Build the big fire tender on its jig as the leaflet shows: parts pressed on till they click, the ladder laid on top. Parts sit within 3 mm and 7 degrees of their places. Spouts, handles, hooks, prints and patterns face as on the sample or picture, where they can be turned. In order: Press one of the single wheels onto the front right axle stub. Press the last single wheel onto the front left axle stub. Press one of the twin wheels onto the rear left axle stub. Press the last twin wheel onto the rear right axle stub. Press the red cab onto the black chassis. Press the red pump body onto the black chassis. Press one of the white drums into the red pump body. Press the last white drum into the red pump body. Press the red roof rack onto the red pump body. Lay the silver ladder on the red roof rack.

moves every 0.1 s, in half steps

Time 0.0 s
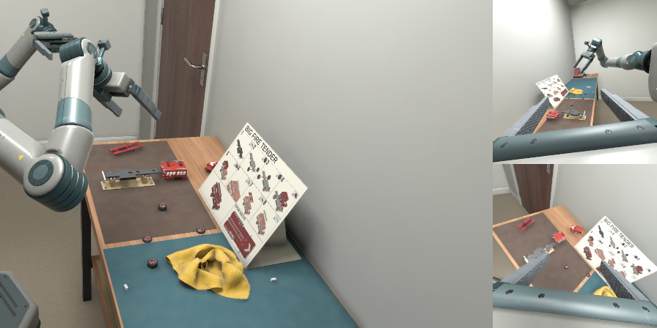C529 R448658572547573549586475455128e423653467 L369658676564507423423497436128e273716707

R497498499 L497498499
R497494499 L497494499
R497482499e499480498 L497482499e502484499
R497464499e500464500 L497466499e502466499
R497446499e499444498 L496448500e502450499
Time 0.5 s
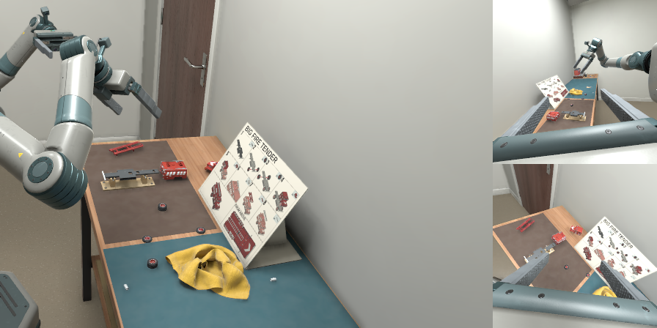C529 R448655572547573549586475455128e423650467 L369656676564507423423496436128e273714707

R495434499e497426495 L496436500e504440502
R497430499e494420494 L496430500e505436504
R497432499e497426495 L497432499e505438504
R497442499e499440498 L497442499e501444502
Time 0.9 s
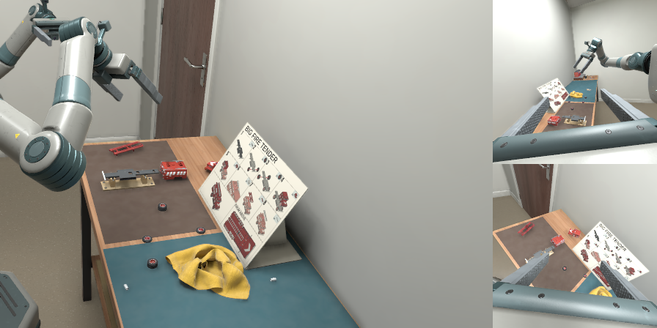C529 R448644572547573549586475455128e423638467 L369645676564507423423497436128e273703708

R496446500e500446500 L497446499e500448500
R496446500e500446500 L497448499e502448499
R496446500e500446500 L497448499e502448499
R496452498e501454502 L496452500e500452496
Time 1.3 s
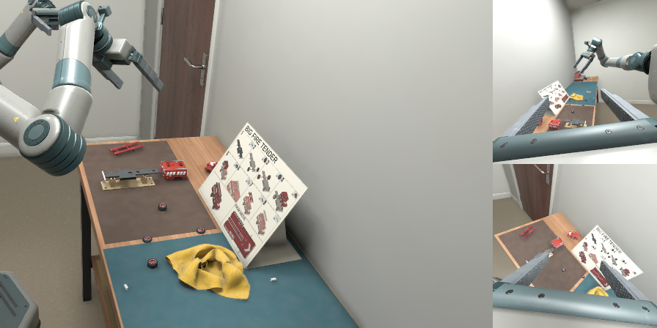C529 R448635573547573549586475455128e423629467 L369636675564507423423496436128e273694708

R496464498e503472505 L496464500e496460493
R497480499
hold
hold
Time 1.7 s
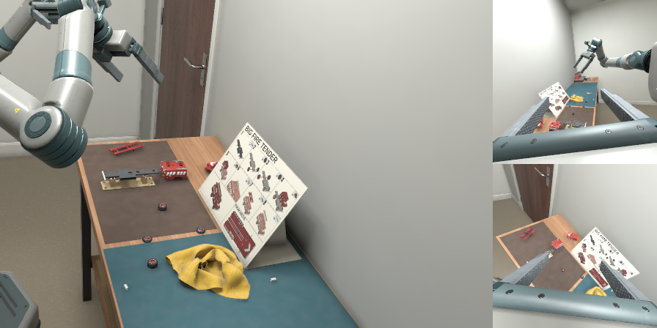C529 R448631572547573550586475455128e423626468 L369632676564507423423497436128e272689707

hold
hold
hold
B502496495
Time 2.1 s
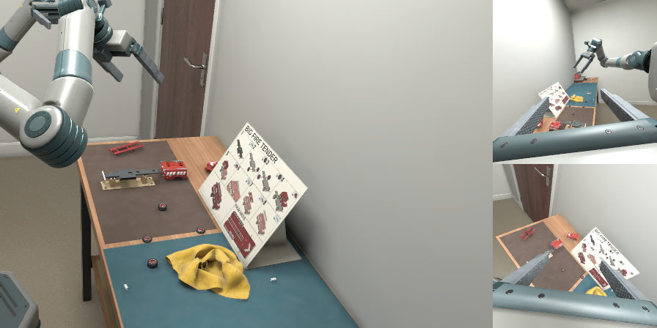C529 R448631572547573549586475455128e423626467 L369631676564507423423496436128e273689707

B508486482
B515472466
B522459451
B526450440
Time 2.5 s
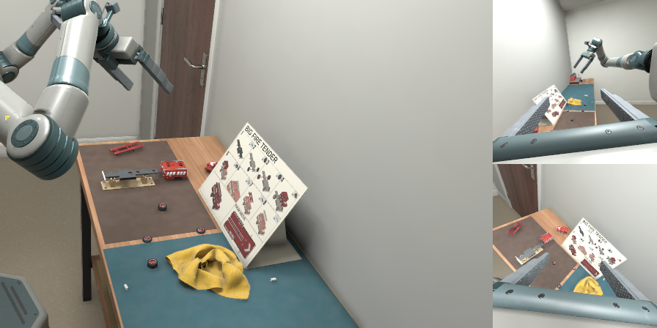C529 R460631552552573544580475446128e425626453 L393632663555507417417497444128e295689704

B528445434
B528444432
B526447436
B523454443
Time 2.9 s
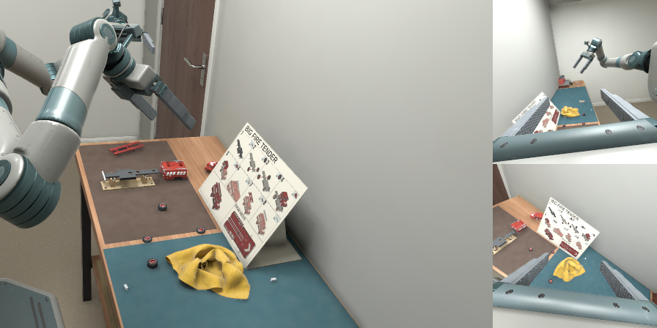C529 R478631509559573534569476432128e424626420 L433632631539507408408496461128e344689692

B518464455
B513476470
L493498508 B506490487
hold
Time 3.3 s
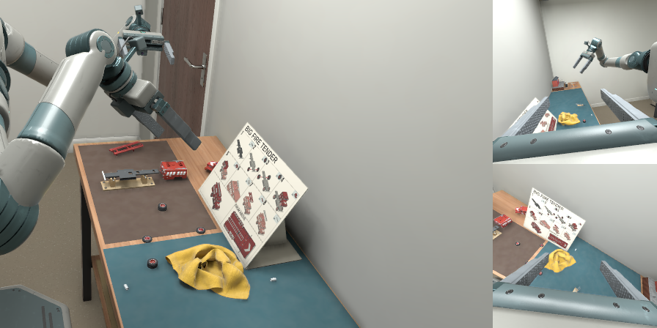C529 R482632492561573530564476427128e421625404 L447631617532508405405496468128e367689682

hold
hold
hold
hold
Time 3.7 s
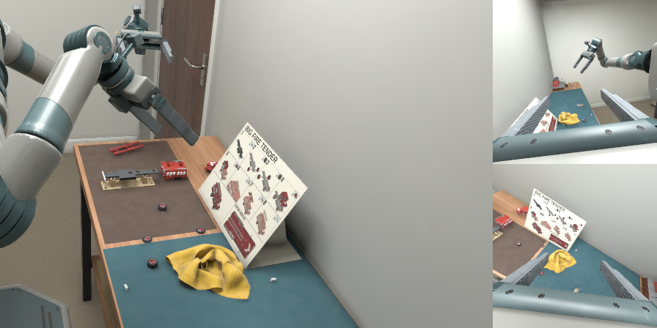C529 R481631494561573529564475427128e421626404 L445631618532507406405496468128e367689682

hold
hold
hold
hold
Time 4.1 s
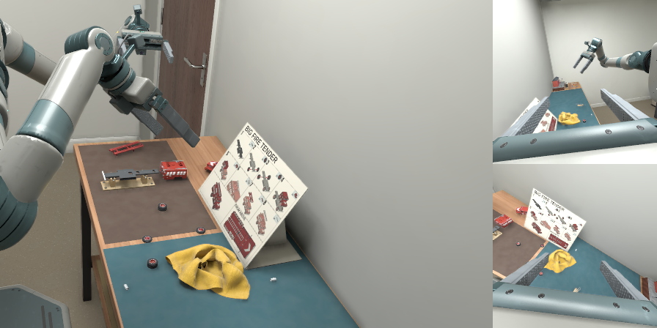C529 R482631494561573529564475427128e421626404 L446631618532507406405497468128e367689682

hold
hold
hold
L497496499
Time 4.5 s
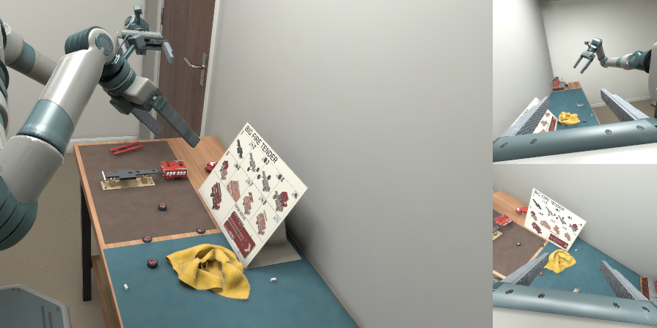C529 R482631493561573529564475427128e421626404 L446631618532507406405496468128e367689682

L496492493497502499500
L495486484494506497500e506498499
L497480474491508496500e509496499
L499472466487510494500e512492500
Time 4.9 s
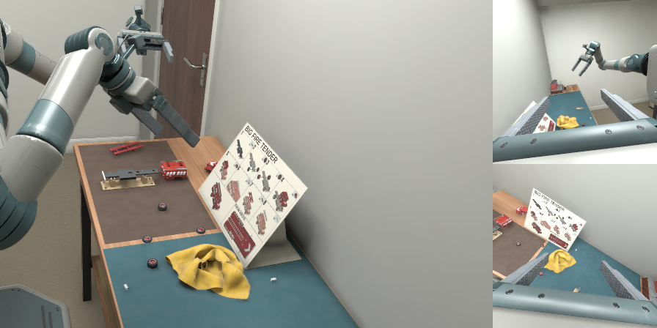C529 R482631494561573529564475427128e421626404 L446629615529503404404497471128e368689682

L500464456483512494500e517492497
L499458447478516494500e522490494
L501454442475516496500e524490493
L503448438471516498500e528488493
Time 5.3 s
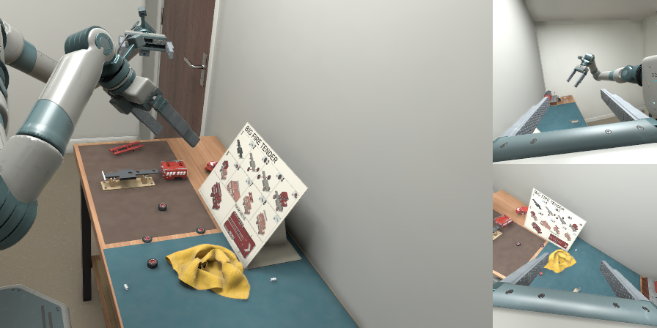C529 R482631494561573529564475427128e421626404 L446622606520491403402496480128e371687681

L510446437468516500500e530486492
L516446435464516502500e533484493
L525448435463512508500e534482492
L535454433461508513500e535482489
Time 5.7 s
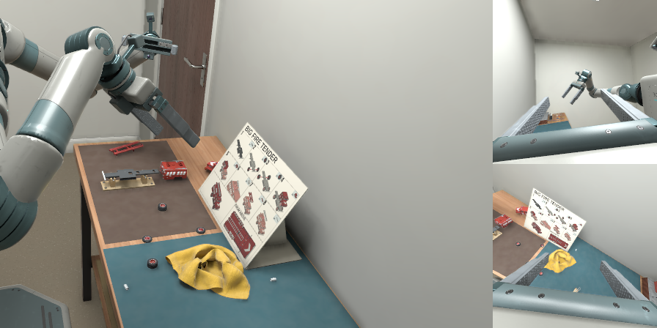C529 R482631493561573529564475427128e421626404 L450614594512471405401491490128e376684680

L547460433463504519500e535480489
L561476434466500525500e538476490
L576494433470496531500e538476490
L592518428474490538500e540474489
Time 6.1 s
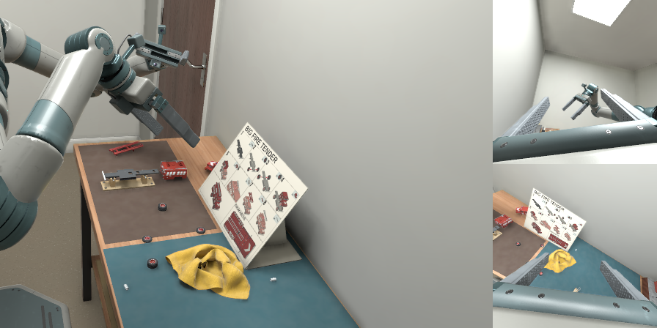C529 R482631493561573529564475427128e421626404 L461610582517455412404474494128e382680678

L607544422479486544500e542474485
L619570417487480549500e546472480
L623596410498474552500e551474473
L620614405508470553500e554474466
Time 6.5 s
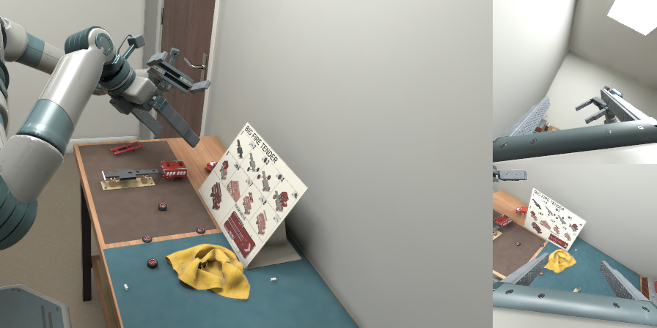C529 R482631493561573529564475427128e421626404 L481622568540457419416448486128e390676675

L611632404516468551500e556474461
L598648406524468549500e557472455
L582666411533470548500e556470453
L569676423539470547500e556468453
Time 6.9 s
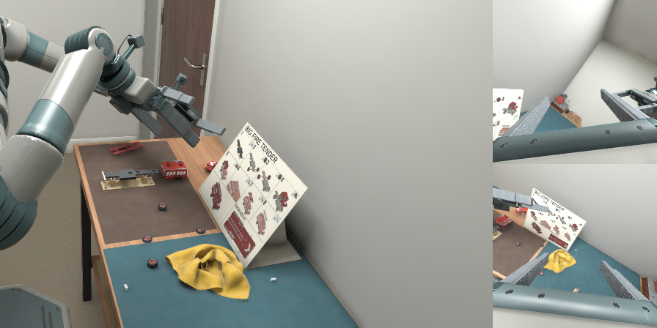C529 R482631493561573529564475427128e421626404 L498648551563483424438430465128e399673667

L551686436544470544500e556464453
L534692450549472541500e554464453
L519692468553472539500e551464452
L505684485555474535500e548462451
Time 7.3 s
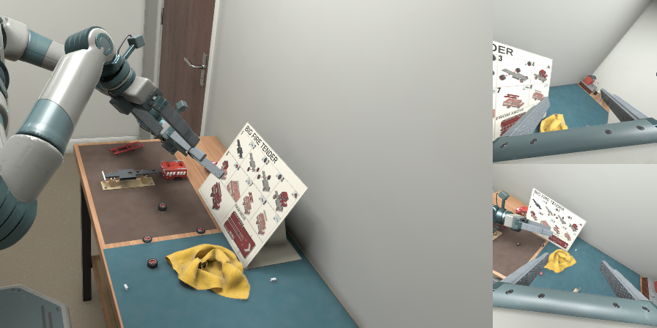C529 R482631493561573529564475427128e421625404 L504680543574519436462432437128e408668659

L495672503558476531500e546462452
L487654514557478527500
L482632524557480522500
L481610532554480517500
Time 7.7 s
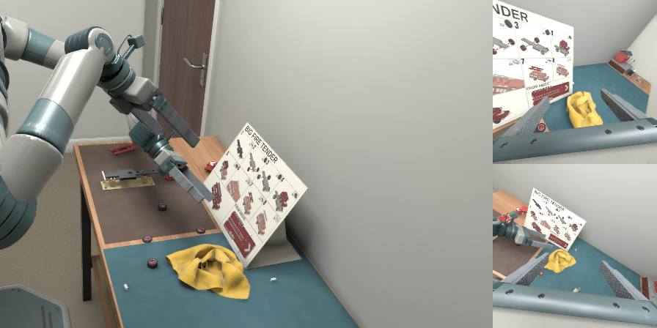C529 R482631493561573529564475427128e421625404 L503707545576548457481453414128e414663651

L482588536550482515500
L482572536545484511500
L484556537542484508500e527474454
L484544537538486506500e524474458
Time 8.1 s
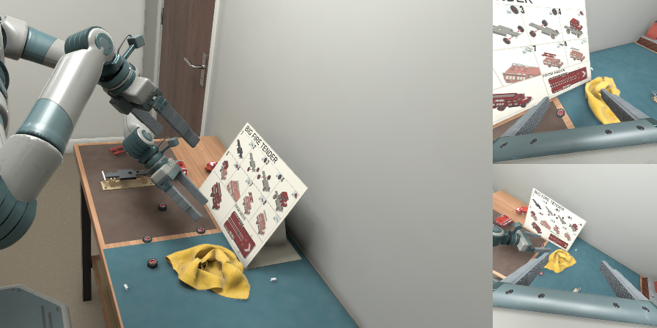C529 R482631493561573529564475427128e421625404 L500719551576561479492477403128e419659644

L485532534534488503500
L487522533532490503500
L488516528526492501500
L491510524519492501500
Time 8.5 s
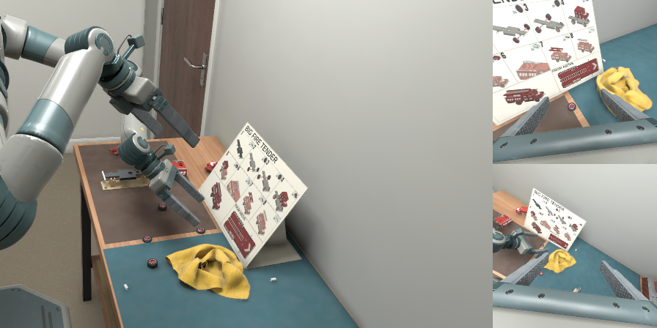C529 R482631493561573529564475427128e421625404 L498724556576564495497495400128e422656638

L492506518514494501500
hold
L497500506504498500500
L497498502
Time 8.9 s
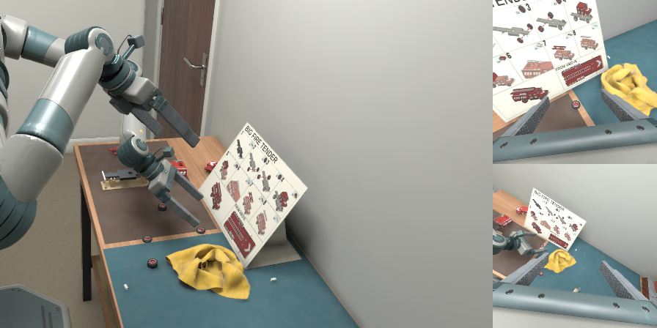C529 R482631493561573529564475427128e421625404 L498724558576565500500500400128e423656637

hold
hold
hold
hold
hold
hold
L497496502
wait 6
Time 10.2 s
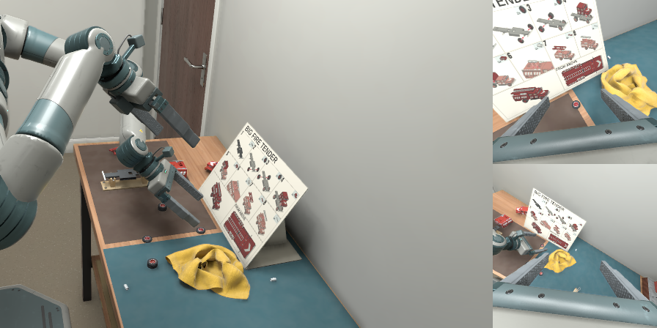C529 R482631493561573529564475427128e421625404 L498724558576564500500500400128e423656637

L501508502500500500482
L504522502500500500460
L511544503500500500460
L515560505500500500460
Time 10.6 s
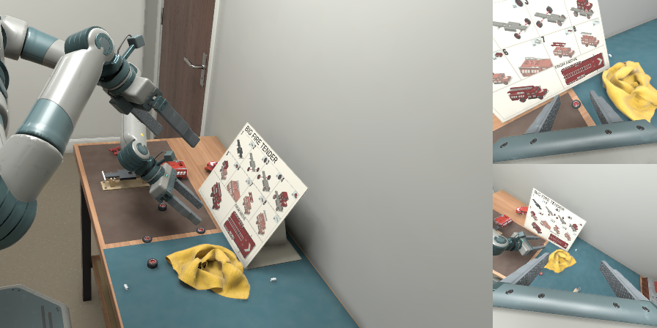C529 R482631493561573529564475427128e421625404 L499729559576565500500500400059e422657636

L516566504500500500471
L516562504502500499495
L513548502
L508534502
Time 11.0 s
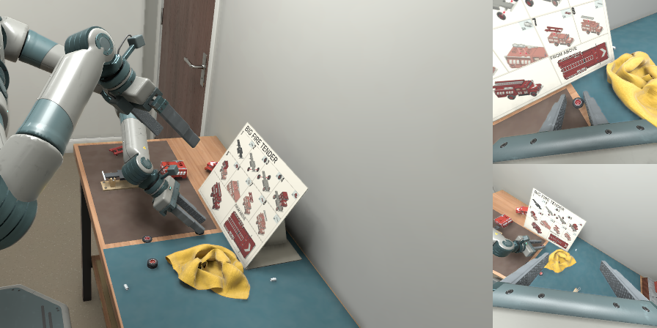C529 R482631493561573529564475427128e421625404 L502739559576565500500501400043e421664632

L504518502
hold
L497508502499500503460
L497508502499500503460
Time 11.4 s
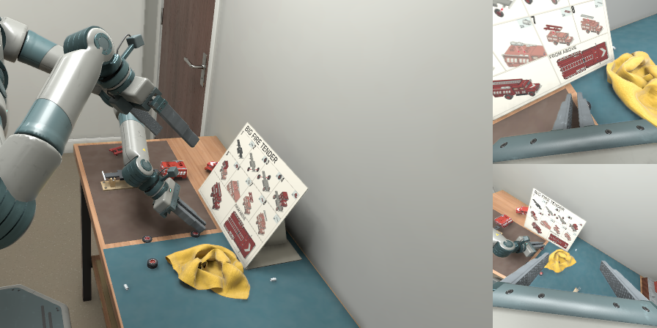C529 R481631493561573529564475427128e421625404 L503740559577564500500500400000e420665632

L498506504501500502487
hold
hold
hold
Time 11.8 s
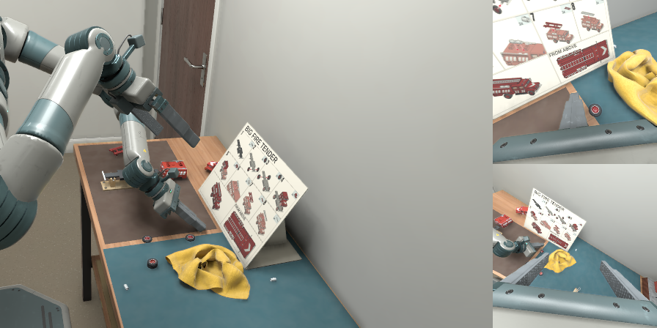C529 R482631493561573529564475427128e421625404 L503741559577564500500500400000e420665632

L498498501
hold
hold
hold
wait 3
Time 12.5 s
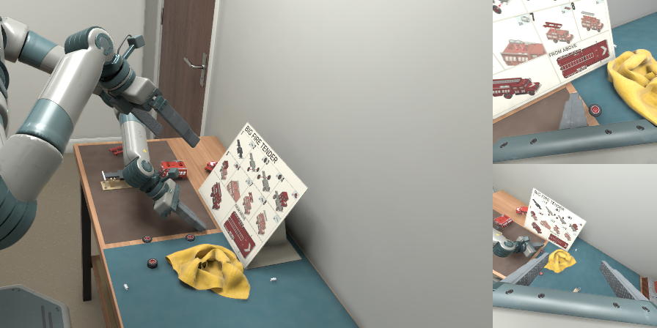C529 R482631493561573529564475427128e421625404 L503741559577564500500500400000e420665632

L494486501500500500511
L488474500500500500538
L479462487
L468460472500500500529
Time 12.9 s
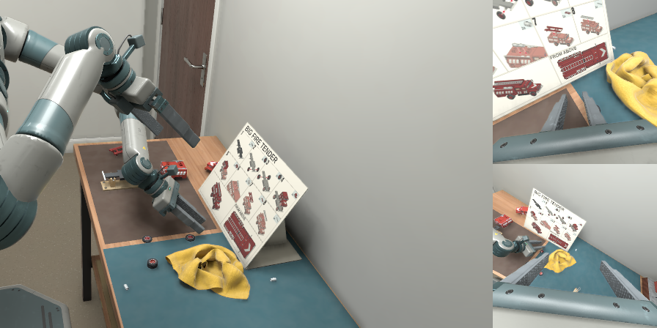C529 R482631493561573529564475427128e421625404 L502738559577564500500500400038e420664633

L459468457e510486478
L458478451500500500508
L464488454
L473492465
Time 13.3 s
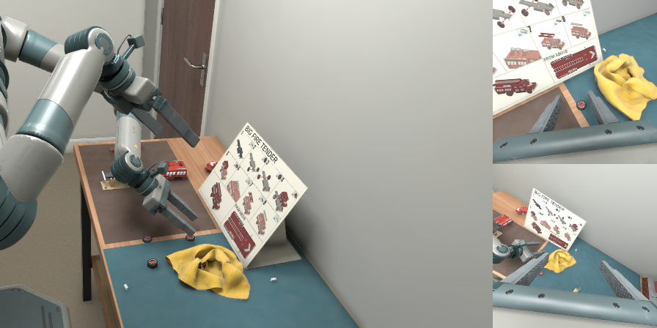C529 R482631493561573529564475427128e421625404 L495734551576564500499500400065e422662629

L484496481
hold
hold
hold
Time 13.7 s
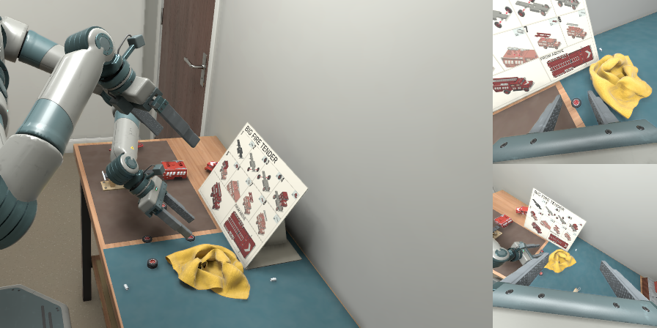C529 R482631493561573529564475427128e421625404 L493733549576564500500500400065e422663627

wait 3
L500506500500500500490
L503516501500500500478
L507528500
L508532502
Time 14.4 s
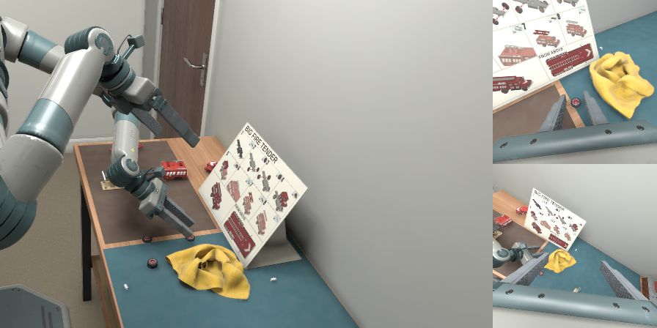C529 R482631493561573529564475427128e421625404 L494736548576565500500500400043e422664626

L508530502
L505522501
L503514501
hold
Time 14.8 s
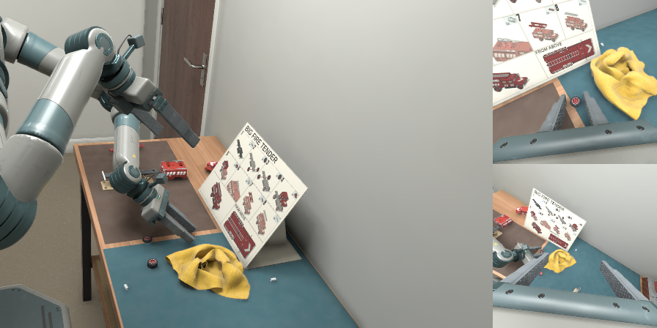C529 R482631493561573529564475427128e421625404 L496741549576565500500500400043e421667625

hold
hold
L497496499500500500460
L498496501500500500460
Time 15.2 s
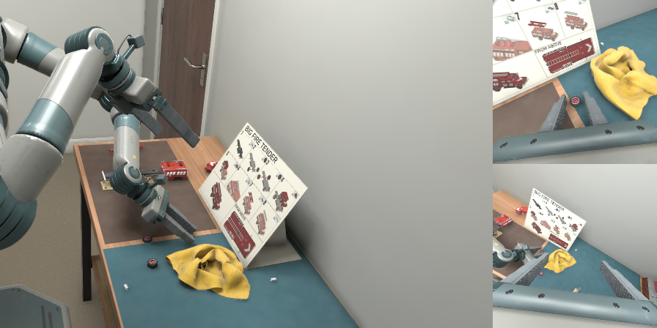C529 R482631493561573529564475427128e421625404 L496741549576565500500500400028e421667625

L498496501500500500472
hold
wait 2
L497482502
L491464505497498499500
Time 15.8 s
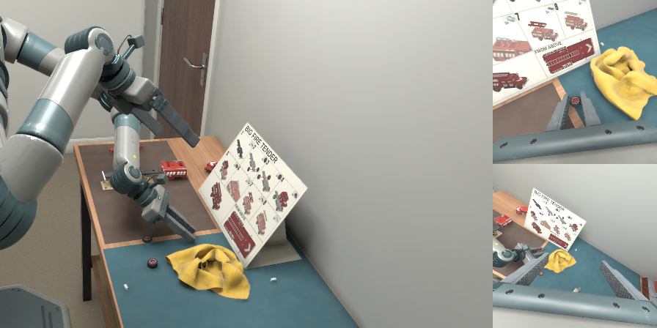C529 R482631493561573529564475427128e421625404 L496740549576565500500500400028e421667625

L478448518488494500500
L462442534478488501500
L448444551467482503500
L439448558460480502500
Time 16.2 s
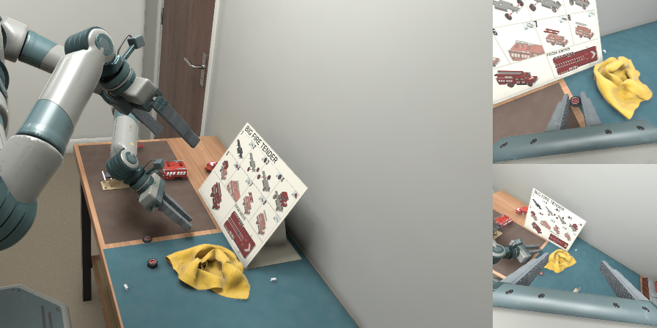C529 R482631493561573530564475427128e421625404 L491732553576565497505490401028e420664634

L434456561458478503500
L431462561458478503500
L431468561458476503500
L431472561459476505500
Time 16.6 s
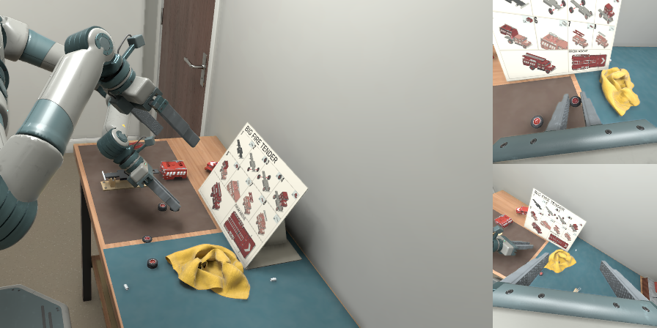C529 R482631494561573530564475427128e421626404 L480725563575566491518466408028e411668652

L432476562459476505500
L432478562459478505500
L434480561459478505500
L434482561460478507500
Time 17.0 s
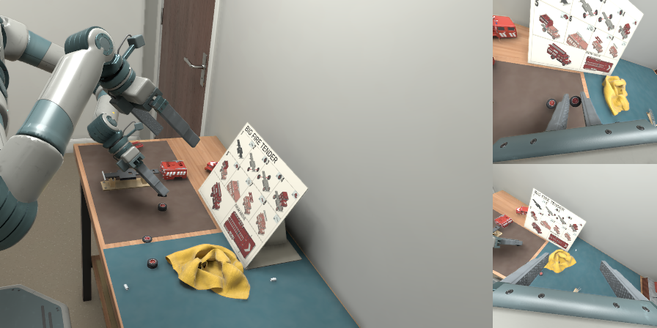C529 R482631493561573530564475427128e421626404 L469721574574565485532446422028e399674667

L434486561461478509500
L432486562459478510500
L432488562459478510500e406514573
L431490561459478510500e402510571
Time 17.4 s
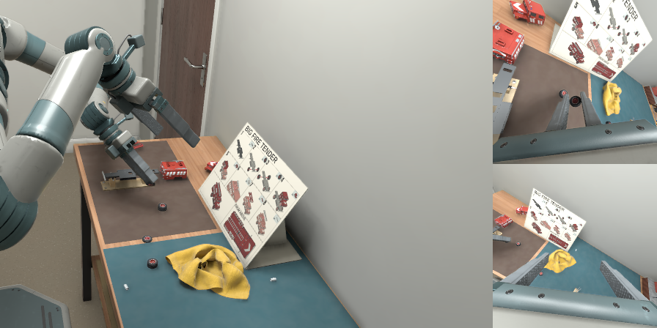C529 R482631493561573530564475427128e421626404 L458719584573565479544432442028e384678680

L431490561459478510500
L431492561459478510500
L431494561460478511500
L432496562460478511500
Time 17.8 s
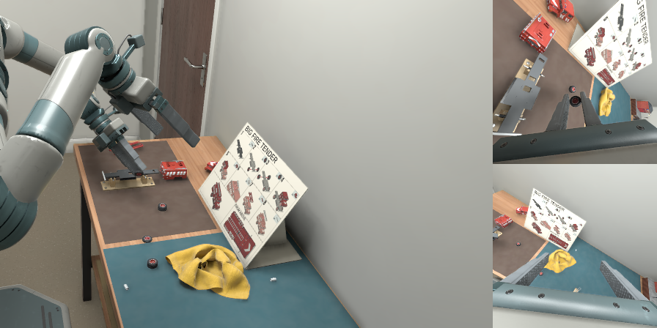C529 R482631494561573529564475427128e421626404 L446718595572564473555424465028e365679691

L434496561460478514500
L432500562460478514500
L431504561460478514500
L431508561460478514500
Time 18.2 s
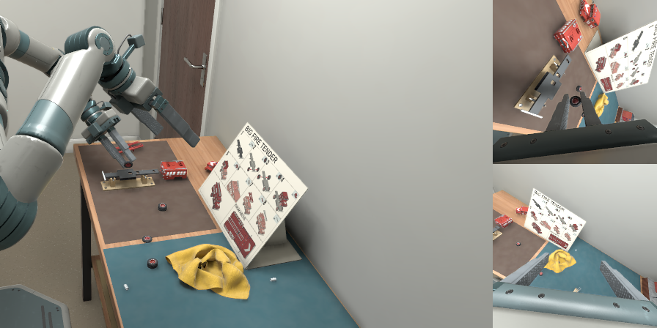C529 R482631494561573529564475427128e421626404 L435718605570563467565424491028e345676700

L431512561460478514500
L434516561462480515500
L436520558464480514500
L442520552467482515500
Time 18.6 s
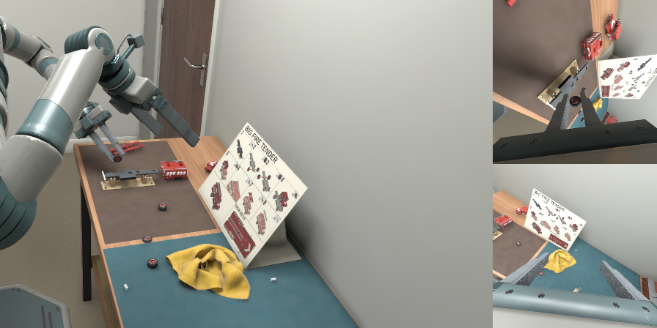C529 R482631494561573529564475427128e421626404 L424720616569562462571431516028e324669706

L454516540474486511500
L466510529482492508500
L481504516
L491500508495498503500
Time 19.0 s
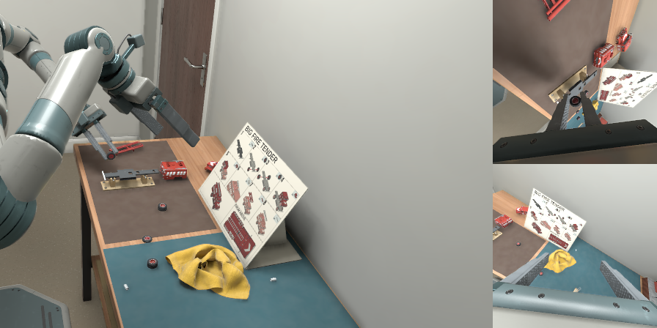C529 R482631494561573529564475427128e421626404 L418723621568560458573438530028e314663708

hold
hold
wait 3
L499500498
hold
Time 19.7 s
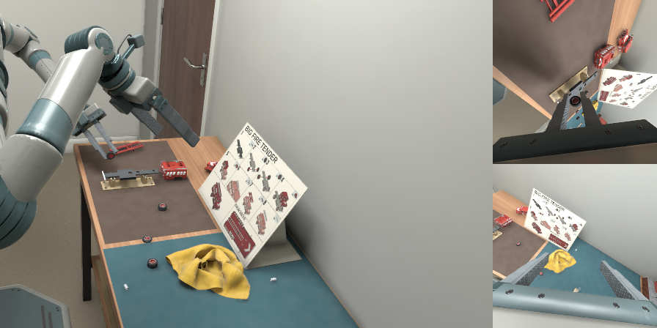C529 R482631494561573529564475427128e421626404 L418723622568561458573439530028e314663708

hold
L497500499
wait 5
L498512497
L497526495
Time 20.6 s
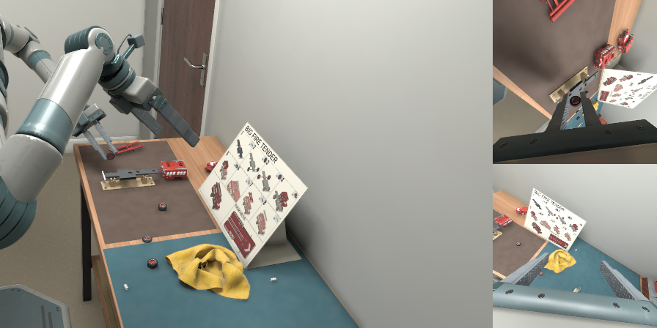C529 R482631494561573529564475427128e421626404 L418723622568561458573439530028e314663708

L497546490502498499500
L495556487
L497554483
L502540483
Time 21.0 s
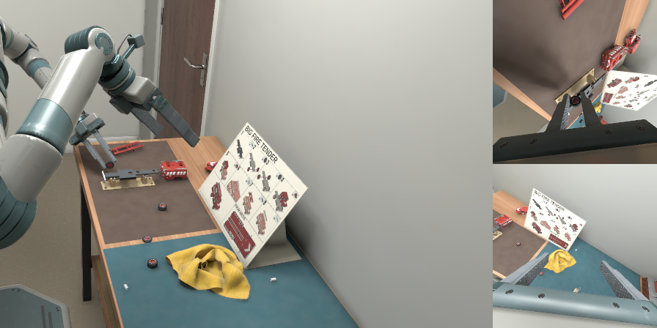C529 R482631494561573529564475427128e421626404 L418732619568561459573439531028e314670705

L504524484
L506512487
L506506490
L504502491
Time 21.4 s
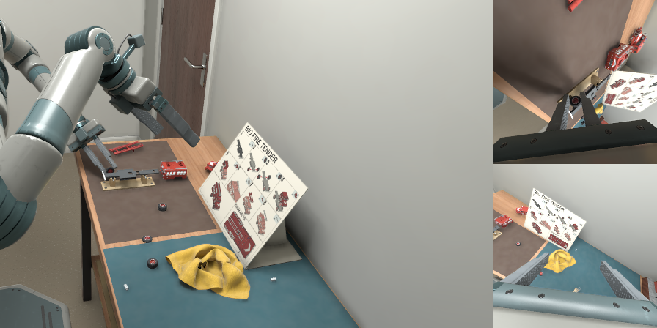C529 R482631494561573529564475427128e421626404 L419735617568561459573439531028e315674703

L504502491
L502500492
L501500495
hold
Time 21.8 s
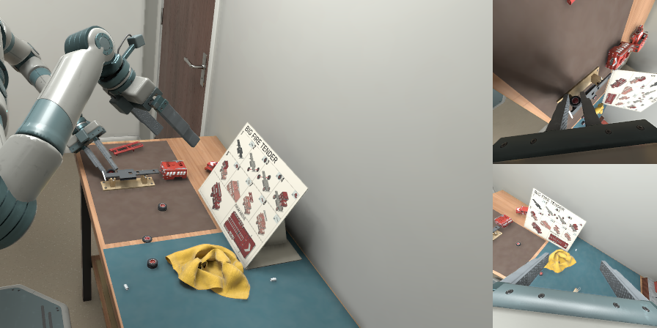C529 R482631494561573529564475427128e421626404 L420736616568561459573439531028e316675703

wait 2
L500498496
L502498492
L506500487
L508500482
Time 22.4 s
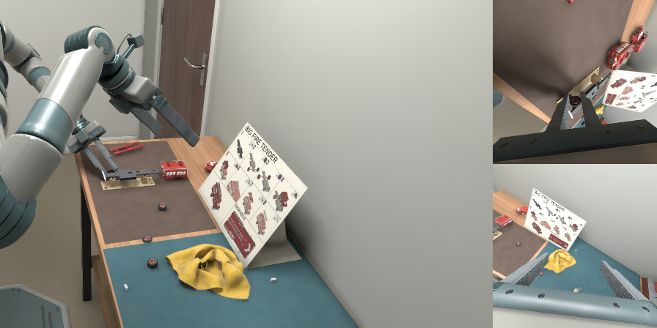C529 R481631494561573529564475427128e421626404 L420736615568561460573439531028e317676702

L512502477
L514502473
L515504470
L517504469e524520490
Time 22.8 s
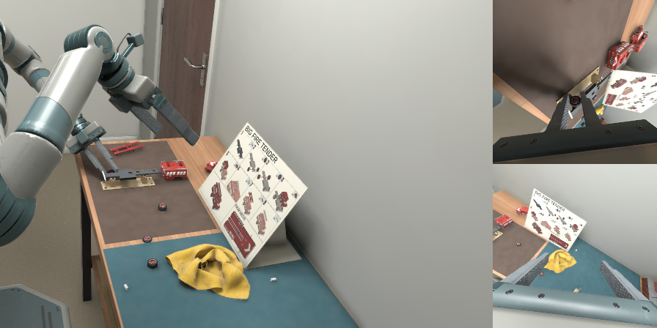C529 R481631494561573529564475428128e421626404 L420736615569561461572438531028e318678701

Le524518490
hold
hold
hold
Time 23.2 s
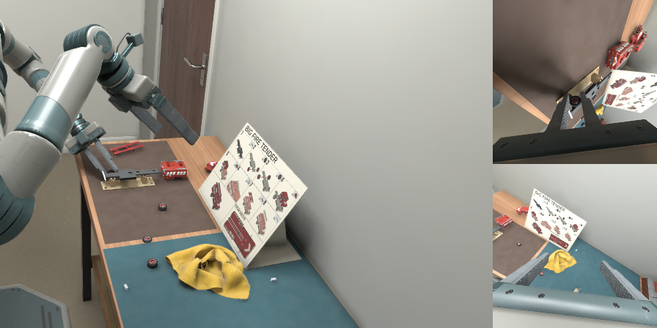C529 R481631495562573529564475428128e421626404 L421736614569561461572438531027e318678701

L510502481
L504500491
L500500500
L497498506
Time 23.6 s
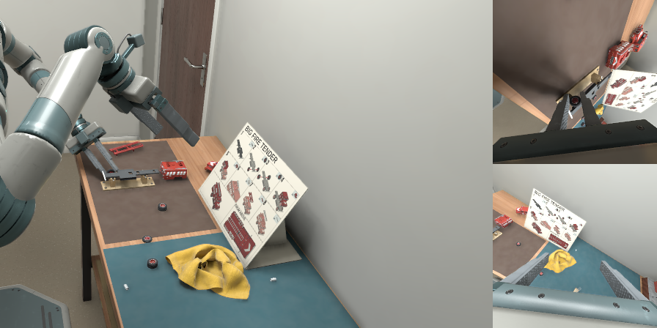C529 R482631494561573529564475427128e421626404 L421736614569561461572438531027e318677702

L497498506497502499500
hold
hold
hold
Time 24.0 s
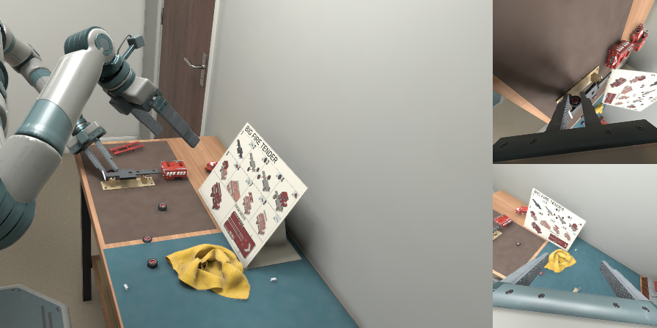C529 R482631493561573529564475427128e421626404 L420736614569560459572438531027e317676702

hold
hold
hold
hold
hold
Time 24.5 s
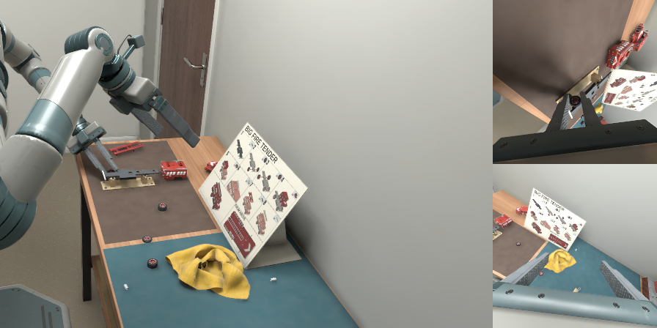C529 R482631493561573529564475427128e421626404 L420736614569560459572438531027e317677702

L498500504501500502510
L498500501501500502508
L493496508
L487492514
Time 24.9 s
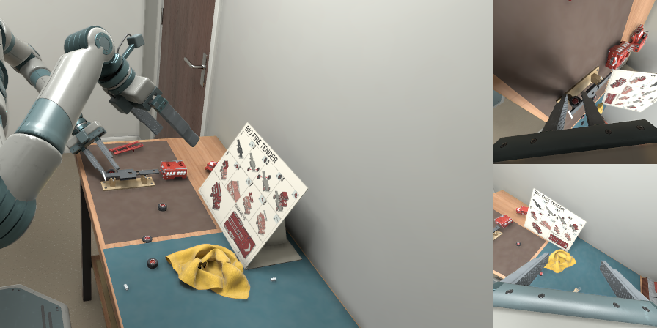C529 R482631494561573529564475427128e421626404 L420736615569561460573438531035e317676702

L473484529
L464480537
L466482536
L473486529
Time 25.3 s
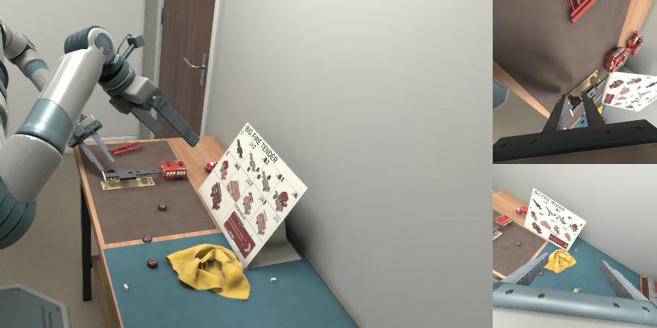C529 R481631494561573529564475427128e421626404 L415733621568561460573439531035e312669705

L485490518
hold
hold
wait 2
R497500502
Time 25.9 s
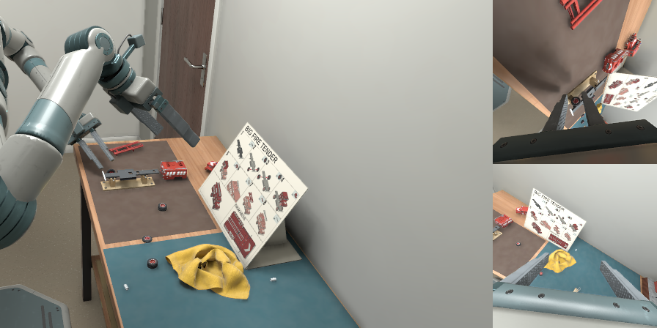C529 R482631494561573529564475427128e421626404 L414732623568561460573439531035e309666706

R494502506501498502500
R494508513502494503500
R490514522503490505500
R488520530504488507500
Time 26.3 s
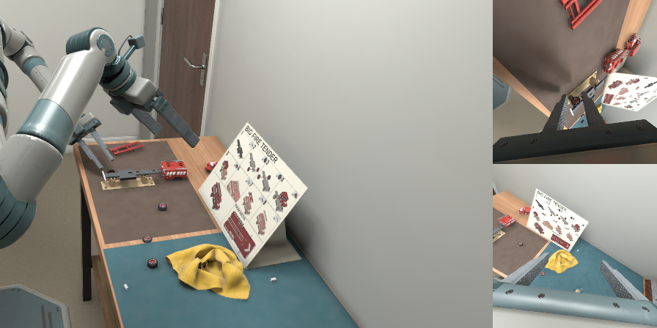C529 R481632496559574532566477429128e421626404 L414732623568561460573439531035e309666706

R484526540508484509500e505508504
R479530547509482511500e510516506
R477532555512478514500e510522506
R471536561513476515500e512518509
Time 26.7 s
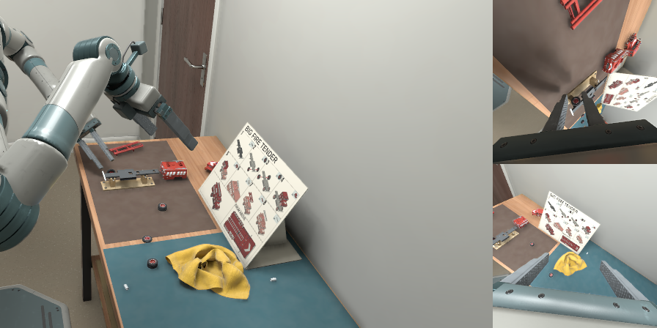C529 R478637503551576541574484435128e422627405 L414732623568561459573439531035e309667706

R466538568516474516500e508516507
R458538575518472519500e513524506
R454538580521470520500e511520507
R450534585525470523500e515524510
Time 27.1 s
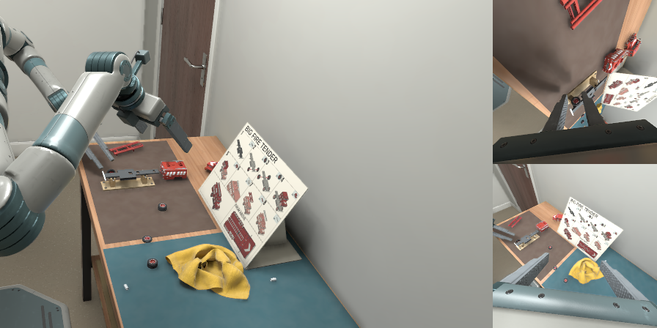C529 R473644515535576555585499447128e424630406 L414732623568561460573439531035e309667706

R446532587527470523500e516526512
R443526589531472526500e516528512
R441520590534474527500e516530512
R443514589537476527500e514526513
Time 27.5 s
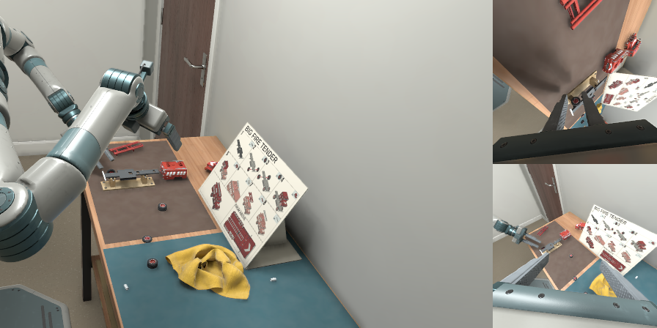C529 R464649530514568572591520463128e427634408 L414732623568561460573439531035e309667706

R443510586539478528500e514526513
R447506584540482530500e516526516
R452502581541486531500e517528518
R460498579540492532500e521528520
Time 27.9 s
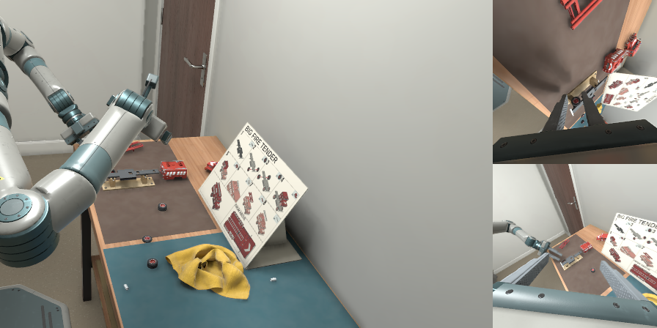C529 R455651545495551586589542481128e429639410 L414732623568561460573439531035e309666706

R471496574540498532500e521524520
R483500570538504533500e521524520
R495504563536508534500e521524520
R506512559532514535500e522524522
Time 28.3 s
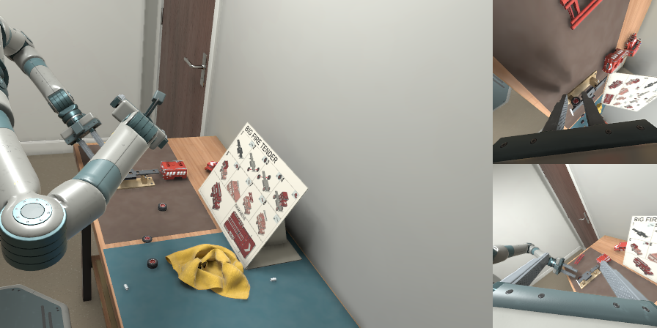C529 R452651558487528595579561493128e433643414 L414732623568561460573439531035e309666706

R517522553527518535500e522522522
R526532549523524531500e523522524
R533544545520528526500e524520525
R537554543516532519500e526524529 L497500499
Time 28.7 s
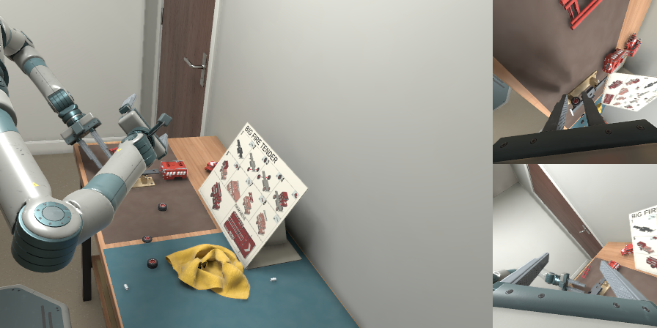C529 R456656566495511599565576494128e437647418 L414732623568561460573439531035e309667706

R537562541510534510500
R534572536503536501500
R530580529495536496500e531522538
R527590519489536493500e531518538
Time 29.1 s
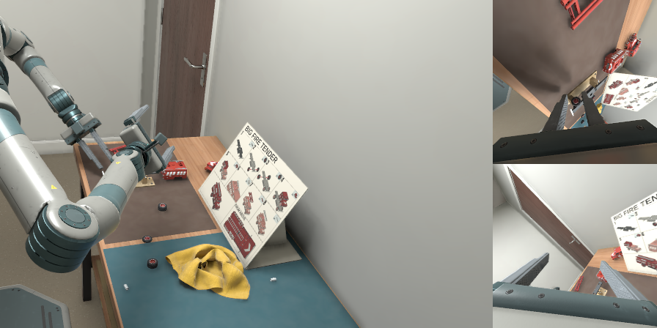C529 R462668573515507599560578485128e442651423 L414732623568561460573439531035e309667706

R524600509481536490500
R520608498475534489500
R515614487468532489500e529512539
R509616476463528489500e527510535
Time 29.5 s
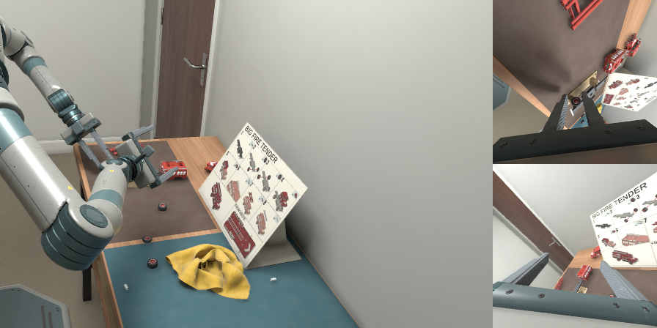C529 R466686574535518592559572464128e446654429 L414732623568561460573439531035e309666706

R503616466460524486500e528504537
R498614460457522486500e527508535
R494608450455518487500e525504534
R491602445454516488500e524504533
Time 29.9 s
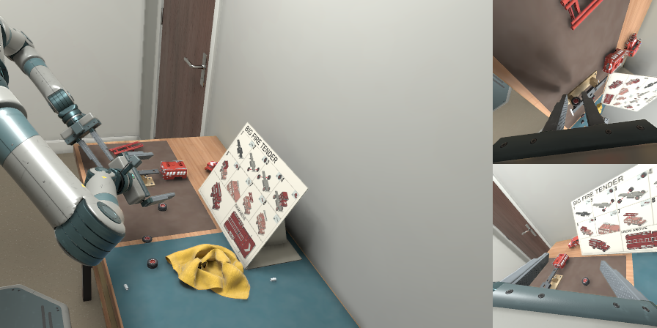C529 R467706568549535580558555440128e450656435 L414732623568561460573439531035e309666706

R490594439454512488500e523500531
R489586437454510488500e522500529
R488576435455508489500e521500527
R489564437457506490500e518498527
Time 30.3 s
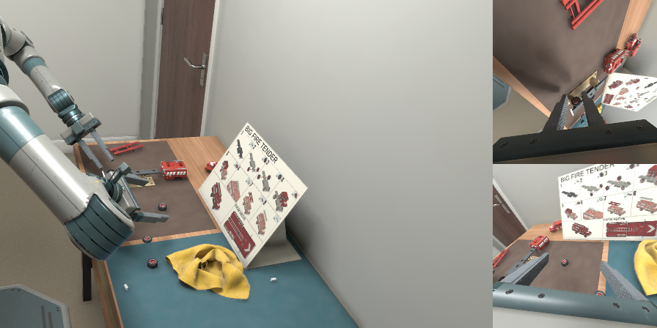C529 R465721557557551565557533425128e454656439 L414732623568561459573439531035e309666706

R488556440462504490500e516500523
R489546442464502491500e513498522
R490538448467502491500e513500518
R492530454473502493500e512498516
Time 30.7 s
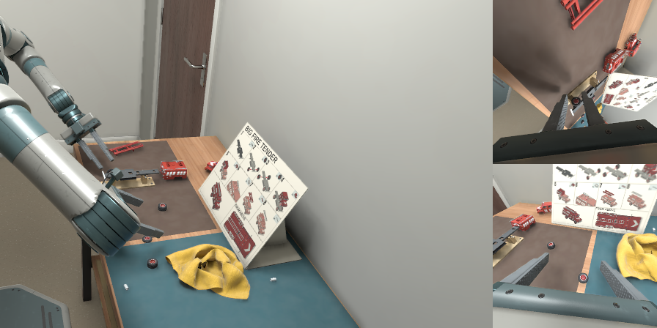C529 R463730547561560552557512419128e456656442 L414732623568561459573439531035e309667706

R494524462478500494500e510496513
R494518469484500496500
R497510479487500498500
R497504488492500498500
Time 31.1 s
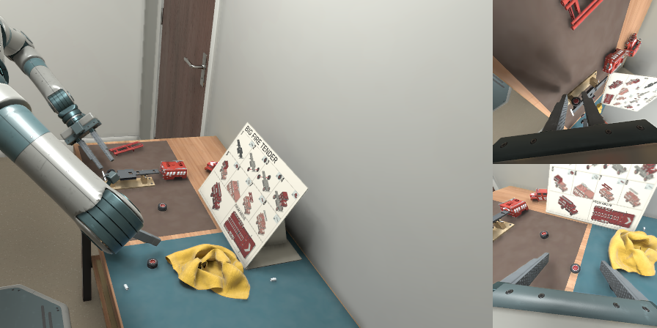C529 R462733542563564545557502418128e457656444 L414732623568561459573439531035e309667706

hold
hold
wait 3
R497498499
R496498498
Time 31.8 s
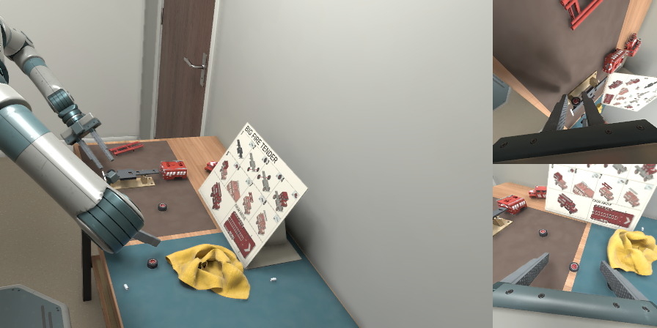C529 R462734541563565543557500418128e457656444 L414732623568561459573439531035e309666706

hold
hold
hold
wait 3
R503506501500500500460
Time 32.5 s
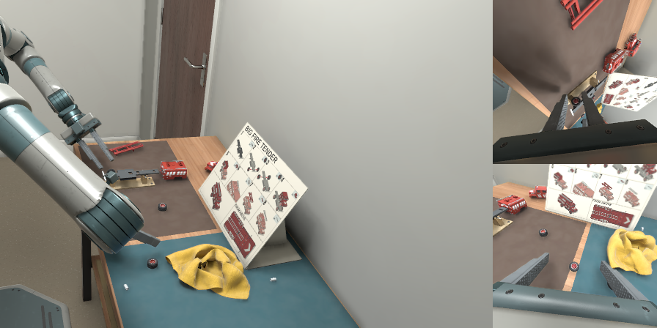C529 R462734541563564543557500418128e457656444 L414732623568561459573439531035e309666706

R505516501500500500460
R509528504500502500460
R509534504500502500460
R507530505500500500460
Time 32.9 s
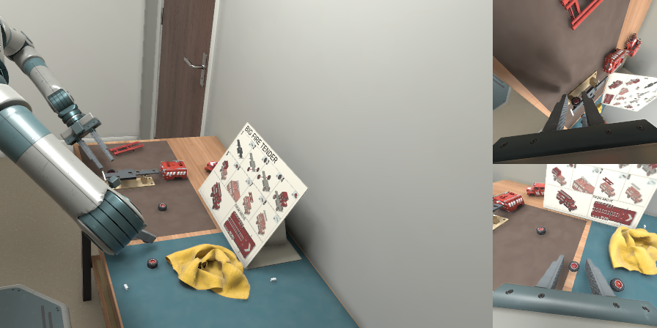C529 R464738542563565543556500417043e457658445 L414732623568561459573439531035e309666706

R505524501
R503512501
R500506500
hold
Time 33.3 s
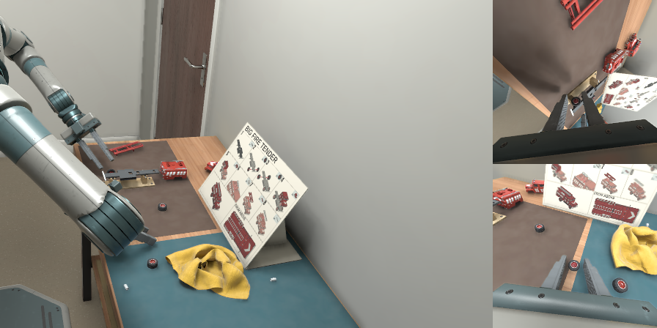C529 R465741542563565543557500418043e457659446 L414732623568561459573439531035e309666706

hold
R500498500502500499460
R499498498502500499460
R499498498500500500471
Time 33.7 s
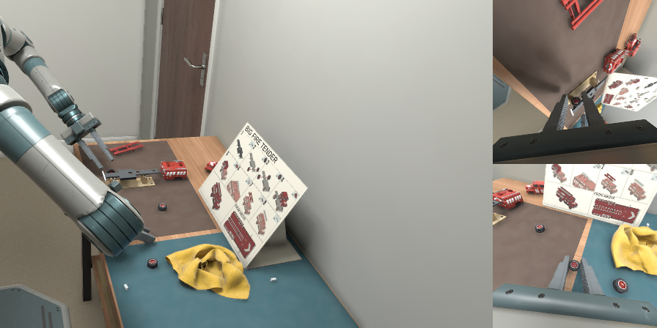C529 R465741542563564544557500418028e457659446 L414732623568561459573439531035e309666706

hold
hold
hold
R497482502503502501500 L502496503506502499500
R496466505505502504500 L505494509512506497500
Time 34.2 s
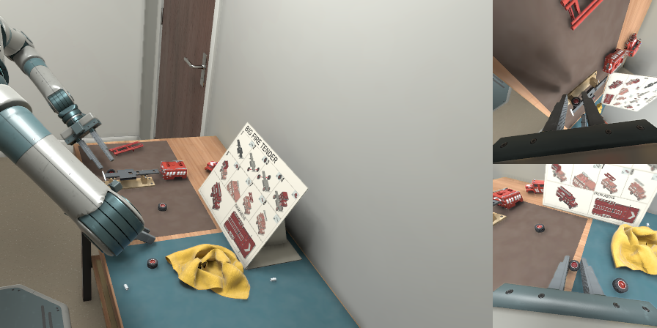C529 R465740542563565543557500418028e457659446 L414732623568561460573438530035e309666706

R487454514512506509500 L509490516521510497500
R481454527519512517500e507488505 L512490521528514496503
R471464538526516524500e508496509 L517486525535516496500
R468472544530518529500 L519486528539520496500
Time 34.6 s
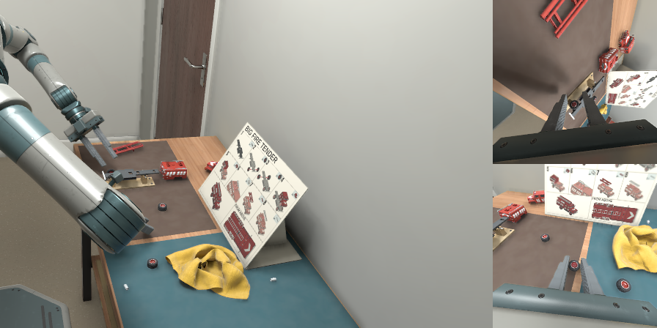C529 R462733546560565546551512415028e458657446 L416731626567565464573433516038e313664708

R467480547531518530500 L521484532542522497500
R464484546531518530500 L521484532542522497500
R464486546531518533500 L521484532543522498500
R464486546531518533500 L520484530541522499503
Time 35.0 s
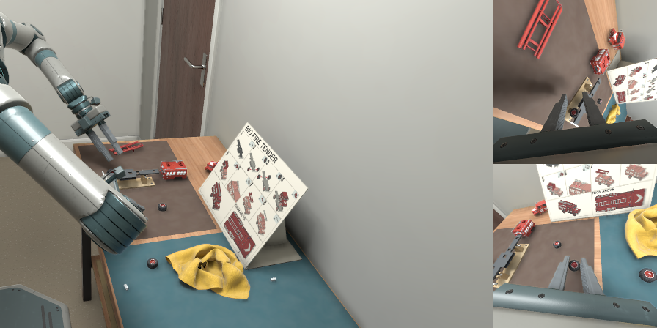C529 R457730554554567552537536415028e458659448 L420728632565571472571431490038e320660710

R467490547529520534500 L518484531541524499500
R467492547529520534500 L519484533541524499500
R465494548527520535500 L519482533540524502500
R464494546527518535500e500522521 L521482532540524502503
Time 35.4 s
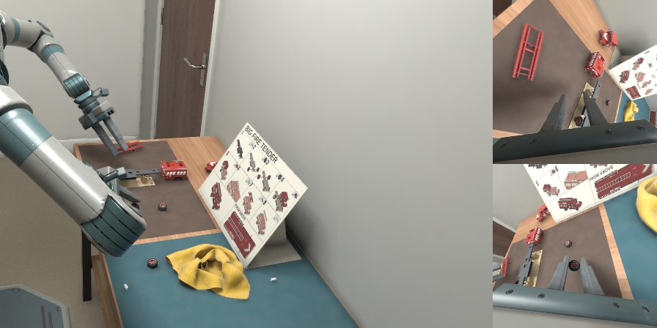C529 R451729562546567557518556419028e457664450 L424726637562576481568436464041e326656711

R466494545526518533500 L521482532540526502500e550472506
R466494545527518535500 L521482532540526505500
R466496545526520536500 L521482532540526505500
R466496545524520537500 L520482530538526506500
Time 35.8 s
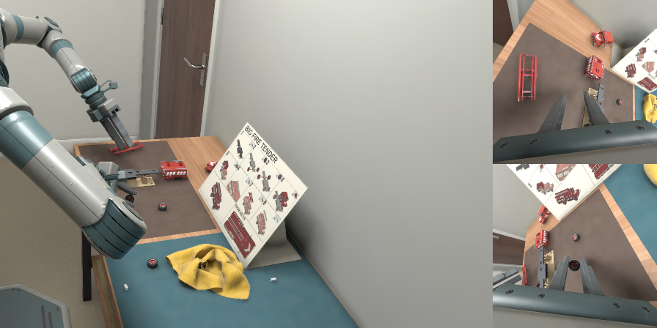C529 R446728570539567563496570428028e457668454 L428723643558581490561449440044e334652712

R466498545524518537500 L518484531538528506500
R464498546524518537500 L518482531539528507503
R464498546522518538500 L519482533539528507500
R464500546522518538500 L519482533537528508500
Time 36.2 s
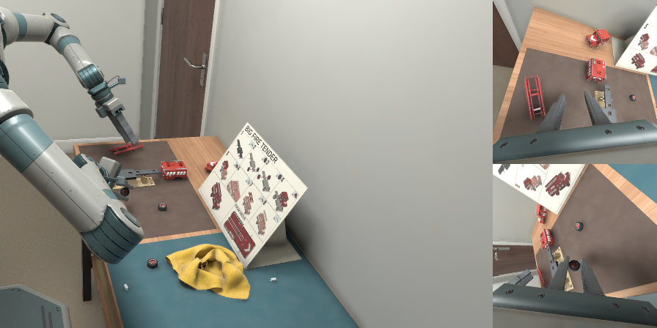C529 R440728578532566568473575440028e455674457 L431721648554584500551467421047e341647712

R466502545520518539500 L521480532536528509500
R466506545520518539500 L518482531537528511500
R464506546520518539500 L519480528534526510500
R466508545520518539500e480540521 L518484527531524510503
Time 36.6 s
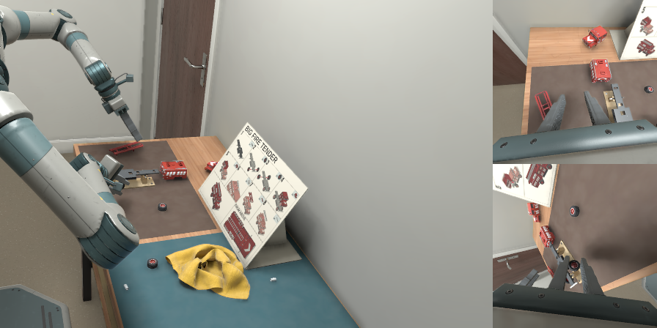C529 R435729587525564573450573454028e452681460 L434718654550586509538487408047e348643712

R469510541518518538500e483536522 L512486521524518509500
R469510539516516535500 L508490514517512506500
R476508530512512528500 L504494507509506504500
R483504522509508520500
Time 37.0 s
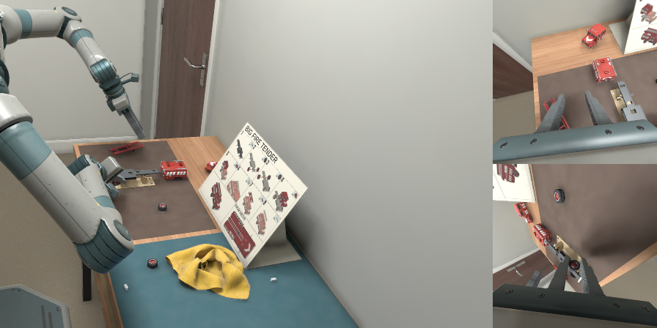C529 R430731594519561577431564466028e449687463 L437716657548587515530500405050e352640711

R490500510
R495500503
hold
R499500498500500500500
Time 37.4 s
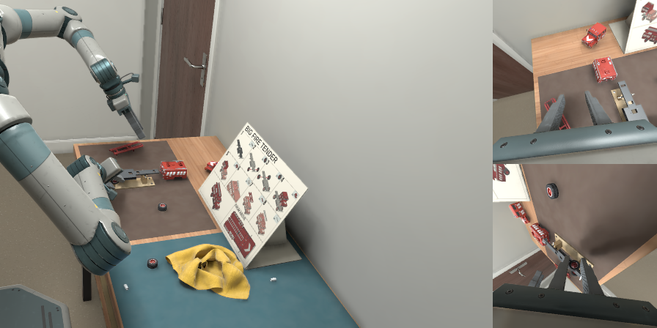C529 R429732595518560578428562469028e448689464 L437716657547587515530500405050e353640711

hold
R499498498
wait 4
R494510506
R490520515500502500500
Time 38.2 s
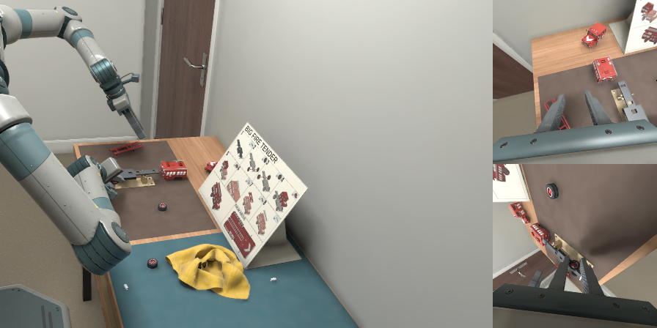C529 R429732595518560578428561469028e448689464 L437716657547587515530500405050e353640711

R489522520
R489514520
R493508516
R495504512
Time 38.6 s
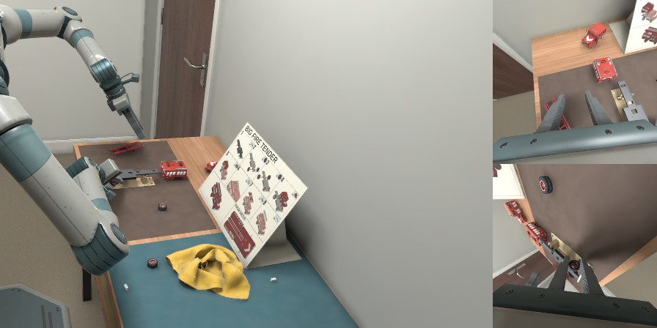C529 R427735599518560578427561469028e446693468 L437716657547587515530500405050e353640711

R497502511
R496500509
hold
hold
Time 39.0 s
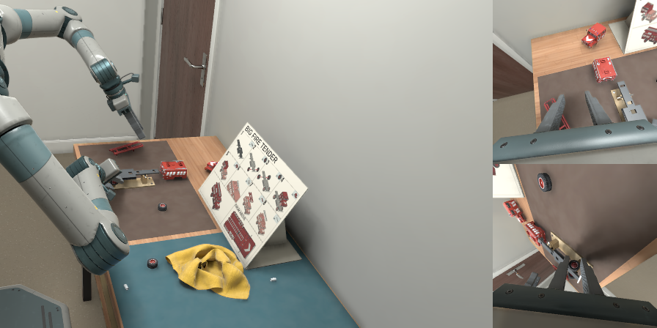C529 R427736600519561577427561469028e446693469 L437716657547587515530500405050e353640711

L498498501
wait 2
R495494503
R494492501
R491494501
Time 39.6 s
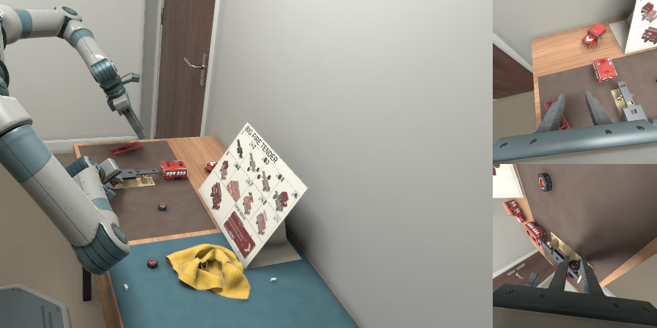C529 R427735600519561577427561469028e446693469 L437716657547587515530500405050e352640711

hold
R492500502
R495500503
R498502504
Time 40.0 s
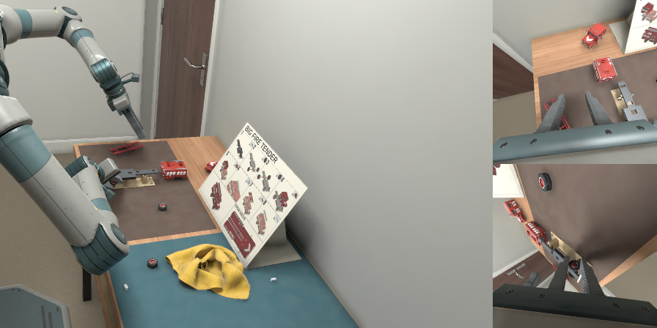C529 R427735600519560577427562470028e446694469 L437716657547587515530500405050e352640711

hold
R500500504
R502498503
R503496501
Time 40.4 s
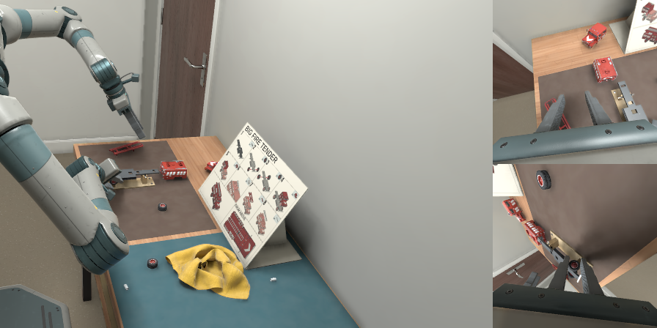C529 R427736600518560578427561469028e446693469 L437716657547587515530500405050e352640711

hold
R503494498
R502492499
hold
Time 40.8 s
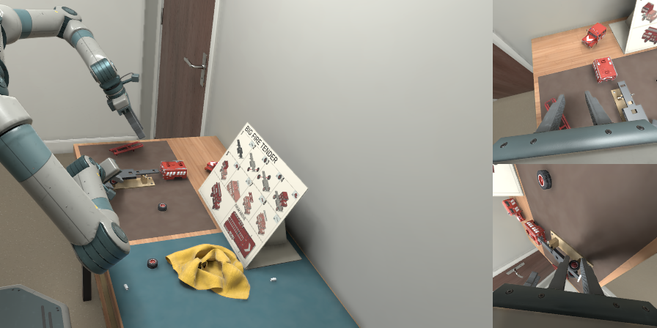C529 R427735600517560578427561469028e447693469 L437716657547587515530500405050e352640711

R499494498
hold
R496498498
R497500499
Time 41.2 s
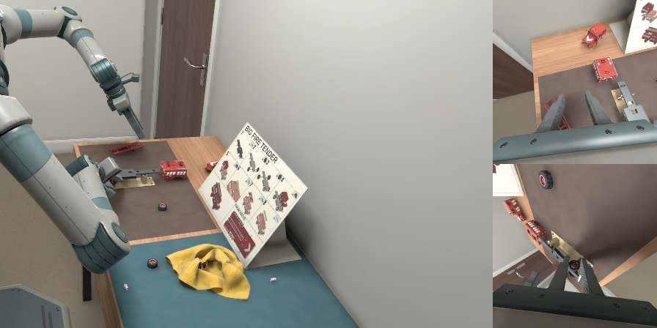C529 R427735600518560578427561469028e446693469 L437716657547587515530500405050e352640711

R498502501
hold
R498500501
hold
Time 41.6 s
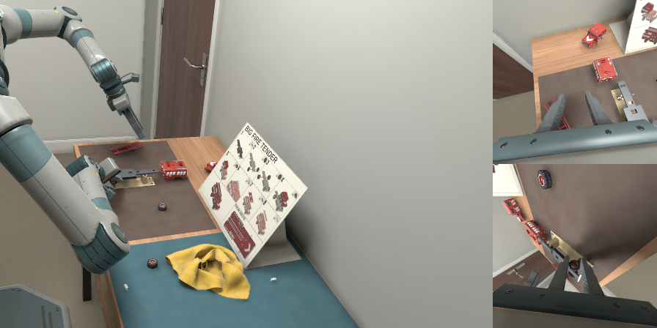C529 R426735600518560578427561469028e446694470 L437716657547587515530500405050e352640711

hold
R499500505
R496500509
R496502516
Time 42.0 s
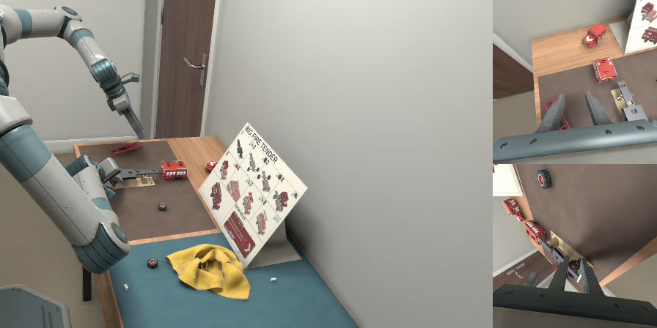C529 R426736601518561577427561469028e446694470 L437716657547587515530500405050e353640711

R494502522
R493502525
R492502530
R493502532
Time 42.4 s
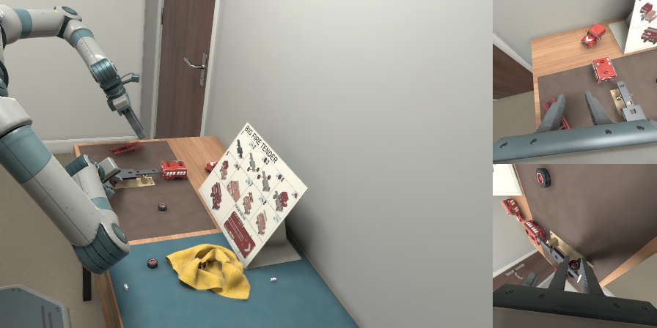C529 R426736601519561577427561469028e446695472 L437716656547587515530500405050e353640711

R492504535
hold
R491504533
hold
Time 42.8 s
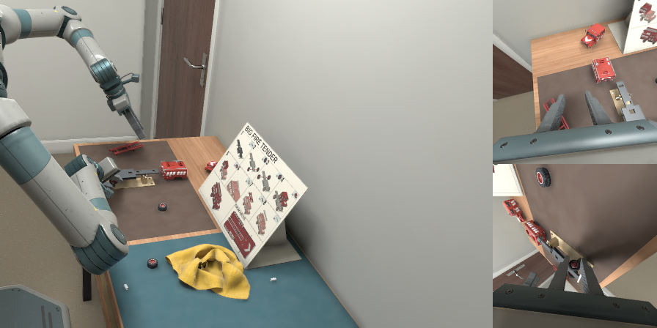C529 R426736602520561577427562470027e445696473 L437716656547587515530500405050e353640711

hold
hold
hold
R494502522
R498500513
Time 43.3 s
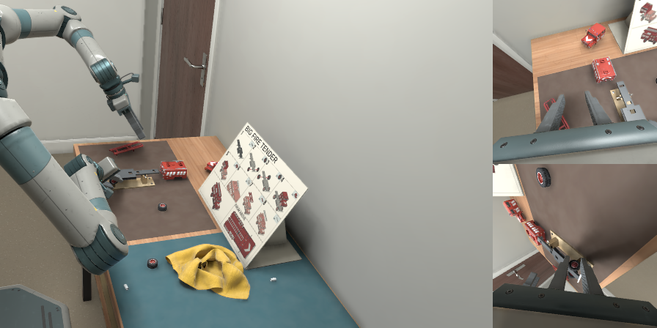C529 R426736602520561577427562470027e445696473 L437716656547587515530500405050e352640711

R501500502
R503498494
R503498494
hold
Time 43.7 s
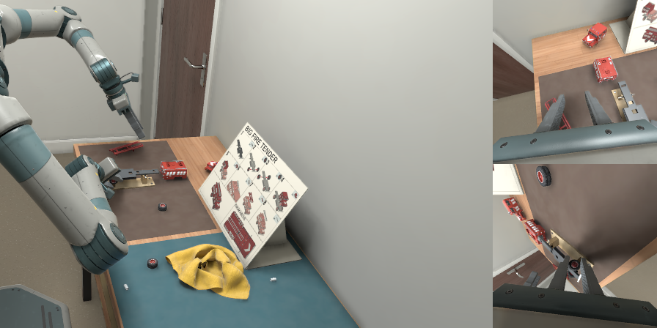C529 R426736601519560578427562470028e445695470 L436716658547587515530500405050e352640712

hold
hold
hold
hold
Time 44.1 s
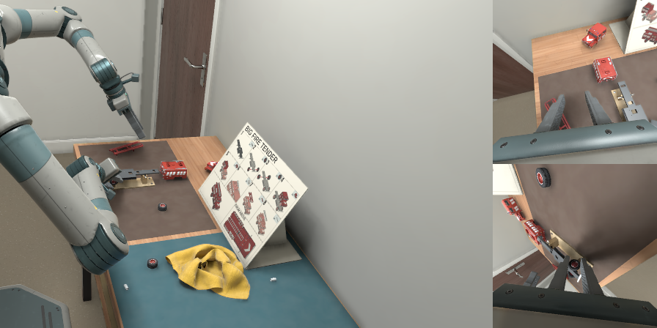C529 R426736601518560578427561469027e446694470 L437716657547587515530500405050e352640712

hold
hold
hold
R499498503e508494509
R497498506e508496514
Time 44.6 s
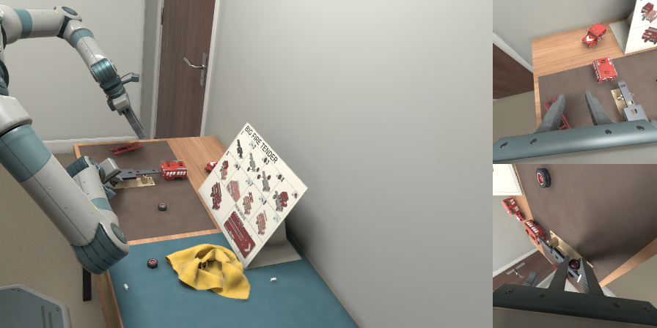C529 R426736601518560578427561469027e446694470 L437716657547587515530500405050e352640711

R496498514e507500519
R497500518e501506522
R495502524
R494504529
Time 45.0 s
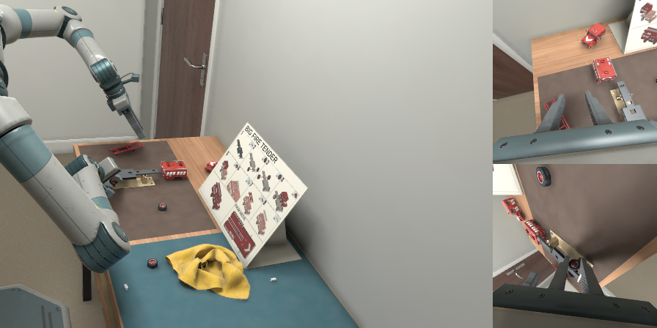C529 R426736602519561577427561469027e446694472 L437716656547587515530500405050e353640711

R492506535
R491506540
hold
hold
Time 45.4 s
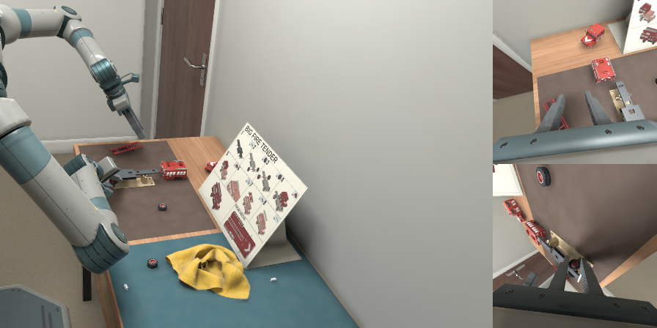C529 R426736602520561577427562470027e446695474 L437716656547587515530500405050e353640711

hold
R496504525
R498502513
R501500502
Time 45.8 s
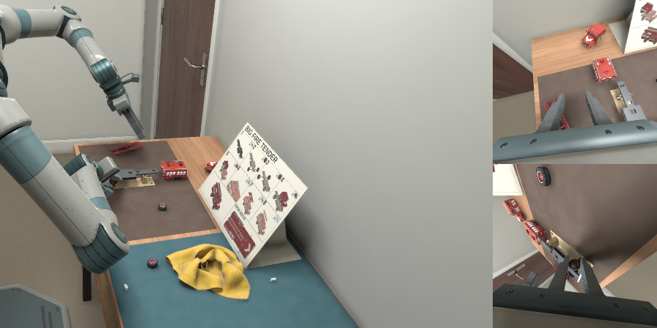C529 R426736602520561577427562470027e446695473 L437716657547587515530500405050e352640711

R503498494
R503498494
hold
hold
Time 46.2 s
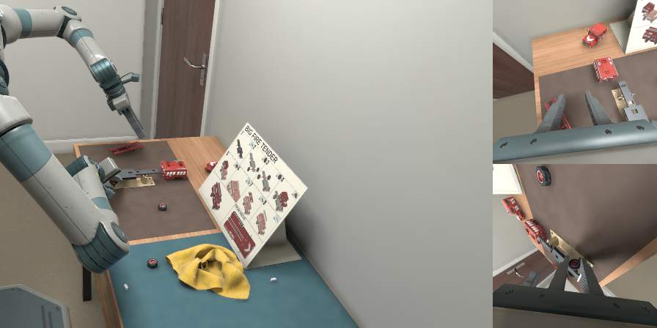C529 R426736601518560578427561469027e446694471 L436716657547587515530500405050e352640712

R502500499
hold
hold
hold
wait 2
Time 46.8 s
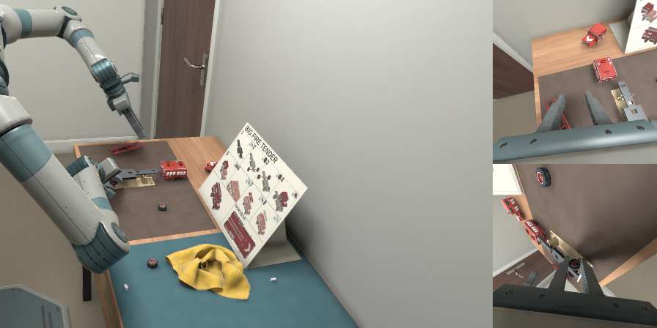C529 R426736601518560578427561469027e446694470 L437716657547587515530500405050e352640711

R504498491501500497500
R508498482503500494500
R511496475506500487500
R510496473508500482500
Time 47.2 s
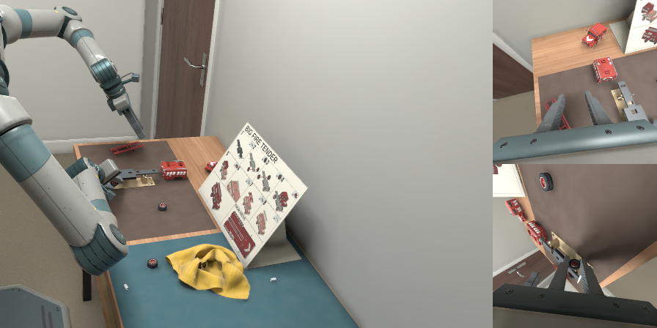C529 R427736599520559579429564470027e445693467 L437716657547587515530500405050e352640711

R508496477508500482500
R504498484507500484500
R497498499
R494498513
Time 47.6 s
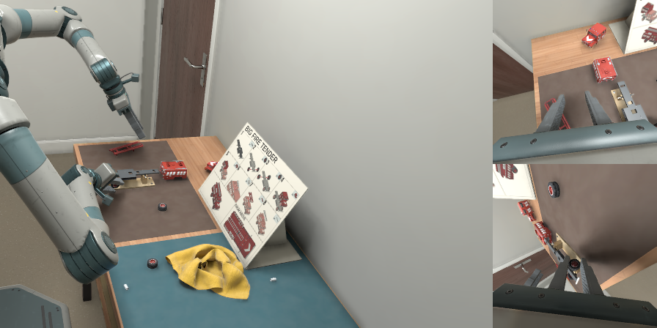C529 R429735596525554581436571472027e441695463 L437716657547587515530500405050e352640711

R490498522
R490500522
R490500519
R490498515
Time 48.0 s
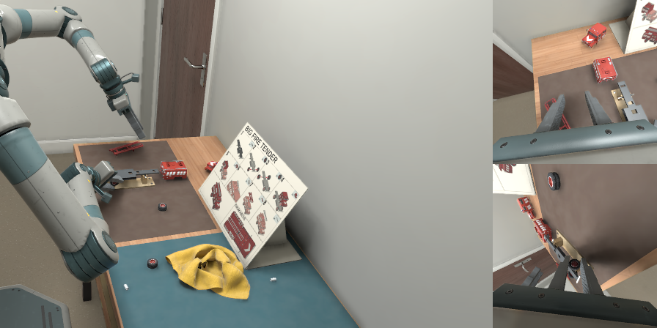C529 R427735600525553581436572473027e441697467 L437716657547587515530500405050e352640711

R493498511
R492498509
R492498509
Re507500512
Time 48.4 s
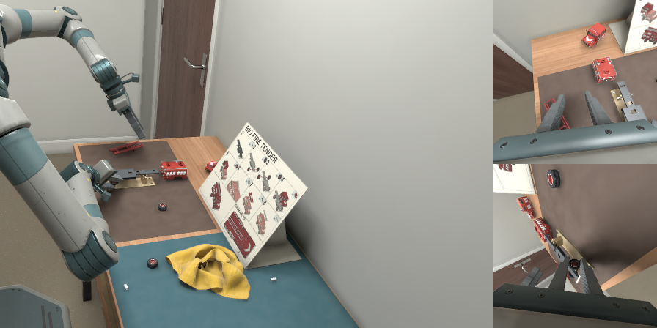C529 R427735601526554580436572473027e441698468 L437716657547587515530500405050e353640711

hold
R493498508
hold
hold
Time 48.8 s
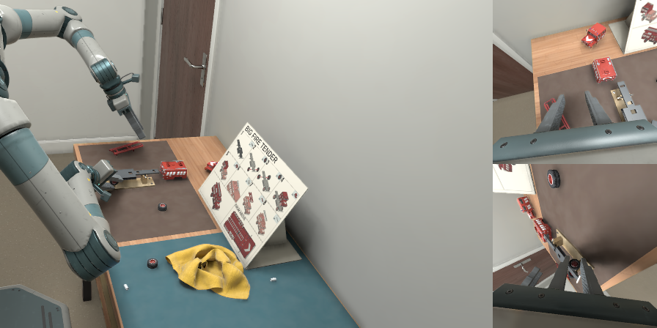C529 R427735601526554580436572473027e441698469 L437716657547587515530500405050e353640711

R494498506
R496498500
hold
R494496501
hold
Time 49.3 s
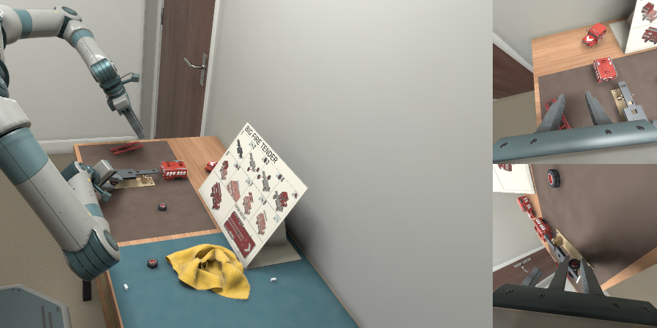C529 R427735601525554581436572473027e441698468 L437716657547587515530500405050e352640712

R493496504
R494496506
R493498508
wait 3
R496496505
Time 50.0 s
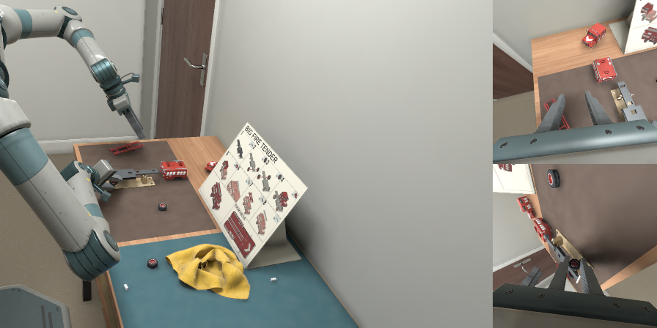C529 R427735601526554580436572473027e441698469 L437716657547587515530500405050e353640711

R496494500
hold
R493498500
R494500501
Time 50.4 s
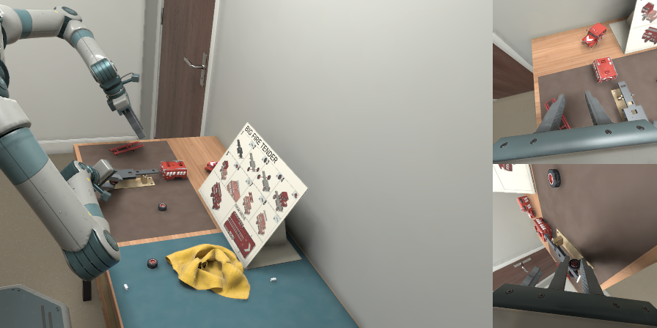C529 R426735601526553581436572473027e441698468 L437716657547587515530500405050e352640711

R494502501
R497502502
R499502503
R502502503
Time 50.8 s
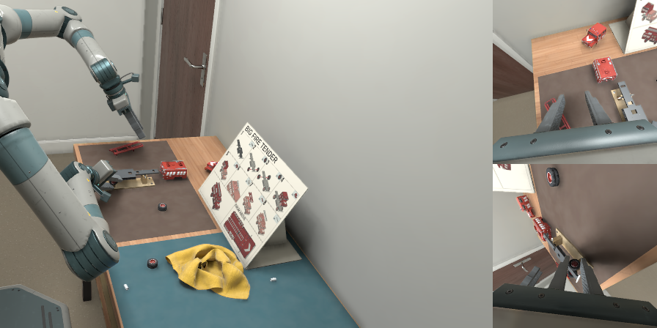C529 R426736601525553581436572473027e441698468 L437716657547587515530500405050e352640711

R503498501
R503496501
hold
R503494501
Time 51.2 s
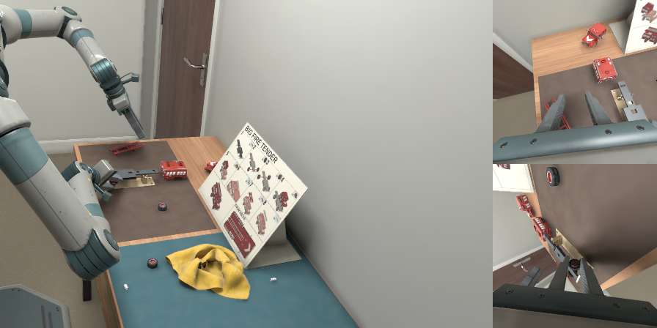C529 R426735601525554581436571472027e442698468 L437716657547587515530500405050e352640711

R502492499
hold
R499494498
R496496498
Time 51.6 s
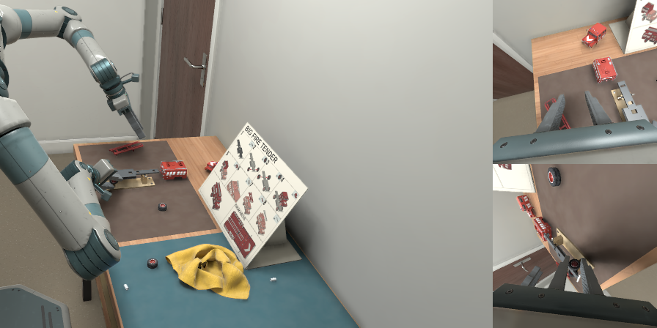C529 R426735601525553581436571472027e442697468 L437716657547587515530500405050e352640711

R496498498
R497500499
R499502503
hold
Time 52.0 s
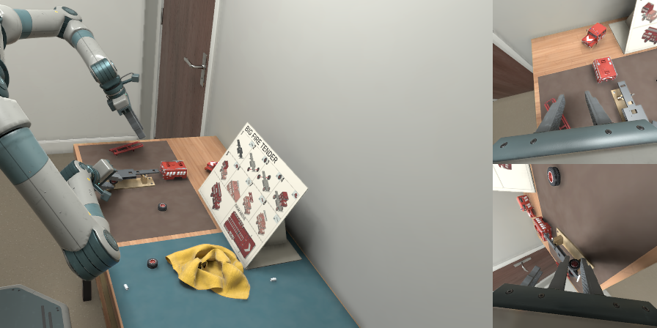C529 R426735602525553581436572473027e441698469 L437716657547587515530500405050e352640711

hold
hold
R498498501
R498498501500500500510
R499498503500500500508
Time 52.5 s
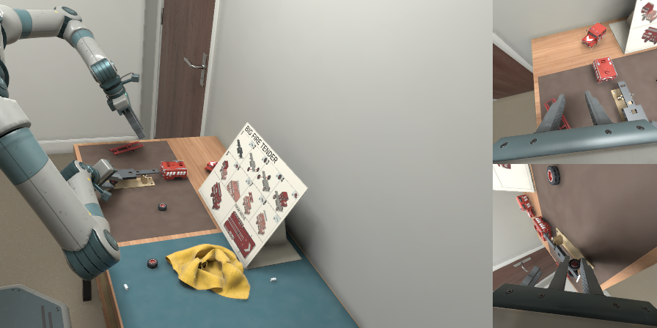C529 R426735602525553581436572473032e441698469 L437716657547587515530500405050e352640711

R498498501
hold
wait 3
R501498490
R506498483
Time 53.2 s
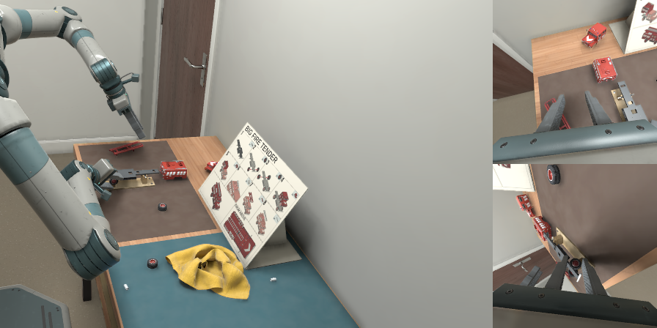C529 R426735602525553581436571472035e441698469 L437716657547587515530500405050e352640711

R508498474
R508498474
R505498481
hold
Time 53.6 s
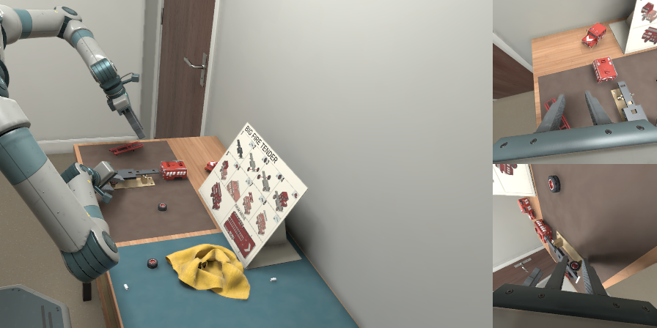C529 R428735598525553581436571472035e441696465 L437716657547587515530500405050e352640711

hold
R500498500500500500481
hold
hold
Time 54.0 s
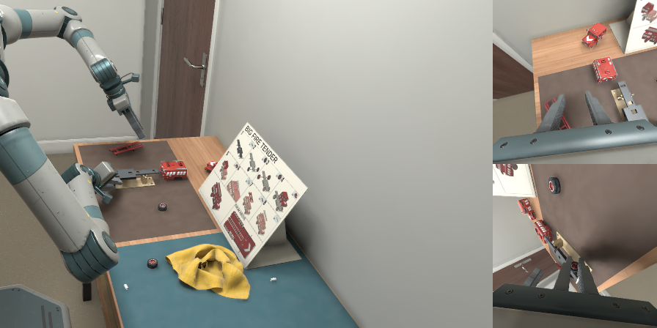C529 R428735598525554581436571472016e441696465 L437716657547587515530500405050e352640711

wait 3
R497498499
R497498502
R495498507
R494500513
R493500516
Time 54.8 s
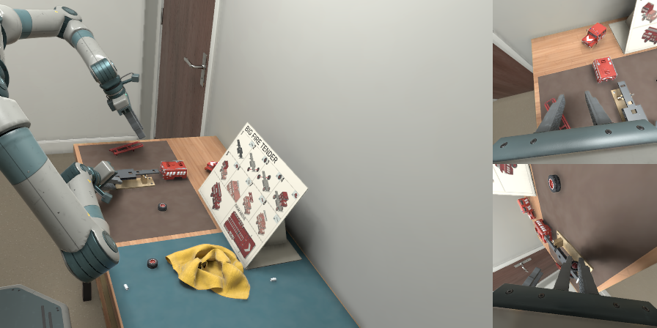C529 R428735599525554581436571472016e441697466 L437716657547587515530500405050e352640711

R494502517
R490500522
R490502527
R490502531
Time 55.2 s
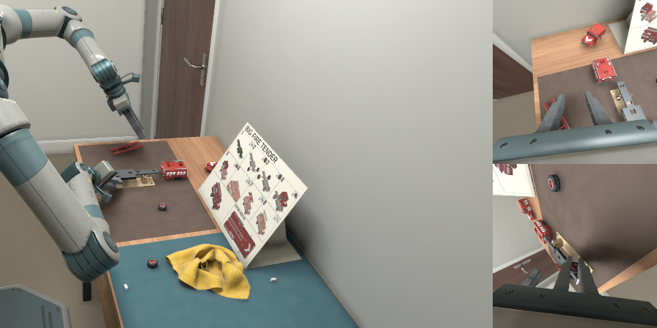C529 R428736600526554580436572473016e441698468 L437716656547587515530500405050e353640711

R488500530503498501500
R484496528
hold
hold
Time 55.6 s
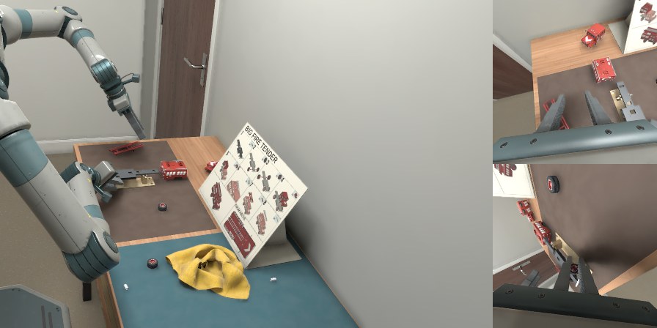C529 R428737600527555579436571473016e441699469 L437716656547587515530500405050e353640711

hold
hold
hold
R486492520e506494506
R489490509
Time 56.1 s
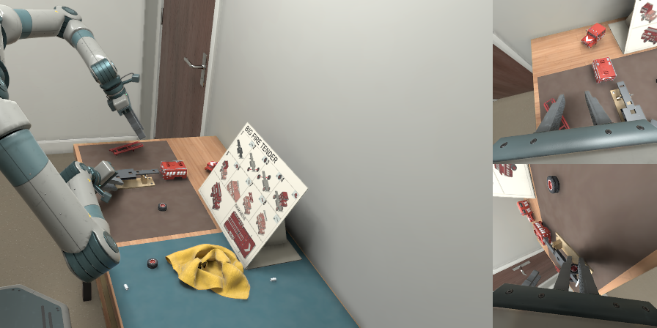C529 R428736600527555579436571473016e441698469 L437716657547587515530500405050e352640711

R493490500
R496494493505496501521
R496496493
R499498494
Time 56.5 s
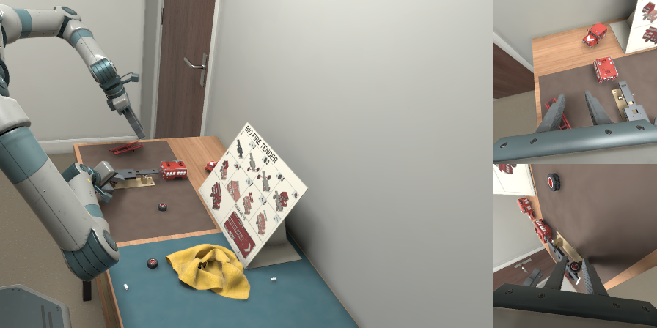C529 R428736600526553581436572473037e441697467 L436716658547587515530500405050e352640712

hold
hold
hold
hold
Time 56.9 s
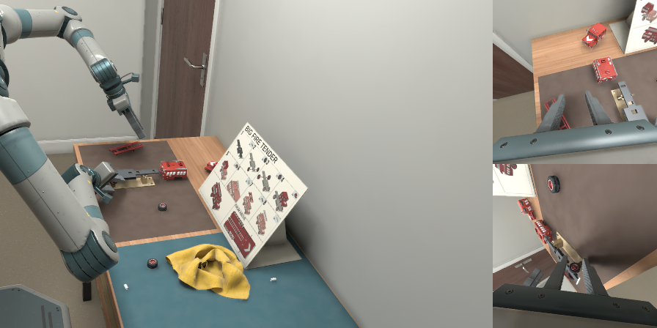C529 R428736599525553581436572473037e441697466 L437716657547587515530500405050e352640711

R497498502
R494498506
R492496509
R492496509
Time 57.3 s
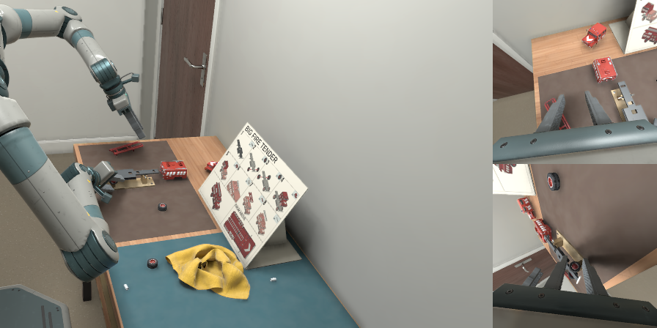C529 R427735600525553581436572473037e441697467 L437716657547587515530500405050e352640711

hold
hold
hold
R497498499500500500463
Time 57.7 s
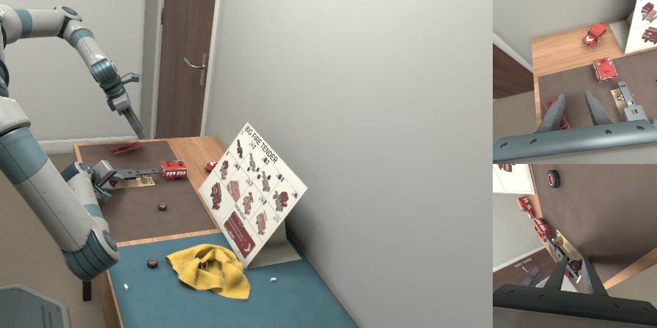C529 R427735601525553581436572473036e441698468 L437716657547587515530500405050e352640711

hold
hold
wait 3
R501498497
R501498495
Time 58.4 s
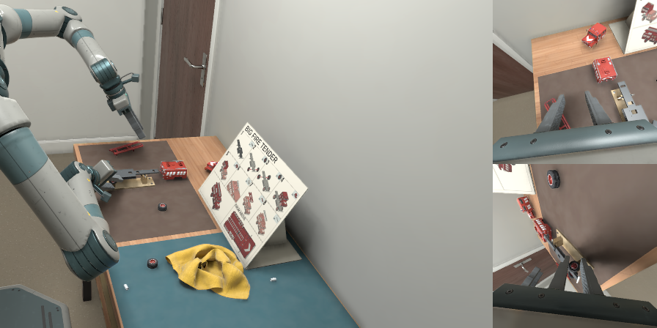C529 R427735601525553581436572473027e441698468 L437716657547587515530500405050e352640711

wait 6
R500498496
R500498493
hold
hold
hold
hold
hold
R501498497499500498510
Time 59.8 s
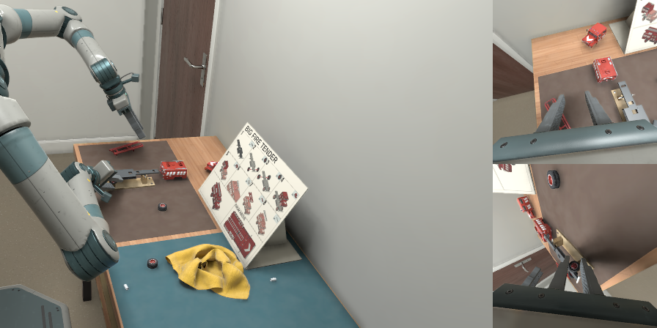C529 R427735601525553581436572473027e441697467 L437716657547587515530500405050e352640711

R501498497499500498509
R501494486
R503488468
R509480444496500498500
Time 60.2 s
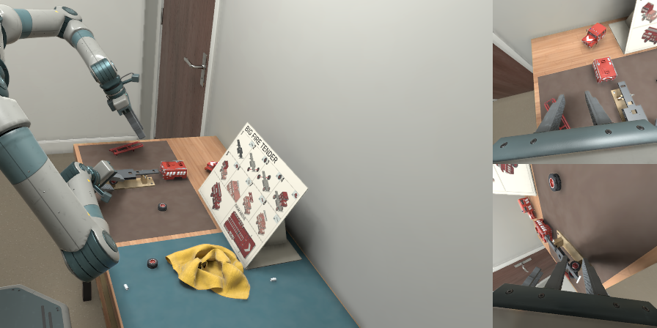C529 R427735599525553581436572473036e441696465 L437716657547587515530500405050e353640711

R521472428494500494503
R544466428485498486500e540432454
R566462434475496477505e557420474
R578462443468496472500e568414493
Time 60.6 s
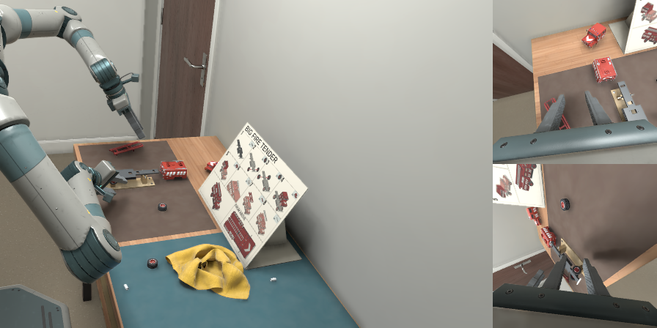C529 R433730587529557577441574467041e446687457 L437716657547587515530500405050e352640711

R580466447464494470503e560420500
R575472442464494470500e552424498
R568476438462494471500
R562484432462494471500
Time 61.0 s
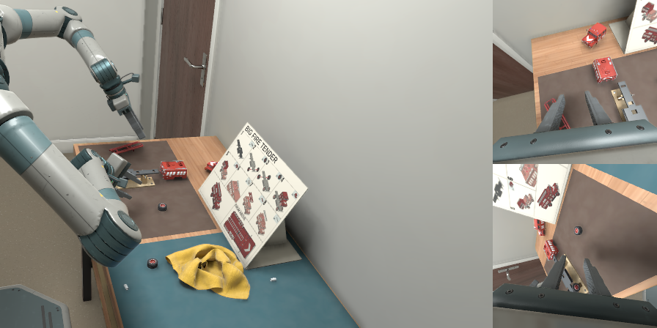C529 R447725577537567565456574449044e455674456 L437716657547587515530500405050e352640711

R557486430463494473505
R552492426462494474500
R549494425462492474503
R546496425460492475500
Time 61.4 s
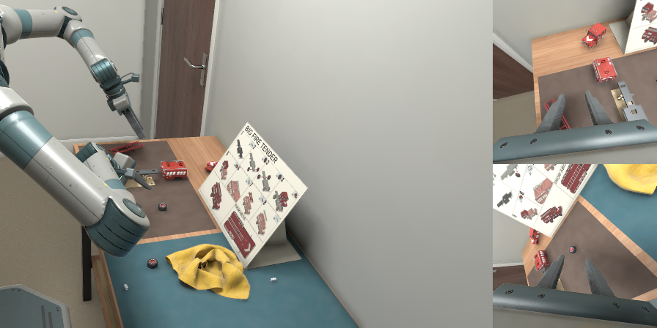C529 R456723565545573551469567432052e459665454 L437716657547587515530500405050e352640711

R544498421460492475500
R542498420461492476500e509460488
R540502417461492476505e508460486
R537504416459492477500e505468485
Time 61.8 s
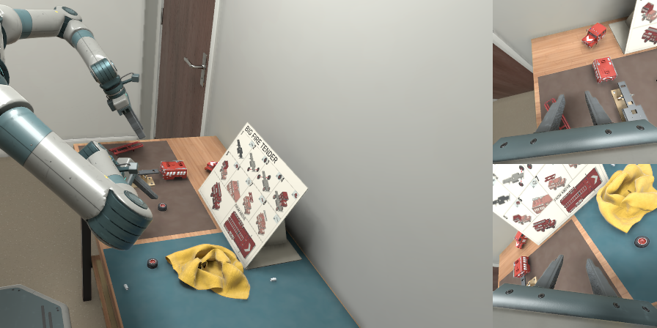C529 R463723552554576536482552417057e460658451 L437716657547587515530500405050e352640711

R533506414459492477500e502474487
R528510412458492480500
R525512407458492480505
R518520404458492483500
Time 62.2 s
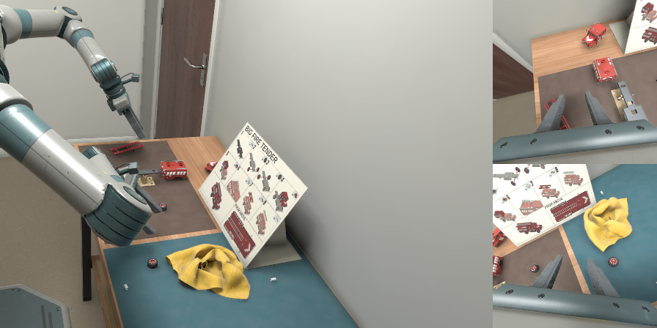C529 R469725537561576521491532406062e460654447 L437716657547587515530500405050e352640711

R512524401458492483500
R504528403460494484500
R501528409463494484500
R498522429471496489500
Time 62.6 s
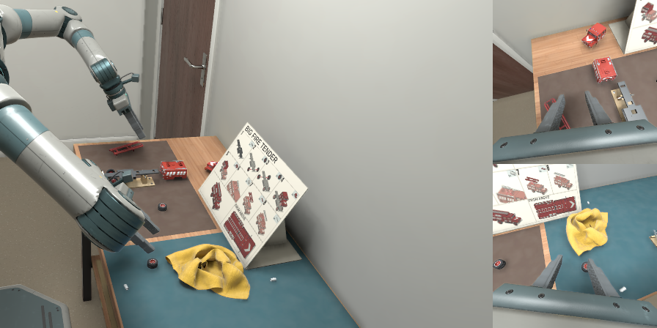C529 R470729521568573506498510401062e457654443 L437716657547587515530500405050e352640711

R499516447479498491503
R497508471488500495500
hold
hold
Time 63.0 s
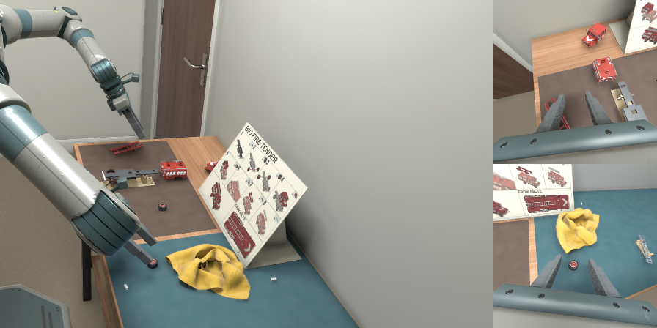C529 R470732514570571500499500400065e455656442 L437716657547587515530500405050e352640711

hold
hold
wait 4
R504512500500498500485
R509526499500498500478
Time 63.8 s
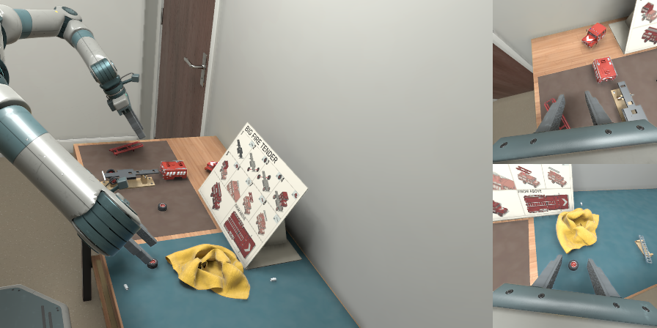C529 R470732514570571500499500400050e456656442 L437716657547587515530500405050e352640711

R513538499e502506508
R513540502
R512536500
R507528500
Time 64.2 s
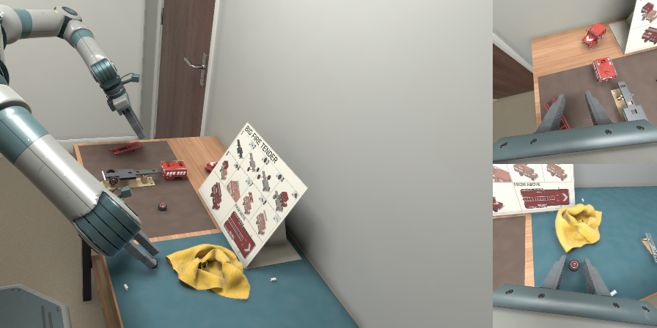C529 R473739514570571500500500400043e456657443 L437716657547587515530500405050e352640711

R503518498
hold
hold
hold
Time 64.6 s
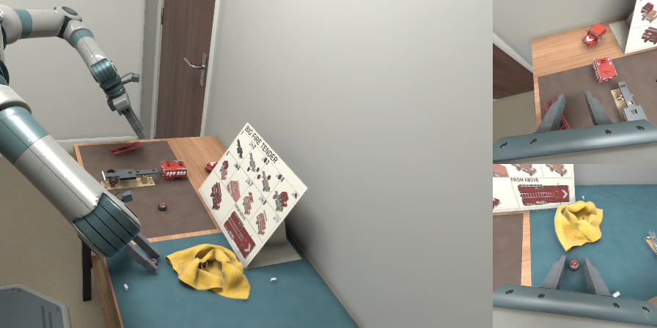C529 R473741514570571500500500400043e455658443 L437716657547587515530500405050e352640711

R498498501500500500460
R498498501500500500460
R498498501500500500465
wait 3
R498480501
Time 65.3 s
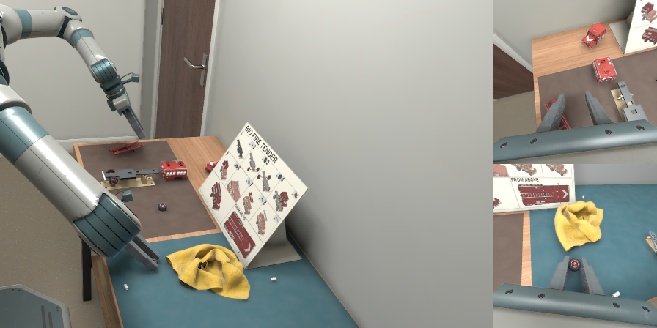C529 R473741514570571500500500400028e456658443 L437716657547587515530500405050e352640711

R497464506504502502500
R492448526513504506500
R487444549524506514500
R483446570532510519500
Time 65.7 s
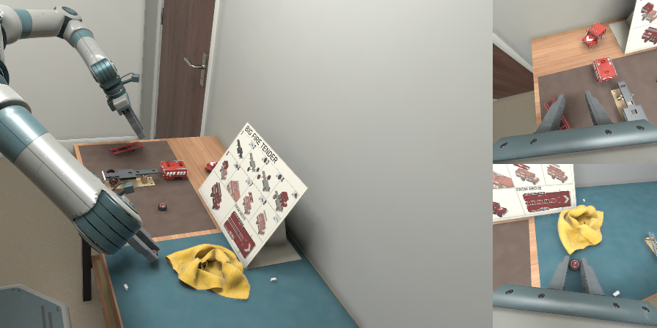C529 R472734518568573503498506400028e456655442 L437716657547587515530500405050e352640711

R481452583536512523500
R478462589538512526500e518482519
R479468591538512526500e519484521
R477474592539512528500e517488520
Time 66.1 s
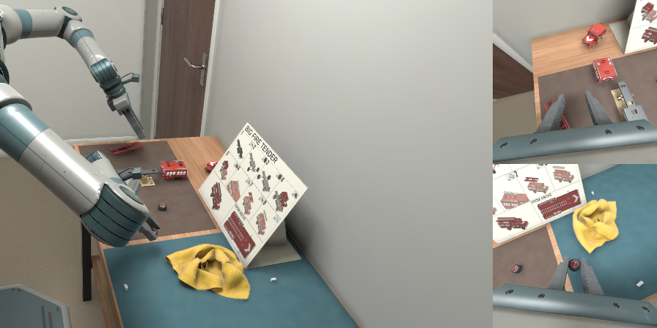C529 R470727532558580515488526404028e459652445 L437716657547587515530500405050e352640711

R476478590539512528500
R478482589538514529500
R478486589536514530500
R478488589536514530500
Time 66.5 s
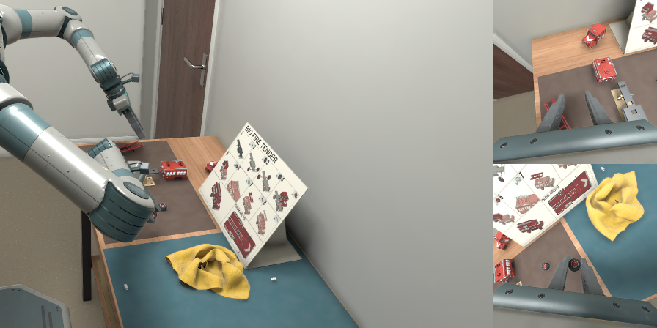C529 R466724548546584529475544414028e461652449 L437716657547587515530500405050e352640711

R476490590534514531500
R478490589534514531500
R478492589533514534500
R478494589533514534500e506516527
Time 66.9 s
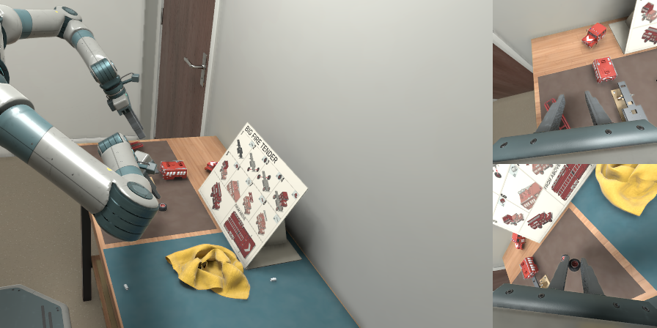C529 R463723563533584543459554426028e463655454 L437716657547587515530500405050e352640711

R477494587532514535500
R475496588532512535500
R477498587530512536500
R475504588531512538500
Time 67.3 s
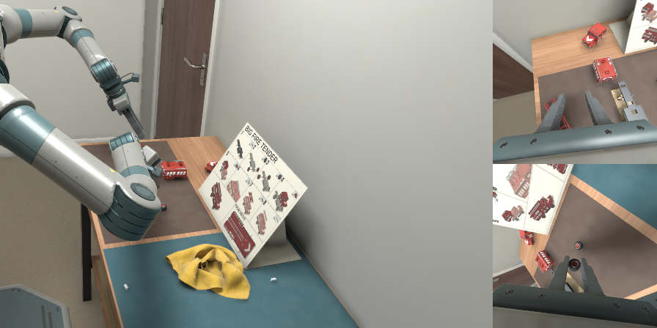C529 R459723578520581556442555440028e463659459 L437716657547587515530500405050e352640711

R478506589529512539500
R477514587529512539500
R478516586527512538500
R478520582526512536500
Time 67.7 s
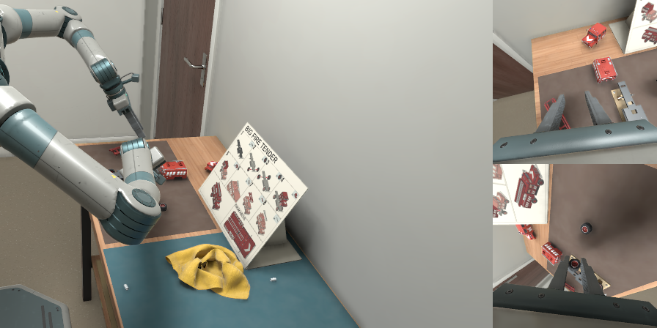C529 R456725594507573568426549454028e463667464 L437716657547587515530500405050e352640711

R480520574522510534500
R485516557518508527500
R489512541514504520500
R494506522
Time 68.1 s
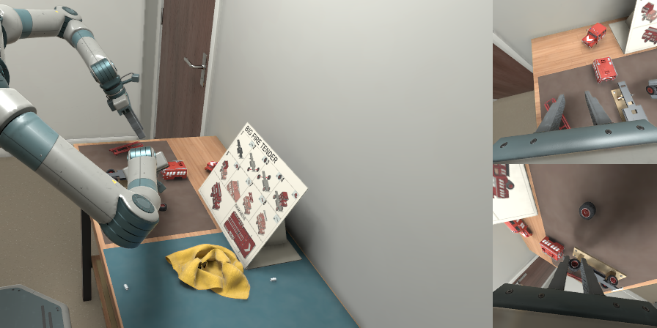C529 R454728605498566575416540463028e461673470 L437716657547587515530500405050e352640711

R496502509503502505500
hold
hold
hold
hold
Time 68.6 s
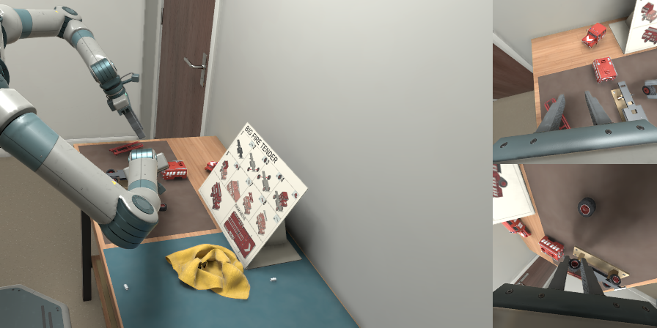C529 R453729606498565576415539464028e461674471 L437716657547587515530500405050e352640711

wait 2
R496514500
R492528502
R488538507
R490534510
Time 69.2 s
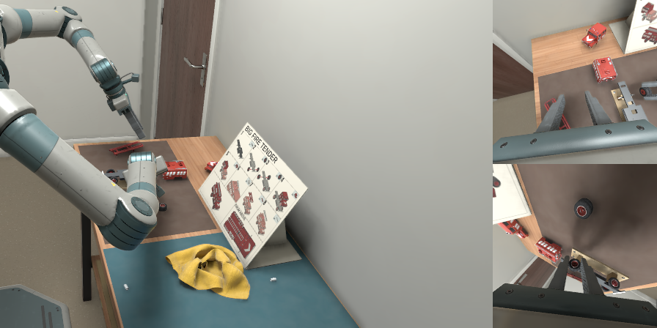C529 R452732607497565576415539464028e460676472 L437716657547587515530500405050e352640711

R491524512
R492514514
R494506513
R494502510
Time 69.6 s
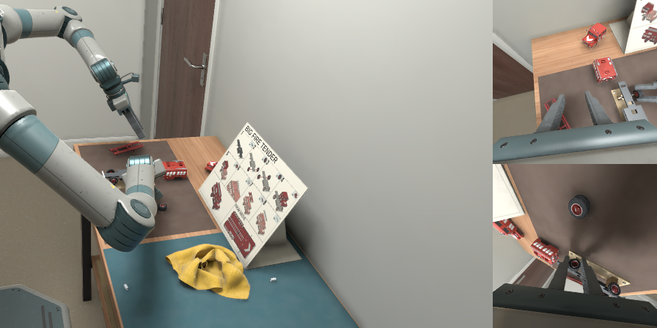C529 R451736609497565576415539464028e459679474 L437716657547587515530500405050e352640711

R496500509
R493500508
hold
R495498503
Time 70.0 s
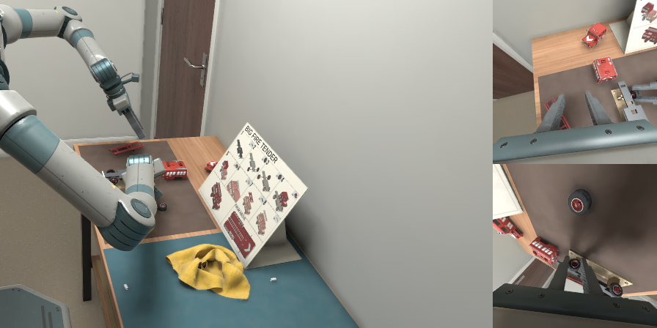C529 R451736611498565576415539464028e458680476 L437716657547587515530500405050e352640711

hold
hold
hold
R497498502
R495498507
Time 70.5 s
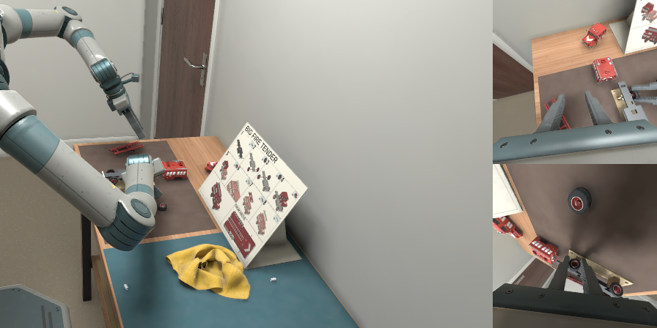C529 R450736611498565576415539464028e458680476 L437716657547587515530500405050e352640711

R494498513
R495500515
R492500518
R490502522
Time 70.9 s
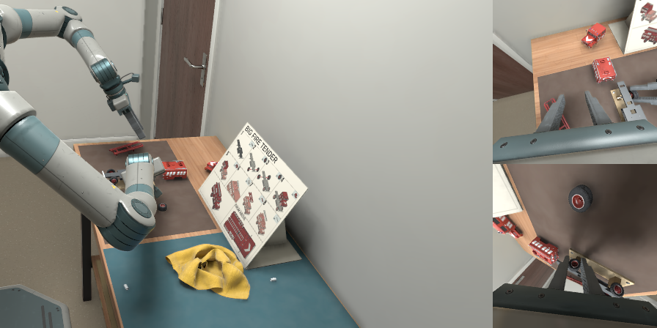C529 R450736612498565576415539464028e458681477 L437716657547587515530500405050e353640711

R488504528
R486504531
R487504529503498501500
R487504526
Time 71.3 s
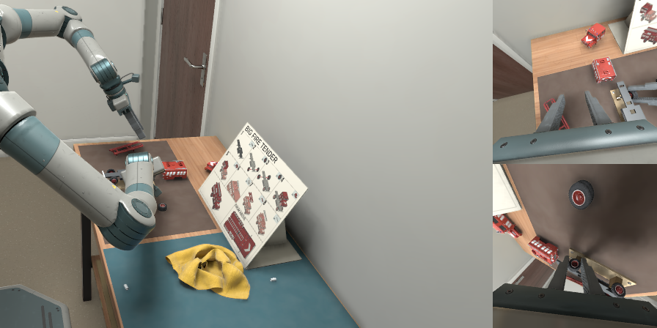C529 R450737613498565576415539464028e458681479 L437716656547587515530500405050e353640711

hold
hold
hold
R493500511
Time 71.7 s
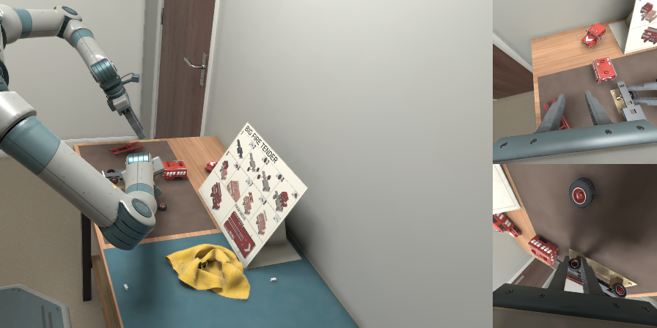C529 R450737614498565576415539464028e458682479 L437716657547587515530500405050e352640711

R496500505
R499498498
R500498493
R500498493
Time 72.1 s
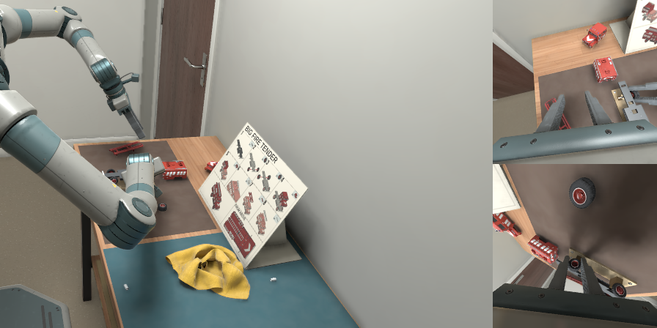C529 R450737614497564576415539464028e459681479 L436716658547587515530500405050e352640712

hold
hold
hold
hold
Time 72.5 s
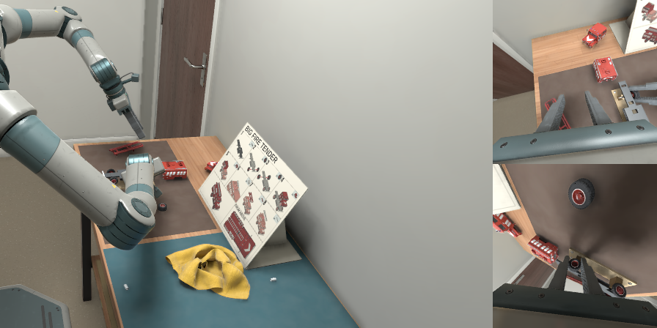C529 R450737614497564577415539464028e458681478 L437716657547587515530500405050e352640712

hold
hold
R500498493
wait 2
R500498496500500500510
R500498496499500498508
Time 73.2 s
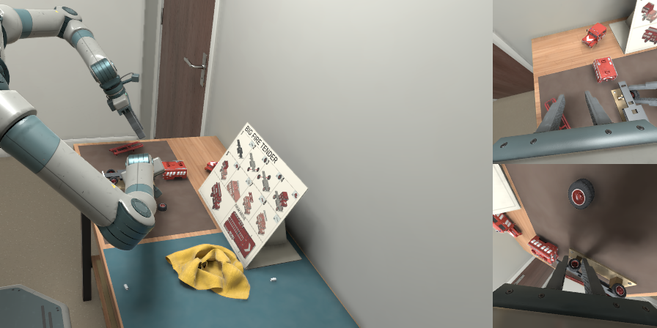C529 R450737613497564577415539464037e458681478 L437716657547587515530500405050e352640711

R503492485
R505486469 L500498496
R515476445498498497500 L504498484502500499500
R520470426496494493500 L512496465502500496503
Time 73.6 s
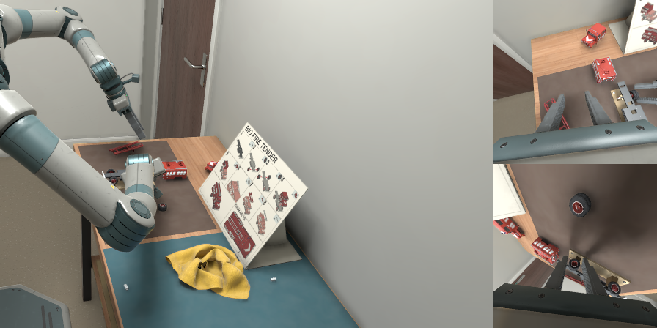C529 R451734608498565576416540464036e458679474 L437716656548587515530500405050e353640711

R527464415492490482500 L523496436503498494500
R531464415486486471503 L533496414504498491500
R533466418482482464500 L542500393504496491500
R535468422481480463500e523424459 L547504382506496490503
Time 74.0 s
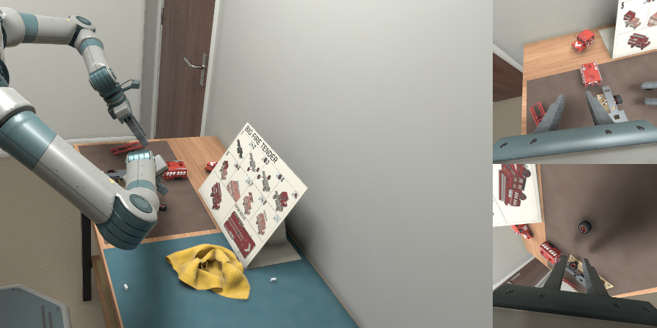C529 R457729594503571570427549454039e461669464 L443716642551584518531501405056e366645705

R534470423479478464500 L549510377505496488500
R535472422479480464500 L548514375505496488500
R534474423477478465500 L549518377505496488500
R534478423477478465503 L546522376505496488504
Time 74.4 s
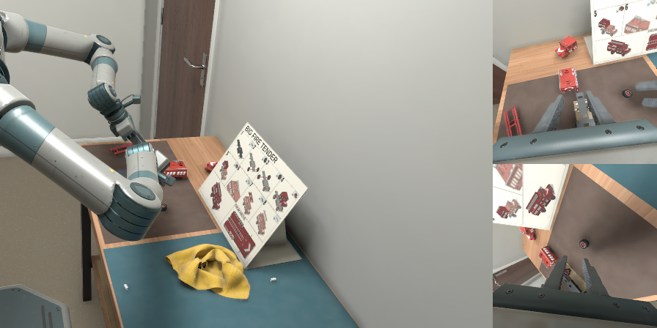C529 R463724580511578562445557439039e463657457 L451719621556580521534501406060e388655690

R532480424475478466500 L547526378505496488500
R534480423475478466500 L547528378504496486500
R532480424474476467500 L548532380504496486500
R535482424474476467500 L546536383503498489504
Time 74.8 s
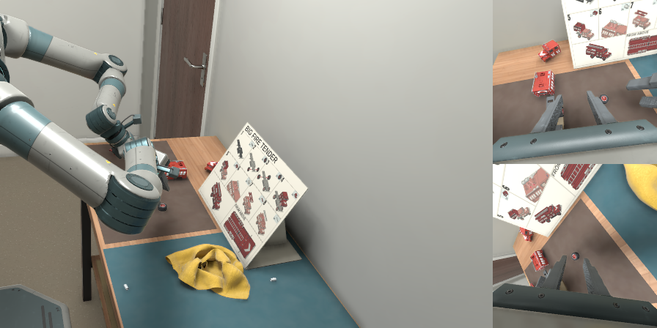C529 R469721567519583552466556424042e463648450 L460724600561575525537501407064e403665669

R535482424473476469500 L541538391503498489500
R533484425471476470503 L536538403503498489500
R532484424471476470500 L528532424
R532486424471476470504 L518522448501500495500
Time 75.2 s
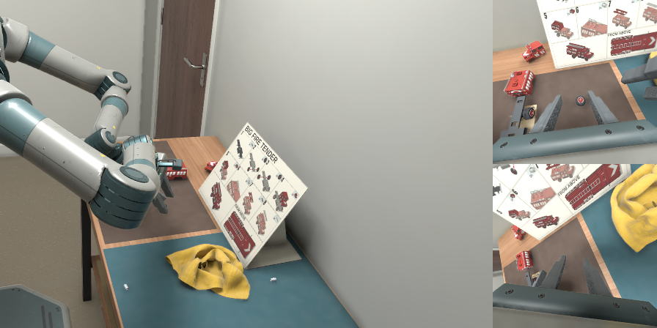C529 R475719554528587542486547413046e462641445 L466731584564572527538501407064e410672650

R534486423471476473500 L510512473501500497500
R533486425469474474500e489462474
R533486425469474474500e488466475 L499500498499500498500
R535490424469474474503e486468471
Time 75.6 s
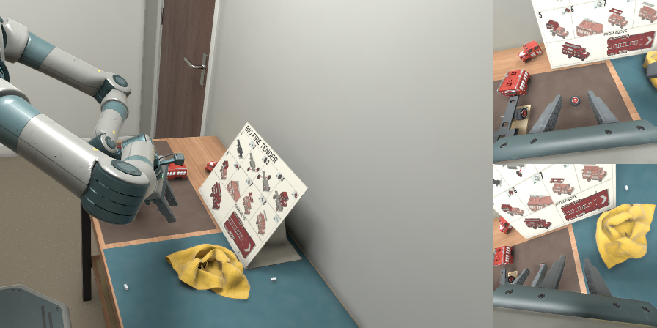C529 R481717541535588531507531405049e459634439 L467732582565571527538501408064e411673646

R534494423467476475500 Le503494501
R532496424468476477500
R531496429469476479500
R527498436471478482500
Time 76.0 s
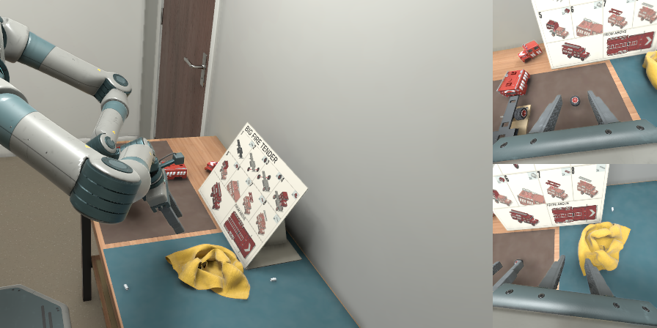C529 R487716528543588521524511403049e456631434 L467732581565571527538501407064e411673646

R522498450476484486500
R514498464482490489500
R507498480490494494500
hold
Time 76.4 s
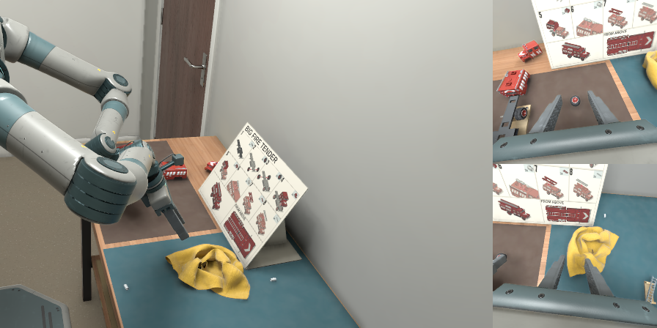C529 R489717522547587515530500405049e454630432 L467732582565571527538501407064e411673646

hold
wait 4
R496496505
L497498502
hold
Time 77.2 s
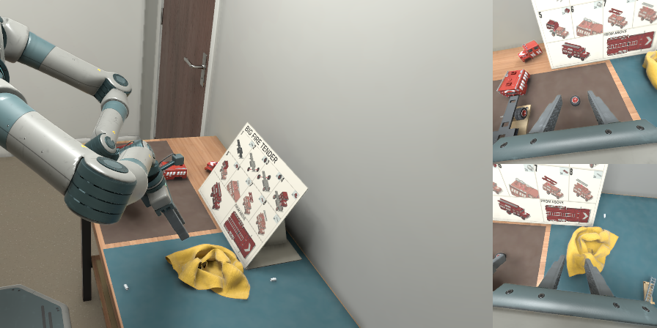C529 R489716522547587515530500405049e455629432 L467732581565571527538501407064e411673646

hold
hold
L498498501
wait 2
L503510505500500500486
L507522508500500500478
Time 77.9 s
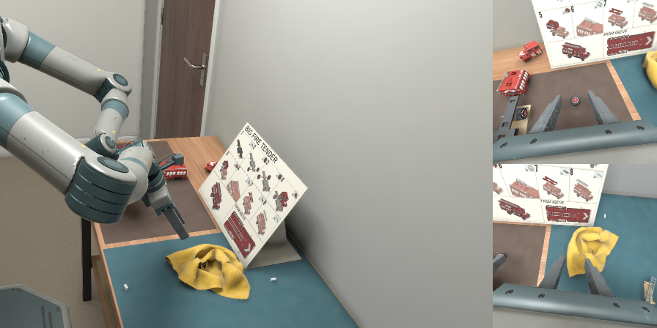C529 R489716522547587515530500405049e455629432 L467732582565571527538500407063e411673647

L510536510
L512540509
L511536507
L507528505
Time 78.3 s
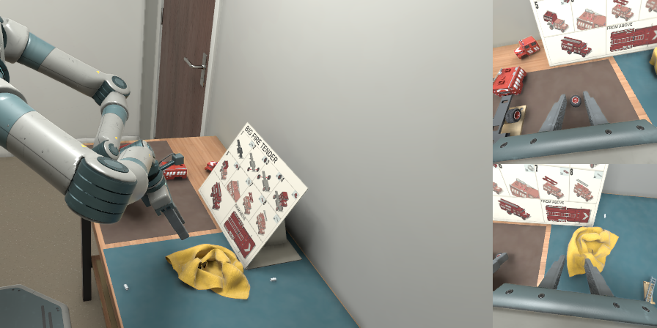C529 R489716522547587515530500405049e455629432 L469739583565571527538501407042e410675647

L502516503
hold
hold
hold
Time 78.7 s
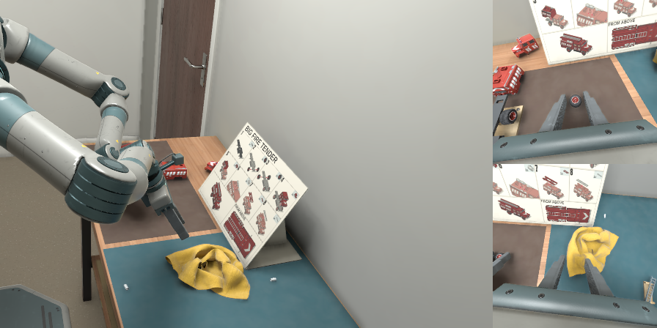C529 R489716522547587515530500405049e455629432 L470741583565571527538501407042e409676647

L498498501500500500460
L498498501500500500460
L498498501500500500469
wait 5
L497482499497498499500
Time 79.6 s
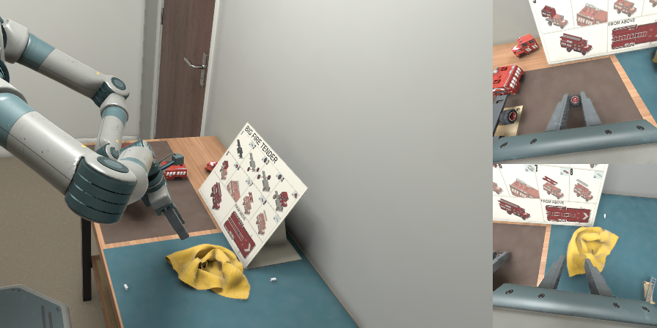C529 R489716522547587515530500405049e455629432 L470741584565571527538501407028e409676647

L497464502
L492438509487496498500
L487420521480492498500
L481408532470486496500
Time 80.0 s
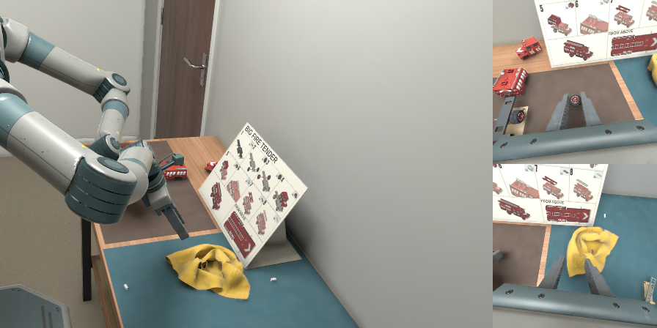C529 R489716522547587515530500405049e455629432 L469733584565572524540495408028e409673651

L478406538463484496500
L475412540459482496500
L475420540457482497500
L475432540457482497500
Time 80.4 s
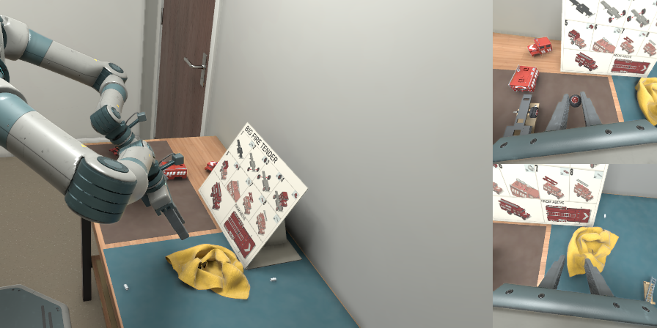C529 R489716522547587515530500405049e455629432 L465718591564576514548474416028e403669664

L475446540458480499500
L475458540459480501500
L475466540459480501500
L475472540457482502500
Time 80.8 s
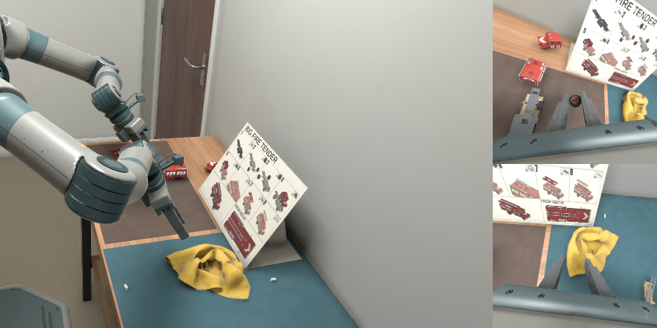C529 R489716522547587515530500405049e455629432 L462710598563578502557455431028e394670676

L473480541457482502500
L473484541458482503500
L475488540459480505500
L475492540457480506500
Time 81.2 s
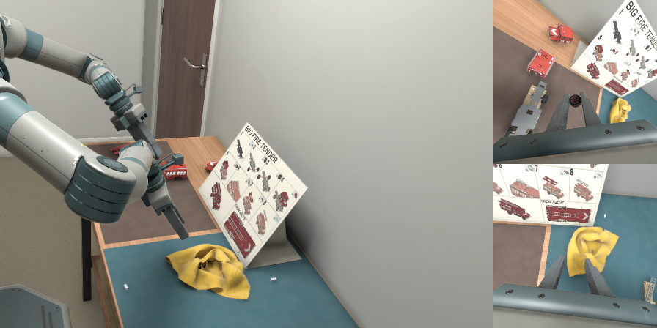C529 R489716522547587515530500405049e454629432 L458707604562578489565442451028e380671687

L475496540458480508500
L475500540458482508500
L475504540458482508500
L475510540459482510500
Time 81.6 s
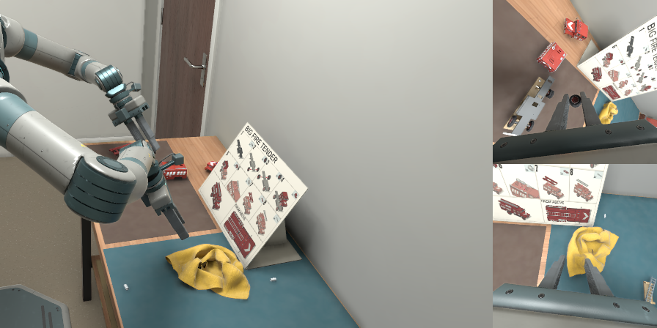C529 R489716522547587515530500405049e454629432 L454707611559577477573436474028e366672695

L473516541458482511500
L473522541459482512500
L473528541459482512500
L475536540459482512500
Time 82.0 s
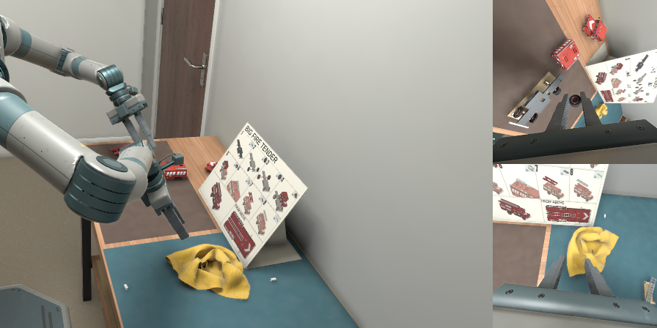C529 R489716522547587515530500405049e454629432 L450711618557574465579439498028e351673700

L475546540460482514500
L476560542461482516500
L475572540461484516500
L476576539463484517500
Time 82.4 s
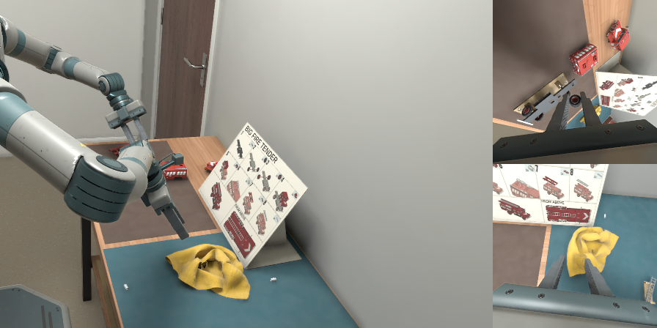C529 R489716522547587515530500405049e454629432 L446720625554570454583448520028e338673703

L478572534467486515500
L481556527475488512500
L488540519482492508500
L492522509
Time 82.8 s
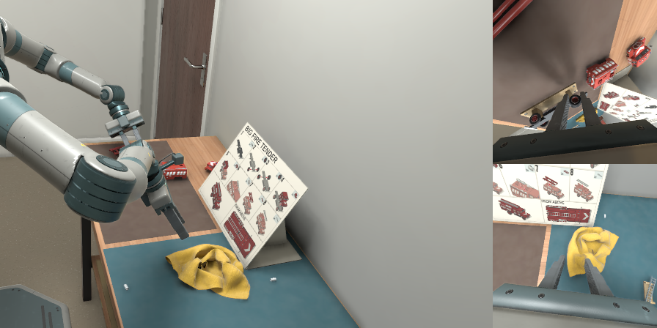C529 R489716522547587515530500405049e455629432 L443731630553565446585459534028e332674703

hold
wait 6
L499498498
hold
hold
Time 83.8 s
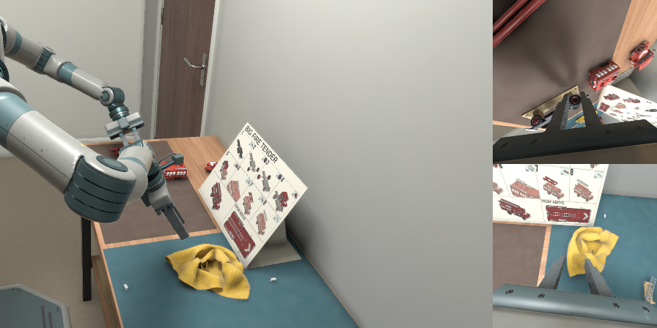C529 R489716522547587515530500405049e455629432 L443732630553565445585461535028e331674703

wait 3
L497508495
L498518492500498500500
L499522487
L503516485
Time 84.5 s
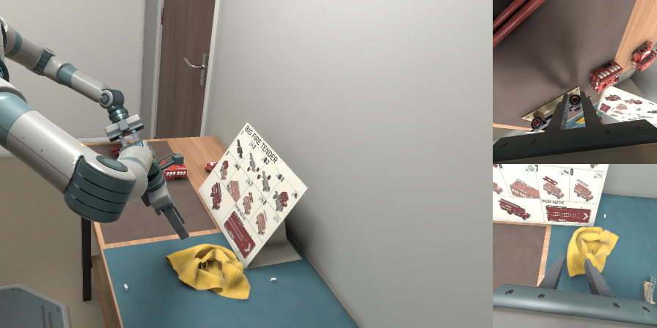C529 R489716522547587515530500405049e455629432 L443735629553565446585461535028e331676702

L504508484
L505504488
L504502491
L502502492
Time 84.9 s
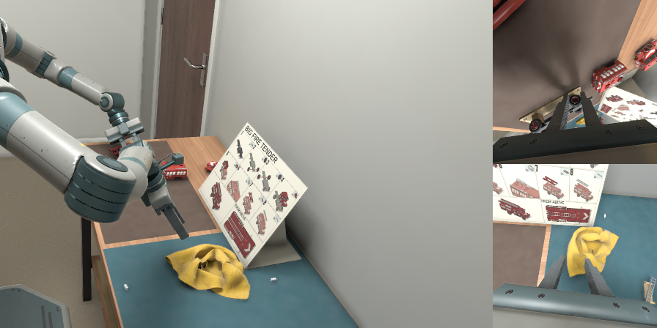C529 R489716522547587515530500405049e455629432 L444736627553565446585461536028e333678701

L503500489
L503498489
hold
hold
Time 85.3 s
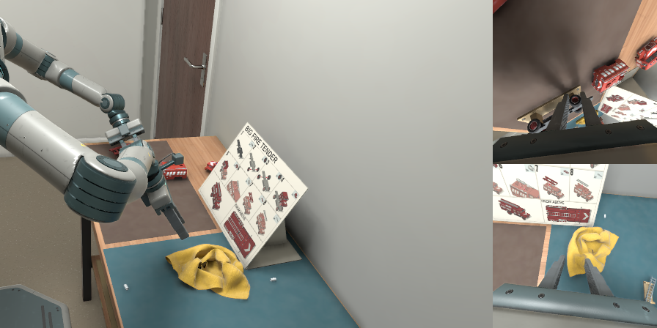C529 R489716522547587515530500405049e455629432 L444736626553565446585461536028e334679700

hold
hold
L500498496
L501498490
L504500486
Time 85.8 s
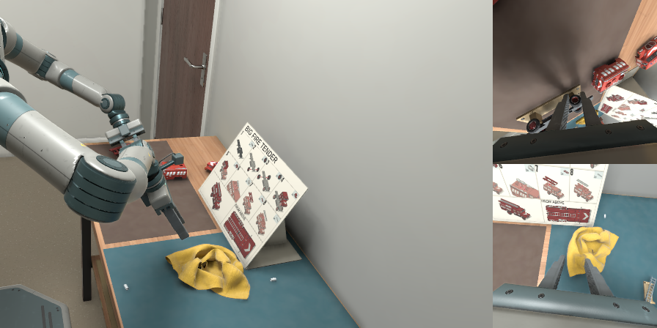C529 R489716522547587515530500405049e455629432 L445736625553565446585461536028e334679700

L506500483
L509502479
L511502475
L513504471
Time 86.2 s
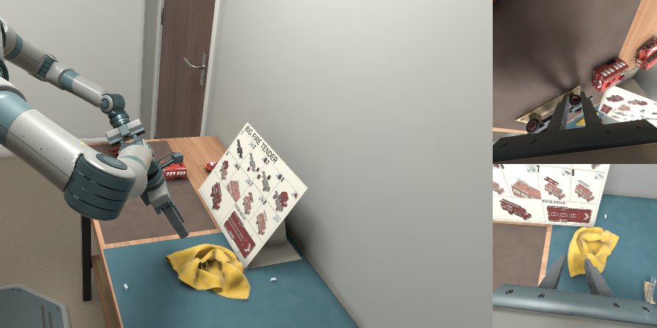C529 R489716523547587515530500405049e455629432 L445736625553566447585461536028e335680700

L513504467
L512504470
hold
hold
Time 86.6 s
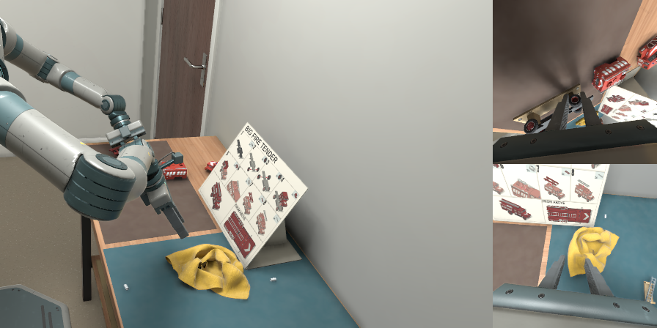C529 R489716523547587515530500405049e455629432 L446737623553566447585461536028e336681699

hold
hold
L505500485
L500498493
L498498501
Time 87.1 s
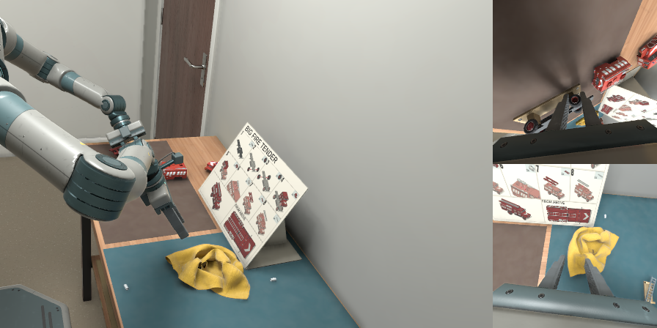C529 R489716523547587515530500405049e455629432 L446737623553566446585461536028e336681699

L496498505
L497498506
hold
L498498504500500500500
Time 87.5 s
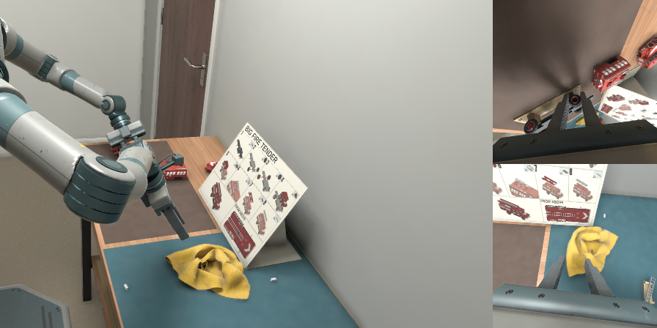C529 R489716522547587515530500405049e454629432 L446737624553565446585461536028e335680699

L498498504
hold
hold
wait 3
L497498502500500500510
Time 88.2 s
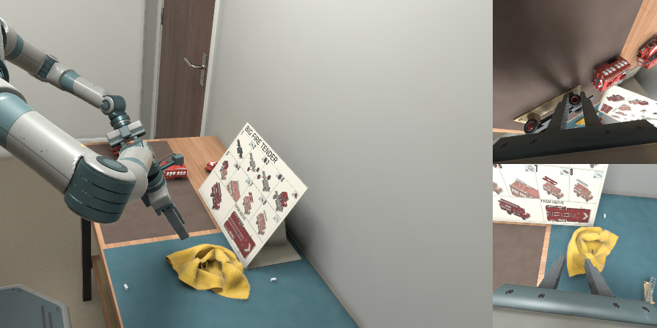C529 R489716522547587515530500405049e455629432 L446737624553565446585461536028e335680699

L497496502500500500508
L492492509
L485486522
L480474542501500502500
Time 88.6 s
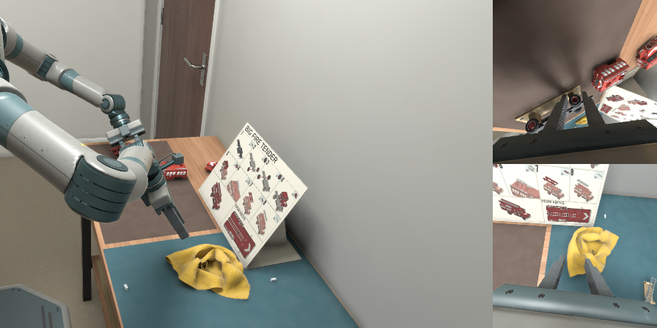C529 R489716522547587515530500405049e455629432 L445736625553565446585461536036e334679700

L485460555500496504509
L520446551499490510500
L560438539497484515508
L593438529496480521500
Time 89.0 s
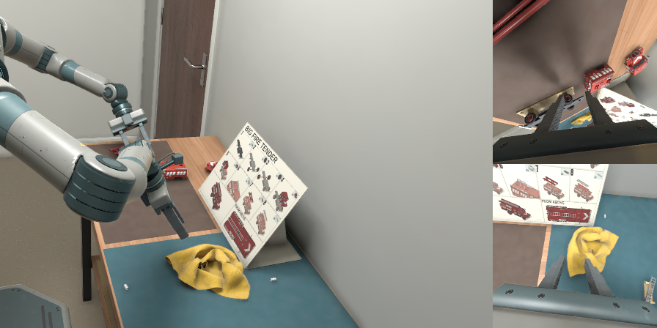C529 R489716522547587515530500405049e454629432 L447728634552567448585465540053e334673703

L609442525495478524508
L615452523497476523500
L618460524497474523508
R497498499 L619468526499472522500e625480469
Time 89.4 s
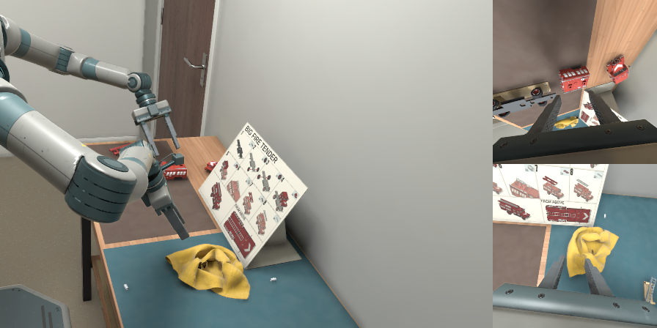C529 R489716522547587515530500405049e455629432 L466720638549573453583478552069e353672700

L620474528499472522509
L623482528499472522500
L623488528499470522508
L623498528499470522500
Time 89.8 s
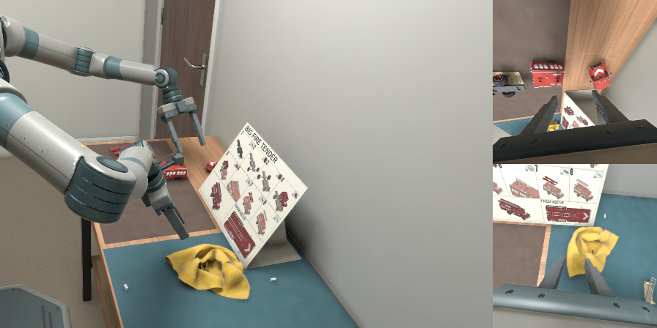C529 R489716522547587515530500405049e454630432 L487717642546579459575490565086e374668693

L620508528499470519507
L611520524500472516500
L598526522501474513500
L573526518502478511500
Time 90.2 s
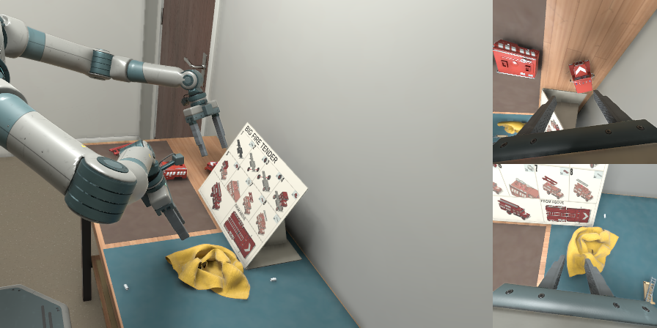C529 R489716522547587515530500405049e454630432 L507719646543584466565498576093e393664680

L550520515502484508500
L527512510
L510504506501496502503
hold
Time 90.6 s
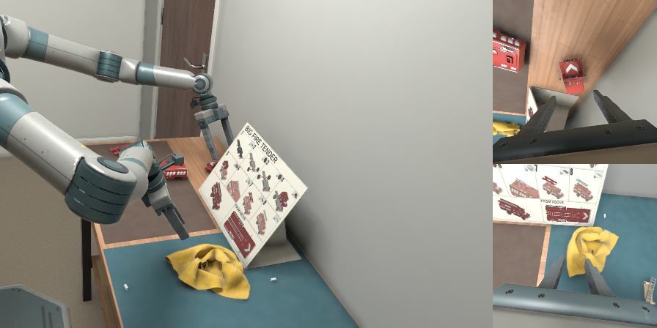C529 R489716522547587515530500405049e454630432 L514722648542585469559500581096e400662674

hold
hold
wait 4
L495498503
hold
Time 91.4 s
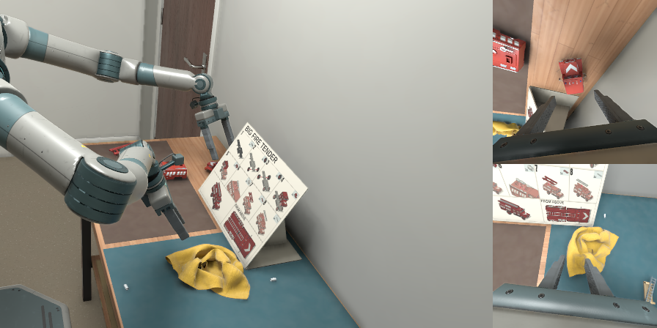C529 R489716522547587515530500405049e454630432 L514722648542585469559500581096e400662674

hold
hold
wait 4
L499512498501500497489
L502526496501500497483
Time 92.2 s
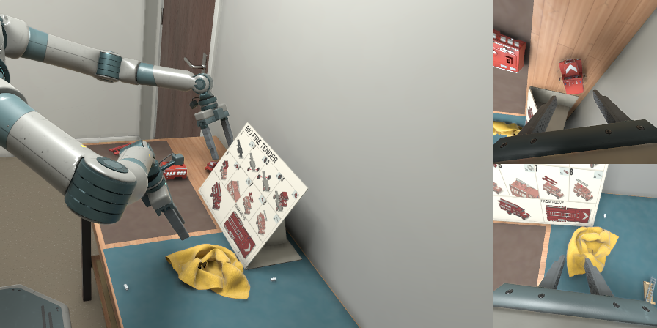C529 R489716522547587515530500405049e454630432 L514723648542585469559500581085e400662674

L506544494
L508552493500502500500
L508556493
L508554493
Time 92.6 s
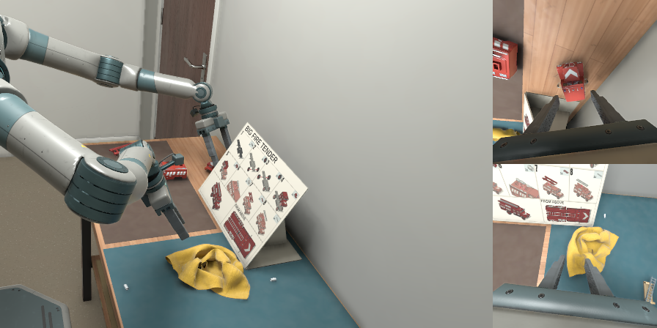C529 R489716522547587515530500405049e454630432 L516731647542585469560500580079e402666669

L506546494
L502538496
L501522497
hold
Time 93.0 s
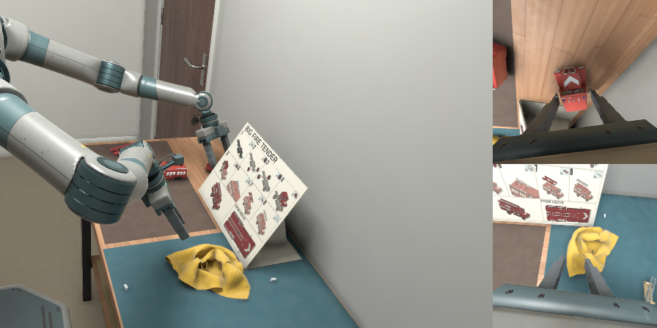C529 R489716522547587515530500405049e454630432 L517739646542585469560500580079e404668665

hold
hold
L496498500500500500460
L496498500500500500460
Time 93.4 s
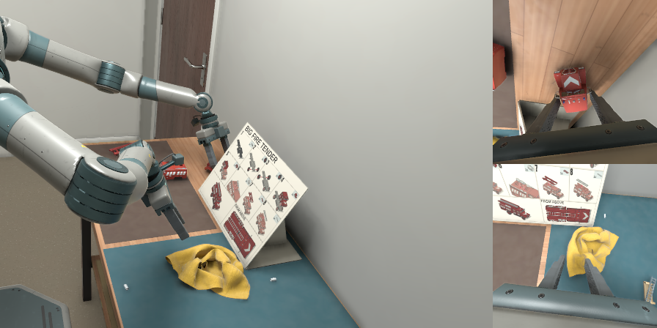C529 R489716522547587515530500405049e454630432 L517739646542585469560500580059e404668665

L496498500500500500460
L496498500500500500490
L497498502500500500490
L497498502500500500490
hold
hold
L497498499
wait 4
L497496499
hold
L497496499
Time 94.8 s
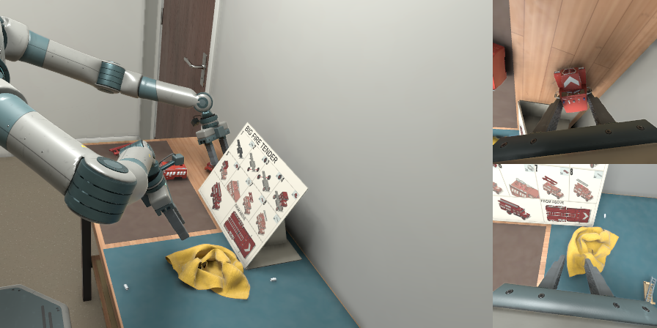C529 R489716522547587515530500405049e454630432 L517739646542585469560500580058e404668665

hold
L497496499
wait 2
R498494501 L497494499e506490494
R498484501e503486505 L497482499e503480498
R498468501e502470503 L497466502e504466500
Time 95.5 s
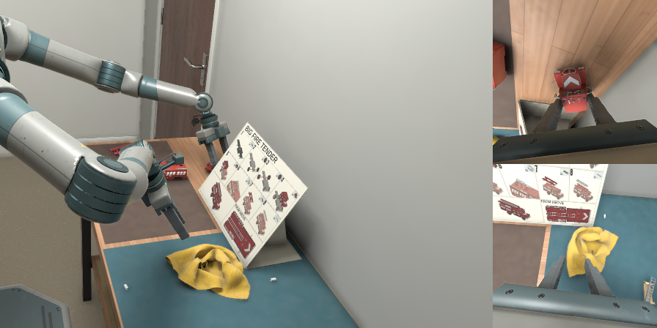C529 R489716522547587515530500405049e454629432 L517738645542585469560500580058e404667665

R496450500e501458502 L497448502e503456501
R496446500e501456502 L496446500e503454498
R496450500e502458503 L496450500e504456495
R498456501e503460505 L496456500e503460494
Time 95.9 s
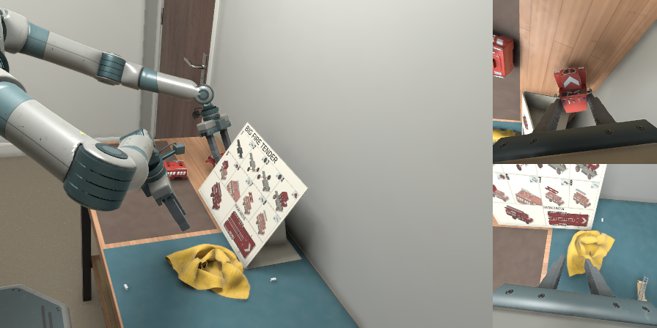C529 R489708522547587515530500405049e454622431 L517730646542585469560500580058e404660666

R498460501e503462505 L497460502e504460491
R498458501e503460505 L496456500e505458493
R497456502e502460503 L496456500e505456493
R497454502e502458503 L496454500e505456493
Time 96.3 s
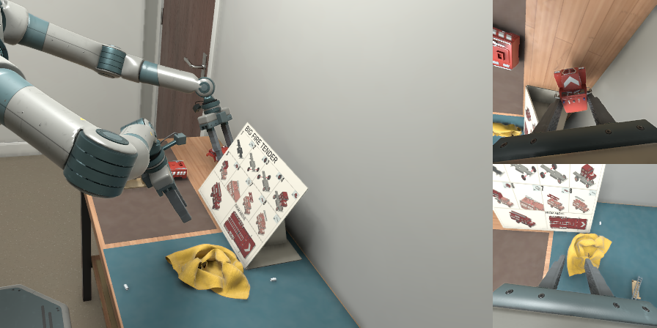C529 R489701522547587515530500405049e454615432 L517723646542585469560500580058e404653666

R497456502e503458505 L496456500e505456493
R497456499e503458505 L496454500e505456493
R498458501e503458505 L497456499e504456491
R498454501e502458503 L498454501e506454490
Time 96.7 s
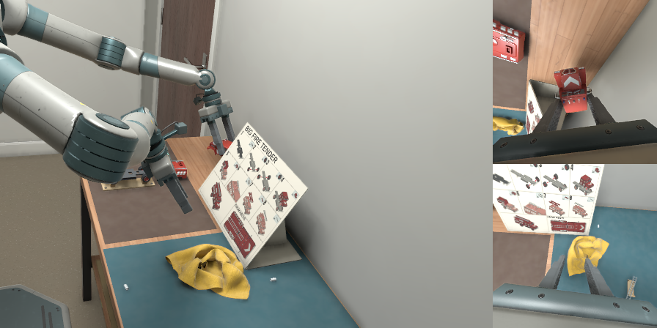C529 R489694522547587515530500405049e454608432 L517716646542585469560500580058e404646666

R497454502e502458503 L496454500e504454491
R496460500e503458505 L496458500e505454488
R496474500e504468507 L496472500e506466487
Le507482484
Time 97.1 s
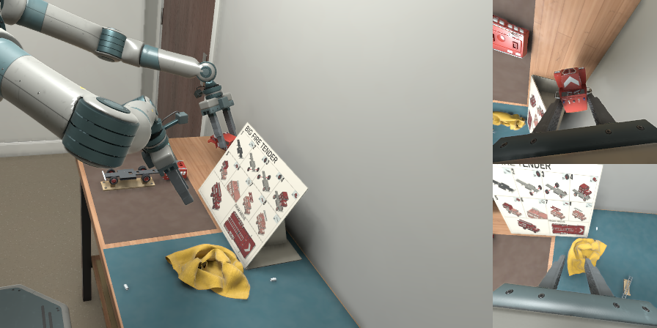C529 R489687522547587515530500405049e454601432 L517710646542585469560500580058e404639666

hold
hold
hold
hold
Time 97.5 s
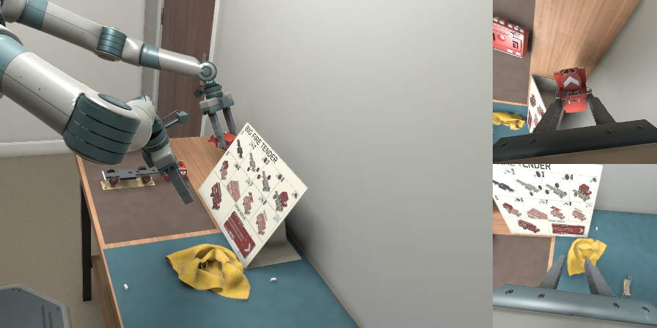C529 R489687522547587515530500405049e454600432 L517710646542585469560500580058e404639665

hold
L484498493500494500500
L469502483501486502500
L445510469503476505500
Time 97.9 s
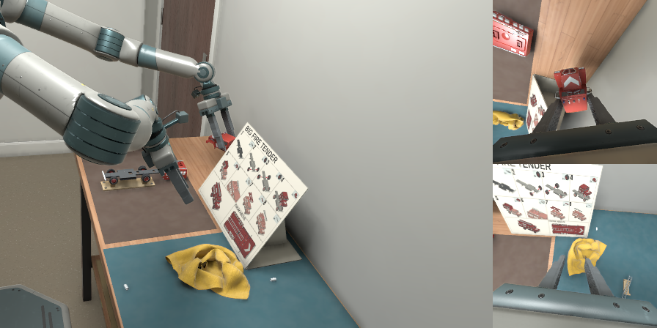C529 R489687522547587515530500405049e454600432 L515710644543586472556500583058e402640667

L428512459501468506500
L410516448501460506500
L401518442500456507500e441536534
L397520437501452506500
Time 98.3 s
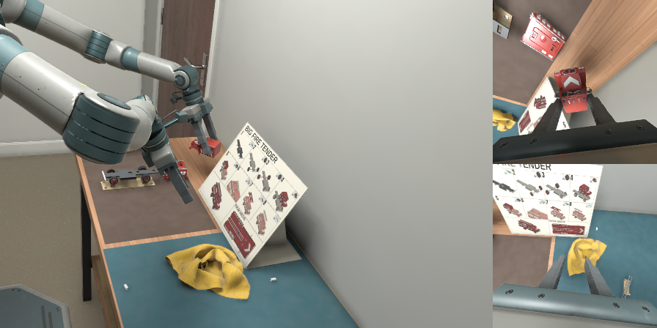C529 R489687522547587515530500405049e454600432 L500713636545588483535500594058e391646675

L396520436500452504500
L398520436499452503500
L398520439500452500500
L398518439500452500500
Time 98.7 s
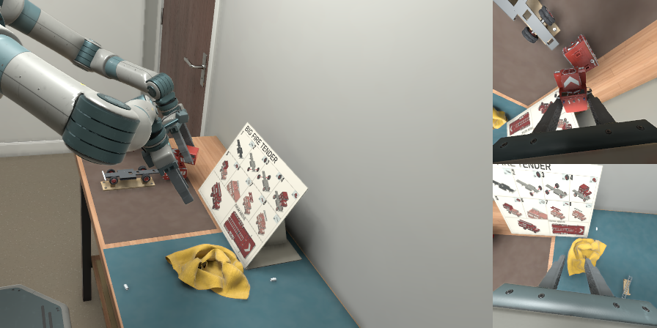C529 R489687522547587515530500405049e454600432 L483717625547588497508499600058e382655676

L397518437501450497500
L398518436500450496500e468566456
L399520438501452495500
L404518442500456493500
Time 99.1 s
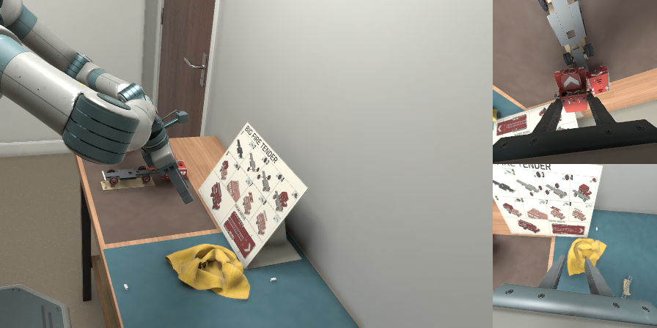C529 R489687522547587515530500405049e454600432 L466721615548587511479499598058e375666669

L412516447500460493500
L430512460500468493500
L448508470500476496500
L470504485501486497500
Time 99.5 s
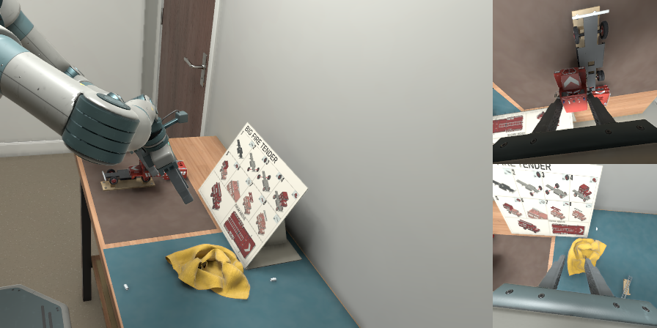C529 R489687522547587515530500405049e455600432 L454723608548585520462500592058e370676661

hold
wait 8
L497498502
hold
hold
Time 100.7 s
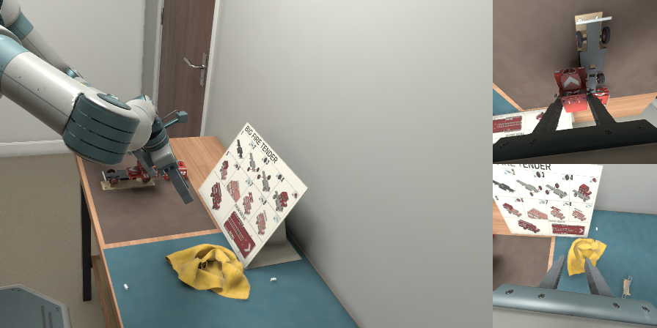C529 R489687522547587515530500405049e455600432 L454723607548585521460500592058e369677659

hold
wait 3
L482496506
L464496509e481498518
L437496518e461498532
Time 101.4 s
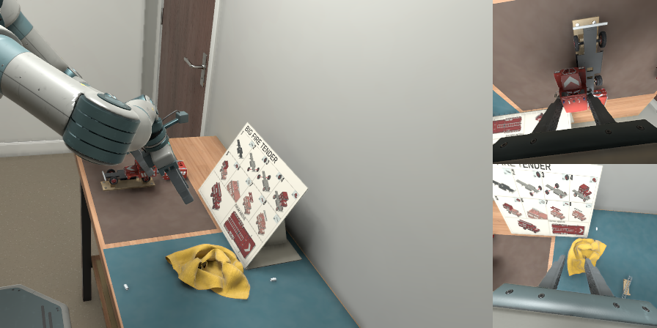C529 R489687522547587515530500405049e455600432 L451723608548585521460500592058e368677661

L420498521500502500500
L411500526
L415504524500502500500
L440512516
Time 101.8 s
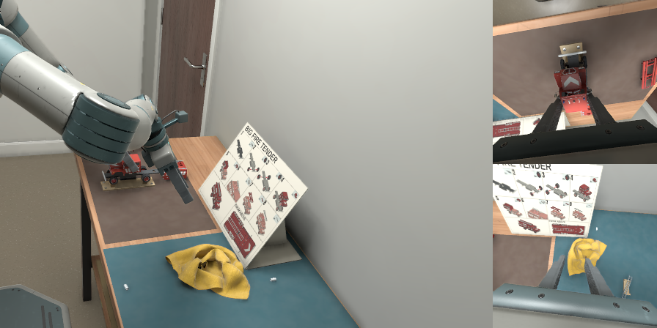C529 R489687522547587515530500405049e455600432 L437723612549585520461500592058e357677667

L467520507
L489522502
L497518502
L498512501
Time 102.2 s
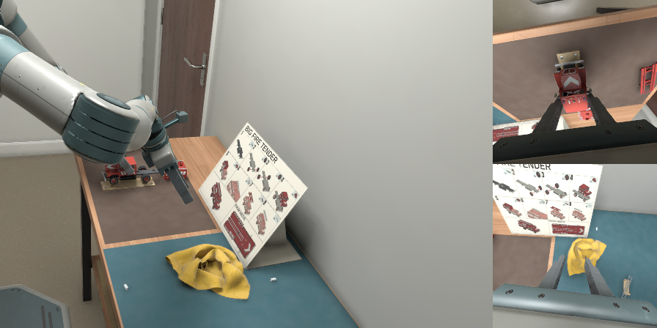C529 R489687522547587515530500405049e455600432 L435727613549585520461500592058e353678668

L497510502
hold
hold
hold
hold
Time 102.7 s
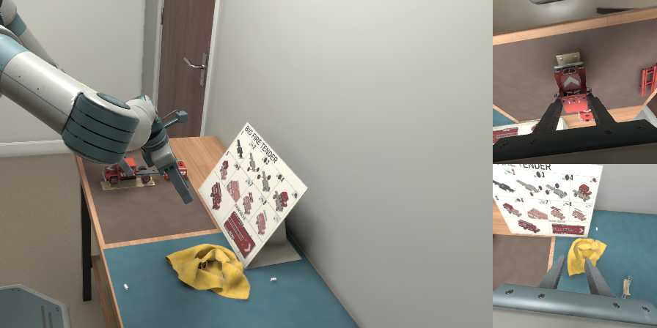C529 R489687522547587515530500405049e455600432 L434728613548585520461500592058e352679668

L498502501
L498508501
L500514500e501500502
L501516502e501500502
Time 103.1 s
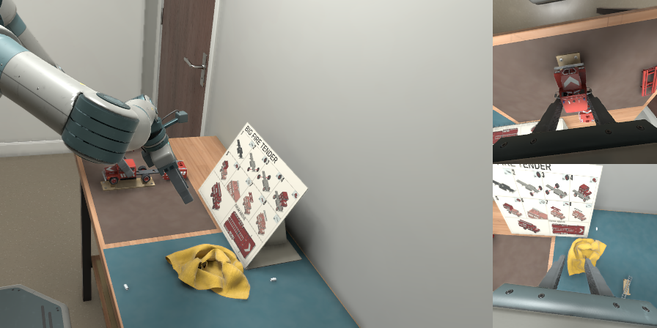C529 R489687522547587515530500405049e455600432 L434729613548585521461500592058e352679668

L501520502
L502526503
L502532503
L503538505
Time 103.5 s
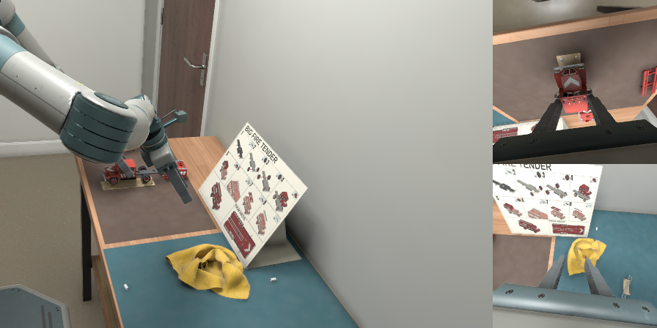C529 R489687522547587515530500405049e455600432 L435730613550584521461500592058e352679668

hold
hold
L499524503
L499522503
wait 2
L499514503
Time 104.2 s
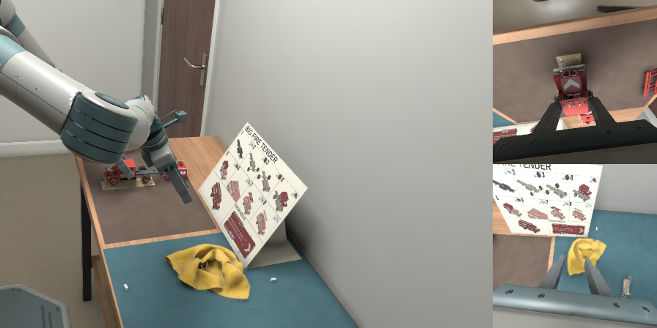C529 R489687522547587515530500405049e455600432 L435731613550584521461500592058e352679667

L498508501
L498500501
R498498501 L498494501
hold
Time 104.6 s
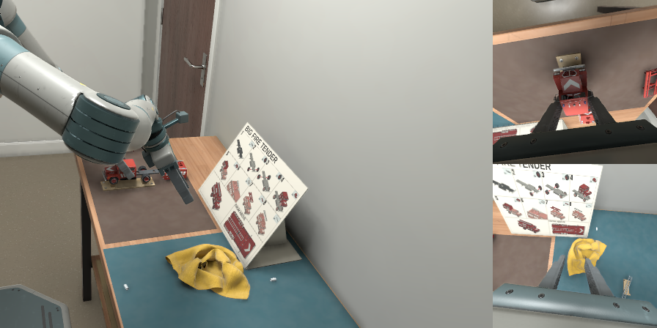C529 R489687522547587515530500405049e455600432 L435731613549585520461500592058e352679667

hold
hold
hold
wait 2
L497500499
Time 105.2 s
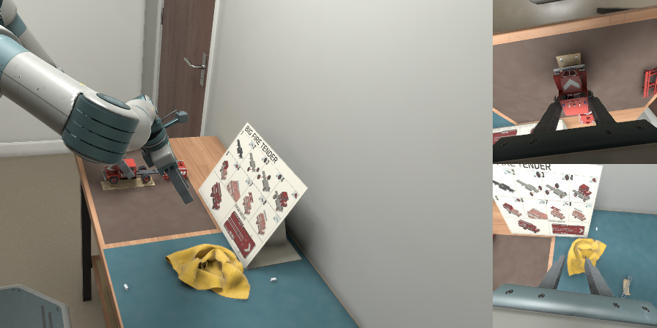C529 R489687522547587515530500405049e455600432 L435731613548585520461500592058e352679668

L498502501501500497515
hold
hold
hold
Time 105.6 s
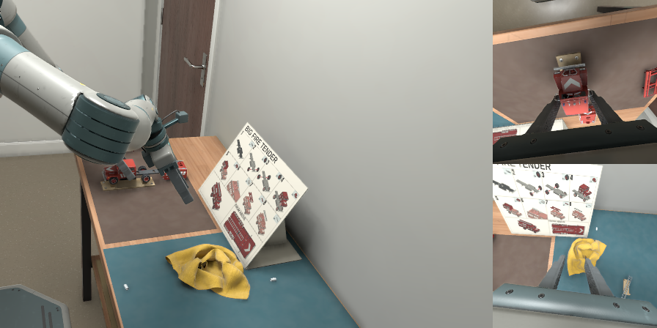C529 R489687522547587515530500405049e455600432 L435731613549585521461500592073e352679667

L496498500
L495484499
L491466496e513490506
L486442496
L484426496501502502500
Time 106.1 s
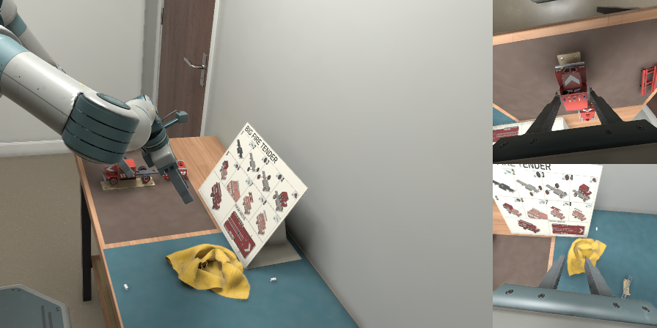C529 R489687522547587515530500405049e455600432 L434727612549585521461500592073e353678668

L487422498505510504500
L494428501509518508503
L504444507513528511500
L510460510517534513500e551458528
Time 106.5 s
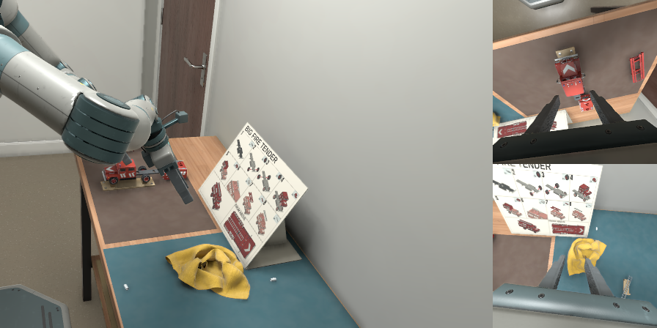C529 R489687522547587515530500405049e455600432 L433714612548585520470495595076e358675670

L515474514518538515500
L518480515519540517500
L518484515519542517500
L520484514518542515503
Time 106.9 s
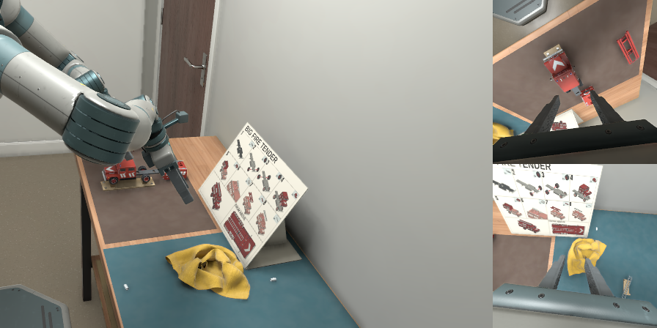C529 R489687522547587515530500405049e455600432 L436711614545588519493482598076e366667675

L517488513518542515500
L517490513517542513503
L520492514517542513500
L520492514515542514500
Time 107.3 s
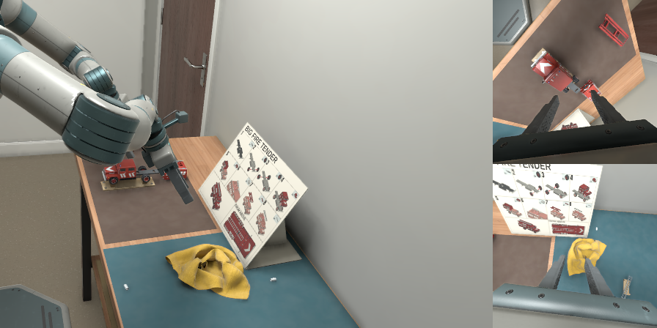C529 R489687522547587515530500405049e455600432 L440709617542589517519473594080e372660679

L518494515515542514500
L518496515515542514503e530452520
L518498515515542514500
L517498513515542514500
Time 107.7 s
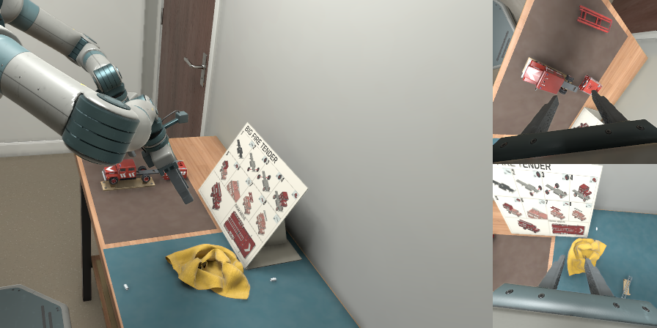C529 R489687522547587515530500405049e454600432 L443709619538591516544467583083e377652682

L517498513515542514500
L517500513514544513500
L518500515514544513500
L518502515512544514504
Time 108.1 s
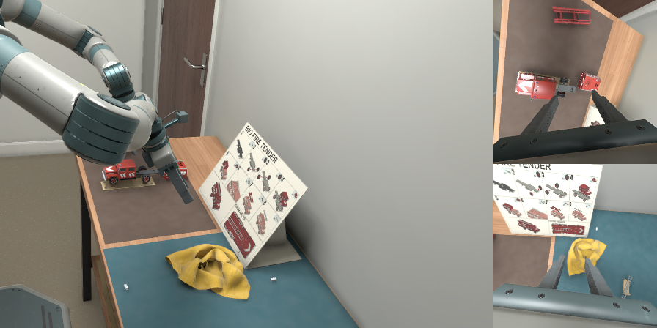C529 R489687522547587515530500405049e454600432 L447709621535593515566465566083e380646684

L520502514512544514500
L518502515511544512500
L520502514511544512500
L517502513511544512500
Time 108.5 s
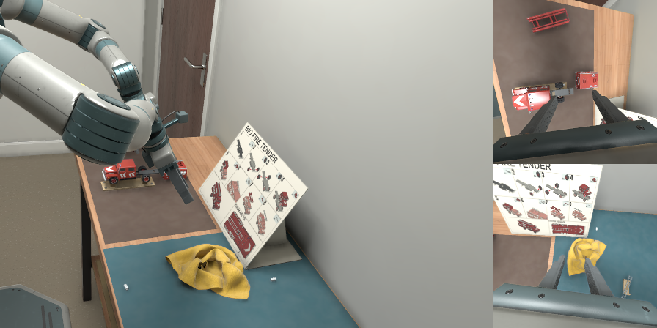C529 R489687522547587515530500405049e454600432 L451709623531594513584466543087e383640686

L517504513511544512500
L517504513510544510504
L518506515510544510500
L518504515509544511500
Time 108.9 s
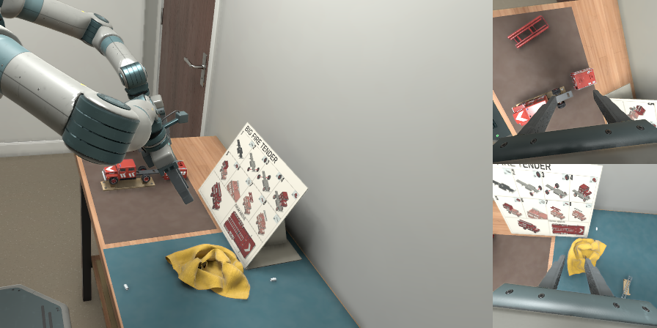C529 R489687522547587515530500405049e454600432 L454711626528595512594470518091e386635686

L520506514509546511500e521466500
L518506515509546511500
L520506514509546511500
L517508513509544511504
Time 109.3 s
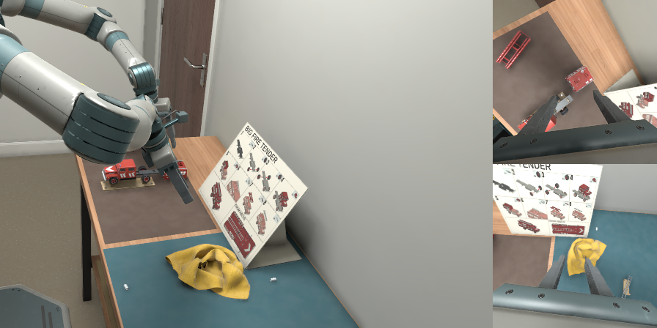C529 R489687522547587515530500405049e454600432 L458712628524597510597477490091e389629687

L518508515508544509500
L517510513508546509500
L518510515508546509500
L517512513506546510500
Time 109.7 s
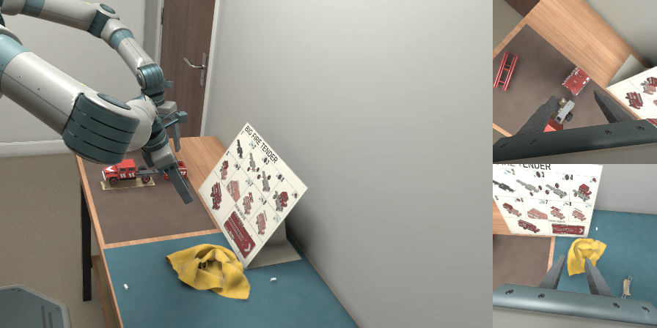C529 R489687522547587515530500405049e454600432 L461714630521597508592484464095e392626686

L518512515506546510500
L520514514505546509504
L518516515505546509500
L519518512505546509500
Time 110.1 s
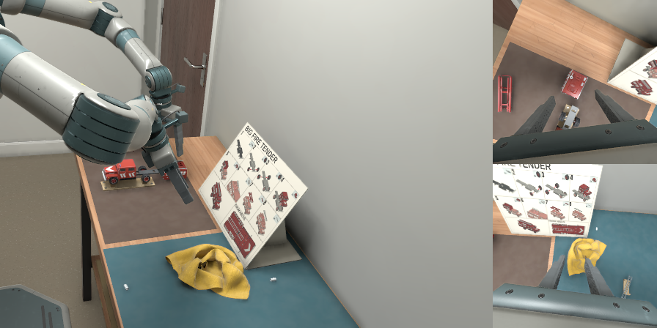C529 R489687522547587515530500405049e454600432 L465717632517598507579491440099e395624684

L517520513505546509500
L518522515505546509500
L518524515504546507500
L520522514502546508504
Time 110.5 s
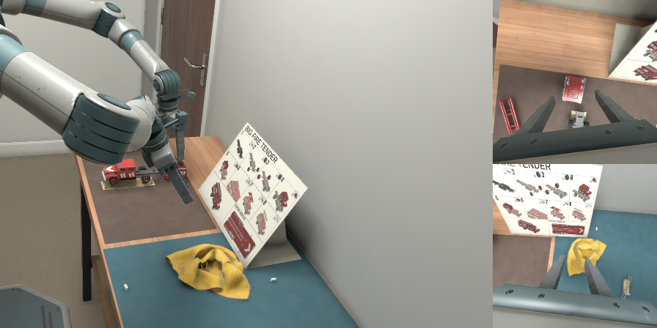C529 R489687522547587515530500405049e454600432 L468721635513599505561496421099e398623682

L517522513501544506500
L514520513501540506500
L510516510502532503500
L507510508502522503500
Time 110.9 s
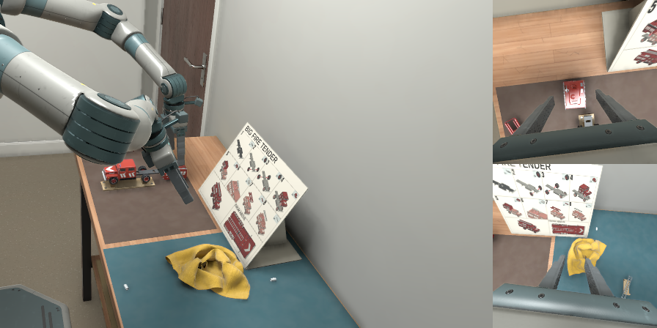C529 R489687522547587515530500405049e454600432 L471724637510599504540499408103e400624679

L502504503501512502500
hold
hold
L498498501
hold
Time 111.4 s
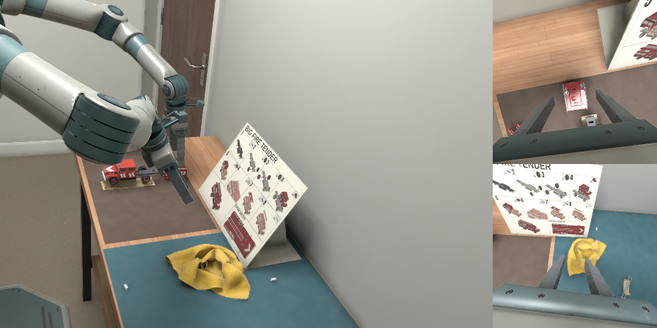C529 R489687522547587515530500405049e454600432 L472725637509600504535500406103e400624678

hold
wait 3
L499516503500500500488e506508490
L500534504500500500484e507516484
L500552504
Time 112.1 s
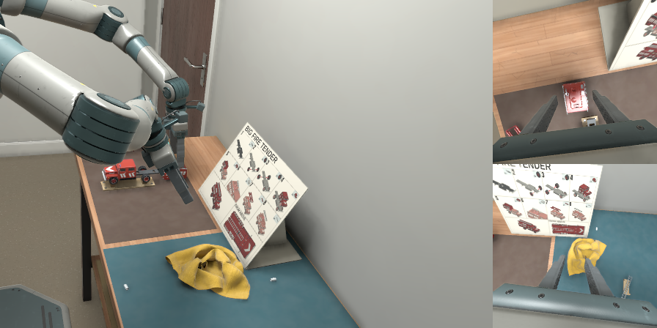C529 R489687522547587515530500405049e454600432 L472729637509600504535500406087e401625677

L501560502
L500558500
L498548501
L499530503
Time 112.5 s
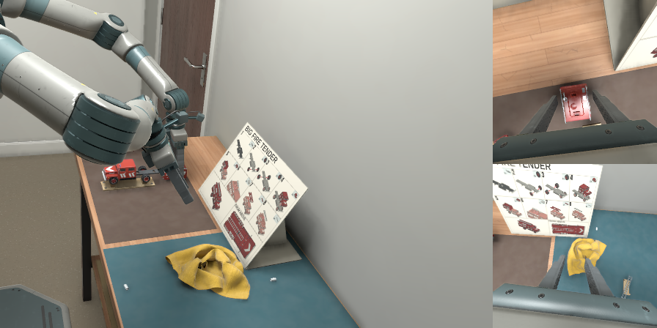C529 R489687522547587515530500405049e454600432 L473738637509600504535500406087e401631674

L498514501
L498502501
hold
L497498502500500500460
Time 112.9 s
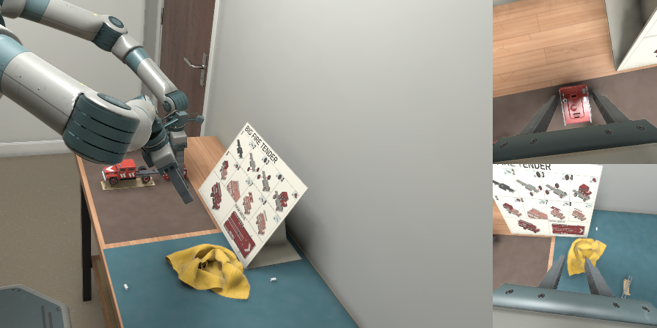C529 R489687522547587515530500405049e454600432 L473739637509600504535500406087e401632673

L497498502500500500460
L498498501500500500460
L497498499500500500490
L497498499500500500490
L497498499500500500490
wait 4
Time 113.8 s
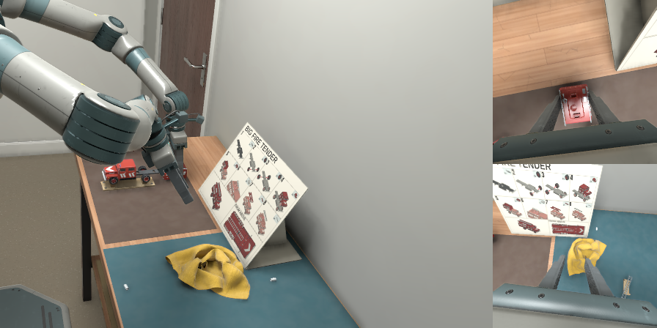C529 R489687522547587515530500405049e454600432 L473739637509600504535500406066e401632673

R493506495500506500500 L498482501499498498500
R487514489499512503500 L498468501499492498500
R477528481501524506500 L503456501497482499500
R469538474501532509500 L505458497496470500500
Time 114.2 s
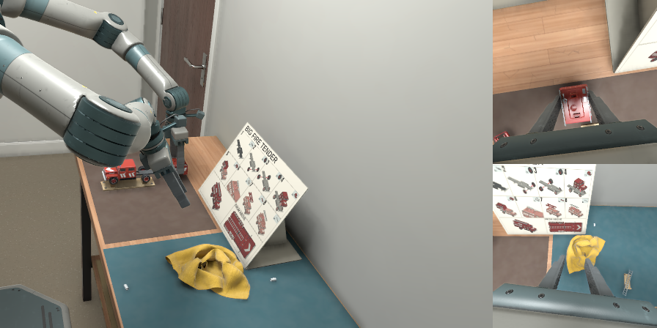C529 R487690520546588511522501402049e455601432 L473735637510599503541499409066e401630675

R464550466501540509500 L508464498497460502500
R459556461499544510500 L508472498497454502500
R458558460499548510500 L511476498496452500500
R458558460500548507500 L509480499496452500500e510498490
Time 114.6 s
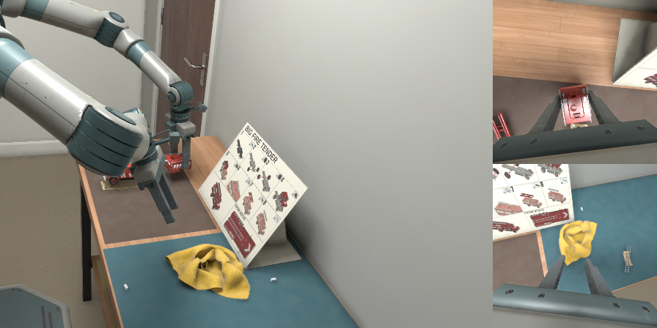C529 R481700513542591500496502400049e456607434 L475730637508600503563498422066e402629674

R458558460499548505500 L508482498496452500500e510496490
R458558460498548504497 L505484497496452500500e512496489
R457558458498548504500 L502484496494452501500
R457558458497550502500 L500486496495452503500
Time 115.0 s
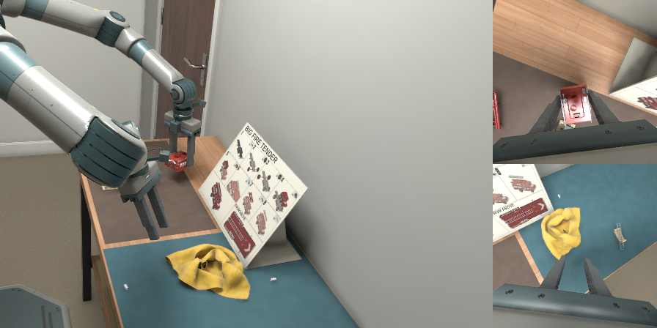C529 R474710506538592488468501405046e456614437 L477728636506600502582496443066e403628673

R458556460496550500500 L498486497497452502500
R457556462495548499500 L497488495497452502500
R458556460496548498500 L495488496497452502500
R458556460495548496500 L493490495497452502500
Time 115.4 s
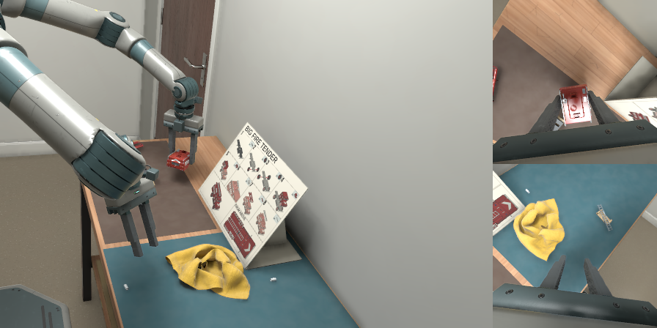C529 R467720500533591475442499418046e456622440 L477726635504600502595497469066e403629673

R457556458494548494500 L490490494497452502500
R458554460493548492500e498548524 L490490494497452502500
R460552463492544491500e499544522 L488492495497452502500
R464546466494540490497 L488492495497452502500
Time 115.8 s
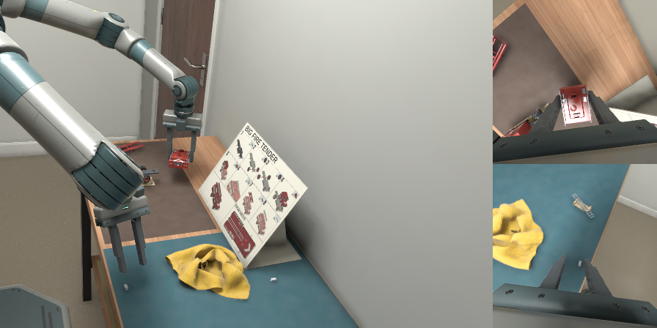C529 R461730493529588463422499437046e455630443 L475725634503600501600497497066e403630673

R471536473495532491500 L487490494498452501500
R479526480497522495500 L487490494498452501500e502500499
R487512489498512497500 L484490493499452503500
L484492493498452504500
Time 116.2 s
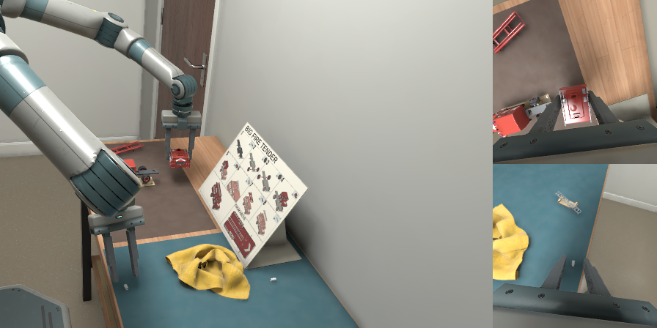C529 R457734489526587458415501448043e454635445 L473723633501600501597499526066e402630674

R496500500 L484494493498452504500
L484494493498452504500
L483492494499452503500
L483492494499452503500
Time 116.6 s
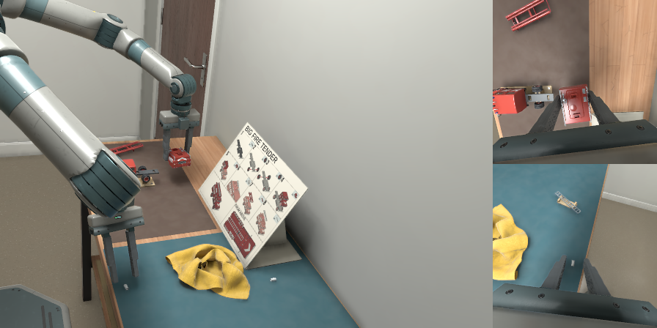C529 R457735489527587458415501448043e454635445 L471723632499600500585501552066e401631674

L480494493499452503500
L482494492499452503500
L479496491499452503500e497504502
L480496493499452503500
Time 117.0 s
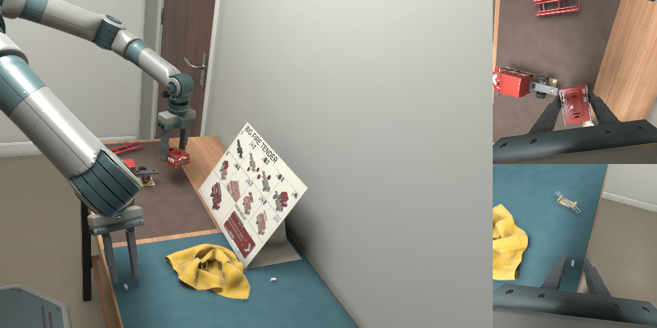C529 R457735489527587458415501448043e454635445 L468722631498600499567502574066e400632675

L477496492499452503500
L477494492499452503500
L474496492500452504500
L474496492500452504500
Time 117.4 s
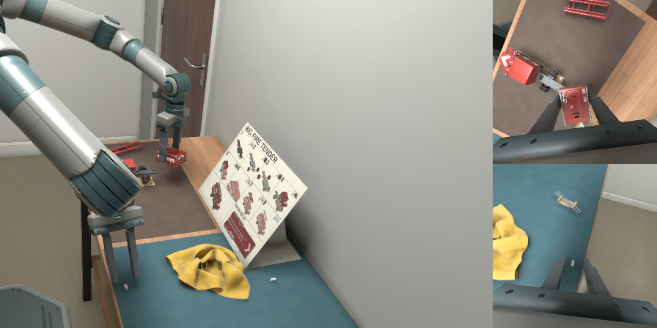C529 R457735489527587458415501448043e454635445 L465722629496600498544503590066e398633676

L472498491500452504500
L472498491500452504500
L467500491500452504500
L467500491502452503500
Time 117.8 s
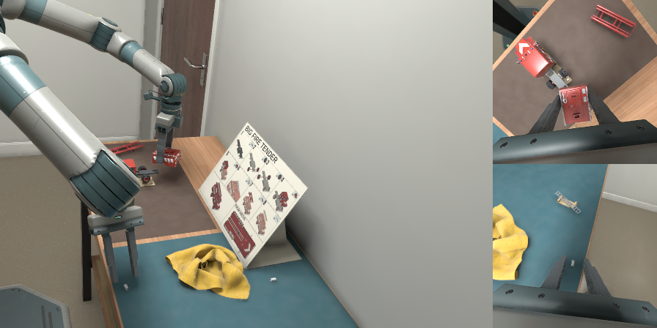C529 R457735489527587458415501448043e454635445 L460722628494600498516503599066e396635677

L463502492502452503500e484510509
L461502488502452503500e484510509
L459502489500452504500
L459502489500452504500
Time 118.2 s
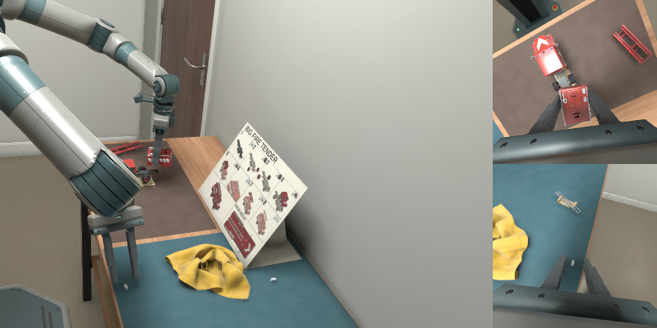C529 R457735489527587458415501448043e454635445 L454722626493600497488502599066e393637679

L460504491500454504500
L462504490502458503500
L470502492502468503500
L478500494502478503500
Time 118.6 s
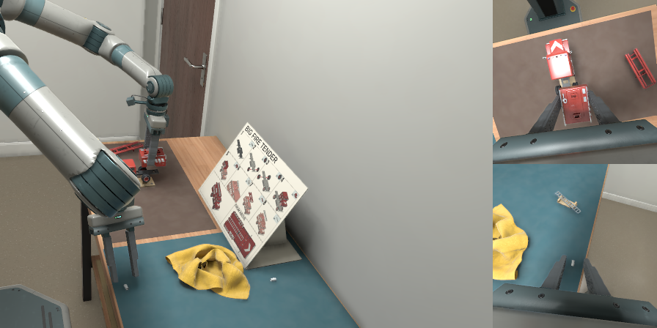C529 R457735489527587458415501448043e454635445 L448723624492600496465501594066e389640680

L487500498501488502500
hold
L496498500500498500500
hold
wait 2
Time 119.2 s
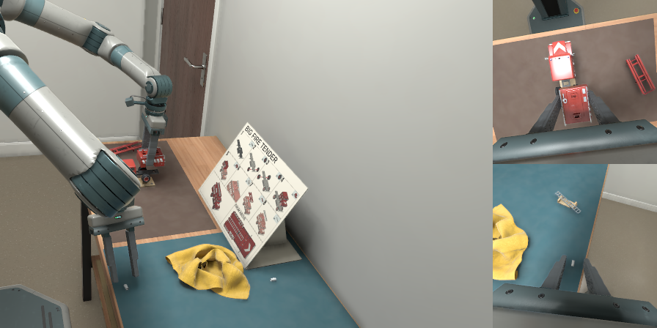C529 R457735489527587458415501448043e454635445 L447723624491600496461500592066e389641681

L498498501
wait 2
L499498487
L497500474
L493508465501502497500
L489514465
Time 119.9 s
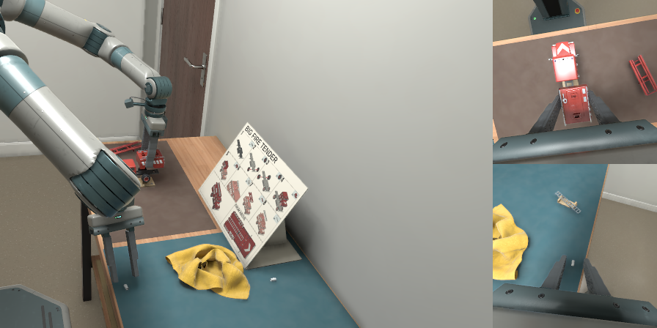C529 R457735489527587458415501448043e454635445 L447724621491600496461500592066e390642679

L489518474
L492518486
L495516499
L497514502
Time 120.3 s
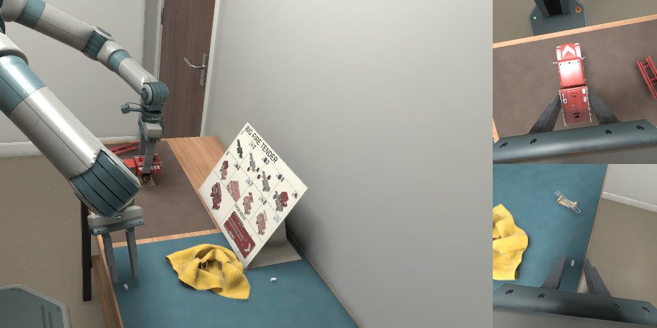C529 R457735489527587458415501448043e454635445 L446727617492600497462500593066e390644677

L497510502
L498508501
hold
hold
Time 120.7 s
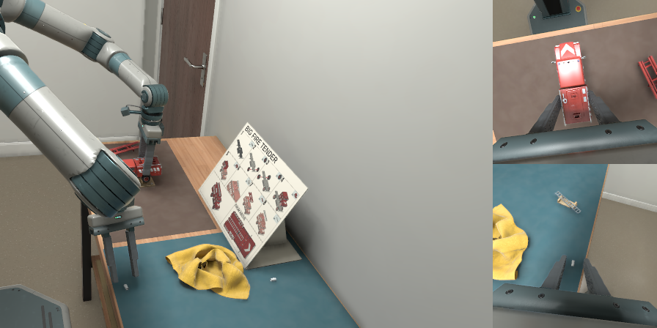C529 R457735489527587458415501448043e454635445 L446729618492600497462500593066e390645677

hold
L497502499
L497508499
L497514499
L497518499
L497524499
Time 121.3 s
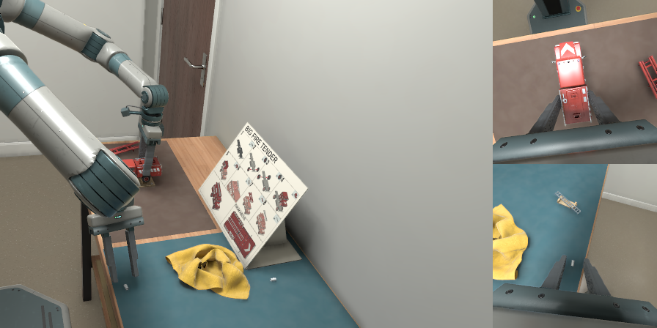C529 R457734489527587458415501448043e454635445 L446729618492600497462500592066e390646676

L496530500e499508494
L496536500
R501498502 L496538500
L496536500
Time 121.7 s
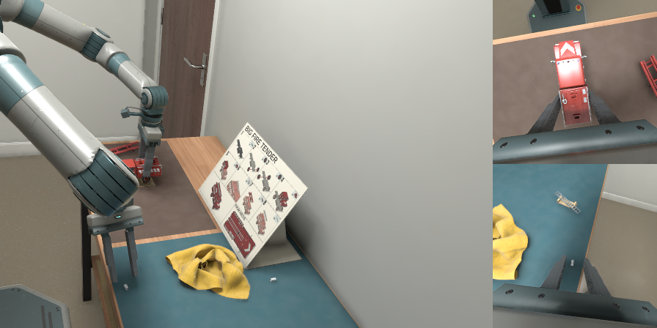C529 R457735489527587458415501448043e454635445 L446731618492600497462500592067e390645676

hold
hold
L496522500
L496512500
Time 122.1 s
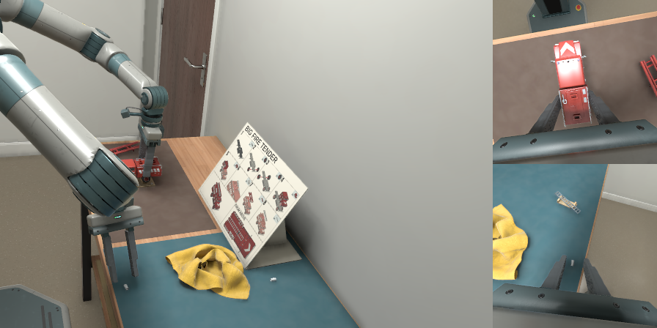C529 R457735489527587458415501448043e454635445 L446731618492600497462500592066e390645676

L497502499
L497494499
hold
hold
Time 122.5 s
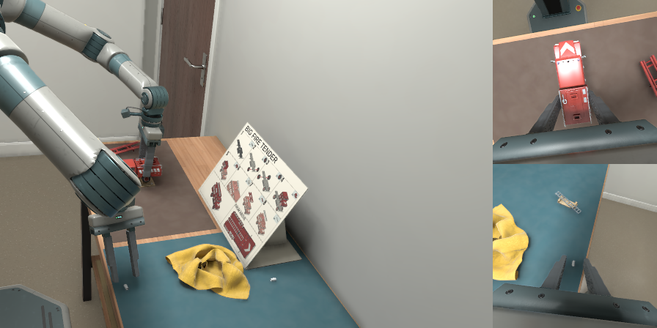C529 R458735489526587458415501448043e454635445 L446731618492600497462500592066e390645676

hold
L498494501
hold
hold
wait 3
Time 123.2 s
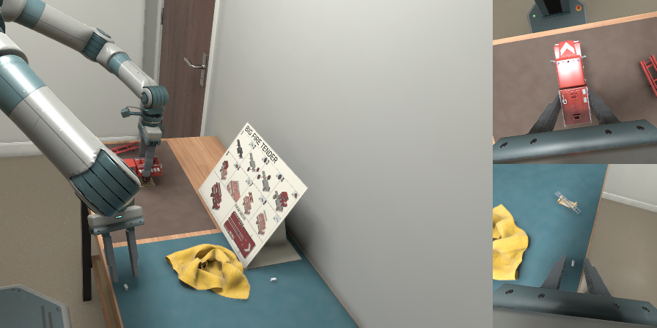C529 R457734489527587458415501448043e454635445 L446730618492600497462500592066e390645676

R512488505499496503500 L498500501
R528478509500490504500 L498502501498500501515
R556460514502480508500
R577448518504472511500 L497498499
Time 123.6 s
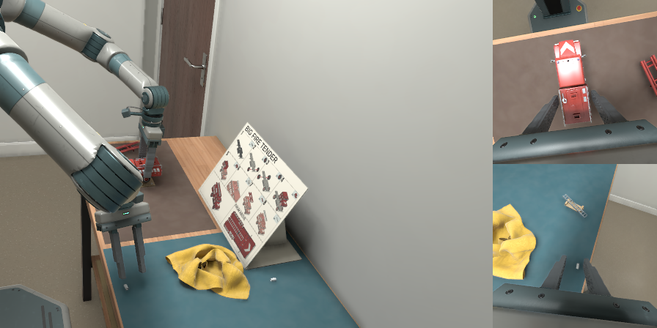C529 R463731491527588460419498442043e455632444 L446730618492600496462501592081e390645676

R599438523504464511500 L497484499
R613438527505460513500 L497466499
R621446529507456512500 L499442503
R625456532507454512500e514446496 L499428503
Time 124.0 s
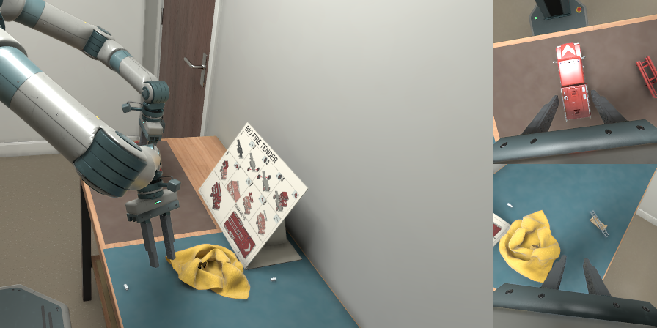C529 R483721495528591470435495424043e457621441 L446724618492600496462501592081e390644677

R625468532506452510500e516454504 L499430503
R625476532505452509500e519462512 L498444501
R626486531506452506500e517476518 L497466502
R626492531506452506500e519482524 L496482500500500500500
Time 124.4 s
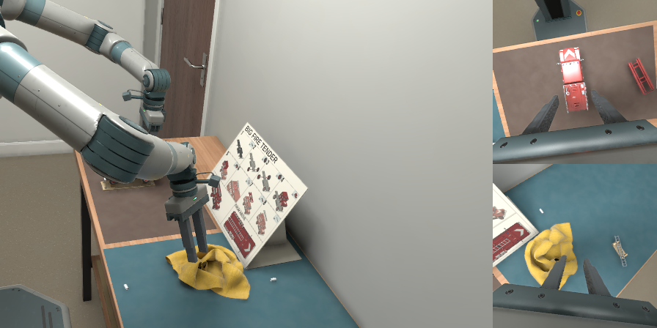C529 R505718500529594481459494409043e460614442 L447716618492600496462501592081e391639680

R626500531506450503500e521490532
R625506532505450501500 L498498501
R625514532505450501500
R624524530504452500500
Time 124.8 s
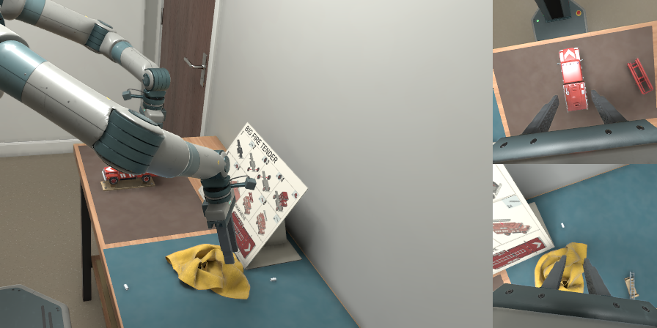C529 R526720505530595493486497401043e463612448 L447715618492600496462500592081e391639680

R624538530503452498500
R619552530505452497500
R609558529504456495500
R596560525504462495500
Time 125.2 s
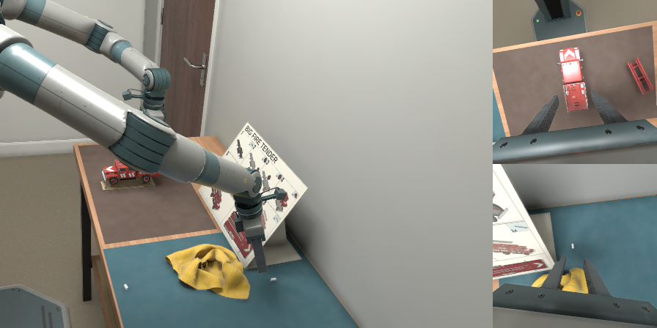C529 R547728509532595504513499401043e468618460 L447715618492600496462500592081e391639680

R573552518503470494500
R549538513501478495500
R525522507
hold
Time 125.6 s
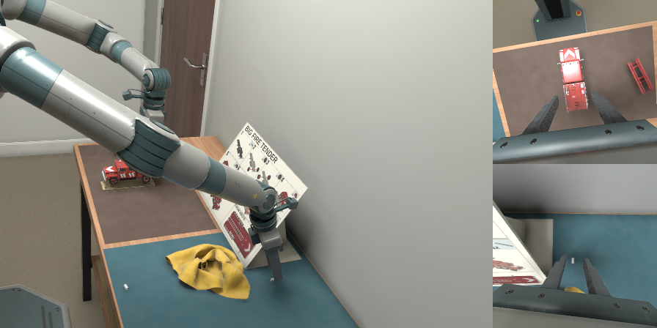C529 R556735511533594509525500403043e469626470 L447715618492600496462500592081e391639680

hold
hold
hold
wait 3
R499504503500496500491
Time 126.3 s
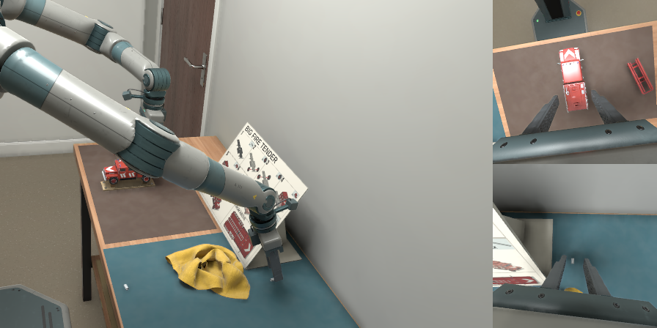C529 R556735511533594508525500403043e469627471 L447715618492600496462500592081e391639680

R504512507500492500475
R507522512500488500500
R510528513500486500473
R506530510500488500500
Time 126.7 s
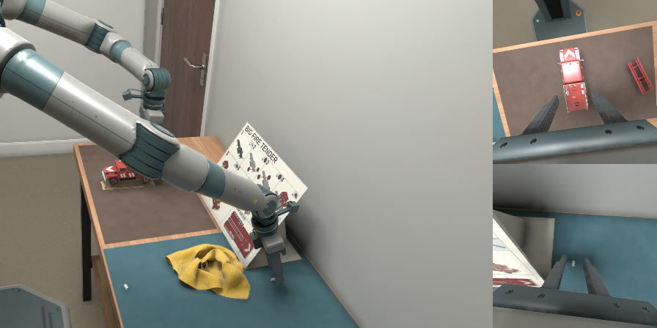C529 R558738513532594511531500405028e468631475 L447715618492600496462500592081e391639680

R504524507
hold
hold
hold
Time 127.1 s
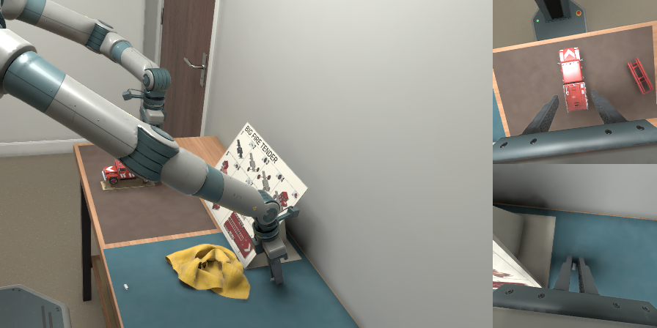C529 R559742513532594512534500406016e468635479 L447715618492600496462500592081e391639680

R496496500499500498484
hold
hold
R497496502500500500500
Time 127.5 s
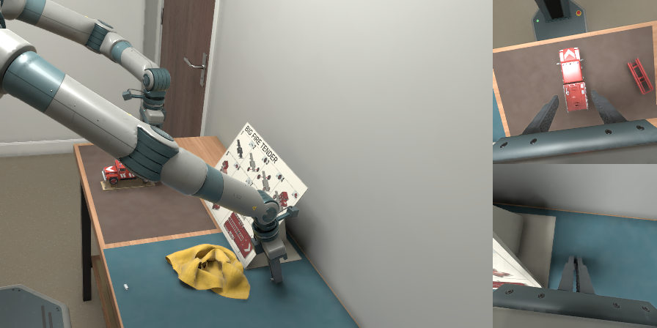C529 R559742513532594511534500406007e468635479 L447715618492600496462500592081e391639680

hold
hold
R496496500
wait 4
R496494500
hold
hold
hold
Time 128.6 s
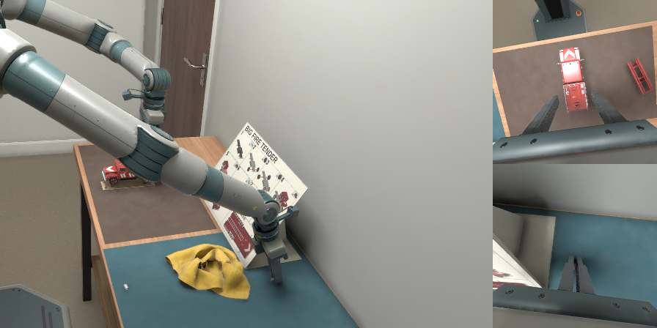C529 R559742513532594512534500406007e468635479 L447715618492600496462500592081e391639680

R495478499 L496496505500506500500
R491462492e507470475 L492494509499514498500
R483444466e504452440 L489492518499524498500
R467440443501502502500e495444412 L485490522498534497500
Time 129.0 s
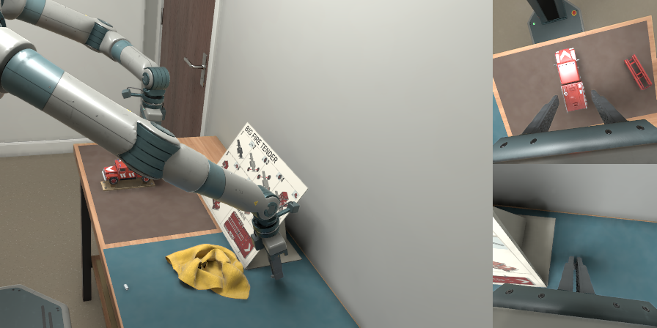C529 R558736511533594511534500406007e469630474 L446715620492600496470501595081e391638681

R447442441503512505500e487444401 L484488528498542497500
R429448458508524509500e487448413 L480486530498546497500
R424458493510536513500 L481488532498548497500
R430466522509542516500 L481490534498548497500
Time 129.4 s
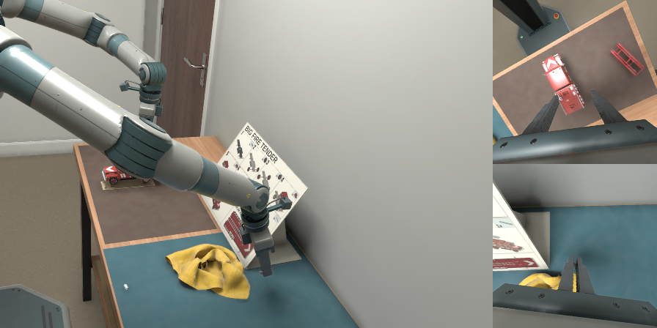C529 R547728504530595511520505402007e466620457 L443713624494600497497503600081e388635685

R434474545509544516500 L481494534498548497500
R437476555507546517500 L482494536498548497500
R436480558508546514500 L482496533498548497500e484478523
R437480559508546514500 L481496532499548498500
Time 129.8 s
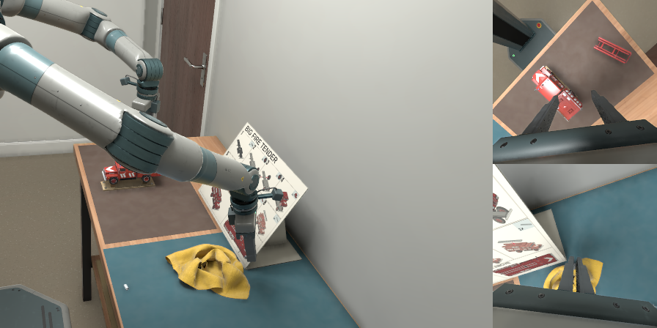C529 R537725513524597508492510401007e467617456 L441712630495600498525504597081e384632690

R440482560506546515500 L481498532499548498500
R441482562506546515500 L481500532499550498500
R441484562504546514500 L481502534498550497500
R440484560505546513500e515494533 L482504533498548497500
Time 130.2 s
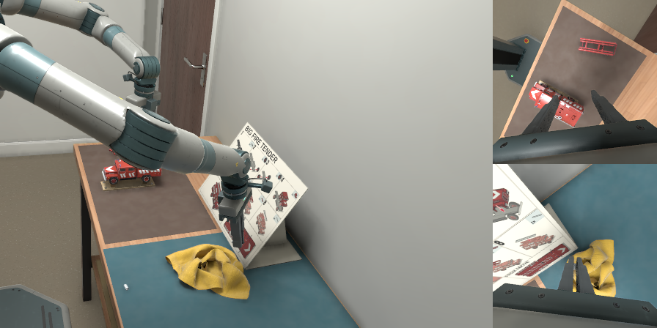C529 R527722524518598506465512407007e468616459 L438712636495600498552504585081e381629694

R438486561504548511500e515498538 L481504534498548497500
R439486558503548512500 L481506532499548498500
R440488560503548512500 L481506532501548497500
R441488562503546512500 L481506532501548497500
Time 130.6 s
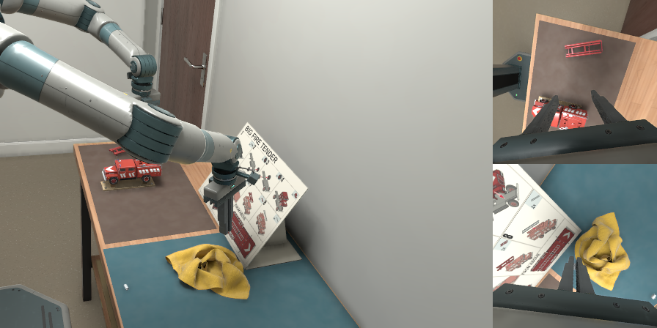C529 R517720534512599504440510421007e470616464 L435714641496600499574503567081e376626697

R440488560503546512500 L481508532501548497500
R438488561500546512500 L481508532499548498500
R439490558498548513500 L481510532499548498500
R440490560498548513500e512506553 L482510533499550498497
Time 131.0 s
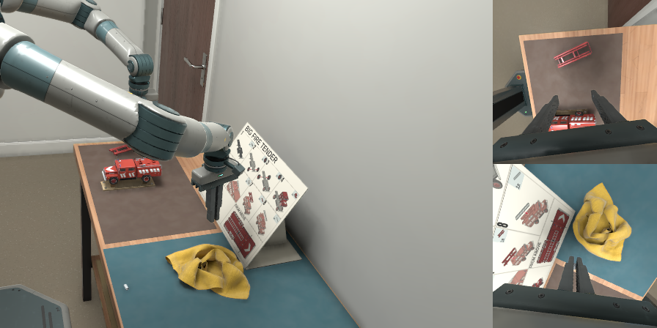C529 R508719544506600501420506440007e472617471 L432715647497600499590503544080e372625700

R442490559499548510500 L482512533501550497500
R440490560499548510500 L481512532501548497500
R440490560496548509500 L481514532501548497500
R440490560496546509500 L483514531501548497500e484488512
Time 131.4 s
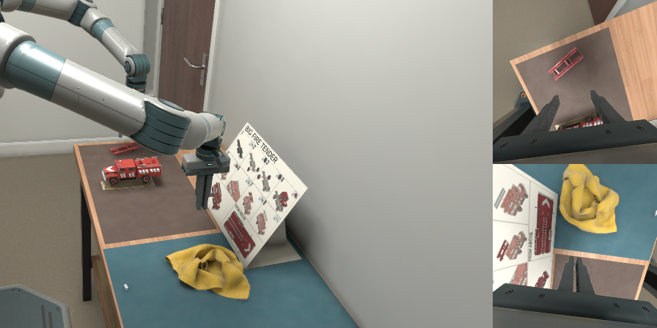C529 R498717555500600499406500465007e473619478 L430718652499600500599501516078e368624703

R440490560494546510500 L481516532501548497500
R442492559494546510500 L483516531501548497500
R440490560494548510500 L481516532502548499500
R441492557493548508500e502510559 L483518531502550499500
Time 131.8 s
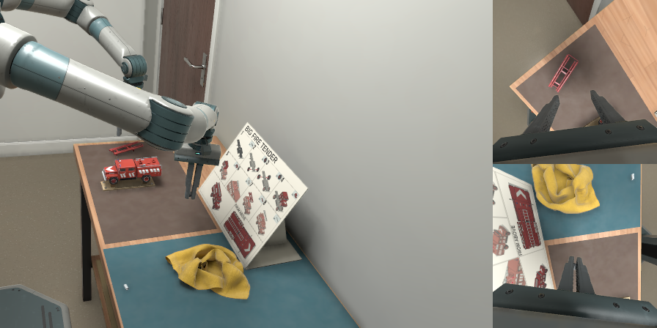C529 R488716565494600497401494492007e474621488 L427721658500600500599500487078e364622705

R439492558493548508500e501508562 L481520532502548499500
R441492557492548507500 L483524531501548497500
R442492559492546507500 L483526531502548499500
R439494558491546508500 L481530532502548499500
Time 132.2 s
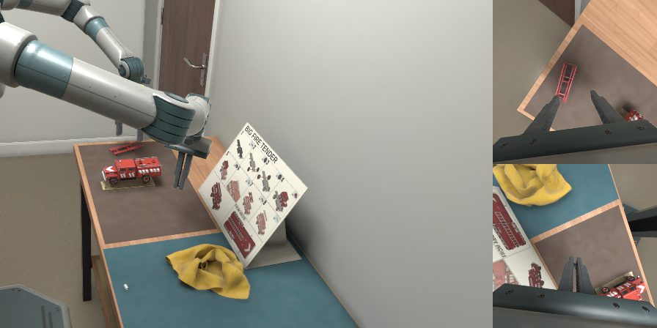C529 R479715576488599494403490520007e474622498 L424725664501600501591500459078e361621706

R439494558491546508500 L482530529502550499500
R442494559490548506500 L482532529502548499500
R442494559490548506500 L484530528502546499500
R442496559488546507500e488512567 L486528527502542499500
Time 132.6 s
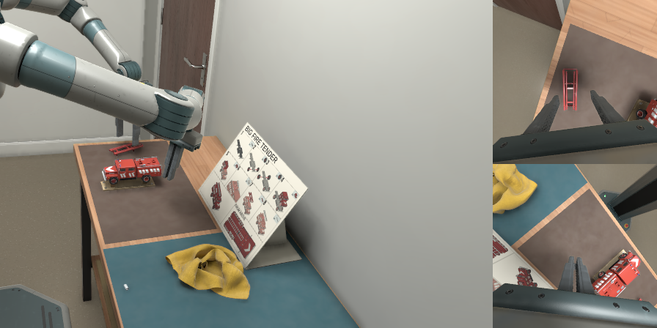C529 R469715586483598492413488547007e473625508 L422731669501600501576500436078e358622707

R441496557488546507500 L489522520502534499500
R441498557487546505500 L490516515502524499500
R441498557486546504500
R441500557486546504500
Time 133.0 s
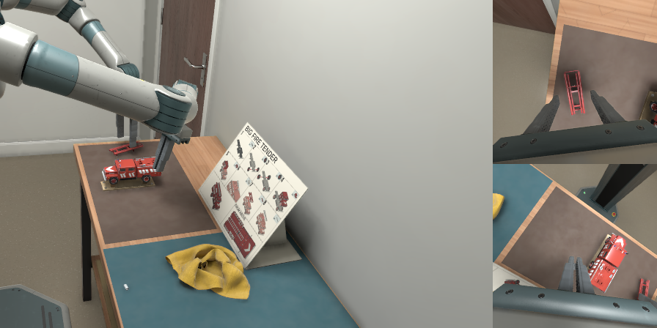C529 R459714597477597490429490570007e471627519 L420734672502600502567500426078e356622708

R441500557484546505500
R443500556484546505500
R445500553486542504500e475510568
R449500548486538504500
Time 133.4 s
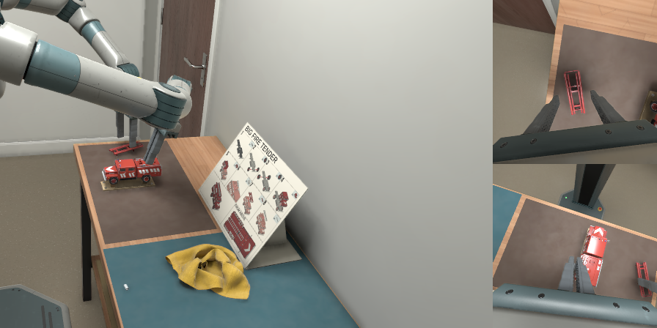C529 R450715606471595487450496586007e467630531 L420734672502600502567500426078e356622708

R459500537489530502500
R471498526492522502500
R485498513496512500500
R493498504498506501500
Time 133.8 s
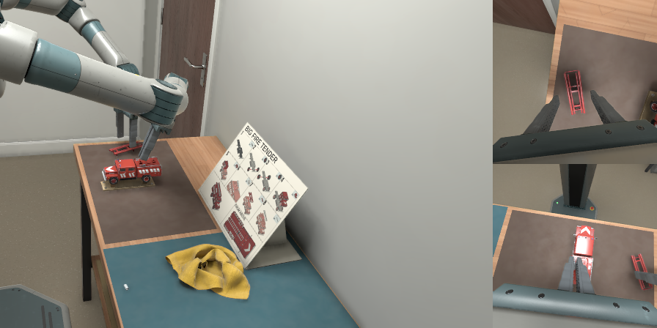C529 R445715611469594486461500592007e464631537 L420734672502600502567500426078e357622708

R497498499
hold
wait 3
R501500495 L500498496
hold
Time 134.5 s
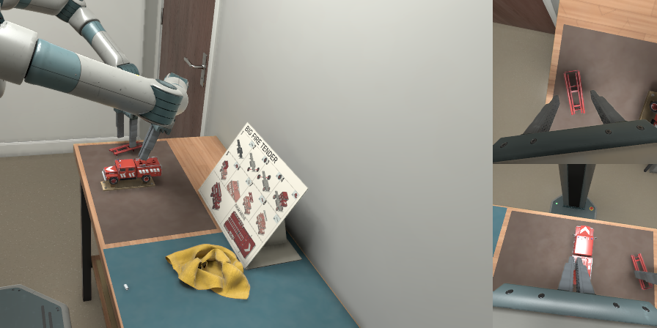C529 R445715611468594486461500592007e464631537 L420734671502600502567500426078e357622708

hold
hold
hold
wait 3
R490498506
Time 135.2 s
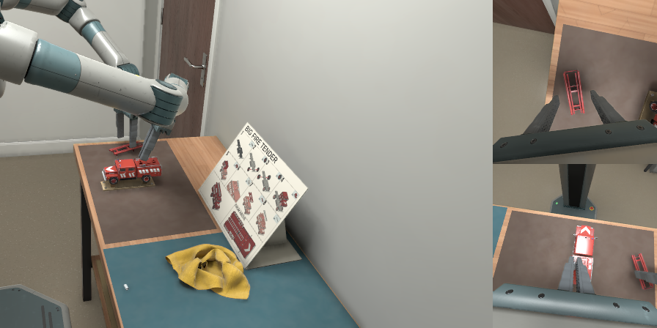C529 R446715611468594487461500592007e464631537 L421734671502600502567500426078e357622707

R480498517
R463498533
R454500540502500499500
R455510538
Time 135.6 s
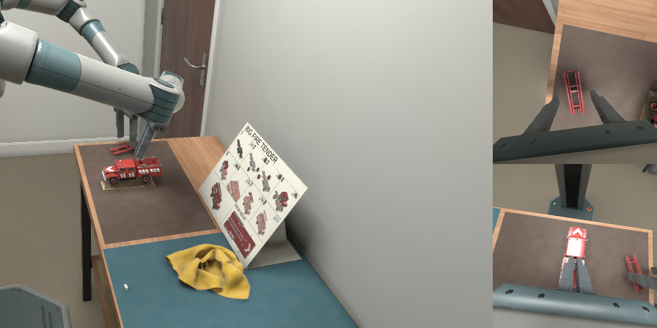C529 R440715617468594487461500592007e462632542 L421734671502600502567500426078e357622707

R467522526
R480526514
R493524504 L500496496
R497516499
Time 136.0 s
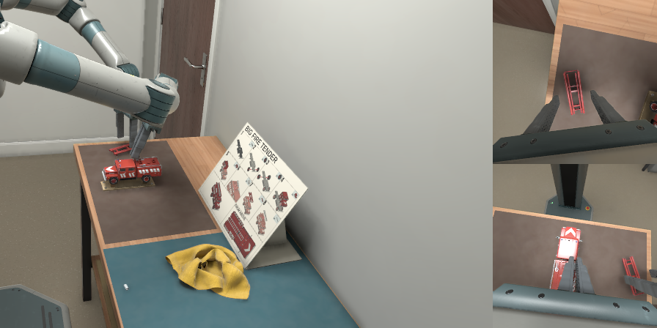C529 R437720620468594487461500592007e458635546 L421734671502600502567500426078e357622707

R499510498
R498508497
R498508497
hold
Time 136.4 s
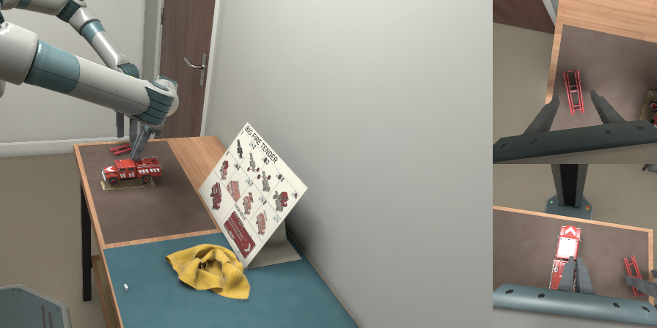C529 R437721620469594487461500592007e458636546 L421734671502600502567500426078e357622707

hold
R498500497
R498498497500500500510
R498498497500500500509
hold
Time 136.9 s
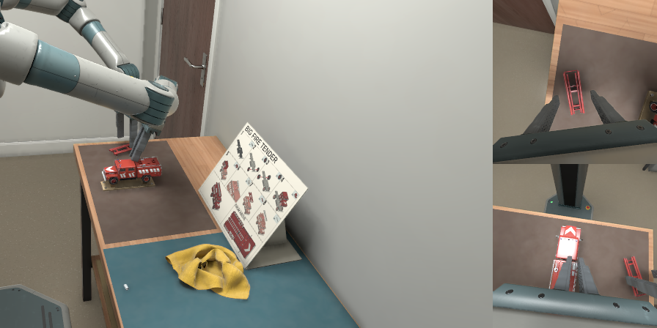C529 R437721620469594487461500592016e458636546 L421734671502600502567500426078e357622707

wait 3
R499496498
R501490497502500499500
R501484497502500496500e507486500
R502484499506500490500
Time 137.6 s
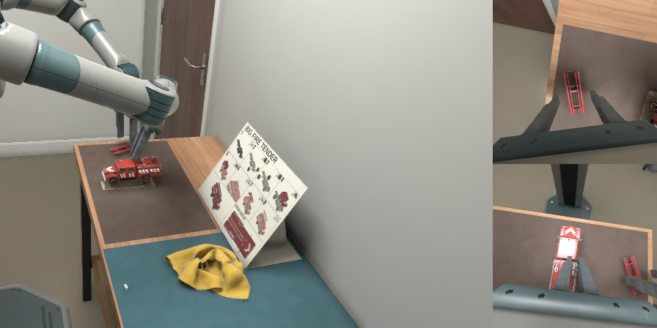C529 R437720620469594488461500592016e458635545 L421734671502600502567500426078e357622707

R504488500508500482500
R507492500512500472500
R510496501513500467500
R508496502515500466500
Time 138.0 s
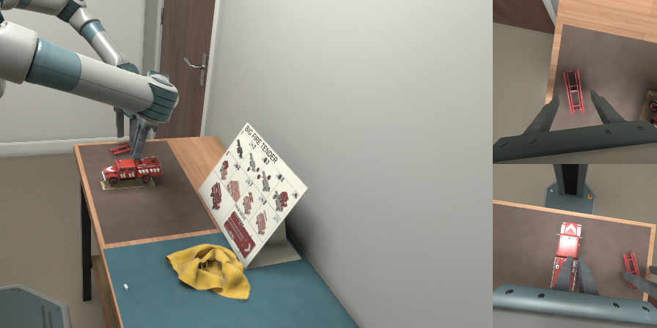C529 R438719620483598493461500592016e461632543 L421734671502600502567500426078e357622707

R506496503514500469500
R505496501512500477500
R504496500509500483500
hold
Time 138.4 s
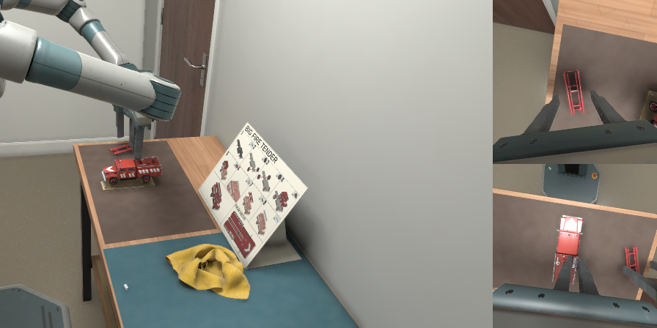C529 R439719621498600500461499592016e463630541 L421734671502600502567500426078e357622707

hold
hold
R499498498
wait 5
R499498498500500500484
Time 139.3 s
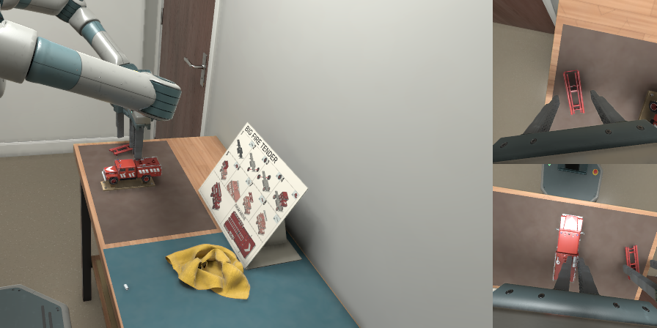C529 R440719621500600501461499592016e463630541 L421734671502600502567500426078e357622707

hold
hold
hold
R500502496
R500506496499500498500
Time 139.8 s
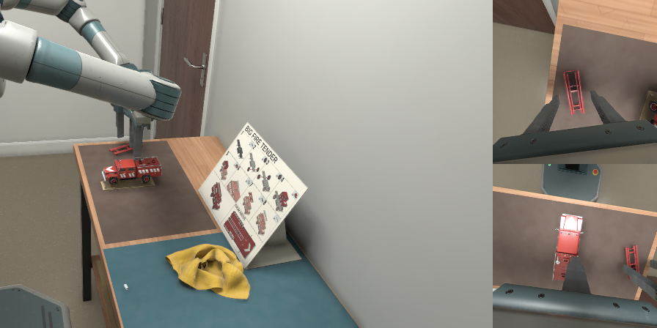C529 R440719621500600500461499592000e463630541 L421734671502600502567500426078e357622707

R500512496
R500514496
R500516496e497504502
R500516493
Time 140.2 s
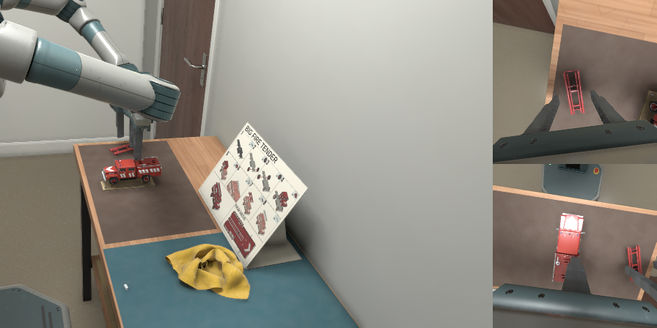C529 R440720621500600500461500592000e462631542 L421734671502600502567500426078e357622707

R503522489
R504528486
R504534484
R506540483
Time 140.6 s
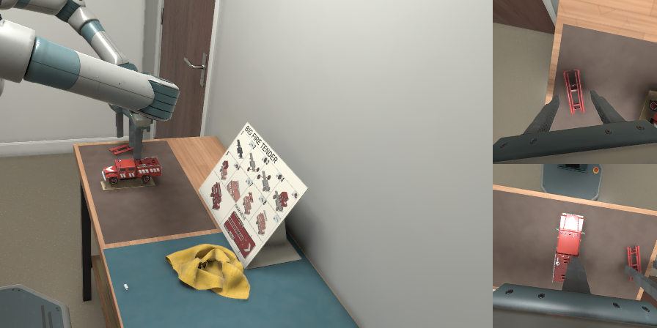C529 R440721621500600501461499592000e462630541 L420734671502600502567500426078e357622707

R506544483
hold
hold
hold
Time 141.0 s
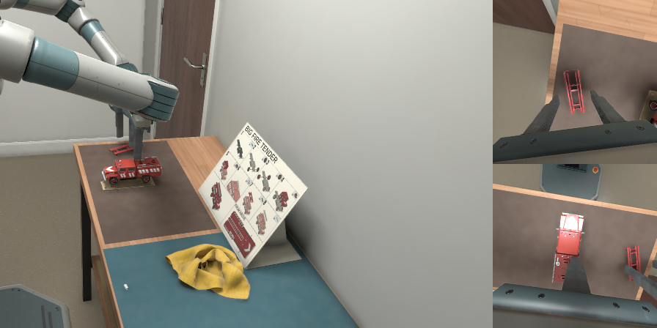C529 R440721621500600502461498592000e462631541 L420734671502600502567500426078e357622707

R504528486
R501512490
R500492496
R500472496
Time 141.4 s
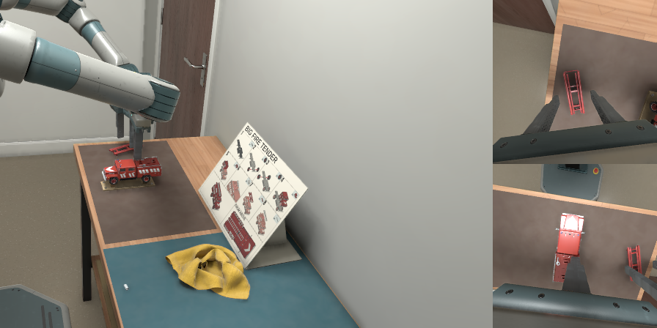C529 R440721621500600500461500592000e462631541 L421734671502600502567500426078e357623707

R509456479496490498500
R521446456495478496510e527454475
R535462429493466495508e534456455
R546482411491460496500e534462443
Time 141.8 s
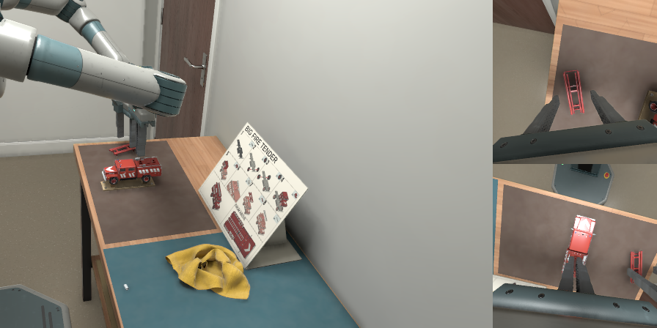C529 R444713613502600498450503586006e466625537 L420734671502600502567500426078e357622707

R548498400489456497503
R548504396489454497507
R542506393489454497500
R536510387487454498503
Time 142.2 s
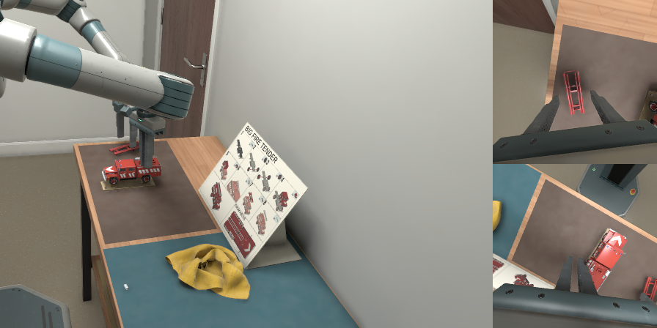C529 R452714596505600493429509570016e471621525 L421734671502600502567500426078e357622707

R530512383487454498500e522478430
R528514380486454499504
R525516379486454499500
R523518376487454501503
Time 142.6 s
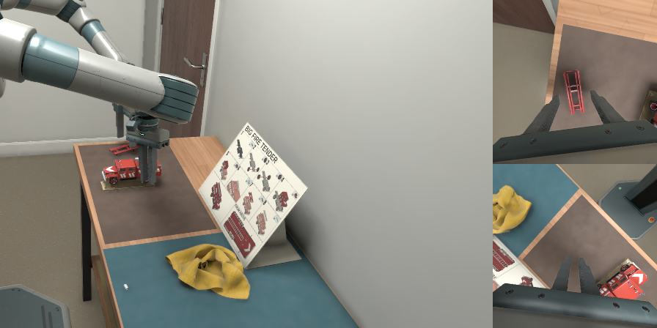C529 R456717576509599487413514547023e475617512 L420734671502600502567500426078e357622707

R520518375487454501500
R519518373485456502504e509482423
R515518374485456502500e504484428
R514520372483456503503e503482426
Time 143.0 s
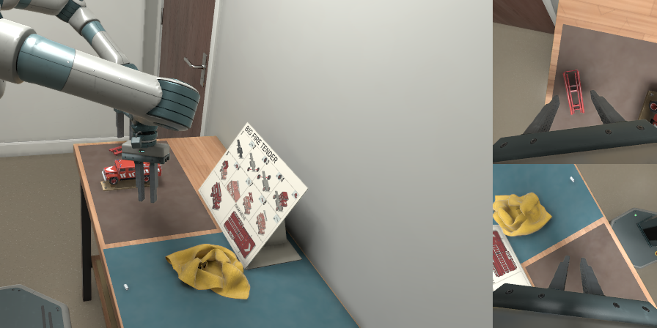C529 R459720555512598482403515521030e476614498 L421734671502600502567500426078e357622708

R513522370484454505500e500484424
R511522367484456505504e497484423
R508524366484456505500e490500411
R502524365484456505503e480518398
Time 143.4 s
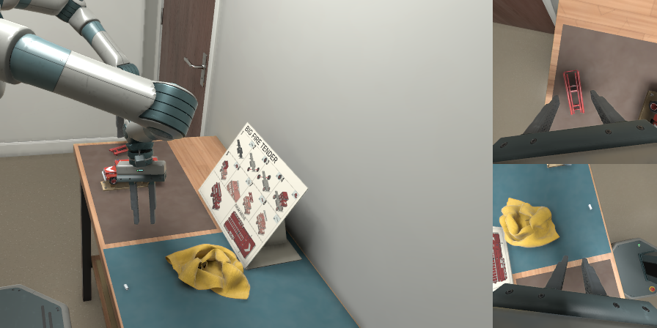C529 R461724533515596477401514493037e476612484 L421734671502600502567500426078e357622708

R497528363482456506500e469538386
R494528362482458506503e460540380
R490532363482460506500e452542378
R486532367485462506503e451530387
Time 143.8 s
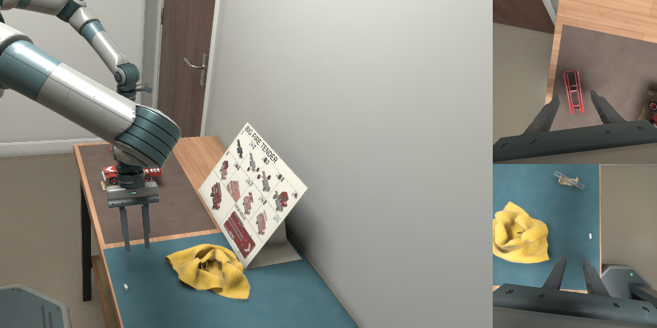C529 R460729510518594471406508468043e469618464 L421734671502600502567500426078e357622707

R484530373485464506500e448528398
R485526386485468506500e453518411
R487520410489474504500e457518430
R491514436492482502500e464516447
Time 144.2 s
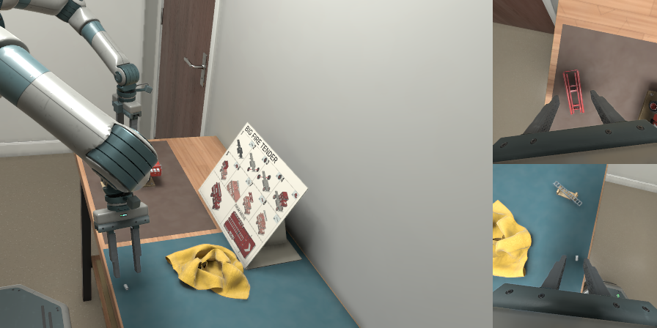C529 R458734491520593468413501451043e461622447 L421734671502600502567500426078e357622707

R493508465496490500500e477512469
hold
hold
hold
R497498499500500500500
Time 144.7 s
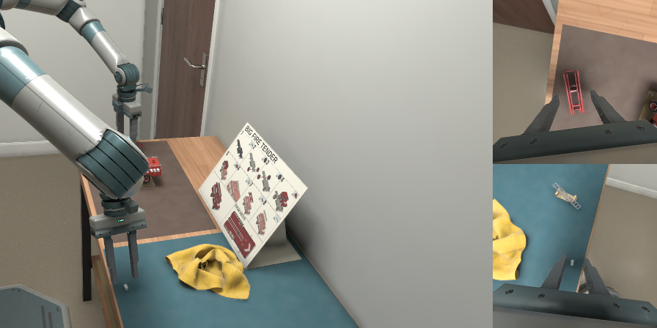C529 R457735488521592467414501448043e458623443 L421734671502600502567500426078e357622707

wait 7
R498500501
hold
hold
hold
hold
hold
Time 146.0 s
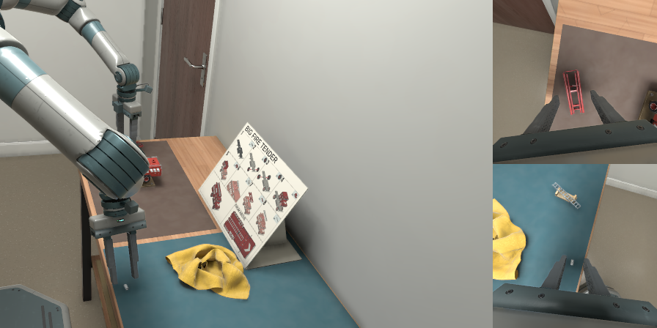C529 R457735489520592467414500448043e458623443 L421734671502600502567500426078e357622707

R504514500500498500479
R509528499500498500473
R512538497
R510534497
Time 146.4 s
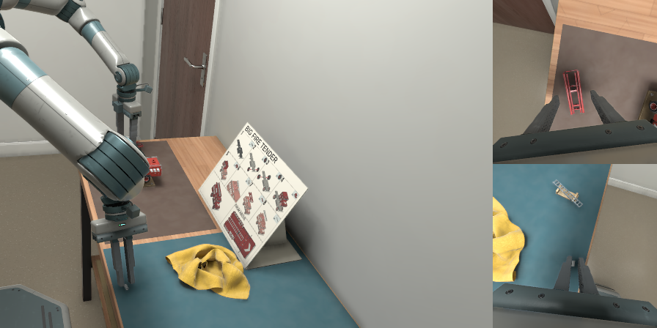C529 R459739488521592467415500448016e458625445 L421734671502600502567500426078e357622707

R503522498
R499510498
hold
hold
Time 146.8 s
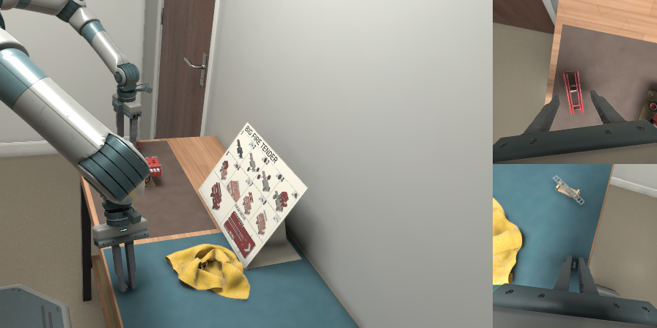C529 R459742488521592467415500448016e458627445 L421734671502600502567500426078e357622707

R499498498500500500484
hold
hold
hold
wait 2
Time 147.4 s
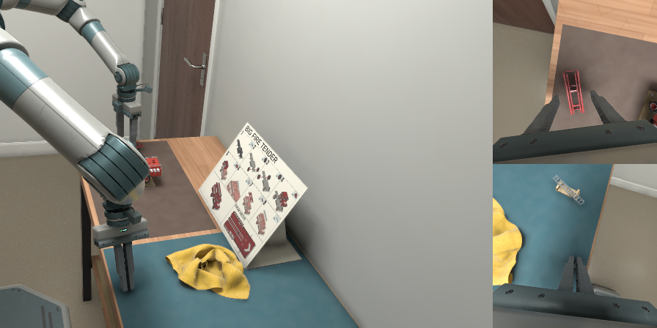C529 R459742488520592467415500448006e458626445 L421734671502600502567500426078e357622707

R498482501
R498464508500496500500
R495448535502486503500
R490442566503474505500
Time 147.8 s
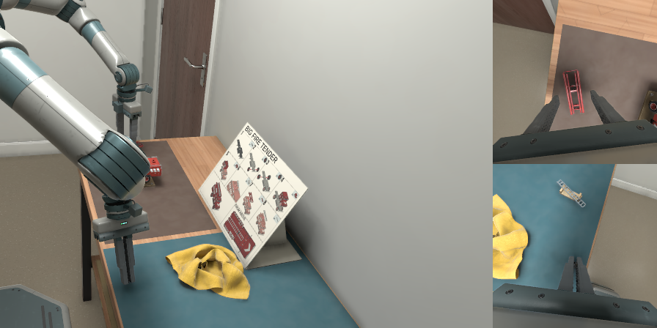C529 R459736491521593469417500444006e458624444 L421734671502600502567500426078e357622707

R489444597504464507500e537484555
R487450614504458507500e543488574
R485456622504454507500
R484460625504452507500
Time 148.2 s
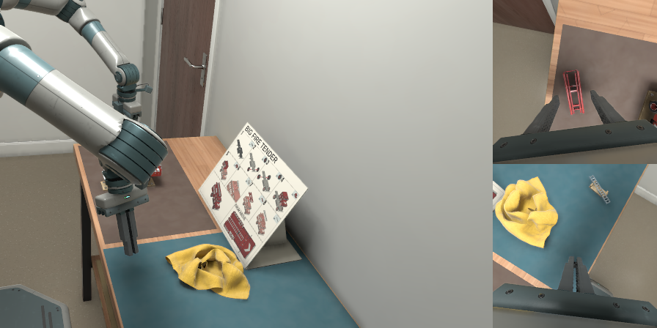C529 R457728510524594476433498425006e464622455 L421734671502600502567500426078e357622707

R483464623506452506500
R484468625505452504500
R484470625506452503500e532490599
R484472625505452501500
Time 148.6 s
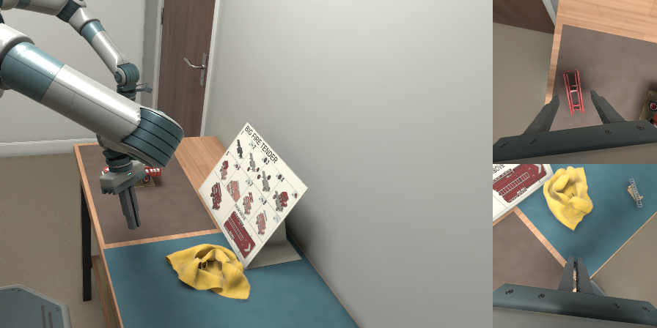C529 R455723531527595486457499410006e471622470 L421734671502600502567500426078e357622707

R486472624504452500500
R483474623503452498500
R486476624503452498500
R483478623503452498500
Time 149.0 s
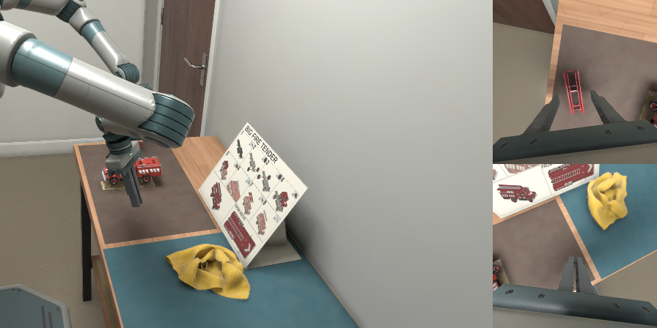C529 R453718553530595496484501401006e474620488 L421734671502600502567500426078e357622707

R486480624502452496500
R486480624503452494500e503478609
R486484624502452492500e497482610
R485488622502452492500e493484603
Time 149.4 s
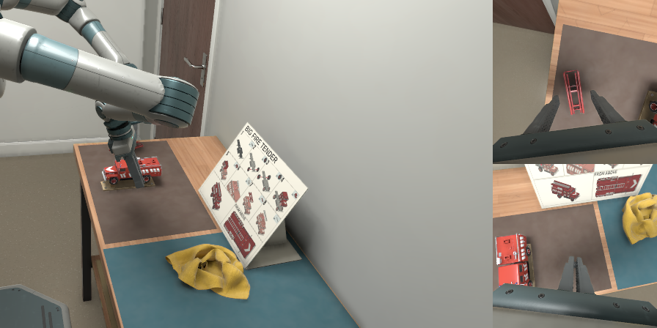C529 R451716574533594506513502401006e475617507 L421734671502600502567500426078e357622707

R486492615500454493500e488490595
R487494605502458492500e486490584
R490496582502468492500e488490567
R492496558501476495500
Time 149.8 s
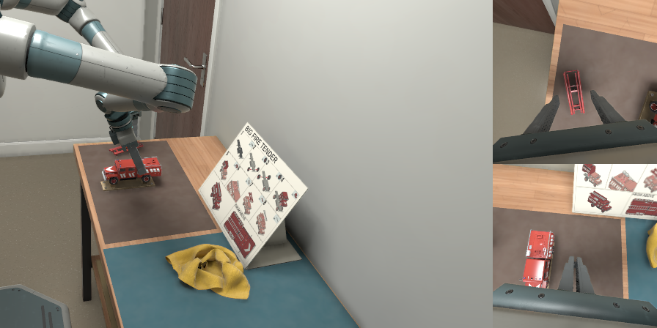C529 R449715591535593514535501406006e474615522 L421734671502600502567500426078e357622707

R495498531
hold
hold
hold
hold
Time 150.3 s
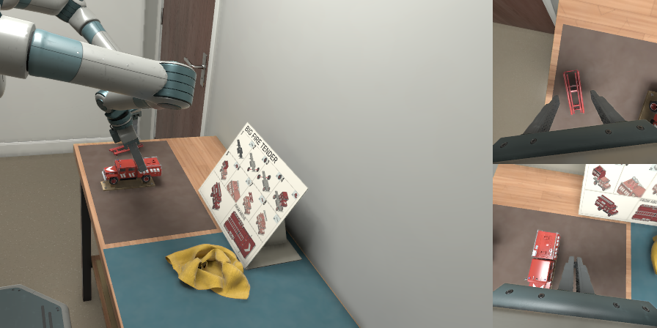C529 R449715594535592515539500408006e473614525 L421734671502600502567500426078e357622707

hold
R500498496
R499498494
hold
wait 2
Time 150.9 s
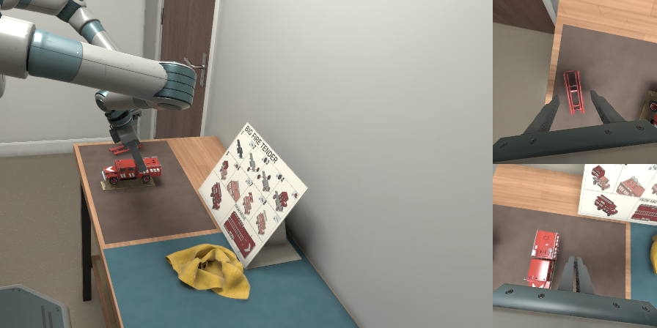C529 R449715594535592515538500408006e473614525 L421734671502600502567500426078e357622707

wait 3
R499498498
hold
hold
R497498515
R495498535
R490498563
R488498583501500497500
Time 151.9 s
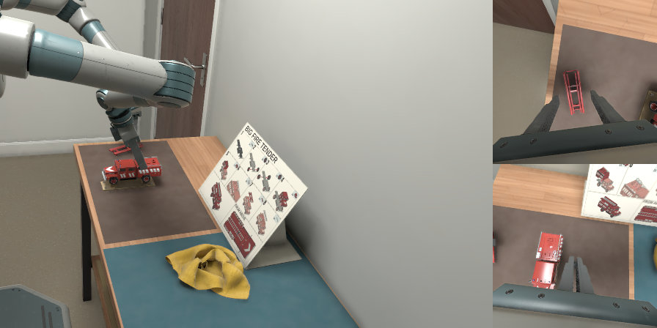C529 R449715599535592515538500408006e472614530 L421734671502600502567500426078e357622707

R486498596
R488496602
R487500598502498499500
R489506589
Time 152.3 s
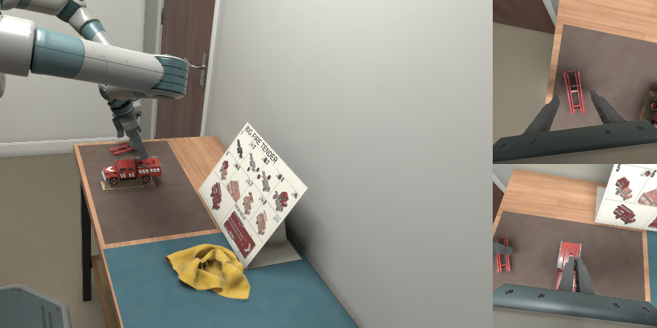C529 R447715616536592515539500408006e466616543 L421734671502600502567500426078e357622707

R493518560
R496526530
R497526506
R499520498
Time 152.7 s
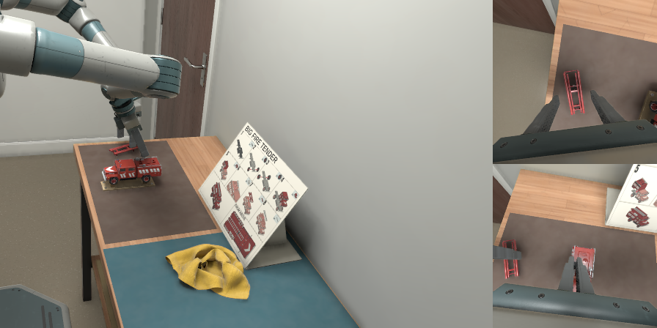C529 R446719624536592515539500408006e462619549 L421734671502600502567500426078e357622707

R498514497
R498512497
hold
hold
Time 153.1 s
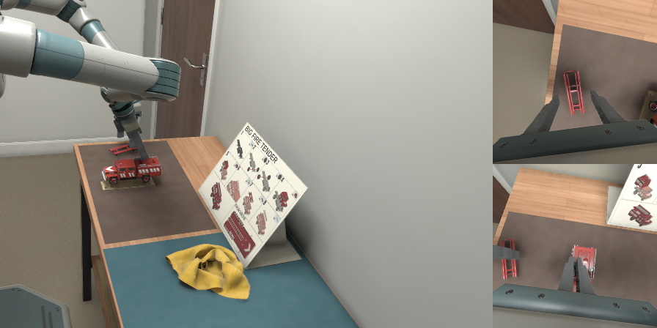C529 R446721624536592516539500408006e462621549 L421734671502600502567500426078e357622707

hold
hold
R499500498
R499498498500500500510
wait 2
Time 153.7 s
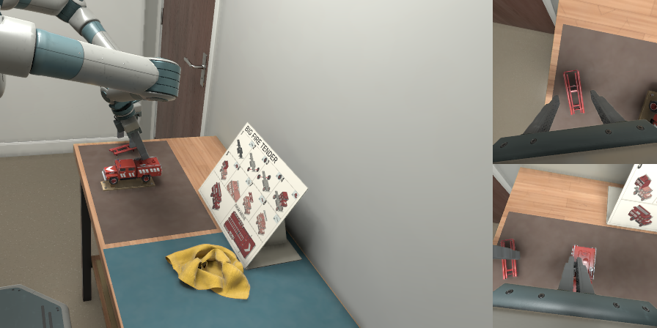C529 R446721624536592516539500408006e462621549 L421734671502600502567500426078e357622707

hold
hold
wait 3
R498496497
R498490497499500503500
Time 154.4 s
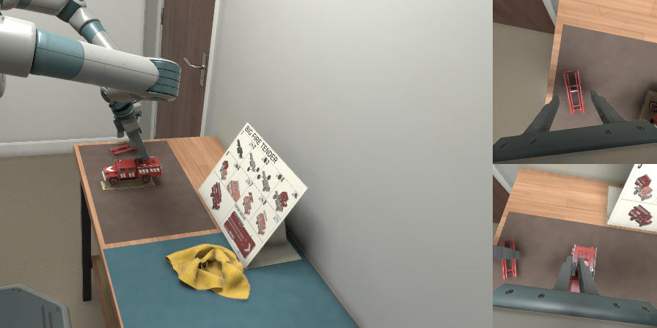C529 R446721624536592516539500408016e462621549 L421734671502600502567500426078e357622707

R498484497499500505500
R498484497494500513500
R498490497491500521500
R497496495486500531500
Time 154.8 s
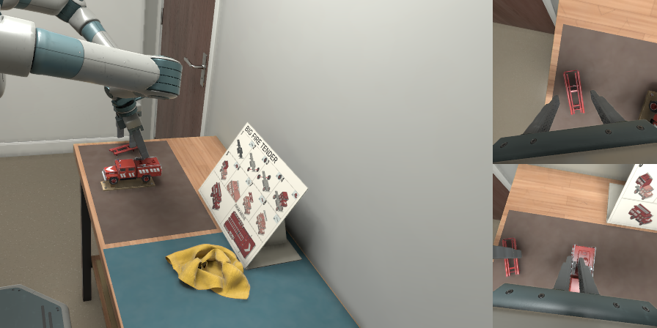C529 R446719624530594513539500408016e463619548 L421734671502600502567500426078e357622707

R497496495484500537500
R494496494483500538500
R494496497485500534500
R494496497488500528500
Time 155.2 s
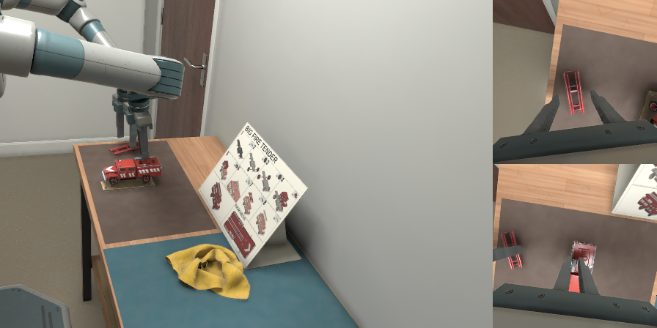C529 R445719623510599504539500408016e464618547 L421734671502600502567500426078e357622707

R494496497493500520500
R495496496495500512500
R498498497499500505500
hold
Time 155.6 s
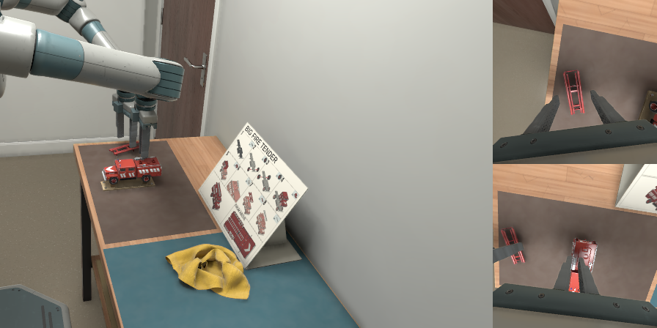C529 R445718623500600500539500408016e464619546 L421734671502600502567500426078e357622707

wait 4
R498498497
hold
hold
R499498498500500500483
hold
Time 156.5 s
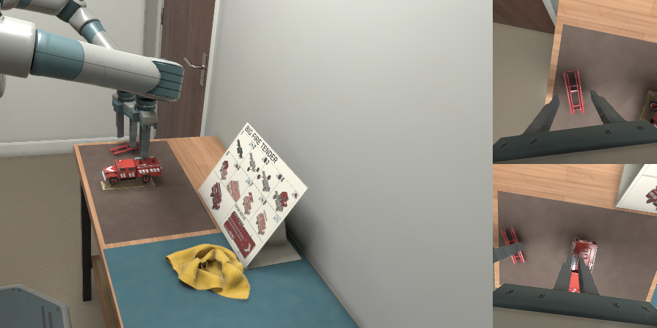C529 R445719623500600500539500408002e464619546 L421734671502600502567500426078e357622707

hold
R498498497
R500502496
R500506496
R500512496
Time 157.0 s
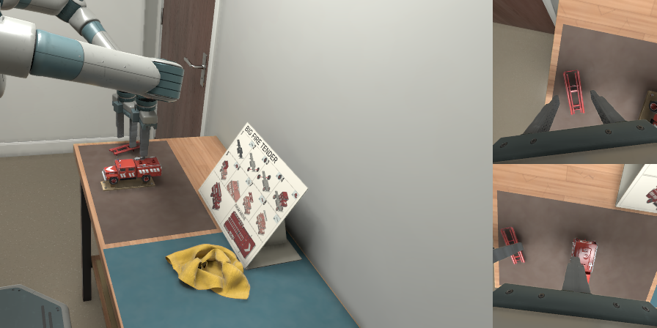C529 R445719623500600500539500408000e464620546 L421734671502600502567500426078e357622707

R500514496
R499516494
R499516491e498504501
R499522487e497510502
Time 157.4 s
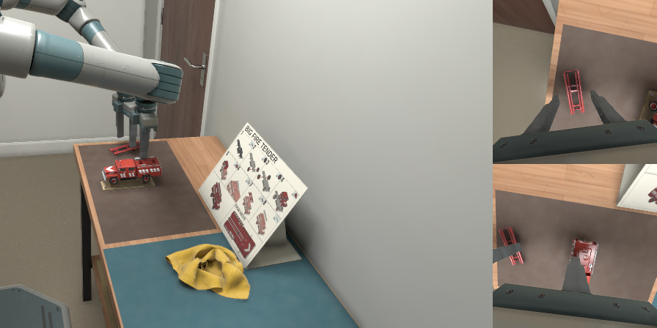C529 R445721623500600501539500408000e463621546 L420734671502600502567500426078e357622707

R500528484
R499534482
R501540481
R501542481
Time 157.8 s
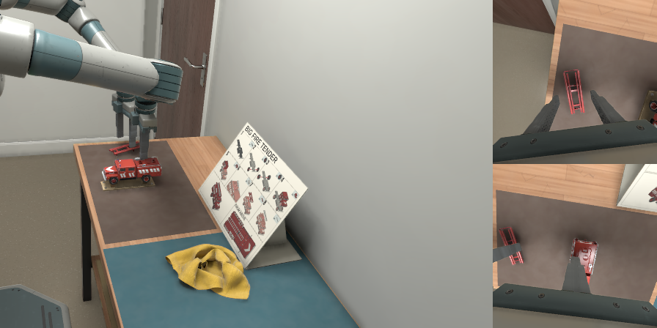C529 R445721623501600502539502408000e464620546 L420734671502600502567500426078e357622707

hold
hold
hold
hold
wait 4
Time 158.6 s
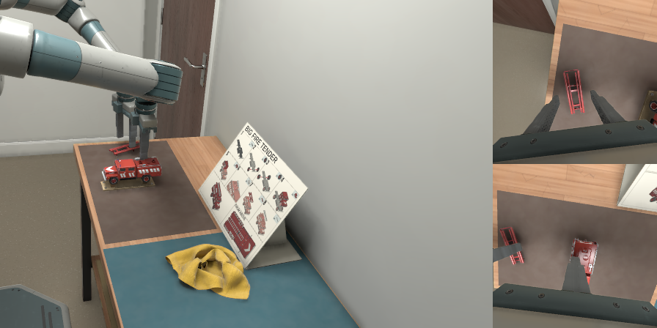C529 R445721623500600503539502408000e464621545 L420734671502600502567500426078e357622707

L503498498
hold
hold
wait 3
R499528487 L502514499500500500483
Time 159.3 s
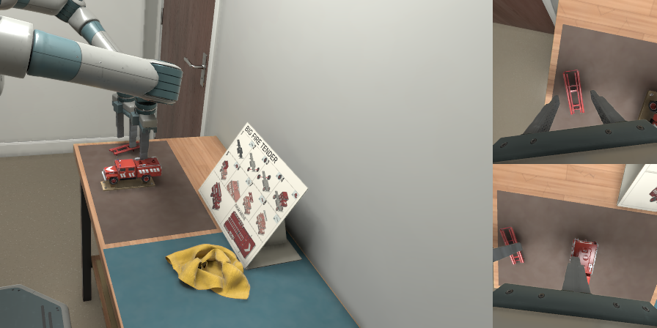C529 R445721623500600503539502408000e464621545 L421734671502600502567500426078e357622707

R499512491 L500530500500500500478
R498492497 L500540500
R500470500 L499536498
R498454501 L499520498
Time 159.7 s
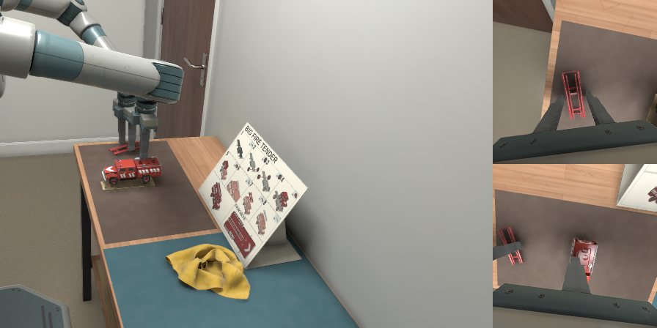C529 R445720623500600501539501408000e464620546 L421740671502600502567500426056e358625706

R497446499
R495462496 L496500498
hold
hold
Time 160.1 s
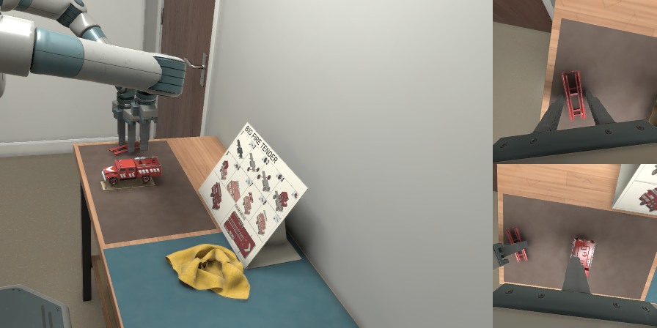C529 R445713623501600500539500408000e465616546 L421741671502600502567500426056e358626706

L501500497500500500460
L500500496500500500460
L498498497500500500460
L498498497500500500490
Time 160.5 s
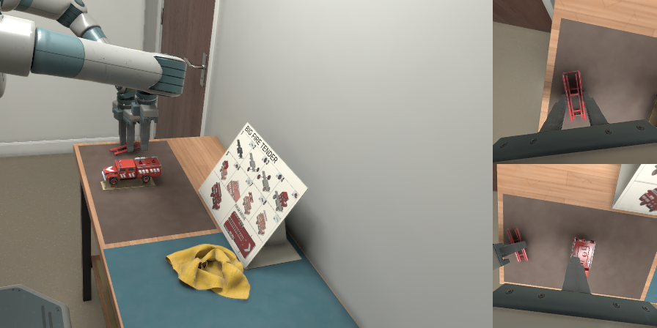C529 R445713623500600500539500408000e465616546 L421741671502600502567500426041e358626706

L499498498500500500490
L499498498500500500490
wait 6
L498500497
hold
hold
R506500483501500497510 L497484495500498500500
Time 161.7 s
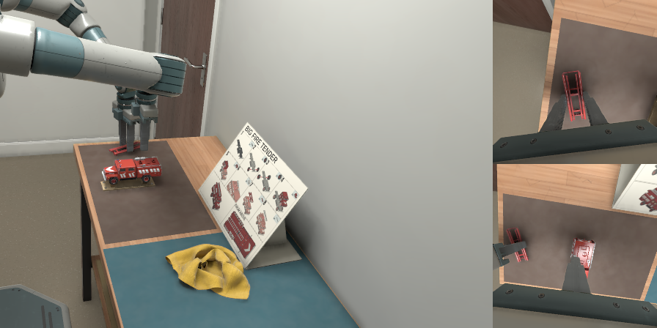C529 R445713623500600500539500408000e465616546 L421741671502600502567500426041e358626706

R515500466501500495509 L499468494500494500500e503482505
R531502438506498490500e529484446 L503458489500482500500
R541502416508498486507 L505460485500472500500
R554504394511496482500 L507468480500462500500
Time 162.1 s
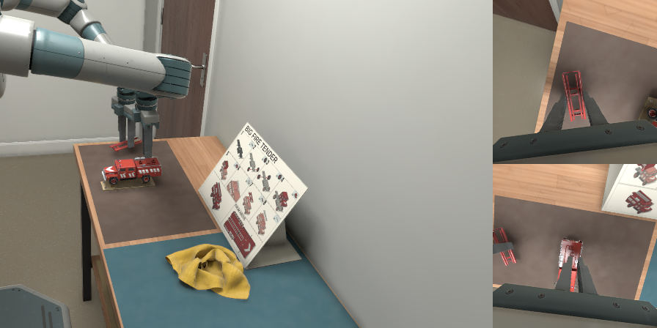C529 R450714613507600503540500408015e469614538 L421735670502600502575500434041e358623707

R557504384510496481509 L509474479500456500500
R560504377511494480500 L508480477499454498500
R560504377511496480507 L508484477499452498500
R561504379511496480500 L508486477499452498500
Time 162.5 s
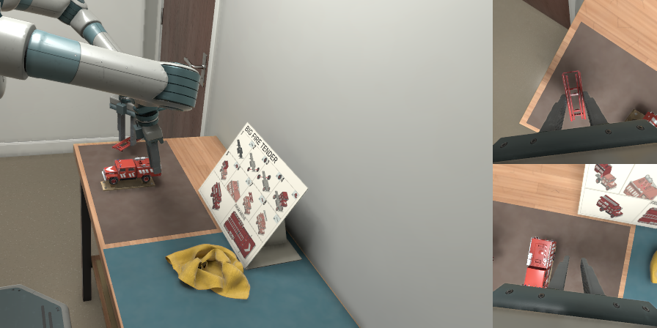C529 R460715593518598510543502410029e475611517 L423732666502600502590499456041e358624706

R561504379509496479506 L509486476498452501500
R563504378509496479500 L509486476498454501500
R562504376509496479507 L509486476498454501500
R562504376510496478500 L508488477500454500500
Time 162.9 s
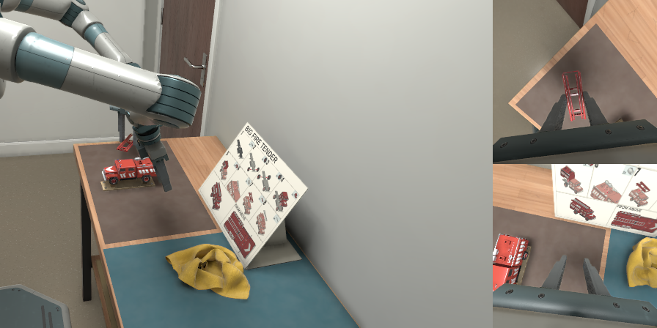C529 R471716572530594516545501411042e477611495 L424730663501600501598499483041e360626705

R559502378510496478506 L508486477499454498500e514506492
R556502385509496479500 L509486479499454498500e514504492
R551502396508496482500 L509486479499452498500
R540502417505496485500 L509488479500452500500
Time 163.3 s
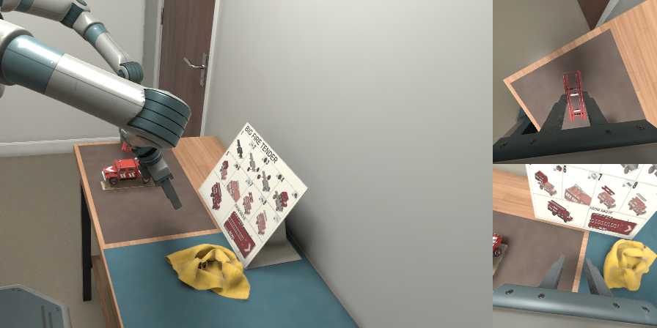C529 R481716553540589522547500412048e473611471 L426728659502600501599498511041e361627704

R529502442506498490500 L509488479500454500500
R516500468 L509486479500454500500
R505500485501500497503 L509486479497454499500
L506486478497452499500
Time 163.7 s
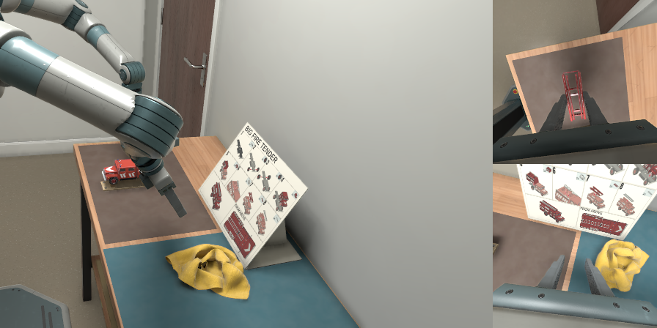C529 R483716547543587524548500412051e470611462 L428726655501600501593498537041e363628703

L506488478497452499500
L508486477500454500500
L509486479500454500500
L510486478500454500500
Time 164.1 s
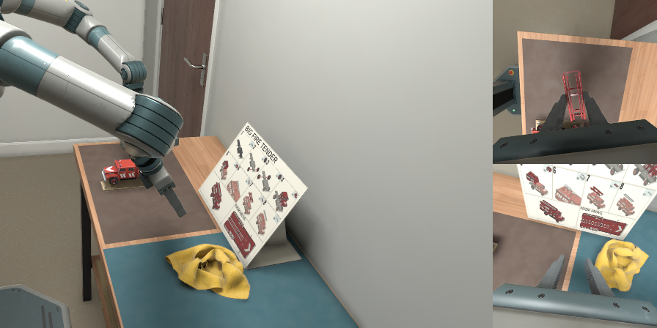C529 R483716547543587524548500412051e470611462 L429724652501600501579498561041e365630702

L507488480500452500500e516506491
L508488477500452500500
L509486479500454500500
L508486477498454501500
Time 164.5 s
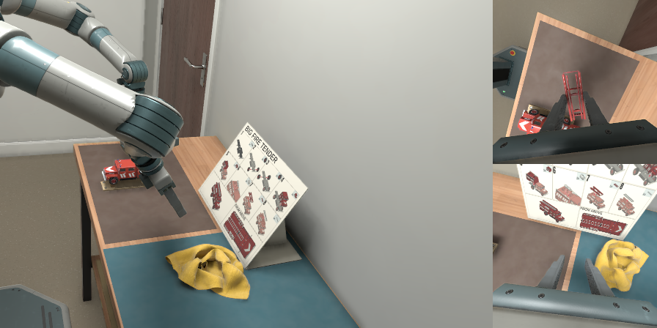C529 R483716547543587524548500412051e470611462 L431722648501600501559499581041e367632700

L507486480497454499500
L507486480499452498500
L509486479499454498500
L508486477500454500500
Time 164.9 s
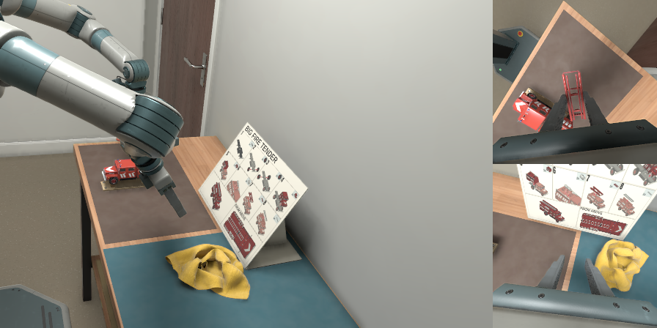C529 R483716547543587524548500412051e470611462 L433720645501600501534499594041e368634698

L508486477500454500500
L508488477500452500500
L509486479500452500500
L509486479500454500500e518508487
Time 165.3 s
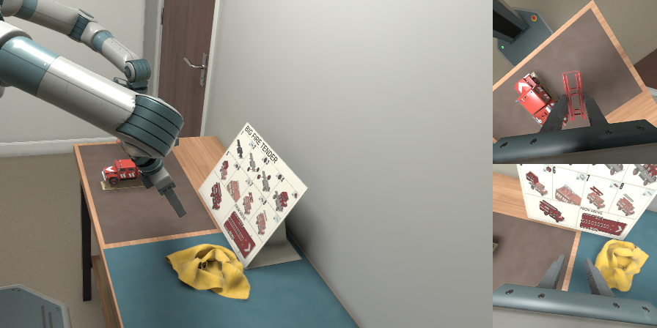C529 R483716547543587524548500412051e470611462 L434718641500600501507499600041e370636696

L509486479500454500500e518508487
L507486480500454500500e516508488
L507486480497454499500e514510488
L507488480497458499500
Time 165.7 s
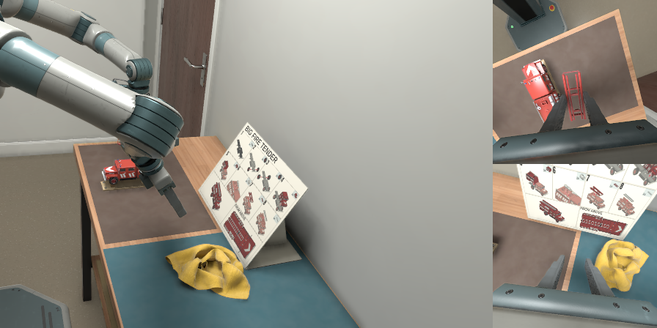C529 R483716547543587524548500412051e470611462 L436716638500600500480500598041e373637694

L506490483500462500500
L504492486500470500500
L501492490500476500500
L500494493
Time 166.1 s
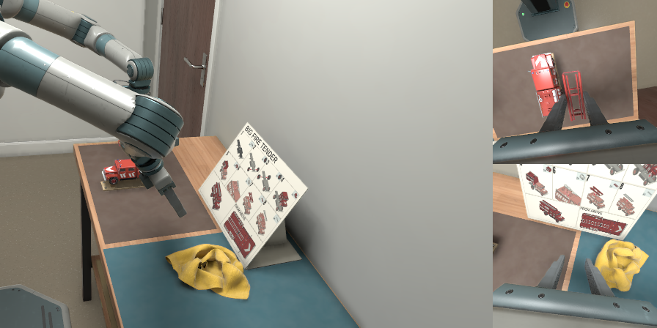C529 R483716547543587524548500412051e470611462 L437714635500600500463500593041e374639693

hold
L499498498
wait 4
R499498503 L497498502
hold
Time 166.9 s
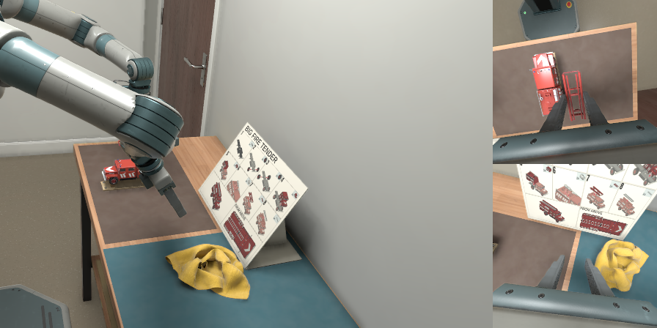C529 R483716547543587524548500412051e470611462 L437714635500600500462500592041e374639692

hold
hold
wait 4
L505498485500498500500
L511498468
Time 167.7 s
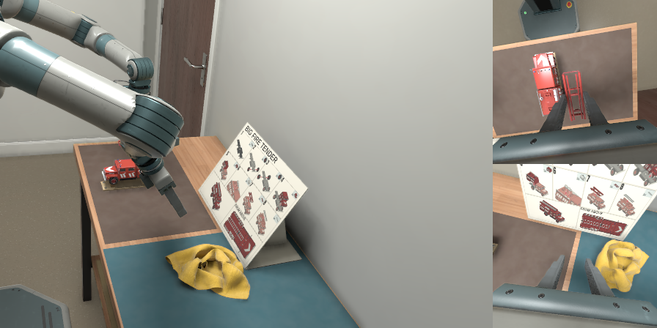C529 R484716548543587524548500412051e470611463 L437714634500600500461500592041e374639692

R497498499 L522498443
L530498425
L534502415
L533506421502498499500
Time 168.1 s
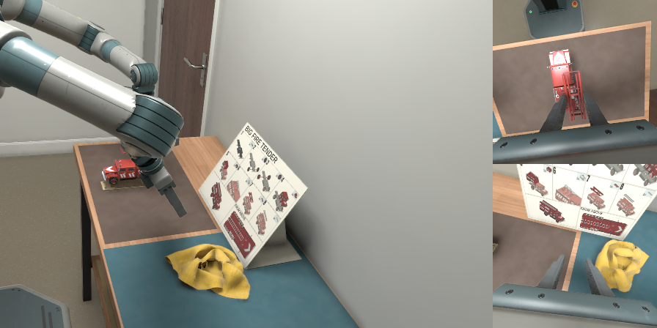C529 R484716548543587524548500412051e470611463 L442714622500600500461500592041e383642685

L522516446
L510522473e520510475
L500522493
L498518501
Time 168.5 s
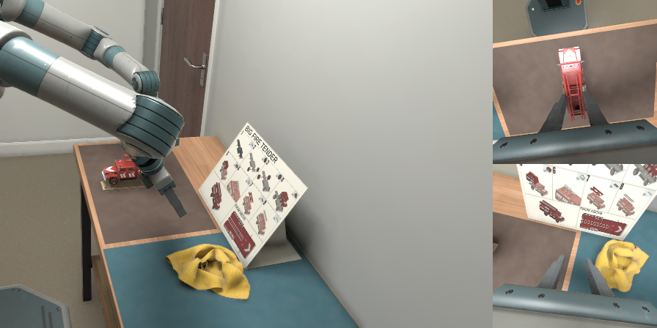C529 R484716548543587524548500412051e470611463 L445718617500600501460499592041e387645679

L497514502
L497512502
L497506499
L497502499
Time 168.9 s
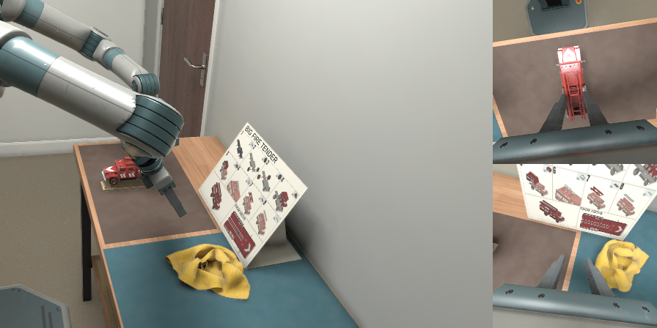C529 R483716548543587524548500412051e470611463 L445720617500600501460499592041e387646679

hold
hold
L497506499
L497512499
L497518499
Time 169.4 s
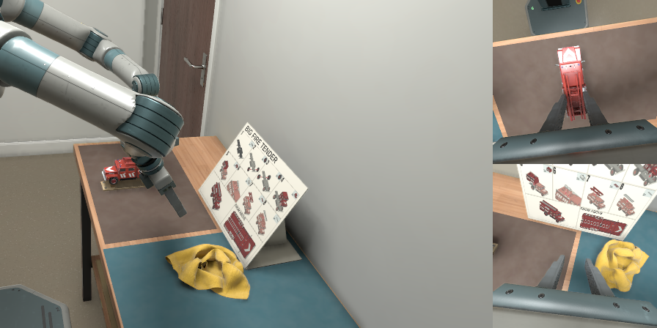C529 R483716548543587524548500412051e470611463 L445720617500600501460499592041e387646679

L498522501
L497528499
L496534500
hold
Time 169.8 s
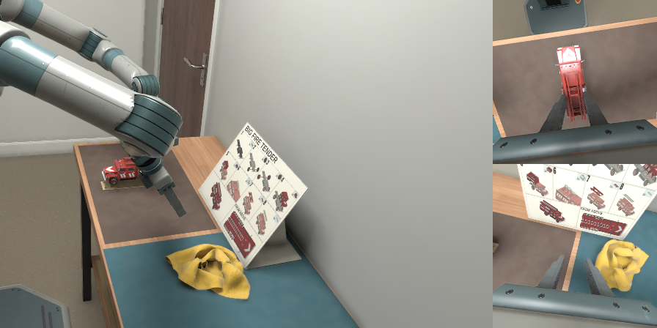C529 R483716547543587524548500412051e470611463 L445721617500600502460498592042e387646678

hold
hold
L497522499
L497512499
L498504501
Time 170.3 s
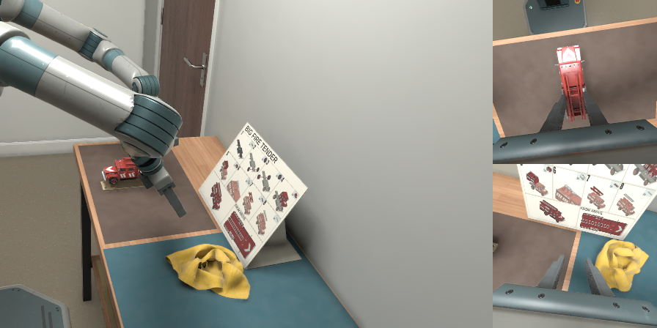C529 R483717548543587524548500412051e470611463 L445721617500600502460498592041e388646678

L498496501
L497494499
hold
hold
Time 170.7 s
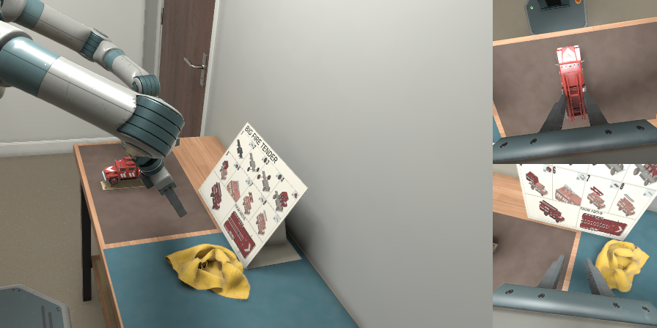C529 R484717548543587524548500412051e470611463 L445721617500600501460499592041e387646679

hold
hold
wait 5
L499494498
hold
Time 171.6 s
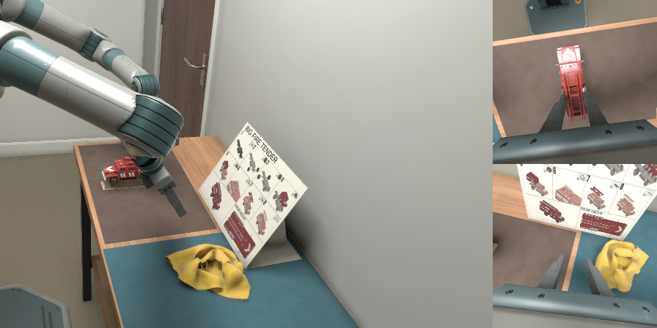C529 R483716548543587524548500412051e470611463 L445721617500600501460499592041e387646679

hold
hold
L497496499
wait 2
R500496484500504500500 L497500499
R502496464500508500500 L497504499498500501510
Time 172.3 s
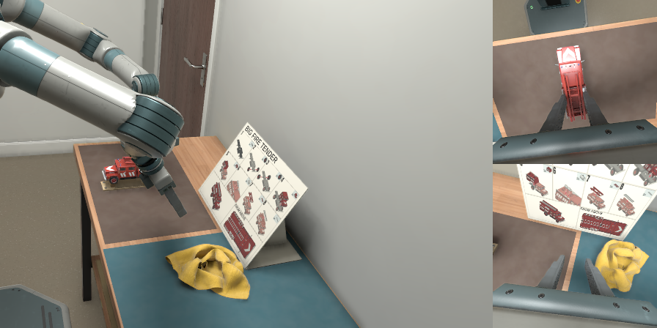C529 R484716547543587523548500412051e470611462 L445720617500600501460499592041e387646679

R507496431500512500500 L497506499
R509498404501516502500e460506415 L497500499
R512500382499522503500 L497484499
R514502369499524503500 L497466499
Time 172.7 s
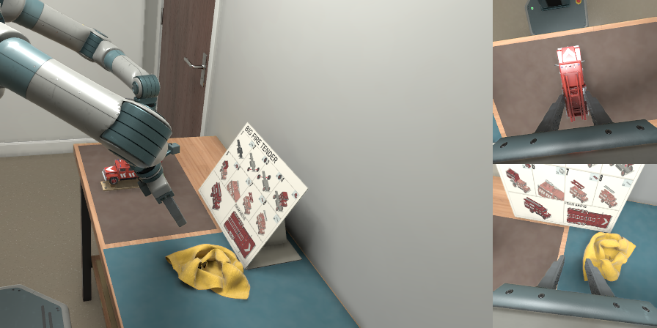C529 R485716533544587520540500408051e464611449 L445721617500600501460499592051e387646679

R517506365498526501500 L497454499
R517510363498526501500 L497454502
R517514363498526501500 L497468502
R516518364500526500500
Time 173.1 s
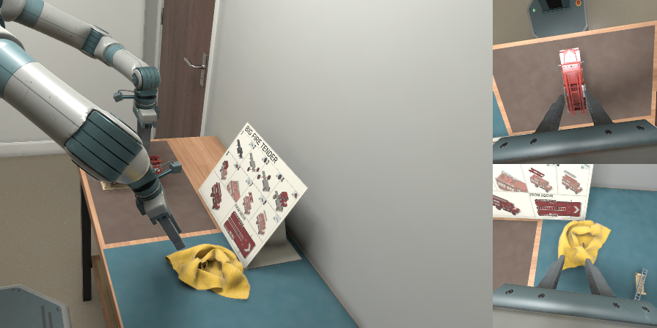C529 R488718510546588512525500403051e454609433 L445714617500600501460499592051e388643680

R517520365499524498500 L498494501
R517522365499524498500e435498431
R517524365499526498500 L498498501
R517526365499526498500
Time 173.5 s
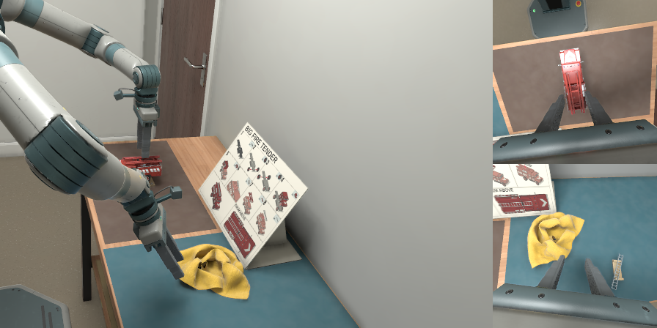C529 R491722487547588505511500401051e442608420 L445713617500600501460499592051e388643680

R515530366501526497500
R514532369501524497500
R512536377501522497500
R513534391498520497500
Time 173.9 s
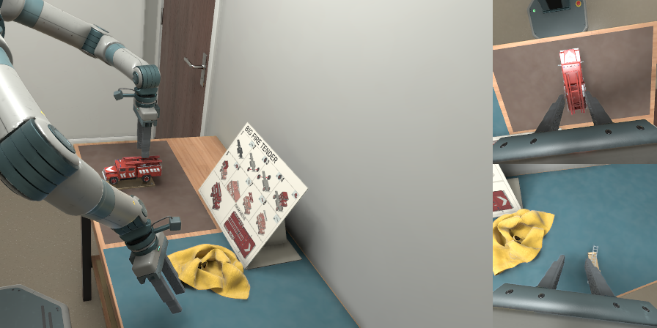C529 R494728465549587499497501400051e434607413 L445713617500600501460499592051e388643680

R511528415498516497500
R507520440499512498500
R502510467
hold
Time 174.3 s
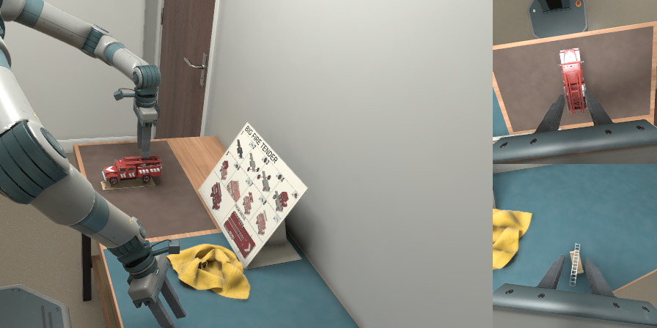C529 R496732452549587495489500401051e432608412 L445713617500600501460499592051e388643680

hold
hold
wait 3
R498496504
hold
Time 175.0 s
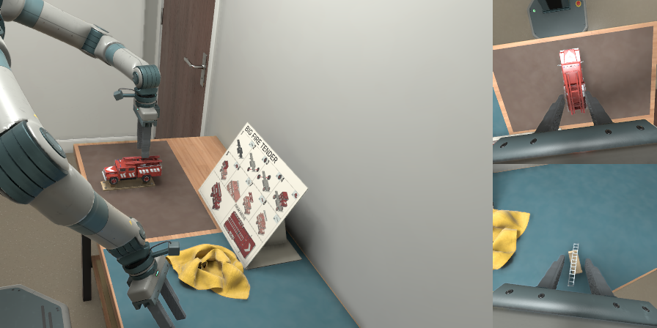C529 R495732452549587495489500401051e431608412 L445713617500600501460499592051e388643680

hold
hold
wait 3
R504510500499500498483
R509522499499500498474
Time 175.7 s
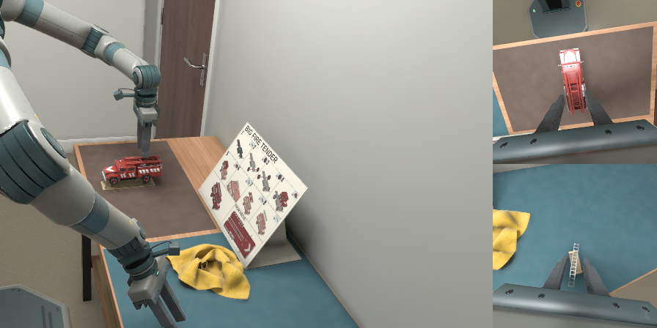C529 R496733452550587494489500401026e432608412 L445713617500600501460499592051e388643680

R512532500
R510532501
R504520500
R500508500
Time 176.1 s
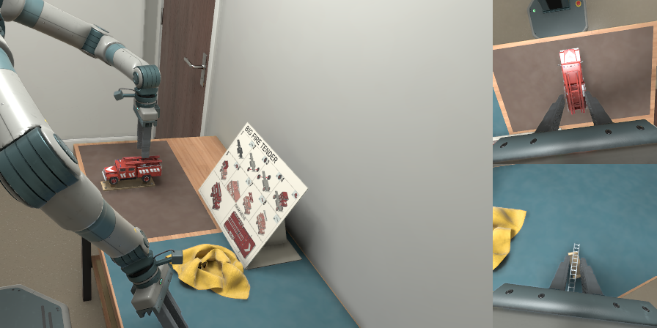C529 R498738452550587494489500401025e435611415 L445713617500600501460499592051e388643680

hold
hold
R498498501500500500486
hold
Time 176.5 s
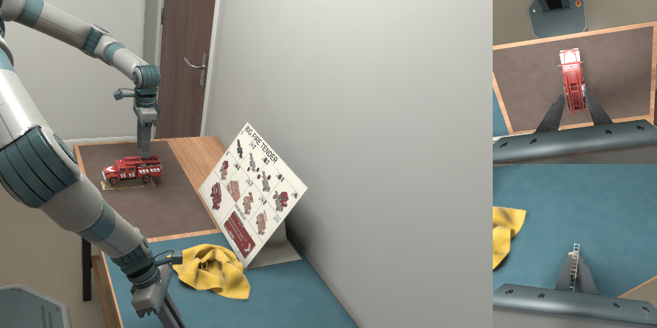C529 R498738452550586494489500401014e435611415 L445713617500600501460499592051e388643680

hold
hold
R498498501500500500496
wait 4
R497482502 L496498505501506497500e501490506
R493464508 L494498510501514497500
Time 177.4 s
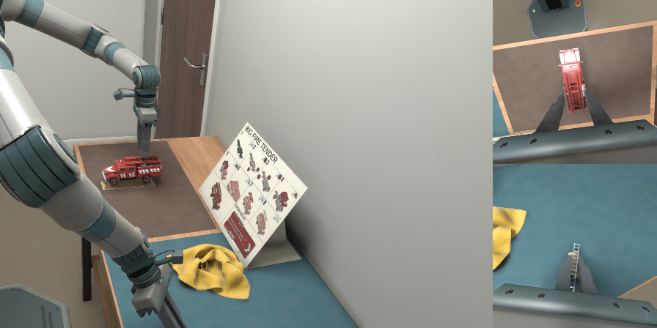C529 R498737452550587494489500401014e435611415 L445713617500600501462499592051e388643680

R486450536500498500500e496480493 L490500519502526496500
R476446570500494500500e508480502 L487500526502532496500
R466450601501490502500e520492514 L487500529504540495500
R461456620499488503500 L487500533504544495500
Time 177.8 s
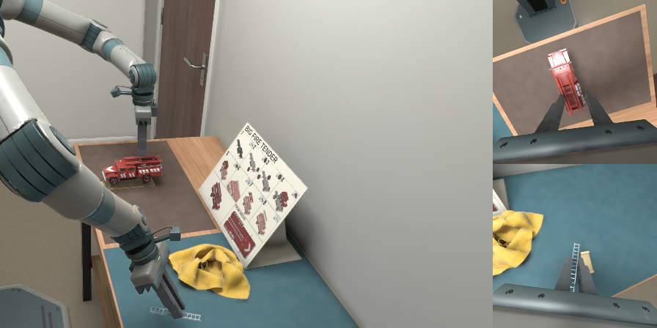C529 R494729464549587496492500400014e435608414 L443713621503600502480498598051e386640684

R457462629499486503500 L485502534506548494500
R456466632498486501500 L485502534506548494500
R456468632501486502500 L485500534508548493500
R454470633501488502500e559522563 L485500534509548495500
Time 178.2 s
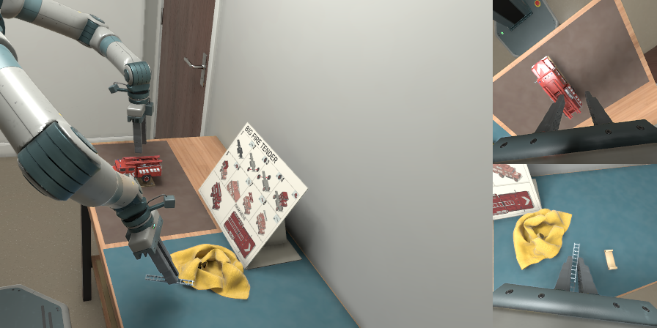C529 R488724486549587500500500400014e441610420 L441714627507600505508495600051e382637688

R454472633501486502500e566520575 L485500534509548495500
R454474633498486501500e569526583 L485500534510548497500
R455476634498486501500e567530588 L483500535508548498500
R455478634501486502500e565530596 L485500534510548497500
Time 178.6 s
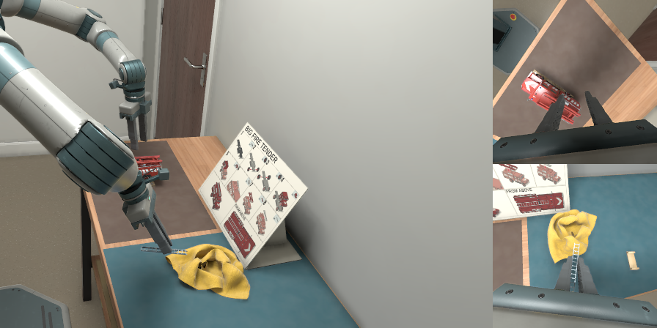C529 R481719508548588503508499400014e452615433 L439714633511599507536489593051e379634692

R454480635501486502500e563532605 L485500534510546497500
R454480633501486502500e561528613 L485500534510546497500
R455478634500486500500 L485500534510546497500
R455480634500486500500 L483502535511548496500
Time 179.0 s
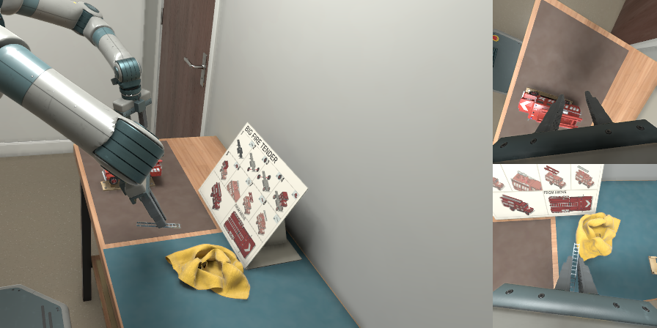C529 R474716531547588507516500401014e463620451 L437714638515598509560483579051e375630697

R454480635500486500500 L485500534512548497500
R453482634500486500500 L485500534512548497500
R454482633500486500500 L485500534513546499500
R454486633501486502500 L484500532513546499500
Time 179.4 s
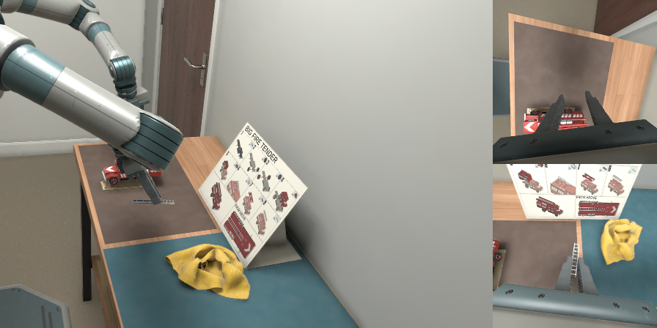C529 R466714554546588511524499403014e470625473 L435715645520597511579477557051e370627700

R455488634503486501500 L486500531513546499500
R455490634502486499500 L485500534515546498500e481474518
R455492634502486499500e502514640 L484500532515546498500
R454494633502486499500 L484500532516546500500
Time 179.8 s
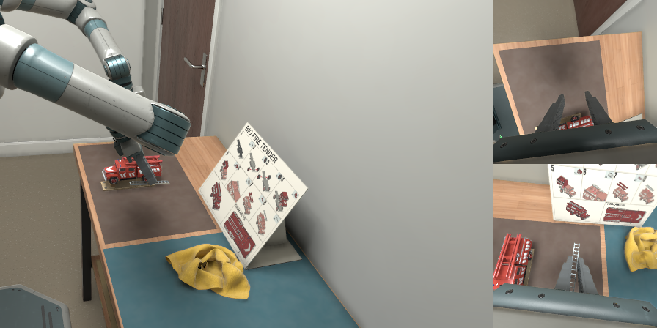C529 R459712577545588515532500405014e472629496 L433715650524596514591473532051e367623703

R457496625502488499500 L486498531516546500500
R461496613500488500500 L486500531516546500500
R468496588500490500500 L486498531516546500500
R477496564 L486500531517544502500
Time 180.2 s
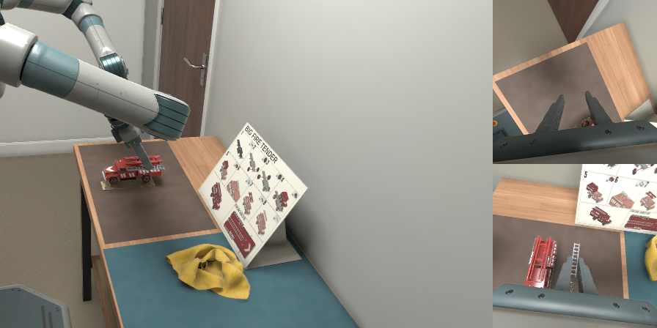C529 R453712596544588517538499408014e471630516 L430715656528595515596471503051e363619706

R487498533502496499500 L486500531519544501500
L488498530519544501500
L488498530519546501500
R499498498 L486498531520544502500
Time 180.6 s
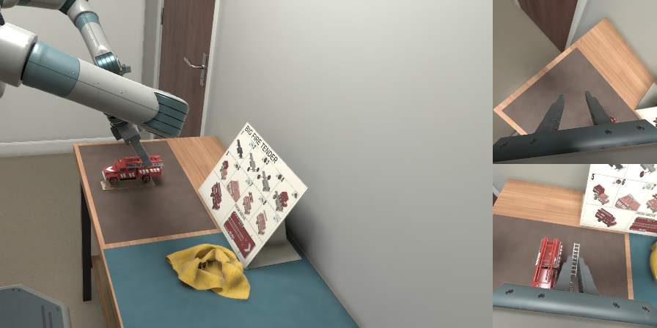C529 R452712599544588518539500408014e470631520 L428716662532593518593473475051e359616708

L486500531520544502500
L486500531522544501500e486478508
L486500531522544501500
L485500530523544503500
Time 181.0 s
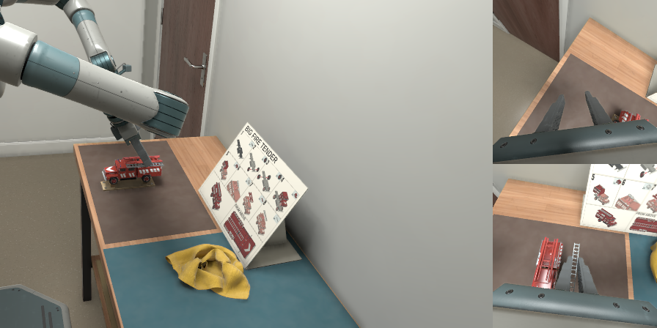C529 R452712599544588518539500408014e470630520 L426716668536591520583478449051e355613710

L487498529523544503500
L486498531523542503500
L486498531523542503500
L486498531523542503500e474490508
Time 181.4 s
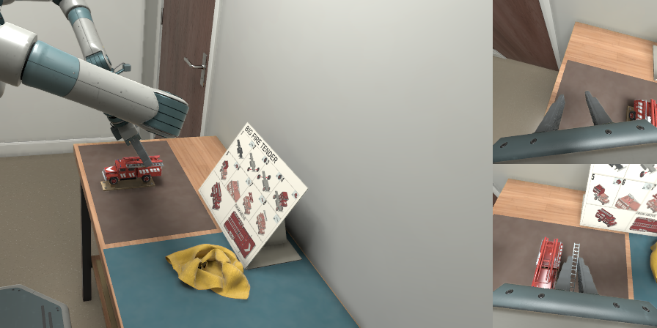C529 R452712599544588518539500408014e470630520 L424716673540589522567488427051e351610712

L487500529521538504500e470498508
L487498526519534505500e473500506
L490498519516528504500e477504504
L492498514513522502500e479506503
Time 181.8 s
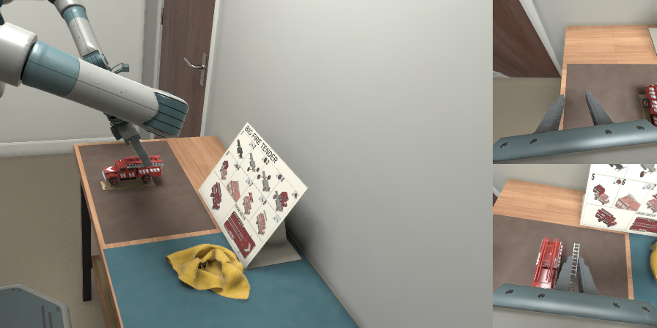C529 R452712599544588518539500408014e470631520 L422716678542587524552498414051e346609713

hold
L497498502504506500500
hold
hold
hold
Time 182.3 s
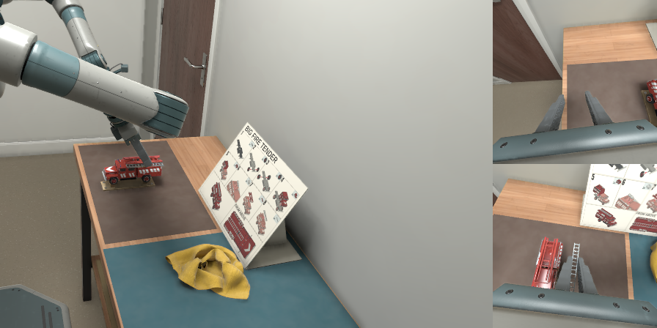C529 R452712599544588518539500408014e470631520 L422716679543587524548500412051e344610713

hold
hold
R500498493 L500498496
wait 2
L501496497
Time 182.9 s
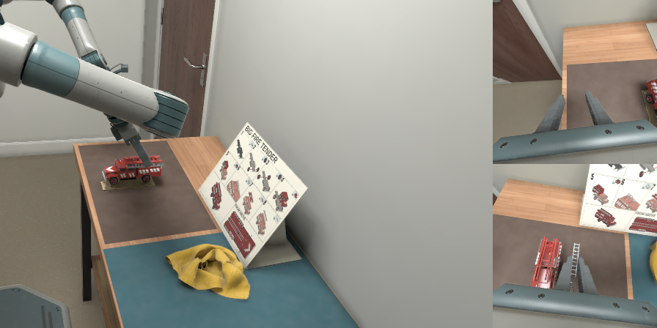C529 R453712599544588518539500408014e470630519 L422716678543587524548500412051e345610713

hold
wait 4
R495500512
R489500529
R482500557
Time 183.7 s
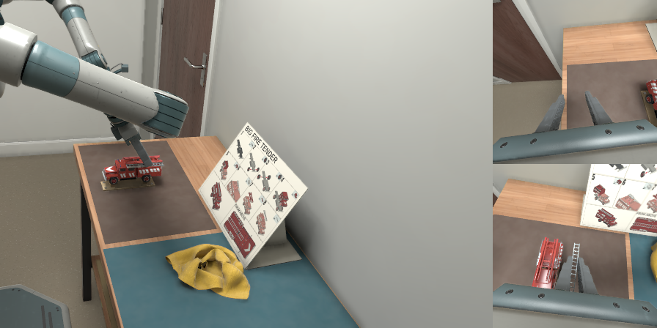C529 R452712600544588518539500408014e469631521 L422716678543587524548500412051e345610713

R476500574
R473504585501498502500
R473508581
R480518558 L498498497
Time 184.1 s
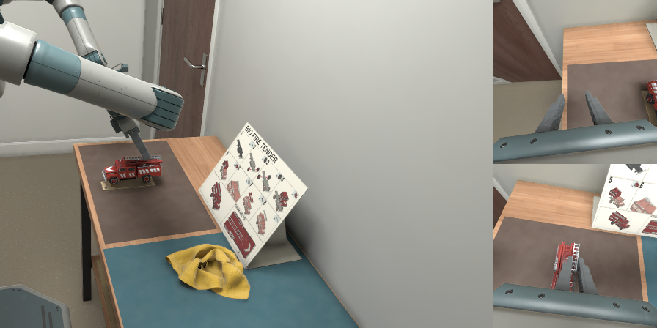C529 R448713614543588518539500408014e465632533 L422716679543587524548500412051e345610713

R489524529
R495526507
R497520499
R498510497500500500500
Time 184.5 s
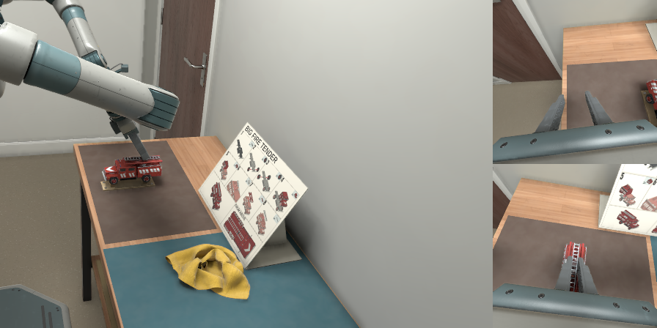C529 R447717618543588519540500408014e462635537 L422716678543587524548500412051e345610713

hold
hold
hold
hold
hold
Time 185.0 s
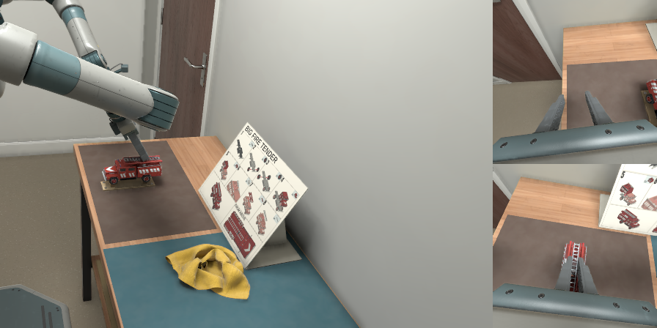C529 R447718618543588519540500408014e462635537 L422716679543587524548500412051e345610713

R499500498500500500510
R499496498500500500508
R497482495
R492464491500500500509
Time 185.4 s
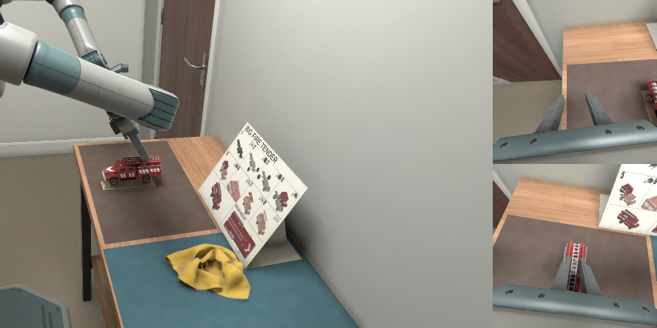C529 R447717618543588519540500408022e462635537 L422716679543587524548500412051e345610713

R477442472
R459430450500500500515
R444426424
R437432407500500500511
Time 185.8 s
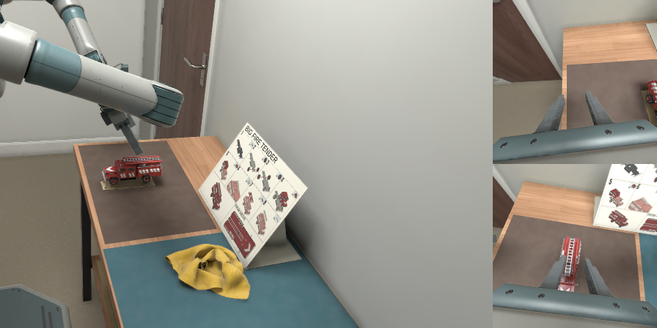C529 R440705610543588519540500408056e465631534 L422716679543587524548500412051e345610713

R435438404
R438446409500500500504
R451456427
R464470447e505482501
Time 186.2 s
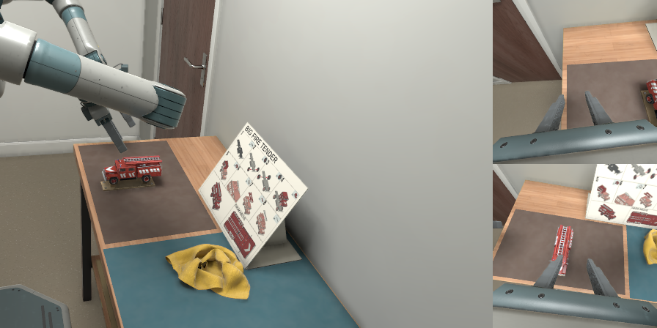C529 R430697596543588520540501408060e467630530 L422716678543587524548500412051e345610713

R479482468e505478509
hold
hold
hold
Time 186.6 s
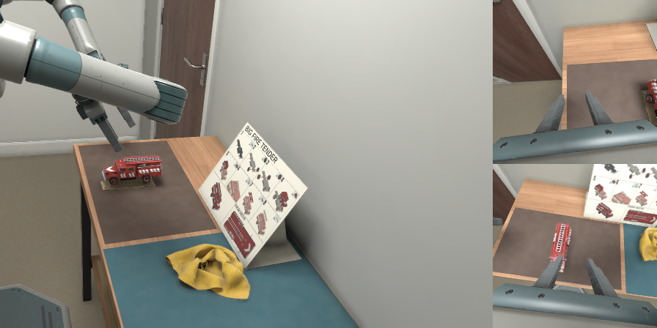C529 R428695593543588519540500408060e468627531 L422716679543587524548500412051e345610713

hold
hold
hold
hold
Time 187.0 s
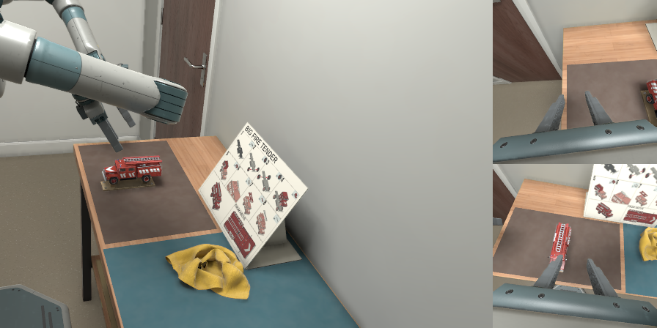C529 R429695593543588519540500408060e468627531 L422716678543587524548500412051e345610713

hold
hold
hold
hold
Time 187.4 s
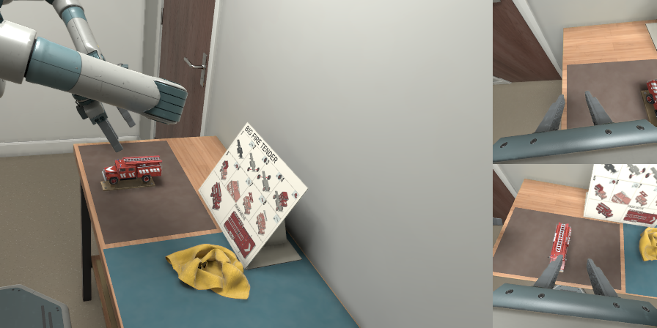C529 R429695593543588519540500408060e468627531 L422716679543587524548500412051e345610713

done
